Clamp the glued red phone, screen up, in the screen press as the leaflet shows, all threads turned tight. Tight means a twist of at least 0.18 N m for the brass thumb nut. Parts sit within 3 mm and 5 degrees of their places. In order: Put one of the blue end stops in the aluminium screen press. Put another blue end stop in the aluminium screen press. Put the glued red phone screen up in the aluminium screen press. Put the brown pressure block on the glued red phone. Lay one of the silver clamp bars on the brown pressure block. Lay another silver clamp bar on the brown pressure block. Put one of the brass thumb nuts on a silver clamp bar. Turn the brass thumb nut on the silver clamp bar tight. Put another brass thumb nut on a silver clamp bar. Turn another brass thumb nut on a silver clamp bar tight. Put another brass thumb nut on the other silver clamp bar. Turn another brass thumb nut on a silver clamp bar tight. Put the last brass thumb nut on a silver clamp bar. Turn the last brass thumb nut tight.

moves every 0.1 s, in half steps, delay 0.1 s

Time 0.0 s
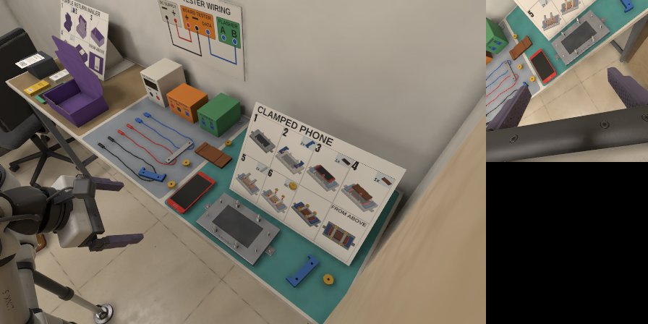C550 R440620323547577544548519414110e399657262

hold
R495510514498496500500
R486524535494490502500e498500498
R477544561488484505500e500498498
R470558580484480505500e500488498
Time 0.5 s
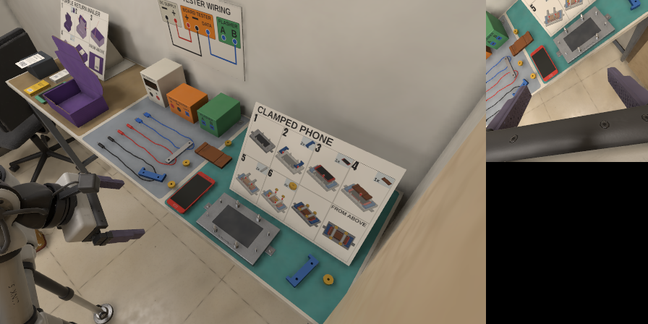C550 R439623327544579543551518416110e399657262

R465566594482476505500e506482500
R461570598482472507500e502464496
R461570598482472507500e502446494
R461572598482472507500e512434503
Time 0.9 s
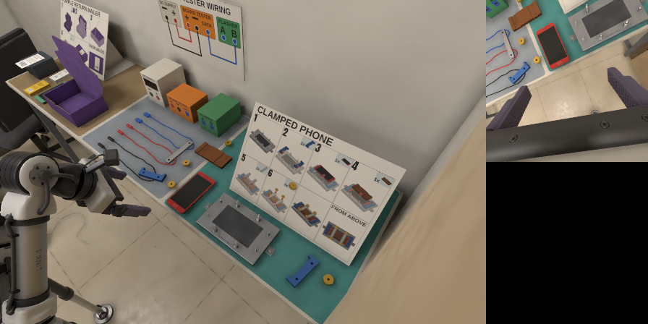C550 R432637346533586540565510424110e399653261

R461572598482472507500e541444526
R461572600482472507500e569462546
R461572600482472507500e586470569
R461570598480470507500e591470581
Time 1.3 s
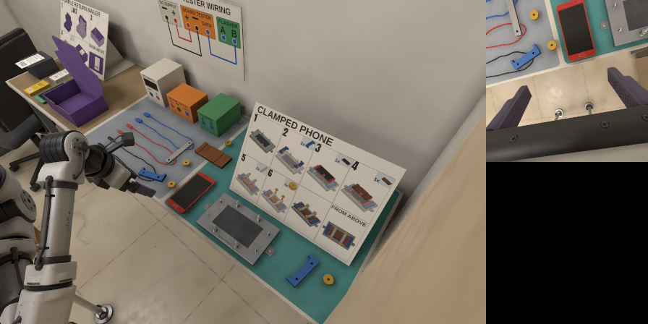C550 R424652366522592533577504437110e407642266

R461570598482470507500e587470593
R463570598482472505500e584470606
R465566596482474505500
R465564590482476505500
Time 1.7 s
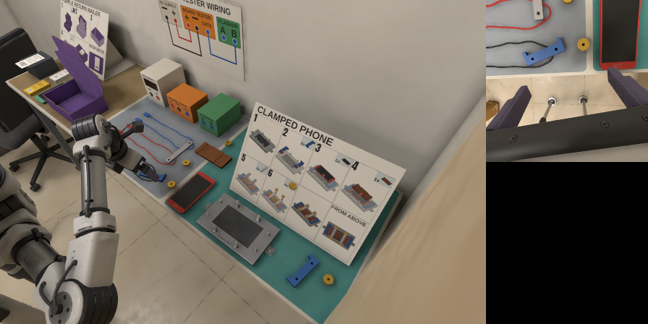C550 R417666386512596524588501453110e425636284

R472558574488480505500
R481550551492486502500
R491532527496492502500e514502537
R497514510
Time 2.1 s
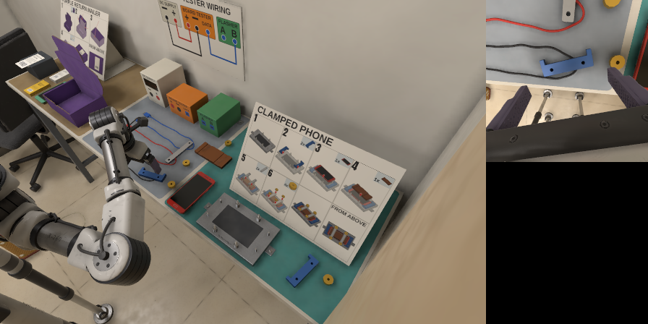C550 R412678399506598516593500464110e436635305

hold
hold
R500502502
R506524508
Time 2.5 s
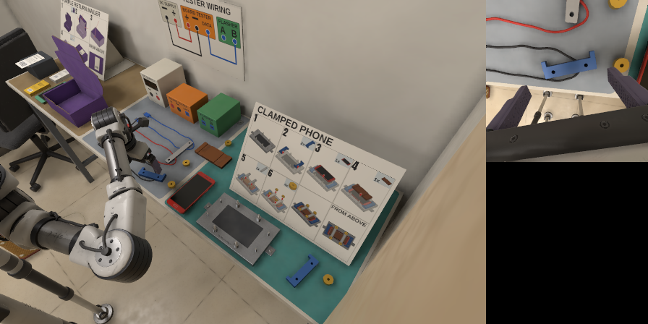C550 R412678400506599516594500465110e437634306

R511546513500502500500
R511554513
R507548510
R504540506
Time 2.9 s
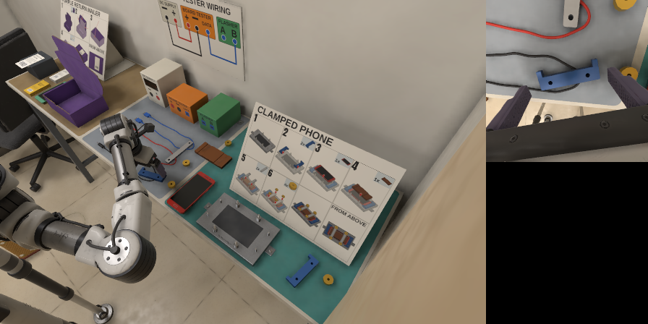C550 R414687402506599516593500464110e437639308

R502534502
R500520500
R498508498502500500500
R500500500
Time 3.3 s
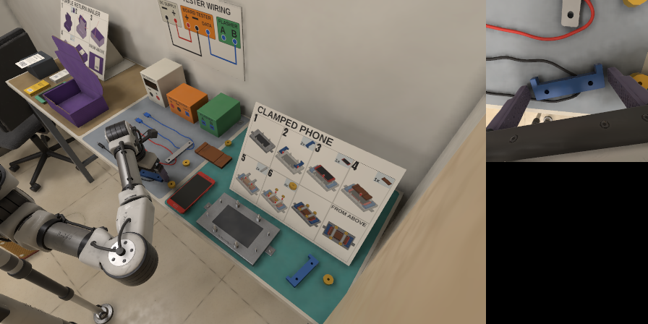C550 R414693403506599516593500464110e438642308

hold
R500500500500500500460
R500500500500500500460
R500500500500500500460
hold
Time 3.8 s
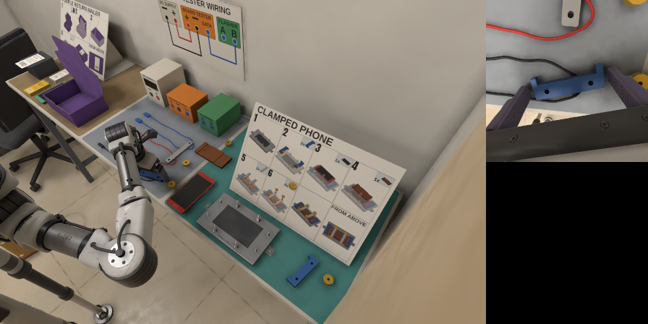C550 R414693403506598517593500464110e437643307

R500500500500500500460
R500500500500500500490
R500500500500500500490
R500500500500500500490
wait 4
R500472500
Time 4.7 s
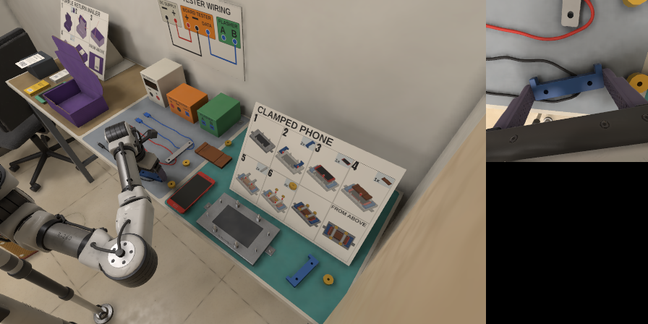C550 R414693403506598517593500464095e437643307

R504446498500504500500e498464502
R523426487500520500500e491448486
R545426474498540500500e487452475
R564448462500556500500e480466461
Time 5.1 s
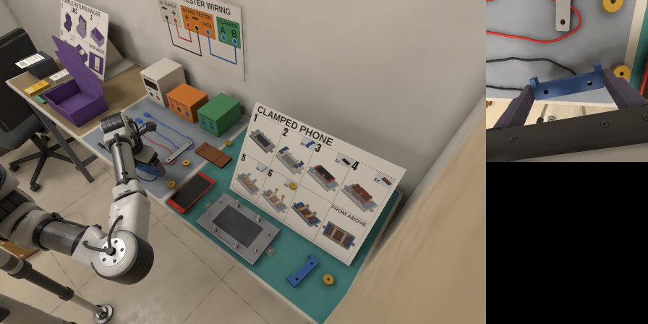C550 R417682401508598516590500456095e437637306

R574476456500566500500e478478455
R580494452500570500500e476484455
R580498452498572500500
R578500452498572500500
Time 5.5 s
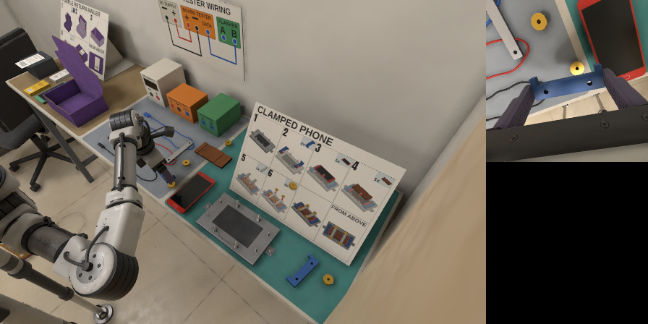C550 R432677392513598511561501421095e432632298

R578502452498572498500
R579502450500570498500e483484475
R577500450500570498500
R577500450500572500500
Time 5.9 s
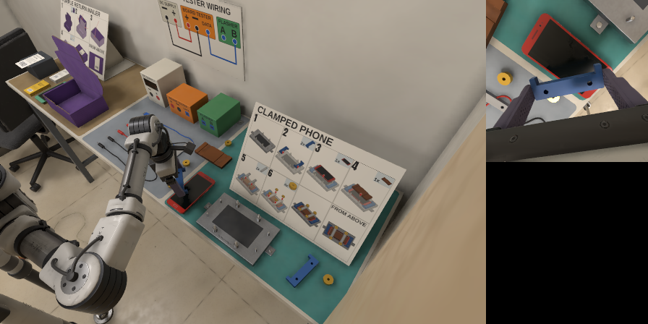C550 R448677382517598503514500401095e429630292

R576500452498572500500
R576500454498570500500e496486498
R572500454498568498500e498486502
R562506459500560498500e498492500
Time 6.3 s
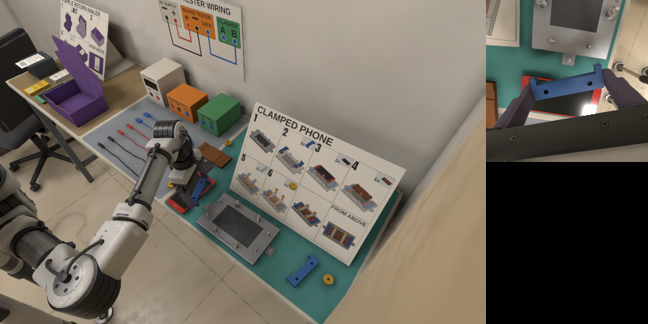C550 R463677372515599494465499406095e427628290

R550514467500548498500
R533526480500530500500
R516534491500514500500
R504526498
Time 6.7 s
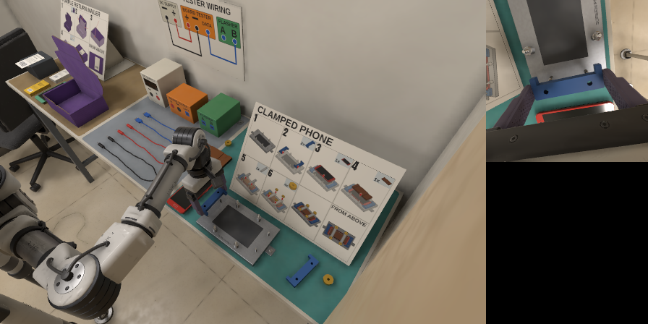C550 R472681366513599489439499421095e428628290

hold
R500500500500500500500
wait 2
R500502496
R500506494500502500500
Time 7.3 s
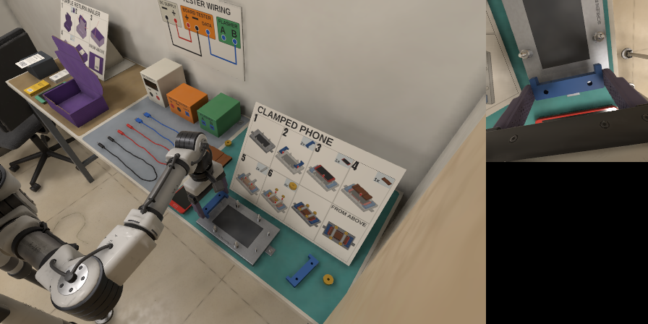C550 R472683366513599489438500422095e428630290

R502508496
R500510500
R500510500
R500510500
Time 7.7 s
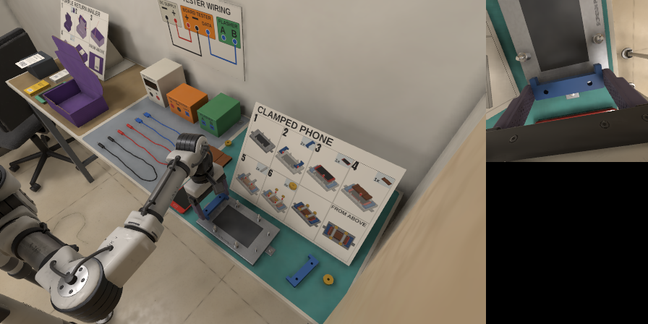C550 R472684365513599489437500422095e428631289

R500514500
R500516500
R498518500
R498516500
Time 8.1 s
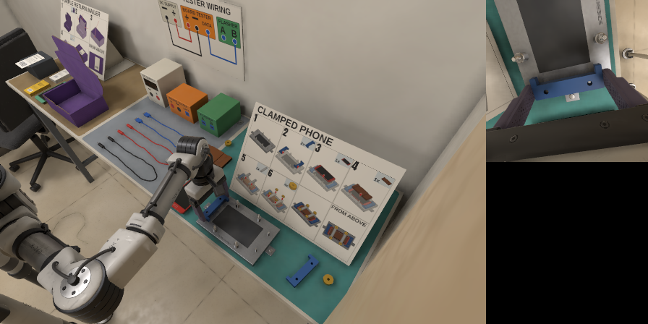C550 R472687365513599489437500422095e428632289

Re500498500
hold
hold
hold
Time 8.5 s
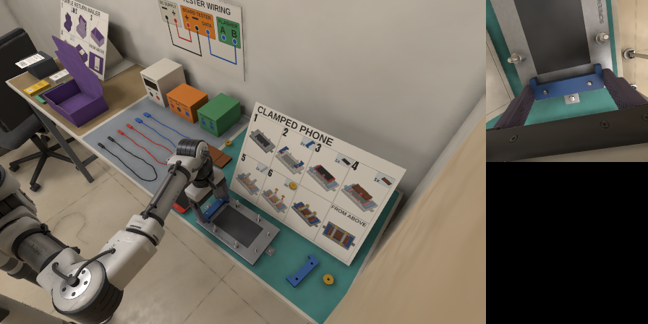C550 R472689365514598489437500422095e428632289

R500504500498500502513
hold
hold
hold
R500502500500500500500
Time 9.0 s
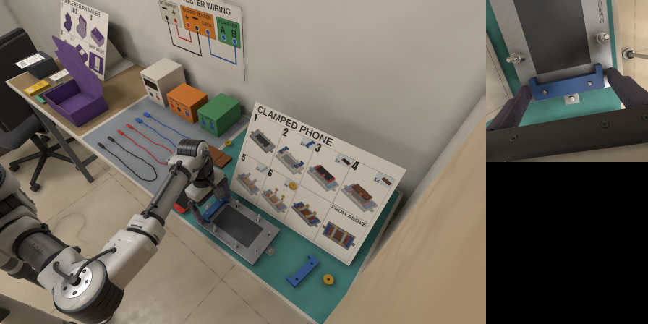C550 R472689365513598489437500422108e428632289

hold
hold
R502476500
R506450496498500500500
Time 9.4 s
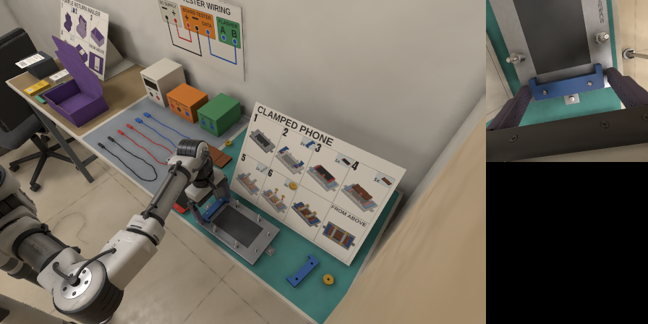C550 R472689365513598489437500422108e428632289

R529436478494502494500
R556444459489504489500e492456502
R585464439485506483500
R596484429481508481500
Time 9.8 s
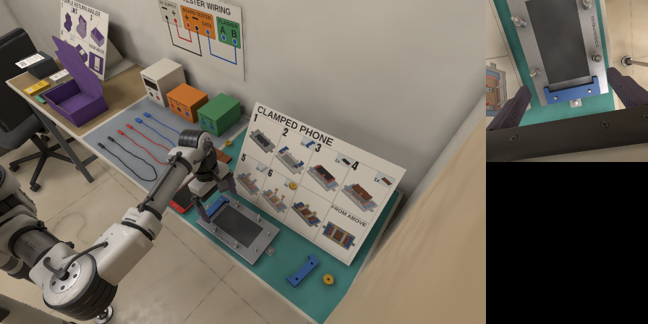C550 R480677359518597484436499423108e427626289

R602496424481508479500e500490504
R604498424481508477500e502488508
R604498422481506477500e505488512
R604498422479506477500
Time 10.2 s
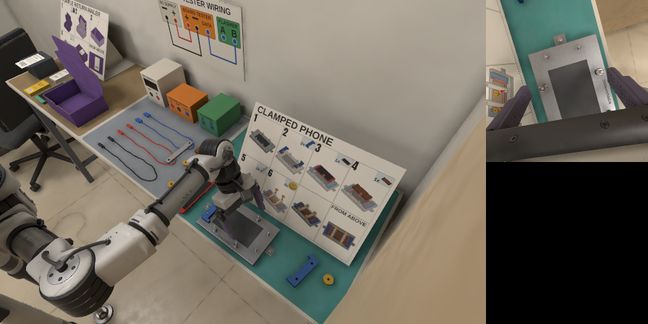C550 R500676344530591470432499427108e427623291

R604498424479508477500
R602496426481508477500
R596498429481506479500e515508523
R587500435483506479500e515506525
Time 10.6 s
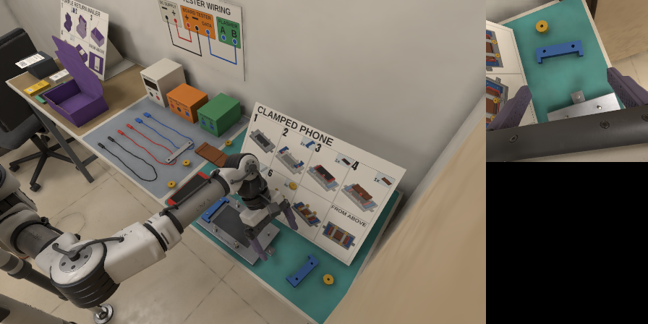C550 R521675328540580456427499431108e429623294

R564508455487504485500
R541518472491502490500
R519516487496500494500
hold
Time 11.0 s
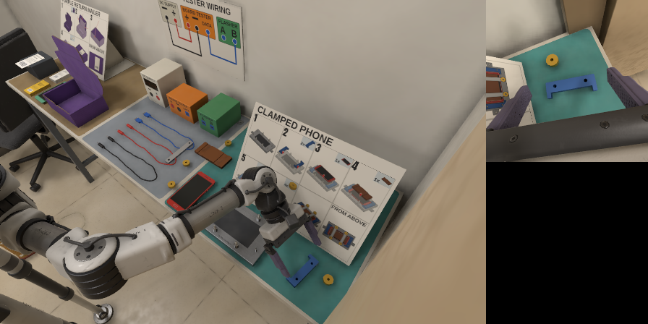C550 R532677319546573448425500433108e432626298

hold
hold
R508524494
R513546485500502500500
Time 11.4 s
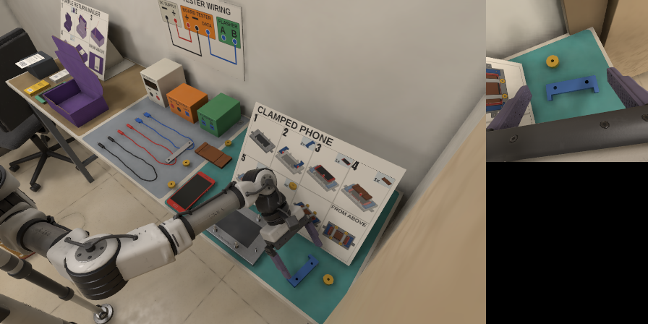C550 R533678319546572448426500433108e432626298

R513554485
R508544492500502500500
R504536496
R500534498
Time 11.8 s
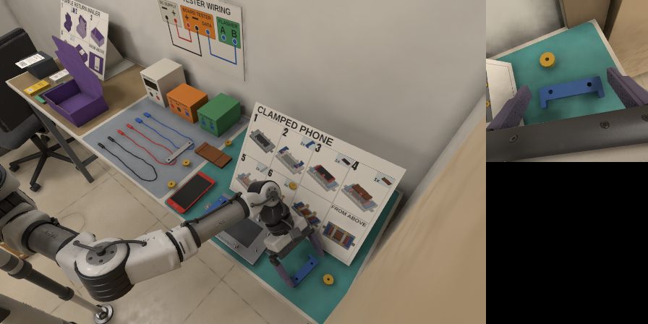C550 R535687316546572448425500434108e433632299

R500522500
hold
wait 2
R500500500500500500460
R500500500500500500460
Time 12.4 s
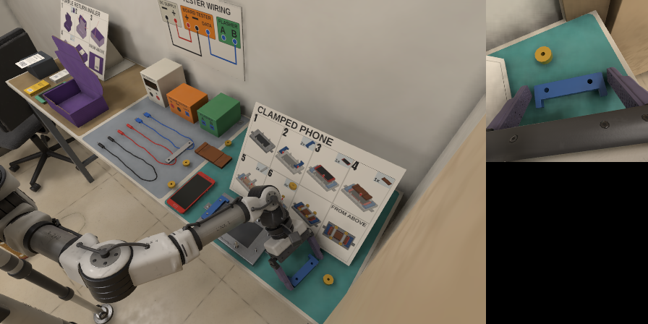C550 R535691316546572448425500434108e434634299

R500500500500500500460
R500500500500500500460
R500500500500500500490
R500500500500500500490
R500500500500500500490
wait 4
R500476500
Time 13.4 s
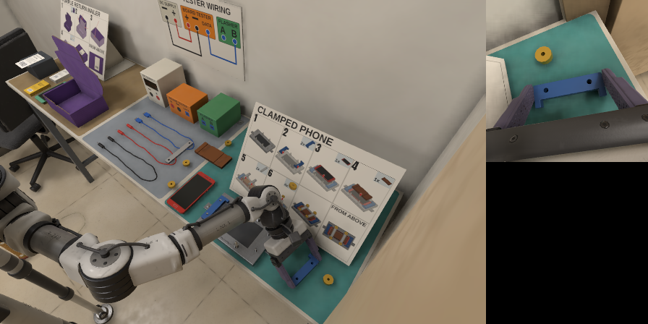C550 R535691316546572448425500434095e434634299

R498450502e496468500
R485426511500496500500
R465422524500494500500
R440442541500490500500
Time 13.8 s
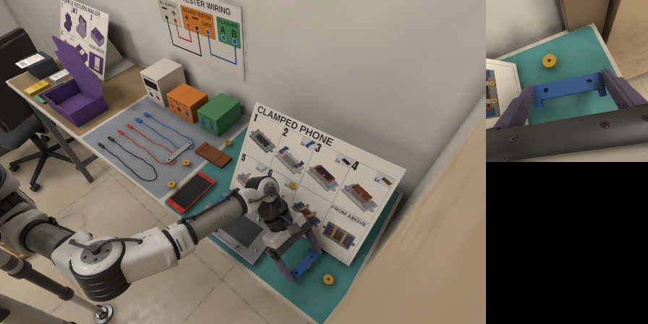C550 R533681318547572448426500433095e433629298

R421470556500486500500e472462465
R411492565500484500500e474470469
R415498563500484502500e479478475
R431510550500488502500e487490485
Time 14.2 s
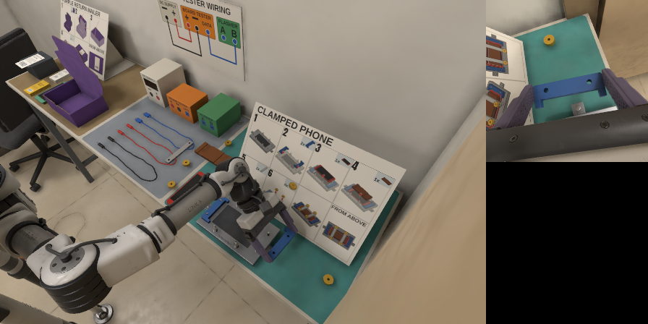C550 R517675329552571453433500426095e427621292

R450520537500490502500
R471532522
R487538511
R496526502
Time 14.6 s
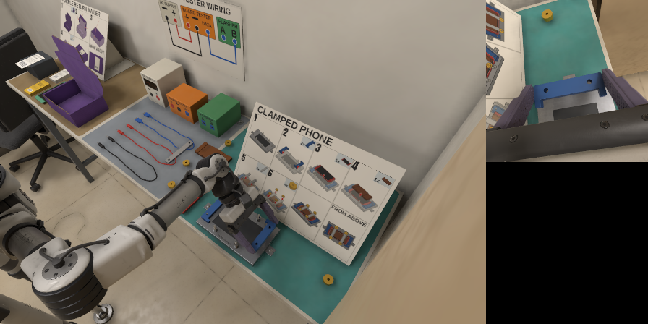C550 R508679336554572456437500422095e425621290

R498512502
hold
hold
R500502500
R500506500
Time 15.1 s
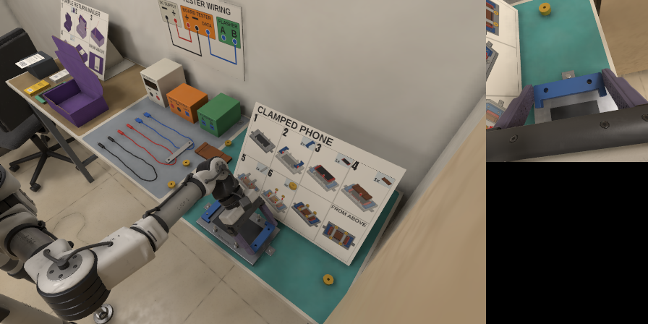C550 R508682336554572456437500422095e426622290

R500508500
R500508500
R500508500
R500510500
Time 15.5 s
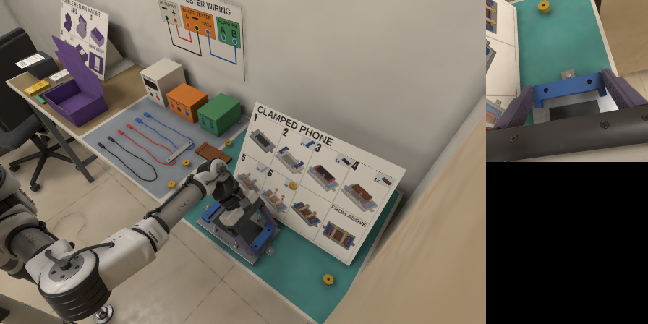C550 R508683336554572456437500422095e426623290

R500514500500498500500
R500516500
R500518500
R500516500
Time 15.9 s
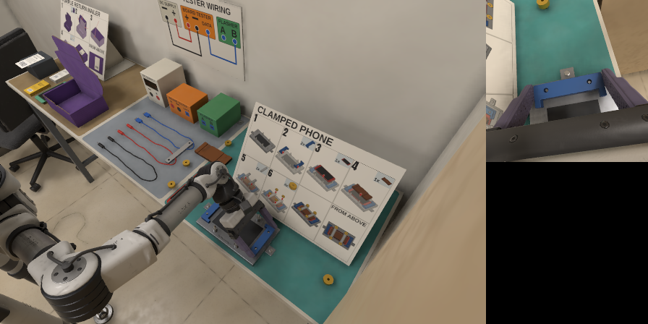C550 R508686336554572457438500422095e426625289

R500510500
hold
hold
R500504500502500500513
hold
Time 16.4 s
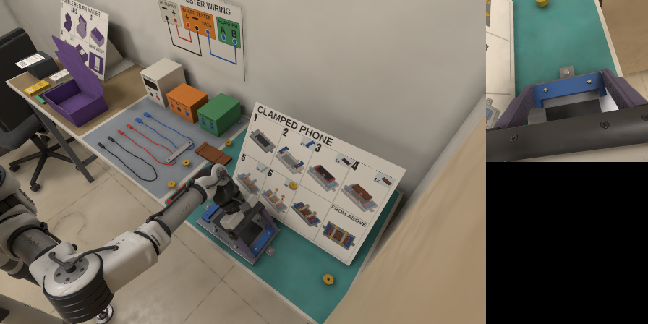C550 R508687336554572456438500422095e427626289

hold
hold
hold
hold
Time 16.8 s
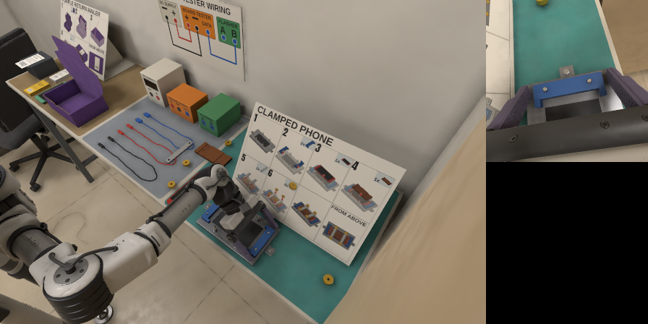C550 R508688336555572457438500422108e427626289

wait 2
R498470502500502500500
R492442506502506500500e496466508
R467432524512524501500e501468514
R436448545524544503500e509482524
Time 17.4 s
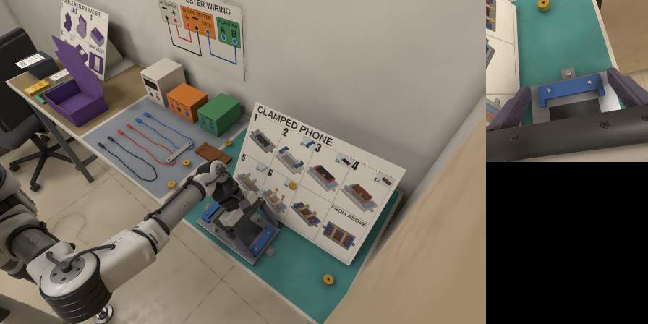C550 R508682337554572457437501423108e426623289

R417474563532558504500e520504531
R411492567536566506500e520500533
R410504569538570506500e516494531
R410504569538570506500e509482528
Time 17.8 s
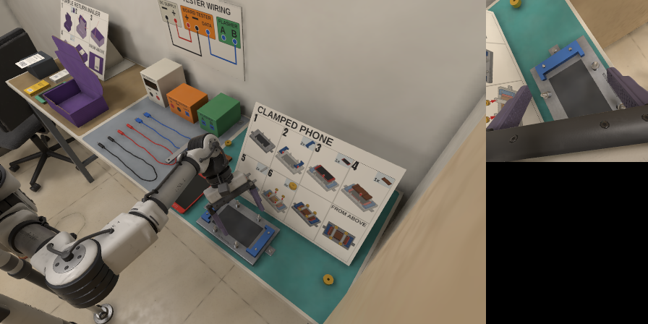C550 R493675348536582457414512451108e429621295

R412506569538570506500e505486518
R414504571538570506500e504498508
R412504573538570506500e504516498
R412504575540568506500e504528492
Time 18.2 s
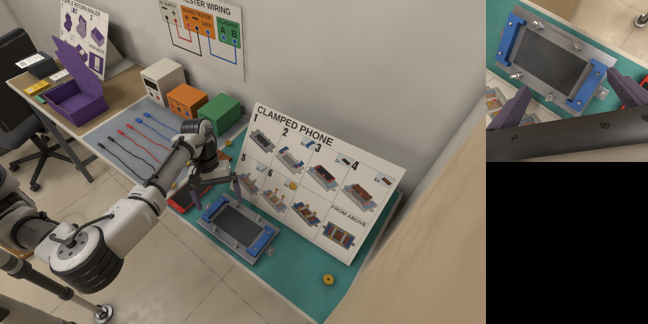C550 R475676362515594468401516501108e430619299

R414504575538566506500e501526488
R418504571536562506500e499522488
R433504560528552504500
R452506545522538505500
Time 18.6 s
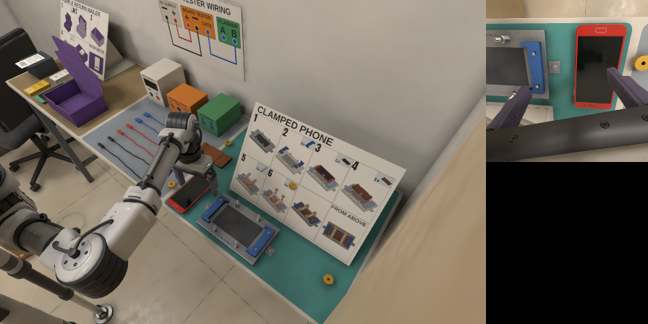C550 R458677377503599490412507548108e431623297

R473504525512520503500
hold
hold
hold
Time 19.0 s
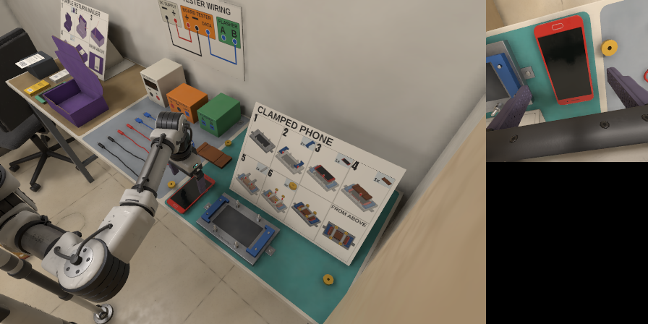C550 R452677383500600500422500563108e431626296

R500526500500500500486
R498550500
R498556502e504524498
R498546502502500500500e502520498
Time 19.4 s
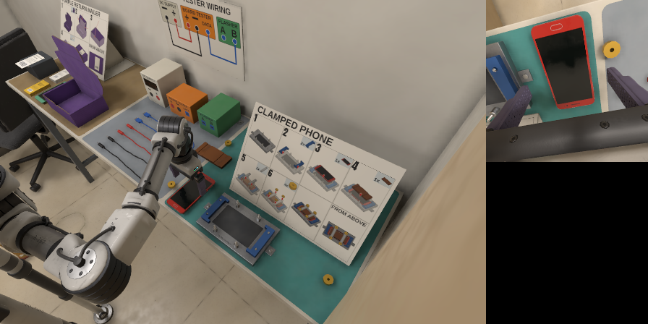C550 R452682383500600500422500563108e431628296

R500538500e500514494
R500534500e502516500
R500522500
hold
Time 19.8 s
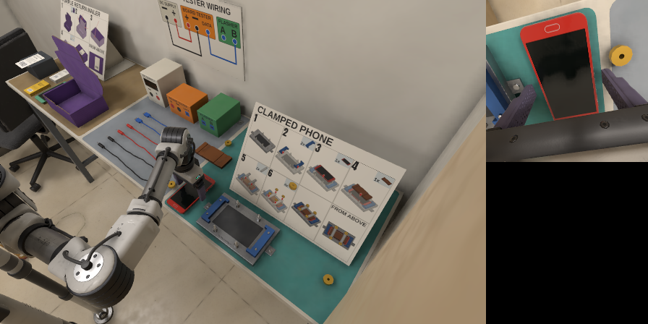C550 R452691383500600500422500563094e431632295

hold
hold
R500500500500500500460
R500500500500500500460
R500500500500500500460
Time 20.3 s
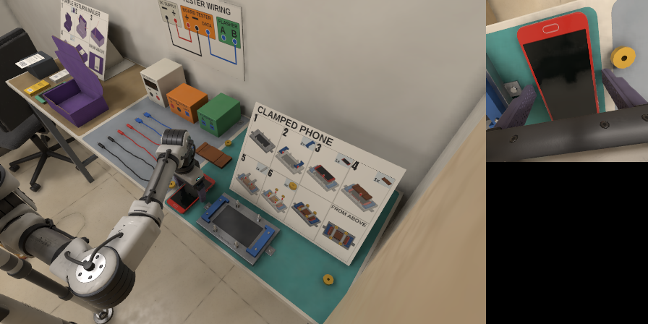C550 R452692383500600500422500563094e432632295

hold
R500500500500500500460
R500500500500500500490
R500500500500500500490
R500500500500500500490
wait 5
R502472500
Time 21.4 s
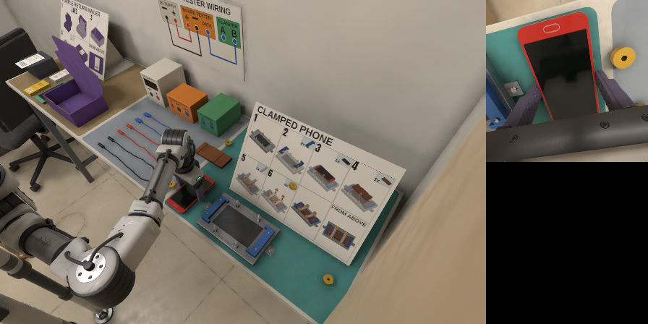C550 R451692383500600500422500563077e432632295

R506446496500496500500
R523426481500474500500
R546428461500450500500
R565450446500428500500e485494477
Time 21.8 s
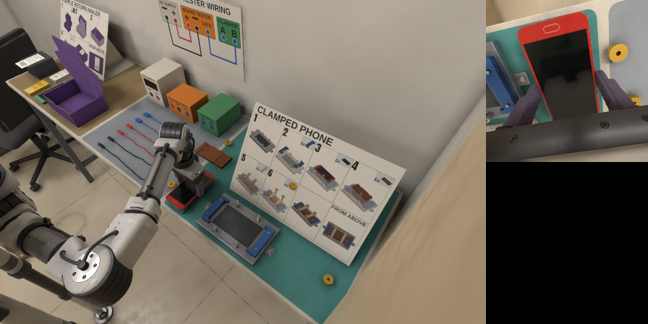C550 R453683382500600500418500557077e431629295

R575478438500414500500e487508477
R579496434500406500500e489520477
R579500436500404498500e491520480
R579502436500404498500e493514486
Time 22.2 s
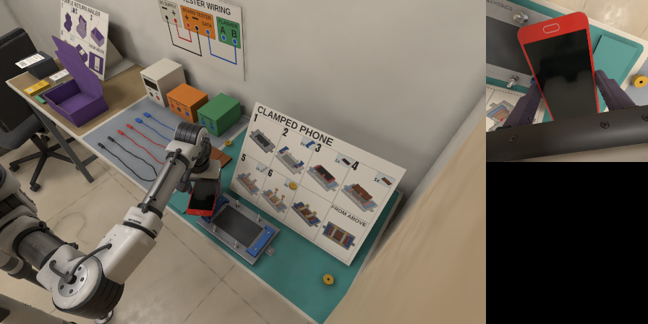C550 R467676370499600501400499504077e428631290

R577500436500406498500
R573500438500412500500
R565502444500422500500
R548516461500446498500e500508498
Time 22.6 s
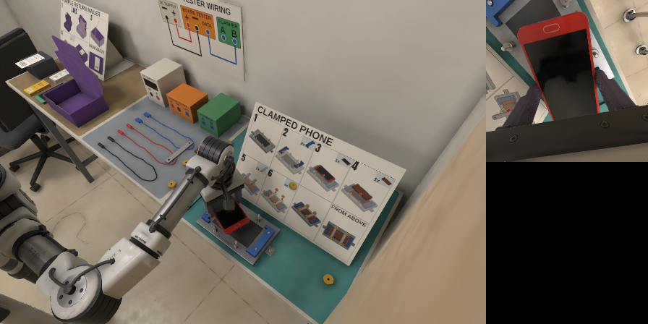C550 R483676357499600501418500442077e427634288

R529526478498468498500
R512522491
R504508498500496500500
hold
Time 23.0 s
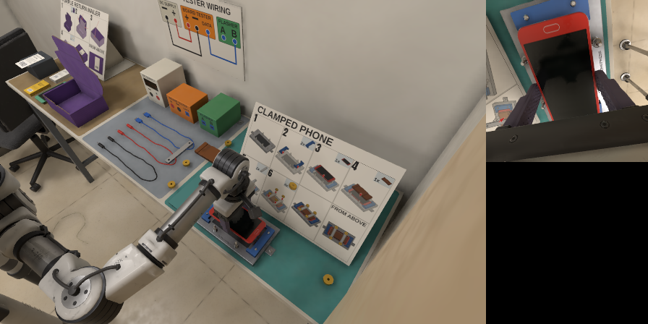C550 R490680351500600500437500423077e427636288

hold
R498510502
R498518502500498500500
R498524502
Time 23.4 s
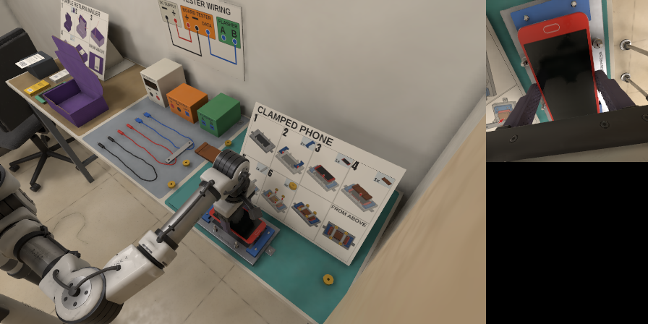C550 R490681351500600501437500422077e427636288

R498520502
R498516502
R500510500
R500508500
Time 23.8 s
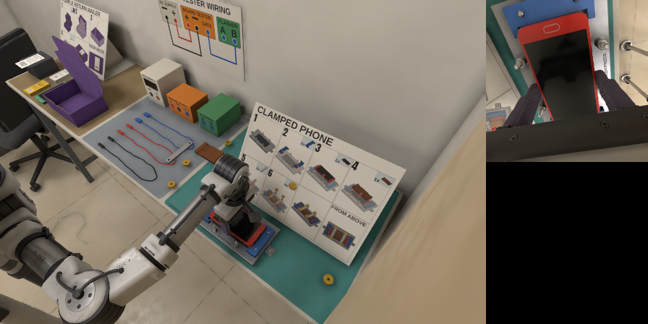C550 R489685351500600500438500422077e427639287

R500510500
R500510500
R500512500
R500516500
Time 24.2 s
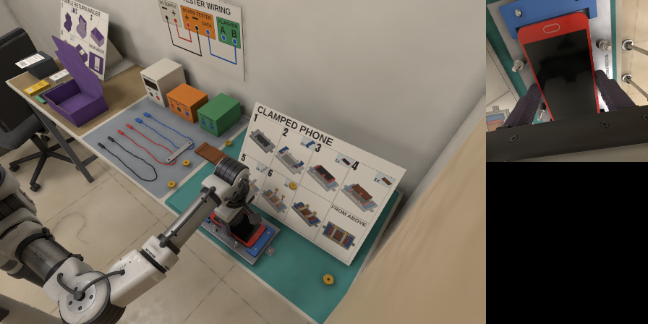C550 R489687351500600502438501422077e427640287

R500518500
hold
hold
R500504498
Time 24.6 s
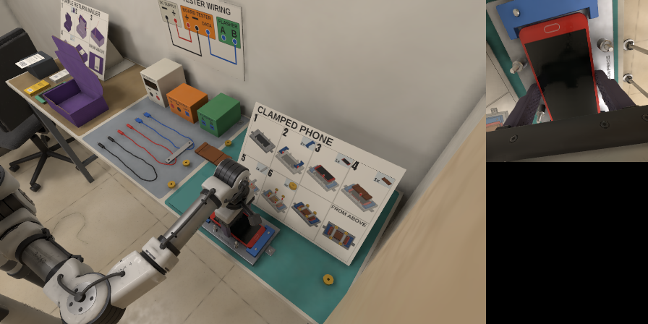C550 R489688351500600502437501422077e427641287

R500496498
R500486498
R500480500
R500484500
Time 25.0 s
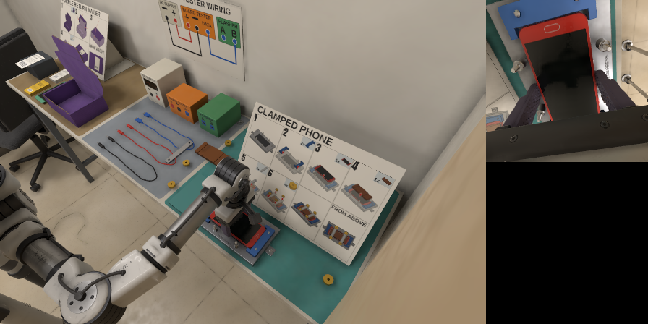C550 R489687351500600501437500422077e427641287

R500492500e498488498
hold
hold
R500500500496500496500
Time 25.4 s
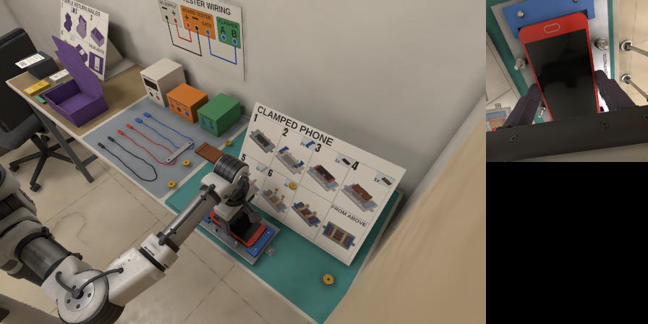C550 R489685351500600501437500422077e427639287

R502500500494500494500
R500498500492500494500
R500498500494500494500
R500502500496500496500
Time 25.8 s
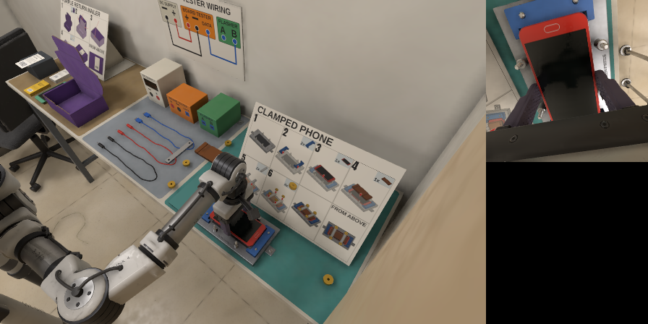C550 R490685351503600496437499422077e427638288

R500506500
R500508500
R500508500
R500510500
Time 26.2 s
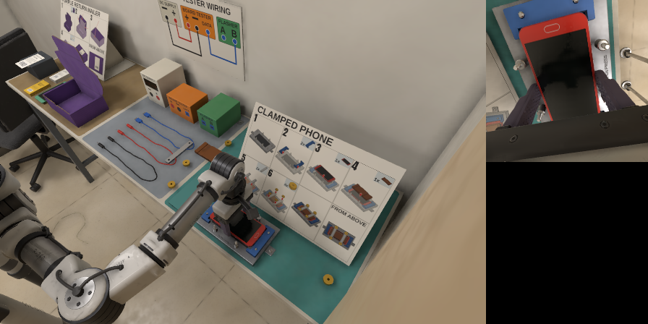C550 R490687351504600495437499422077e427638288

R500512500
R500512500
R500510500
R500506500
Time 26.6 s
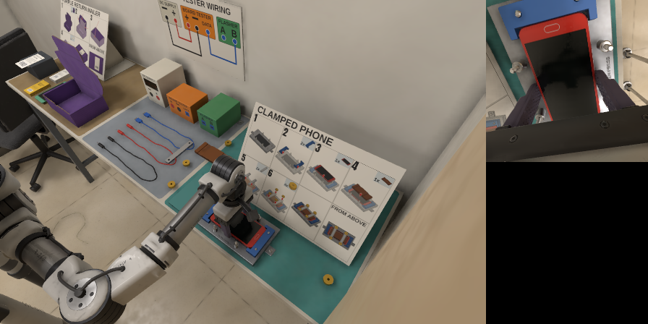C550 R490689351504600495437499422077e427639288

hold
hold
R500506500498500502513
hold
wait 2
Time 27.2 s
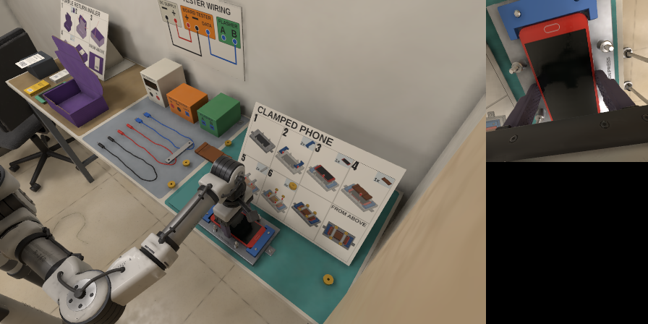C550 R490689351504600495437499422081e427640287

R500506502
hold
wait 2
R500478502
R502448502e502468508
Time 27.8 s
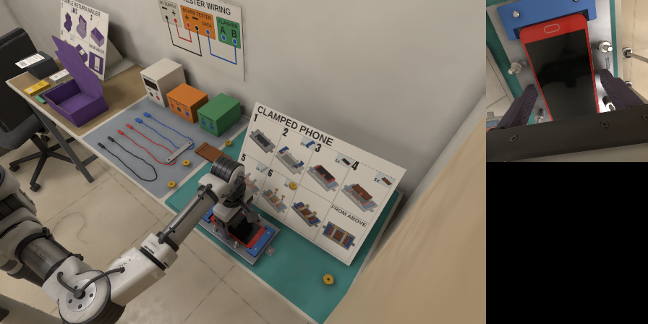C550 R490689351504600495437499422090e427640287

R502410500e498448506
R498392504498500498500e499440510
R490392529496500492500e501420524
R481412557489500487500e504412540
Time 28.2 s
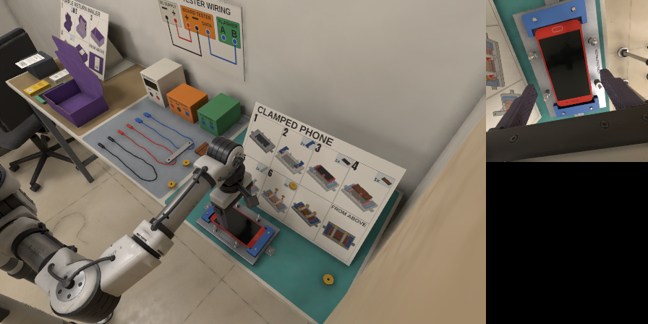C550 R489671352505600494437499422090e427631289

R471446588485500481500e511426553
R464478604483500479500e520448567
R462496612481500477500
R462498614481498475500
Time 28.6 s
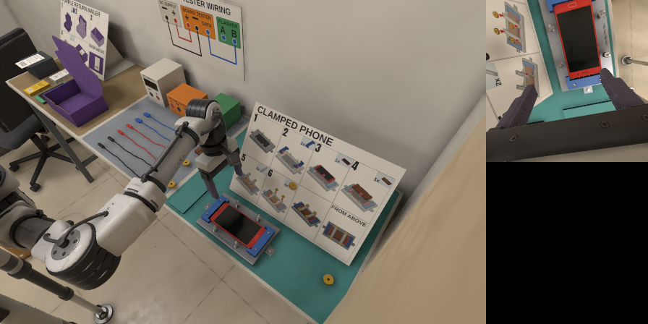C550 R483661370518597484437499422090e430616299

R460498616481498473500
R460496614483500473500e518468611
R460496614483500475500e513470623
R462496612481500475500e507478632
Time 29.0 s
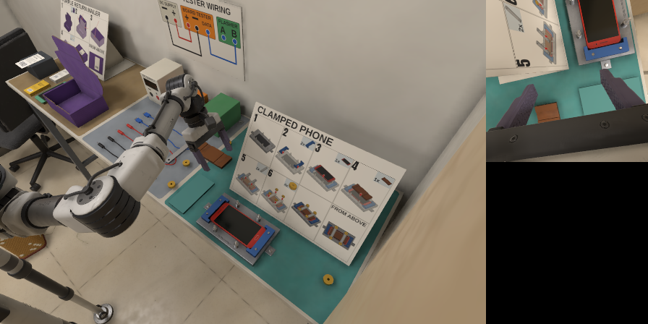C550 R476661393535589471437500422090e435610320

R462498614481498475500e501492638
R462500610483498475500e491496639
R467514594485500479500
R474532572489500485500
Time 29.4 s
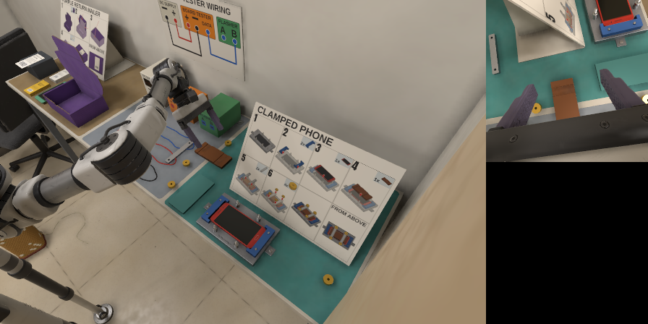C550 R468661416549577460437500422090e435607347

R484554543493500490500
R493564520498498494500
R498564506
R498554502e506524508
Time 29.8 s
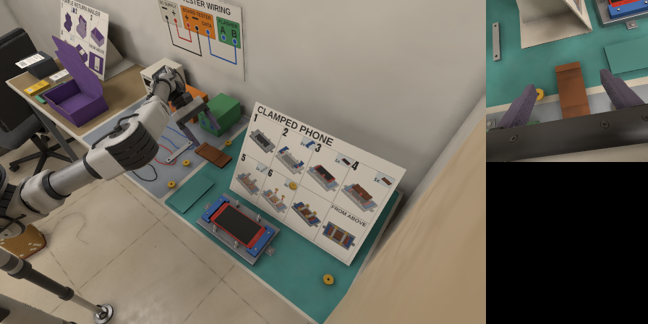C550 R465671424554572456437500422090e435613361

R498534500e502512506
R500512500
hold
hold
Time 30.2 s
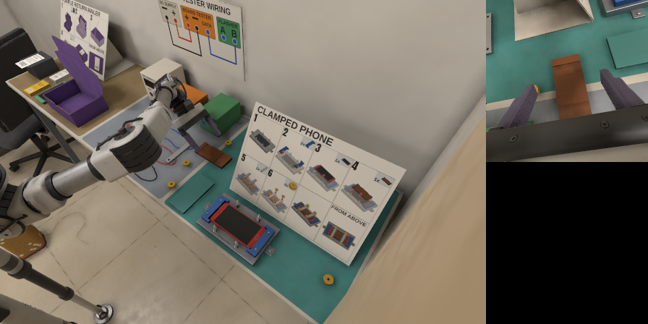C550 R465677424554572457438500422090e435617362

hold
R508524496500500500484
R514548491
R514556491498502500500
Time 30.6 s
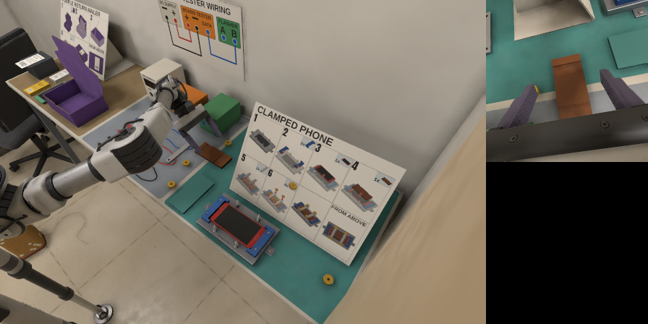C550 R466680424554572457438500422090e436617362

R508546496
R502538498
R502534498
R500522500
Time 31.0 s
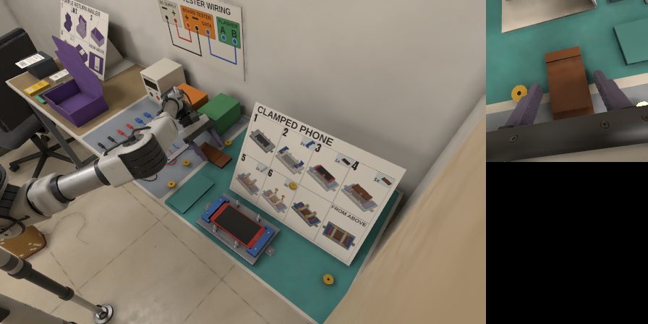C550 R468689423554572456437500422074e437623362

Re500500500
hold
hold
R500500500500500502460
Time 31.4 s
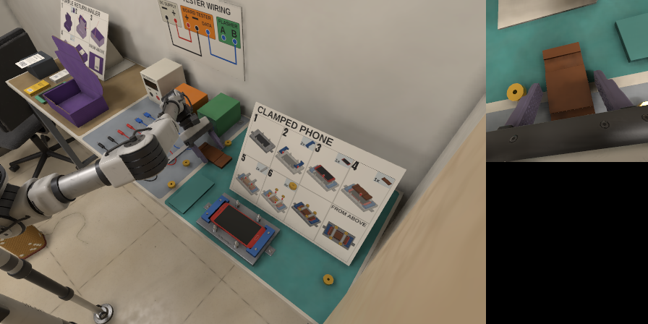C550 R467691423554572456437500422074e437624362

R500500500500500502460
R502500500500500500460
hold
hold
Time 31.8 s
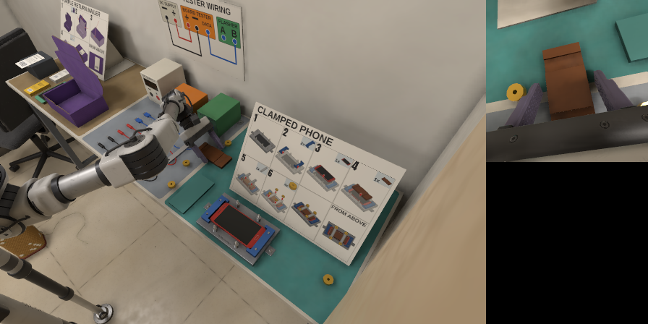C550 R468691423554572456437500422068e437624362

R500500500500500500460
R498500500500500500490
R498500500500500500490
R500500500500500500490
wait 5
R500476494
R499454484498504498500
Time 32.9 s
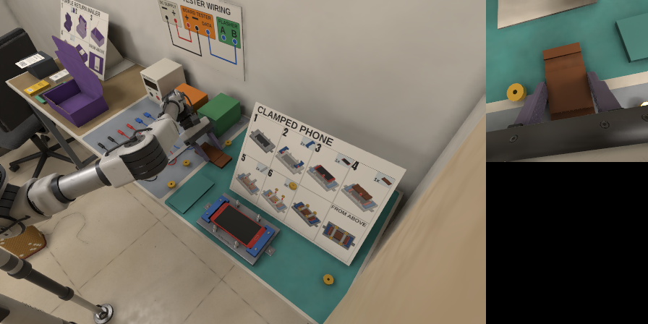C550 R468691423554572456437500422057e437624362

R498442454496512494500e496460472
R496448422491518490500e500460454
R500450394489522489500e501458436
R508452381489520491500e500458420
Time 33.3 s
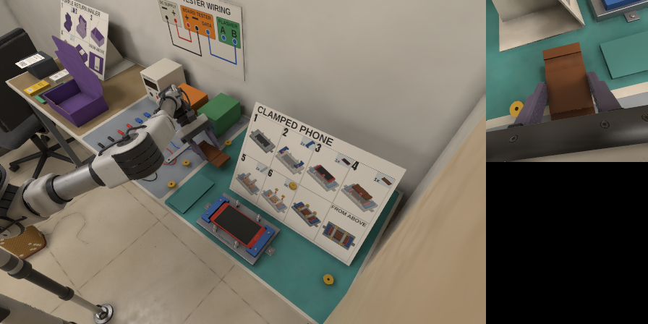C550 R467682414553569451432500427057e437618357

R525464376494510494500e497458400
R541478378498498500500e492464384
R552488379502492502500e485470375
R554492381504490504500e475472375
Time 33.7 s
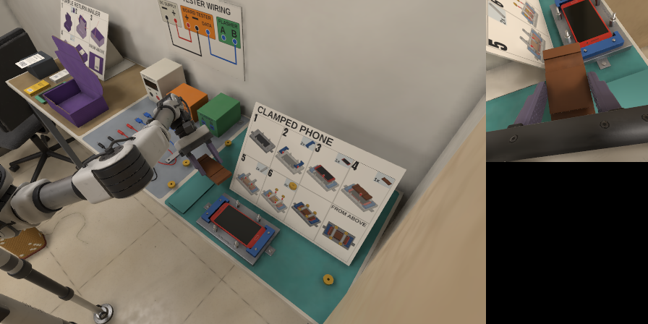C550 R471674390552564444427500431057e436610337

R554496381504490506500e469480375
R552500383504490508500e471512369
R550510391506490508500e471528379
R549524405506490506500e471528399
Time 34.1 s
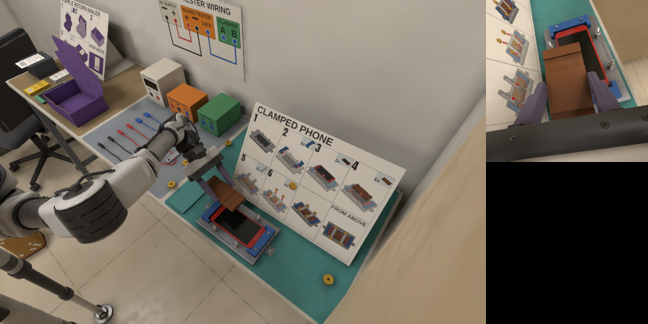C550 R482673366554568450432500426057e431607312

R540532432504492504500
R530534458504494504500e490530458
R517522483e499528478
hold
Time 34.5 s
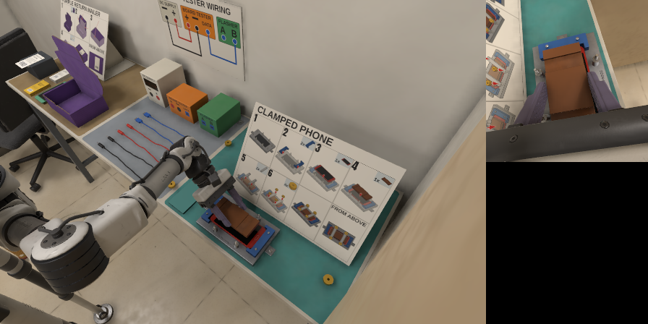C550 R490679351554572456437500423057e427613296

hold
R498500500
hold
R500500500
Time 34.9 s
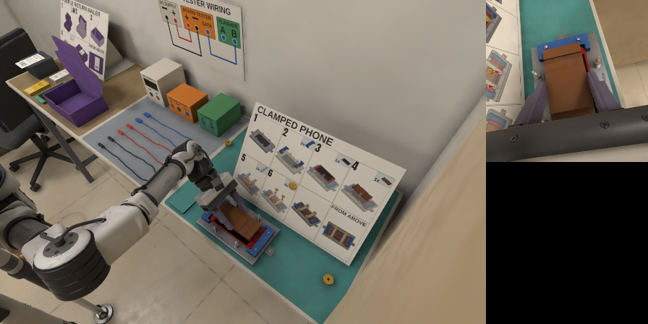C550 R491680350554572457437500422057e427615295

R500506500
R498518502
R498524502
R500520502
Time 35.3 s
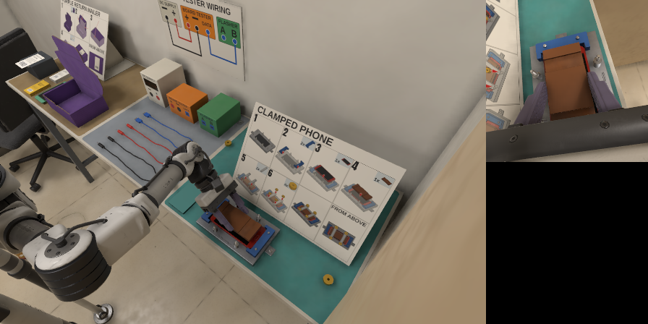C550 R491682350554572456437500422057e427616295

R500514500
R500510500
R498506500
R498504500
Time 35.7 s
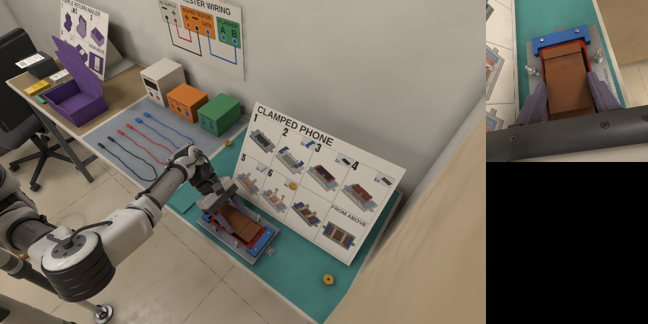C550 R491685350554572456437500422057e428618295

hold
hold
R500504500502500502512
hold
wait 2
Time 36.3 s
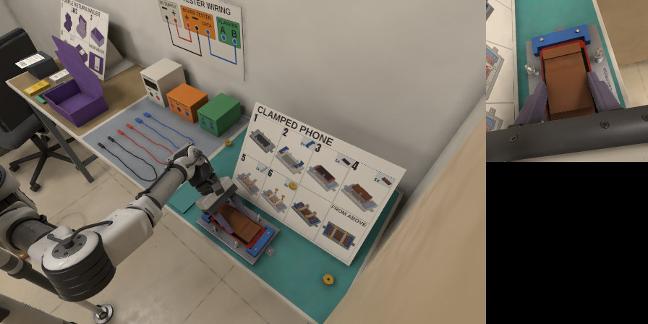C550 R491686350554572456437500422063e428618296

R500500500500500500500
hold
hold
hold
R500472500
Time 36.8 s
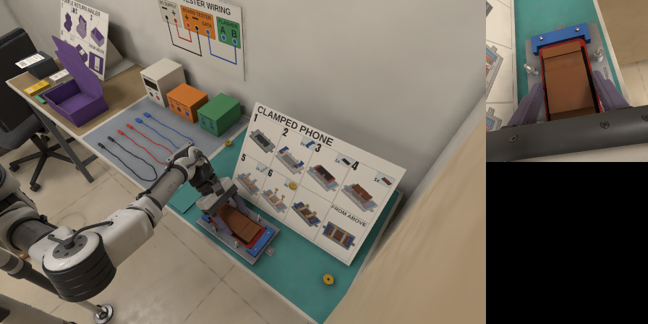C550 R491686350554572456437500422069e428618295

R496446506500498500500
R476438533500486500500
R451450565500474502500e493466510
R433470590500466502500e507496514
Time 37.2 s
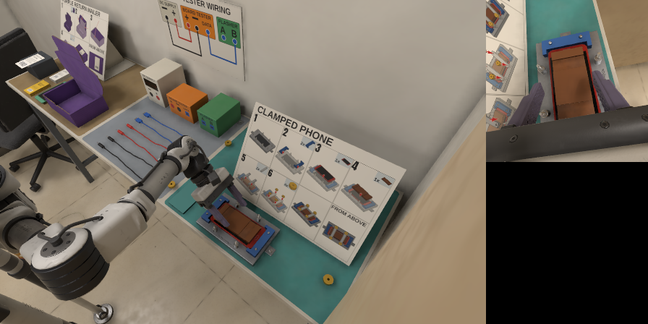C550 R488677354557572460442500418069e427614295

R425484600500460502500e517516519
R422494604500458504500
R420494604500456504500
R420494606500456502500
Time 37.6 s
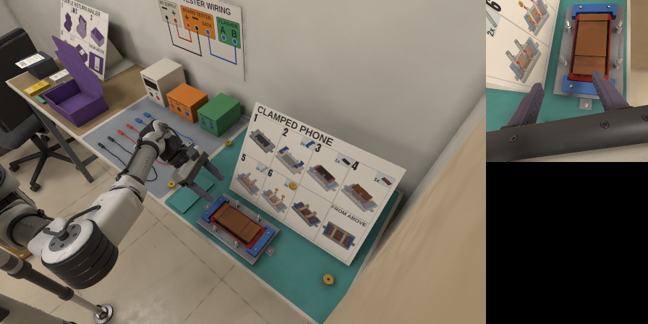C550 R473673375564573477467499406069e429614299

R420494606500454502500
R420496604500454504500e517492555
R418496605500454504500
R418494607500454504500
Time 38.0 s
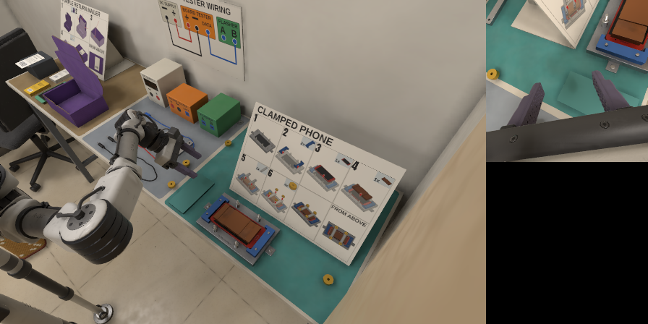C550 R456672396567574498498498400069e433613309

R418494607500454504500
R416494605500454504500e514498571
R416494605500454502500e510496576
R416494605500454502500e508500578
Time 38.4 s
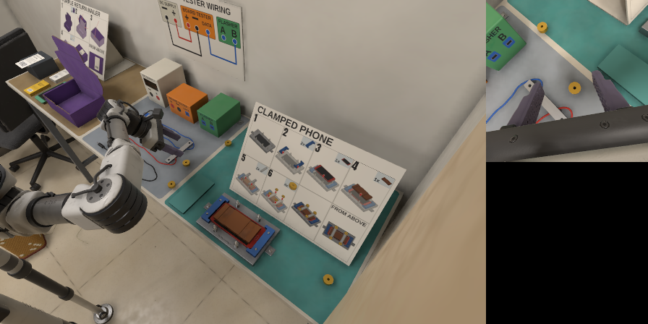C550 R439671418563576519530498405069e436613323

R416494605500454504500e506506578
R413494603500456504500e504506580
R413494603500456504500e500508582
R417494599500458502500e496508580
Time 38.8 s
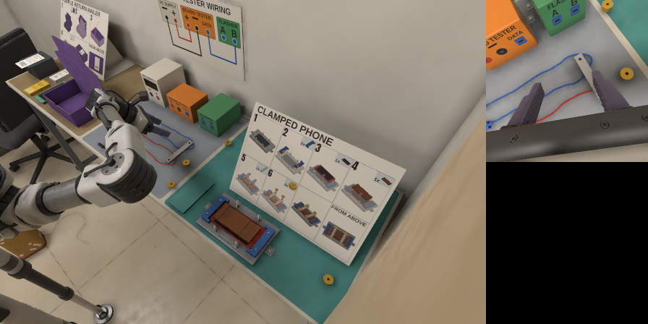C550 R422669439552577536558499419069e438613339

R425496590500462502500e494512574
R440496573500470502500e493510560
R455496553502480502500e494506542
R477498527502490502500e495502520
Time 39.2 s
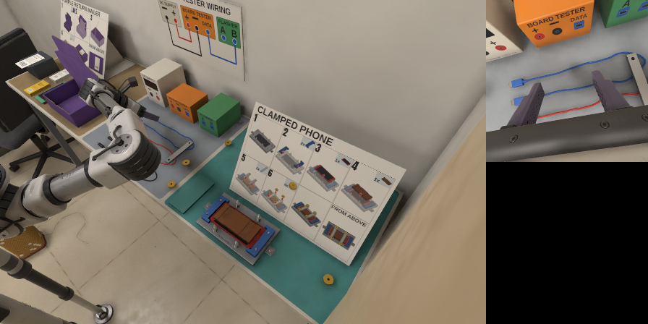C550 R408668457541578547576499435069e437615355

hold
R500500502500498500500
hold
hold
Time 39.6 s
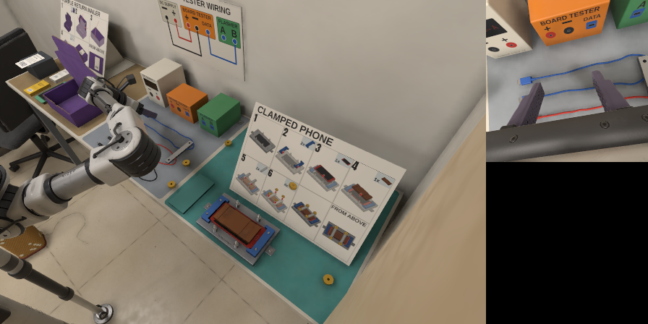C550 R406668459539578549578500438069e436615358

hold
B499496500
B498489500
B497480500
B496473500
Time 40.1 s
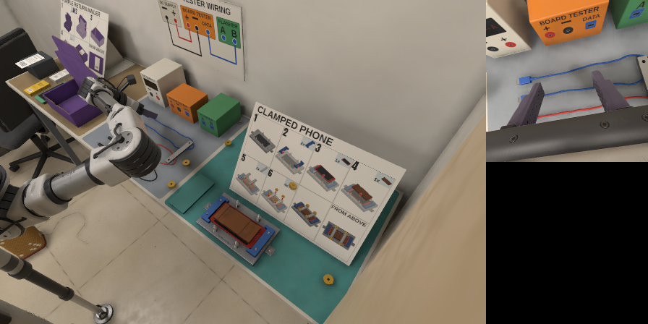C550 R407668458539578549578500438069e437615356

R502500498 B494467500
B493463500
B493459499
B493458499
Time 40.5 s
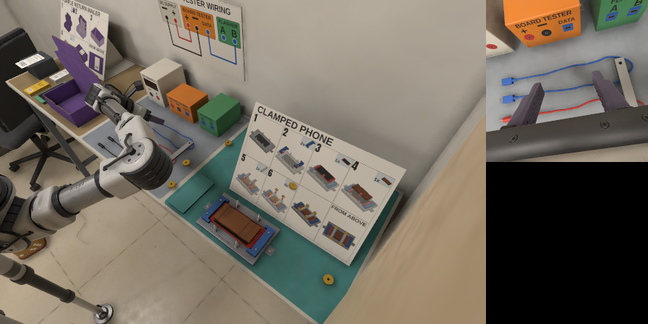C550 R416668448539578549578500438069e446615347

B493459500
B494462500
B495467500
B495472500
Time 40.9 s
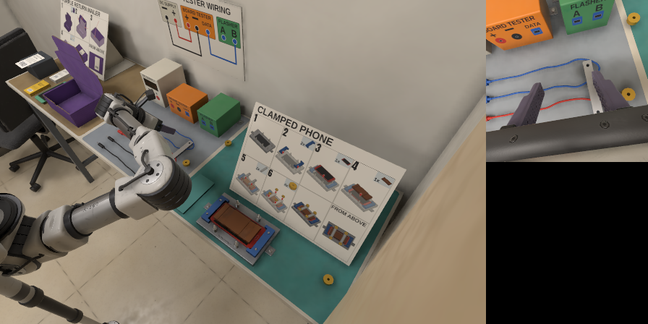C550 R428668436539578549578500438069e458615335

B496479500
B498486500
hold
hold
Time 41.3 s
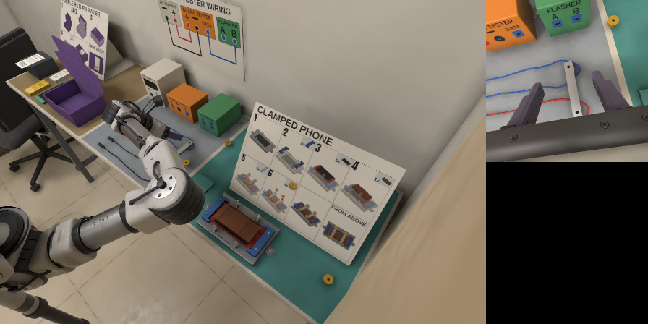C550 R435668429539578549578500438069e464615328

hold
hold
hold
hold
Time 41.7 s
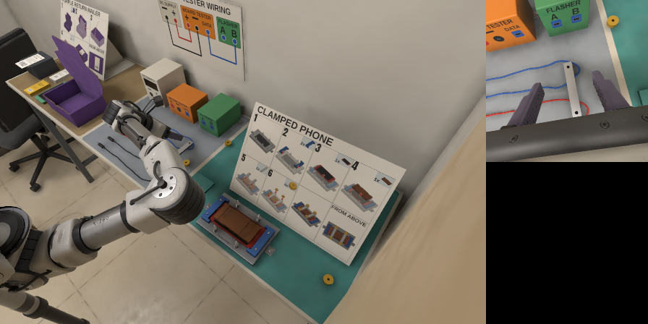C550 R434668429539578549578500438069e464615328

hold
R500518500
R498538500
R498546500
R498538500
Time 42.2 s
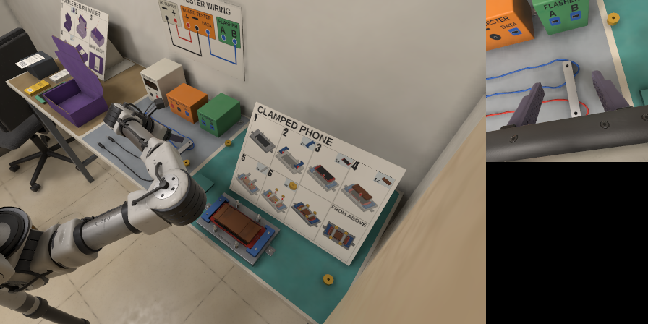C550 R435672429539578549578500438069e465617328

R498524500
R498510500
hold
hold
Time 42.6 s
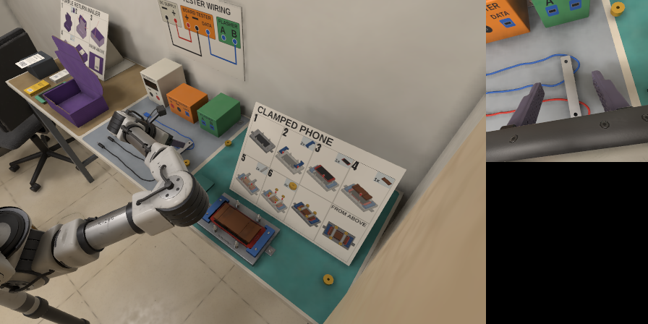C550 R434677429539578549578500438069e465620329

R504524506500500500466
R509548512
R509556512
R504546508500502500500
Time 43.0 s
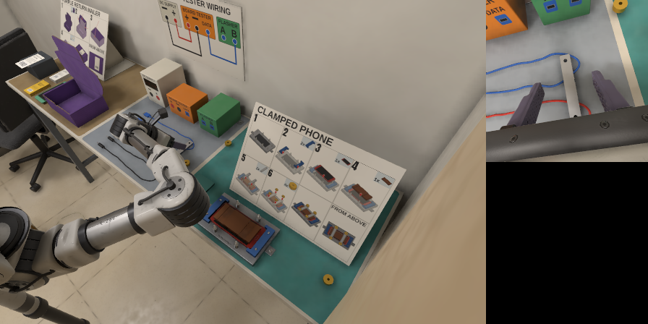C550 R435682430539578549578500438069e466622331

R500536504e501514510
R500532500
R500520500
hold
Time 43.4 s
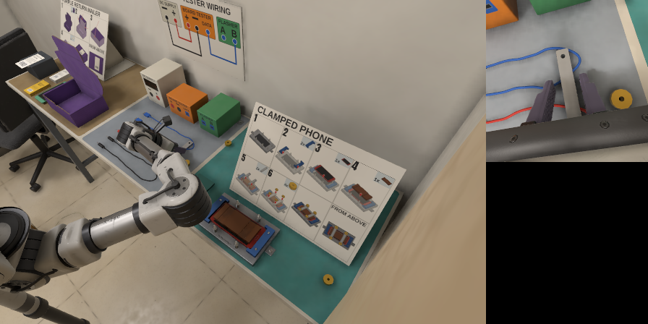C550 R436690431540578549578500437035e466626333

R500500500
hold
R500500500500500500464
R500500500
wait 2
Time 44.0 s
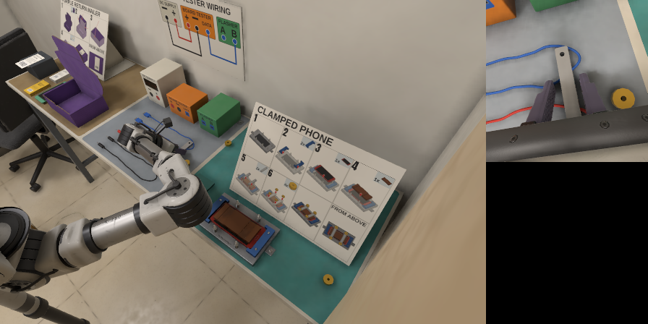C550 R436691431540578549578500437035e466627333

hold
hold
hold
hold
R500474500
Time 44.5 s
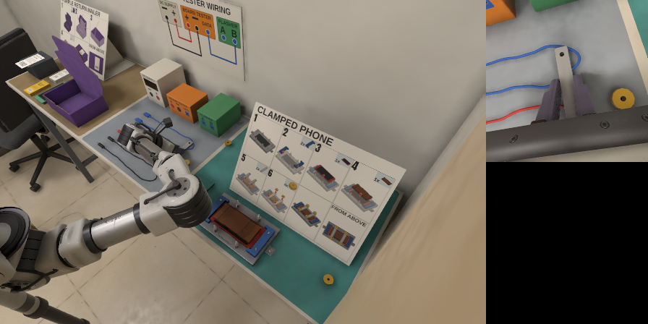C550 R436691431540578549578500437019e466627333

R504444496
R517422475
R531424452
R552448425
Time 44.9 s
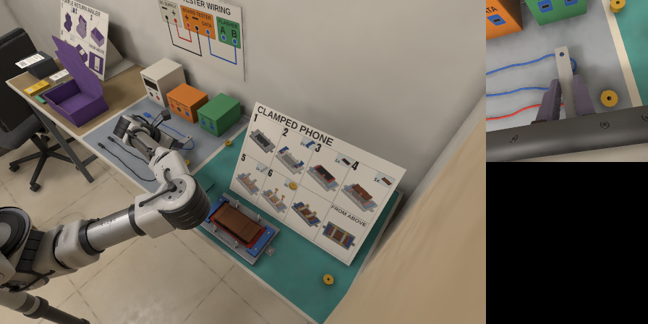C550 R438680428540578549578500437019e466622329

R563476406e509486371
R571494396e502498358
R570498394e492504352
R568500394e482512351
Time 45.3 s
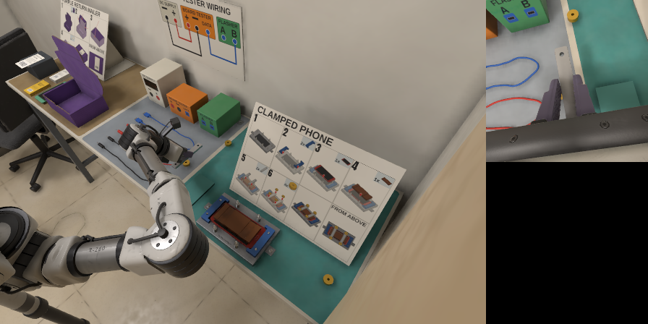C550 R450675409540578549578500437019e468619304

R569500396e470514353
R571500396e456514358
R571502396e447518363
R568502394e435516371
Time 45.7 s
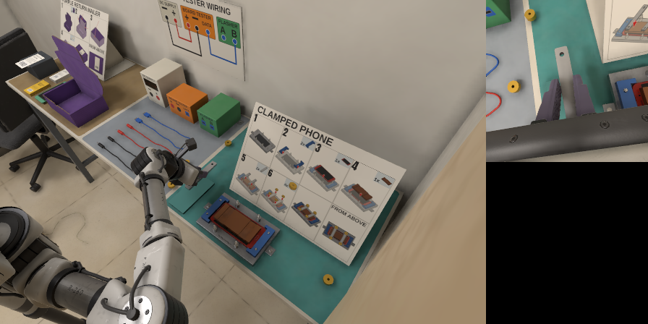C550 R464675387540578549578500437019e462621274

R569500396
R567500402
R561500411
R544510434
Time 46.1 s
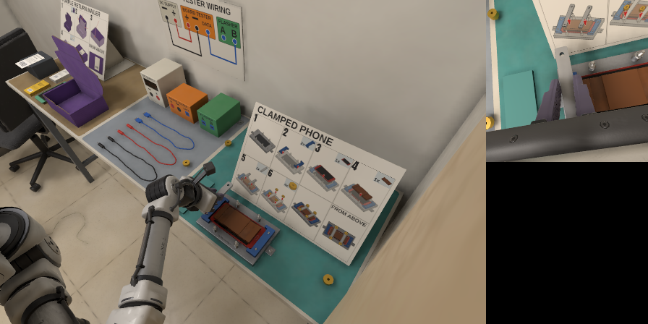C550 R478675367540578549578500437019e448625250

R528518456
R513516481
hold
R500500500
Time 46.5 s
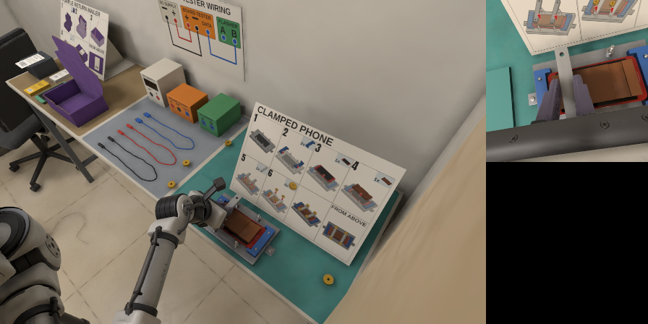C550 R483678359540578549578500437019e440629242

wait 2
R500502502
R500506504
R500508502
R500508500
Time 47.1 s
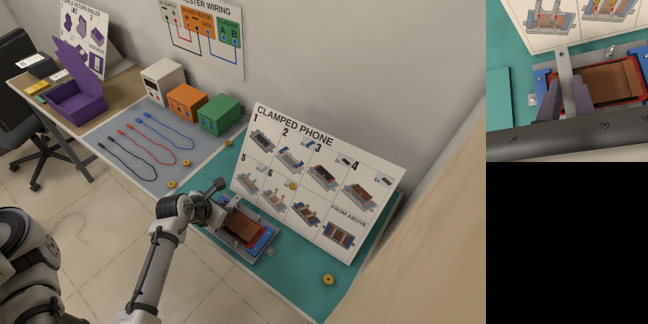C550 R483678359540578549578500437019e441629242

R500508500
R500510500
R498512500
R498514500
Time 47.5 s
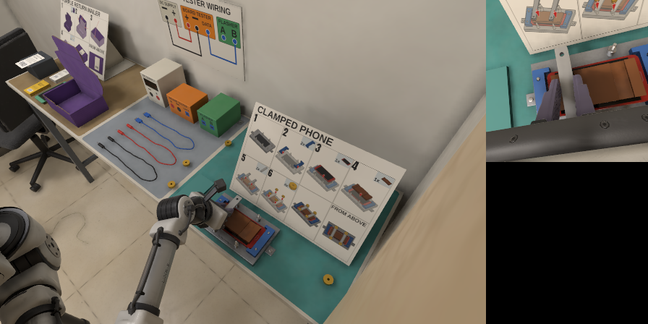C550 R483680359540578549578500437019e441630242

R500514500
R500514500
hold
R500500500
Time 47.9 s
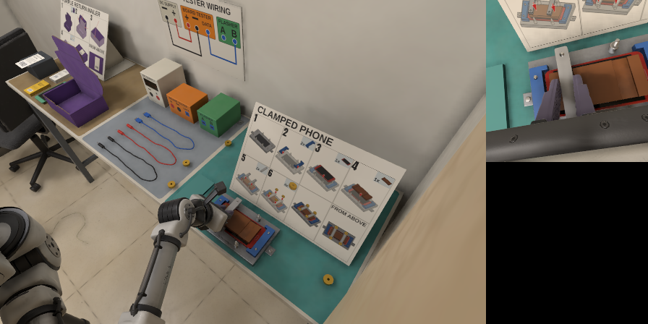C550 R483683359540578549578500437019e442632242

hold
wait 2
R500500500500500500513
hold
hold
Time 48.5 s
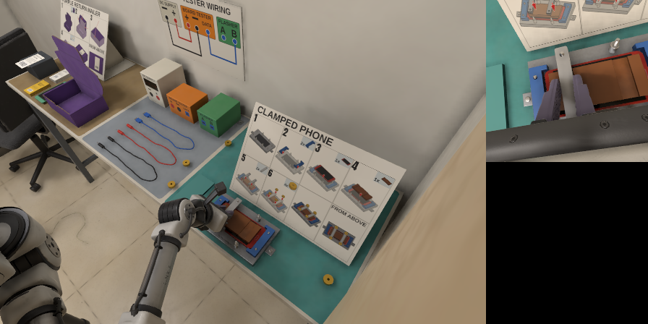C550 R483683359540578549578500437019e442632242

hold
hold
hold
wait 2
R502472500e496478500
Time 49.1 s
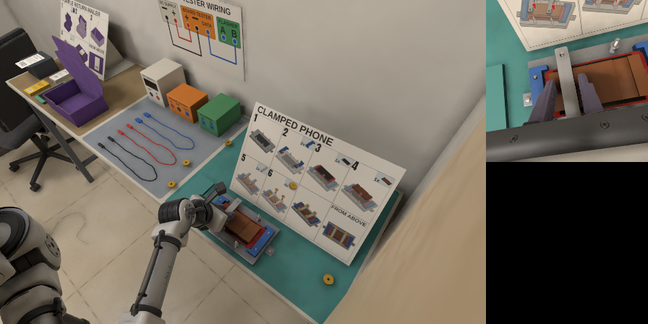C550 R483683359540578549578500437032e442632242

R506442498500504500500e492460498
R528414491502520500500e495446510
R549402485502536500500e497434516
R565392480500546498500
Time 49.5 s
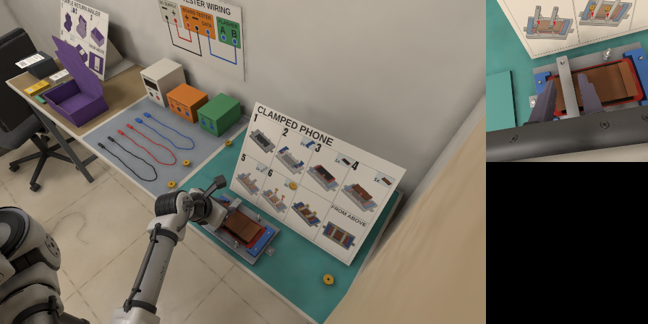C550 R485673358542578547574500433032e441626243

R569388478500552496500
R569388476500554496500e520458539
R569388476502554496500e535484546
R569390474502554496500e539488552
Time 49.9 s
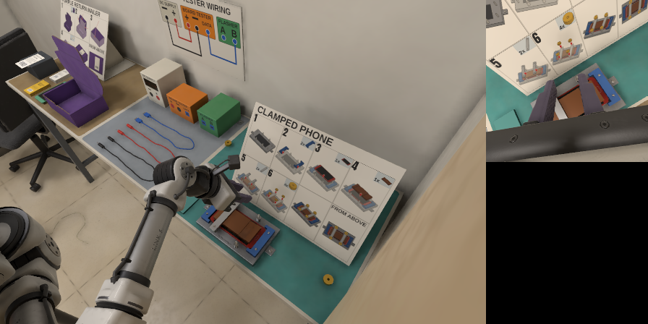C550 R498650354557577530547499412032e442612249

R569390474500554496500e539480562
R563394477500552496500e542482568
R559402479500548496500e532474566
R547422481500540496500e523476557
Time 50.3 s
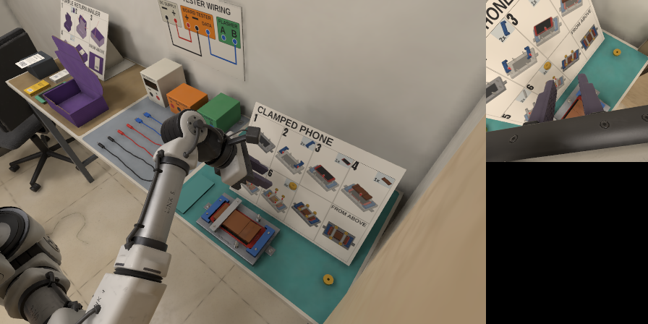C550 R511628349565575508512500401032e450610261

R533442484500528498500e518488545
R518470493500516498500e513500525
hold
R502500500
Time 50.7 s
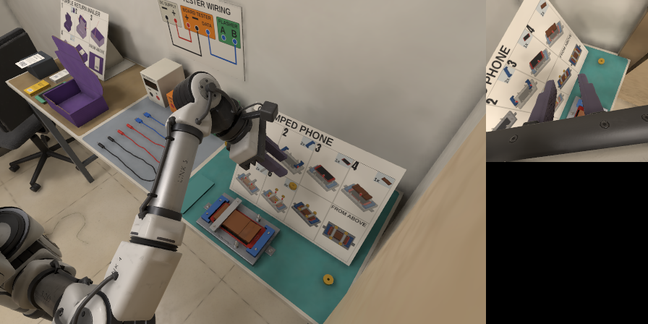C550 R518615346566575494491501400032e454607270

hold
hold
Re508514502
Re516526507
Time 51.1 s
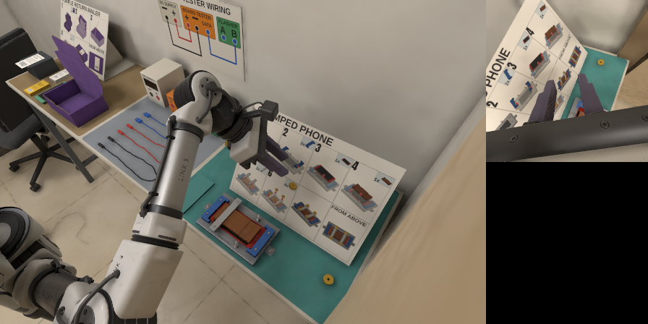C550 R518615346567574494490500400032e454607270

hold
hold
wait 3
B501501500
B507505500
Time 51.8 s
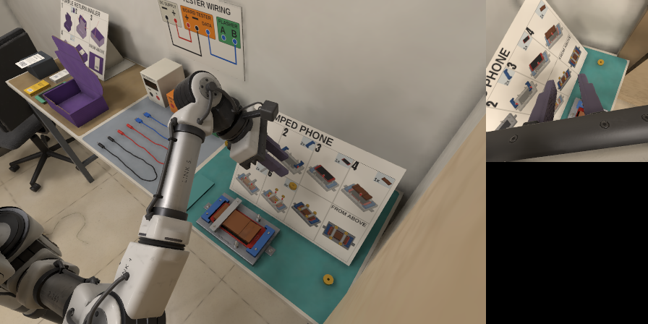C550 R518615346567574494490500400032e456610271

B515511500
R500502504 B525518500
B534524500
B542529499
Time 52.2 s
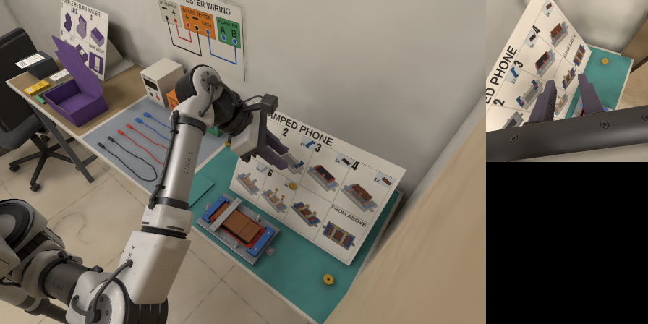C550 R519615352567574494491500400032e456610277

B548534499
B553537499
B557540500
B559541500
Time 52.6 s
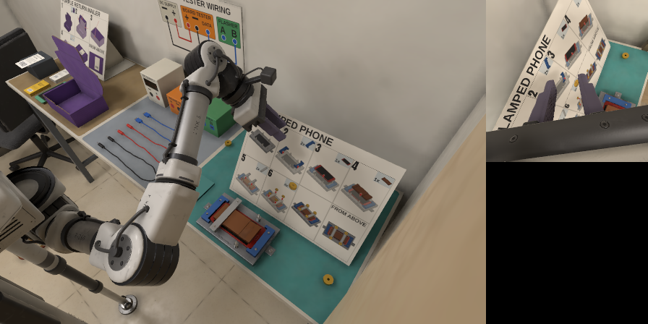C550 R519616375567574494490500400032e457610300

B559541500
B557540499
B554538499
B549535499
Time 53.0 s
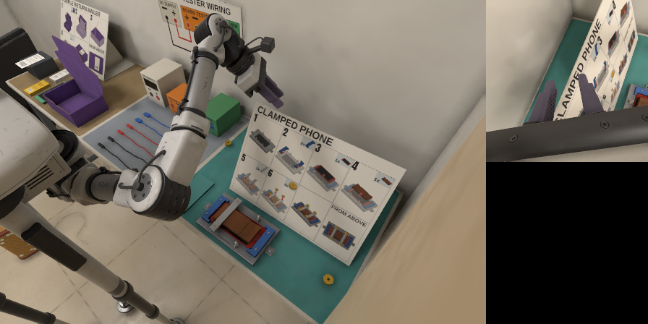C550 R521616404567574494490500400032e458610329

B543530500
B536525500
B528520500
B519514500
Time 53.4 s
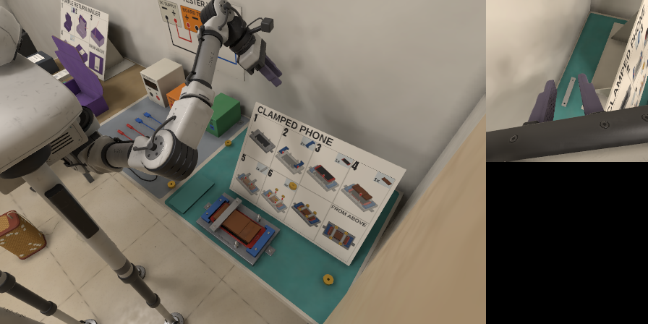C550 R522616426567574493490500400032e459610351

B510507500
hold
hold
hold
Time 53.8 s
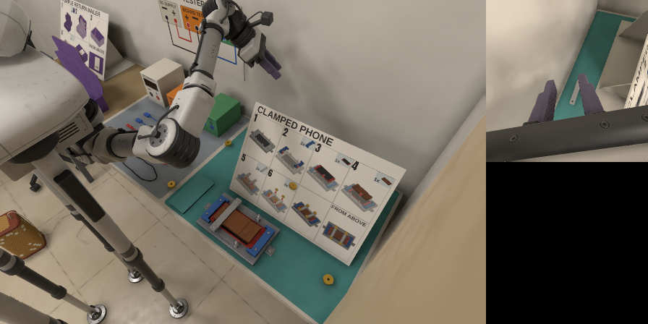C550 R522616432567574493490500401032e459610358

hold
hold
hold
R500520500500502500468
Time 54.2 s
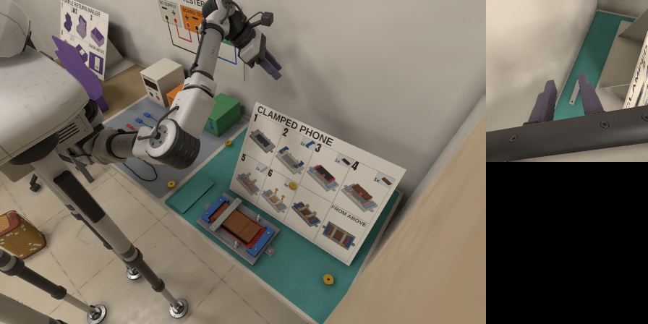C550 R522616432567574493490500400032e459610357

R502544502500504502500
R504580504500508504500
R504608506500510504500e514544495
R502626508500508502500e514552491
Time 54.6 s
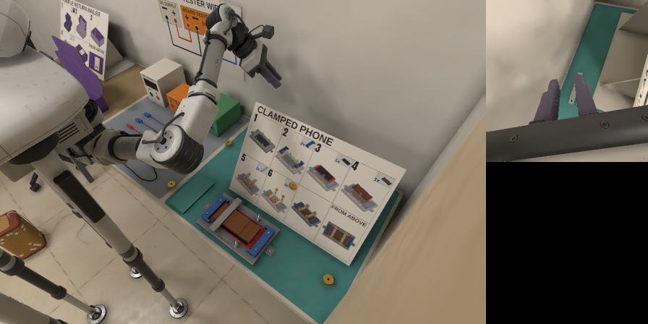C550 R522627433565575491486500401015e461614357

R498630506500504502500e511558487
R492630504500498502500e507566480
R490630503500494500500e503568478
R490624501500490498500e496564472
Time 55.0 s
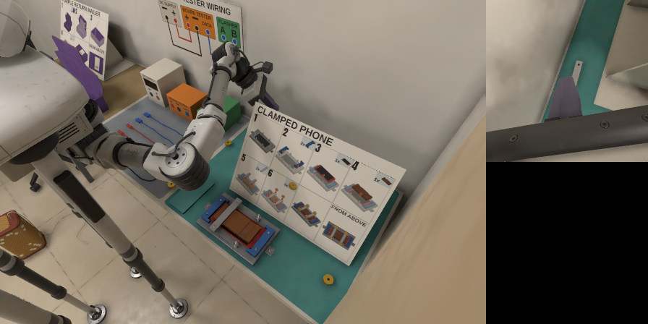C550 R522653434564576490484500401000e463626355

R492614498500490496500
R494592498500492498500
R496566498500496498500
R498536498
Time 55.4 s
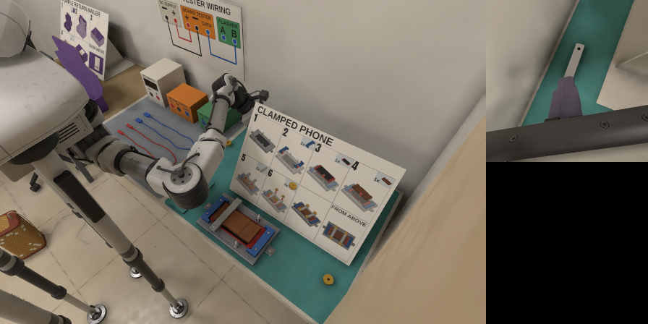C550 R521675433566575493490500400000e462638350

hold
hold
hold
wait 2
R502500498
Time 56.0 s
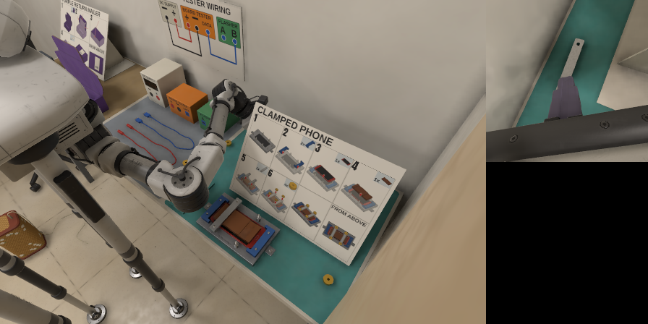C550 R521678433567574493490500400000e462640350

hold
hold
hold
R506486500502506500534
R516474497502516502500
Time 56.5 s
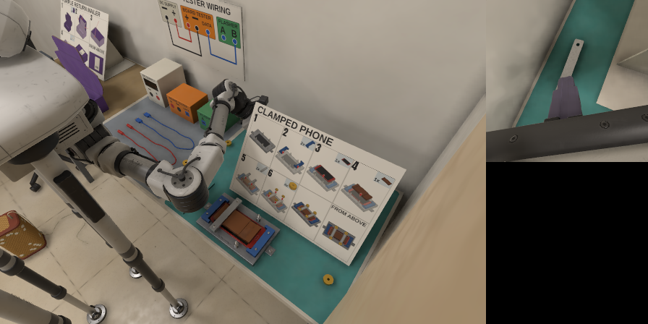C550 R521678433567574493490500400000e462640349

R530470492500532504500
R542478490500548504500
R547482489500554504500e530472570
R544484490502550504500e522452565
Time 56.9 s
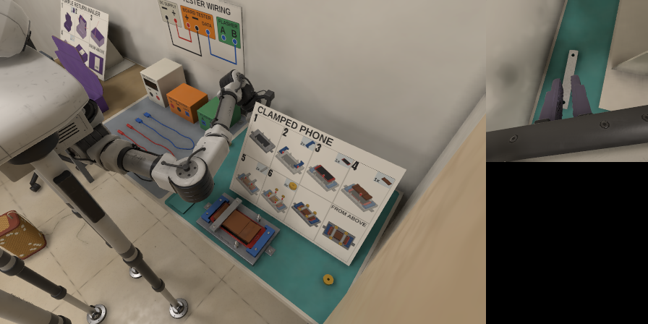C550 R526673431562576481470500405020e466637357

R536484490500540504500e513444553
R524488493500530502500e506452540
R514494497500516502500e503470526
R504498500500506500500
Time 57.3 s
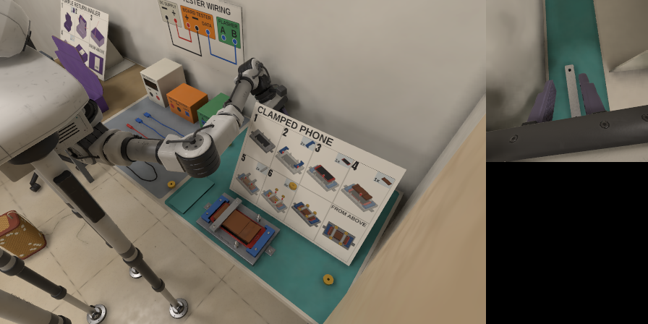C550 R534670430552578464444500417034e469628368

R500500500
hold
hold
hold
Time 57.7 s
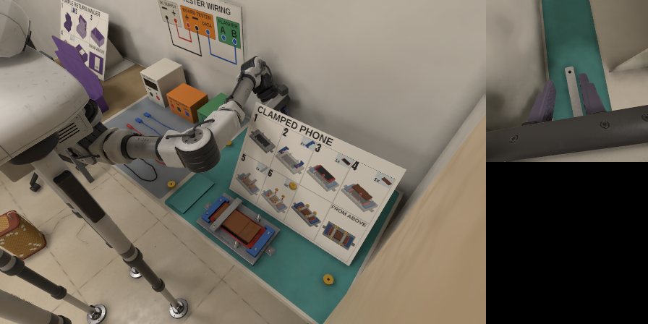C550 R534669430551578463441500419034e469626369

hold
R500502500
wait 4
Re494470502
Re488442507
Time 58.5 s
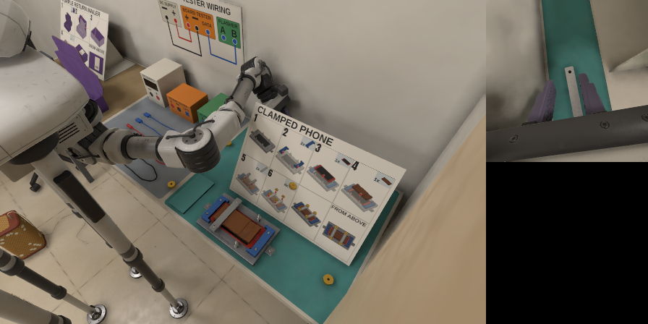C550 R534670430551578463441500419034e469627369

Re485430511
Re483430515
Re479428519
Re477430521
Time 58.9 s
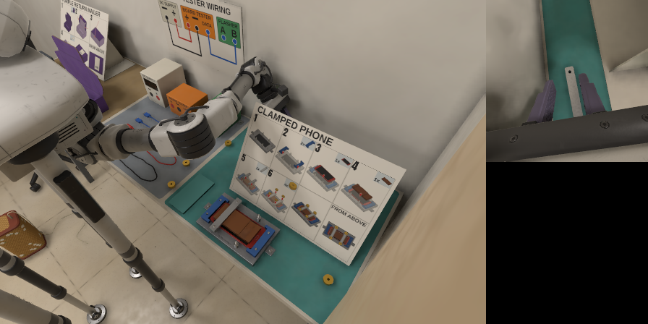C550 R534670430551577463441500419034e466614371

R500500498e477438523
Re485462515
hold
hold
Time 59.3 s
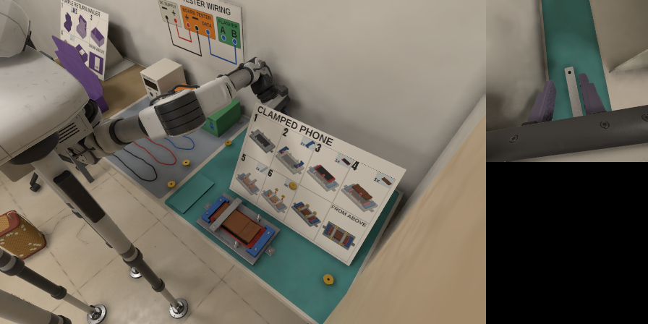C550 R534670430551577463441500419034e462602375

hold
R498526500e514532491
R496552502e525564483
R496570504e529578482
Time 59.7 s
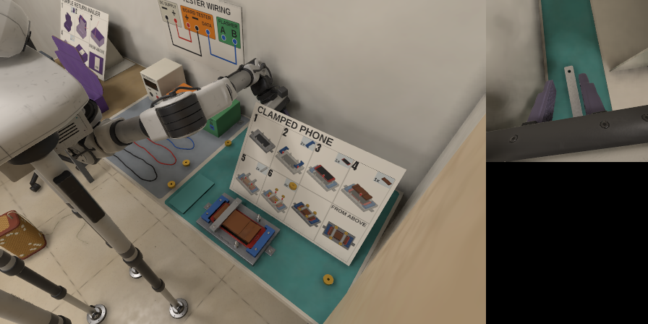C550 R534673430551578463441500419034e463604375

R496568504
R496560502
R496548502
R498540500502500502500
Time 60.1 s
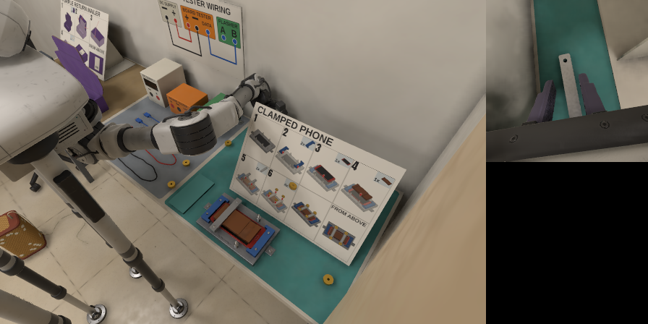C550 R533686430551577463441500419034e468617373

R498534500
R500520500500500500500
hold
R500500500
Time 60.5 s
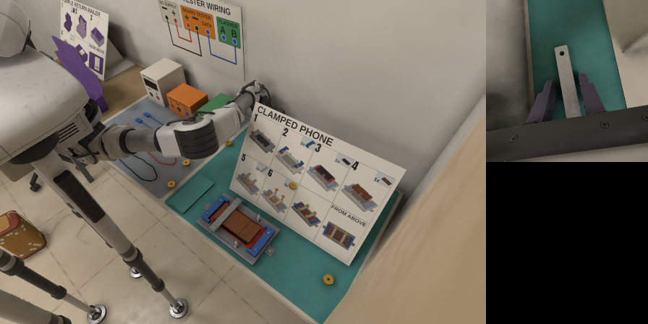C550 R533691430551578463441500419034e469620373

hold
R500500500500500500466
hold
hold
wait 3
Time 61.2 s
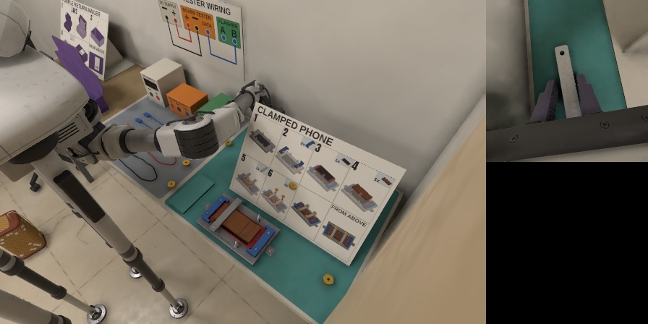C550 R533691430551578463441500419021e469620373

hold
hold
R498476500500498500500
R492452498500494500500
R480438499500484500500
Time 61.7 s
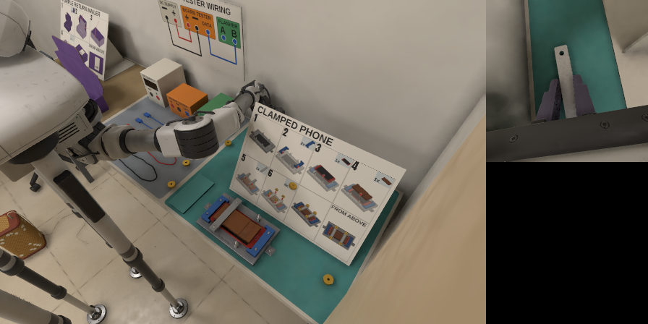C550 R533690430551578463442500419019e468620373

R468436500500474500500e477480449
R464432504502468502500e475488441
R466424508502464504500e477502439
R469406518502458504500e473490447
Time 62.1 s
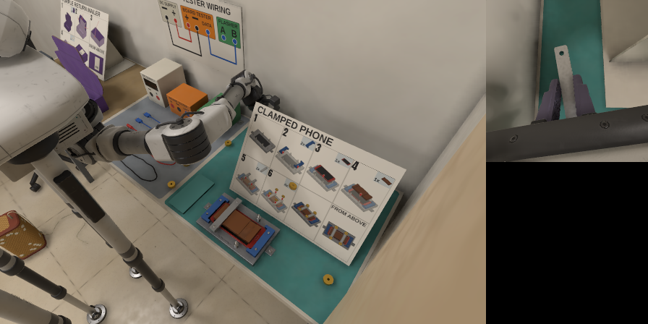C550 R527677431556578472456500410019e464615364

R469390524500452506500e477502451
R469378526500446506500e476496457
R471376522500444504500e472488457
R470378510502438500500e463484450
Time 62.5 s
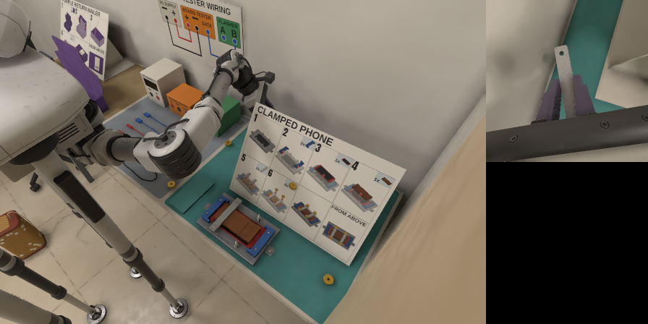C550 R521656435559580492487500401019e459614354

R468382498502432498500
R467396484502426496500
R467410478502426496500
R467420476502428498500e477538453
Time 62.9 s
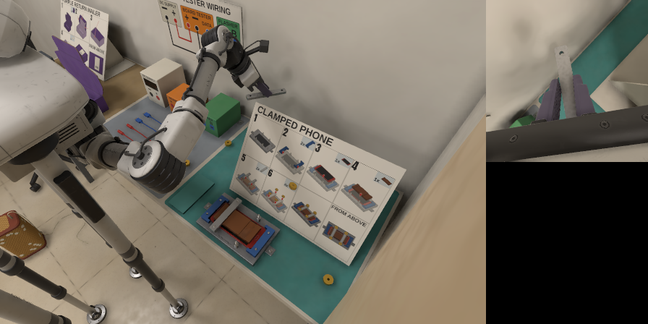C550 R514632435557580520534500406019e452614343

R467428478504432498500e488536471
R473448481502446500500e497530484
R481472487502462500500e502524492
R492490494500480500500
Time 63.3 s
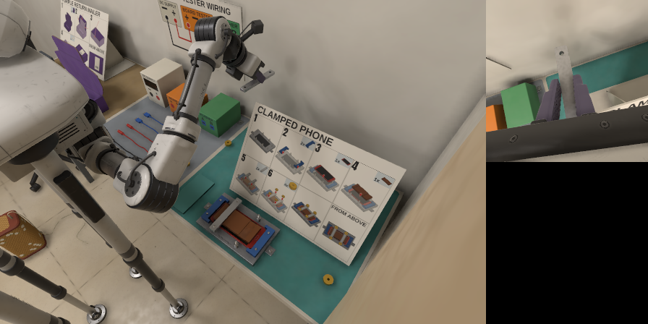C550 R507617430543578545572500431019e449621336

R498498498
hold
R500500500
hold
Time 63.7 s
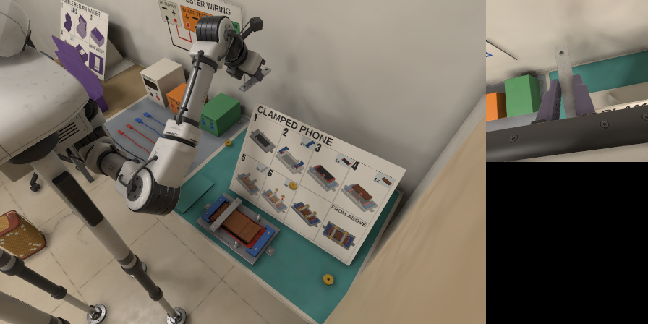C550 R506616430539578549578500437019e449622336

B496497500
B491492500
B484485500
B477479500
B470474500
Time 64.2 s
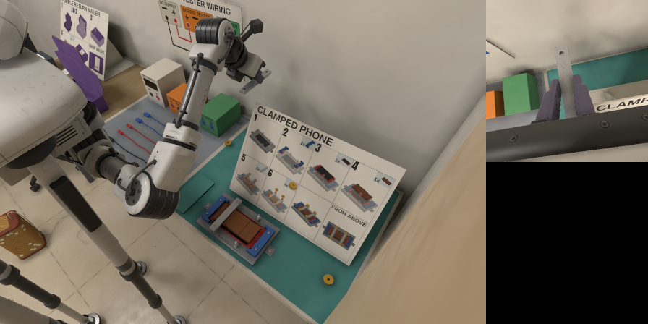C550 R506616426539578549578500437019e449622331

B465469500
B461465501
B457461501
B453458501
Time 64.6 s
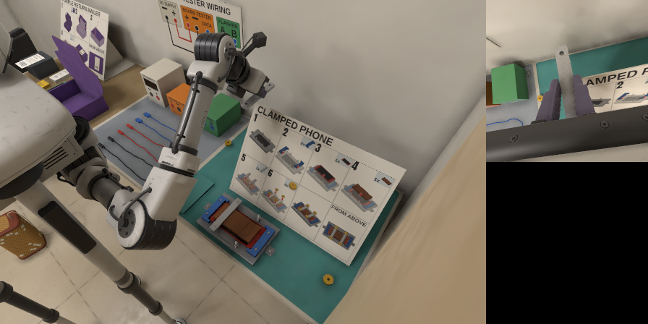C550 R508616408539578549578500437019e451622313

B451456500
B450455500
B450456500
B450456500
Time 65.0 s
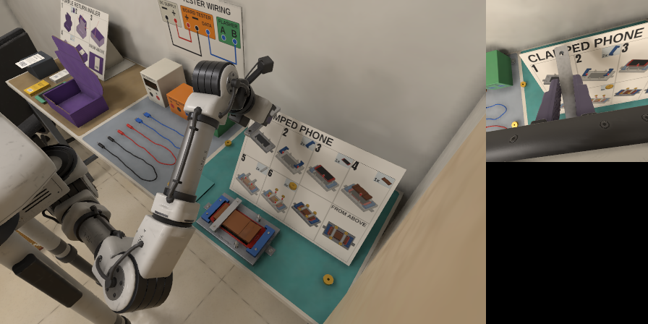C550 R510616381539578549578500437019e453622287

B452458500
B455459501
B459463501
B463467500
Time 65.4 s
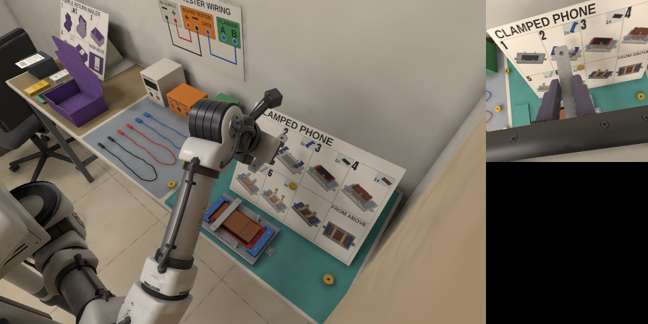C550 R512616355539578549578500437019e455622261

B468472500
B474476500
B480482500
B487488500
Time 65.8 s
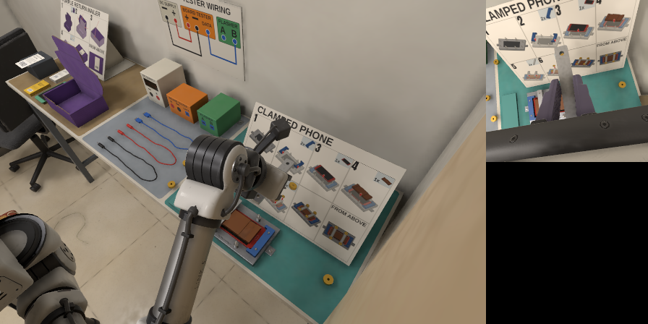C550 R513616337539578549578500438019e456622243

B494495500
hold
hold
R492528506
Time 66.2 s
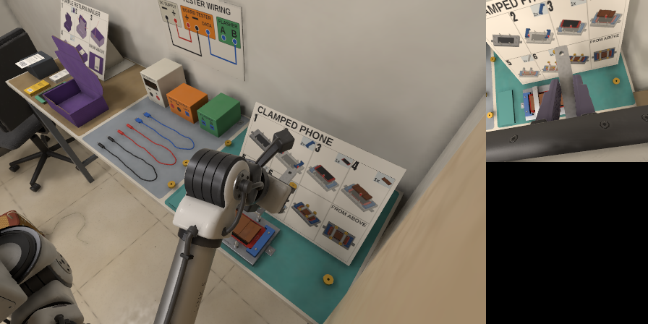C550 R514616333539578549578500438019e457622239

R485558513
R477592521e493548478
R471610526e491556476
R465622528e491562478
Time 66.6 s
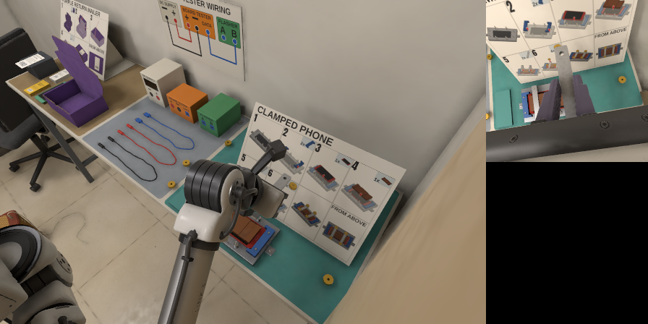C550 R511626335539578549578500437019e456628237

R466626530e495566486
R466626530e495566488
R466624530
R467618526e494560494
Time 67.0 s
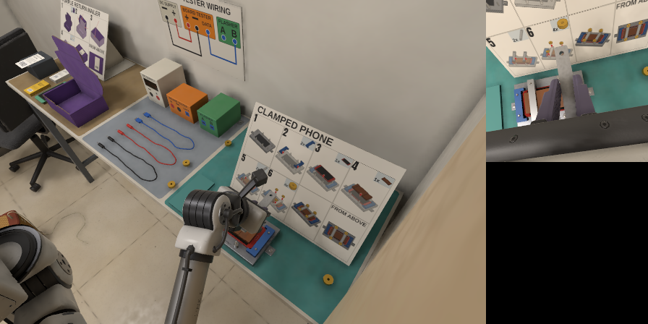C550 R505652341539578549578500437019e455641234

R471608524e494554496
R479586517e494544496
R487562511e496534500
R494534504500500500500e496520498
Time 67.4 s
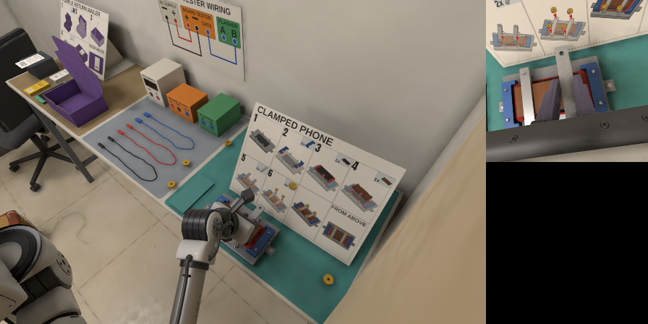C550 R499674346539578549578500437019e454652233

hold
hold
hold
R500502498
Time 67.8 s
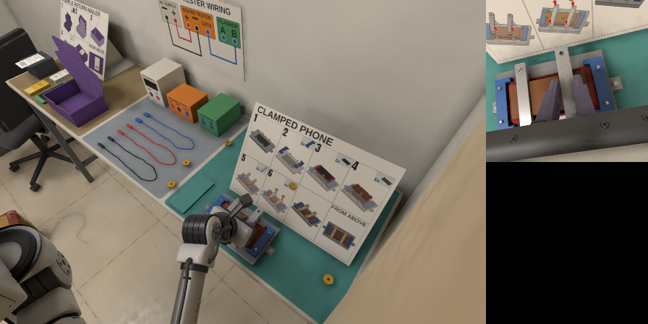C550 R499678347539578549578500437019e454655233

R500504496
R500506496
R500508498
R500510500
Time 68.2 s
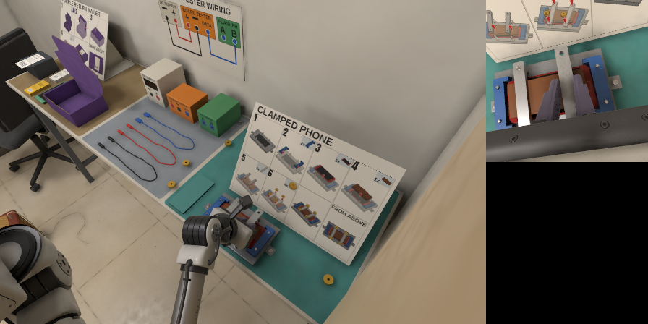C550 R499679346539578549578500437019e453655233

R500510500
R500512500
R500514500
R500514500
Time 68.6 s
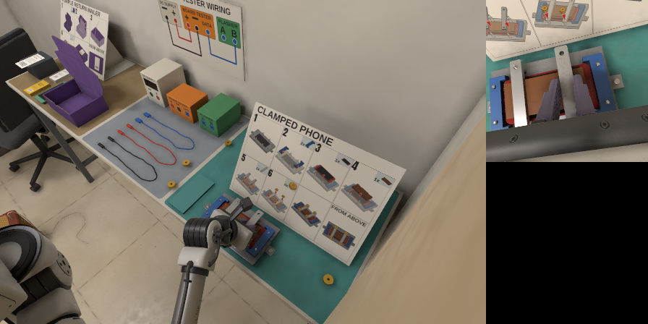C550 R499681346539578549578500437019e453657233

R500514498
hold
R500500500
hold
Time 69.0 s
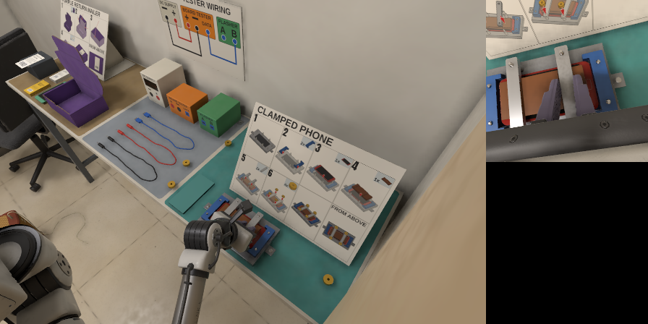C550 R499683346540578549578500437019e452658233

hold
R500498500500500500513
hold
hold
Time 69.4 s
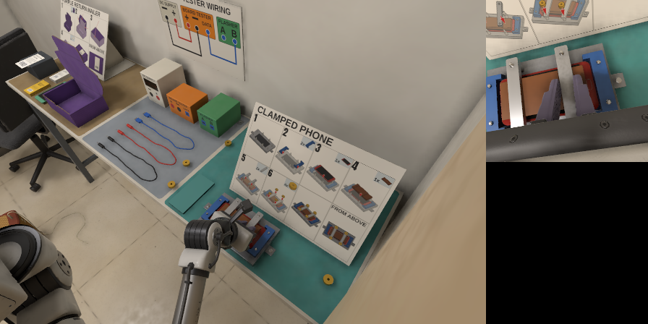C550 R499683346539578549578500437019e452658233

hold
hold
hold
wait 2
R498474502500500500518
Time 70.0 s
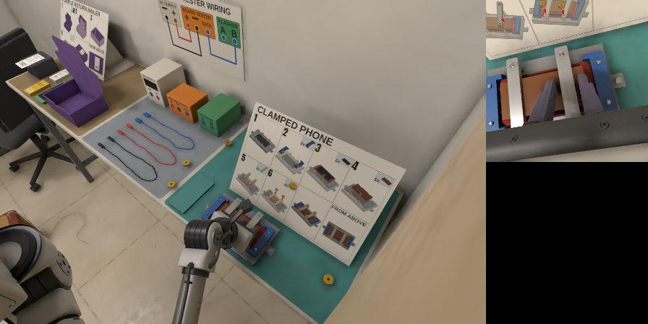C550 R499683346539578549578500437032e452658233

R490452507498498502500
R459456526488494505500
R427480552481490511500
R403496567475488513500e574428580
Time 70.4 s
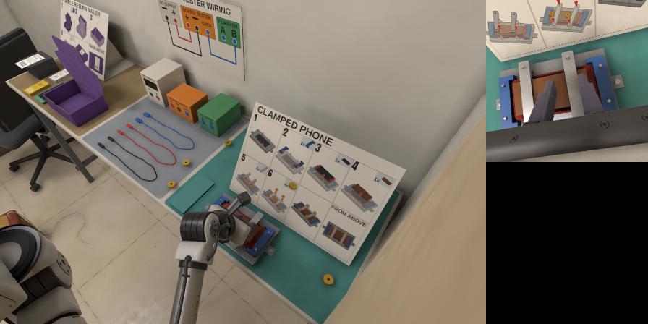C550 R495676348537580547579499438032e456652235

R398502572473486515500
R396504570473486515500
R398504572473486515500e563442627
R398504572473486515500e553444637
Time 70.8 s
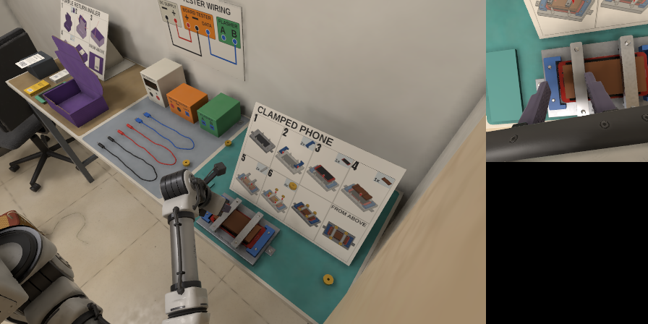C550 R475676362525590535584497446050e471639254

R396502570471486516500e544452646
R396502570473486515500e530462651
R398502570473486515500e516468653
R401502567475488515500e504478648
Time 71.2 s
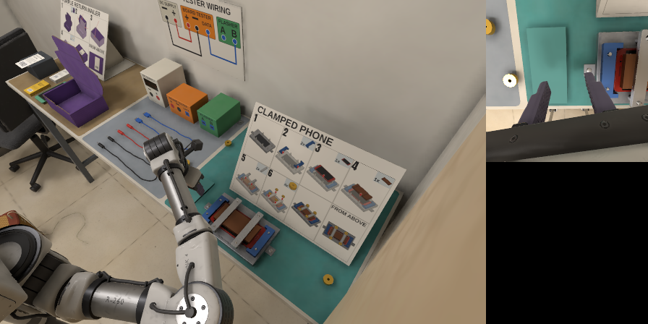C550 R454677377512598518589497455050e480629283

R409502561477488513500e495488634
R432508546483492511500e491498601
R456514530488494507500e493506564
R479512513e496506530
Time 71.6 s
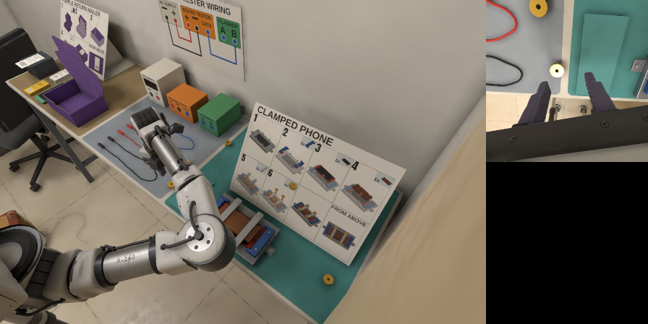C550 R436677390502600502593499463050e480626310

R492504504498498502500e499502510
R500500500
hold
R500506500500502500492
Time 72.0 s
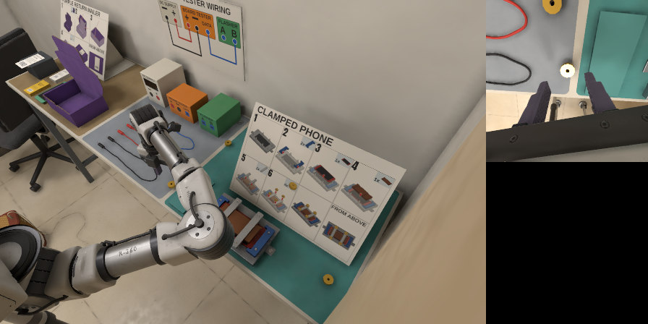C550 R434679391500600500593500464050e479626314

R502524500502508500500
R500546498502512500500
R500552498502512500500
R500546498500508500500e502516500
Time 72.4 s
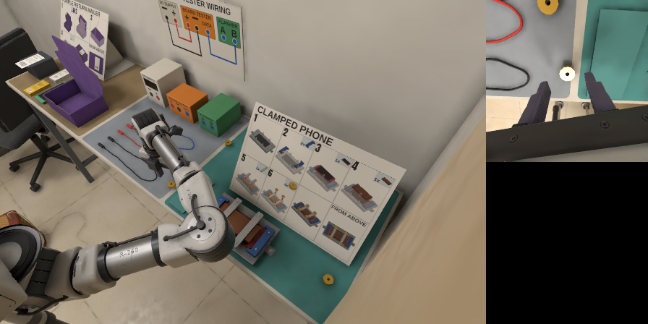C550 R434683391500600500592500460044e480629314

R500538500
R500532500
R500520500
hold
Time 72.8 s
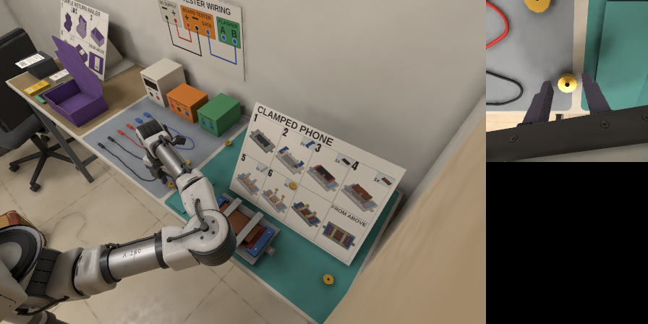C550 R434692391500600500590500457042e480633314

R500500500
hold
R500500500500500500460
R500500500500500500460
R500500500500500500460
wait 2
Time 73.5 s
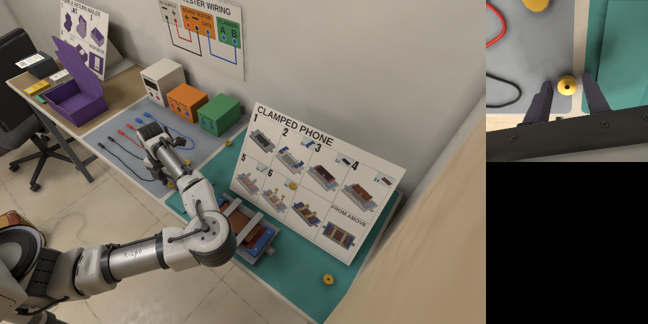C550 R434693391500600500590500457042e480633314

R500500500500500500468
hold
hold
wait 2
R500474500
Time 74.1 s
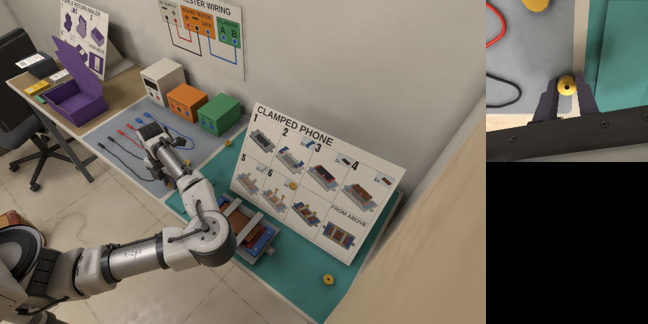C550 R434693391500600500590500457025e480633314

R504446496
R519424481e500462468
R538424460e503466442
R561448437e505480410
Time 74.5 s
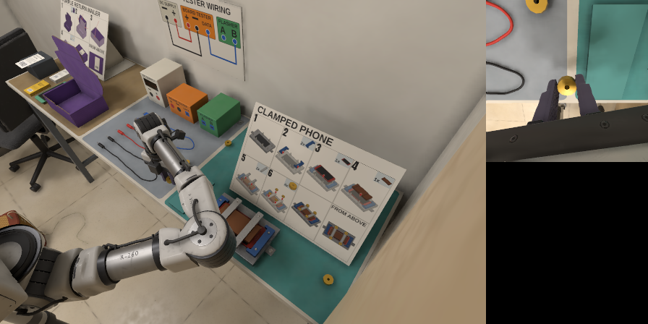C550 R436682389500600501590500457025e480629312

R576478420500498500500e504502390
R583496409e499514376
R585498409498498500500e492516380
R585500409e484518385
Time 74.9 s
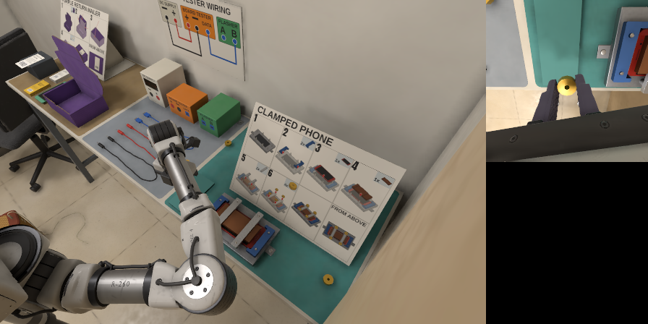C550 R451677372500600501591500458025e481628290

R583500411498498500500e478522391
R578500416e473518399
R572500422e471516415
R555508441e477514437
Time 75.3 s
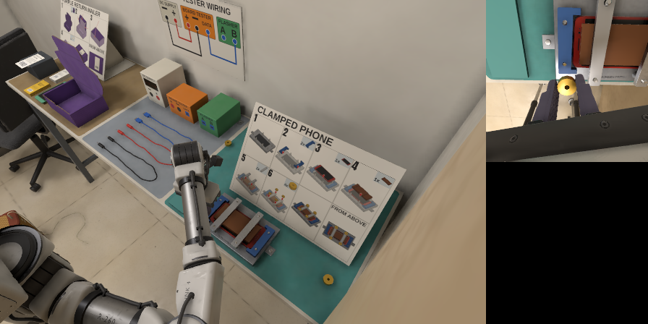C550 R467677354500600500591500459025e476632268

R536514462
R517512481
hold
R500500500500498500500
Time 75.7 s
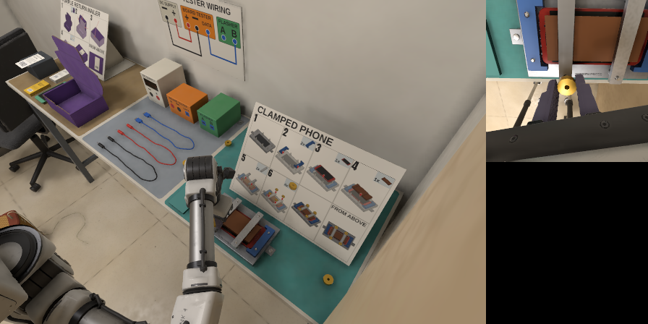C550 R474679347500600500591500458025e472635258

hold
hold
R498502504
R498506506
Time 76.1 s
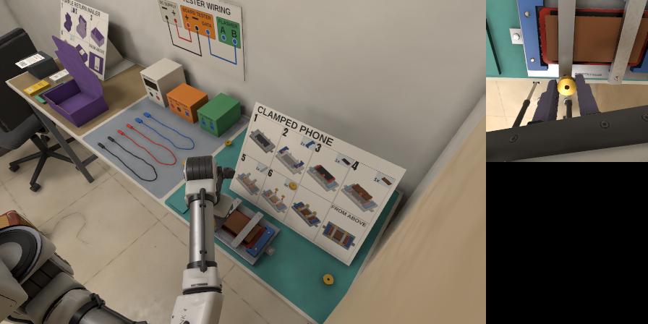C550 R474679347500600500591500459025e472635258

R498510504
R500510500
R500510500
R500510500500502500500
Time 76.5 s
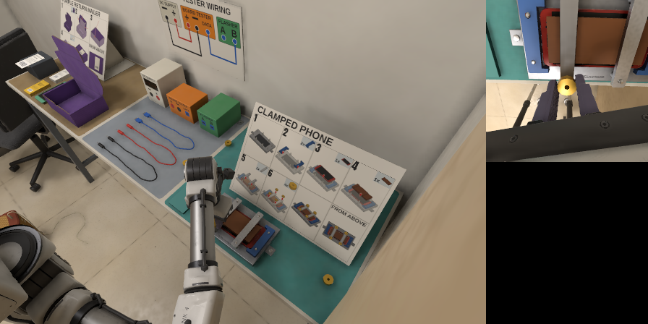C550 R474681348500600500591500459025e473636259

R500510500500516500500
R500508500500530500500
R500506502500538500500e498488498
R498506502500540500500
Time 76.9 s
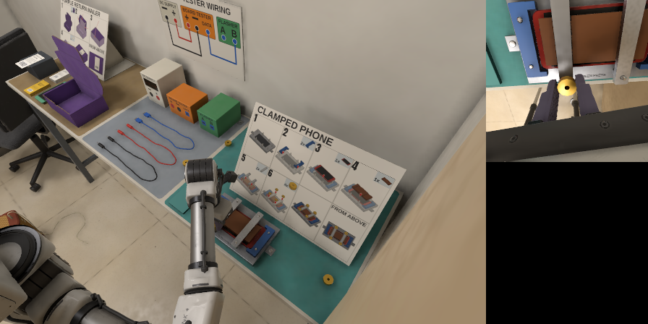C550 R474682348500600500585500447025e473636259

R498498502500540500500
R498492502500538500500
R498490502500526498500
hold
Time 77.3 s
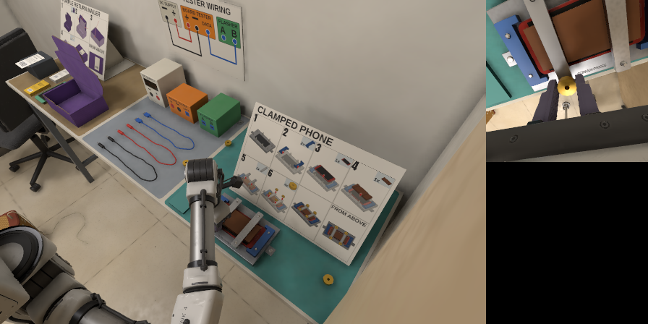C550 R474682348500600500568500427025e472634258

hold
hold
R498496502502546500500
R498500502502594500500e496476496
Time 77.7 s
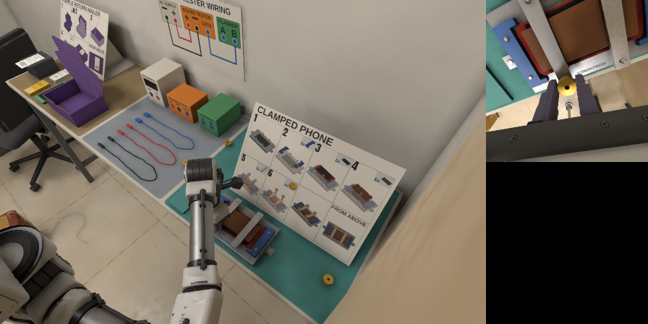C550 R474682348500600500565499424025e472634259

R500500502500618500500
R498500502500620500500e496472498
R498500502500620500500e494470496
R498500502500622500500
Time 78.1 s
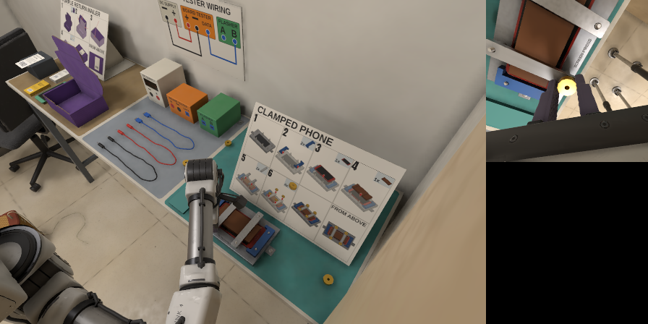C550 R474682348500600500490500400025e472629258

R500500502500622498500e494470498
R500500502500622498500e492466496
R500500502502620500500
R498500502502620500500e490464501
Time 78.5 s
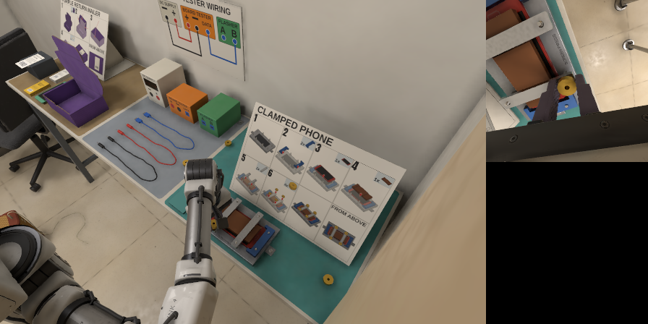C550 R474682347500600500419500441025e470623258

R500500502500620498500
R500500502500622498500e488458505
R500500502500622498500e494480502
R500500502502620500500e498496500
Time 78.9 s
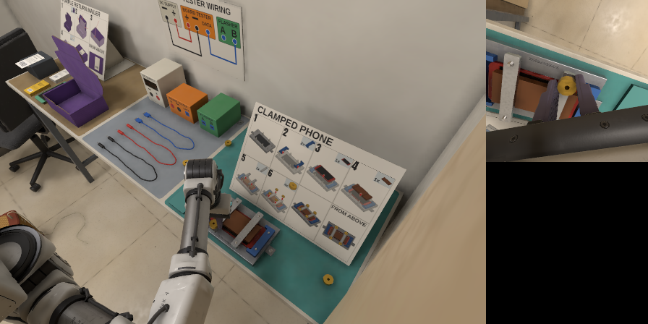C550 R474682347500600500402500522025e468616258

R500500502502620498500
R500500502500620498500e502504500
R500500502500620500500
R500500502500620500500e500498500
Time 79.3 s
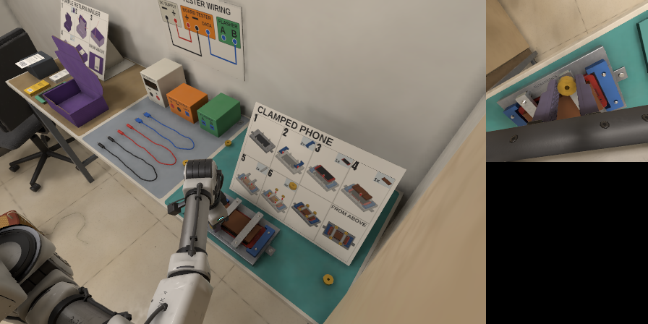C550 R474682348500600500451500587025e468615258

R500500502500620498500e502504500
R500500502500620498500
R500500502500620498500e502504500
R500500502500620500500
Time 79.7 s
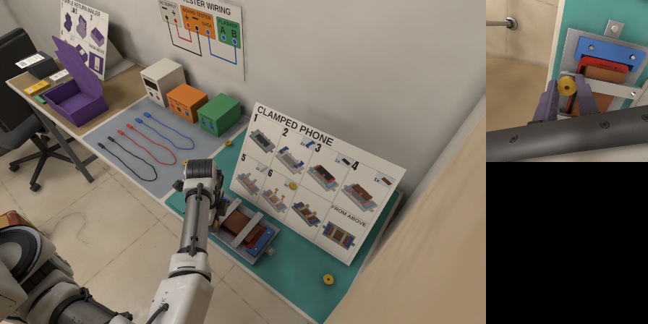C550 R474682348500600500533500594025e468615258

R500500500500620500500
R500500500500614498500
R500500500500574498500
R500500500500530500500
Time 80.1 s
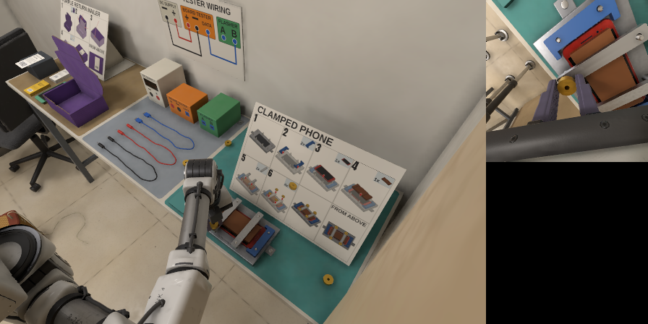C550 R474682348500600500591500542025e467612259

hold
hold
R500500500500500500510
R500500500500500500509
hold
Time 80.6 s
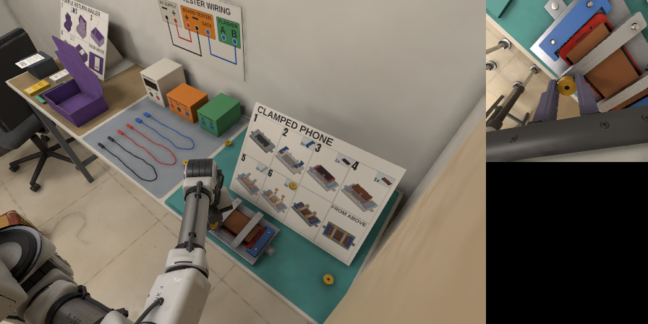C550 R474682348500600500593500537025e467611259

hold
R500500500500492500500
R500500500500454500500
R500500502500410500500e510530495
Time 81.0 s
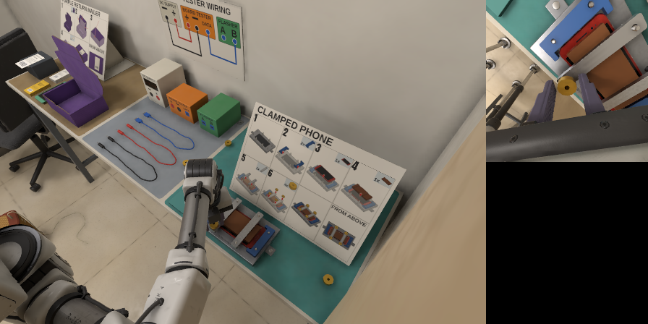C550 R474682348500600500591500541034e467612259

R500502502500386500500
R500500500500382500500e510536497
R500500500500382502500
R500500500500380502500e508530500
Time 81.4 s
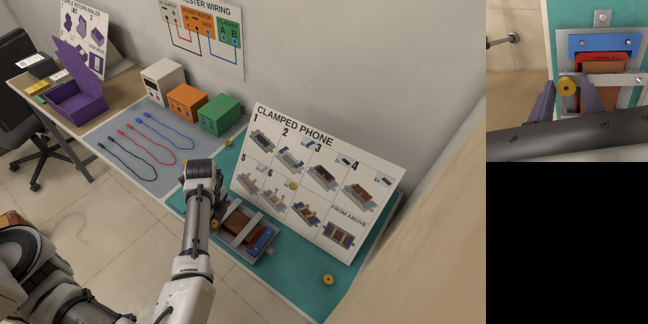C550 R474682348500600500536500593034e469619258

R500500502500380500500
R500500500500380500500
R500500500500380500500e508534504
R500500500500382500500
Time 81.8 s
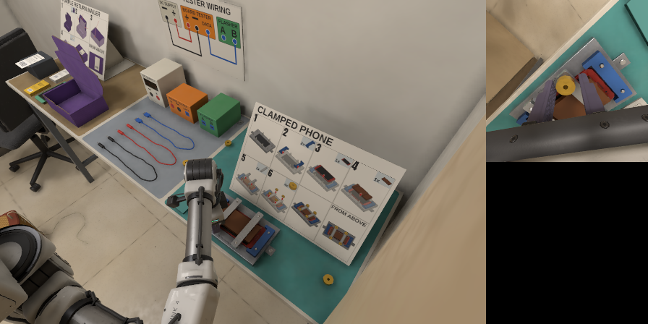C550 R474682348500600500454500589034e471626258

R500500500500382500500e506526506
R500502500500380500500
R500500500498380500500e504518502
R500500502500380500500
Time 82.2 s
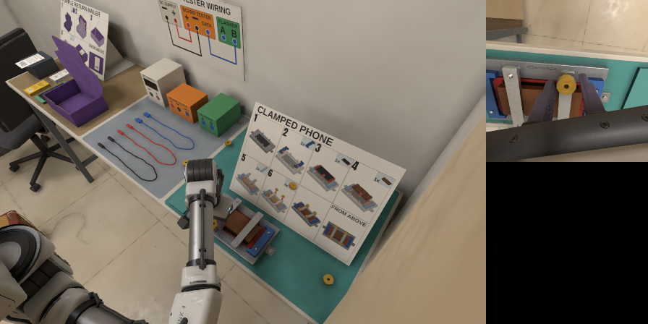C550 R474682348500600500403500525034e472632258

R500500502500382500500
R500500500500382500500e504524506
R500500498500380500500
R500500500500380500500e502516500
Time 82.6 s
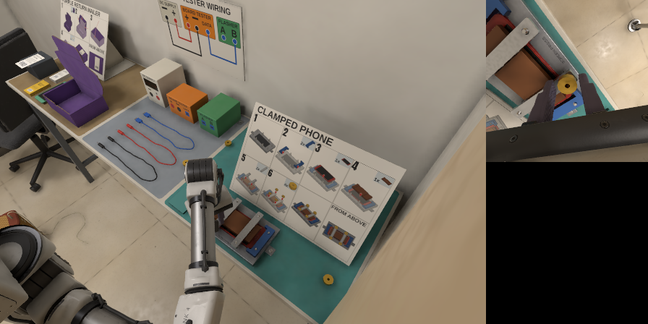C550 R474682348500600500416500445034e473637259

R500502500500380500500e500496502
R500500500500382500500e498480500
R500498500500382500500e498488496
R500500500500380500500
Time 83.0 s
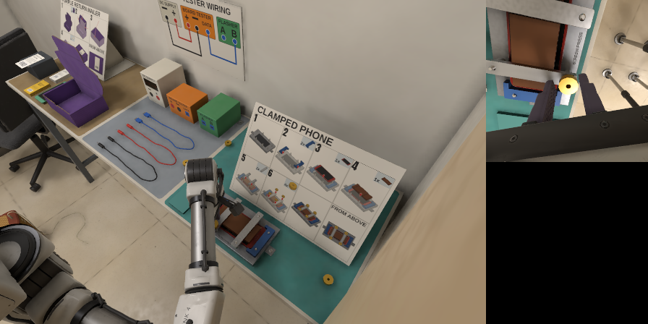C550 R474682348500600500484500401034e473637259

R500500500500380500500e502516502
R500500500500380500500e498486496
R500500500500382500500e498482496
R500500500500388500500
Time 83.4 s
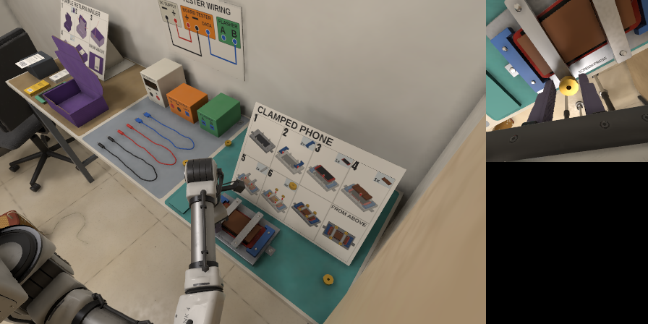C550 R474682348500600500563500423034e473637259

R500500500500426500500e502510504
hold
hold
hold
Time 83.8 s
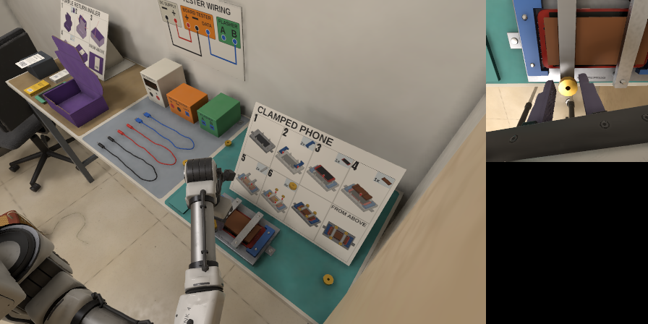C550 R474682348500600500590500456034e473637259

R500500500500500500466
hold
hold
hold
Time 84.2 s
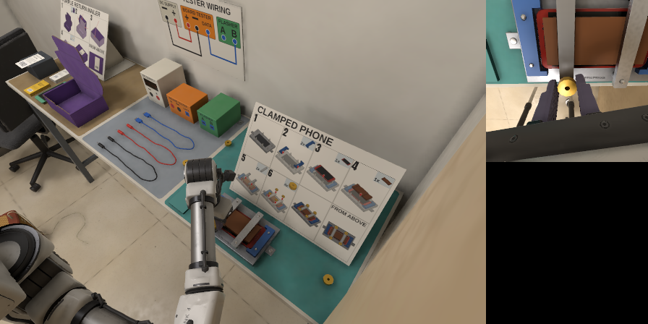C550 R474682348501600500590499456025e473637259

R498500500500508500500
R498500500500546500500
R498500500500590500500e498484496
R498500502502614500500
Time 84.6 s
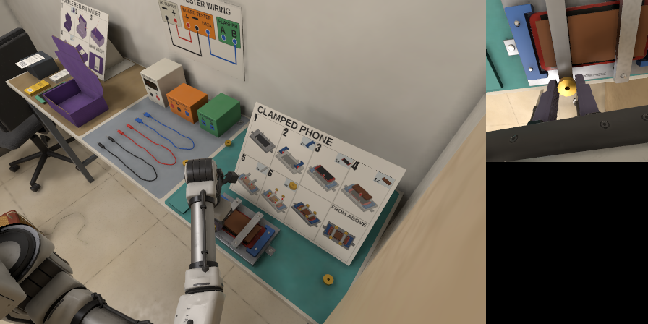C550 R474682348501600500579499439025e473637259

R498500502502620500500e496474496
R498500502500620500500
R496500502500620500500e498476498
R496500502502620500500e496478500
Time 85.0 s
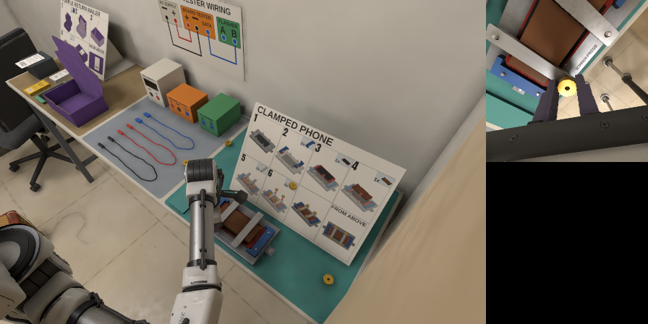C550 R474682348500600500509500400025e472633258

R496500504502620500500e496474500
R496500504502620500500e494470500
R496500504502622500500
R496500504502622500500e494472502
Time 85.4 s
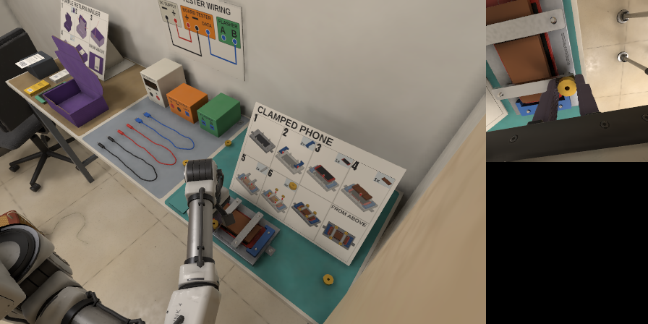C550 R474682347501600500432500427025e471628258

R498500506502620500500
R498500504502620500500e494468504
R500500502502620500500e492466502
R500500502502620500500
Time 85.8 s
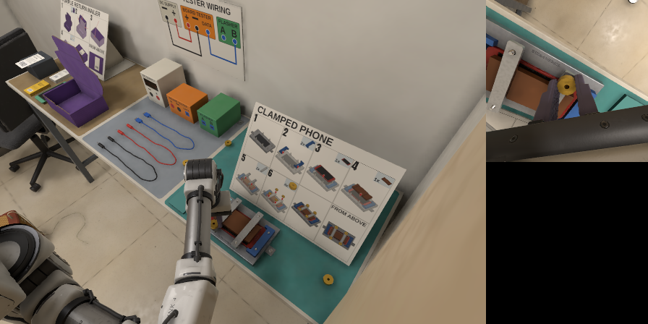C550 R474682348500600500400500502023e470622258

R500500502502620500500e488462503
R498500502500620500500
R498500502500620500500e496484504
R498500502500618498500e502504500
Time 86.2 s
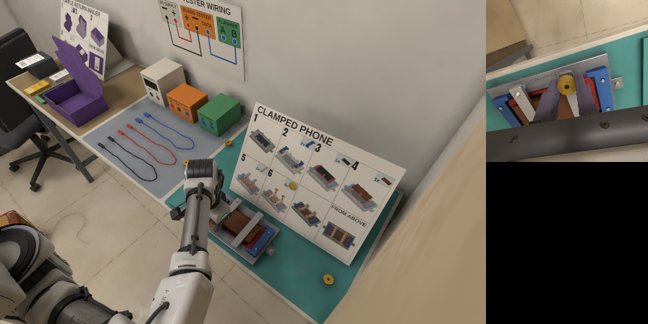C550 R474682348500600500435500576023e468614259

R498500502500618498500
R498500502500620498500e502504500
R498500502500620500500
R498500502502618500500
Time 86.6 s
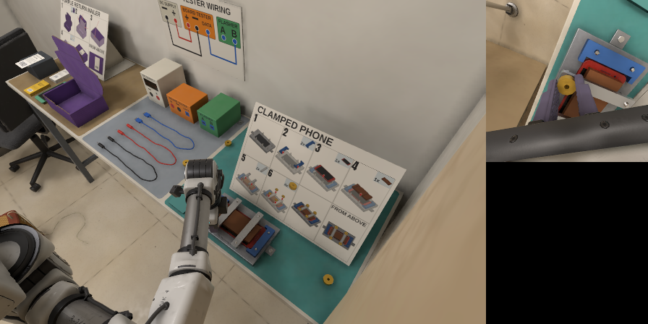C550 R474682348500600500513500599023e468614259

R498500504502618498500e500498500
R498500504500620500500
R498500504502612500500
R498500504502572500500
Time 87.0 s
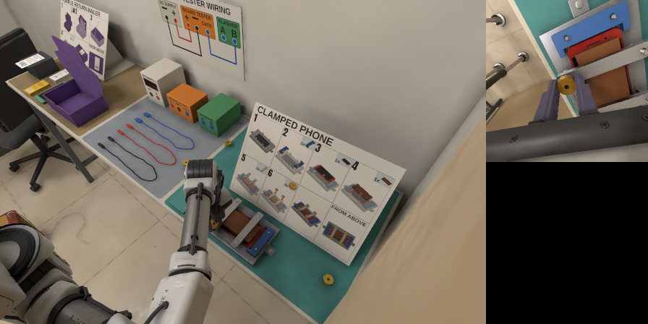C550 R474682347500600499582500557023e468614259

R498500504500530500500
hold
hold
R498500504502498500511
hold
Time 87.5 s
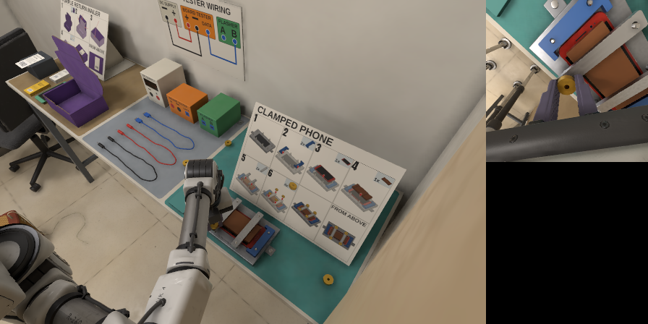C550 R474682347500600499593500537023e468612259

hold
hold
hold
hold
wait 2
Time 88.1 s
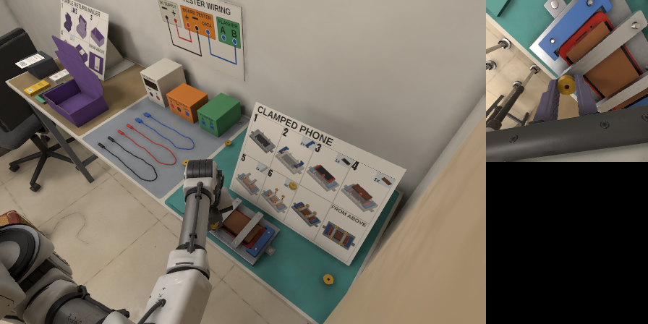C550 R474682347500600500593500537023e468612259

R500500500500492500500
R502500500500454500500
R502500500500410500500
R500500502500386500500e510534495
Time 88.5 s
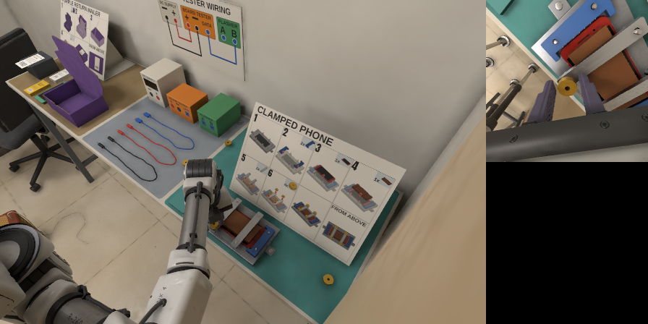C550 R474682348500600500588500548034e468613259

R500500500500380500500
R500500500500380500500e508532498
R500500500500380500500
R500500500498380500500e508528502
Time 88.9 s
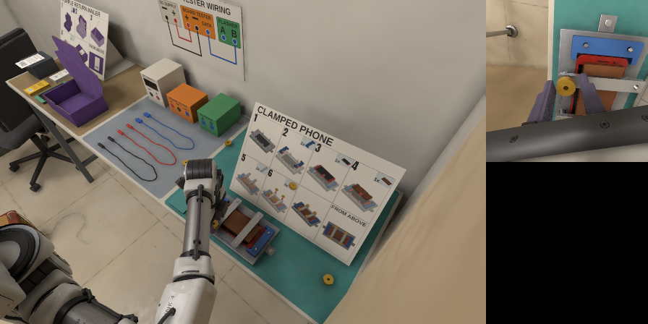C550 R474682348500600500525500597034e470621258

R500500500498380500500
R500500500500382500500e504524502
R500502500500382502500
R500500500500380500500
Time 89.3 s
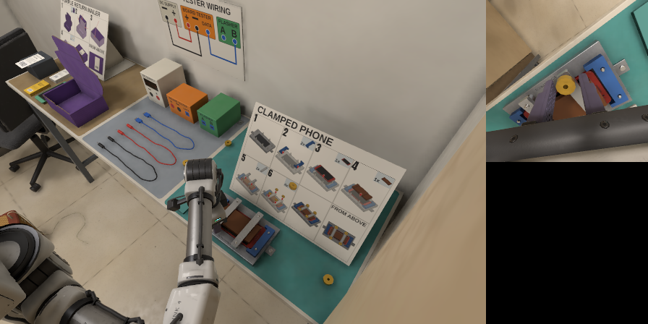C550 R474682348500600500444500583034e471627258

R500500500500380500500e506528506
R498500500500380500500
R500500500498380500500e504516502
R500502500498380500500
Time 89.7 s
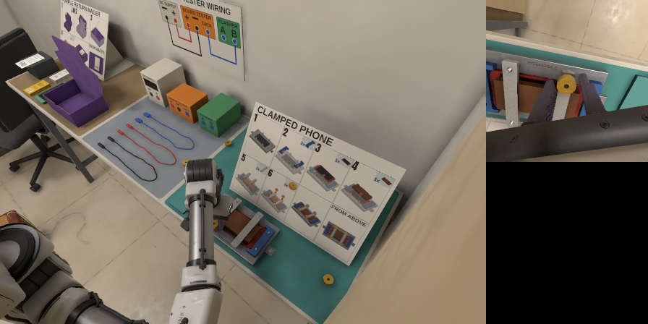C550 R474682348500600500401500514034e472632258

R500500500500382500500
R500500502500382500500e502518500
R500500500500380500500
R500500500500380500500e502516504
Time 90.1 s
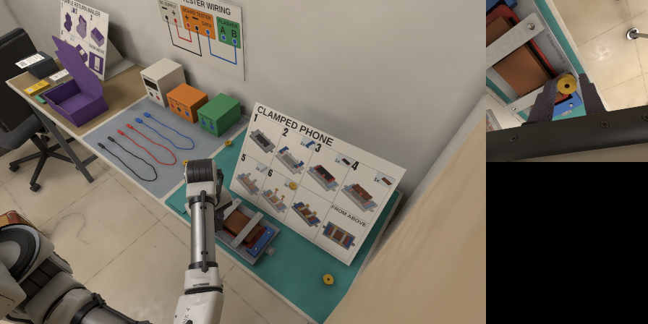C550 R474682348500600500423500436034e473637259

R500498500500380500500e500496502
R500500500500382500500e498478498
R500502500500382500500
R500500500500380500500e500506498
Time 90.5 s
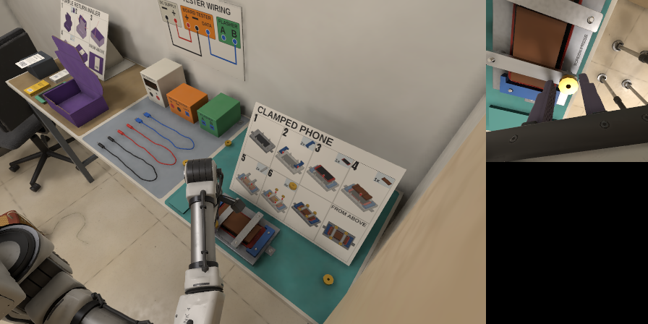C550 R474682348500600500496500400034e473637259

R500500500500380500500
R500500500500380500500
R500500500500388500500e502520504
R500500500500428500500
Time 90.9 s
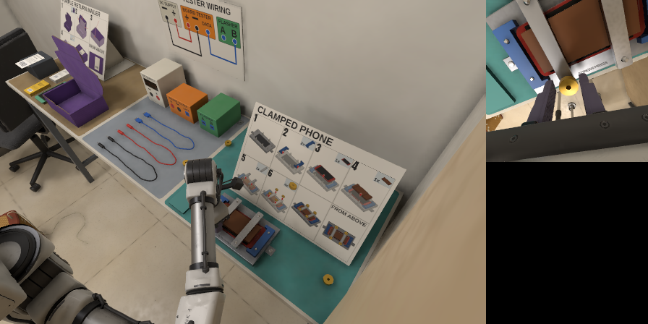C550 R474682348500600500572500430034e473640259

R500500500500470500500
hold
hold
R500500500500502500466
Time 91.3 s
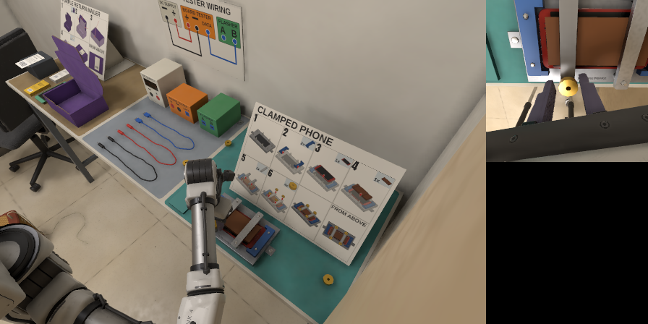C550 R474682348500600500591500457034e474641260

hold
hold
hold
hold
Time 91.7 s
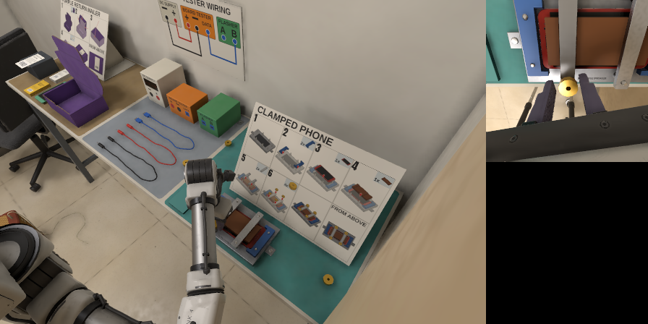C550 R474682348500600500590500457030e474641260

hold
R498500500500506500500
R498500500500546500500e500492502
R498500500500590500500e498480496
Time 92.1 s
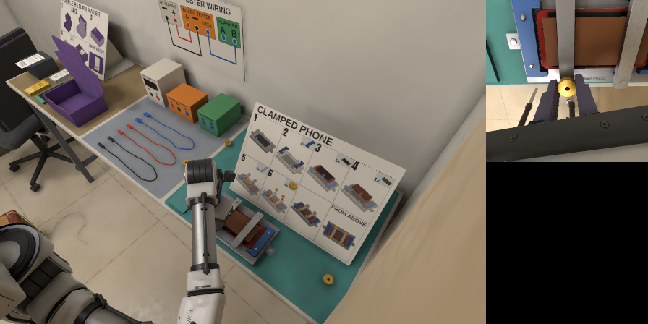C550 R474682348500600500588500453023e473641259

R498500500500614500500
R498500502500620500500
R496500502500620500500e498478496
R496500502500620500500
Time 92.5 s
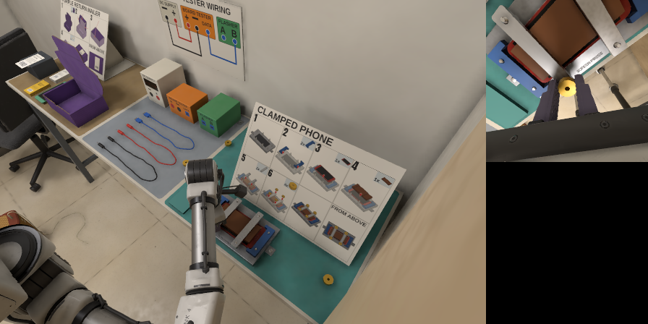C550 R474682348500600500530500405023e473638259

R496500502500620500500e498476498
R496500504502622500500
R496500504502622500500e496472500
R496500504502620500500
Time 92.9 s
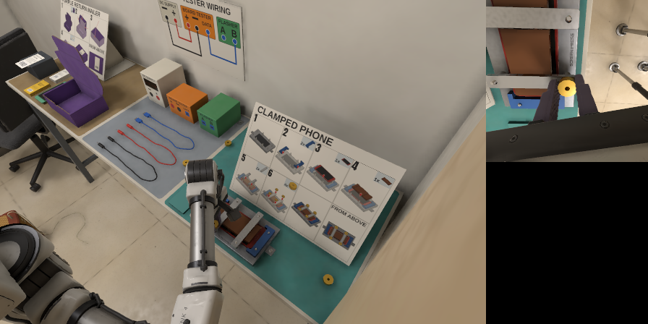C550 R474682347500600500449500414023e472634258

R496500506502620500500e496472500
R496500506502620500500
R498500506502620498500e496472502
R498500506502622498500
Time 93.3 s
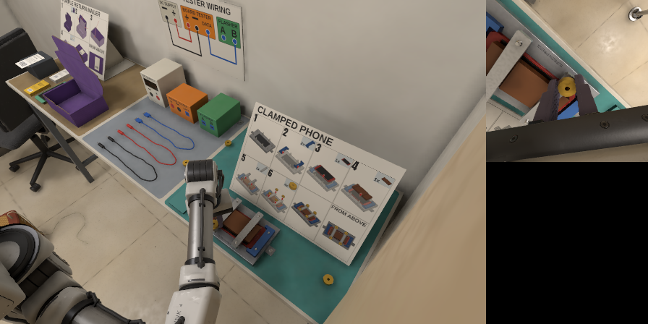C550 R474682347500600499402500480023e472628258

R498500506502622498500e494468502
R500500508502620498500
R500500506502620498500e492464504
R500500506502622498500
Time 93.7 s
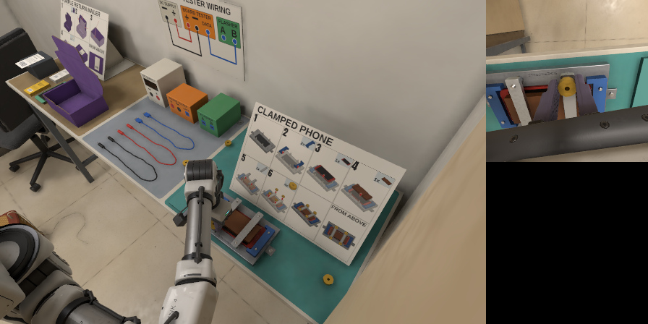C550 R473682347500600499420500559023e470623258

R502500506502622498500e490462505
R502500506502620498500
R502500504500620498500
R502500504500622498500e498492500
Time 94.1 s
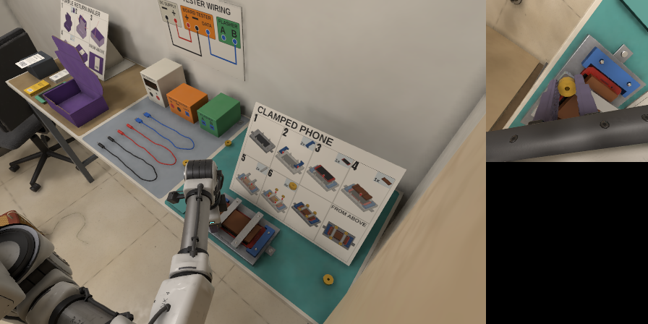C550 R473682348500600500490500600023e469616258

R502500504500622498500
R502500502500622498500e498490502
R502500502500620498500e502502500
R502500502500612498500
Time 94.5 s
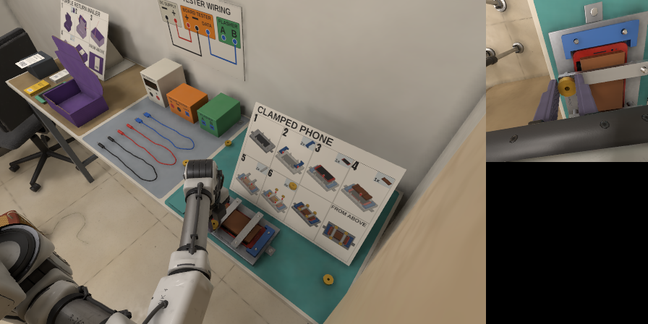C550 R473683348500600500568500573023e468613259

R502500500500574498500
hold
R502500500500506498500
hold
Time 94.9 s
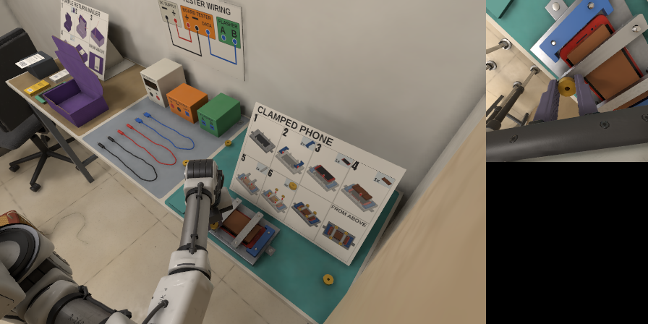C550 R473683348500600500593500538023e468613259

hold
R500500500500500498511
hold
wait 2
R500500500500492500500
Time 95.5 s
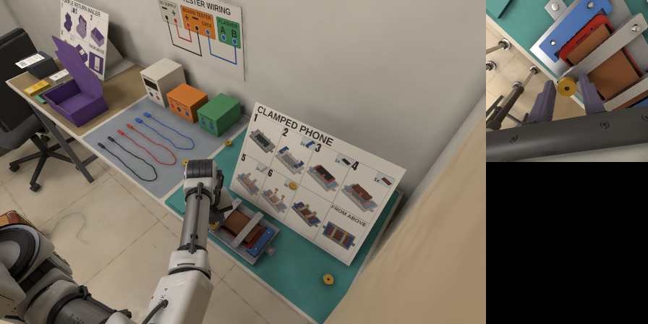C550 R474683348500600500593500538034e468613259

R500500500500454500500
R500500500500410500500
R500500500500386500500e508532498
R500500502500380500500
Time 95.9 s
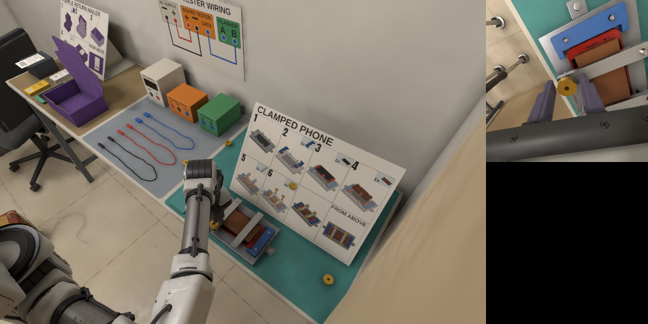C550 R474682348500600500570500571034e469616258

R500500502500380500500
R500500502500380500500e508530502
R500500500498382500500
R500500500498382500500
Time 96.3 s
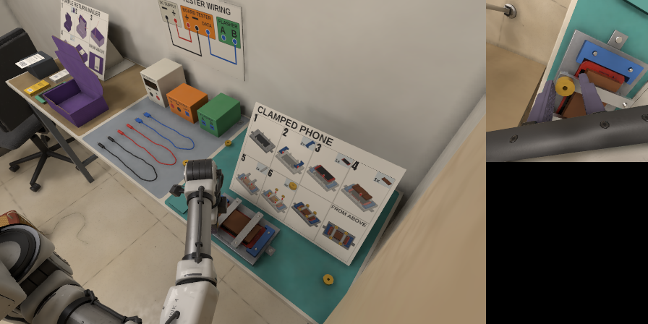C550 R474682348500600500493500600034e471623258

R500502500500380502500e506530502
R500502500500380500500
R500500500500380500500
R500498502500380500500e504520504
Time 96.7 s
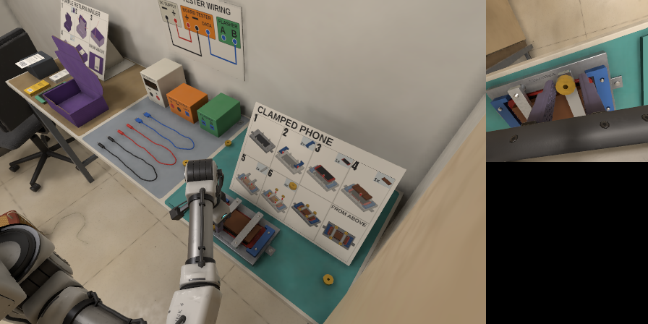C550 R474683348500600500422500562034e472629258

R500500500498380500500
R500500500500382500500
R500500500500382500500e504526506
R500500500500380500500e502514502
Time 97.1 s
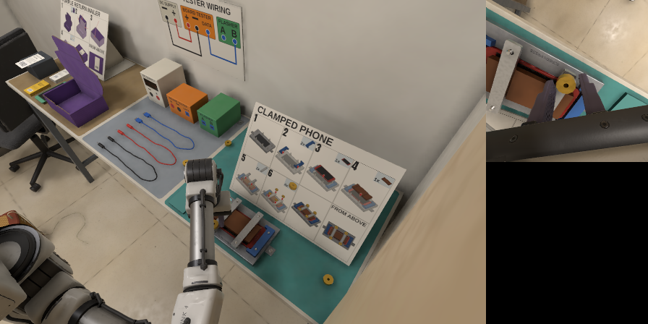C550 R474682348500600500401500483034e473634259

R500500500500380500500
R500500500500380500500
R500500500500380500500e502518504
R500500500498380500500e500484500
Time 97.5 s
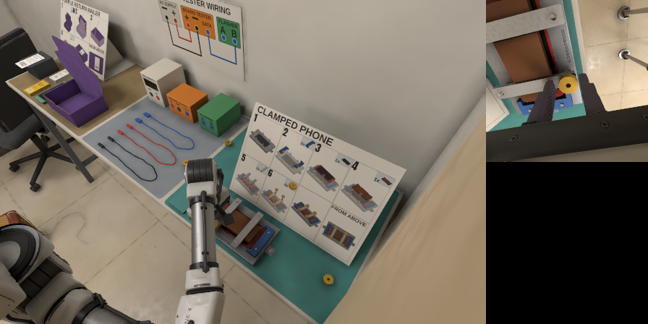C550 R474682348500600500447500415034e473639259

R500500500500382500500e498478500
R500500500500382500500e498490496
R500502500500380500500
R500500500500380500500e502518502
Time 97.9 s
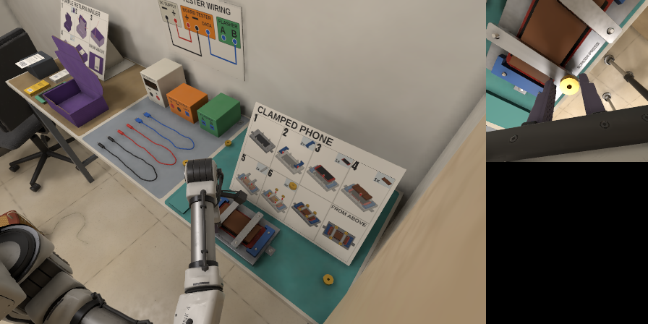C550 R473683348500600500527500404034e473637259

R500498500500380500500
R500500500500388500500
R500502500500428500500
R500500500500470500500
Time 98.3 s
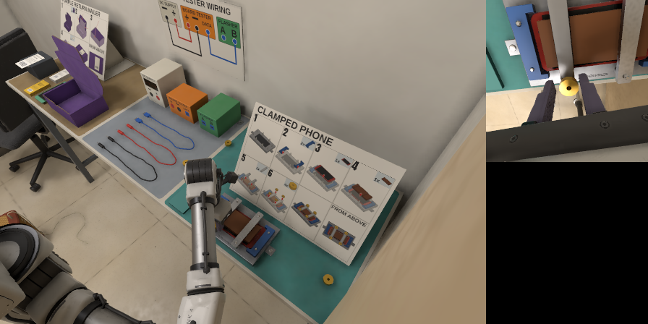C550 R474683348500600500588500452034e474641260

Re500494500
hold
hold
R500502500500502500466
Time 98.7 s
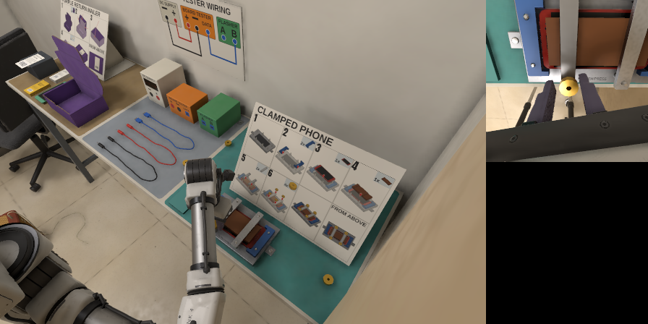C550 R473682348500600500590500457034e474641260

R500500500
R500500500500500500500
hold
hold
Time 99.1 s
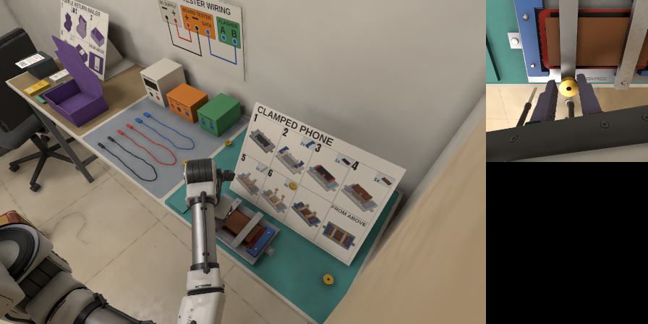C550 R474683348501600500590499457024e474641260

hold
R498500502500508500500
R498500502500546500500e496454494
R498500502500588500500e494440492
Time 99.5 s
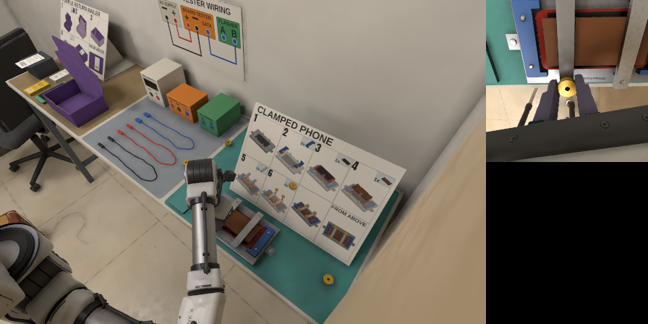C550 R474683348500600500588500453023e474641260

R496500502500614500500
R496500502500620500500e496470496
R496500502500620500500
R496500504502620500500e496474502
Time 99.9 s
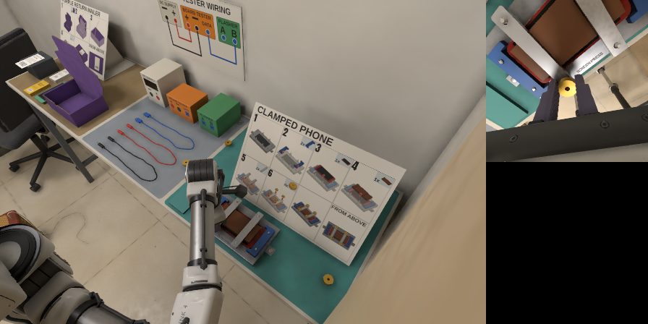C550 R474683348500600500530500405023e472632258

R496500504502620500500
R494500504502620500500e494468502
R494500506500620500500
R494500506502620500500
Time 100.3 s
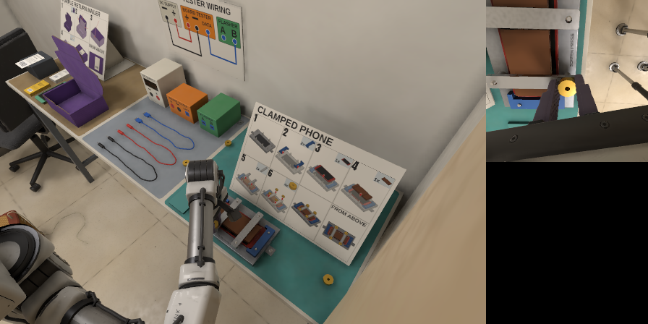C550 R474683347500600500449500414023e471627258

R496500508502620500500
R496500508502620500500
R496500508502620498500
R499500510502622498500e494470502
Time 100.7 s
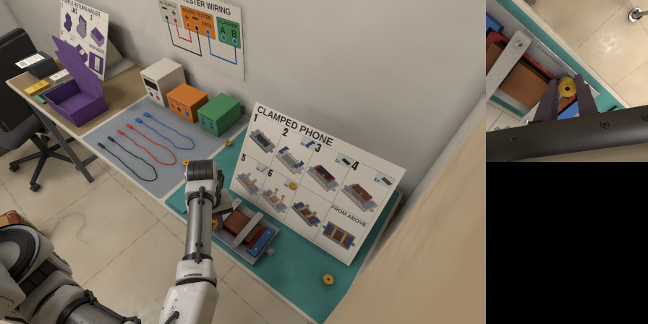C550 R474683347500600499402500480023e470623258

R499500510502620498500e494468504
R499500510504620498500e492468506
R500500508504620498500e490466507
R500500508502622498500e494478504
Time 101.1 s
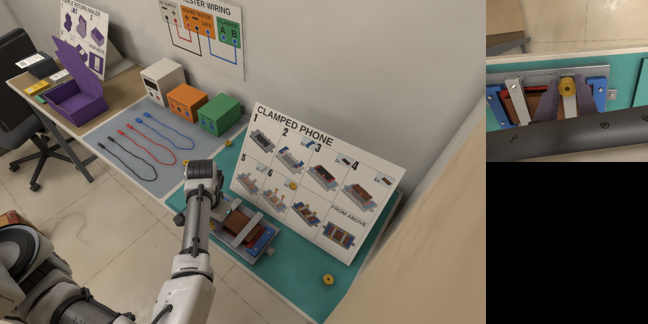C550 R473683347500600499420500560023e469617259

R502500508502620498500e498490502
R502500508502620498500e504510500
R502500508502620496500e500498502
R502500506502622496500e498494502
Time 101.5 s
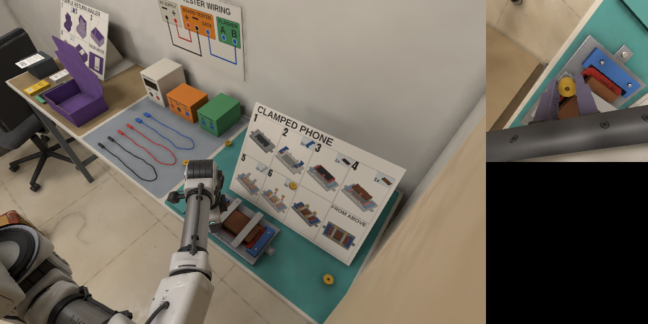C550 R473683348499600499491500600023e468614259

R502500506500620498500e502502502
R502500504502620498500
R502500504502620498500
R502500502500614498500
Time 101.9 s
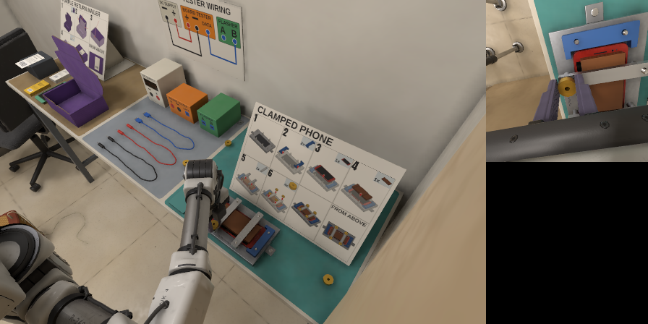C550 R473683348500600500568500574023e468614259

R502500502500574498500e492474504
R502500502500530498500
hold
hold
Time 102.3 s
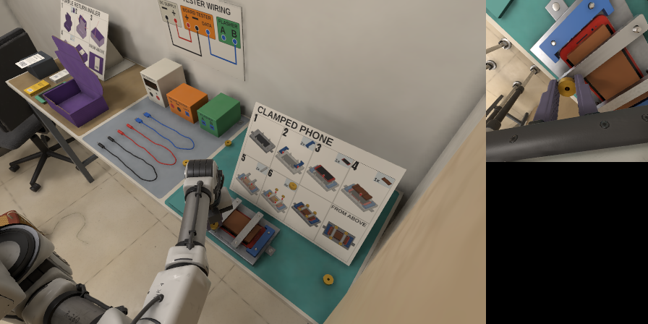C550 R473683348500600500593500538023e467610260

R500500502500500498511
hold
hold
hold
R500500498500490500500
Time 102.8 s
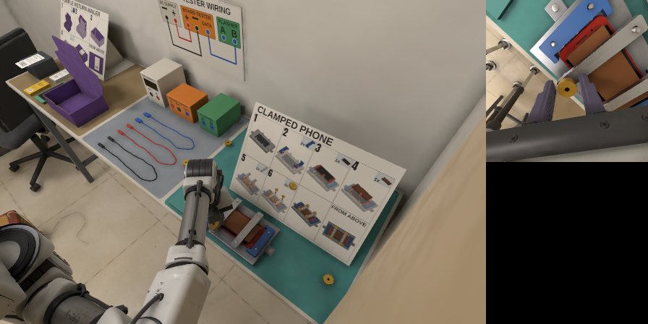C550 R473683348500600500593500538034e467609260

R500500498500450500500
R500500500500406500500e510532493
R500500500500382500500
R500500500500376502500e510536495
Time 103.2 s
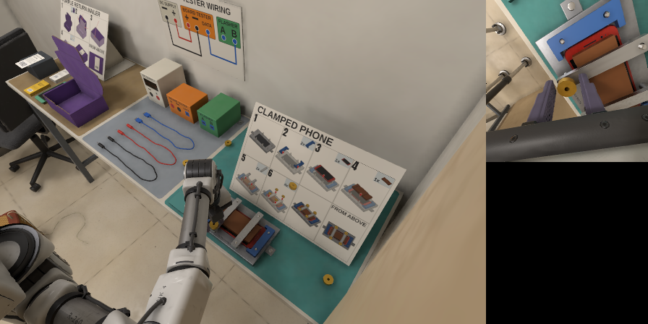C550 R473683348501600500576500565034e468613259

R500500500500374502500
R500500500500374500500e508532500
R500500502500374500500
R500500500500376500500
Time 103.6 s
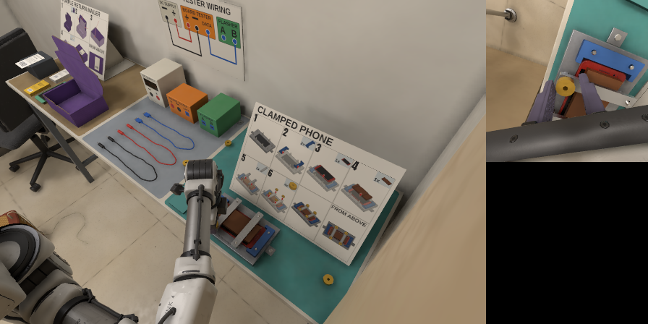C550 R473683348500600500498500600034e470621258

R500502500500376500500e506528502
R500500500500374500500
R500500500498374500500
R500500502500374500500e506528504
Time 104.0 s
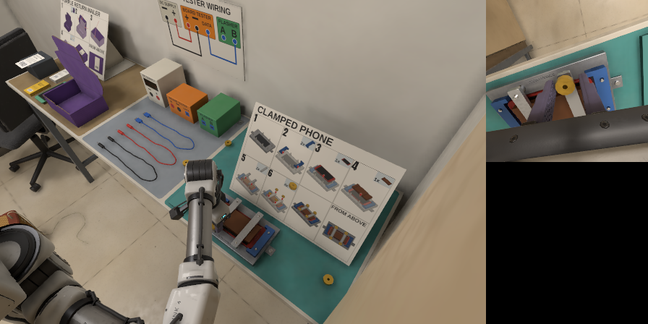C550 R473683348500600500422500562034e471627258

R500500500500376500500
R500500500500376500500e504524502
R500500500500374500500
R500500500500374500500e502520502
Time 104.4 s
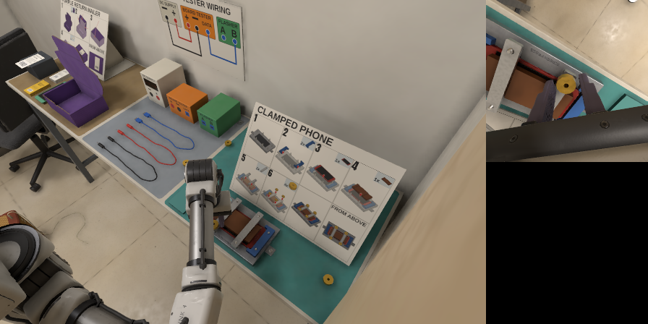C550 R473683348500600500402500480034e472633259

R500500500500374500500
R500500500500376500500e502514504
R500500500500376500500
R500500500500374498500
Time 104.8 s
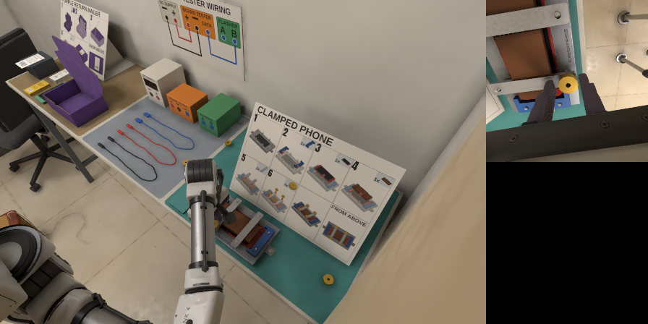C550 R473683348500600500453500412034e473637259

R500502500500374500500e500494502
R500500500498382500500e498470496
R502500498500424500500
R500500500
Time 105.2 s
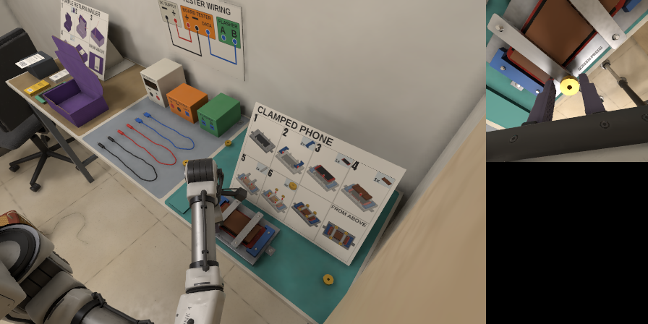C550 R474683348500600500537500407034e473636259

R500500500500496500500
R500500500
R500500500500500500466
hold
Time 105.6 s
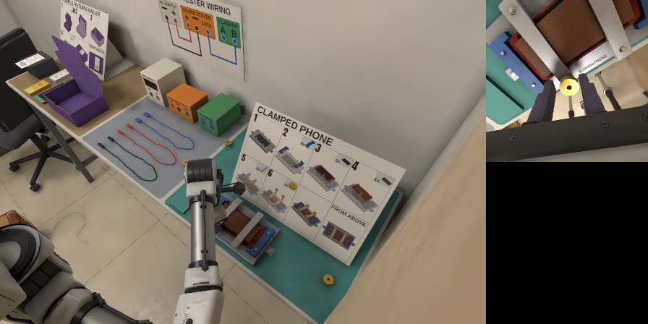C550 R474683348500600500549500413034e473636259

hold
hold
hold
hold
R496500504500506500500
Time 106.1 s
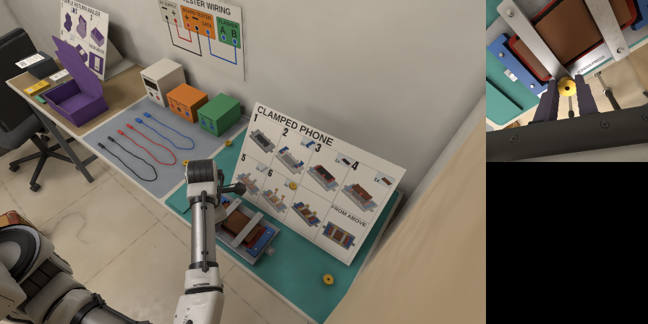C550 R474683348500600500549500413023e473636259

R496500504500544500500
R496500504500586500500e500486500
R496500504502610500500e496474498
R496500504502616500500
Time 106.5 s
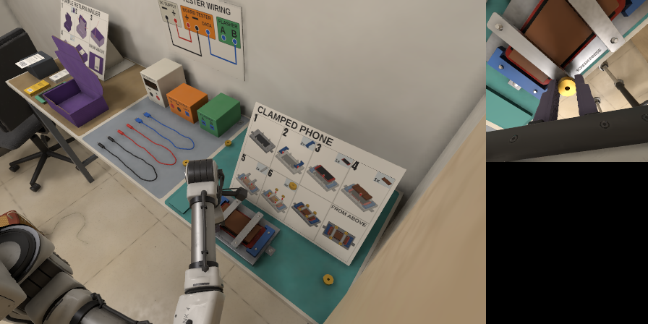C550 R474683348500600500522500402023e473635259

R496500506500616500500
R496500506500616500500e498474500
R496500506502616500500
R496500506502616500500e496472502
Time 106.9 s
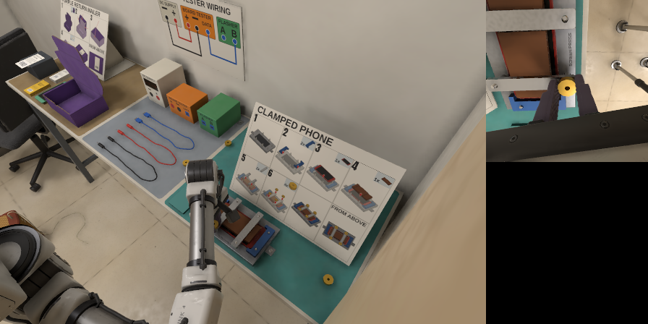C550 R474683347500600499445500416023e472631258

R496500508502616500500
R496500508502616498500e496470504
R498500508502616498500e494468502
R498500508502616498500e494468502
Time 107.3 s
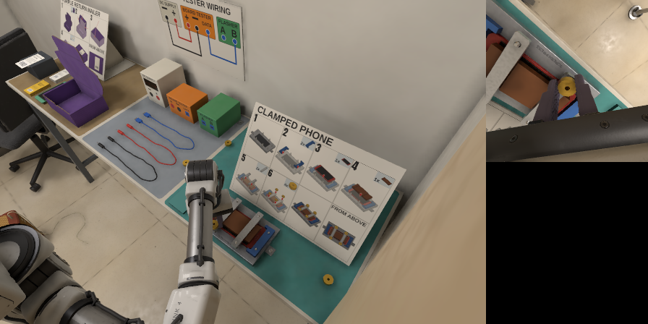C550 R474683347500600499402500482023e471625258

R498500508502618498500e494472502
R500500508502618498500e494470502
R500500508502616498500e492468504
R500500508502616498500e490462503
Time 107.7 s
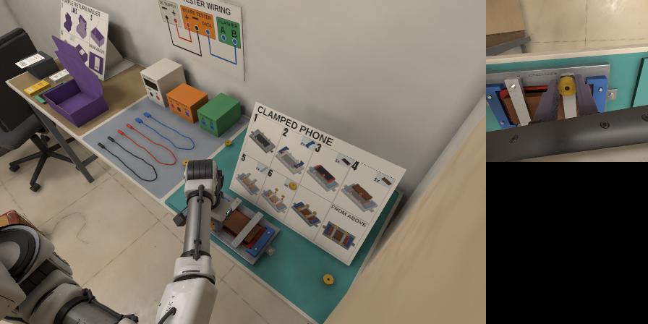C550 R473683347500600499419500559023e470619258

R500500508502616498500
R502500506502614498500e500498504
R502500506502600498500
R502500506502586498500
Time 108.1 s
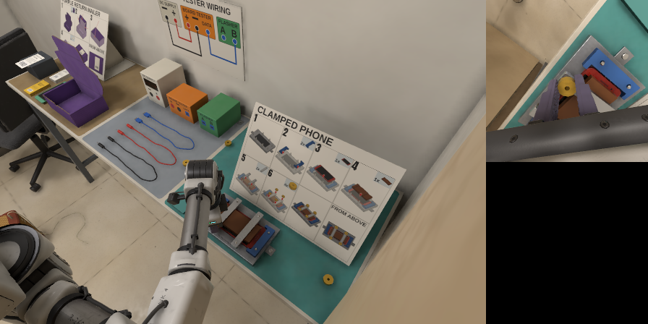C550 R473683348499600499486500599023e468614259

R502500506500578496500
R502500504500578498500e500498500
R502500504502578498500e504514500
R502500504502574498500
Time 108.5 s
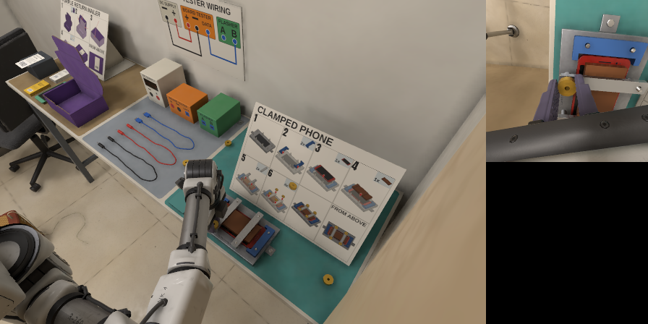C550 R473683348500600499541501591023e468613259

R500500504502550498500
hold
hold
hold
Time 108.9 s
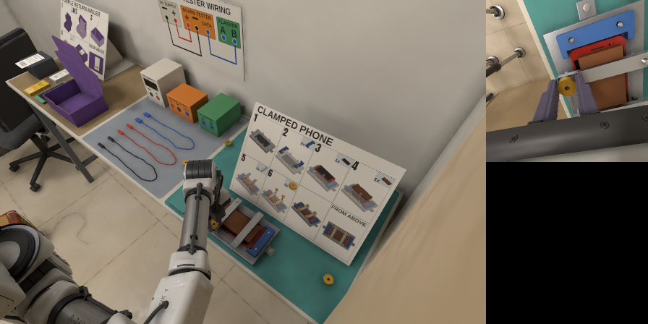C550 R473683348501600500569500573024e468614259

R500500504500502500514
hold
hold
hold
R500500500
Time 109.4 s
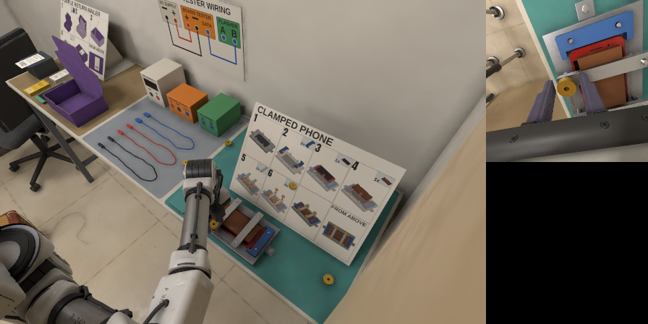C550 R473683348501600500569500572038e468614259

hold
hold
hold
R498478504500494502512
R495458512500480502500
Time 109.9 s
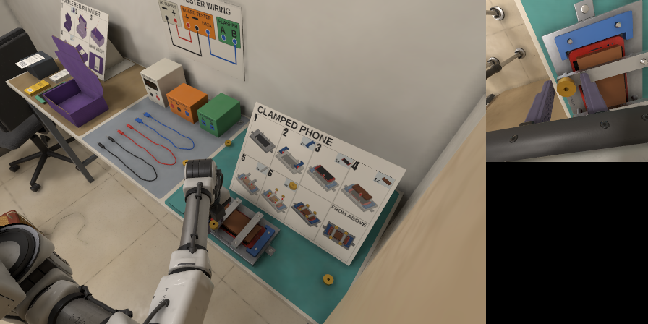C550 R473683348500600500569500572038e468614259

R486464531500450500500
R477486549500420500500
R473500562500404500500e531522560
R473502562500400500500e530520565
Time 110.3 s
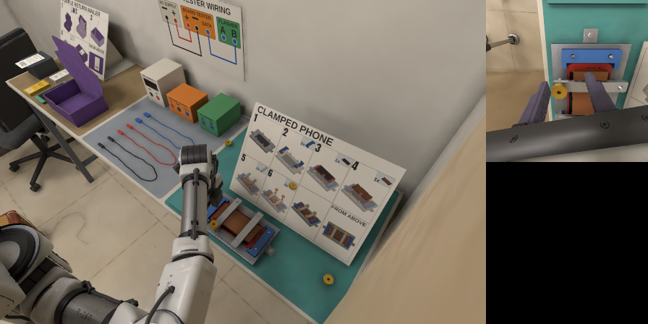C550 R470677356500600500535500594050e471615264

R471500562500398500500e528522567
R469500562500398500500e526526569
R469502562500398500500e522524571
R471500564500398500500e518520571
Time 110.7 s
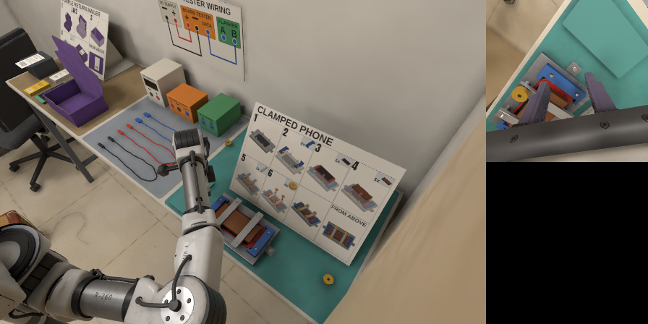C550 R464677368500600500465500594050e477619278

R471500564500398500500e516524571
R471500562500398502500e512524571
R471500562500398500500e508520572
R471500562500398500500e504518572
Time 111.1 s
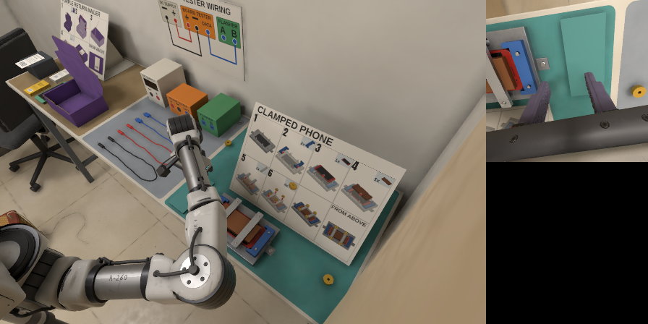C550 R459677381500600500412500547050e480624292

R469500562500398500500e500518574
R471500562500398500500e498518570
R471500562500398500500e494514572
R471502562500398500500e492514569
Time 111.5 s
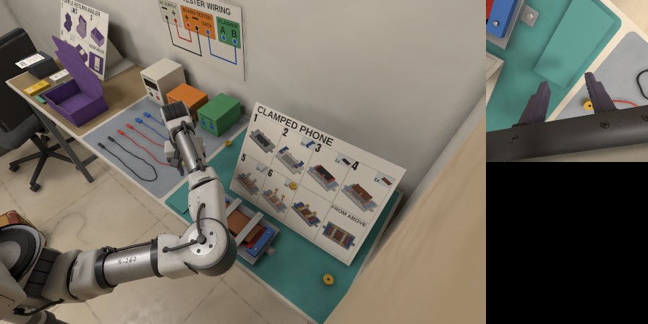C550 R453677394500600500403500478050e480628307

R471502562500398500500e488514571
R471502562500398500500e486512567
R471500560500400500500e483512565
R475502555500408500500e483510557
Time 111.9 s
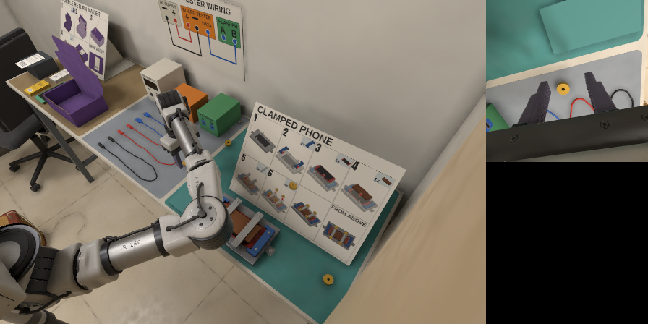C550 R447677406500600500441500419050e478630321

R480508543500428500500e486510543
R486514529500450500500e490510531
R491510515500474500500e495510516
R498504506e498502504
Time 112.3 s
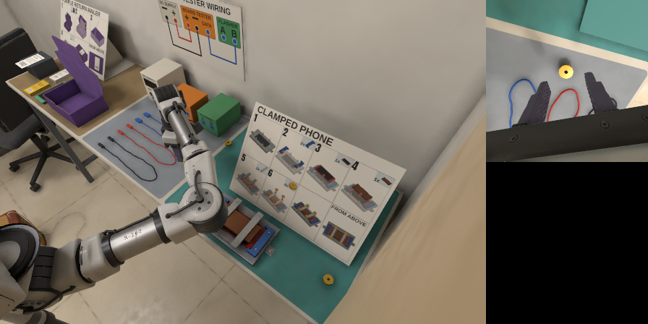C550 R443679414500600499484499401050e475632331

hold
hold
hold
hold
R498514500502492502492
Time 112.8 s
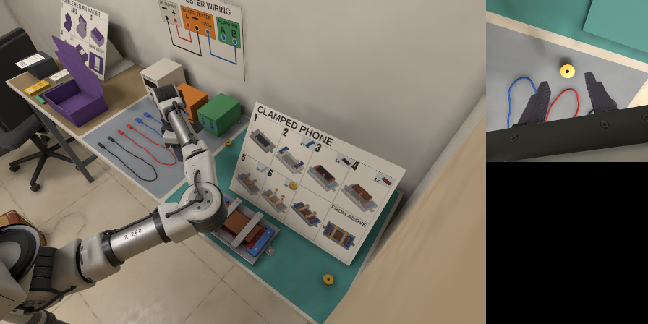C550 R443679415500600500485500401050e475633332

R498528500502484502500
R500536498500478502500
R500536498500478500500
R500536498500484500500
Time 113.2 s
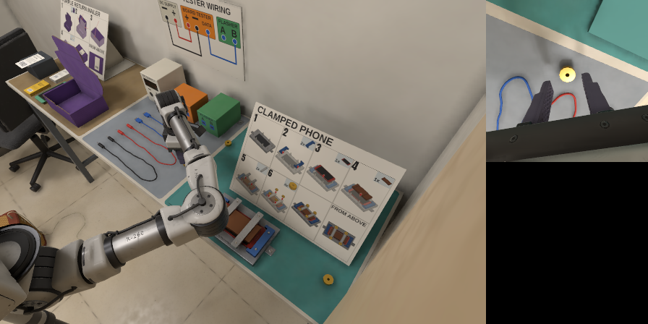C550 R443684415499600500496500400042e476636331

R500534500500490500500
R500530500
R498528500e504508500
R500518498
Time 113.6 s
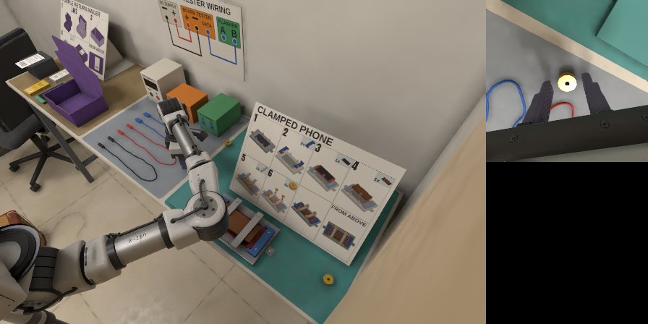C550 R443691415499600500503500400042e476640331

R500506500
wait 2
R500500500500500500460
R500500500500500500460
R500500500500500500460
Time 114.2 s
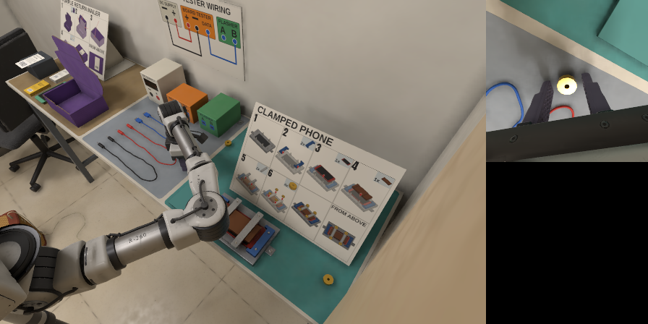C550 R443693414500600500503500400042e476640331

hold
R500500500500500500470
hold
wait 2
R502472500
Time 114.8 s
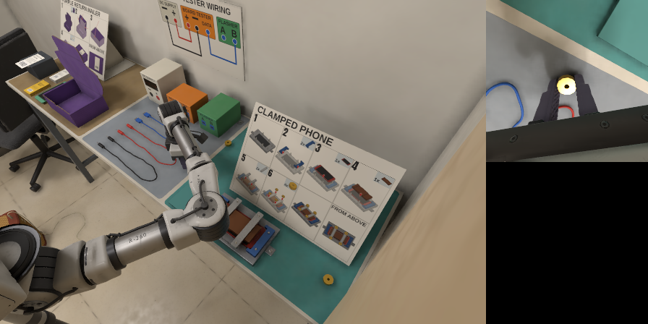C550 R443693414500600500503500400023e476640331

R506442496500498500500
R527422475500484500500
R551426451500470500500e517468445
R574450428500456500500e524482419
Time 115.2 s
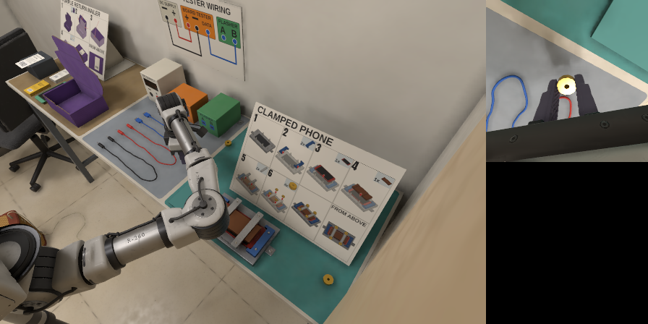C550 R445683413500600500507500400023e476636329

R586480415500446500500e525500401
R593498407498440500500e520510395
R597502407498440500500e512486389
R595500407498440500500e504478392
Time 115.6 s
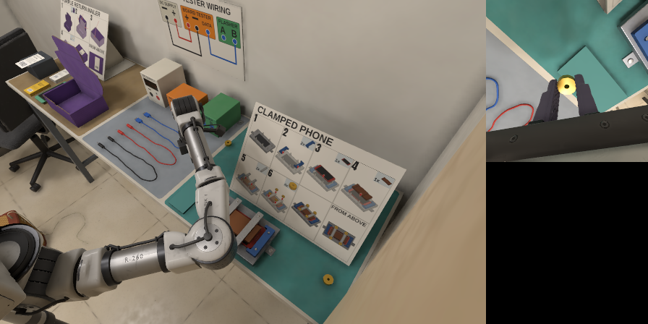C550 R461677396500600501541501409023e481635310

R593498407500440500500e500496394
R591500411500442500500e495510408
R586502419500446500500e492510418
R565508436498458500500e493516444
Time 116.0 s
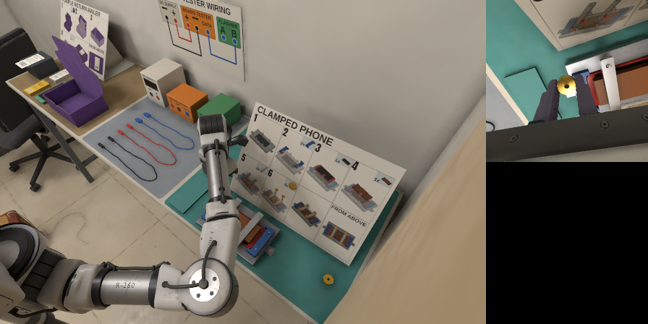C550 R480677377500600501574501433023e481634288

R542510458498472500500e496514466
R521512481e497506480
R508506494500496500500e497500490
Re500502500
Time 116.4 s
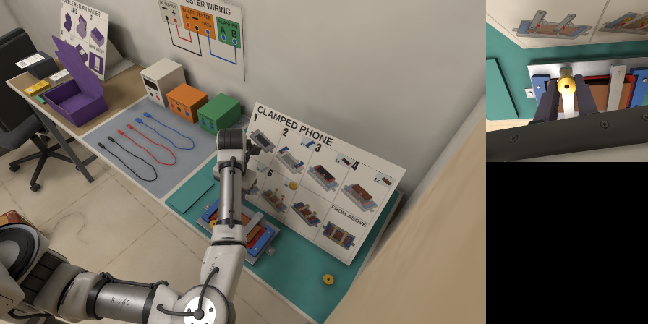C550 R490679367500600500587500451023e480636280

hold
hold
hold
hold
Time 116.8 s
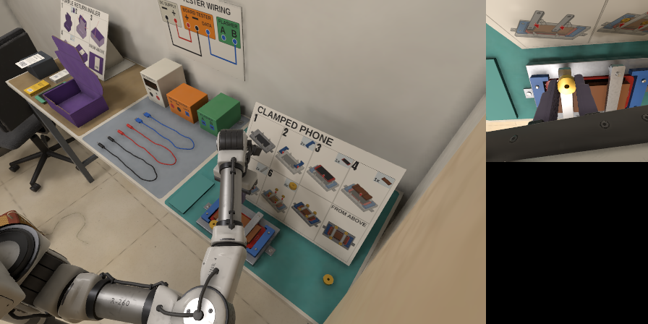C550 R490679367500600500587500451023e480636280

R498502500
R496506502
R496510502
R496512502
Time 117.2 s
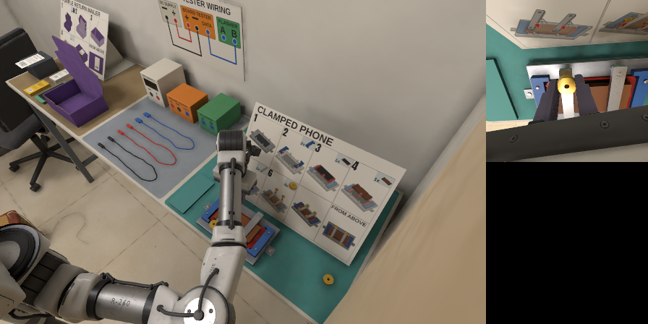C550 R490680368499600500587500451023e480637280

R498512500
R500510500500502500500
R500510500500516500500
R500512500500530500500
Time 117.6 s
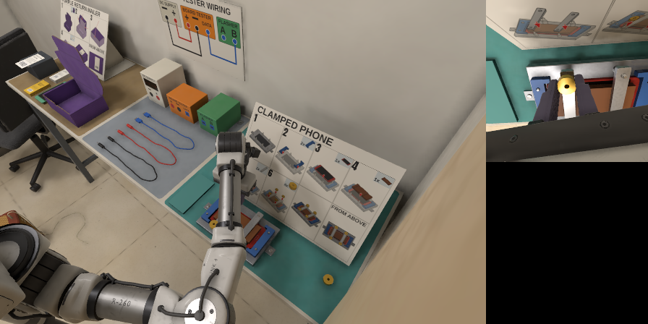C550 R489681368500600500587500450023e480638280

R500512500500538500500
R500512500500540500500e500500500
R500506500498540500500e500494500
R500500498498538500500
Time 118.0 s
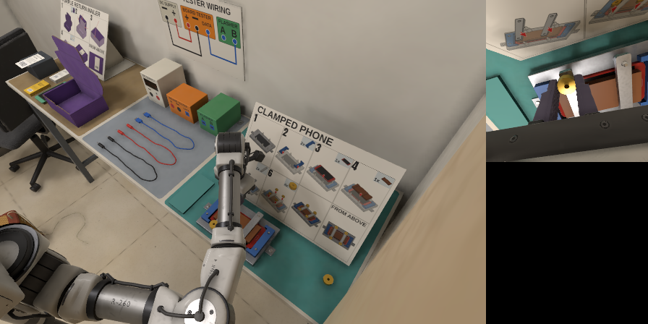C550 R489681368500600501571500429023e480638280

R500498498500526502500
hold
R500498500500502500500
hold
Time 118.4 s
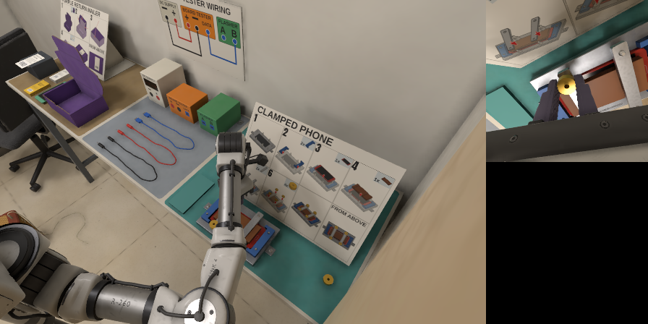C550 R489681368499600500560501420023e480637279

R500500502500498500500
R500498500500490500500
R502496500500480500500
R502496500500472500500
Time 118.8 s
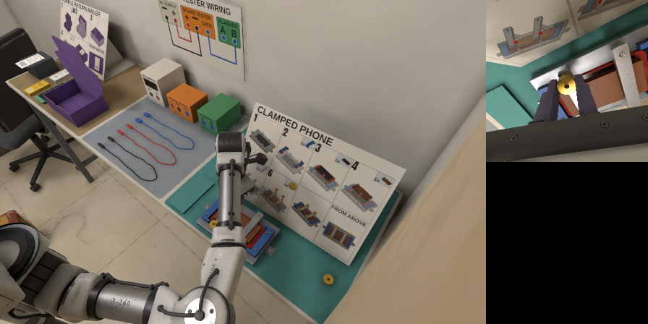C550 R489681368500600500563500423023e480637280

R502496500500466500500e500496502
R500494500500462500500
R500494500500464500500
R500496500500470500500
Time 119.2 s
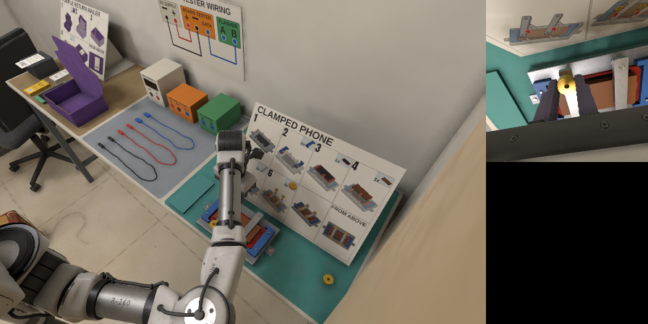C550 R490680368500600500580500440023e480637280

R502498500500478500500
R500502498
R500508498500496500500
R500512500
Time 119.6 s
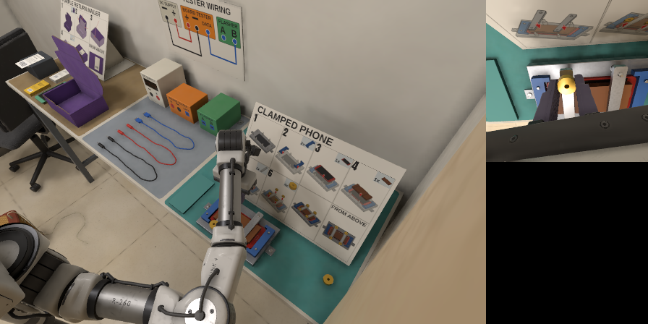C550 R490680368500600500587500451023e480638280

R500512500500502500500
R500510500500516500500e500500500
R500508500500530500500e498496498
R500506502500538500500e500496502
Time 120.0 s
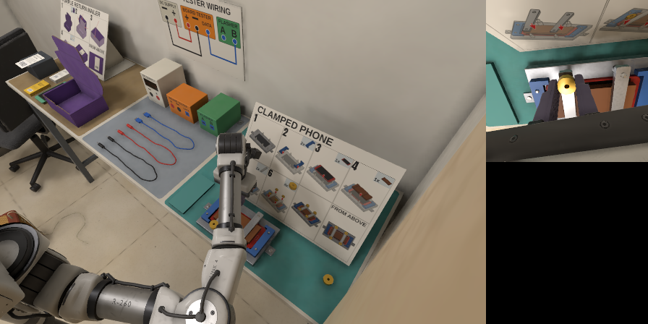C550 R490682368500600500584500445023e480639280

R500504502500540500500
R500498502500540500500
R500490502500538500500
R500488502500524500500
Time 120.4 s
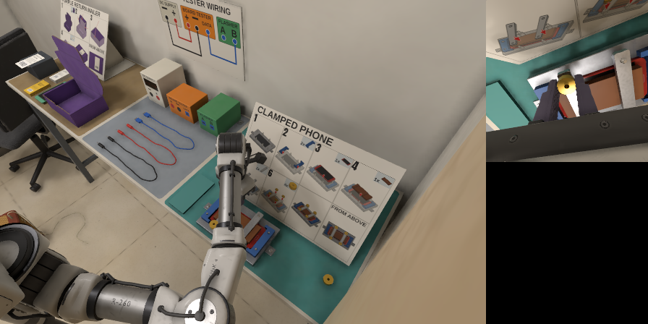C550 R490682368500600500566500425023e480638280

hold
hold
R500494502500548498500e498484498
R500498502500594498500
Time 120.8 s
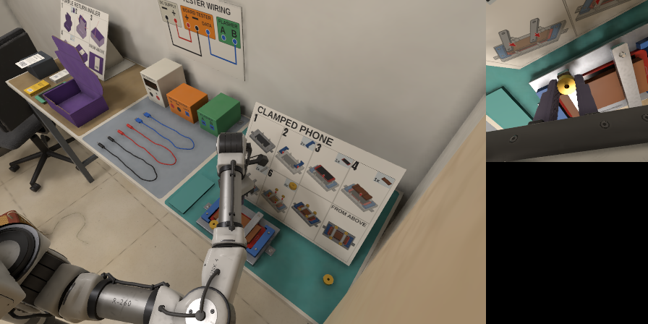C550 R490682368499600500559500419023e480638280

R500500502500620498500e500486500
R500500504500620498500
R500500504500620498500e500486502
R500500504500620498500e498482502
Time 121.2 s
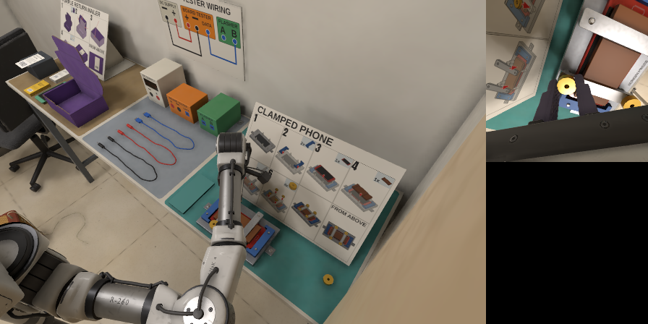C550 R490682368500600500481500402023e480635279

R500500504500620498500
R502500504500620498500e498484498
R502500502500620500500
R502500502500620498500e498482500
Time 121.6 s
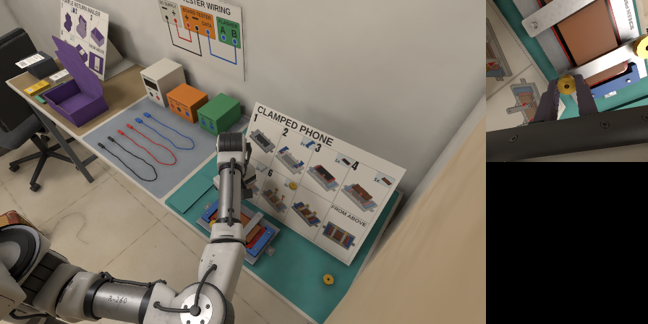C550 R490682368500600500414500449023e480633280

R502500502500620498500
R502500502500622498500e498482502
R502500502500622498500e498482502
R502500502500620498500e496474500
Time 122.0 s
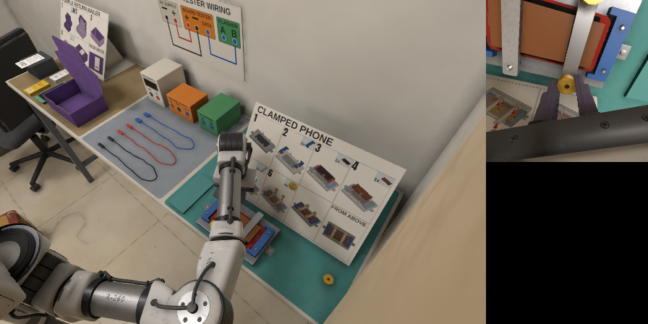C550 R490682368500600500405500531023e479630279

R502500502500620498500
R502500500500620498500e496478500
R502500500500620498500
R502500500500620498500e494472498
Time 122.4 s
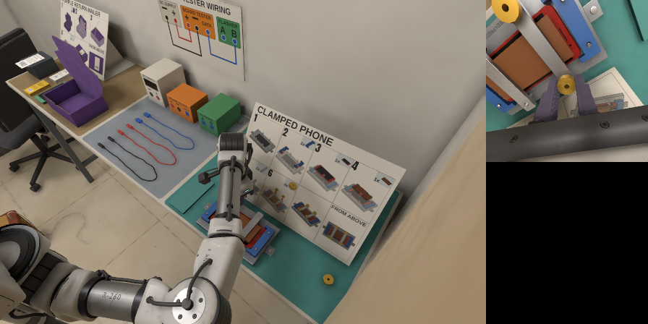C550 R490682368499600500460500591023e479626279

R502500500498622498500
R502500500498622498500e494472502
R500500500500620498500
R500500500500620498500e492470500
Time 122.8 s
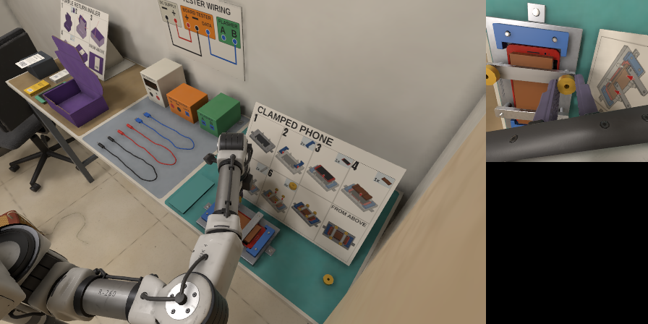C550 R490682368500600500542500591023e478621279

R500500500500620498500
R500500500500614498500e492470504
R500500500500574500500
R500500500500530500500
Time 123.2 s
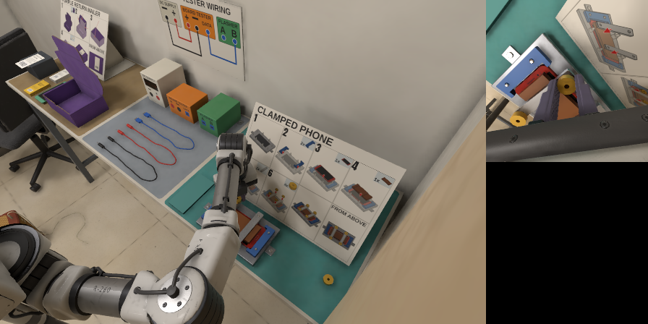C550 R490682368500600500594500533023e476616279

hold
hold
R502500500500500500511
hold
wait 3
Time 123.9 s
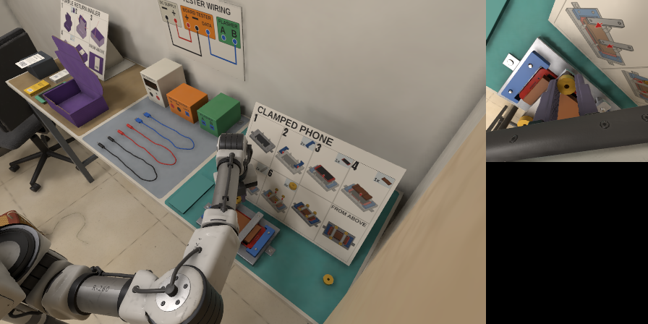C550 R490682368500600500596500528024e476615279

hold
R498500500500492500500
R500500500500454500500
R500500502500410500500e506520502
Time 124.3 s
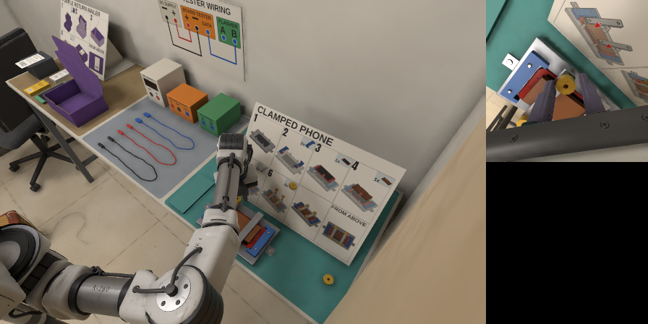C550 R490682368500600500596500529034e476615279

R500500502500386500500
R500500502500380500500e506522502
R498500500500380500500
R500500500500380500500e506524502
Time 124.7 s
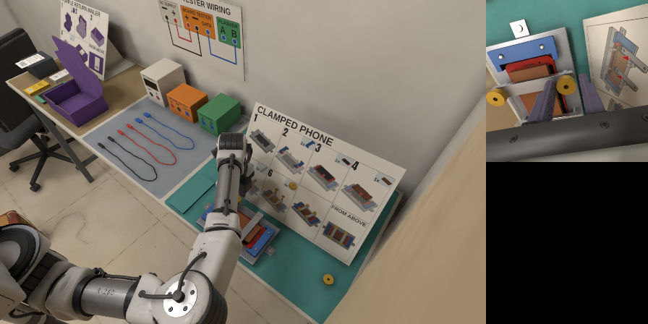C550 R490682368500600500553500585034e477620279

R500500500500380500500
R500502500500380500500e504520502
R498502500500380500500
R500500500500382502500e504518504
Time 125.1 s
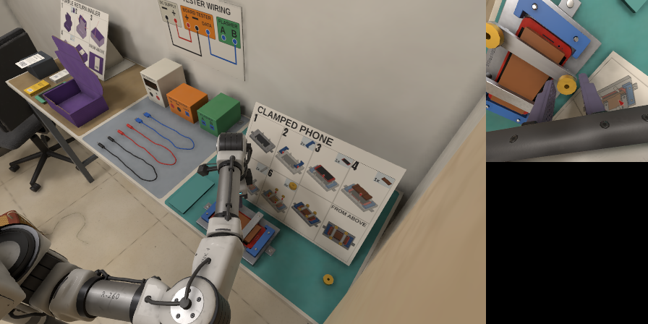C550 R490682368500600500472500596034e478625279

R500500502500382502500
R500500500500380500500e502512502
R500500500500380500500
R500498500500380500500
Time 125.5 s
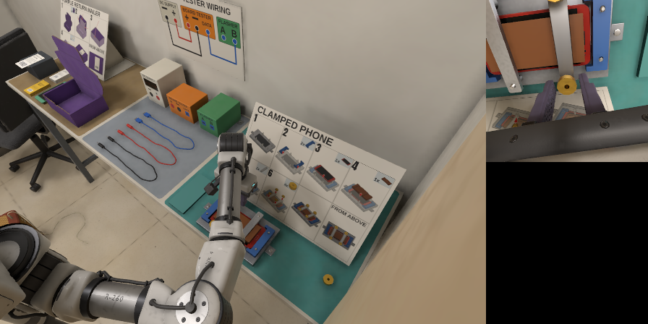C550 R490682368500600500410499544034e479629279

R500500500500380500500e502514500
R500502500500380500500
R500500500500380500500
R500500502500380500500e502514504
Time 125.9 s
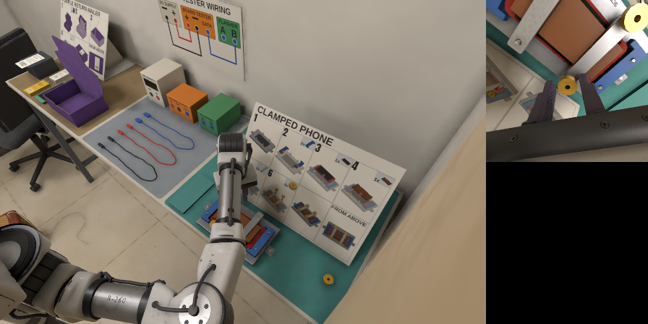C550 R490682368500600500407500462034e480632279

R500500502500380500500
R500500500500382500500e500506500
R500500500500382500500
R500500500500380500500e502510500
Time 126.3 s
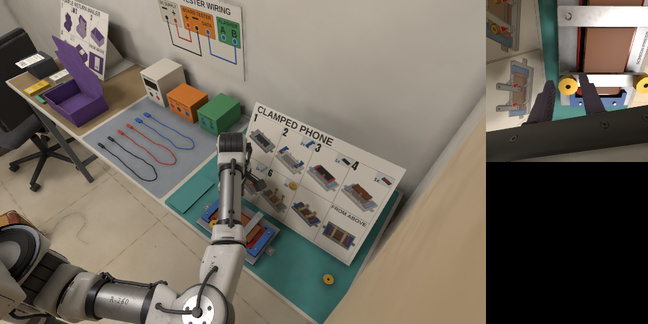C550 R490682368500600500466500406034e480635280

R500498500500380500500
R498500500500380500500
R500504500500380502500e500510502
R500500500500388502500
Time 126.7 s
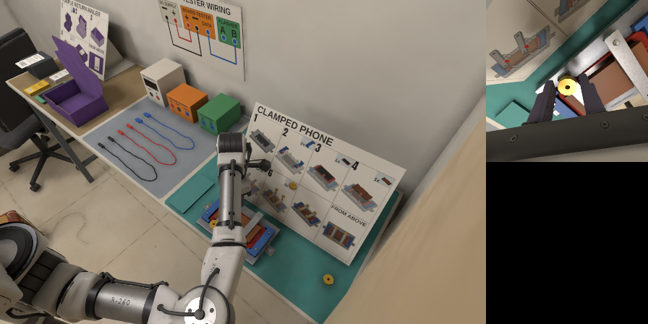C550 R490682368500600500547500412034e480638280

R500498500500428500500
R500498500500470500500
hold
R500502500500500500500
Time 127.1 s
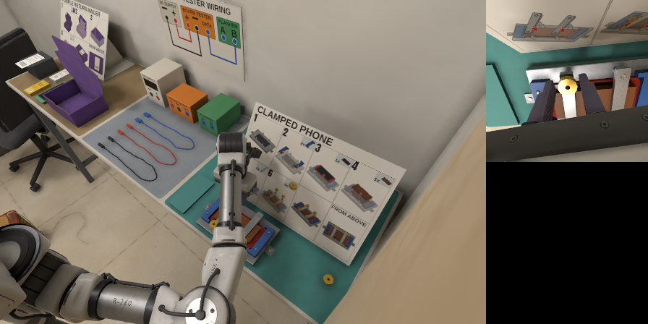C550 R490682368500600500586500449034e480638280

R500500500500500500466
hold
hold
hold
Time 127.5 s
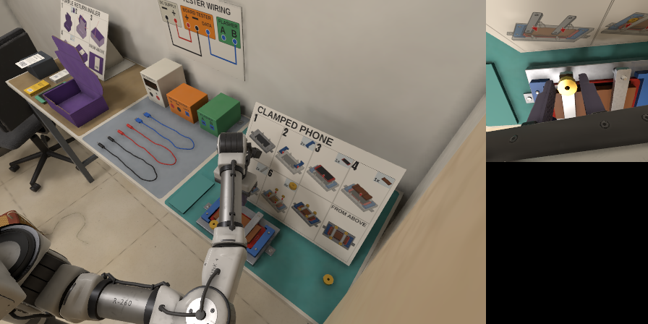C550 R490682368500600500586500449034e480639280

hold
hold
R500500500500508500500
R500500500500548498500e500494500
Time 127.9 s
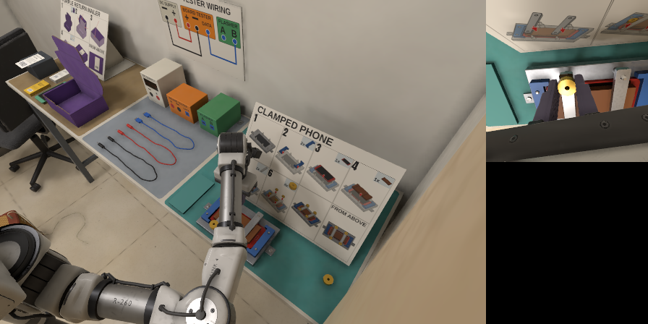C550 R490682368500600500586500449023e480639280

R500500500500590498500e498488498
R500500500500614498500
R500500500500618498500e500490498
R498500500500620498500
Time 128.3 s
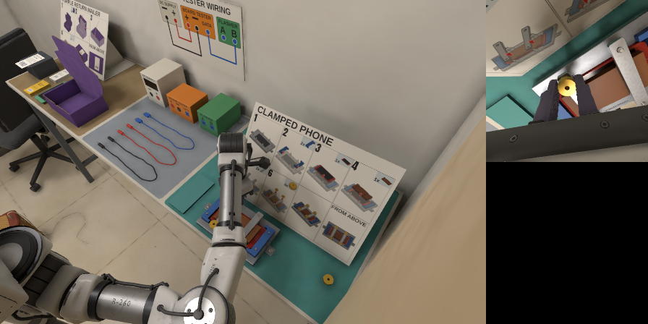C550 R490682368500600500540500408023e480637280

R498500500500620498500e500486502
R498500502500620500500e498484500
R498500502500620500500
R498500502500620500500e498484498
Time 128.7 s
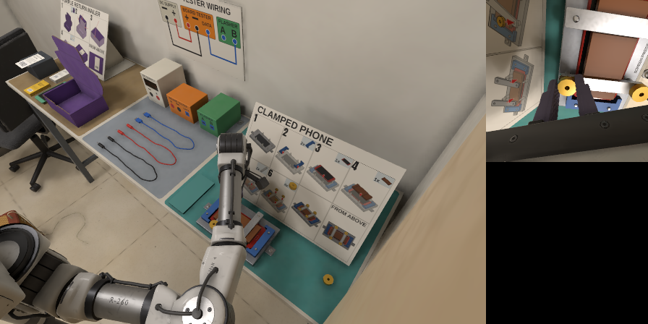C550 R490682368500600500458500409023e480635279

R498500502500620500500
R500500502500620500500
R500500504500620500500e498484500
R500500504500620500500
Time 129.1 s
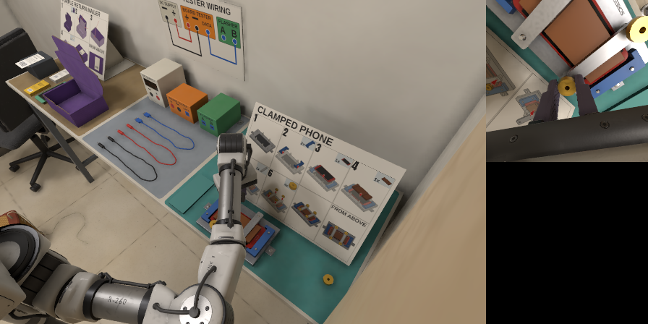C550 R490682368500600500404500471023e480633279

R500500504500620498500e498480502
R500500504500620498500
R502500504500620498500e498480504
R502500504500620498500e496476500
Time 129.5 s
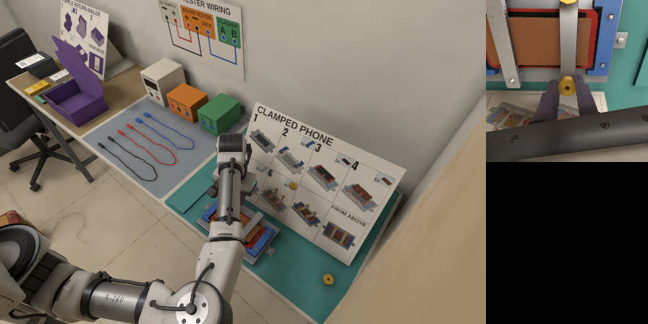C550 R490682368500600500414500552023e479629279

R502500504500620498500
R502500504500620498500e496478502
R502500502500620498500
R502500502500620498500e494470500
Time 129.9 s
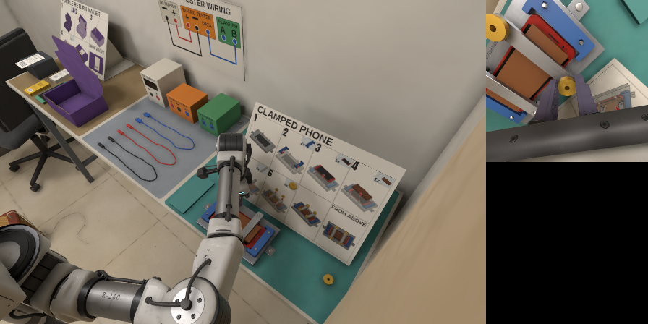C550 R490682368499600500481500598023e478625279

R504500502500620498500
R504500502498620498500e494472504
R504500500498620498500
R502500500498620498500e492468502
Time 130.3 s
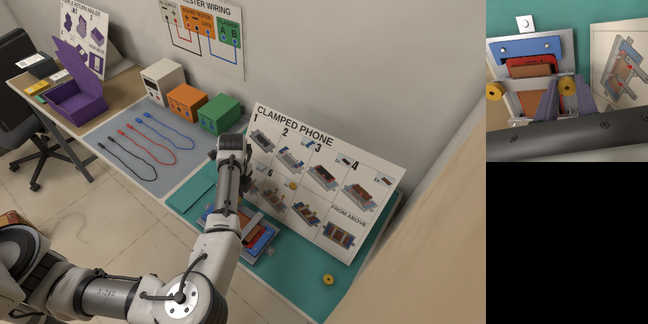C550 R490682368499600500561500579023e477621279

R502500500498612498500
R502500500498572498500
R502500498500530500500
R502500498500506500500
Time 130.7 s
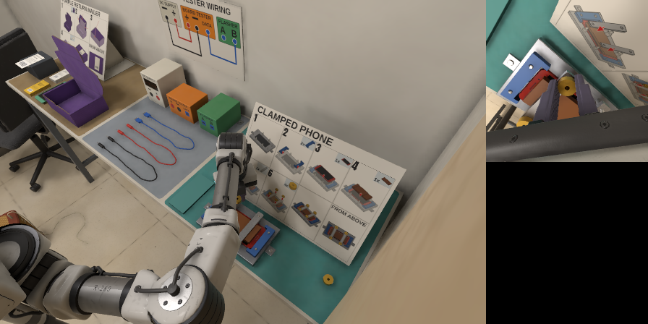C550 R490682368500600500596500528023e476616280

hold
R502500498500500500511
hold
hold
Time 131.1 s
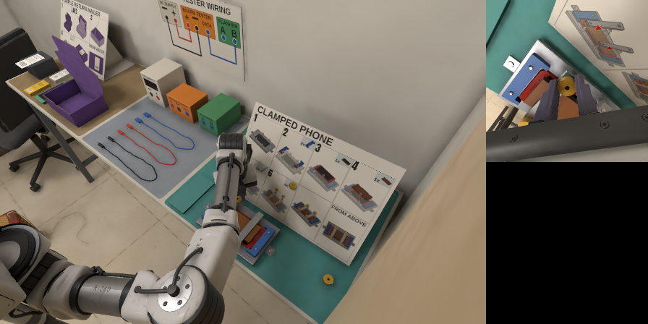C550 R490682368499600501596500527024e476616279

R500500500
R500500500498492500500
R500500502500452500500e502506502
R500500502500410500500
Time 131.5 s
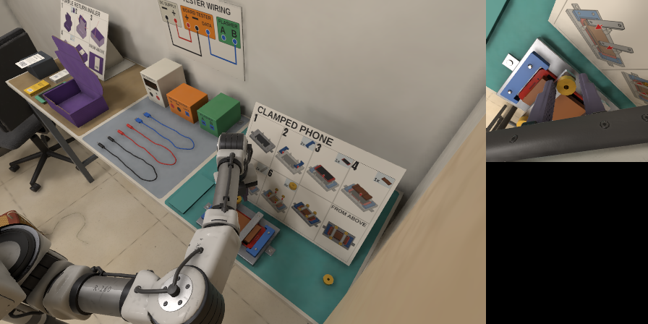C550 R490682368500600500595501531034e476616280

R498500500500386500500e506524498
R498500502500380500500
R500500502500380500500e506524500
R500500502500380500500
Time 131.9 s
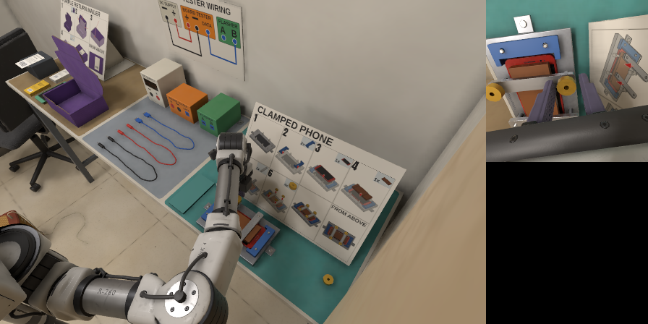C550 R490682368500600500545500590034e477620279

R500500500500380502500e504518498
R500502500500380502500
R500500500500380500500
R500500500500380500500e504520502
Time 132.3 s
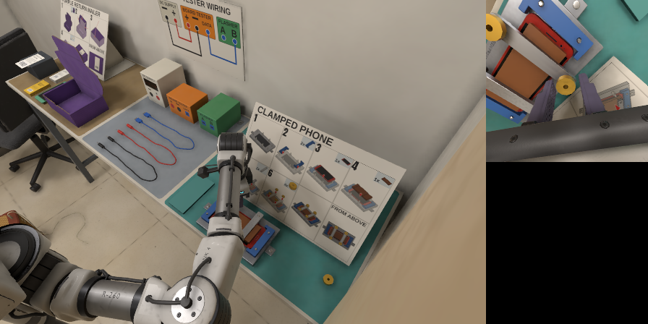C550 R490682368500600500463500593034e478625279

R500500500500380500500
R500500500500380500500e502512502
R498500500500380500500
R500500500500380500500
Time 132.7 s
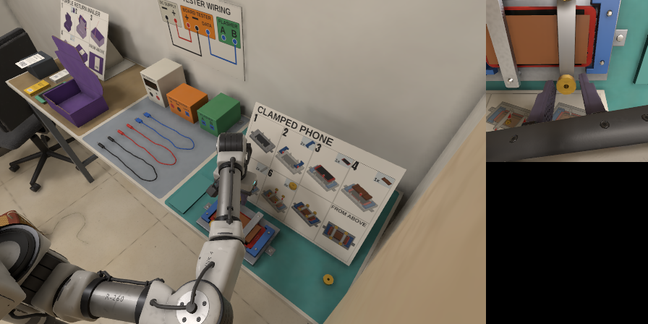C550 R490682368500600500406500534034e479629279

R500500500500380502500e502514502
R500500502500380500500
R500500500500380500500
R500500500500380500500e502516504
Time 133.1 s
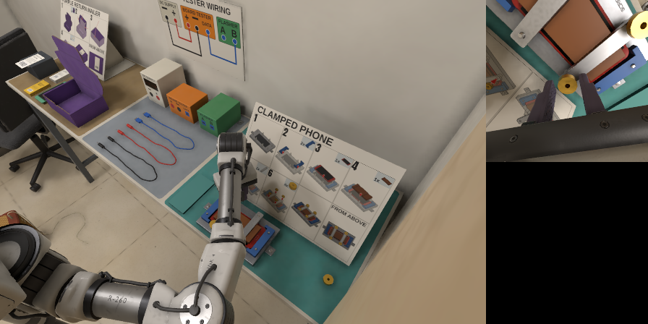C550 R490682368500600500412500453034e480632279

R500500500500380500500
R500500500500380500500e500504500
R500500500500380500500
R500500500500382500500e500506502
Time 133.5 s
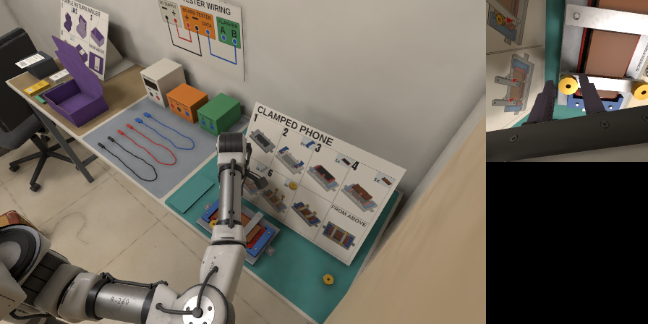C550 R490682368500600500477500403034e480635280

R500500500500380500500
R500500500500380500500e502510502
R500500500500380500500
R500500500500388500500e500502500
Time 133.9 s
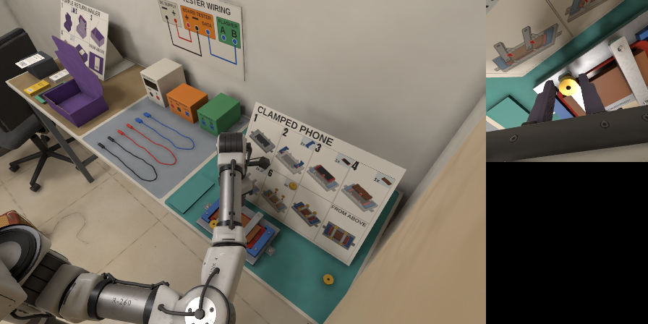C550 R490682368500600500557500418034e480638280

R500504500500426502500
hold
R500498500500496500500
hold
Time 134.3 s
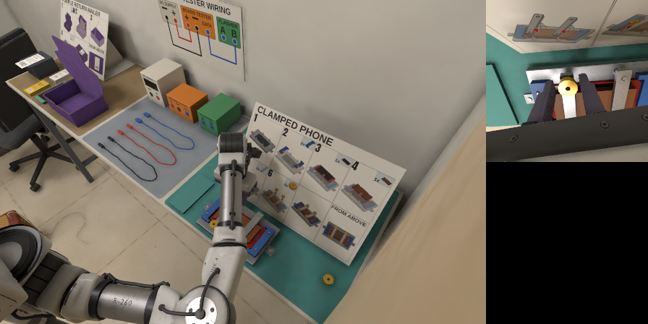C550 R490682368499600500586501449034e480638280

R500500500500500500466
hold
hold
hold
hold
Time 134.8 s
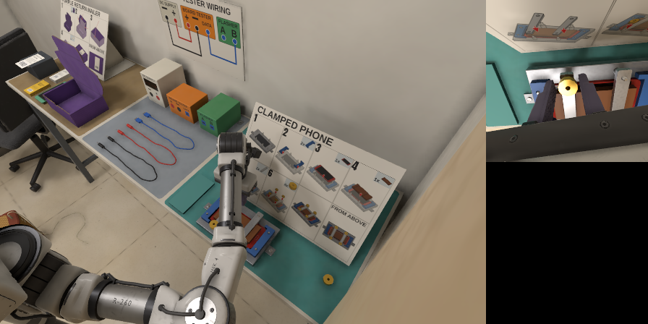C550 R490682368500600500586500449026e480638280

hold
R498500502500508500500
R498500502500546500500
R498500502500590500500e500494500
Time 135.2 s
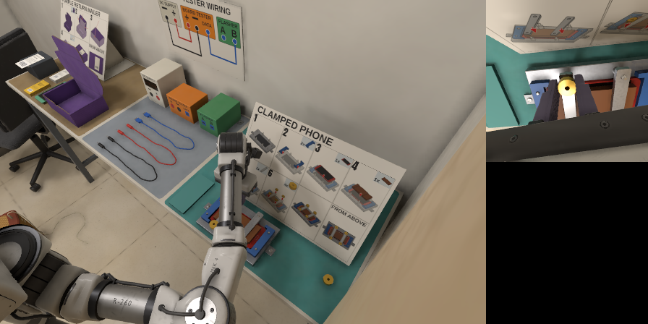C550 R490682368500600500584500445023e480638280

R498500502500616500500
R498500502500620498500e500490502
R498500502500620498500e500490500
R498500502500620500500e498482500
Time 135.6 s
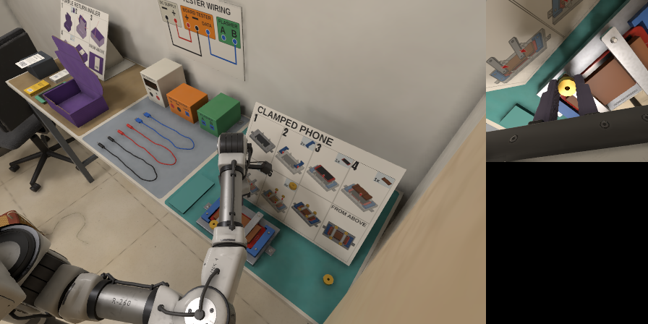C550 R490682368500600500521500402023e480637280

R496500504500622500500
R496500504500622500500
R496500504500620500500e500486502
R498500506500620500500
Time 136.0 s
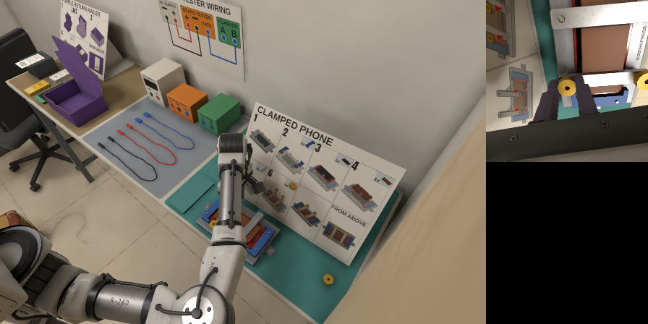C550 R490682368500600500441500419023e480635279

R498500506500622500500e500484504
R498500506502622498500
R498502506502620498500e498484502
R498502508502620498500e498482504
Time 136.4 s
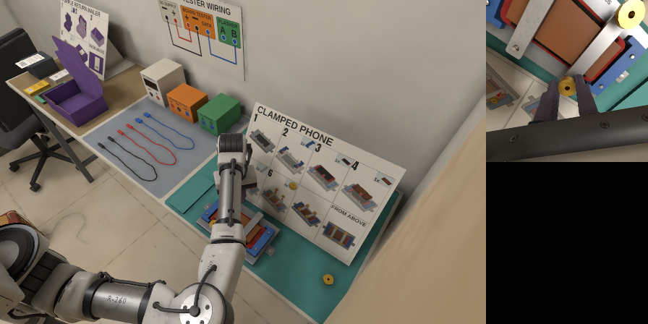C550 R490682367500600499400500490023e480632279

R500502508502622498500e498482504
R500502508502622498500e498482504
R502502506502622498500e496478500
R502502506500620498500
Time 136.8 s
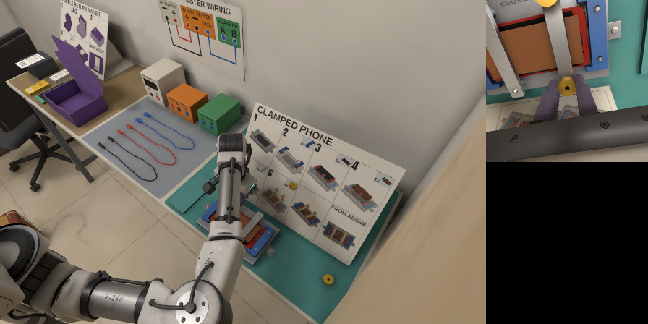C550 R490682368499600499426500568023e479629279

R502502506500620498500e496478500
R502502506500622498500
R502502506500622496500e496476502
R504502504500622496500
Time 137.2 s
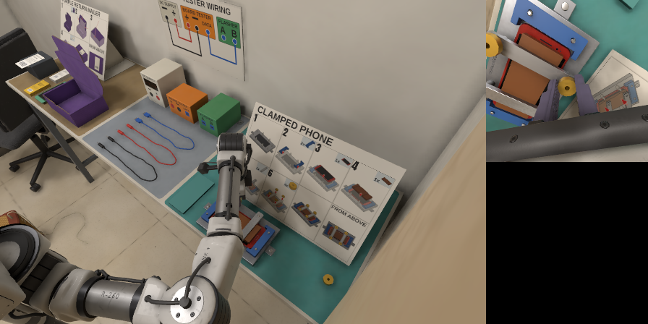C550 R489682368499600500501500600023e478625279

R504502504500620498500e494474502
R504502502500622498500
R502502502500622498500e492470502
R502502502500614498500
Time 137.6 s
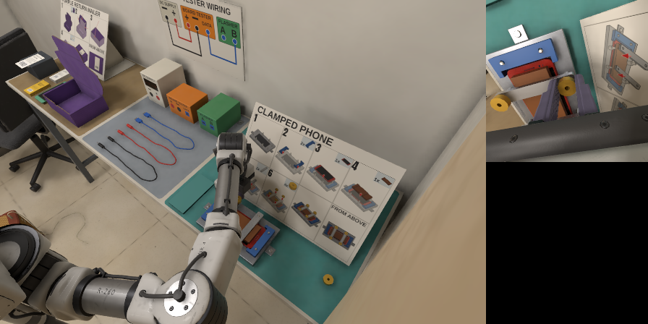C550 R490682368499600500575501566023e477620280

R502502500500574498500
R502502500500530498500
hold
hold
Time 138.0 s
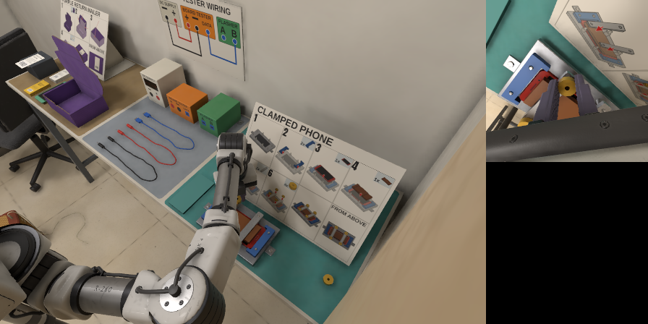C550 R490682368499600500596501528023e477617280

R502502500500500498511
hold
hold
hold
R500500500500492500500
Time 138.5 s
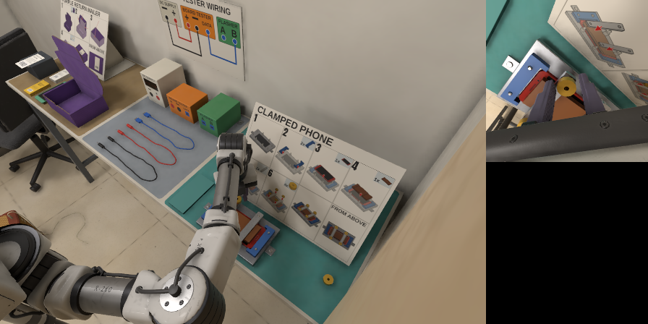C550 R490682368500600500596500528034e477617280

R500498500500454500500e502506500
R500500500500410500500
R498500502500386500500e506522500
R498500502500380502500
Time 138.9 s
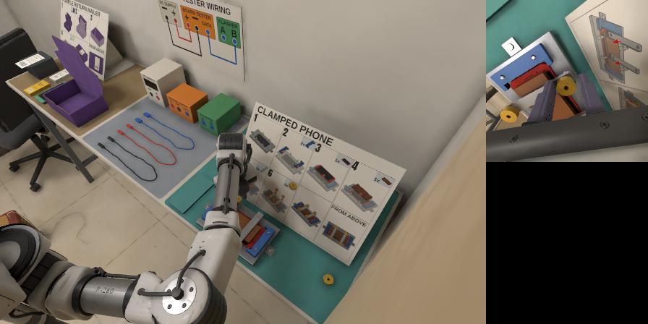C550 R490682368500600500577500564034e477619280

R500500502500380500500e506522502
R500500502500380500500
R500500500500380500500e504520500
R500500500500380502500
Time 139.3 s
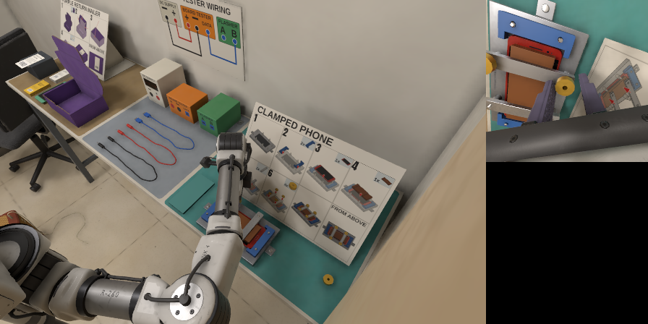C550 R490682369500600500504500600034e478623279

R500500500500380502500e504520502
R500500500500380500500
R500500500500380500500e502512500
R500500500500380500500
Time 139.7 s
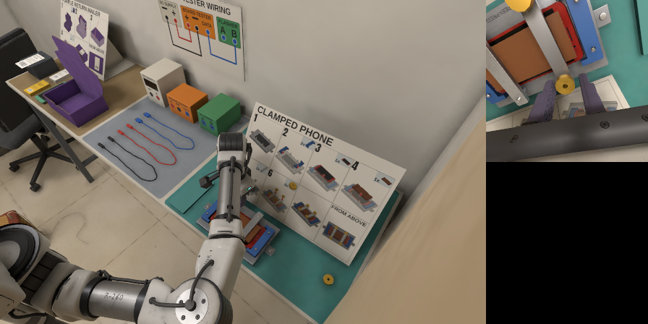C550 R490682369500600500428500569034e479628279

R500500502500380500500
R500500500500380500500e502514502
R500500500500382500500
R500500500500382500500e502512504
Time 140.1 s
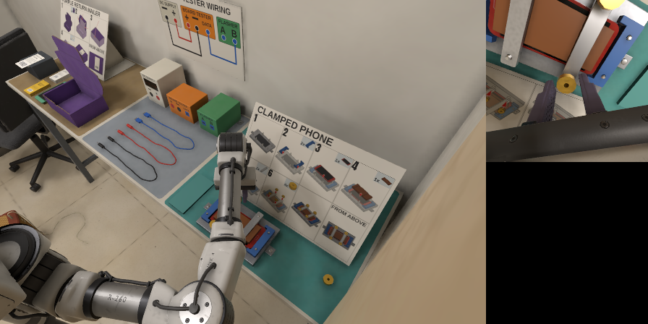C550 R490682369500600500400500493034e480632280

R498500500500380500500
R500500500500380500500e502512504
R500500500500380500500
R500500500500380500500e500506500
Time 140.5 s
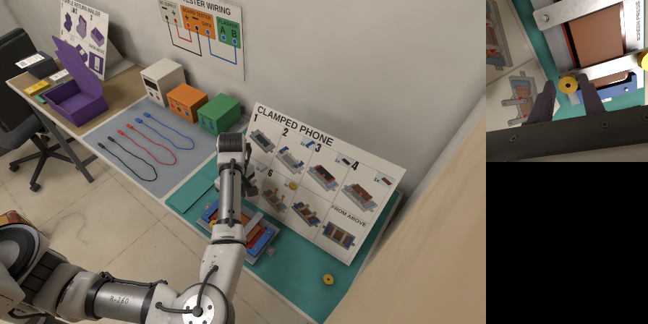C550 R490682369500600500439500421034e480634280

R500502500500380500500
R500500500500380500500e500506500
R500500500500380502500
R500500500500380500500
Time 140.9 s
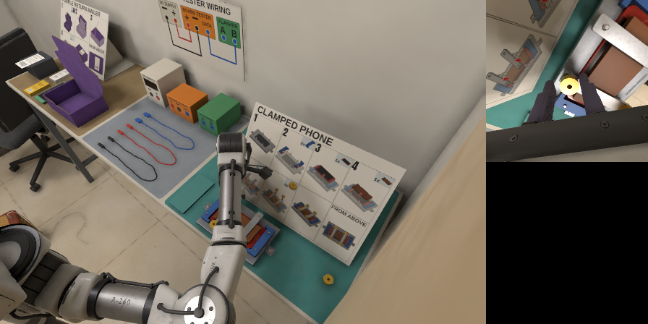C550 R490682369500600500518500402034e480636280

R500500500500380500500e500506500
R500500500500388500500
R500500500500428500500
R500500500500470500500
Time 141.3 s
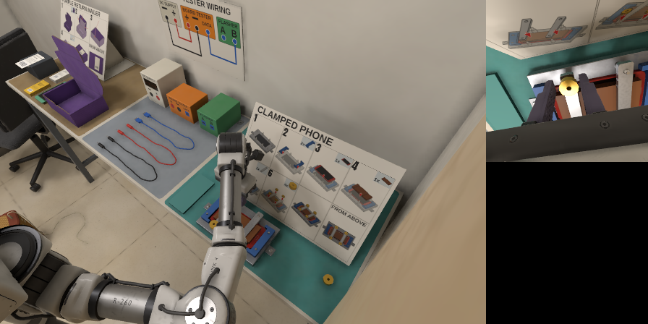C550 R490682369500600500583500444034e480638280

hold
hold
R500500500500500500466
hold
hold
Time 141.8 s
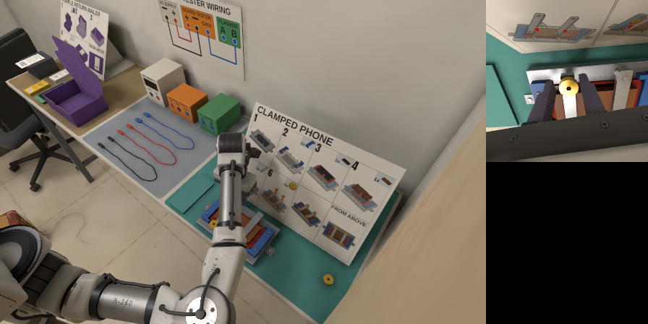C550 R490682369500600500586500449034e480639280

hold
R498500502500508500500
R498500502500548500500
R498500502500590500500e500494502
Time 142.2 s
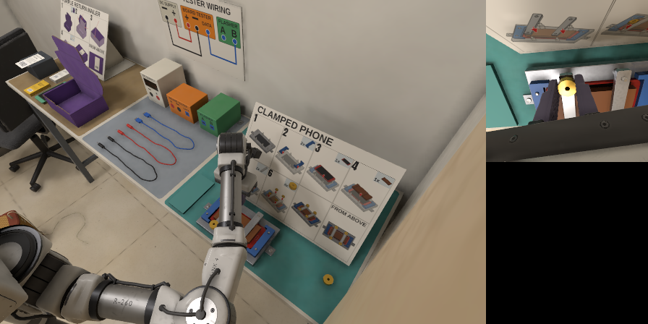C550 R490682368500600500585500448023e480639280

R498500502500614500500
R496500502500620500500e500488502
R496500504500622500500e498482498
R496500504500622498500
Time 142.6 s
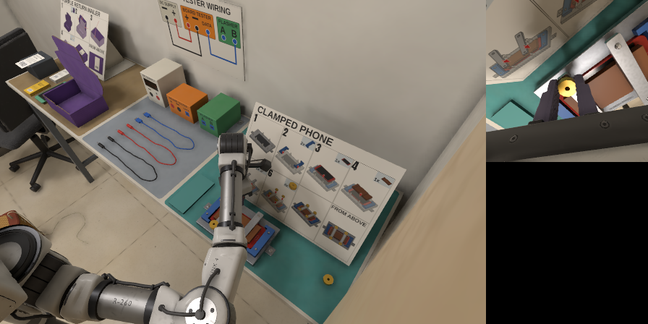C550 R490682368500600500531500405023e480638280

R496500504500620498500
R496500506500620500500e500488502
R496500506502620500500
R496500508502622500500e498480500
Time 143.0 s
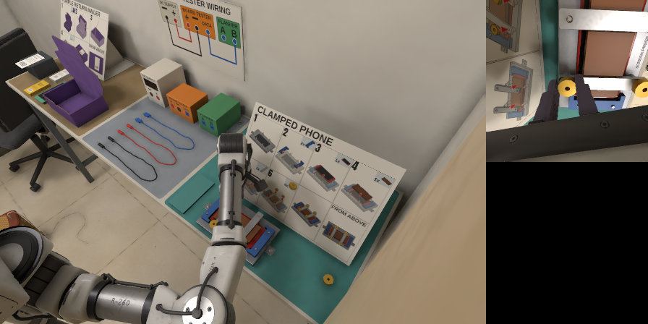C550 R490682368500600499450499413023e480635280

R496500508502622500500e498482502
R496500508502622498500e498482502
R499500510502620498500e498482502
R499500510502620498500e498482504
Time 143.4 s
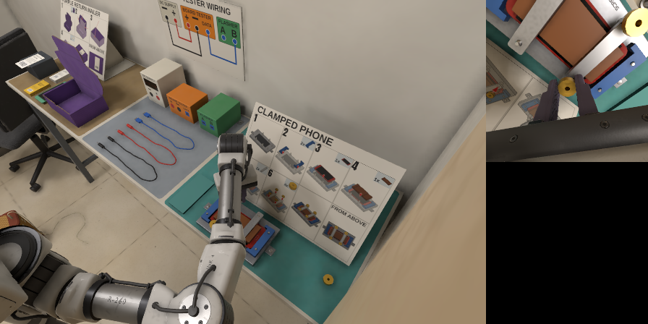C550 R490682367500600499402499480023e479632279

R501500510502620498500e498484502
R501500510502622498500e498482502
R501500510502622498500e498482504
R503500510502622496500e496478502
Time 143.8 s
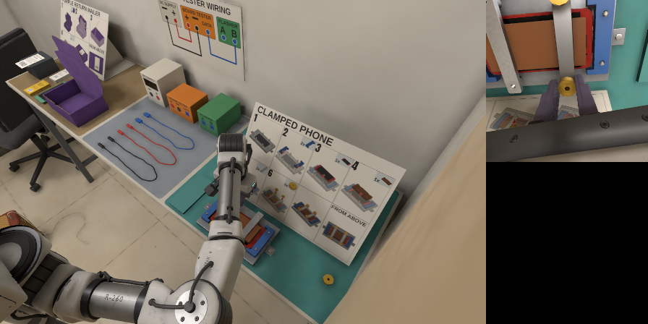C550 R490682368499600499419500559023e479628279

R502500508502620496500e496478504
R502500508500620496500e496478504
R502500508500622498500e496476504
R504500506500622498500e494472504
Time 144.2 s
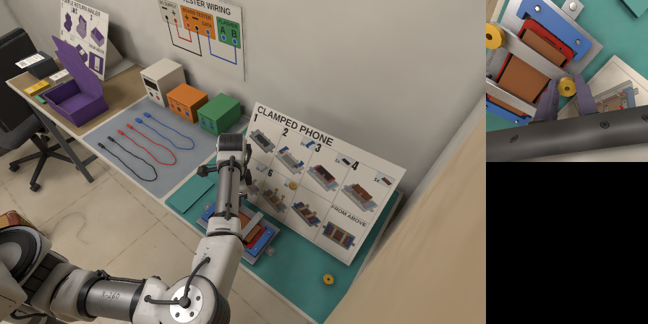C550 R489682368499600499490501600023e478624279

R504500506500622498500
R504500504500620496500e492470504
R502500504500622496500
R502500502500614498500e490466503
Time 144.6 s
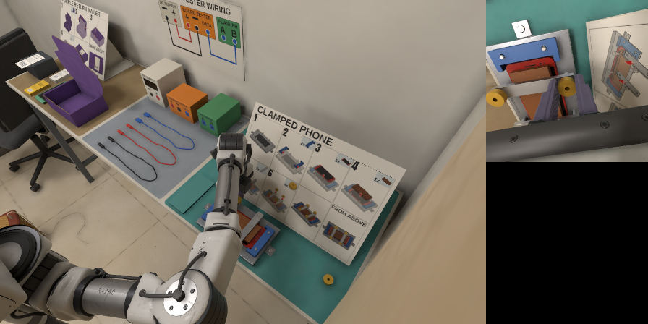C550 R489682368499600500568501574023e477619280

R502500502500574498500
R502500502500532498500
hold
hold
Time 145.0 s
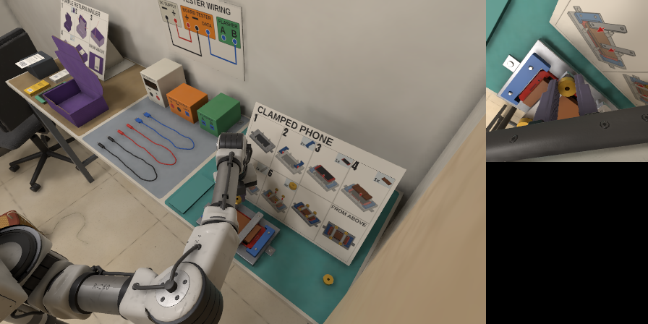C550 R490682369499600500596501528023e476615280

R500500502500500498511
hold
hold
hold
R500500500500490500500
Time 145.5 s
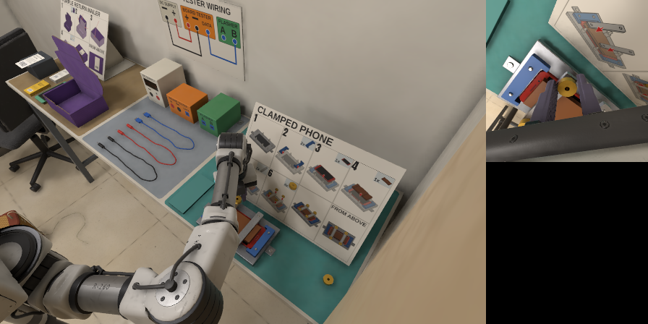C550 R490682369500600500596500527034e476615281

R500500498500450500500
R502500500500408500500e508526498
R500500500500382502500
R500500500500376502500e508528500
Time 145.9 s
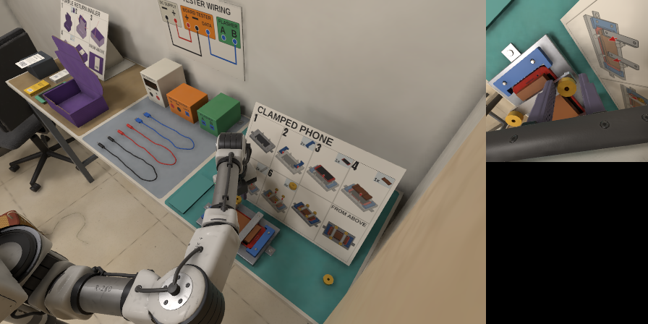C550 R490682369500600500582500557034e477617280

R500500500500376502500
R500500500500376500500e504520496
R500500500500376500500
R500502500500376500500e504520500
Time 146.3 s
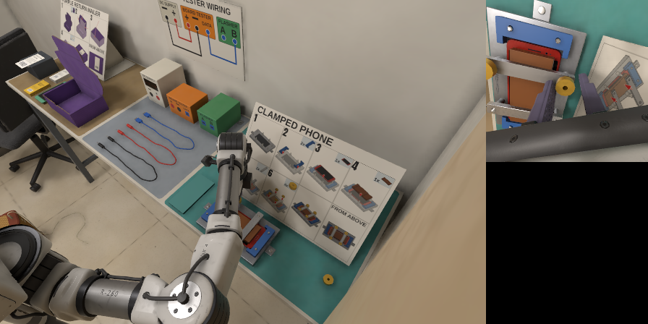C550 R490682369500600500510500599034e478623280

R500500502500376502500
R500500500500376502500e504520500
R500500500500376502500
R500500500500376500500e502516498
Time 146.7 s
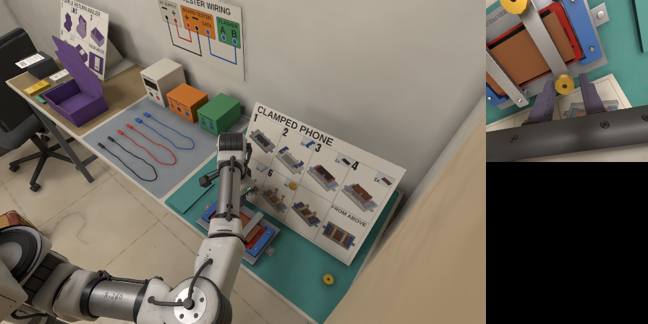C550 R490682369500600500430500572034e479628280

R500500502500376500500
R500500500500376500500e502514500
R500500500500376500500
R500500500500376500500e502514500
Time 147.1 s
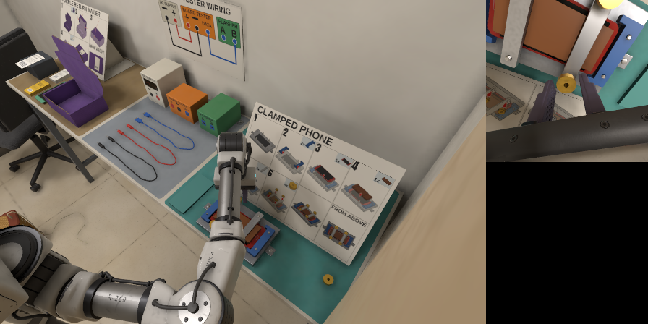C550 R490682369500600500400500493034e479632280

R500500500500376500500
R500500500500376500500e502514504
R500502500500376502500
R500500500500376500500e500506502
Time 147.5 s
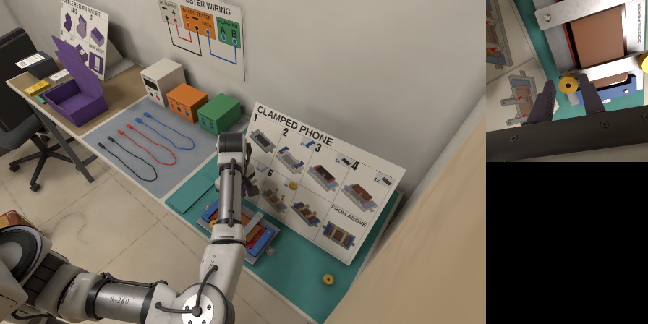C550 R490682369500600500441500419034e480635280

R500500500500376500500
R500500500500384500500e500506500
R500500500500424500500
R500500500500468500500
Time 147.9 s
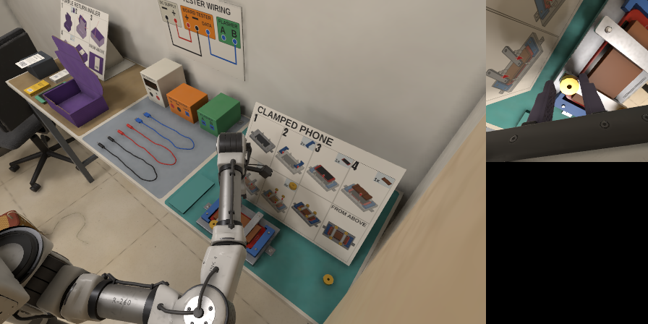C550 R490682369500600500522500403034e480637280

R500500500
hold
R500500500500502500466
R500500500
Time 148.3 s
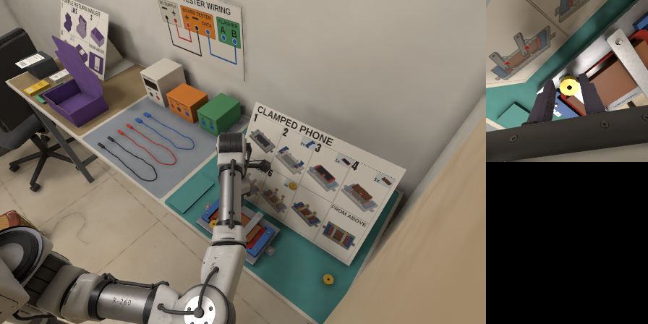C550 R490682369500600500536500407034e480637280

hold
hold
hold
hold
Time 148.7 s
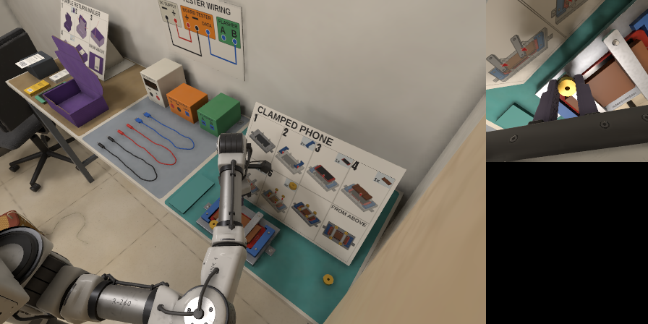C550 R490682368500600500535500406023e480637280

R496500504500508502500
R496500504500548500500
R496500504502594500500e500492502
R496500504502622500500e498482498
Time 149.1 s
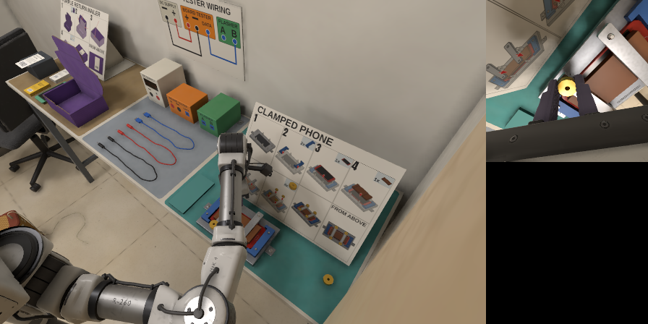C550 R490682368500600499515499401023e480637280

R496500506502628500500
R496500506502628498500e498486502
R496500506502628498500
R496500508502628500500e498482502
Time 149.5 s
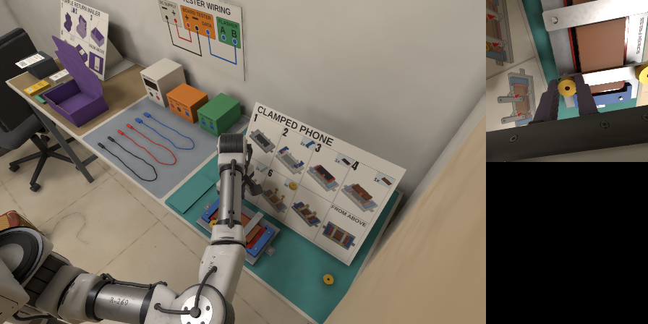C550 R490682368500600499433500426023e480634279

R496500508502628500500e498480502
R498502508502628500500e498480504
R499502510502628498500e498484504
R499502510502628498500e496478500
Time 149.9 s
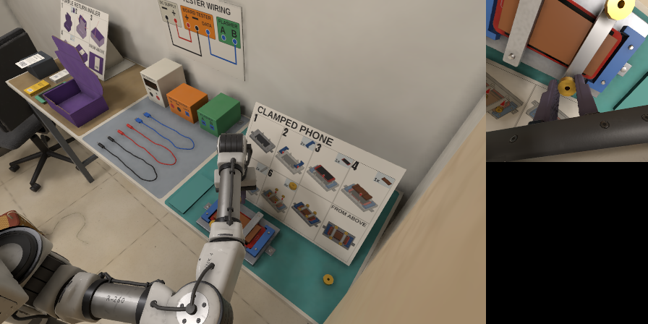C550 R490682367499600499400499506023e479631279

R501500510502630498500e496478502
R500500508502630498500e496478502
R502502508502628498500e496478504
R502502508502628496500e494472500
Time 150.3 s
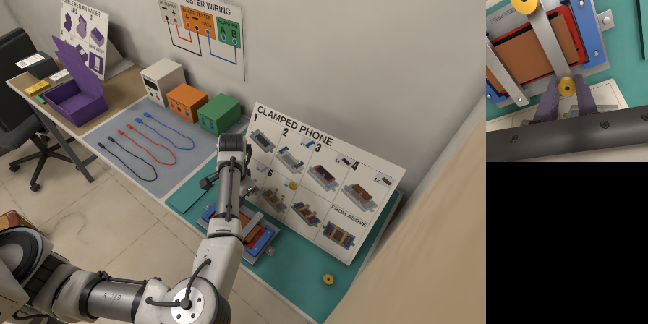C550 R489682368499600499442500582023e478626279

R502502508500626496500e494472504
R502502506500608498500e494474504
R502500506500590498500
R502500506502580498500
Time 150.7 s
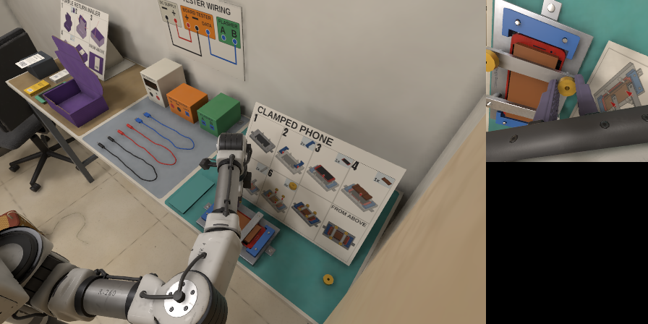C550 R489683368499600499517501599023e477621280

R502502504502578498500
R500502504502580498500e494480502
R500500504500574498500
R500500504500550500500
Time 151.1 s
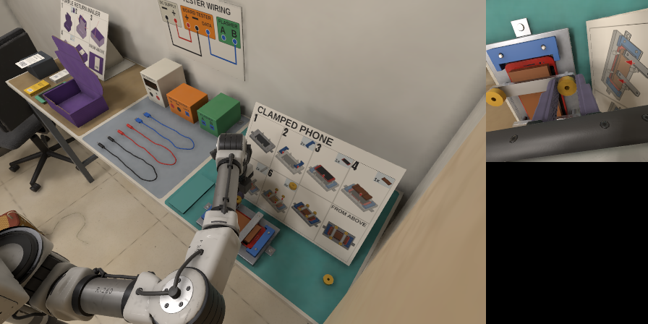C550 R490683368500600500564500576025e476618280

hold
hold
hold
R502500502500530498500
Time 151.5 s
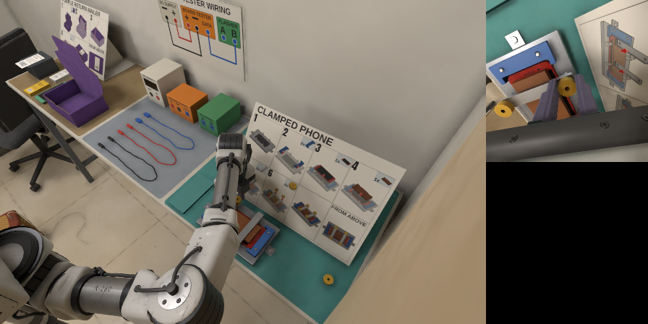C550 R490683368499600500575501566024e476617280

R502500502500554498500e494482502
R502500502500546500500
hold
R502500502502506500500
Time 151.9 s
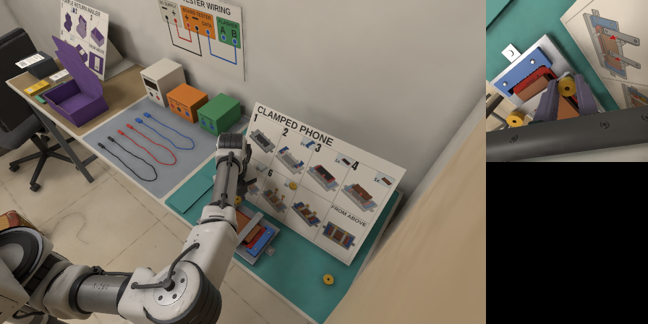C550 R490683368500600499589501546023e475614281

hold
hold
R502500502500502500515
hold
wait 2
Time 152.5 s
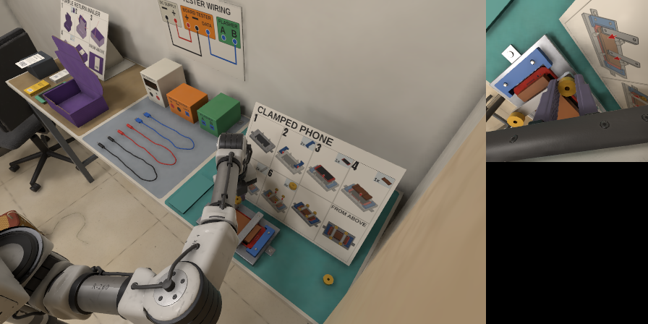C550 R490683368499600500589501545023e475614280

hold
hold
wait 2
R494484506500500498512
R489466517500498498500
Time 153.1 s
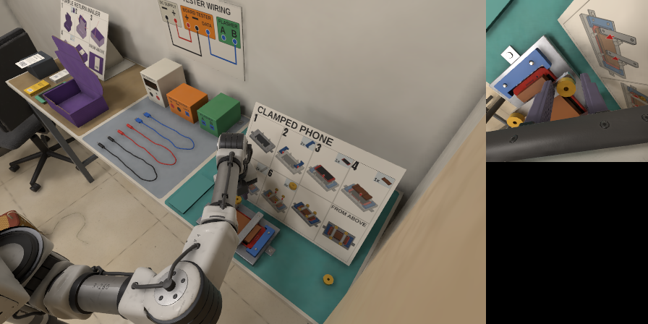C550 R490683369499600500590500544038e475615281

R478460533500494500500
R468468546500490500500e512514539
R455474562498484500500
R448478577498482498500
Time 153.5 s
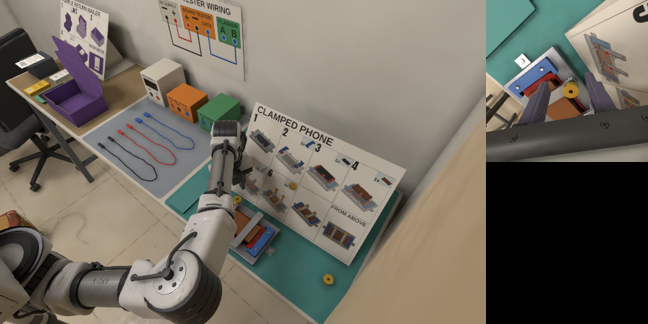C550 R486676375500600500588500548050e476613285

R451482597496480496500
R462490610496482496500
R481502621498484500500e491508623
R497510624502486502500e484518621
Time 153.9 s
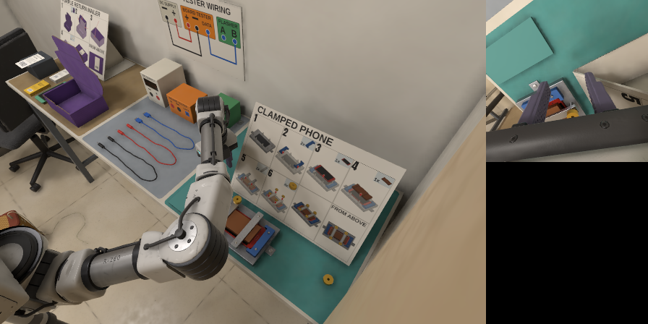C550 R477672393502600497581500559050e477614305

R509516626502488502500e478528619
R513518625502490500500e470534618
R515520621502490500500e460532618
R512518612504492500500e456534607
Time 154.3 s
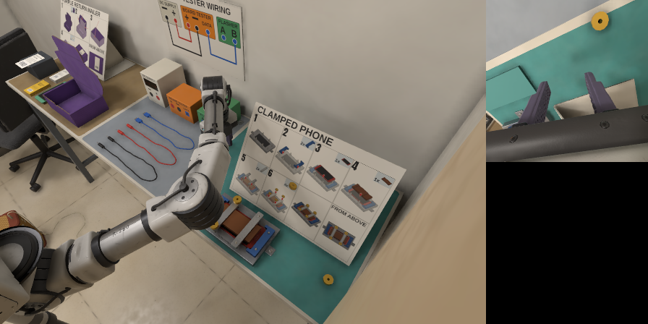C550 R477675419500600498575501566050e473619330

R511520586504494500500e460528582
R509520556502496500500
R507514528
hold
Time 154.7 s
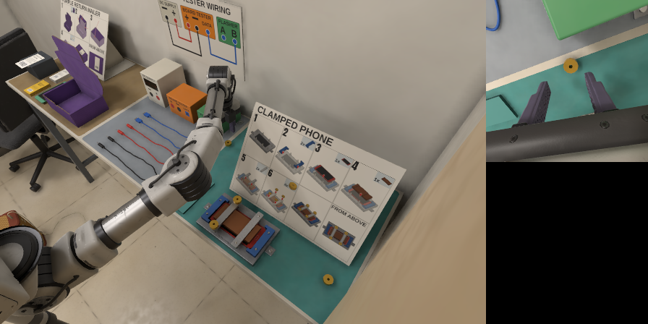C550 R479678436500600499572501569050e464625349

hold
hold
hold
hold
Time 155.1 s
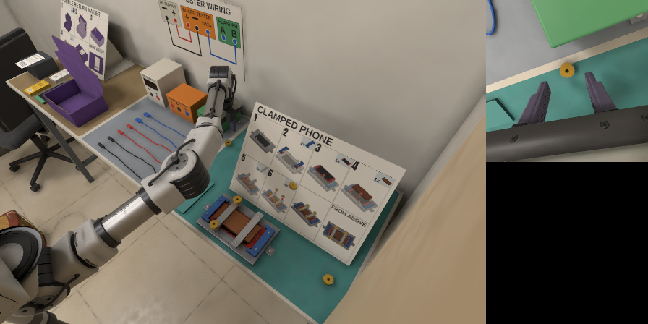C550 R480679438500600499572501569050e464626350

R500522500502498500492
R498546500
R500554500
R498544500
R500536500
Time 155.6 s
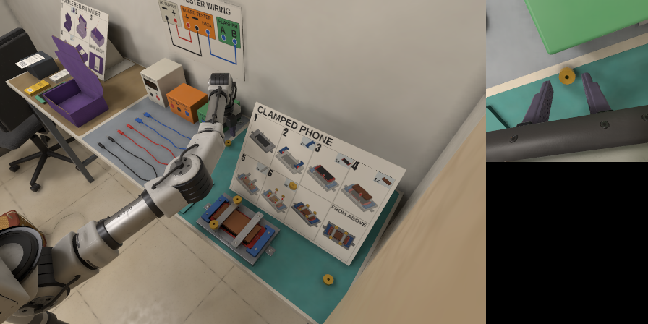C550 R480686438500600500571500570042e465630349

R500532500e502512498
R500520500e500502500
hold
hold
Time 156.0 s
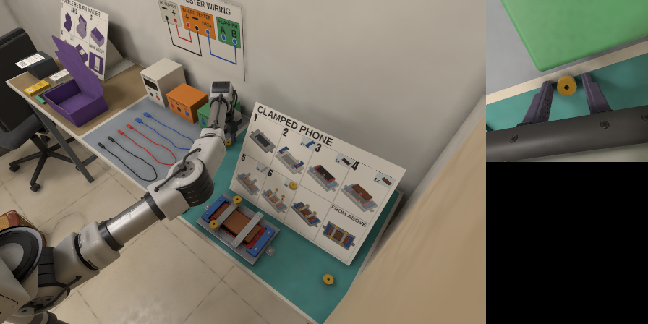C550 R480693438500600500572500570042e465632349

R500500500
R500502500500500500460
R500502500500500500460
R500500500500500500460
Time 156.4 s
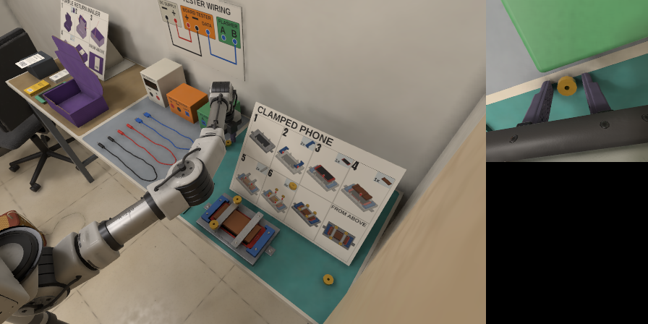C550 R479692438500600500572500570042e465632349

hold
R500500500500500500472
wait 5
R500478494500492500500
R499460484500480500500
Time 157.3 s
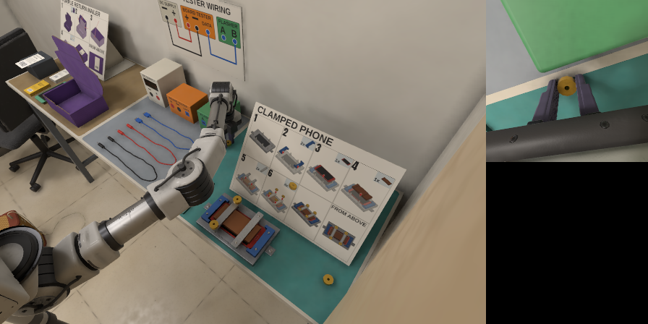C550 R480692438500600500572500570025e465632349

R498456466500462500500
R497468450498444498500
R497474440498430498500e529476440
R497476436498424500500e529480436
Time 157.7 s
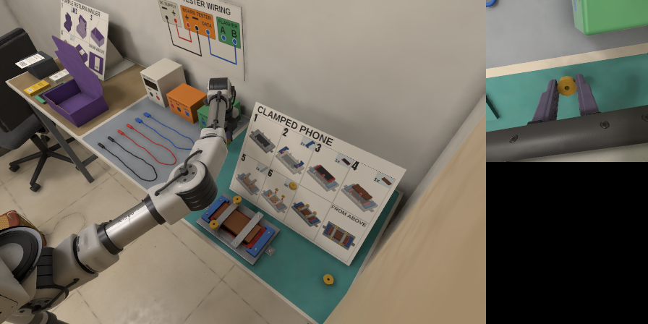C550 R479685432501600500552499585025e469628342

R499476436498424500500e526484432
R499476436498424500500e523484437
R499476436498422498500
R497476438500422498500
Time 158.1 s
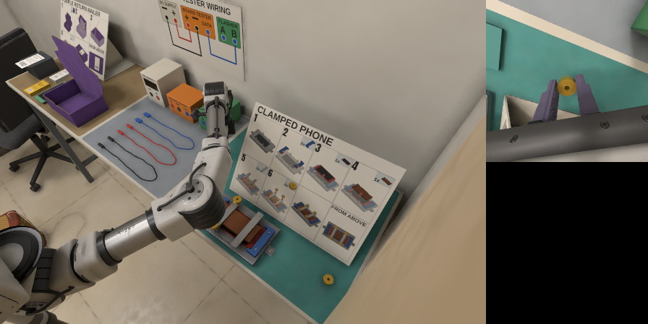C550 R478680419503600500501500600025e474624329

R499476438500422500500
R499478438500424500500e515496435
R499478438500424500500e511492435
R499478440500424500500
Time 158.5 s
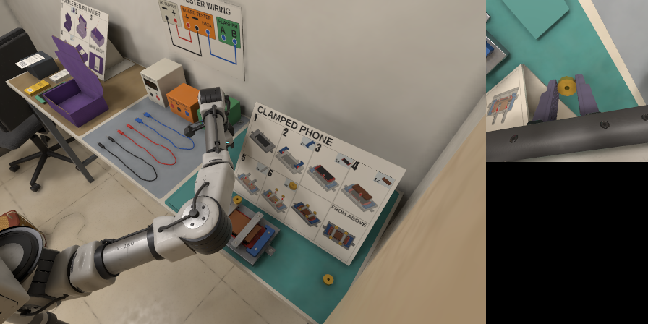C550 R478676406504600503449500586025e478623315

R503482444500422500500
R509486449500422500500
R514492455500422500500e506512454
R518496459498422500500e504512460
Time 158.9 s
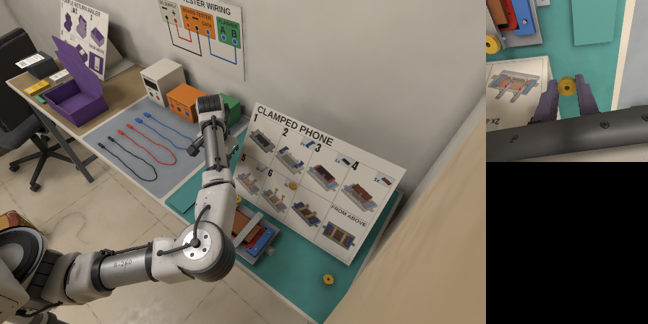C550 R478672394502600505412500547025e480625302

R522498463498422500500e502512466
R524500465498424500500e502518470
R526500467498424500500e503518474
R526500469498422500500e503520476
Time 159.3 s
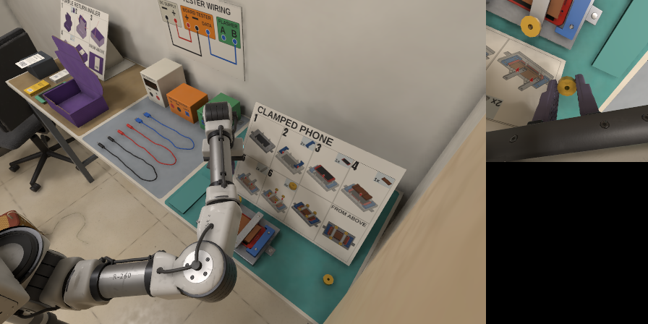C550 R482672386500600505400500494025e480627295

R526500469498422500500e501514476
R526502467498422500500e501516480
R528500466498422500500e501516480
R526500467498422500500e499510476
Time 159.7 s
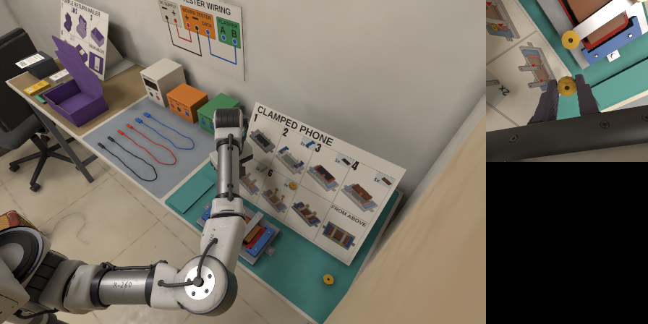C550 R488672380498600503418500443025e481631290

R528502466498424498500e494490472
R526502465500424498500e492478468
R528500464500422498500e494490470
R526500463500422498500e496504472
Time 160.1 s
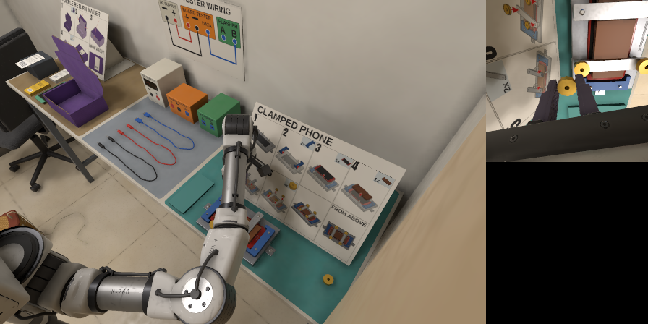C550 R493672373498600501459500409025e480630285

R528502462498422498500e497512474
R526502465500422500500e495498474
R528506462500422500500e490484468
R526512463500422498500e492492470
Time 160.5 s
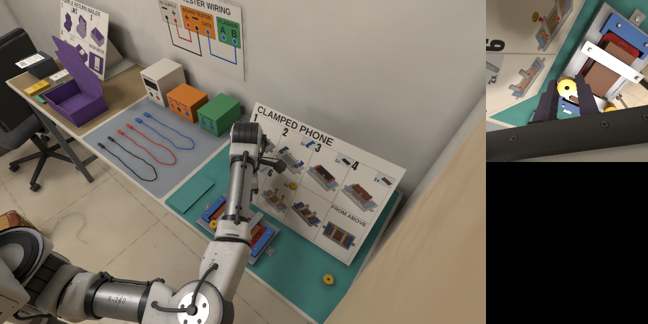C550 R499672365498600500513500401025e479631279

R524518465500426498500e494512470
R522522469500430498500e496526472
R519526473500444500500e497522478
R511524481500460500500e497518482
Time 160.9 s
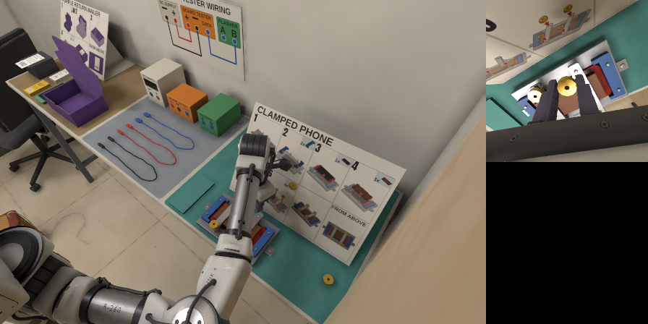C550 R504676358500600499561499420025e478632273

R505516490500480500500e497508488
hold
hold
hold
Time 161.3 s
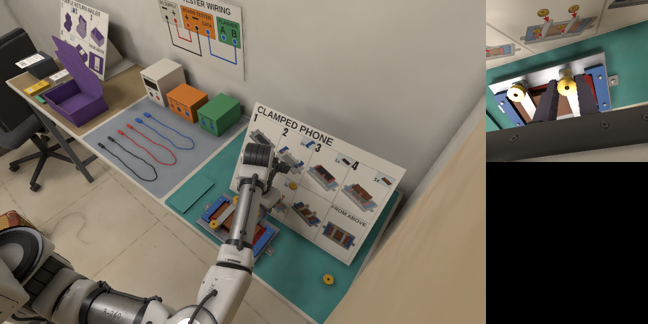C550 R505679355500600500574499433025e477634271

R502502502
R502504504
R500508504
R500510502
R500512500
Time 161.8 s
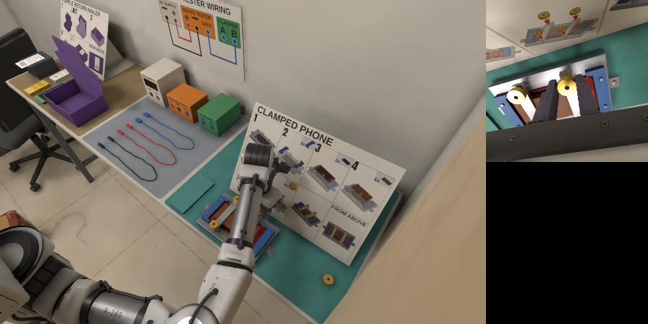C550 R506680356500600499574499433025e478635272

R500510500500502500500
R500508500500514500500
R500506500502530500500
R500506500502538498500
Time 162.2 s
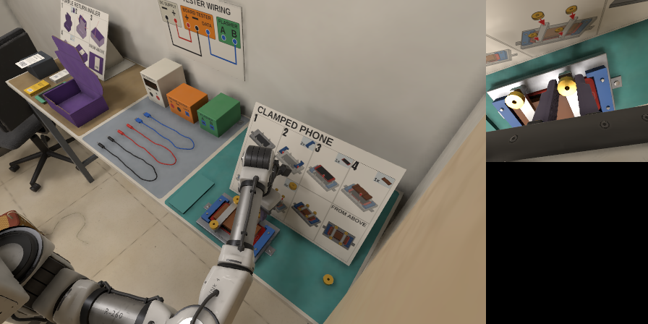C550 R506682355500600499570499428025e478636271

R500506500500540500500e500498500
R500500500500540500500
R500492500500538500500
R500492502500524500500
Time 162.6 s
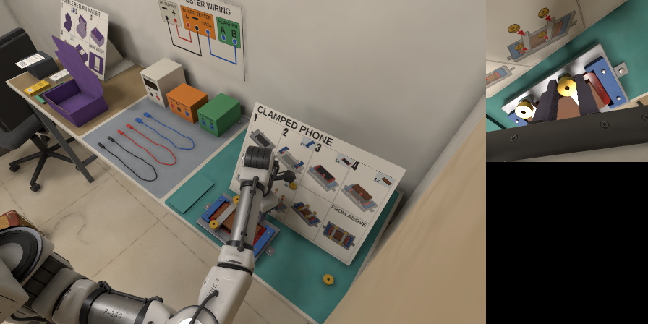C550 R506682355500600500547500412025e478635271

R500490502500510500500
hold
hold
R500496500500546498500e498488498
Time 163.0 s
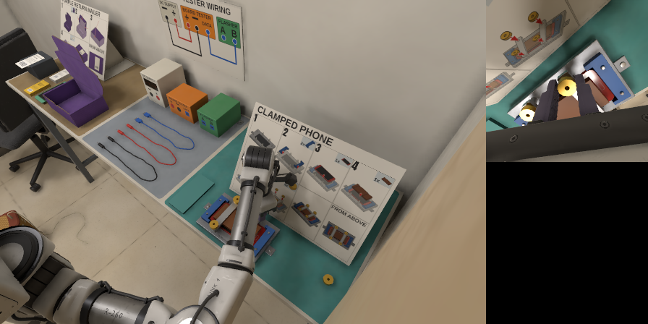C550 R506682355500600499540500409025e478635271

R500500500500594498500
R500500500500618498500e498484500
R500500500500620498500
R500500500500620498500e496480496
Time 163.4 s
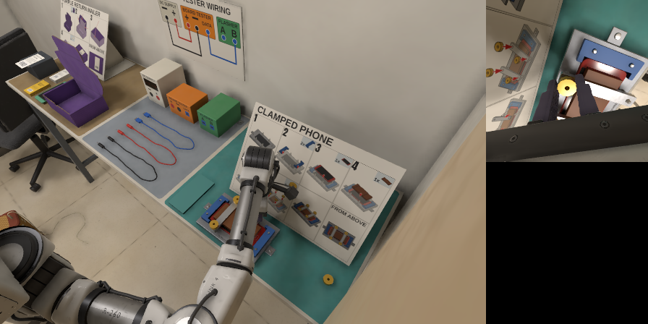C550 R506682355500600500480500402025e477634271

R500500500500620498500
R500500500500620498500e498482502
R500500500500620498500e498482502
R500500502502620498500
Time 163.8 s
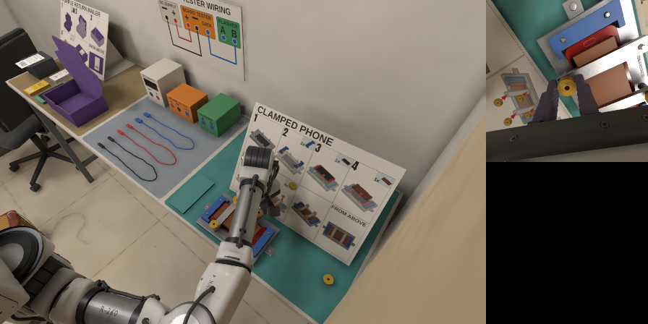C550 R506682355500600499413500450025e477630271

R500500502502620498500e496482498
R500500502502620498500
R500500502502620498500e494474498
R500500502500620498500
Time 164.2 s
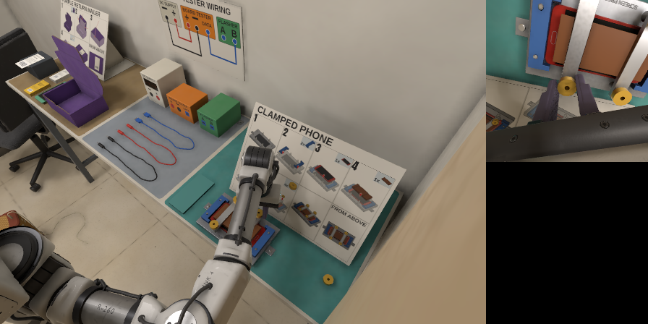C550 R505682355500600499405500531024e476627271

R500500502500620498500e494474500
R500500502500620498500
R500500500500620498500e494476500
R500500500500620498500
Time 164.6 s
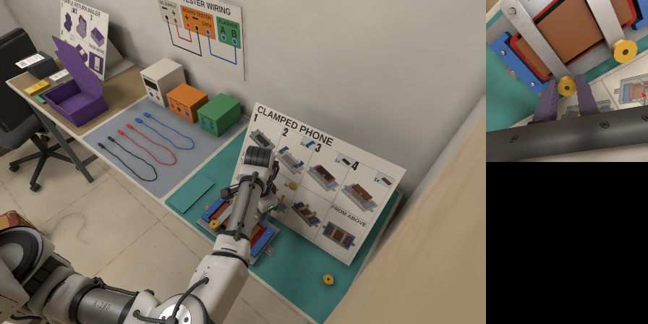C550 R505682355500600499460500592024e475622271

R500500500500620498500e492470504
R500500502500620498500
R500500502500620498500
R500500502500620498500e500500502
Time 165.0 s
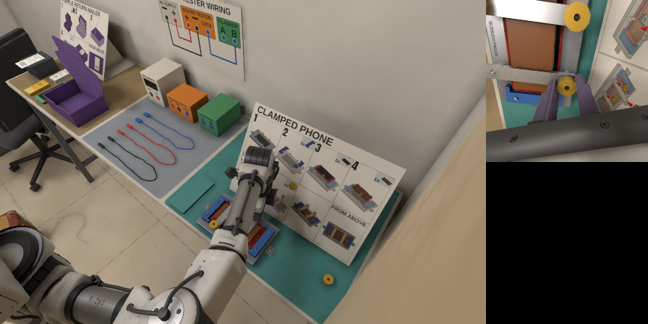C550 R505682356500600500542500591024e474617272

R502500500500620498500
R502500500500620498500
R502500500500612498500e494476506
R500500500500574498500
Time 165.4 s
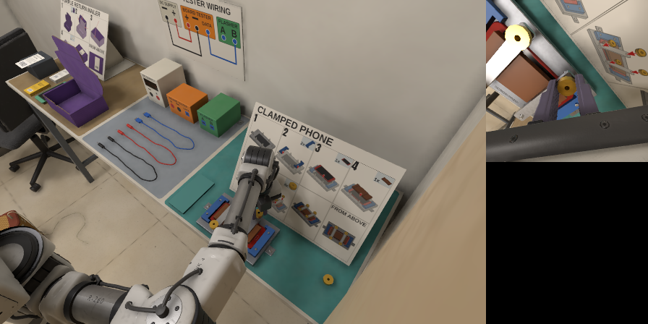C550 R505682356500600500595500530024e474616272

R500500500500532498500
hold
hold
R500500500500500500510
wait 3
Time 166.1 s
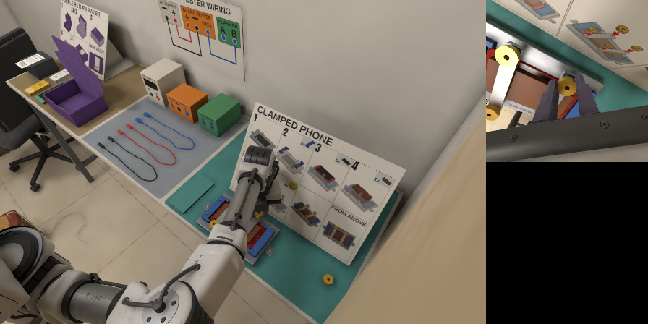C550 R506682356500600499600500507024e473614273

hold
hold
R500500500500492500500
R500500500500452500500
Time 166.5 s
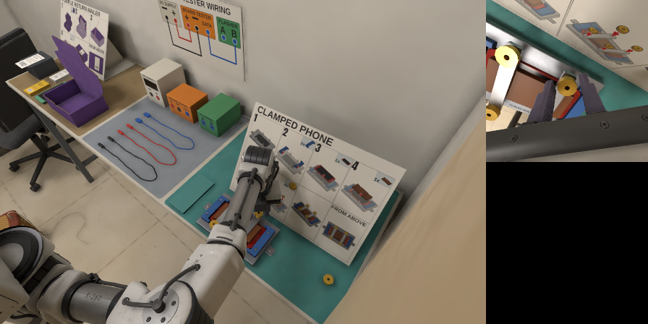C550 R506682356500600499600500507034e473614273

R500500500500410500500e506520496
R500500500500386502500
R500500500500382502500e506524496
R500502500500380502500
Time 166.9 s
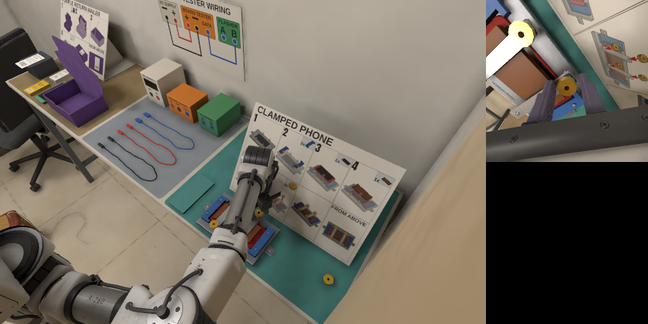C550 R505682356501600500583500555034e474617272

R500500500500380500500e506522498
R500500500500380502500
R500500500498380502500e506520502
R500502500498380500500
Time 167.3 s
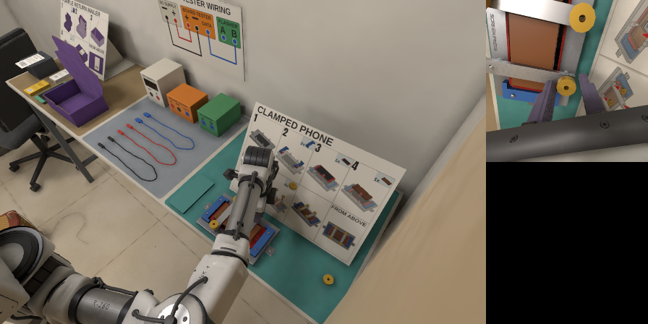C550 R505682356500600500514500599034e475622271

R500500502500380500500e504518500
R500500500500380502500
R502498500500382502500e504518502
R500500500500382502500
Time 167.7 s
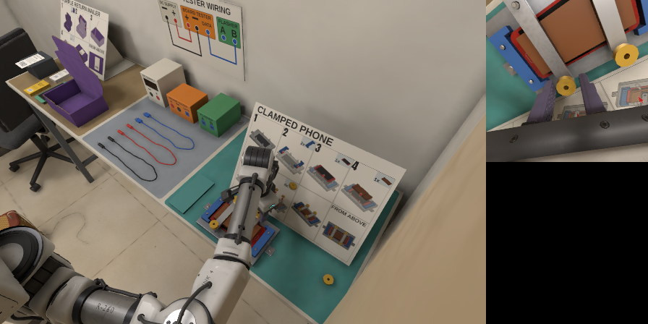C550 R506682356500600500436501576034e476627271

R500500500500380500500e502512500
R500500500500380500500
R500500500498380500500e502512500
R500502502498380502500
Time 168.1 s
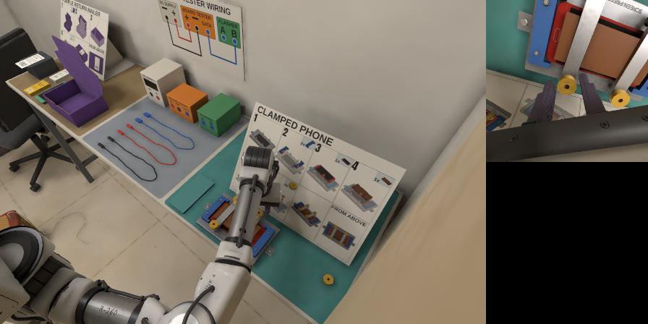C550 R506682356501600500400500503034e477630271

R500500502500380500500e502512502
R500500500500380502500
R500498500500380500500e502510502
R500500500500380500500
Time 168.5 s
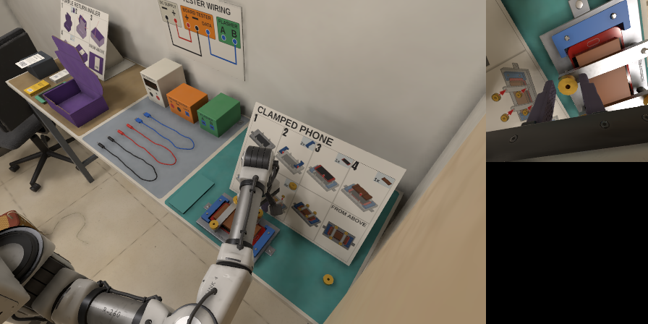C550 R506682356500600500431500428034e477634271

R500502500500380500500e500506498
R500502500498382502500
R500498500498382502500
R500498500500380502500e502508504
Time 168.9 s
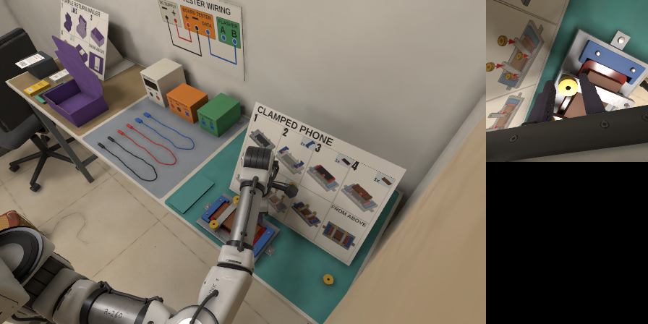C550 R506682356500600500508500400034e478636271

R500500500500388500500
R500502500500426500500
hold
R500500500
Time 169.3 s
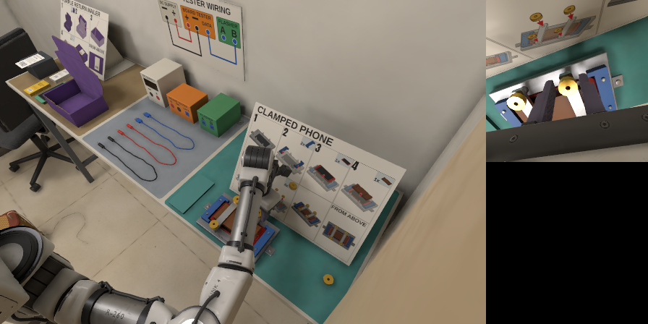C550 R506682356501600500572499430034e478638272

hold
R500498500500500500500
hold
R500500500500500500466
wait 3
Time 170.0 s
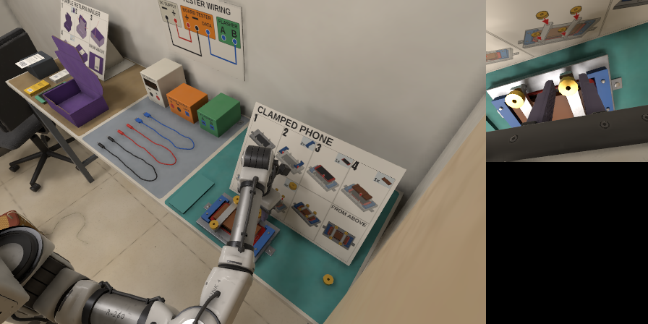C550 R506682356500600500573499432034e478638272

hold
hold
hold
hold
R498500500500524500500
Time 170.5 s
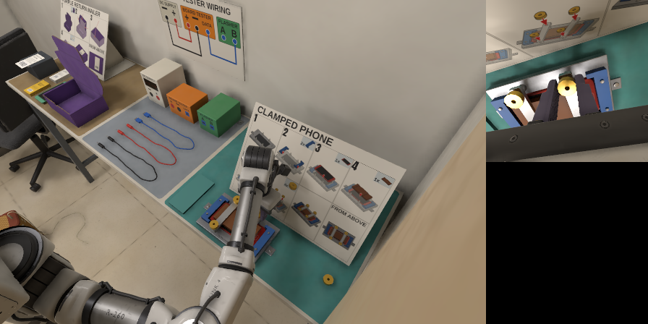C550 R506682356501600499573499432024e478638272

R498500500500570500500e498490496
R498500500502606500500
R498500502500618498500e498488496
R498500502500620498500
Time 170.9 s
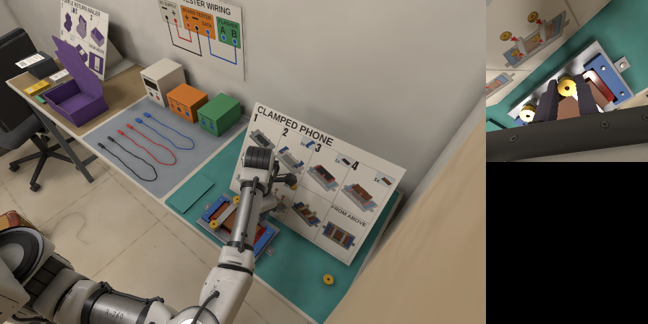C550 R506682355500600500530500405024e478637271

R498500502500620500500e498484498
R498500502500620500500
R498500502500620498500e498484500
R498500504502620498500
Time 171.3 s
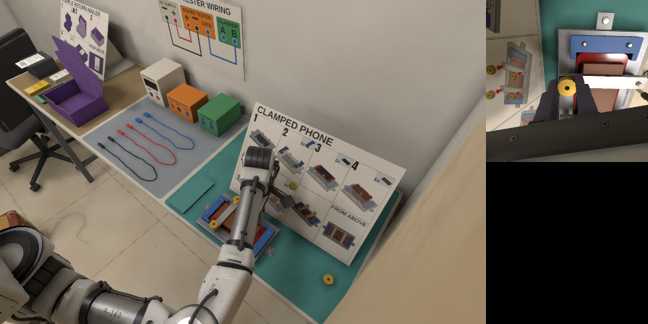C550 R506682355500600499450499413023e477634271

R498500504502620498500e498486500
R500500504502620498500
R500500504502620498500e498482502
R500500504502622498500
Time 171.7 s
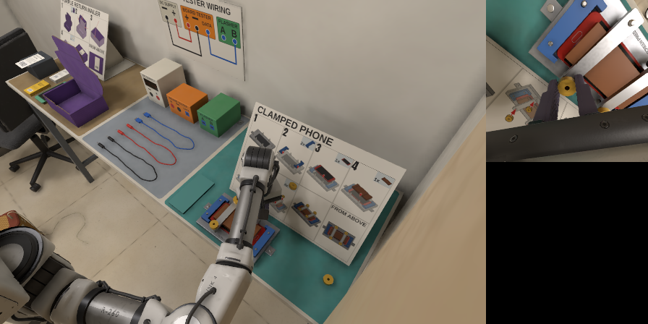C550 R506682355500600499402500479023e477632271

R500500504502622498500e498482502
R500500504500620498500
R500500504500620496500e496478500
R502500504500620496500
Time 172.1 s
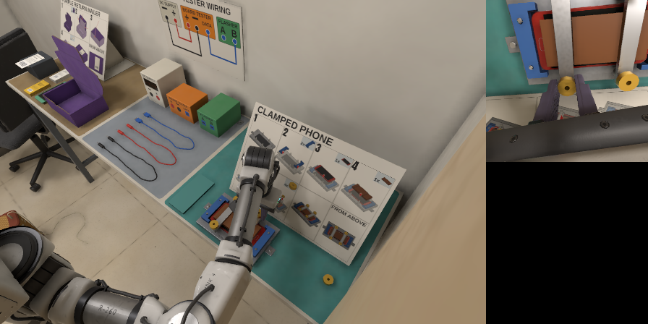C550 R505682355499600499419500559023e477629271

R502500504500620496500e496478502
R502500504502620496500e496476504
R502500504500622496500
R502500502500622498500e494474502
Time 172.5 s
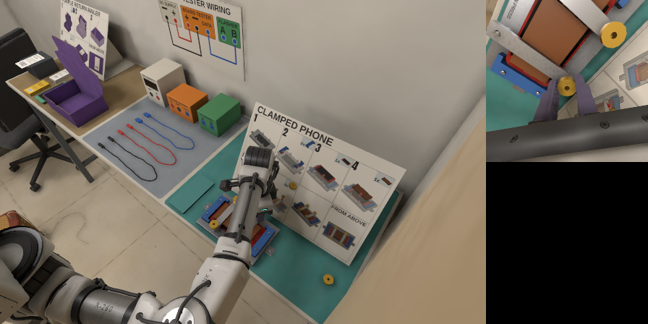C550 R505682355500600499490501599023e476625271

R502500502500620498500
R502500502500620496500e492470502
R502500502500620496500
R502500502500620498500e492470504
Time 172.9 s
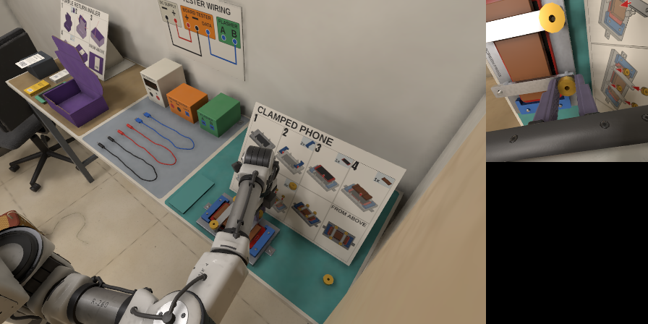C550 R505682356500600499568500574023e475620272

R502500500500620498500
R502500500500596498500
R500500500500550498500
hold
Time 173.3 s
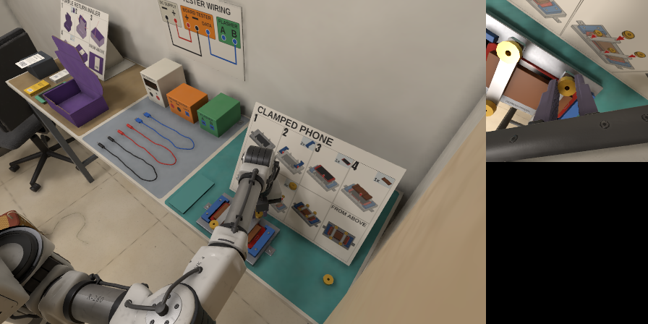C550 R505682356500600500599500510023e474615273

hold
R500500500500500498500
hold
hold
R500500500500500498511
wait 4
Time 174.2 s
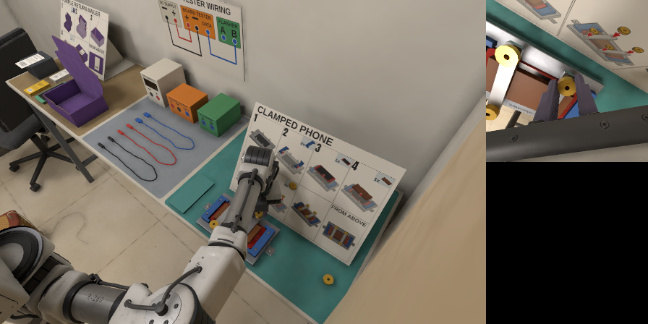C550 R506682356500600500600500508025e473615273

R502500500500500500500
R502500500500476500500e500500500
R500500500500430502500
R498500500500396502500e506522496
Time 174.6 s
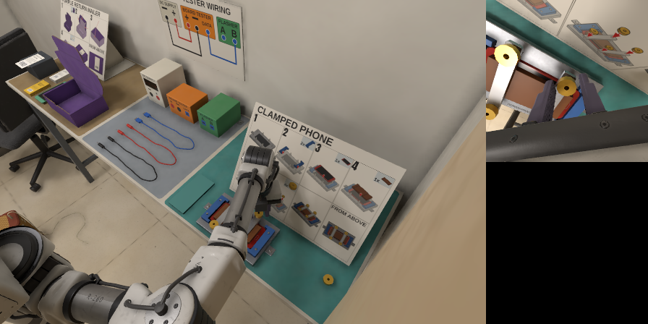C550 R506682356500600500599500513034e473615273

R500502502500382502500
R500502502500380500500e506522498
R500500502500380500500
R500500500500382500500
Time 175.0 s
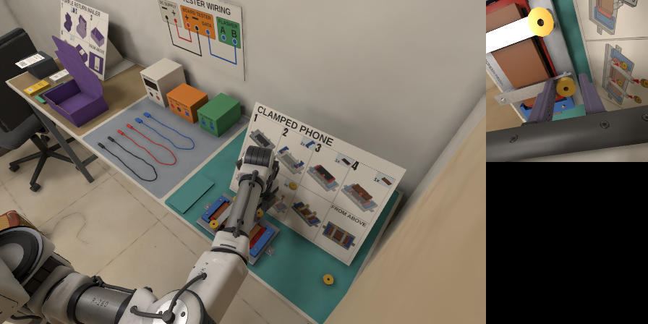C550 R506682356500600500561500579034e475620272

R500500500500382502500e506524500
R500500500498380502500
R500498500498380502500e504516502
R500500500500380502500
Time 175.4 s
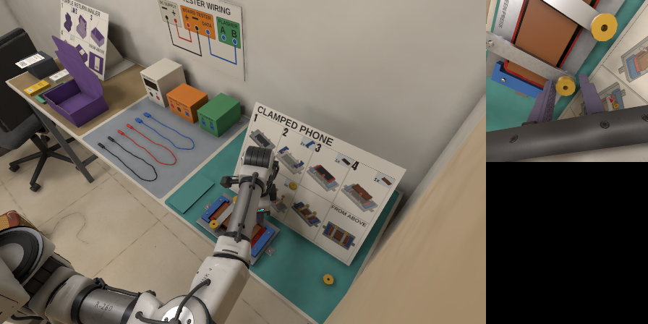C550 R506682356500600500482500598034e476625271

R502500500500380500500e502516496
R500502500500380500500
R500500500498382500500e502510500
R500500500498382502500
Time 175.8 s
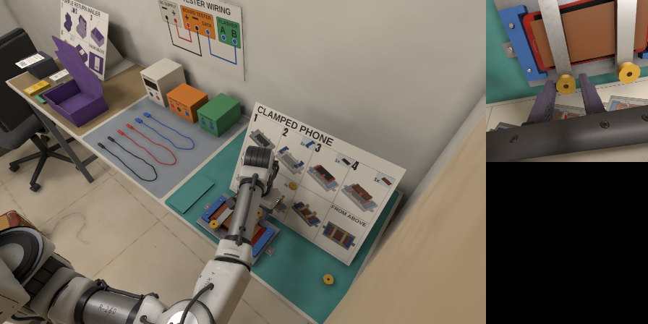C550 R506682356501600500415501552034e477629271

R500500500500380502500e502512500
R500502500500380502500
R500500500500380500500
R500500502500380500500e502512502
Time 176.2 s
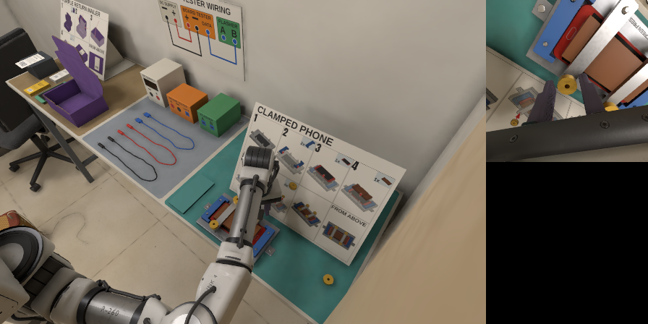C550 R506682356500600500404500472034e477632271

R500500502500380502500
R500500500498382500500e502508504
R500500500500382500500
R500500500500380500500e500506498
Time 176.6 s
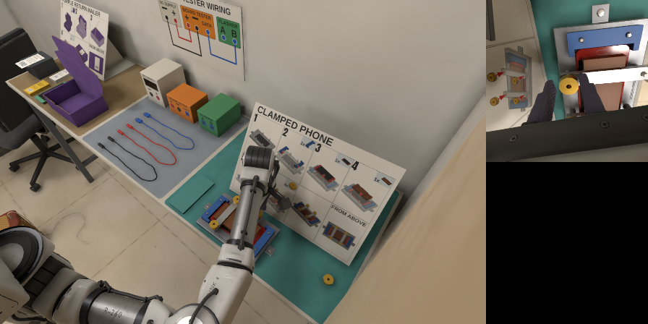C550 R506682356500600500457500410034e478635272

R500500500500380502500
R500500500498380502500
R500500500500380502500e502510504
R500500500500406500500
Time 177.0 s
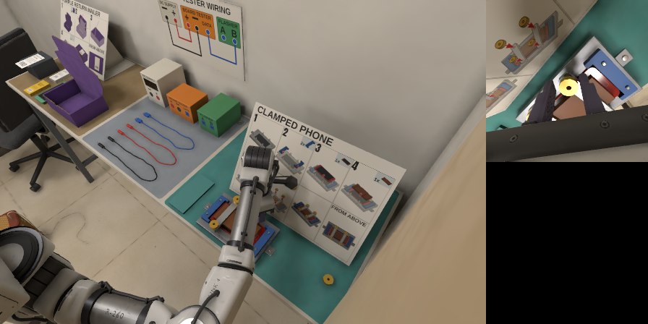C550 R506682356500600500538500408034e478637272

R500500498500450500500
hold
hold
hold
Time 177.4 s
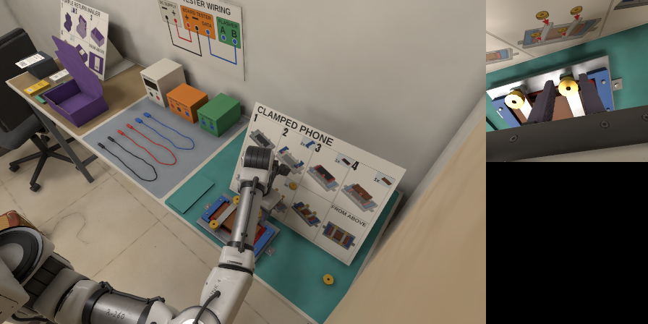C550 R506682356500600500574500432034e478638272

R500500500500502500466
hold
hold
hold
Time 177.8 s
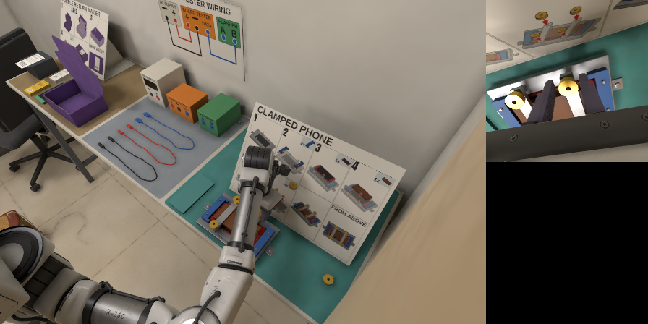C550 R506682356500600500573500432029e478638272

hold
hold
R498500502500524500500
R498500502500568500500e500492502
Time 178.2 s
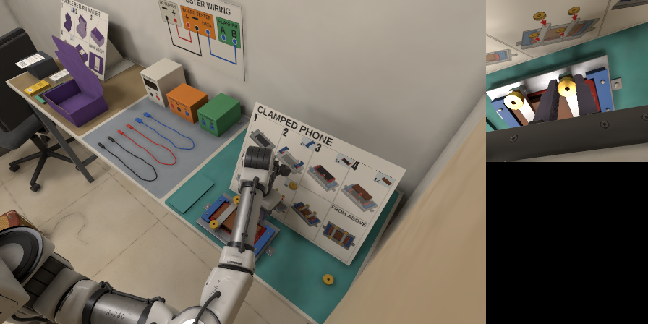C550 R506682356500600499572499431023e478638272

R498500502500604498500
R498500502500618498500e498488496
R498500502500622498500
R498500504500622498500e498486498
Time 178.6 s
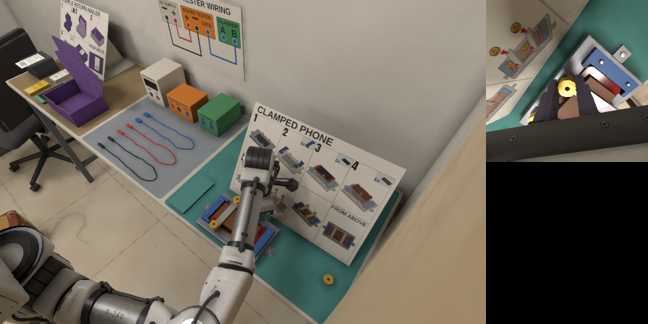C550 R506682355500600499511499401023e478637271

R498500504500620498500
R498500506502620498500e498484500
R498500506502622498500
R498500506502622498500e498484500
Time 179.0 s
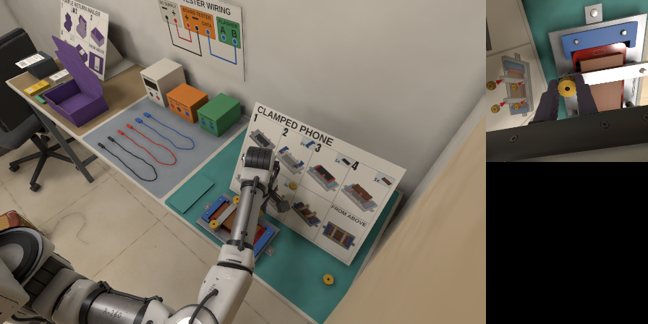C550 R506682355500600499433499426023e477634271

R498500506502620498500
R498500508502620498500e498484500
R500500508502620496500e498482502
R500500508502622496500e498482502
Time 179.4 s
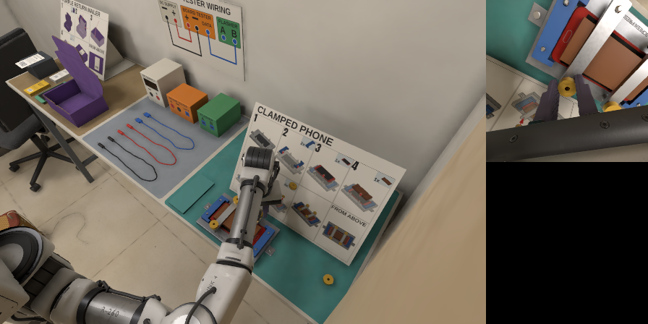C550 R506682355499600499400500501023e477632271

R500500508502622496500e498486502
R500500508502620496500e496482498
R502500508502620496500e496480500
R502500506502622496500e496478502
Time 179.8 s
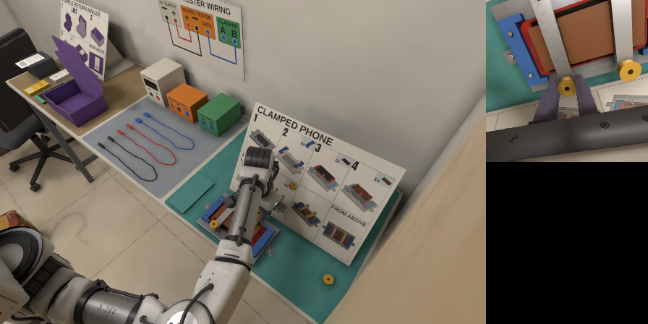C550 R505682355500600499434501575023e476628271

R502500506502622496500
R502500506502620496500e496478502
R504500506502620496500
R504500504500622498500e494472504
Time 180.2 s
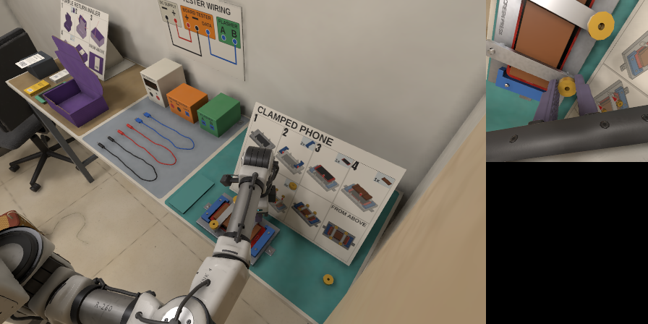C550 R505682355500600499511501599023e476624271

R504500504500622498500
R502500502500622496500e492470504
R502500502500622496500
R502500502500620496500e492470504
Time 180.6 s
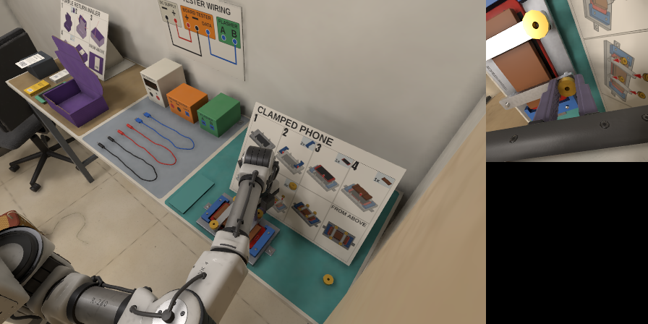C550 R505682356500600499582500557023e475619272

R502500502500594498500
R502500500500550498500
hold
hold
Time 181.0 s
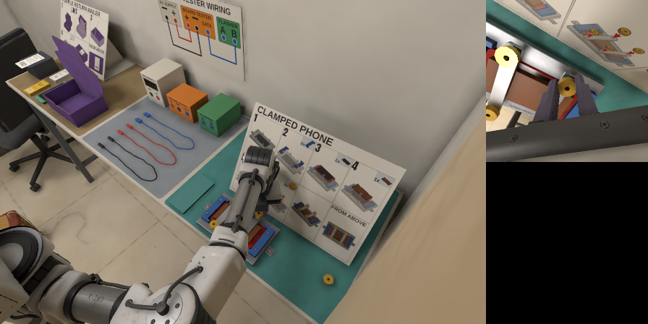C550 R505682356500600499600500507023e474616273

hold
R500500500500500498511
hold
hold
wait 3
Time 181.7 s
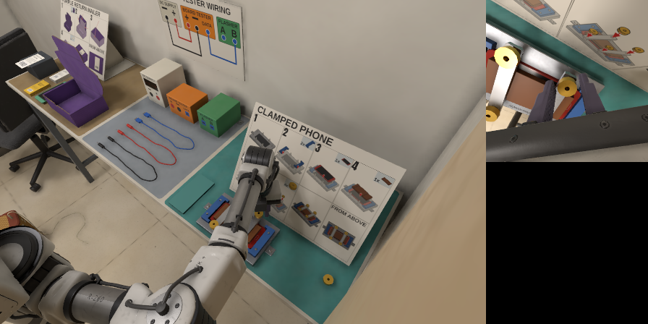C550 R506682356500600499600500507034e474615273

R500500500500474500500
R500500500500430500500e504514498
R500500500500396502500
R500500500500382502500e506524496
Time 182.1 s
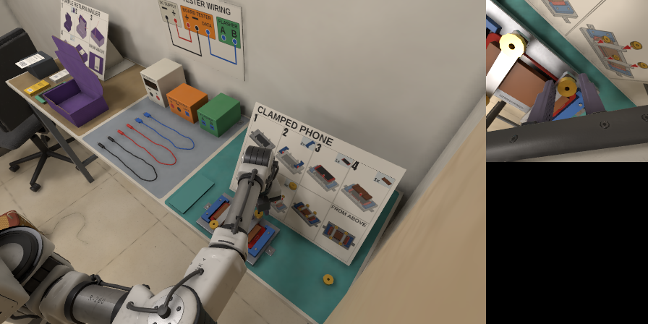C550 R506682356501600499593500537034e474617272

R502500502500380502500
R502500500500380500500e506522498
R500502500500380502500
R498500500500380502500e504520498
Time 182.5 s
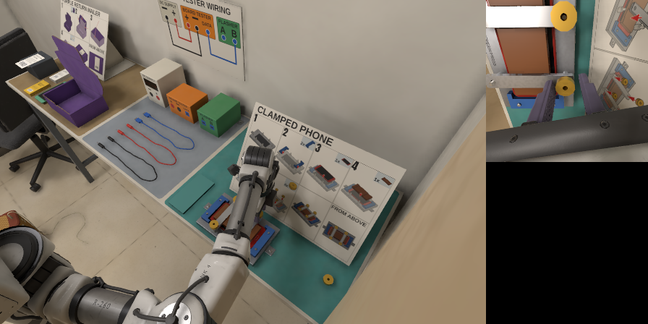C550 R506682356501600500534500594034e475622272

R500500500500382502500
R500500500500382500500e504518500
R500502500498380500500
R500500500500380500500e504514504
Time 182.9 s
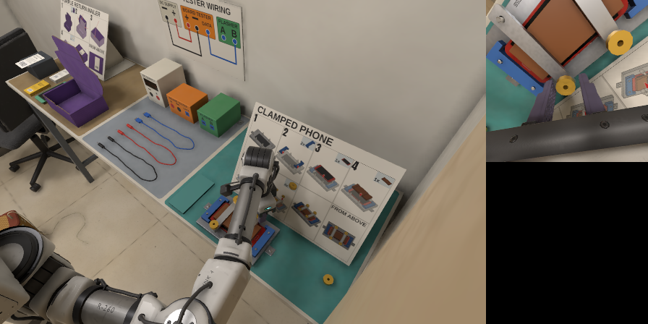C550 R506682356500600500454500589034e476627271

R500500500500380502500
R500500500500380502500e502514500
R500500500500380500500
R500500500500380500500e502510502
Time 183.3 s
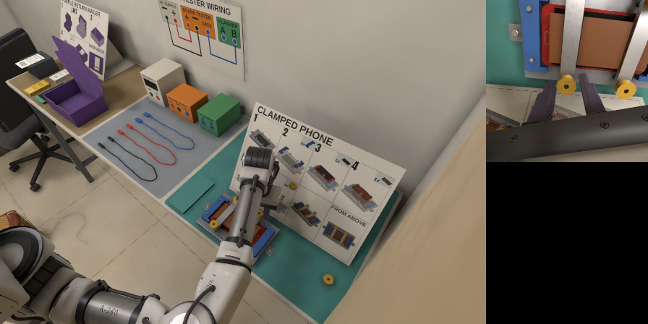C550 R506682356500600500403500524034e477630271

R500500500498380500500
R500500500498380500500
R500500502500380502500e502514500
R500500502500380502500
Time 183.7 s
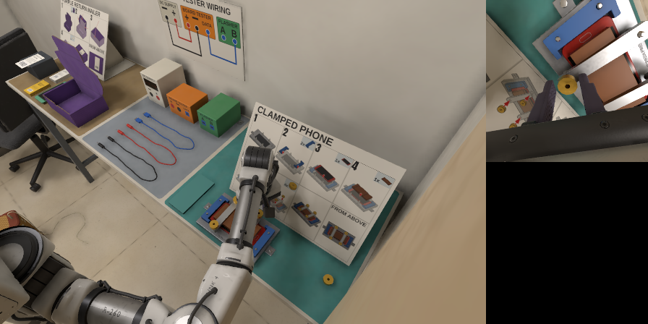C550 R506682356500600500417500444034e477633271

R500500500500382500500e502508504
R500502500500382500500
R500500498500380500500e500506498
R500500500498380502500
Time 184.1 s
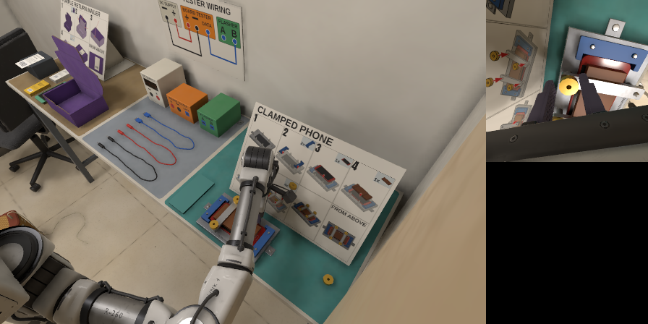C550 R506683356500600500486500401034e478636271

R500498500498380502500
R500500502500380502500e502512504
R500500500500406500500
R500500498500450500500
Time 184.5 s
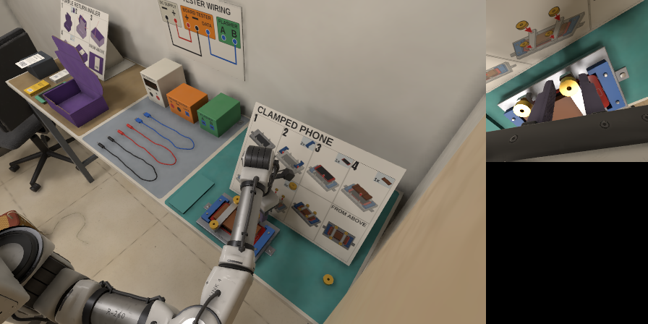C550 R506682356500600500564500423034e478638272

hold
hold
hold
R500500502500500500466
hold
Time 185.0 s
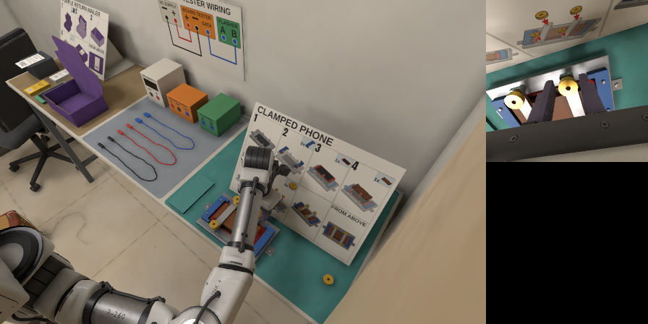C550 R506682356500600499573499432034e478638272

hold
hold
hold
hold
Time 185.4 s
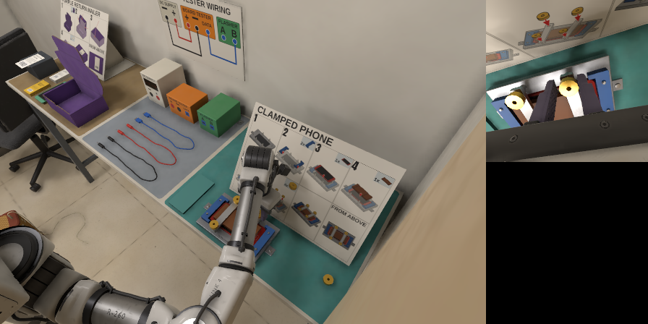C550 R506682356500600499573499432024e478638272

hold
hold
R498500502500526500500e500496500
R498500502502570500500e498488496
R498500502502604498500
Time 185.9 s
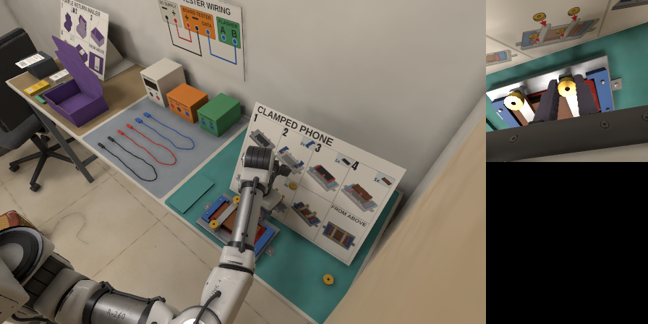C550 R506682356500600499570499428023e478638272

R498500502500618498500
R496500502500620498500e500492502
R496500504500622498500
R496500504502620498500e498484498
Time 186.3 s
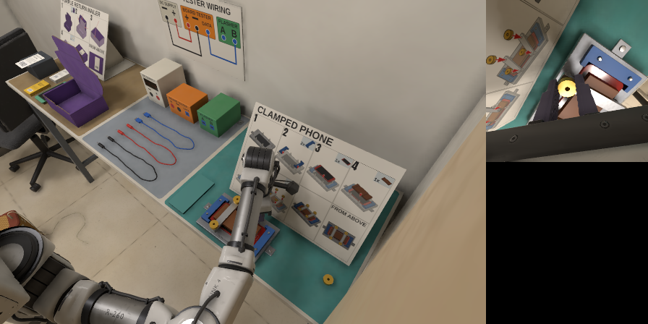C550 R506682355500600499500499400023e478636271

R496500506502620498500
R496500506502620498500e498484500
R496500506502622500500
R498500508502620498500e498486500
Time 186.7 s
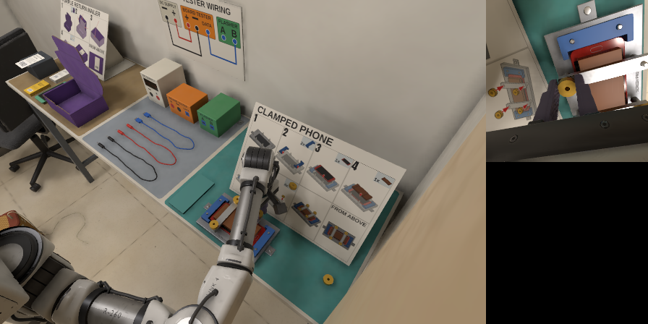C550 R506682355501600499426500433023e477634271

R498500508502620498500e498486500
R498500508502620498500e498484500
R500500508504622498500e498486500
R500500508502622496500e498484502
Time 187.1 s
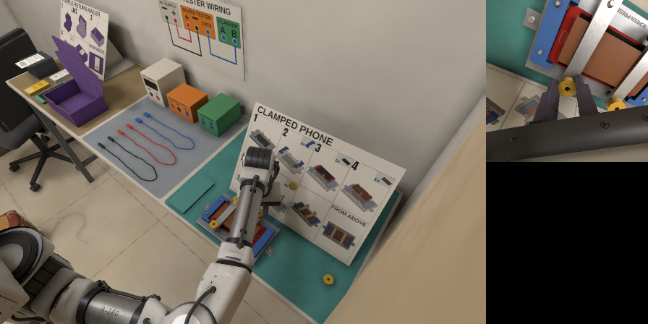C550 R505682355499600498401500511023e477631271

R502500508502620496500e498484504
R502500508502620496500e498482504
R502500508502620496500e496480500
R504500508502622496500e496478502
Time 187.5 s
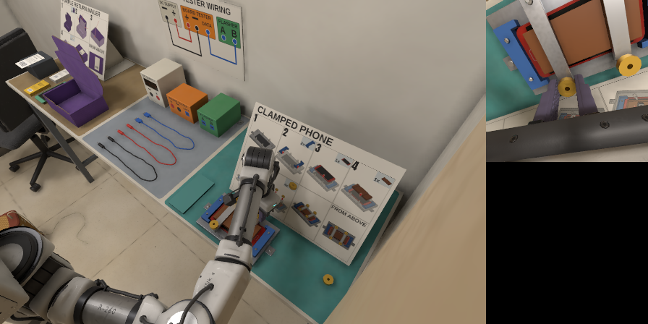C550 R505682355499600499442500581023e476628271

R504500506500622496500e496480502
R504500506500622496500
R504500504500620496500e494474502
R504500504500620496500
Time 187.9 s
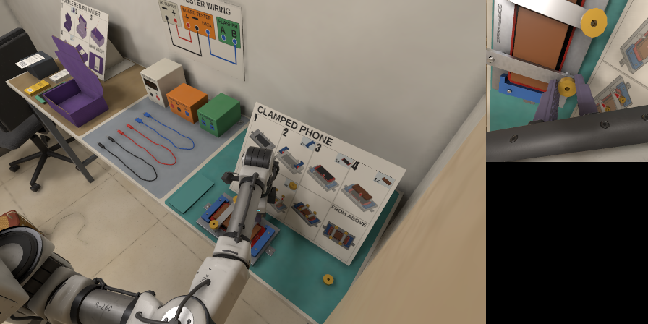C550 R505682356499600499522501598023e476624271

R504500502500622496500e494472504
R504500502500622496500
R502500502500622496500e492470504
R502500500500596496500
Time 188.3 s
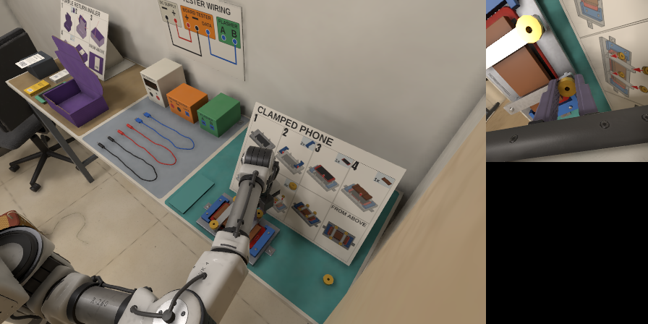C550 R505682356499600500587501549023e475619272

R502500500500550498500
hold
hold
R500500500500500498511
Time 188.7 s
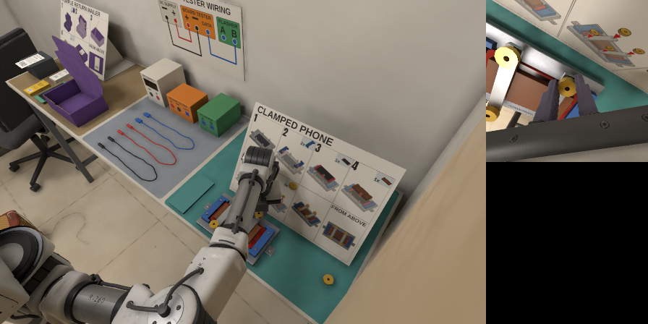C550 R505683356500600500600500508023e474616273

hold
hold
hold
hold
R502500500500500500500
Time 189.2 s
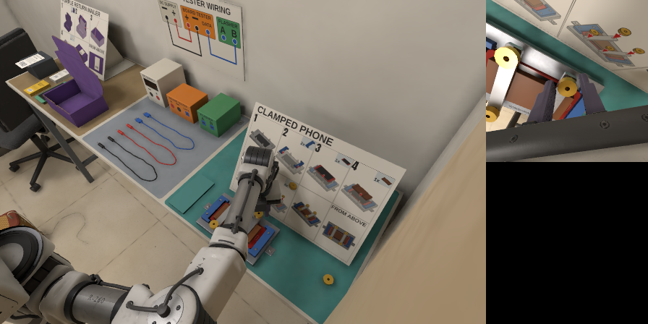C550 R505683356500600500600500508034e474616272

R502500500500492500500
R500500500500452500500e502508500
R498500500500406500500
R500502500500380502500e506522498
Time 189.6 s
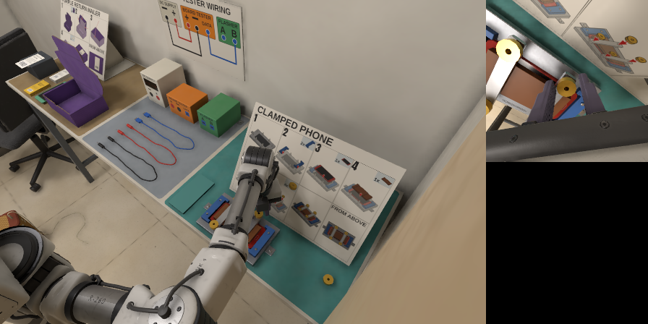C550 R506682356501600500596499529034e474617272

R500500502500376502500
R500500502498376502500
R498500502498374502500e506524498
R500500500500374502500
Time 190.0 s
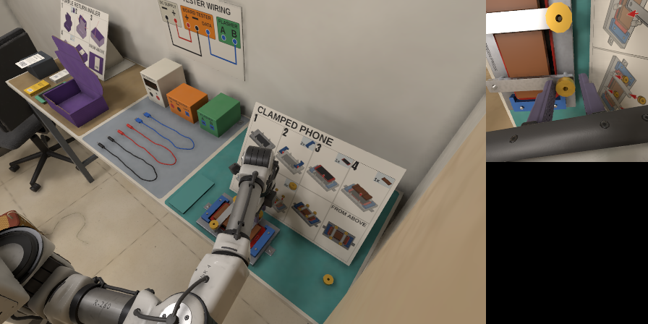C550 R505683356500600499540501592034e475622272

R500500500500374500500e504520498
R500500500500376500500
R500500500500376502500e504518502
R500500500500374502500
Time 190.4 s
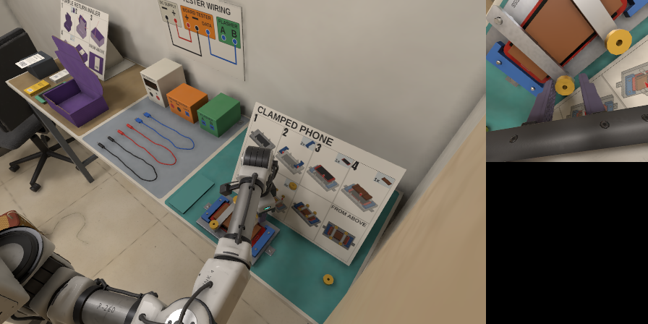C550 R505682356501600500455500589034e476627271

R500500500498374500500e504516504
R500500500498374500500e502512500
R500500502500374502500
R500500500500376502500e502514500
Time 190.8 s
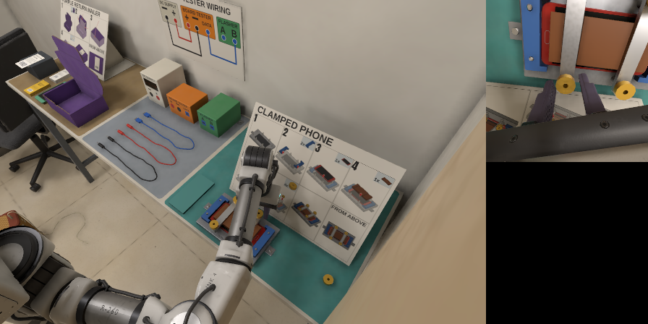C550 R505683356501600499402501521034e477630271

R500500500500376502500
R500500500498374500500e502510502
R500502500500374500500
R500500502500374500500e502510504
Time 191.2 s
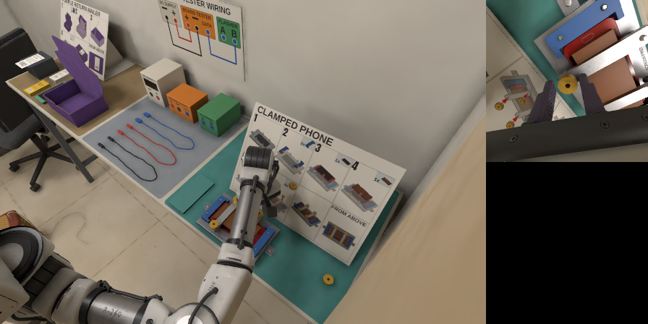C550 R506683356500600499421500438034e477634272

R500500500500376502500
R500500500498376502500e500506500
R500500500500382502500
R500500500500422500500
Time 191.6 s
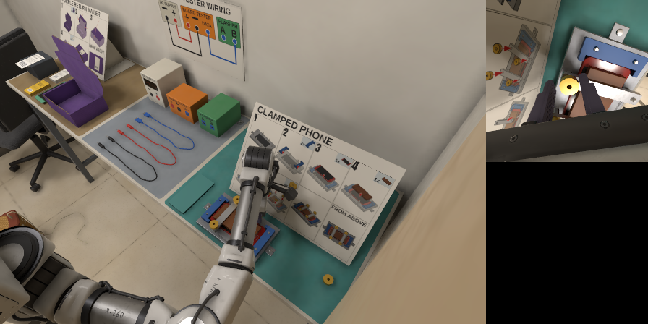C550 R506683356500600499496499400034e478636272

hold
hold
R500500500500500500500
hold
hold
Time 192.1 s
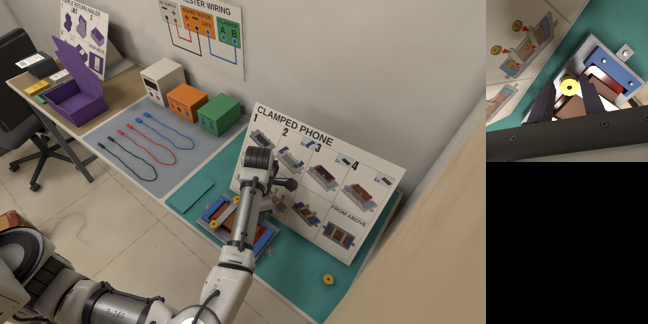C550 R506683356500600500520500402034e478637272

R500500500500500500466
hold
hold
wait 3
R498500506500508500500
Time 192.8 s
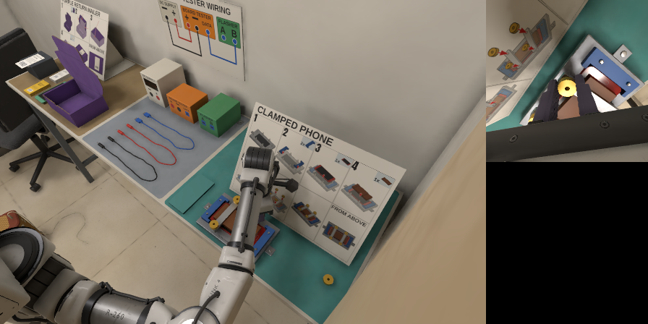C550 R506683355500600499520499402023e478637272

R498500506502544500500e500490502
R498500506502586500500
R498500506502610498500e500490502
R496500506502614498500e500490504
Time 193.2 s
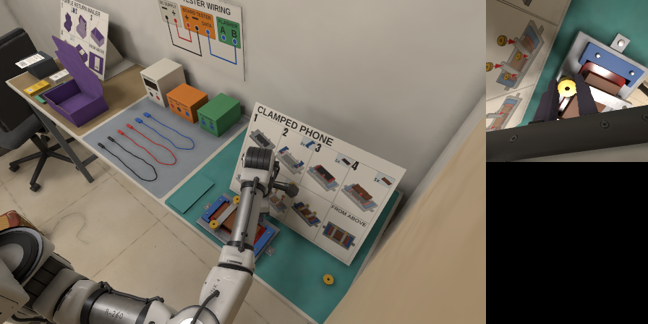C550 R506683355500600499491499400023e478636271

R496500508502614498500
R498500508502614498500e500490504
R498500508502616498500e498484500
R498500508502616498500e498482502
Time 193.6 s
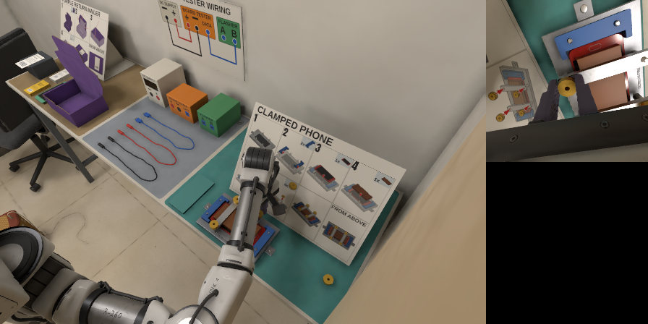C550 R506683355500600499422499437023e477634271

R498500508502616498500e498486500
R499500510502614498500e498486500
R501500510502614496500e498486500
R501500510502616496500e498486502
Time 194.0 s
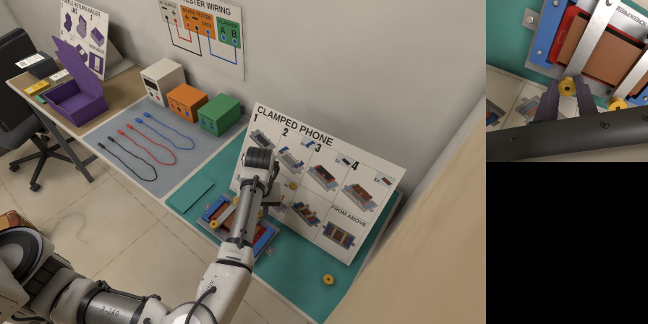C550 R505683355500600498401500512023e477631271

R501500510502616496500e498486500
R500500508504616496500e498484502
R502500508502614496500e496482498
R502500508502614496500e496482500
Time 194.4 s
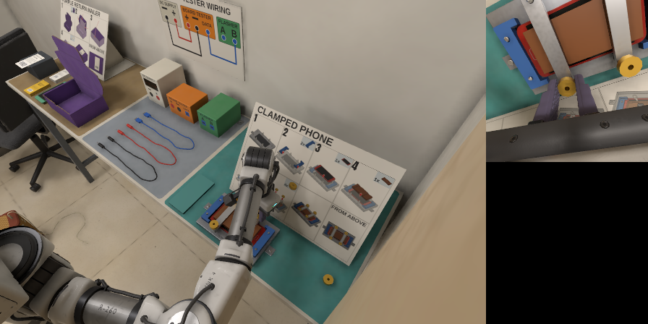C550 R505683355499600499440501580023e477628271

R502500508502616496500e496480502
R502500508502614496500e496478504
R502500506502600496500e496480502
R502500506502586498500
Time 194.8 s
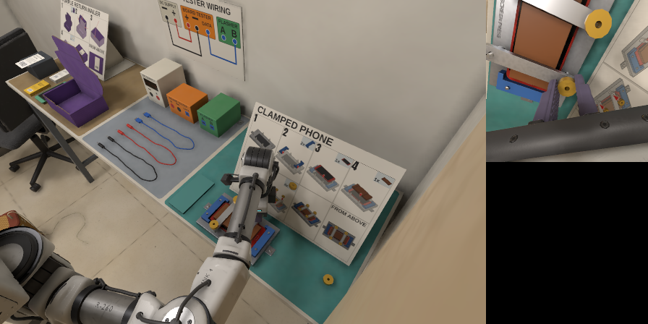C550 R505683355500600499515501599023e476624271

R502500506500578498500
R502500506500576498500e496482504
R502500504502576498500
R502500504502572498500
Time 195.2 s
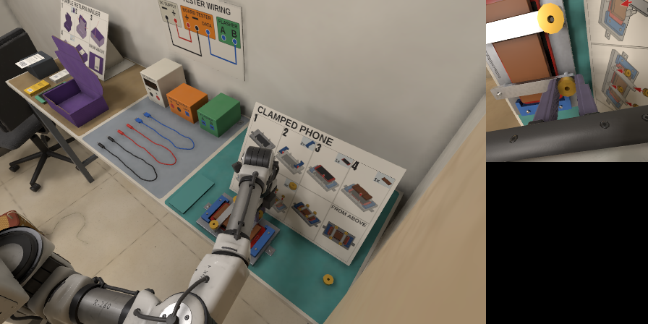C550 R505683356500600499565501576023e475622272

R502500504500550498500
R502500504500524498500
hold
hold
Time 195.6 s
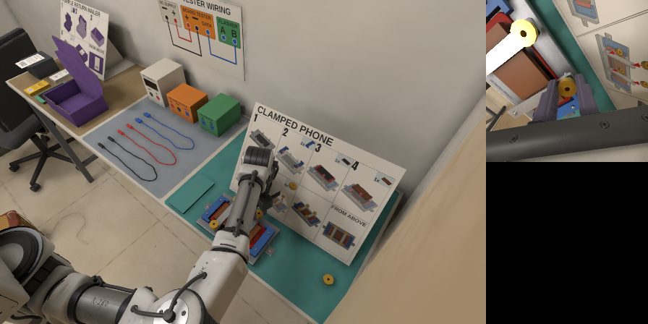C550 R505683356500600499586500550025e475620272

R502500502502502500513
hold
hold
hold
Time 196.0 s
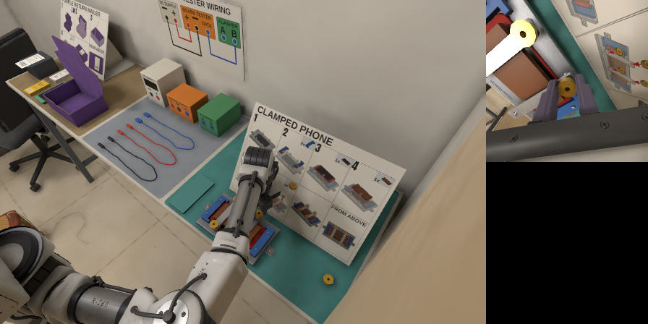C550 R505683356500600500587500550024e475620272

hold
hold
hold
hold
R502478498500496500513
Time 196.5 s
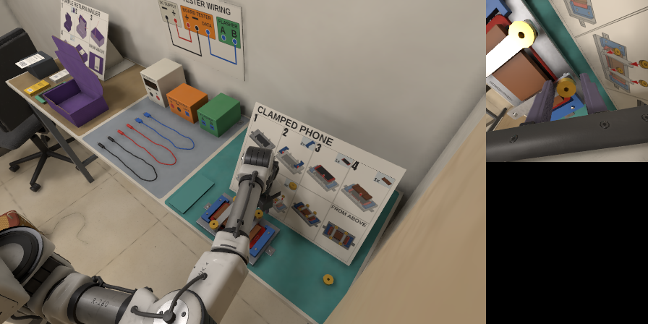C550 R506683356500600500587500549037e475620272

R506458494500486502500e494482498
R511464485502464508500e498496494
R517486479505442514500e501518488
R523500475507430516500e505532490
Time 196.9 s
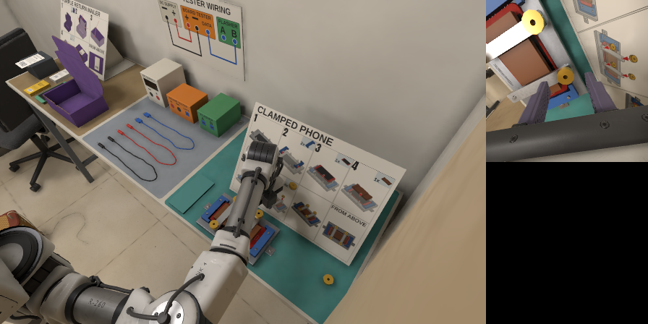C550 R507677354497600501577502563050e474618271

R521500473507426516500e508534496
R520500471505426516500e508530502
R520500471505426516500e508526508
R522502471503424516500e509522514
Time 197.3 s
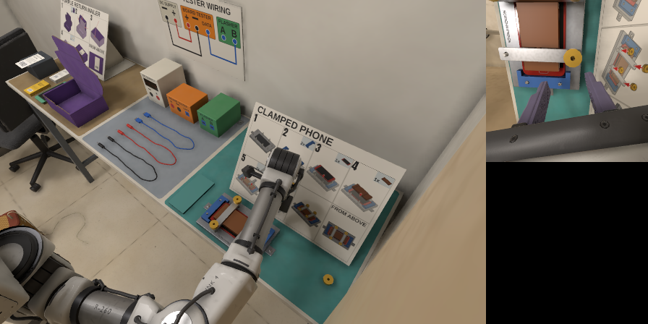C550 R511677348486599501536505593050e475625270

R522500469503424516500e509512520
R522500467499426516500e505488526
R522500467497426514500e502468530
R524498467495424514500e502466536
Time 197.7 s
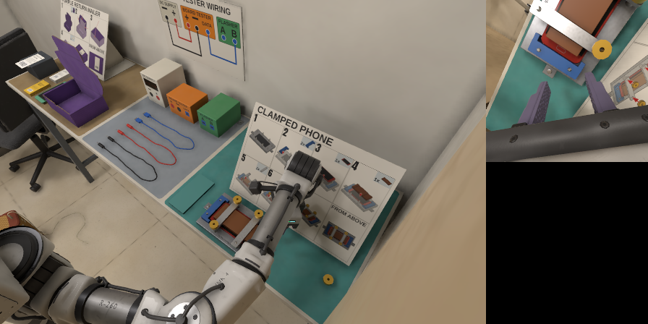C550 R516677342476597492483504598050e477627273

R526498465495424514500e500468534
R528498464493426512500e500472532
R528498464491426513500e502482530
R528498466489424511500e503494524
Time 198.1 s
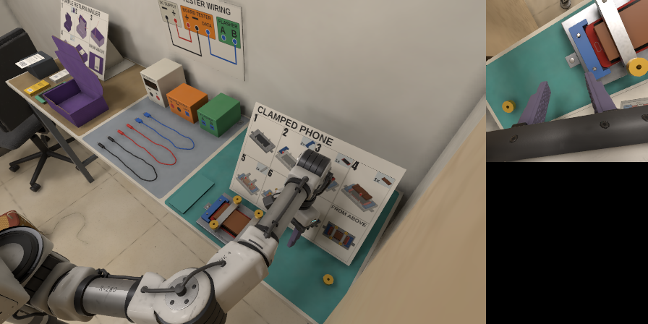C550 R521676335477594475436504576050e477620280

R530498466486424509500e501494516
R532498464486426507500e498490506
R532496466484426507500e496486500
R534498466484424505500e493484490
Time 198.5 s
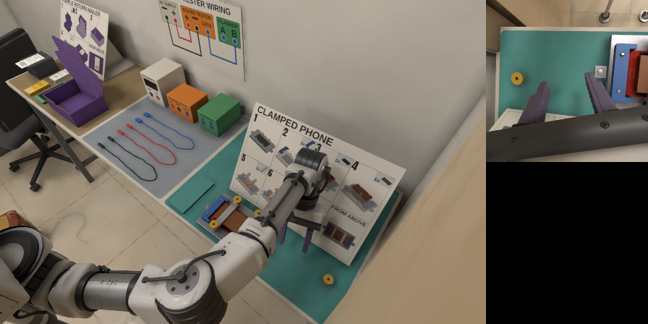C550 R527676328489590457406504533050e477619283

R534498468486424501500e491482478
R536498468486426499500e486478469
R536496470486426497500e486484459
R537498474486426497500
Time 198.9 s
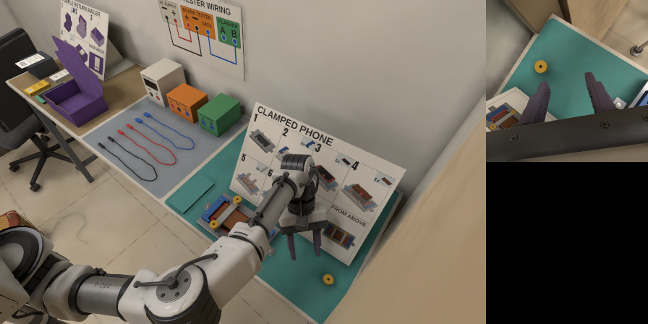C550 R534676321514584448402504480050e475615280

R537498476486424495500
R537498476488424493500e476496433
R535498478487426491500e474514419
R533498480487430491500e476534417
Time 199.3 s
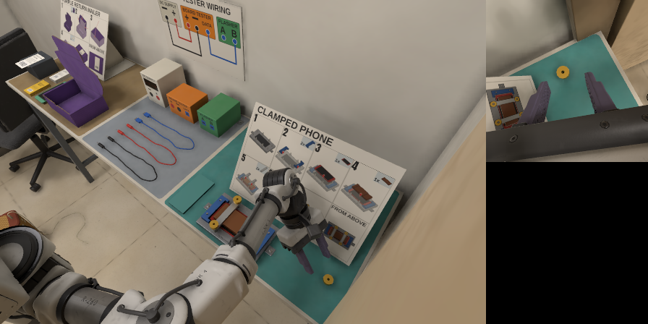C550 R542675316544578456426504433050e471613268

R529500484490434493500e472530423
R523506487492448494500
R516512491494464496500
R508512496496482498500
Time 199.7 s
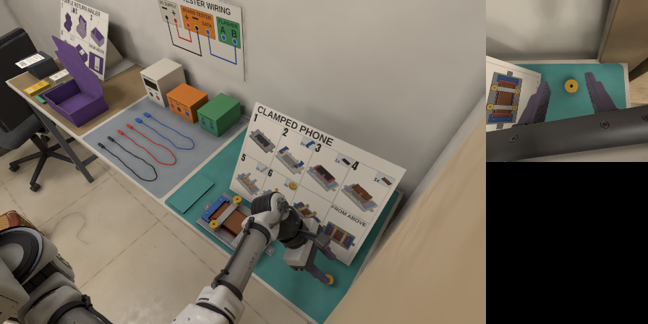C550 R547676312563573472459500409050e466618253

hold
hold
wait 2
R506516498502506500491
R510532495502514498500
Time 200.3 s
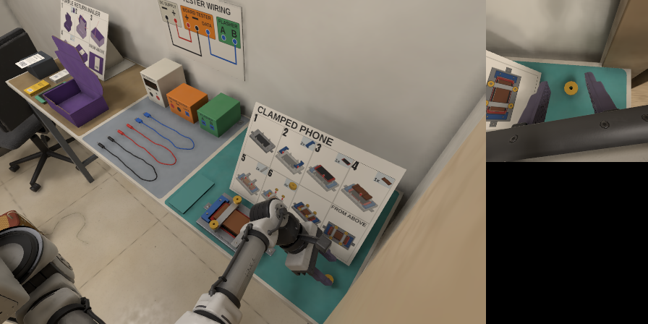C550 R548677312565572475464499407050e465619251

R512542493500518500500
R510540495500518500500
R506536496500512500500
R502532500
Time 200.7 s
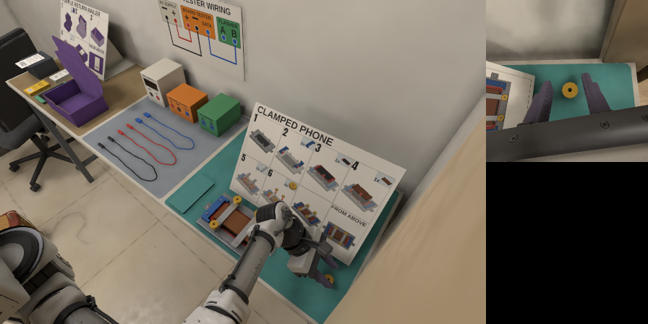C550 R550684311562572468454500411041e468623255

R502528500500502500500
R502524500
R500518500
hold
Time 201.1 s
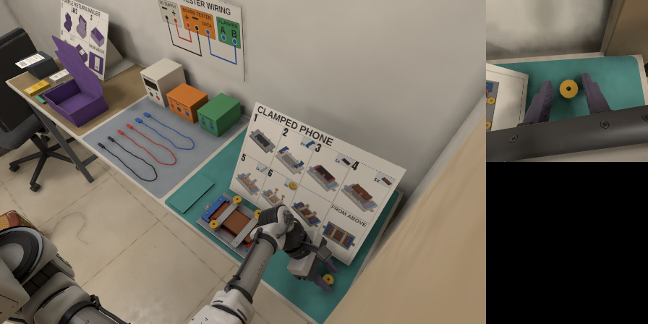C550 R551690311561572467452500413041e470627256

hold
hold
R500500500500500500460
R500500500500500500460
R500500500500500500460
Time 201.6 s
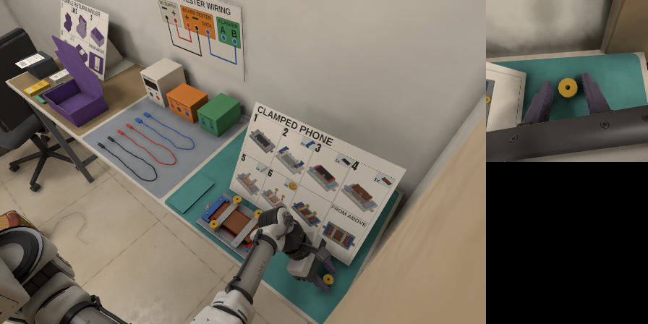C550 R550691311561572467452500412041e470627256

R500500500500500500461
hold
hold
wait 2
R500472500
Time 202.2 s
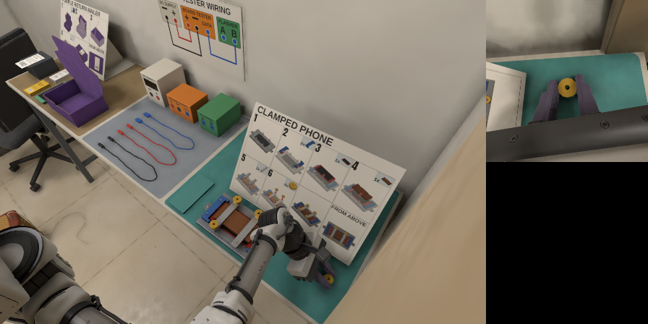C550 R550691311561572467452500412025e470627256

R494442500e490462499
R470418510
R441420521500498500500
R410448537500496500500
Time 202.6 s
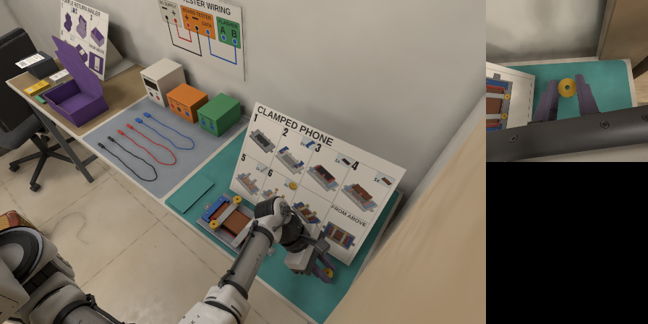C550 R547679312561572467452501412025e468621255

R388478544500496500500e488470497
R378498547500496500500e494476504
R376500547498494500500e499480512
R376500549e507488520
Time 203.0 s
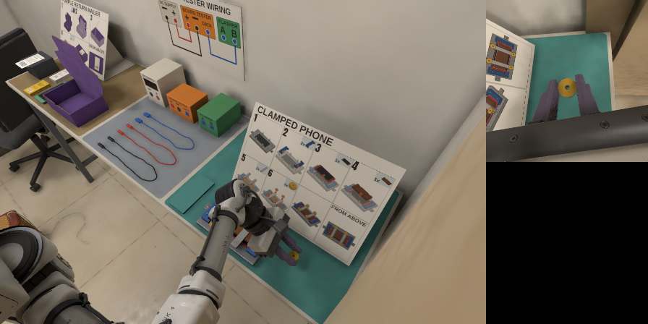C550 R525675321563572469455501411025e465615254

R376500549500496502500e512488529
R380500547500496502500e516490537
R390504540500496500500e518492543
R418512530500496500500e518500539
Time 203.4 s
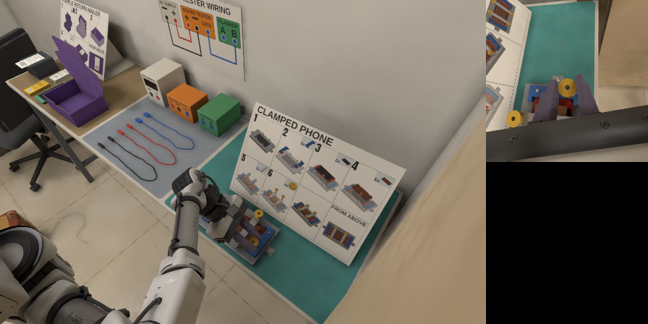C550 R500674331564572471458500409025e467612259

R447518521e516504531
R475516511
hold
hold
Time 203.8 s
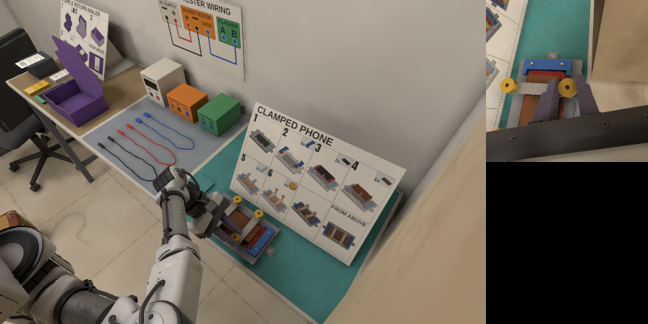C550 R491677335564572472459500409025e470612266

hold
R500504500
R500506500
R500510500
R500510500
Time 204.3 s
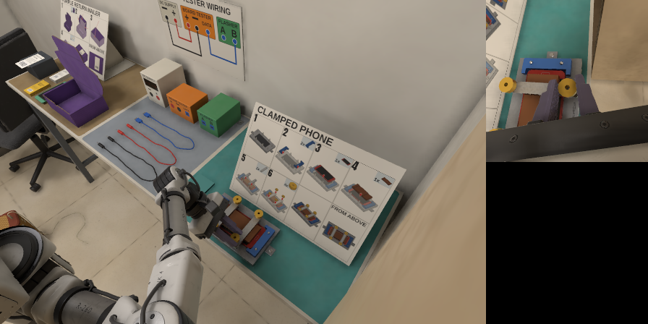C550 R491678335564572472459500409025e470613266

R500510500
R500510500500502500500
R500508498500516500500
R498508498500530500500
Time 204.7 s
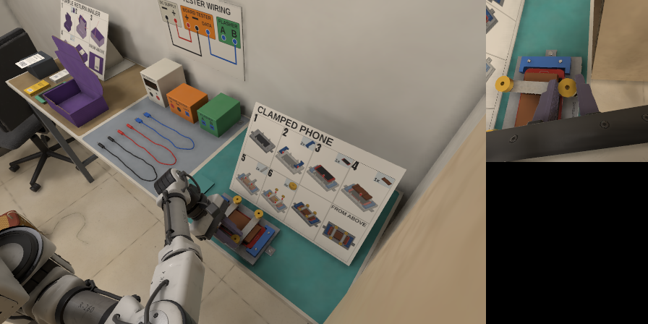C550 R491680334564572471459500409025e471614266

R498506498500538500500e516508543
R498504498500538500500e510492544
R498498498500538502500e502476542
R498492498500536502500
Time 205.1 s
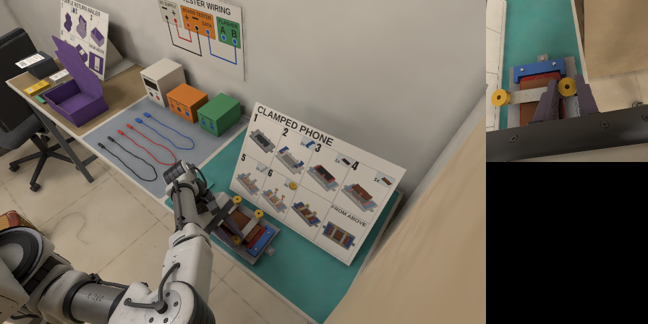C550 R491680334556571457439500421024e474614274

R498490498500524500500
R500490500
R500490500500502498500
hold
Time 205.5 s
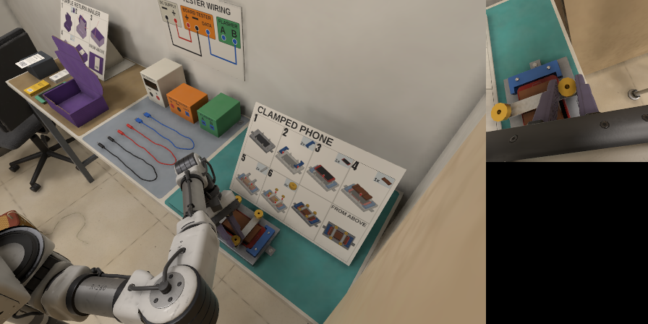C550 R490680334546572449426500433024e474613278

R500492500500500498516
R500498500
R500500500
hold
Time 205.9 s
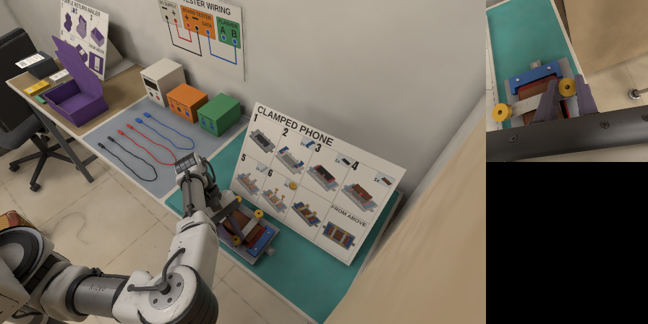C550 R490680334547572449426500433023e474613278

hold
hold
hold
R500502500
hold
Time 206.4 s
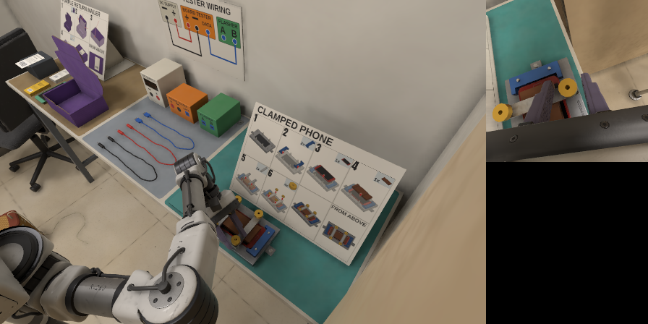C550 R490680334547572449426500433040e474613278

hold
hold
R500500500504482508500e491492476
R500500502509460516500
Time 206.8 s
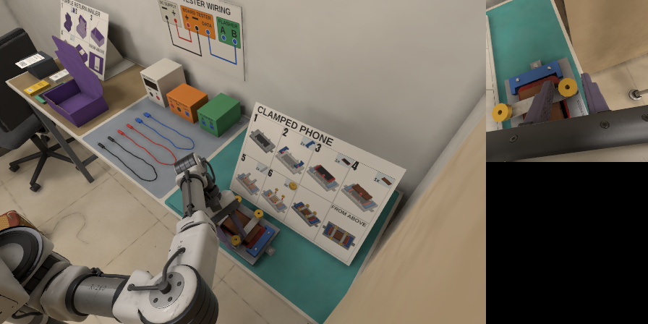C550 R490680334547572449426500432040e474613278

R500498502515440523500
R498500504516428529500
R498500504514420533500
R498502504510418536500
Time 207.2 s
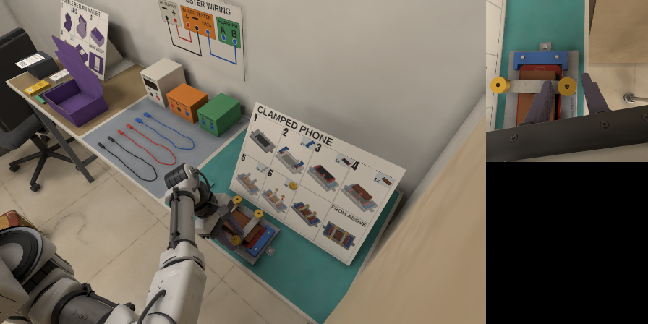C550 R490680335550584478462498407040e469613262

R498502502504418538500
R498502502500416538500e469544438
R498504504494416536500
R498504502490416535500
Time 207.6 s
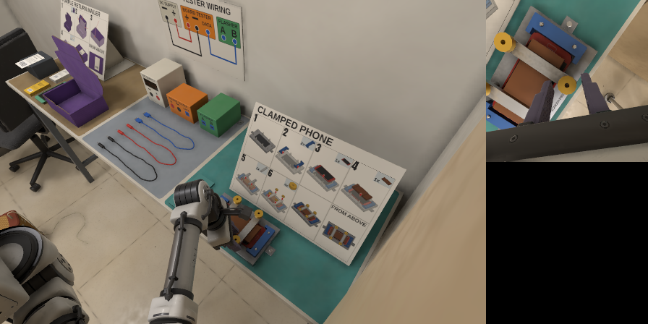C550 R490680335530595504520498402040e461622244

R498506502484418533500
R498506500482424529500e523514527
R498504498483438523500
R498502498487454515500
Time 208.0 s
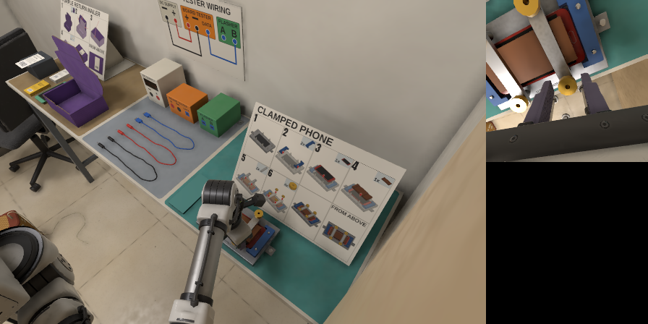C550 R490681335506600504569499427040e463628245

R500502500492474508500
R500502500
R500500500
hold
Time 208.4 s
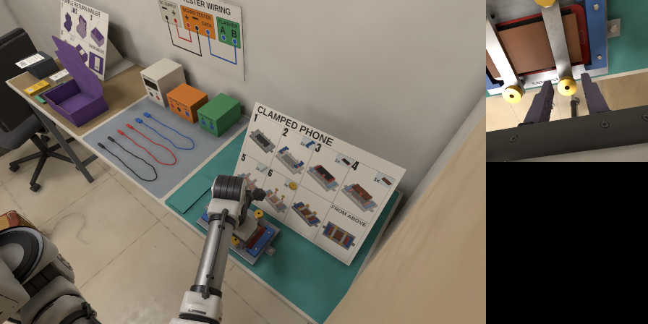C550 R489682335500600500579500439040e466629249

R500500500500500498460
R500500500
hold
hold
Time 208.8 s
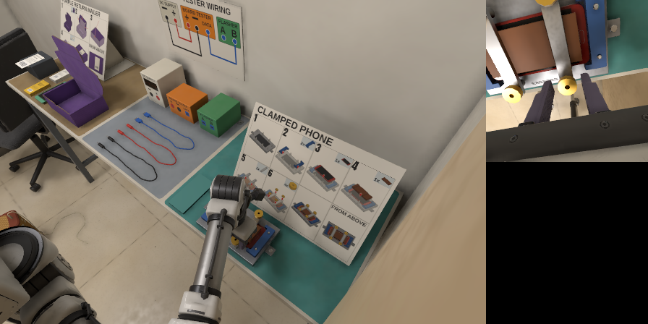C550 R489682335501600500579499439032e466629249

hold
hold
R500500500500508500500
R500500500500548500500e498484502
R500500500500592500500e494470500
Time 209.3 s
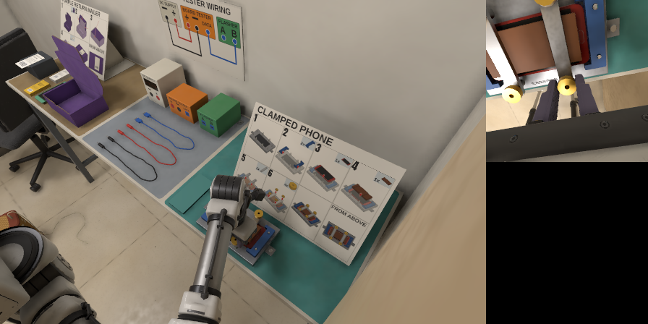C550 R489682335501600500578499438024e466629249

R500500500500616500500
R498500500500620500500e492470500
R498500500500620500500
R498500500500620498500e490464503
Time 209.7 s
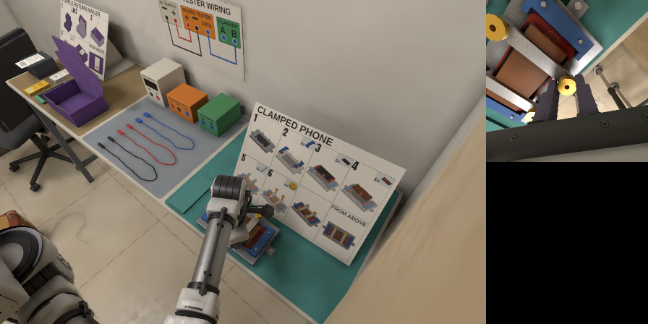C550 R489682335500600500518500402024e465623249

R498500500500620500500
R500500500500620500500e490464505
R500500500500622500500e498492502
R500500500500622500500
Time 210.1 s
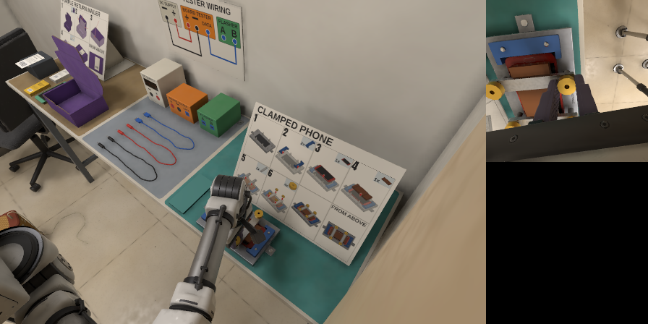C550 R489682335500600500439500421023e463617249

R500500500500620500500
R500500500500620498500e502504500
R500500498500620498500
R500500500500622498500e502506498
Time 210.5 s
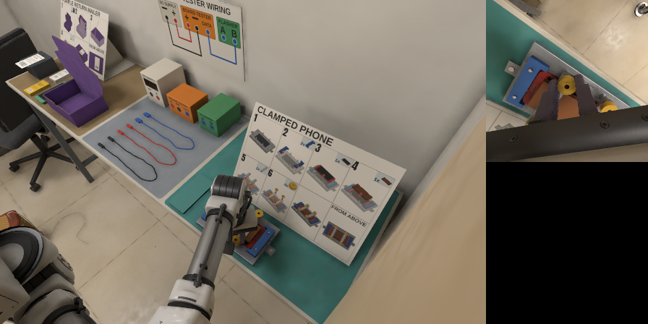C550 R489682335500600500400500494023e463616250

R500500500500622498500
R500500500500620498500
R500500500500620498500e502508498
R500500498500620498500
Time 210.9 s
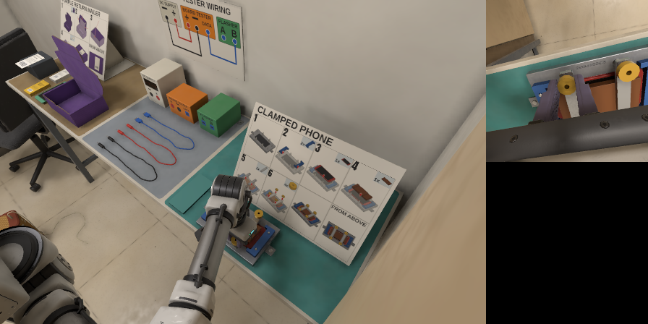C550 R489682335500600500429500571023e463615250

R498500498500622498500
R498502500500622498500e500500500
R498502500500620498500
R498502500500620500500e502506500
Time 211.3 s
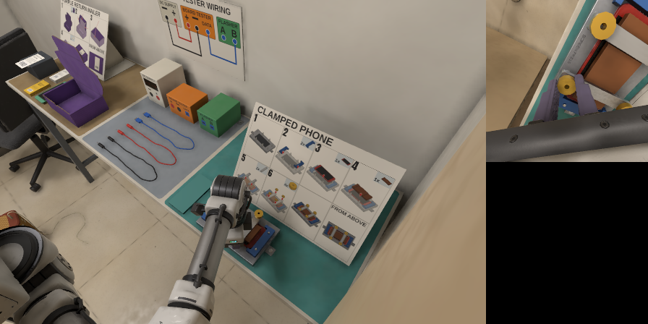C550 R489682335501600500507500600023e463616249

R498502500500620500500e502506500
R498502500500622500500
R498502500500622500500e492474504
R498502500500614498500
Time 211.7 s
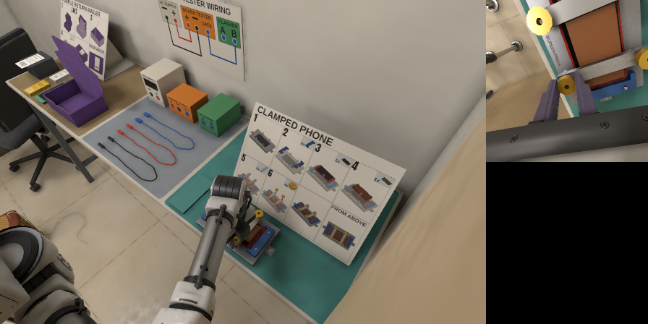C550 R489682335500600500579500561023e463616250

R500502500500574498500
R500502500500530500500
hold
hold
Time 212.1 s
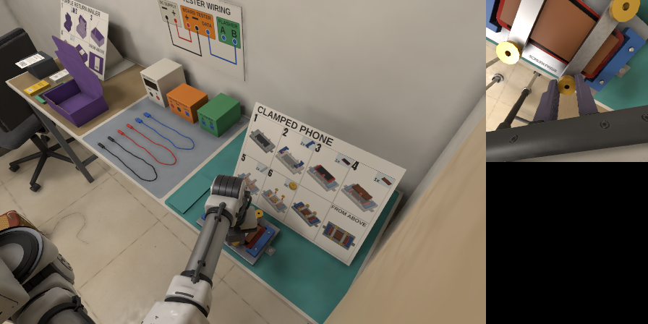C550 R489682335500600500599500511023e461612251

R498502500500498500511
hold
hold
R500500500
R502498500500492500500
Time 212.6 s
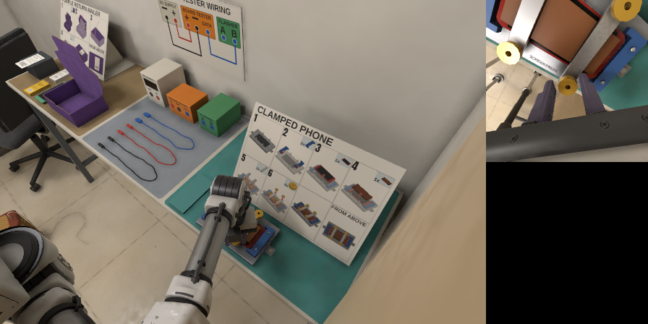C550 R489682335500600500599500512034e462612250

R502500500500454500500e504510498
R500500502500410500500
R500500502500386500500e510534493
R500500500500380502500
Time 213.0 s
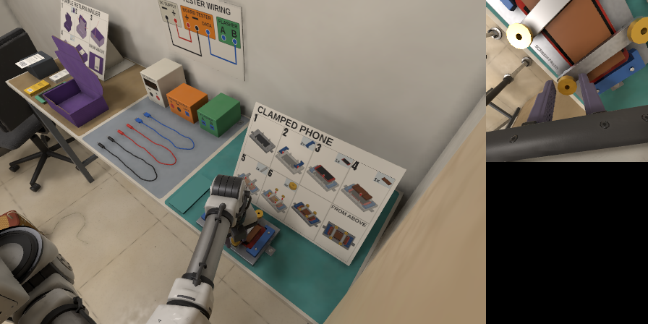C550 R489682335501600500586500551034e462614250

R500500500500380502500e510534497
R500500502500380500500
R500500502500380500500e508528500
R500502500498380500500
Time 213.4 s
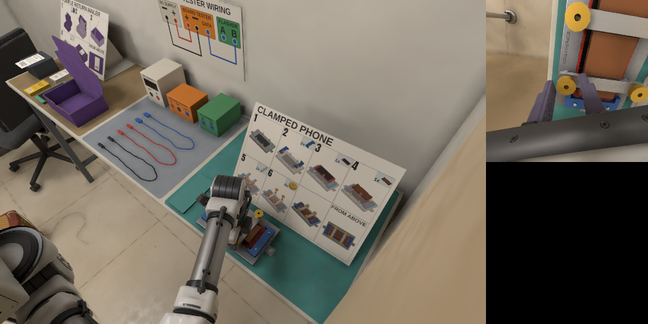C550 R489682335501600500520500598034e464622249

R502500500498380500500e506524498
R500500500500380502500
R500500500500380502500
R500502500500380500500e506528504
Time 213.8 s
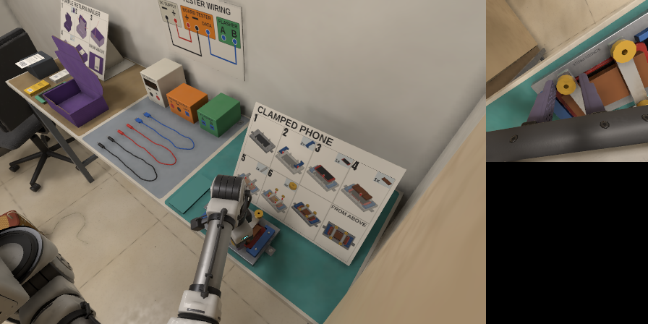C550 R489682335500600500440500580034e466628249

R500500500498380500500
R498500500498380500500e504516502
R500500500500380500500
R500500500500380500500e504520504
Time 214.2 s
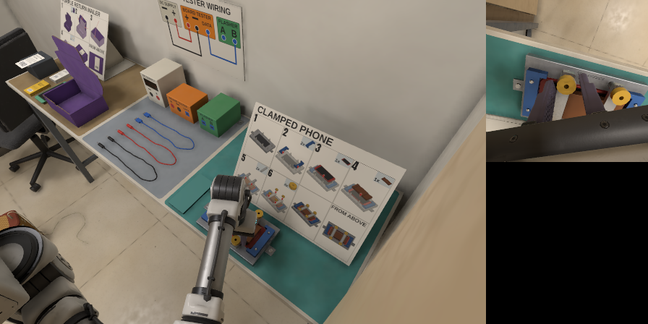C550 R489682335500600500400500508034e467633249

R500500500500382502500
R500500500498380500500e504514506
R500500500500380500500
R500500500500380500500e502512504
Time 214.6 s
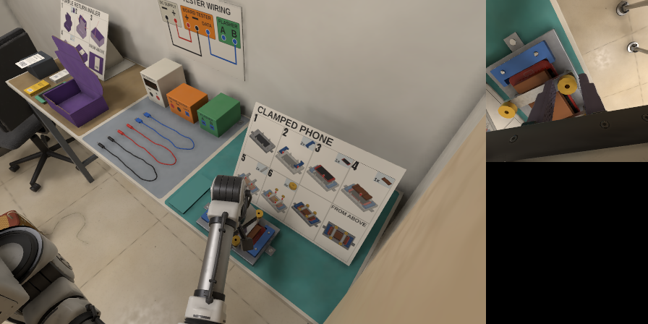C550 R489682335501600500427500431034e467637249

R500500500500380502500e498484500
R500500500498380500500e498478500
R500500500500380500500
R500502500500380502500e502518500
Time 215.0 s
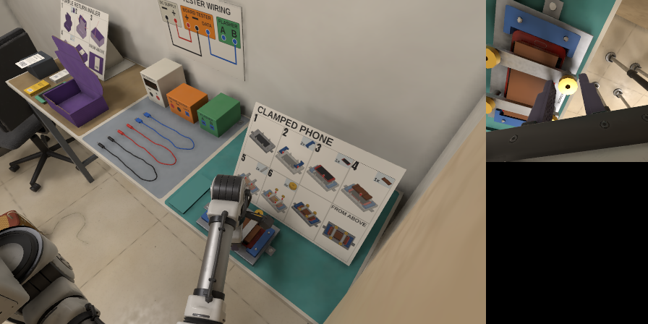C550 R489682335501600499503499400034e467636249

R502500500500380502500
R500498500500388500500e502508504
R498500500500428500500
R500500500500470500500
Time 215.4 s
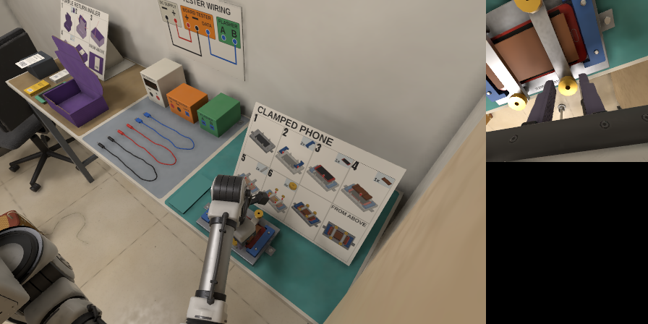C550 R489682335500600500573500432034e468640250

R500500500
hold
R500500500500502500466
hold
hold
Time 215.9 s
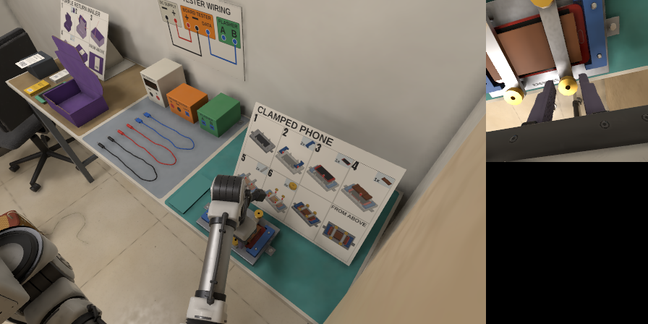C550 R489682335500600500577500436034e468640250

hold
hold
hold
R498500500500506500500
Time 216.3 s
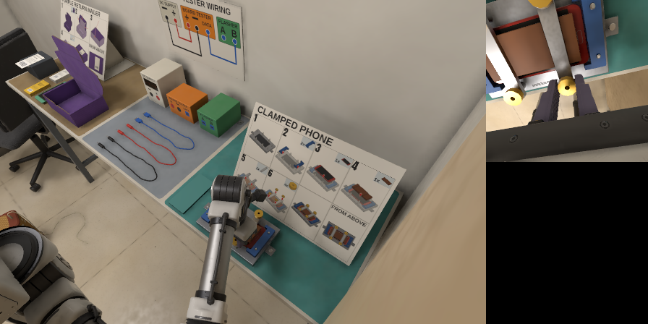C550 R490682335500600500577500436023e468640250

R498500500500546500500
R498502500500590500500e498488498
R498502500500614500500
R498502500500620498500e496478496
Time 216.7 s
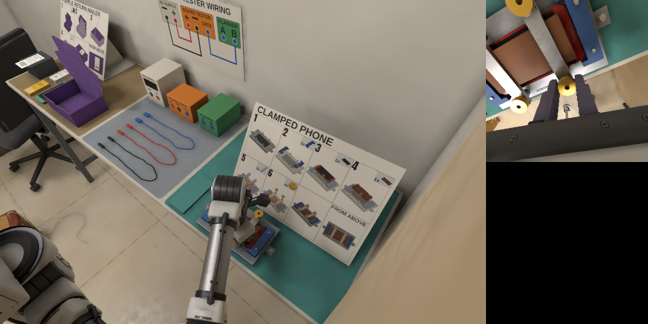C550 R490682335500600500554500416023e468639249

R498502502500620498500
R498502502500620498500e496476496
R498502502500620500500
R498502502500620500500e496474498
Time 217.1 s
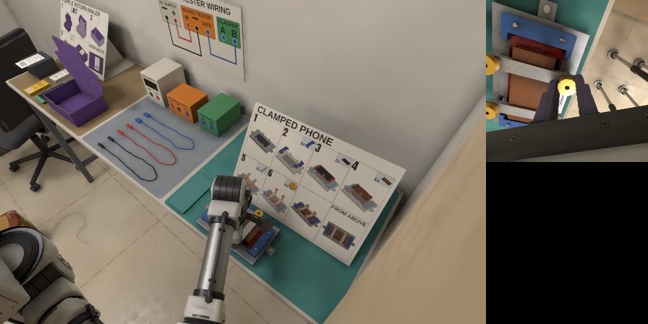C550 R490682335501600500475500403023e467635249

R498502502502620500500
R498502504502622498500e496478500
R498502504500622498500e496474500
R498502504500620498500
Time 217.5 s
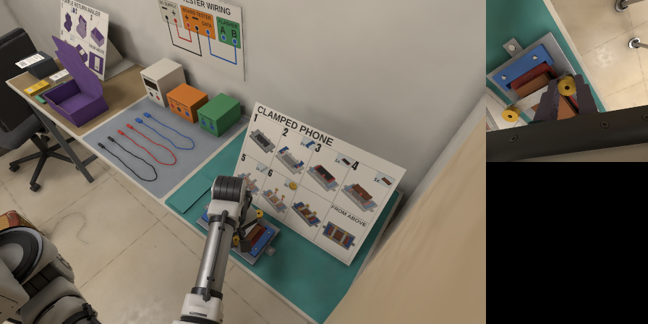C550 R489682335500600499411500454023e466631249

R498502504502620498500e494474500
R500502504502620498500
R500502504502620498500e492468502
R500502504502620498500
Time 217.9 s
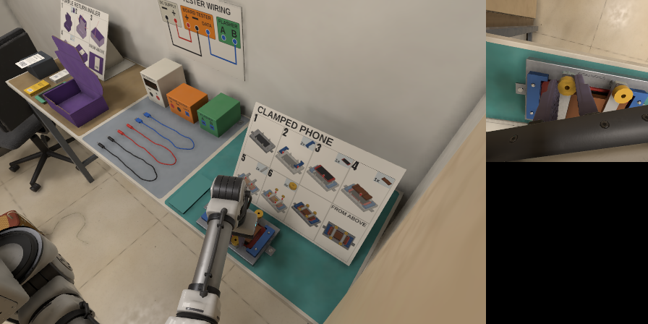C550 R489682335500600499406500535023e465625249

R500502504500622498500e492464504
R502502504500622498500
R502502502500620498500e490462507
R502502502500620498500e496484502
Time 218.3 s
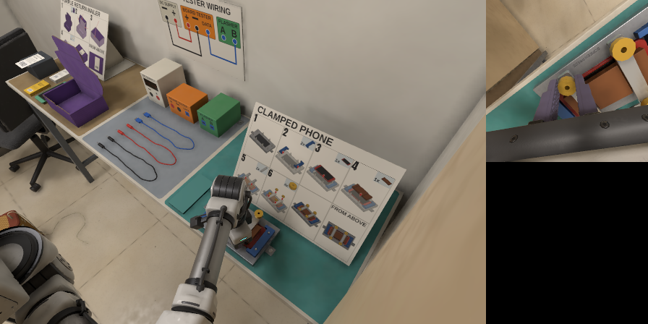C550 R489682335500600500464500593023e464619249

R502502502500622498500e500498500
R502502502500622498500
R502502502500620498500e500500500
R502502500500620498500e500502500
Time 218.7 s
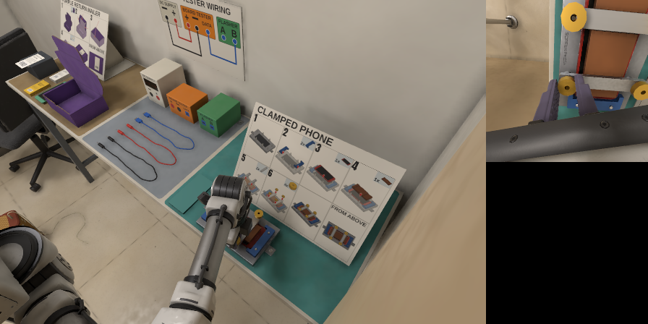C550 R489682335499600500545500589023e463616250

R502502500500620498500
R502502500498612498500
R500502500498572498500e494474508
R500502500500530498500
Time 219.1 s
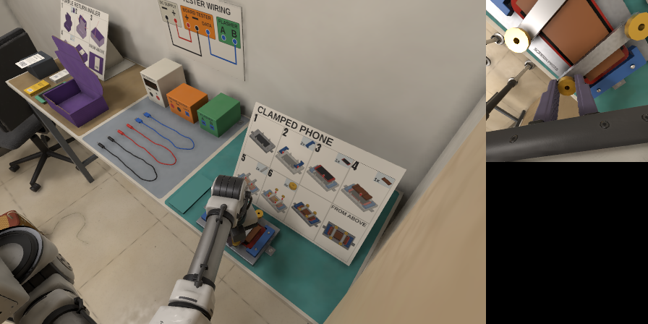C550 R489682335500600500596500527023e463615250

hold
hold
R500502498500500500511
hold
hold
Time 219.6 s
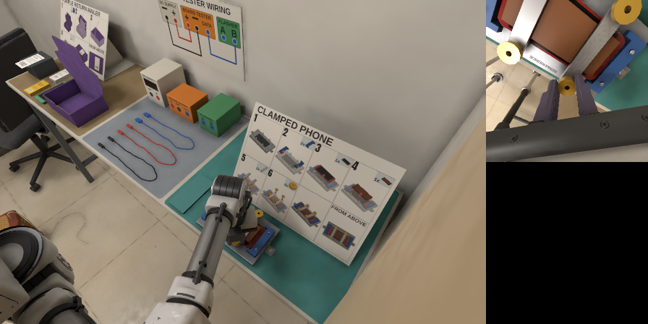C550 R489682335500600500599500514023e462613250

hold
R500500500
hold
R500498502500492500500
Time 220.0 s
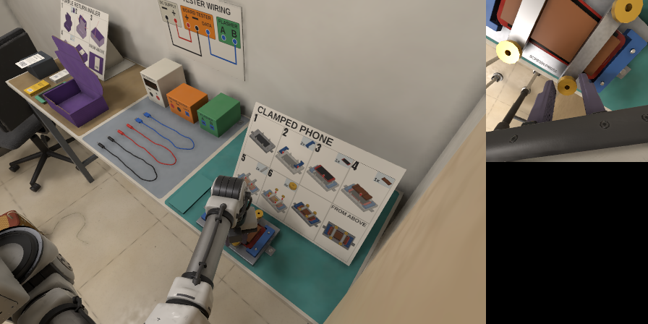C550 R489682335500600500599500514034e462613250

R500500502500452500500
R500500502500410500500e508526496
R500502500500386500500
R500500500500382500500
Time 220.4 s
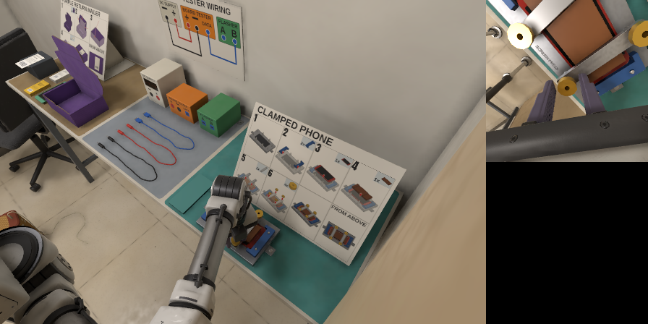C550 R489682335500600500585500552034e463616250

R500500502500380500500e510532499
R500500502498380500500
R500500502498380500500
R500500500500380500500e506528500
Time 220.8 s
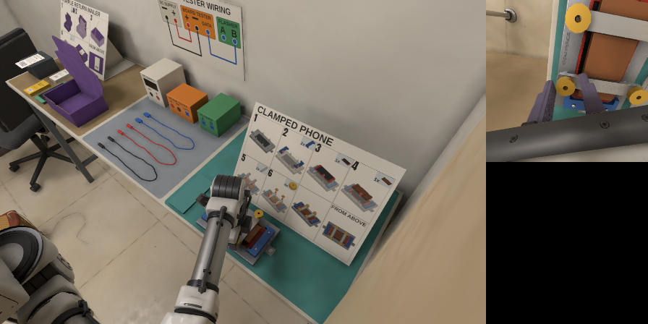C550 R489682336501600500518500598034e465623249

R500500500500380502500
R500500500500382502500e506524502
R500500500498382500500
R500500500500380500500e504522500
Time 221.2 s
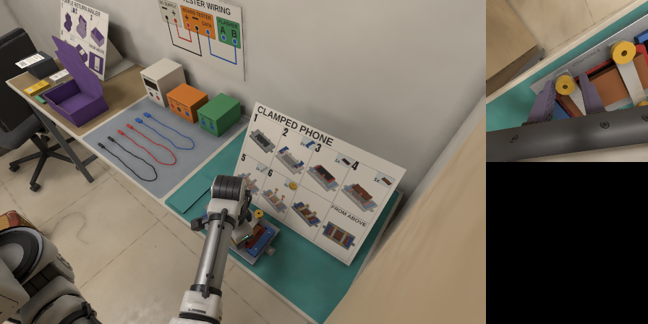C550 R489682336500600500439500579034e466629249

R500500500500380500500
R500500500500380500500e504522502
R500500500498380500500
R500500500498380500500e504518502
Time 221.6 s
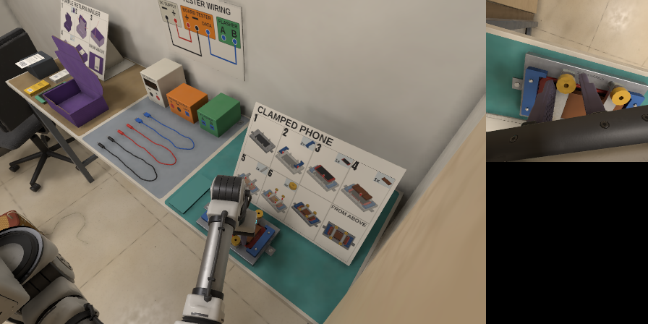C550 R489682336501600500400501507034e467634249

R500502500500382502500
R500500500500382500500e502516502
R500500500500382500500
R500500500498380500500e502506502
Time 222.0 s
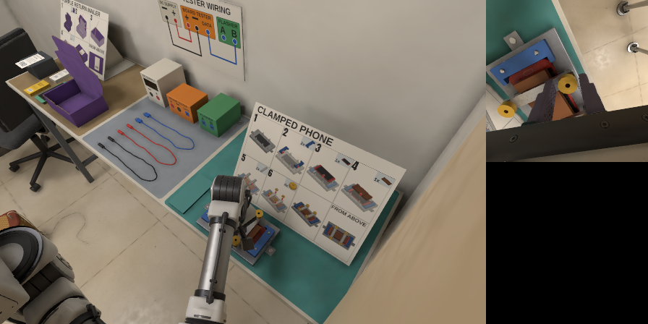C550 R489682336500600500428500431034e468638249

R500500500498380500500e498480500
R500500500500380500500e496480496
R500500500500380502500
R500500500500380502500e502516500
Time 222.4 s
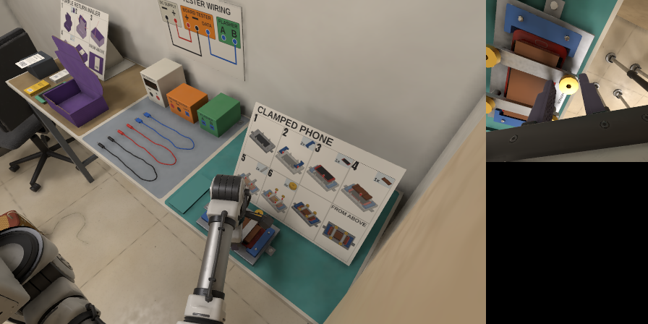C550 R489682336501600500503500400034e468636249

R500500500500382500500
R500500500500390500500
R500502500500428500500e502512504
R502500500500470500500
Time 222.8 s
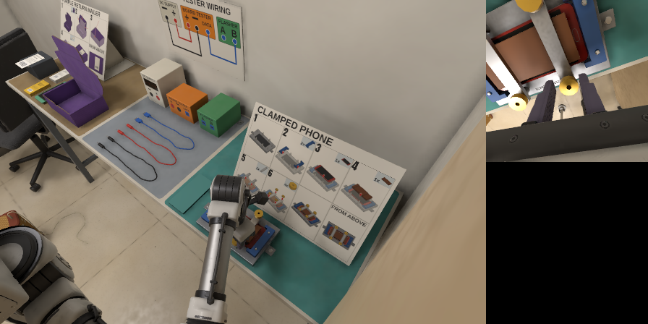C550 R489682336500600500573500432034e468641250

R500500500500494500500
hold
R500500500500500500466
hold
hold
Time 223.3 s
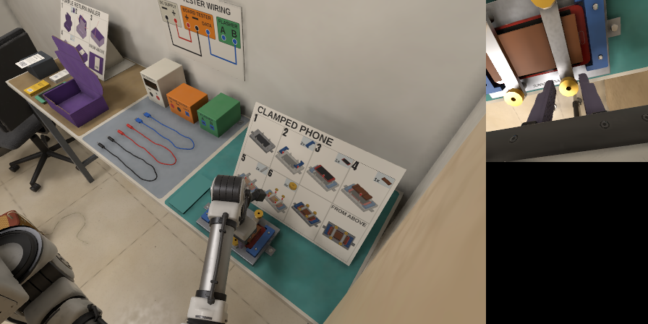C550 R489682336500600500577500437034e468641250

hold
hold
hold
R498500502500508500500
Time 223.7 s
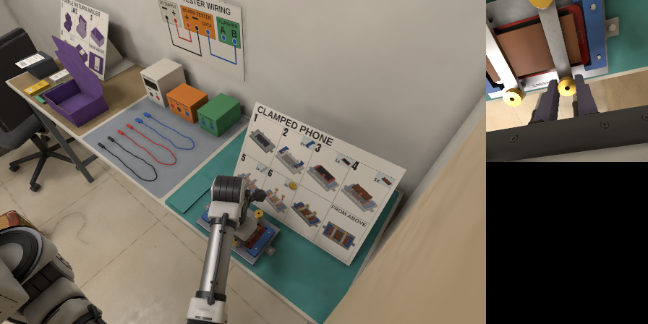C550 R490682335501600500577500436023e468641250

R498500502500546500500e500490502
R498500502500590500500
R498500502500614500500e498482498
R496500502500620500500
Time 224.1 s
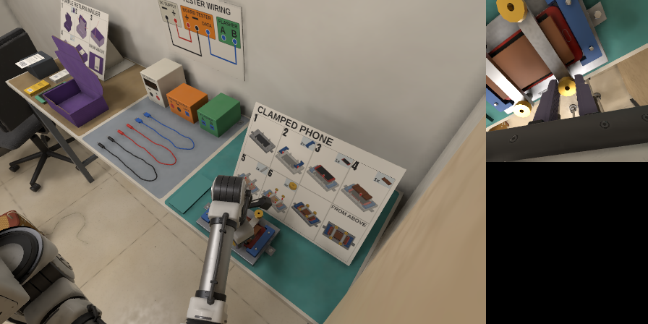C550 R490682335500600500546500411023e468640250

R496500504500620498500e498478498
R496500504500620498500e498476500
R496500504502620500500
R496500504502622500500e496478498
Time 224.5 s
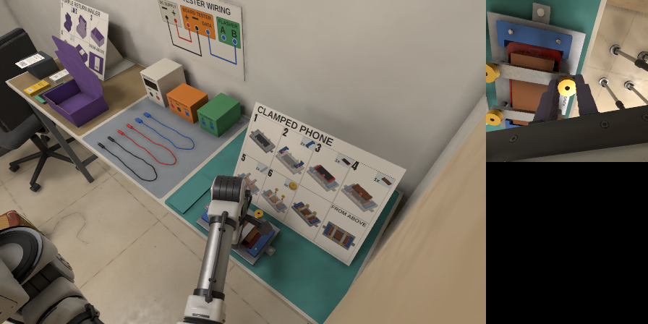C550 R490682335501600499465499406023e467635249

R496500506502622500500
R496500506502620498500e496474500
R498500508502620498500
R498500508502620498500e494470498
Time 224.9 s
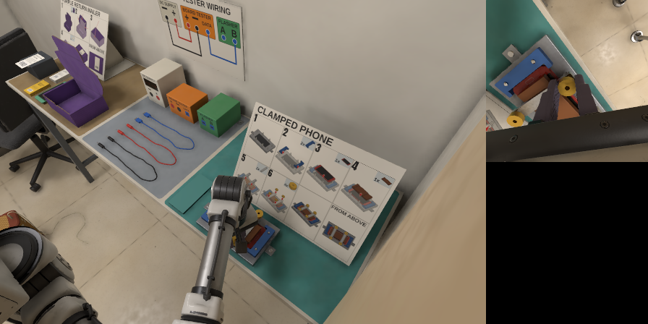C550 R489682335500600499407500463023e466631249

R498500508504620498500e494472500
R498500508502620498500e494472500
R500500508502620498500e494472500
R500500508502620498500e494470504
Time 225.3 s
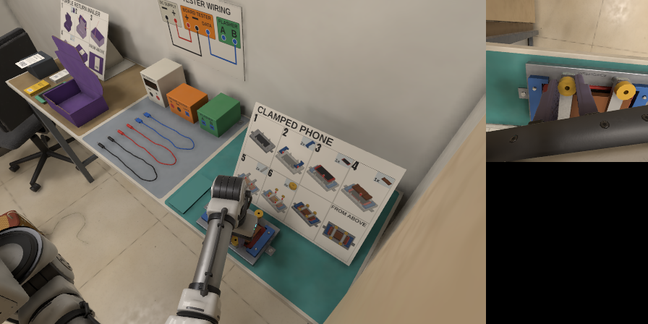C550 R489682335500600499410500544023e465626249

R502500508502622496500e492468500
R502500506502622496500e492468504
R502502506502620496500
R502502506500620498500e492466506
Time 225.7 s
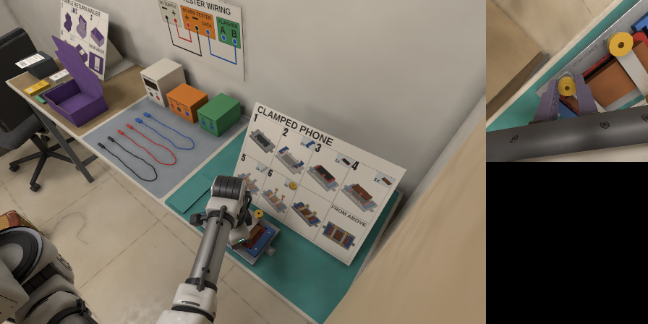C550 R489682335500600499473501596023e464620249

R502500506500620498500e498488502
R502500504500622498500
R502500504500622498500e500498500
R502500502500622496500e502508500
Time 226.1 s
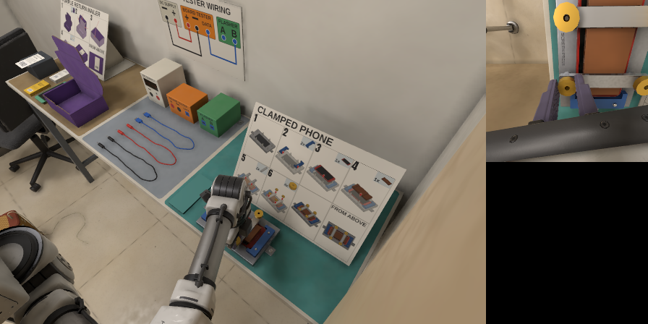C550 R489682335499600500554501584023e463616250

R502500502500620496500
R502500502500612498500
R500500502502572498500
R500500500500530498500
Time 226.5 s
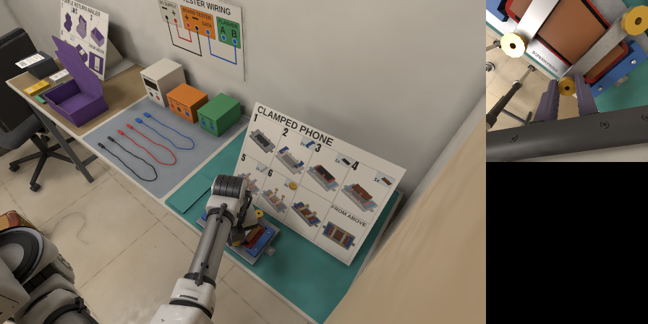C550 R489682336500600499598500521023e463616250

hold
R500500500
R500500500500500500511
hold
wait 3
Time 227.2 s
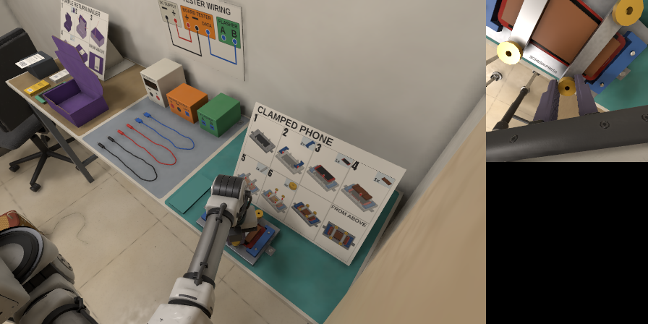C550 R489682336500600500599500515023e463615250

hold
R500500500500492500500e498494498
R500500500500454500500e502506498
R500500500500410500500
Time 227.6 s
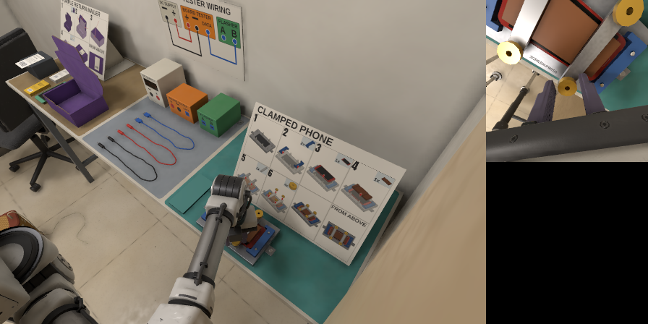C550 R489682336500600500599500517034e463615250

R500502500500386500500e510536493
R500502500500382500500
R500500500500380500500e508530500
R500500502500380502500
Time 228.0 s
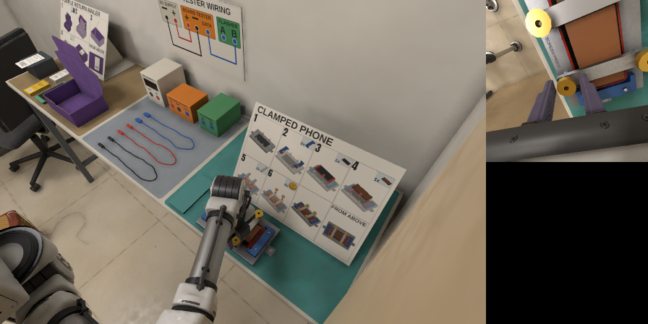C550 R489682335501600500564500577034e464620249

R502500502498380502500
R500500500498382500500e506526498
R500500500500382500500
R500500500500380500500e504522500
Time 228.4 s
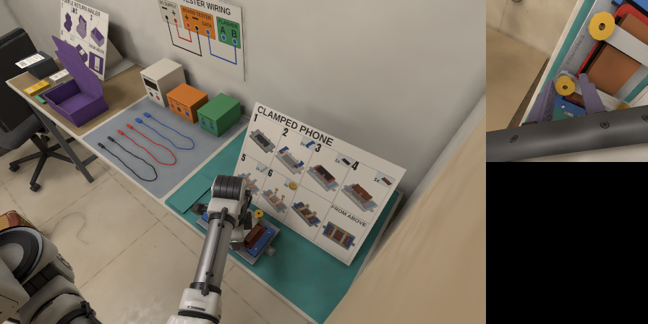C550 R489682336500600500486500599034e466627249

R500500500498380502500
R500500500498380502500e506520504
R500500500500382500500
R500500500500380500500e504522502
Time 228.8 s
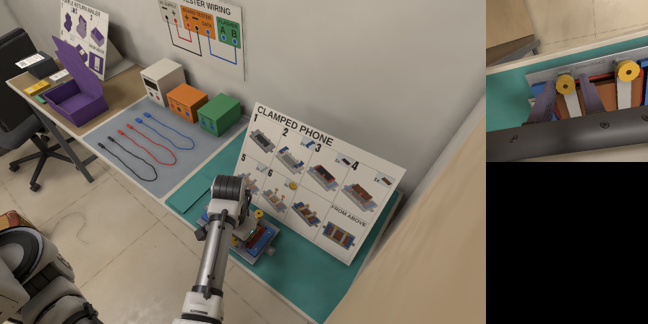C550 R489682336500600499417500556034e467632249

R500500500500380500500
R500500502500380502500e504514506
R500500500500382500500
R500500500498382500500
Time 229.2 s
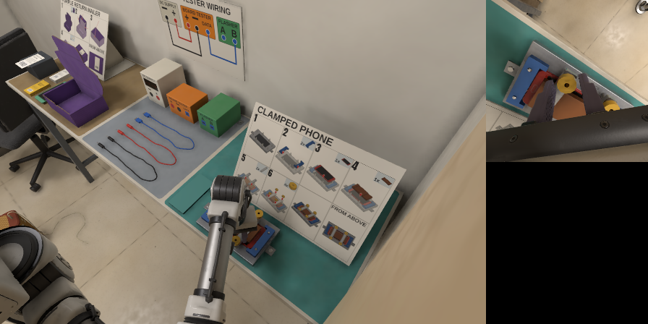C550 R489682336500600500403500475034e467636249

R500500500500380500500e502520500
R500500500500380500500e498492498
R500500500500380500500e496478496
R500500498498382500500
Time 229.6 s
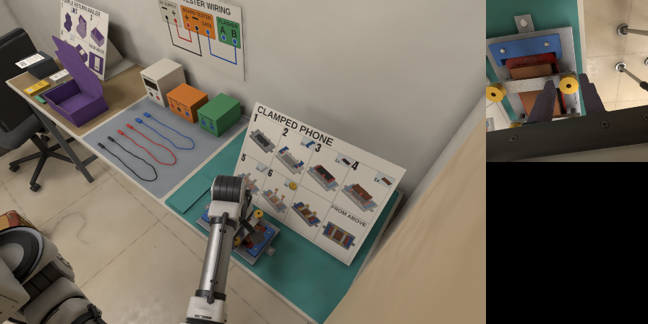C550 R489682336500600500454500411034e468639249

R500500500498382502500e502508500
R500502500500380502500
R500500500500380500500e502512504
R500500500500388500500
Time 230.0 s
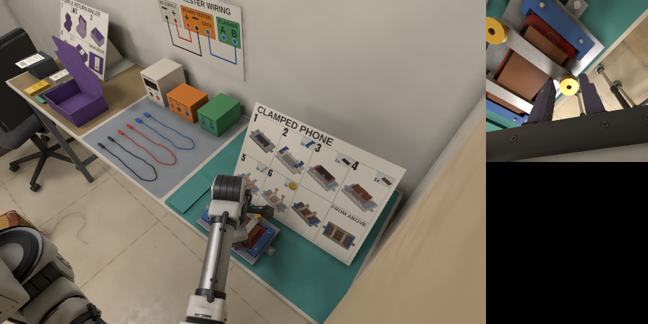C550 R489682336500600500535500406034e468639250

R500498500500428500500
R500500500500470500500
hold
hold
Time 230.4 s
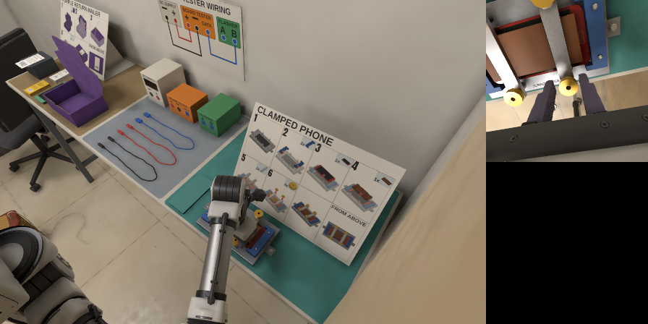C550 R489682336500600500578499437034e468641250

R500500500500500500466
hold
hold
hold
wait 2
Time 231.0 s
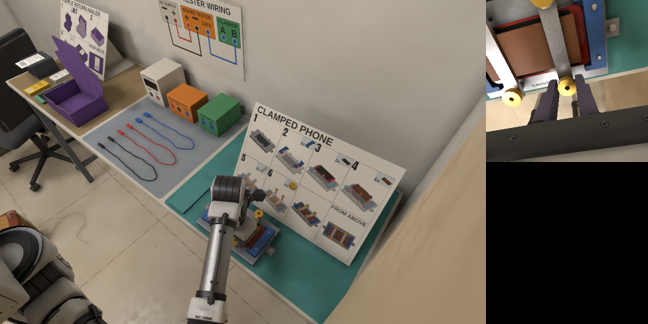C550 R490682335501600500578499437024e468641250

R498500502500508500500
R498500502500548500500e500488502
R498500502500590500500
R498500502502614500500e498484500
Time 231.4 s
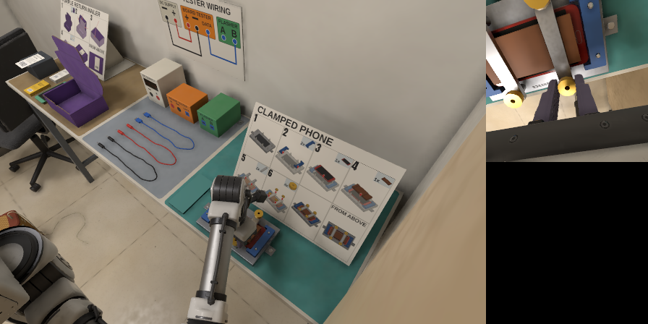C550 R490682335501600499570499428023e468640250

R498500502502620500500e496480496
R496500504502620498500
R496500504500620498500e498480498
R496500504502620500500
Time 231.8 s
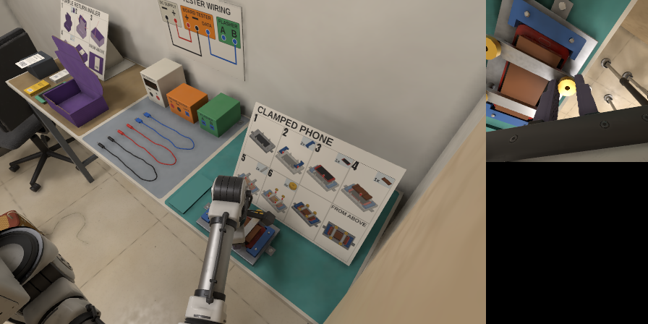C550 R490682335501600499496499400023e467637249

R496502504502622500500e496476498
R496502506502620500500
R496502506502620500500e496476500
R498502506502620498500
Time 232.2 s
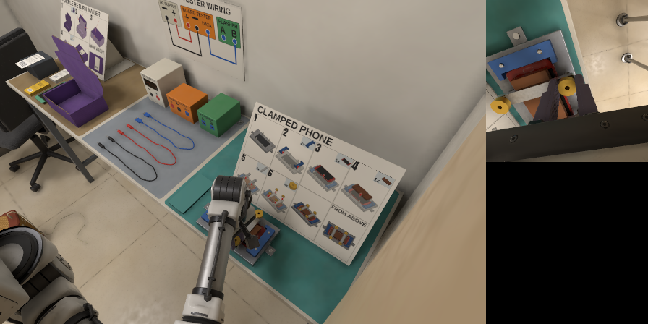C550 R490682335500600499423499436023e467632249

R498502508502622498500e496476500
R498502508502622498500e496474502
R498502508502620498500e494472498
R500502508502620498500e494472500
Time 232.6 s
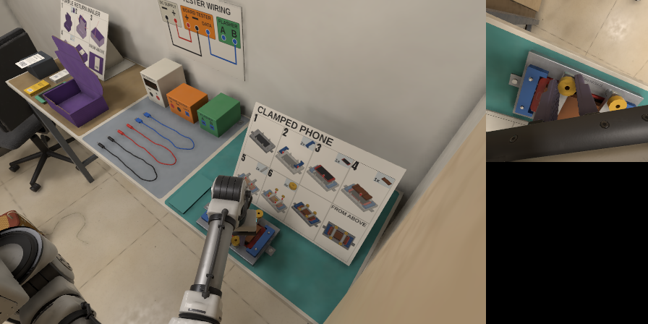C550 R489682335500600499401500515023e466628249

R500502508502620496500e494472502
R500502508502620496500e494472504
R502502506502620496500e492468504
R502502506502622498500
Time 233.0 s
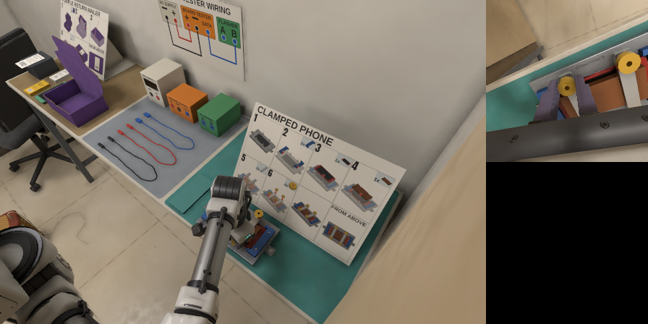C550 R489682335500600499444501583023e464622249

R502502506502622498500e492466506
R502502504502622498500e496484504
R502500504500620498500e500498500
R502500504500620498500
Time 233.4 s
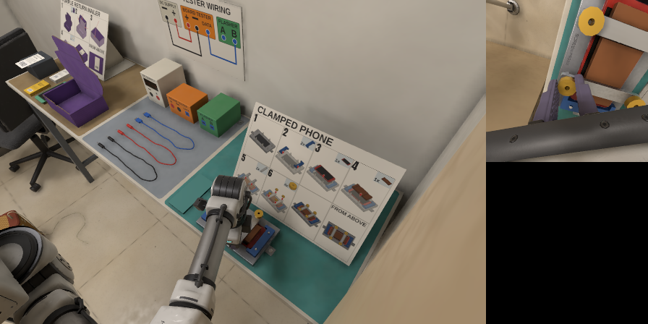C550 R489682335500600499525501597023e463616250

R502500504500620496500e500496502
R502502502500622496500e500500500
R502502502500614498500
R500500502502574498500
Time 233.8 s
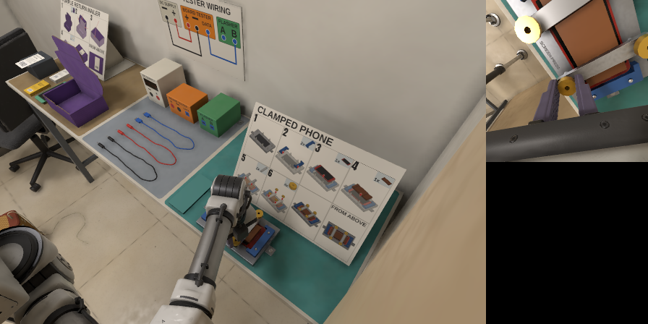C550 R489682335500600499588500547023e463616250

R500500502502532498500
hold
hold
R500500500500498500511
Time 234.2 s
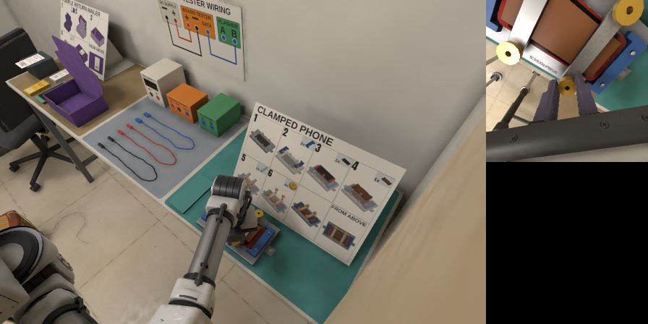C550 R489682336500600500599500515023e463615250

hold
hold
hold
R500500500500494500500
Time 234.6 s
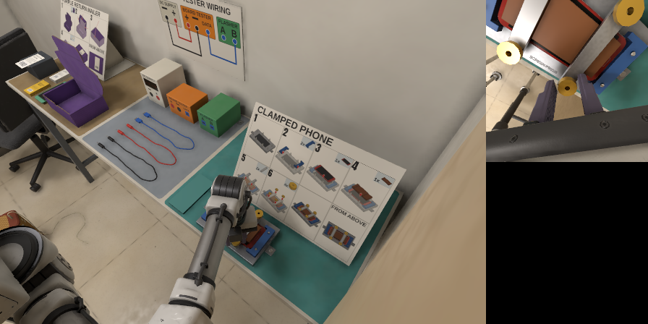C550 R489682336500600500599500515034e463615250

R500500500500456500500
R500500500500412500500e506524496
R500502500500388500500
R500500500500384500500e508530498
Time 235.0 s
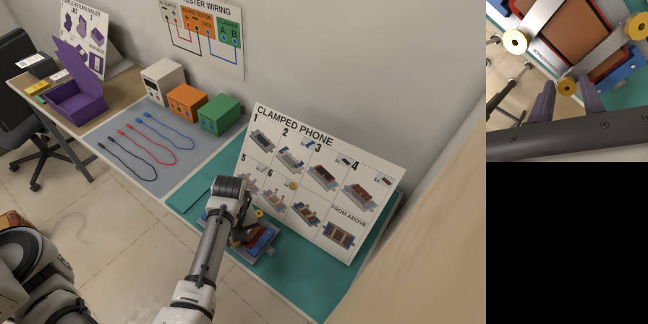C550 R489682336500600500590500544034e463618250

R500500500500384502500
R500500502500384502500e508526500
R500502500500384500500
R500500500500384500500
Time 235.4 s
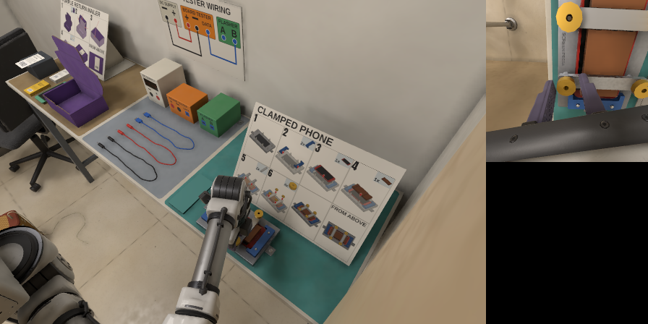C550 R489682336500600500530500595034e465624249

R500500500498384500500e506526500
R502500502498384500500
R500500500500382500500e504520502
R500500500500382502500
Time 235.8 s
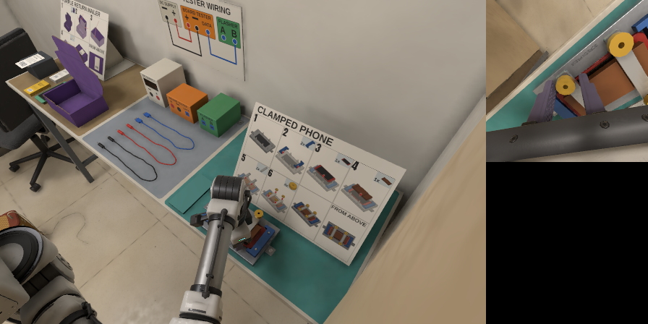C550 R489683336501600500451501587034e466630249

R500500500500384500500e504518504
R500502502500384500500
R500500500498384500500
R500500500498384500500e504518504
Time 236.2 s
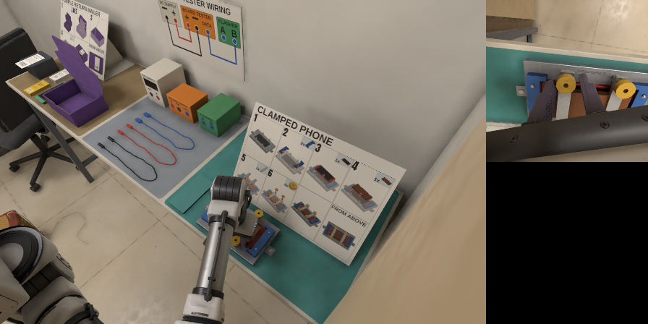C550 R489683336501600500403500524034e467634249

R500500500500384500500
R500500500500384502500e502514502
R500500500500384502500
R500500500498384500500e502502504
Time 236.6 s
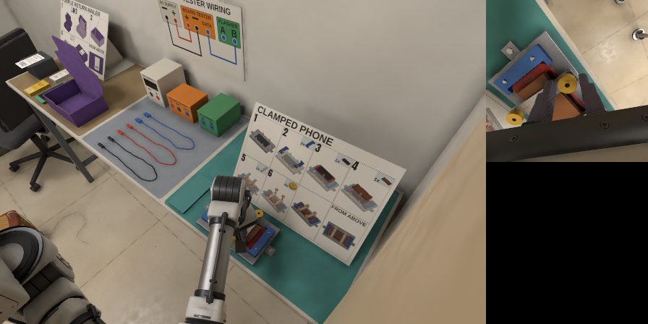C550 R489683336500600500416500445034e468639250

R500500500500384500500e496480494
R500500500500390500500e496480494
R500500498500428500500
R500502500500470500500
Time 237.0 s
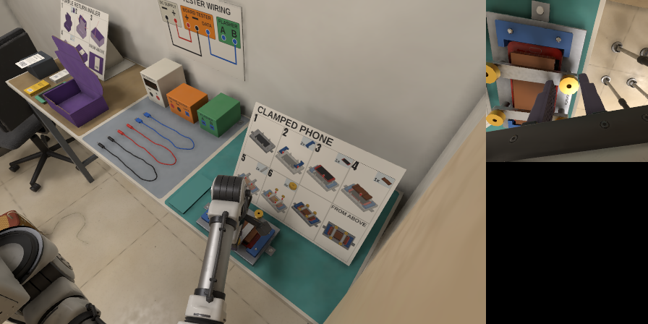C550 R489682336500600500481500402034e468637249

R500500500
hold
R500500500500502500466
R500500500
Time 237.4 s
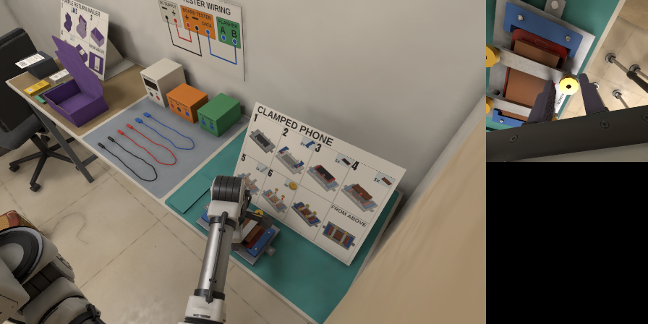C550 R489683336500600500494500400034e468637249

R500500500500500500500
hold
hold
hold
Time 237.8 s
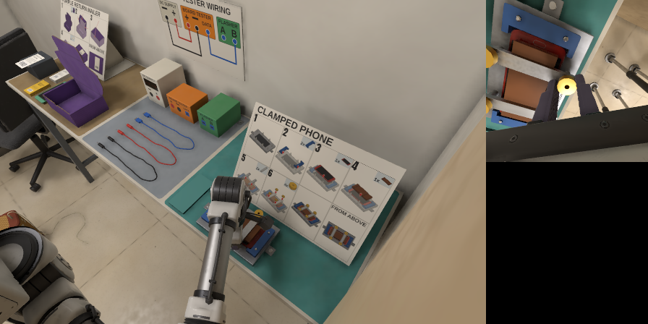C550 R489683335500600499494499400025e467637249

R500500504500508500500
R500500504500546500500e500488502
R500500504502588500500
R500500504502612498500e498482502
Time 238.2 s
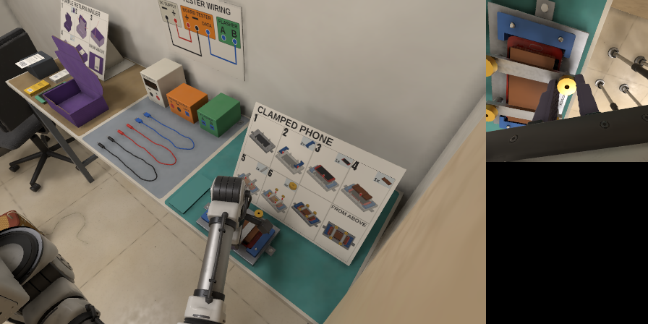C550 R489683335500600499474499403024e467637249

R500500504500618498500e498478500
R500500504502618498500
R500500504502618498500e496476500
R500500504502618498500
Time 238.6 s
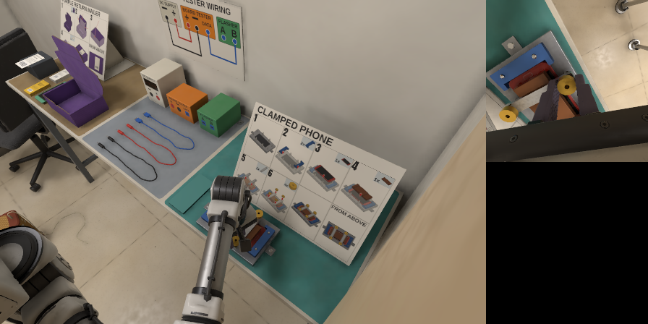C550 R489683335500600499412500452024e467633249

R500500504502618500500e494472498
R500500504502618498500
R500500504500618498500e496470504
R500500504500618498500
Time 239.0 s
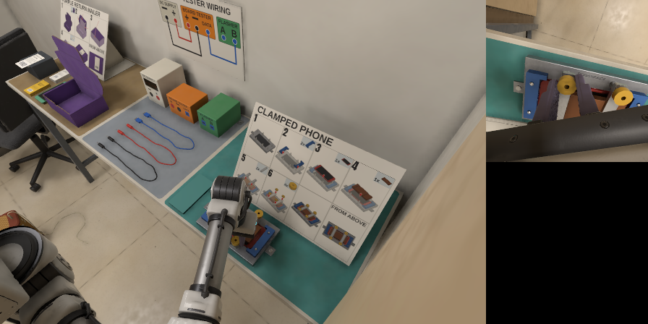C550 R489683335500600499405501532024e466628249

R500500504502618498500e494470504
R498500504502618498500
R498500504502618498500e492468504
R498500504502618500500e490464505
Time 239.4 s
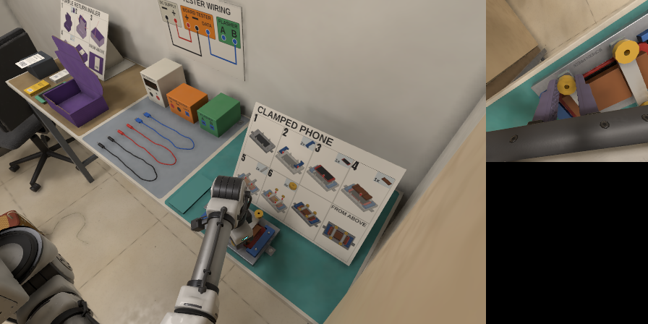C550 R489683335501600499458501591024e465622249

R498500504502616500500
R498500504502604500500
R498500504502590500500e500496504
R498500504500580500500e504508500
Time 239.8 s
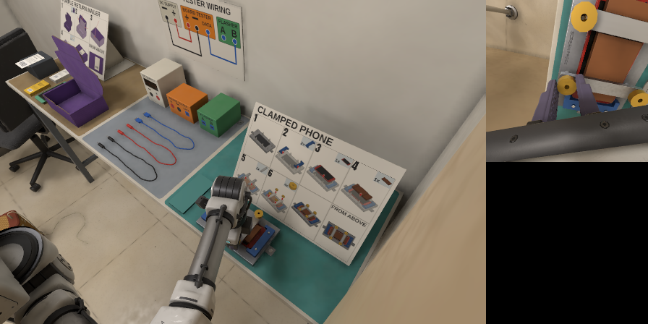C550 R489683335500600499531500595025e463616250

R500500504500578498500
R500500504502576498500
R500500504502572498500
R500500502502548500500
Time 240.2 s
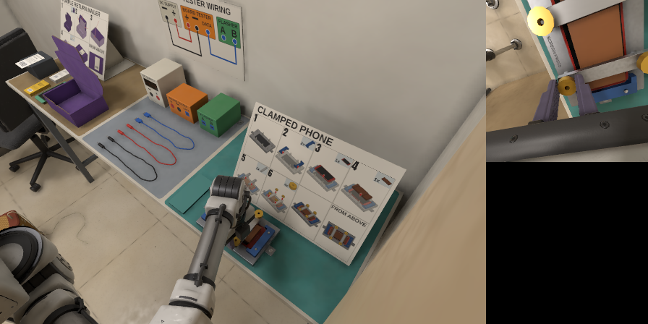C550 R489683335501600499574500567024e463616250

hold
hold
R502500500500504500500
R502500500500504500514
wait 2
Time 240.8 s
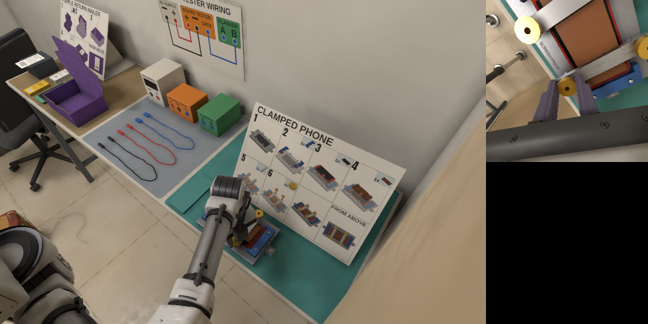C550 R489683336500600500583500556024e463615250

hold
hold
hold
hold
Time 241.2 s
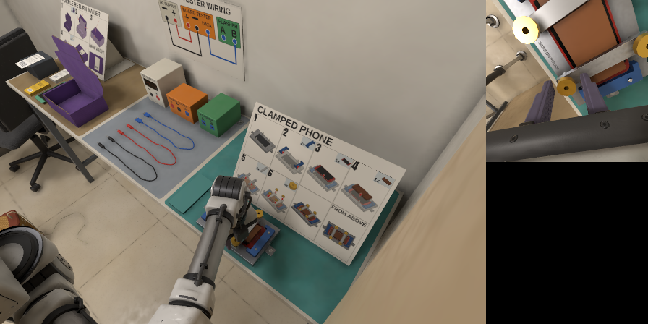C550 R489683335500600500584500555038e463615250

hold
R500476500500500500532e500500500
R498450500e500506496
R492424496
R481416489
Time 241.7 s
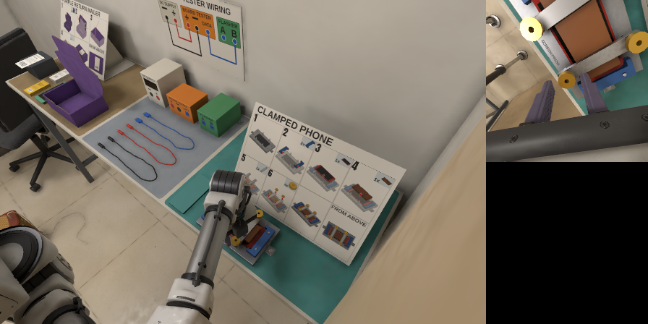C550 R489676335500600500584500555042e463615250

R469414482
R459422478
R461438482
R471456486e485492487
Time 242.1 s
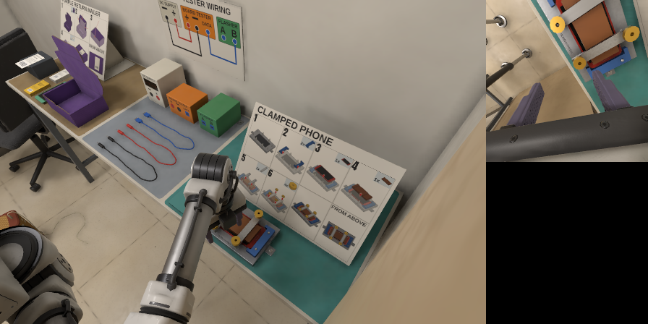C550 R482659332501600500584499555070e458610246

R484478493e496502494
R494492496e500506498
hold
hold
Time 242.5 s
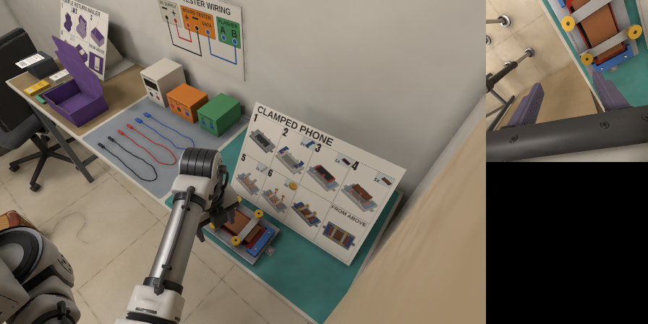C550 R479655330500600500584500555070e455609244

hold
hold
hold
hold
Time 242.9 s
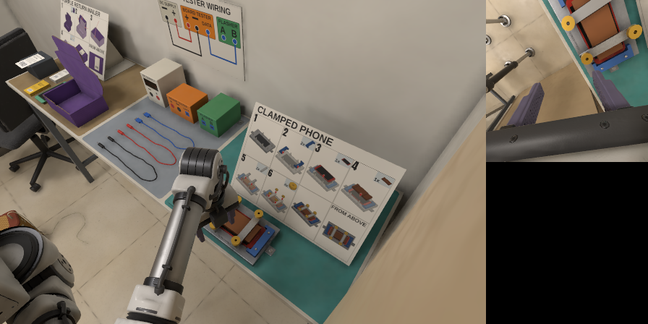C550 R479655331500600500584500555070e456609245

hold
hold
hold
hold
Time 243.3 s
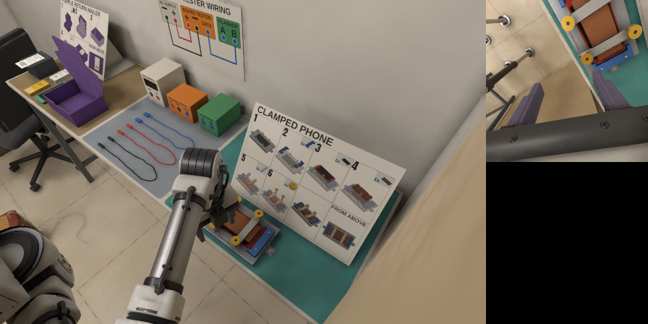C550 R479655331500600500584500555070e456609245

done
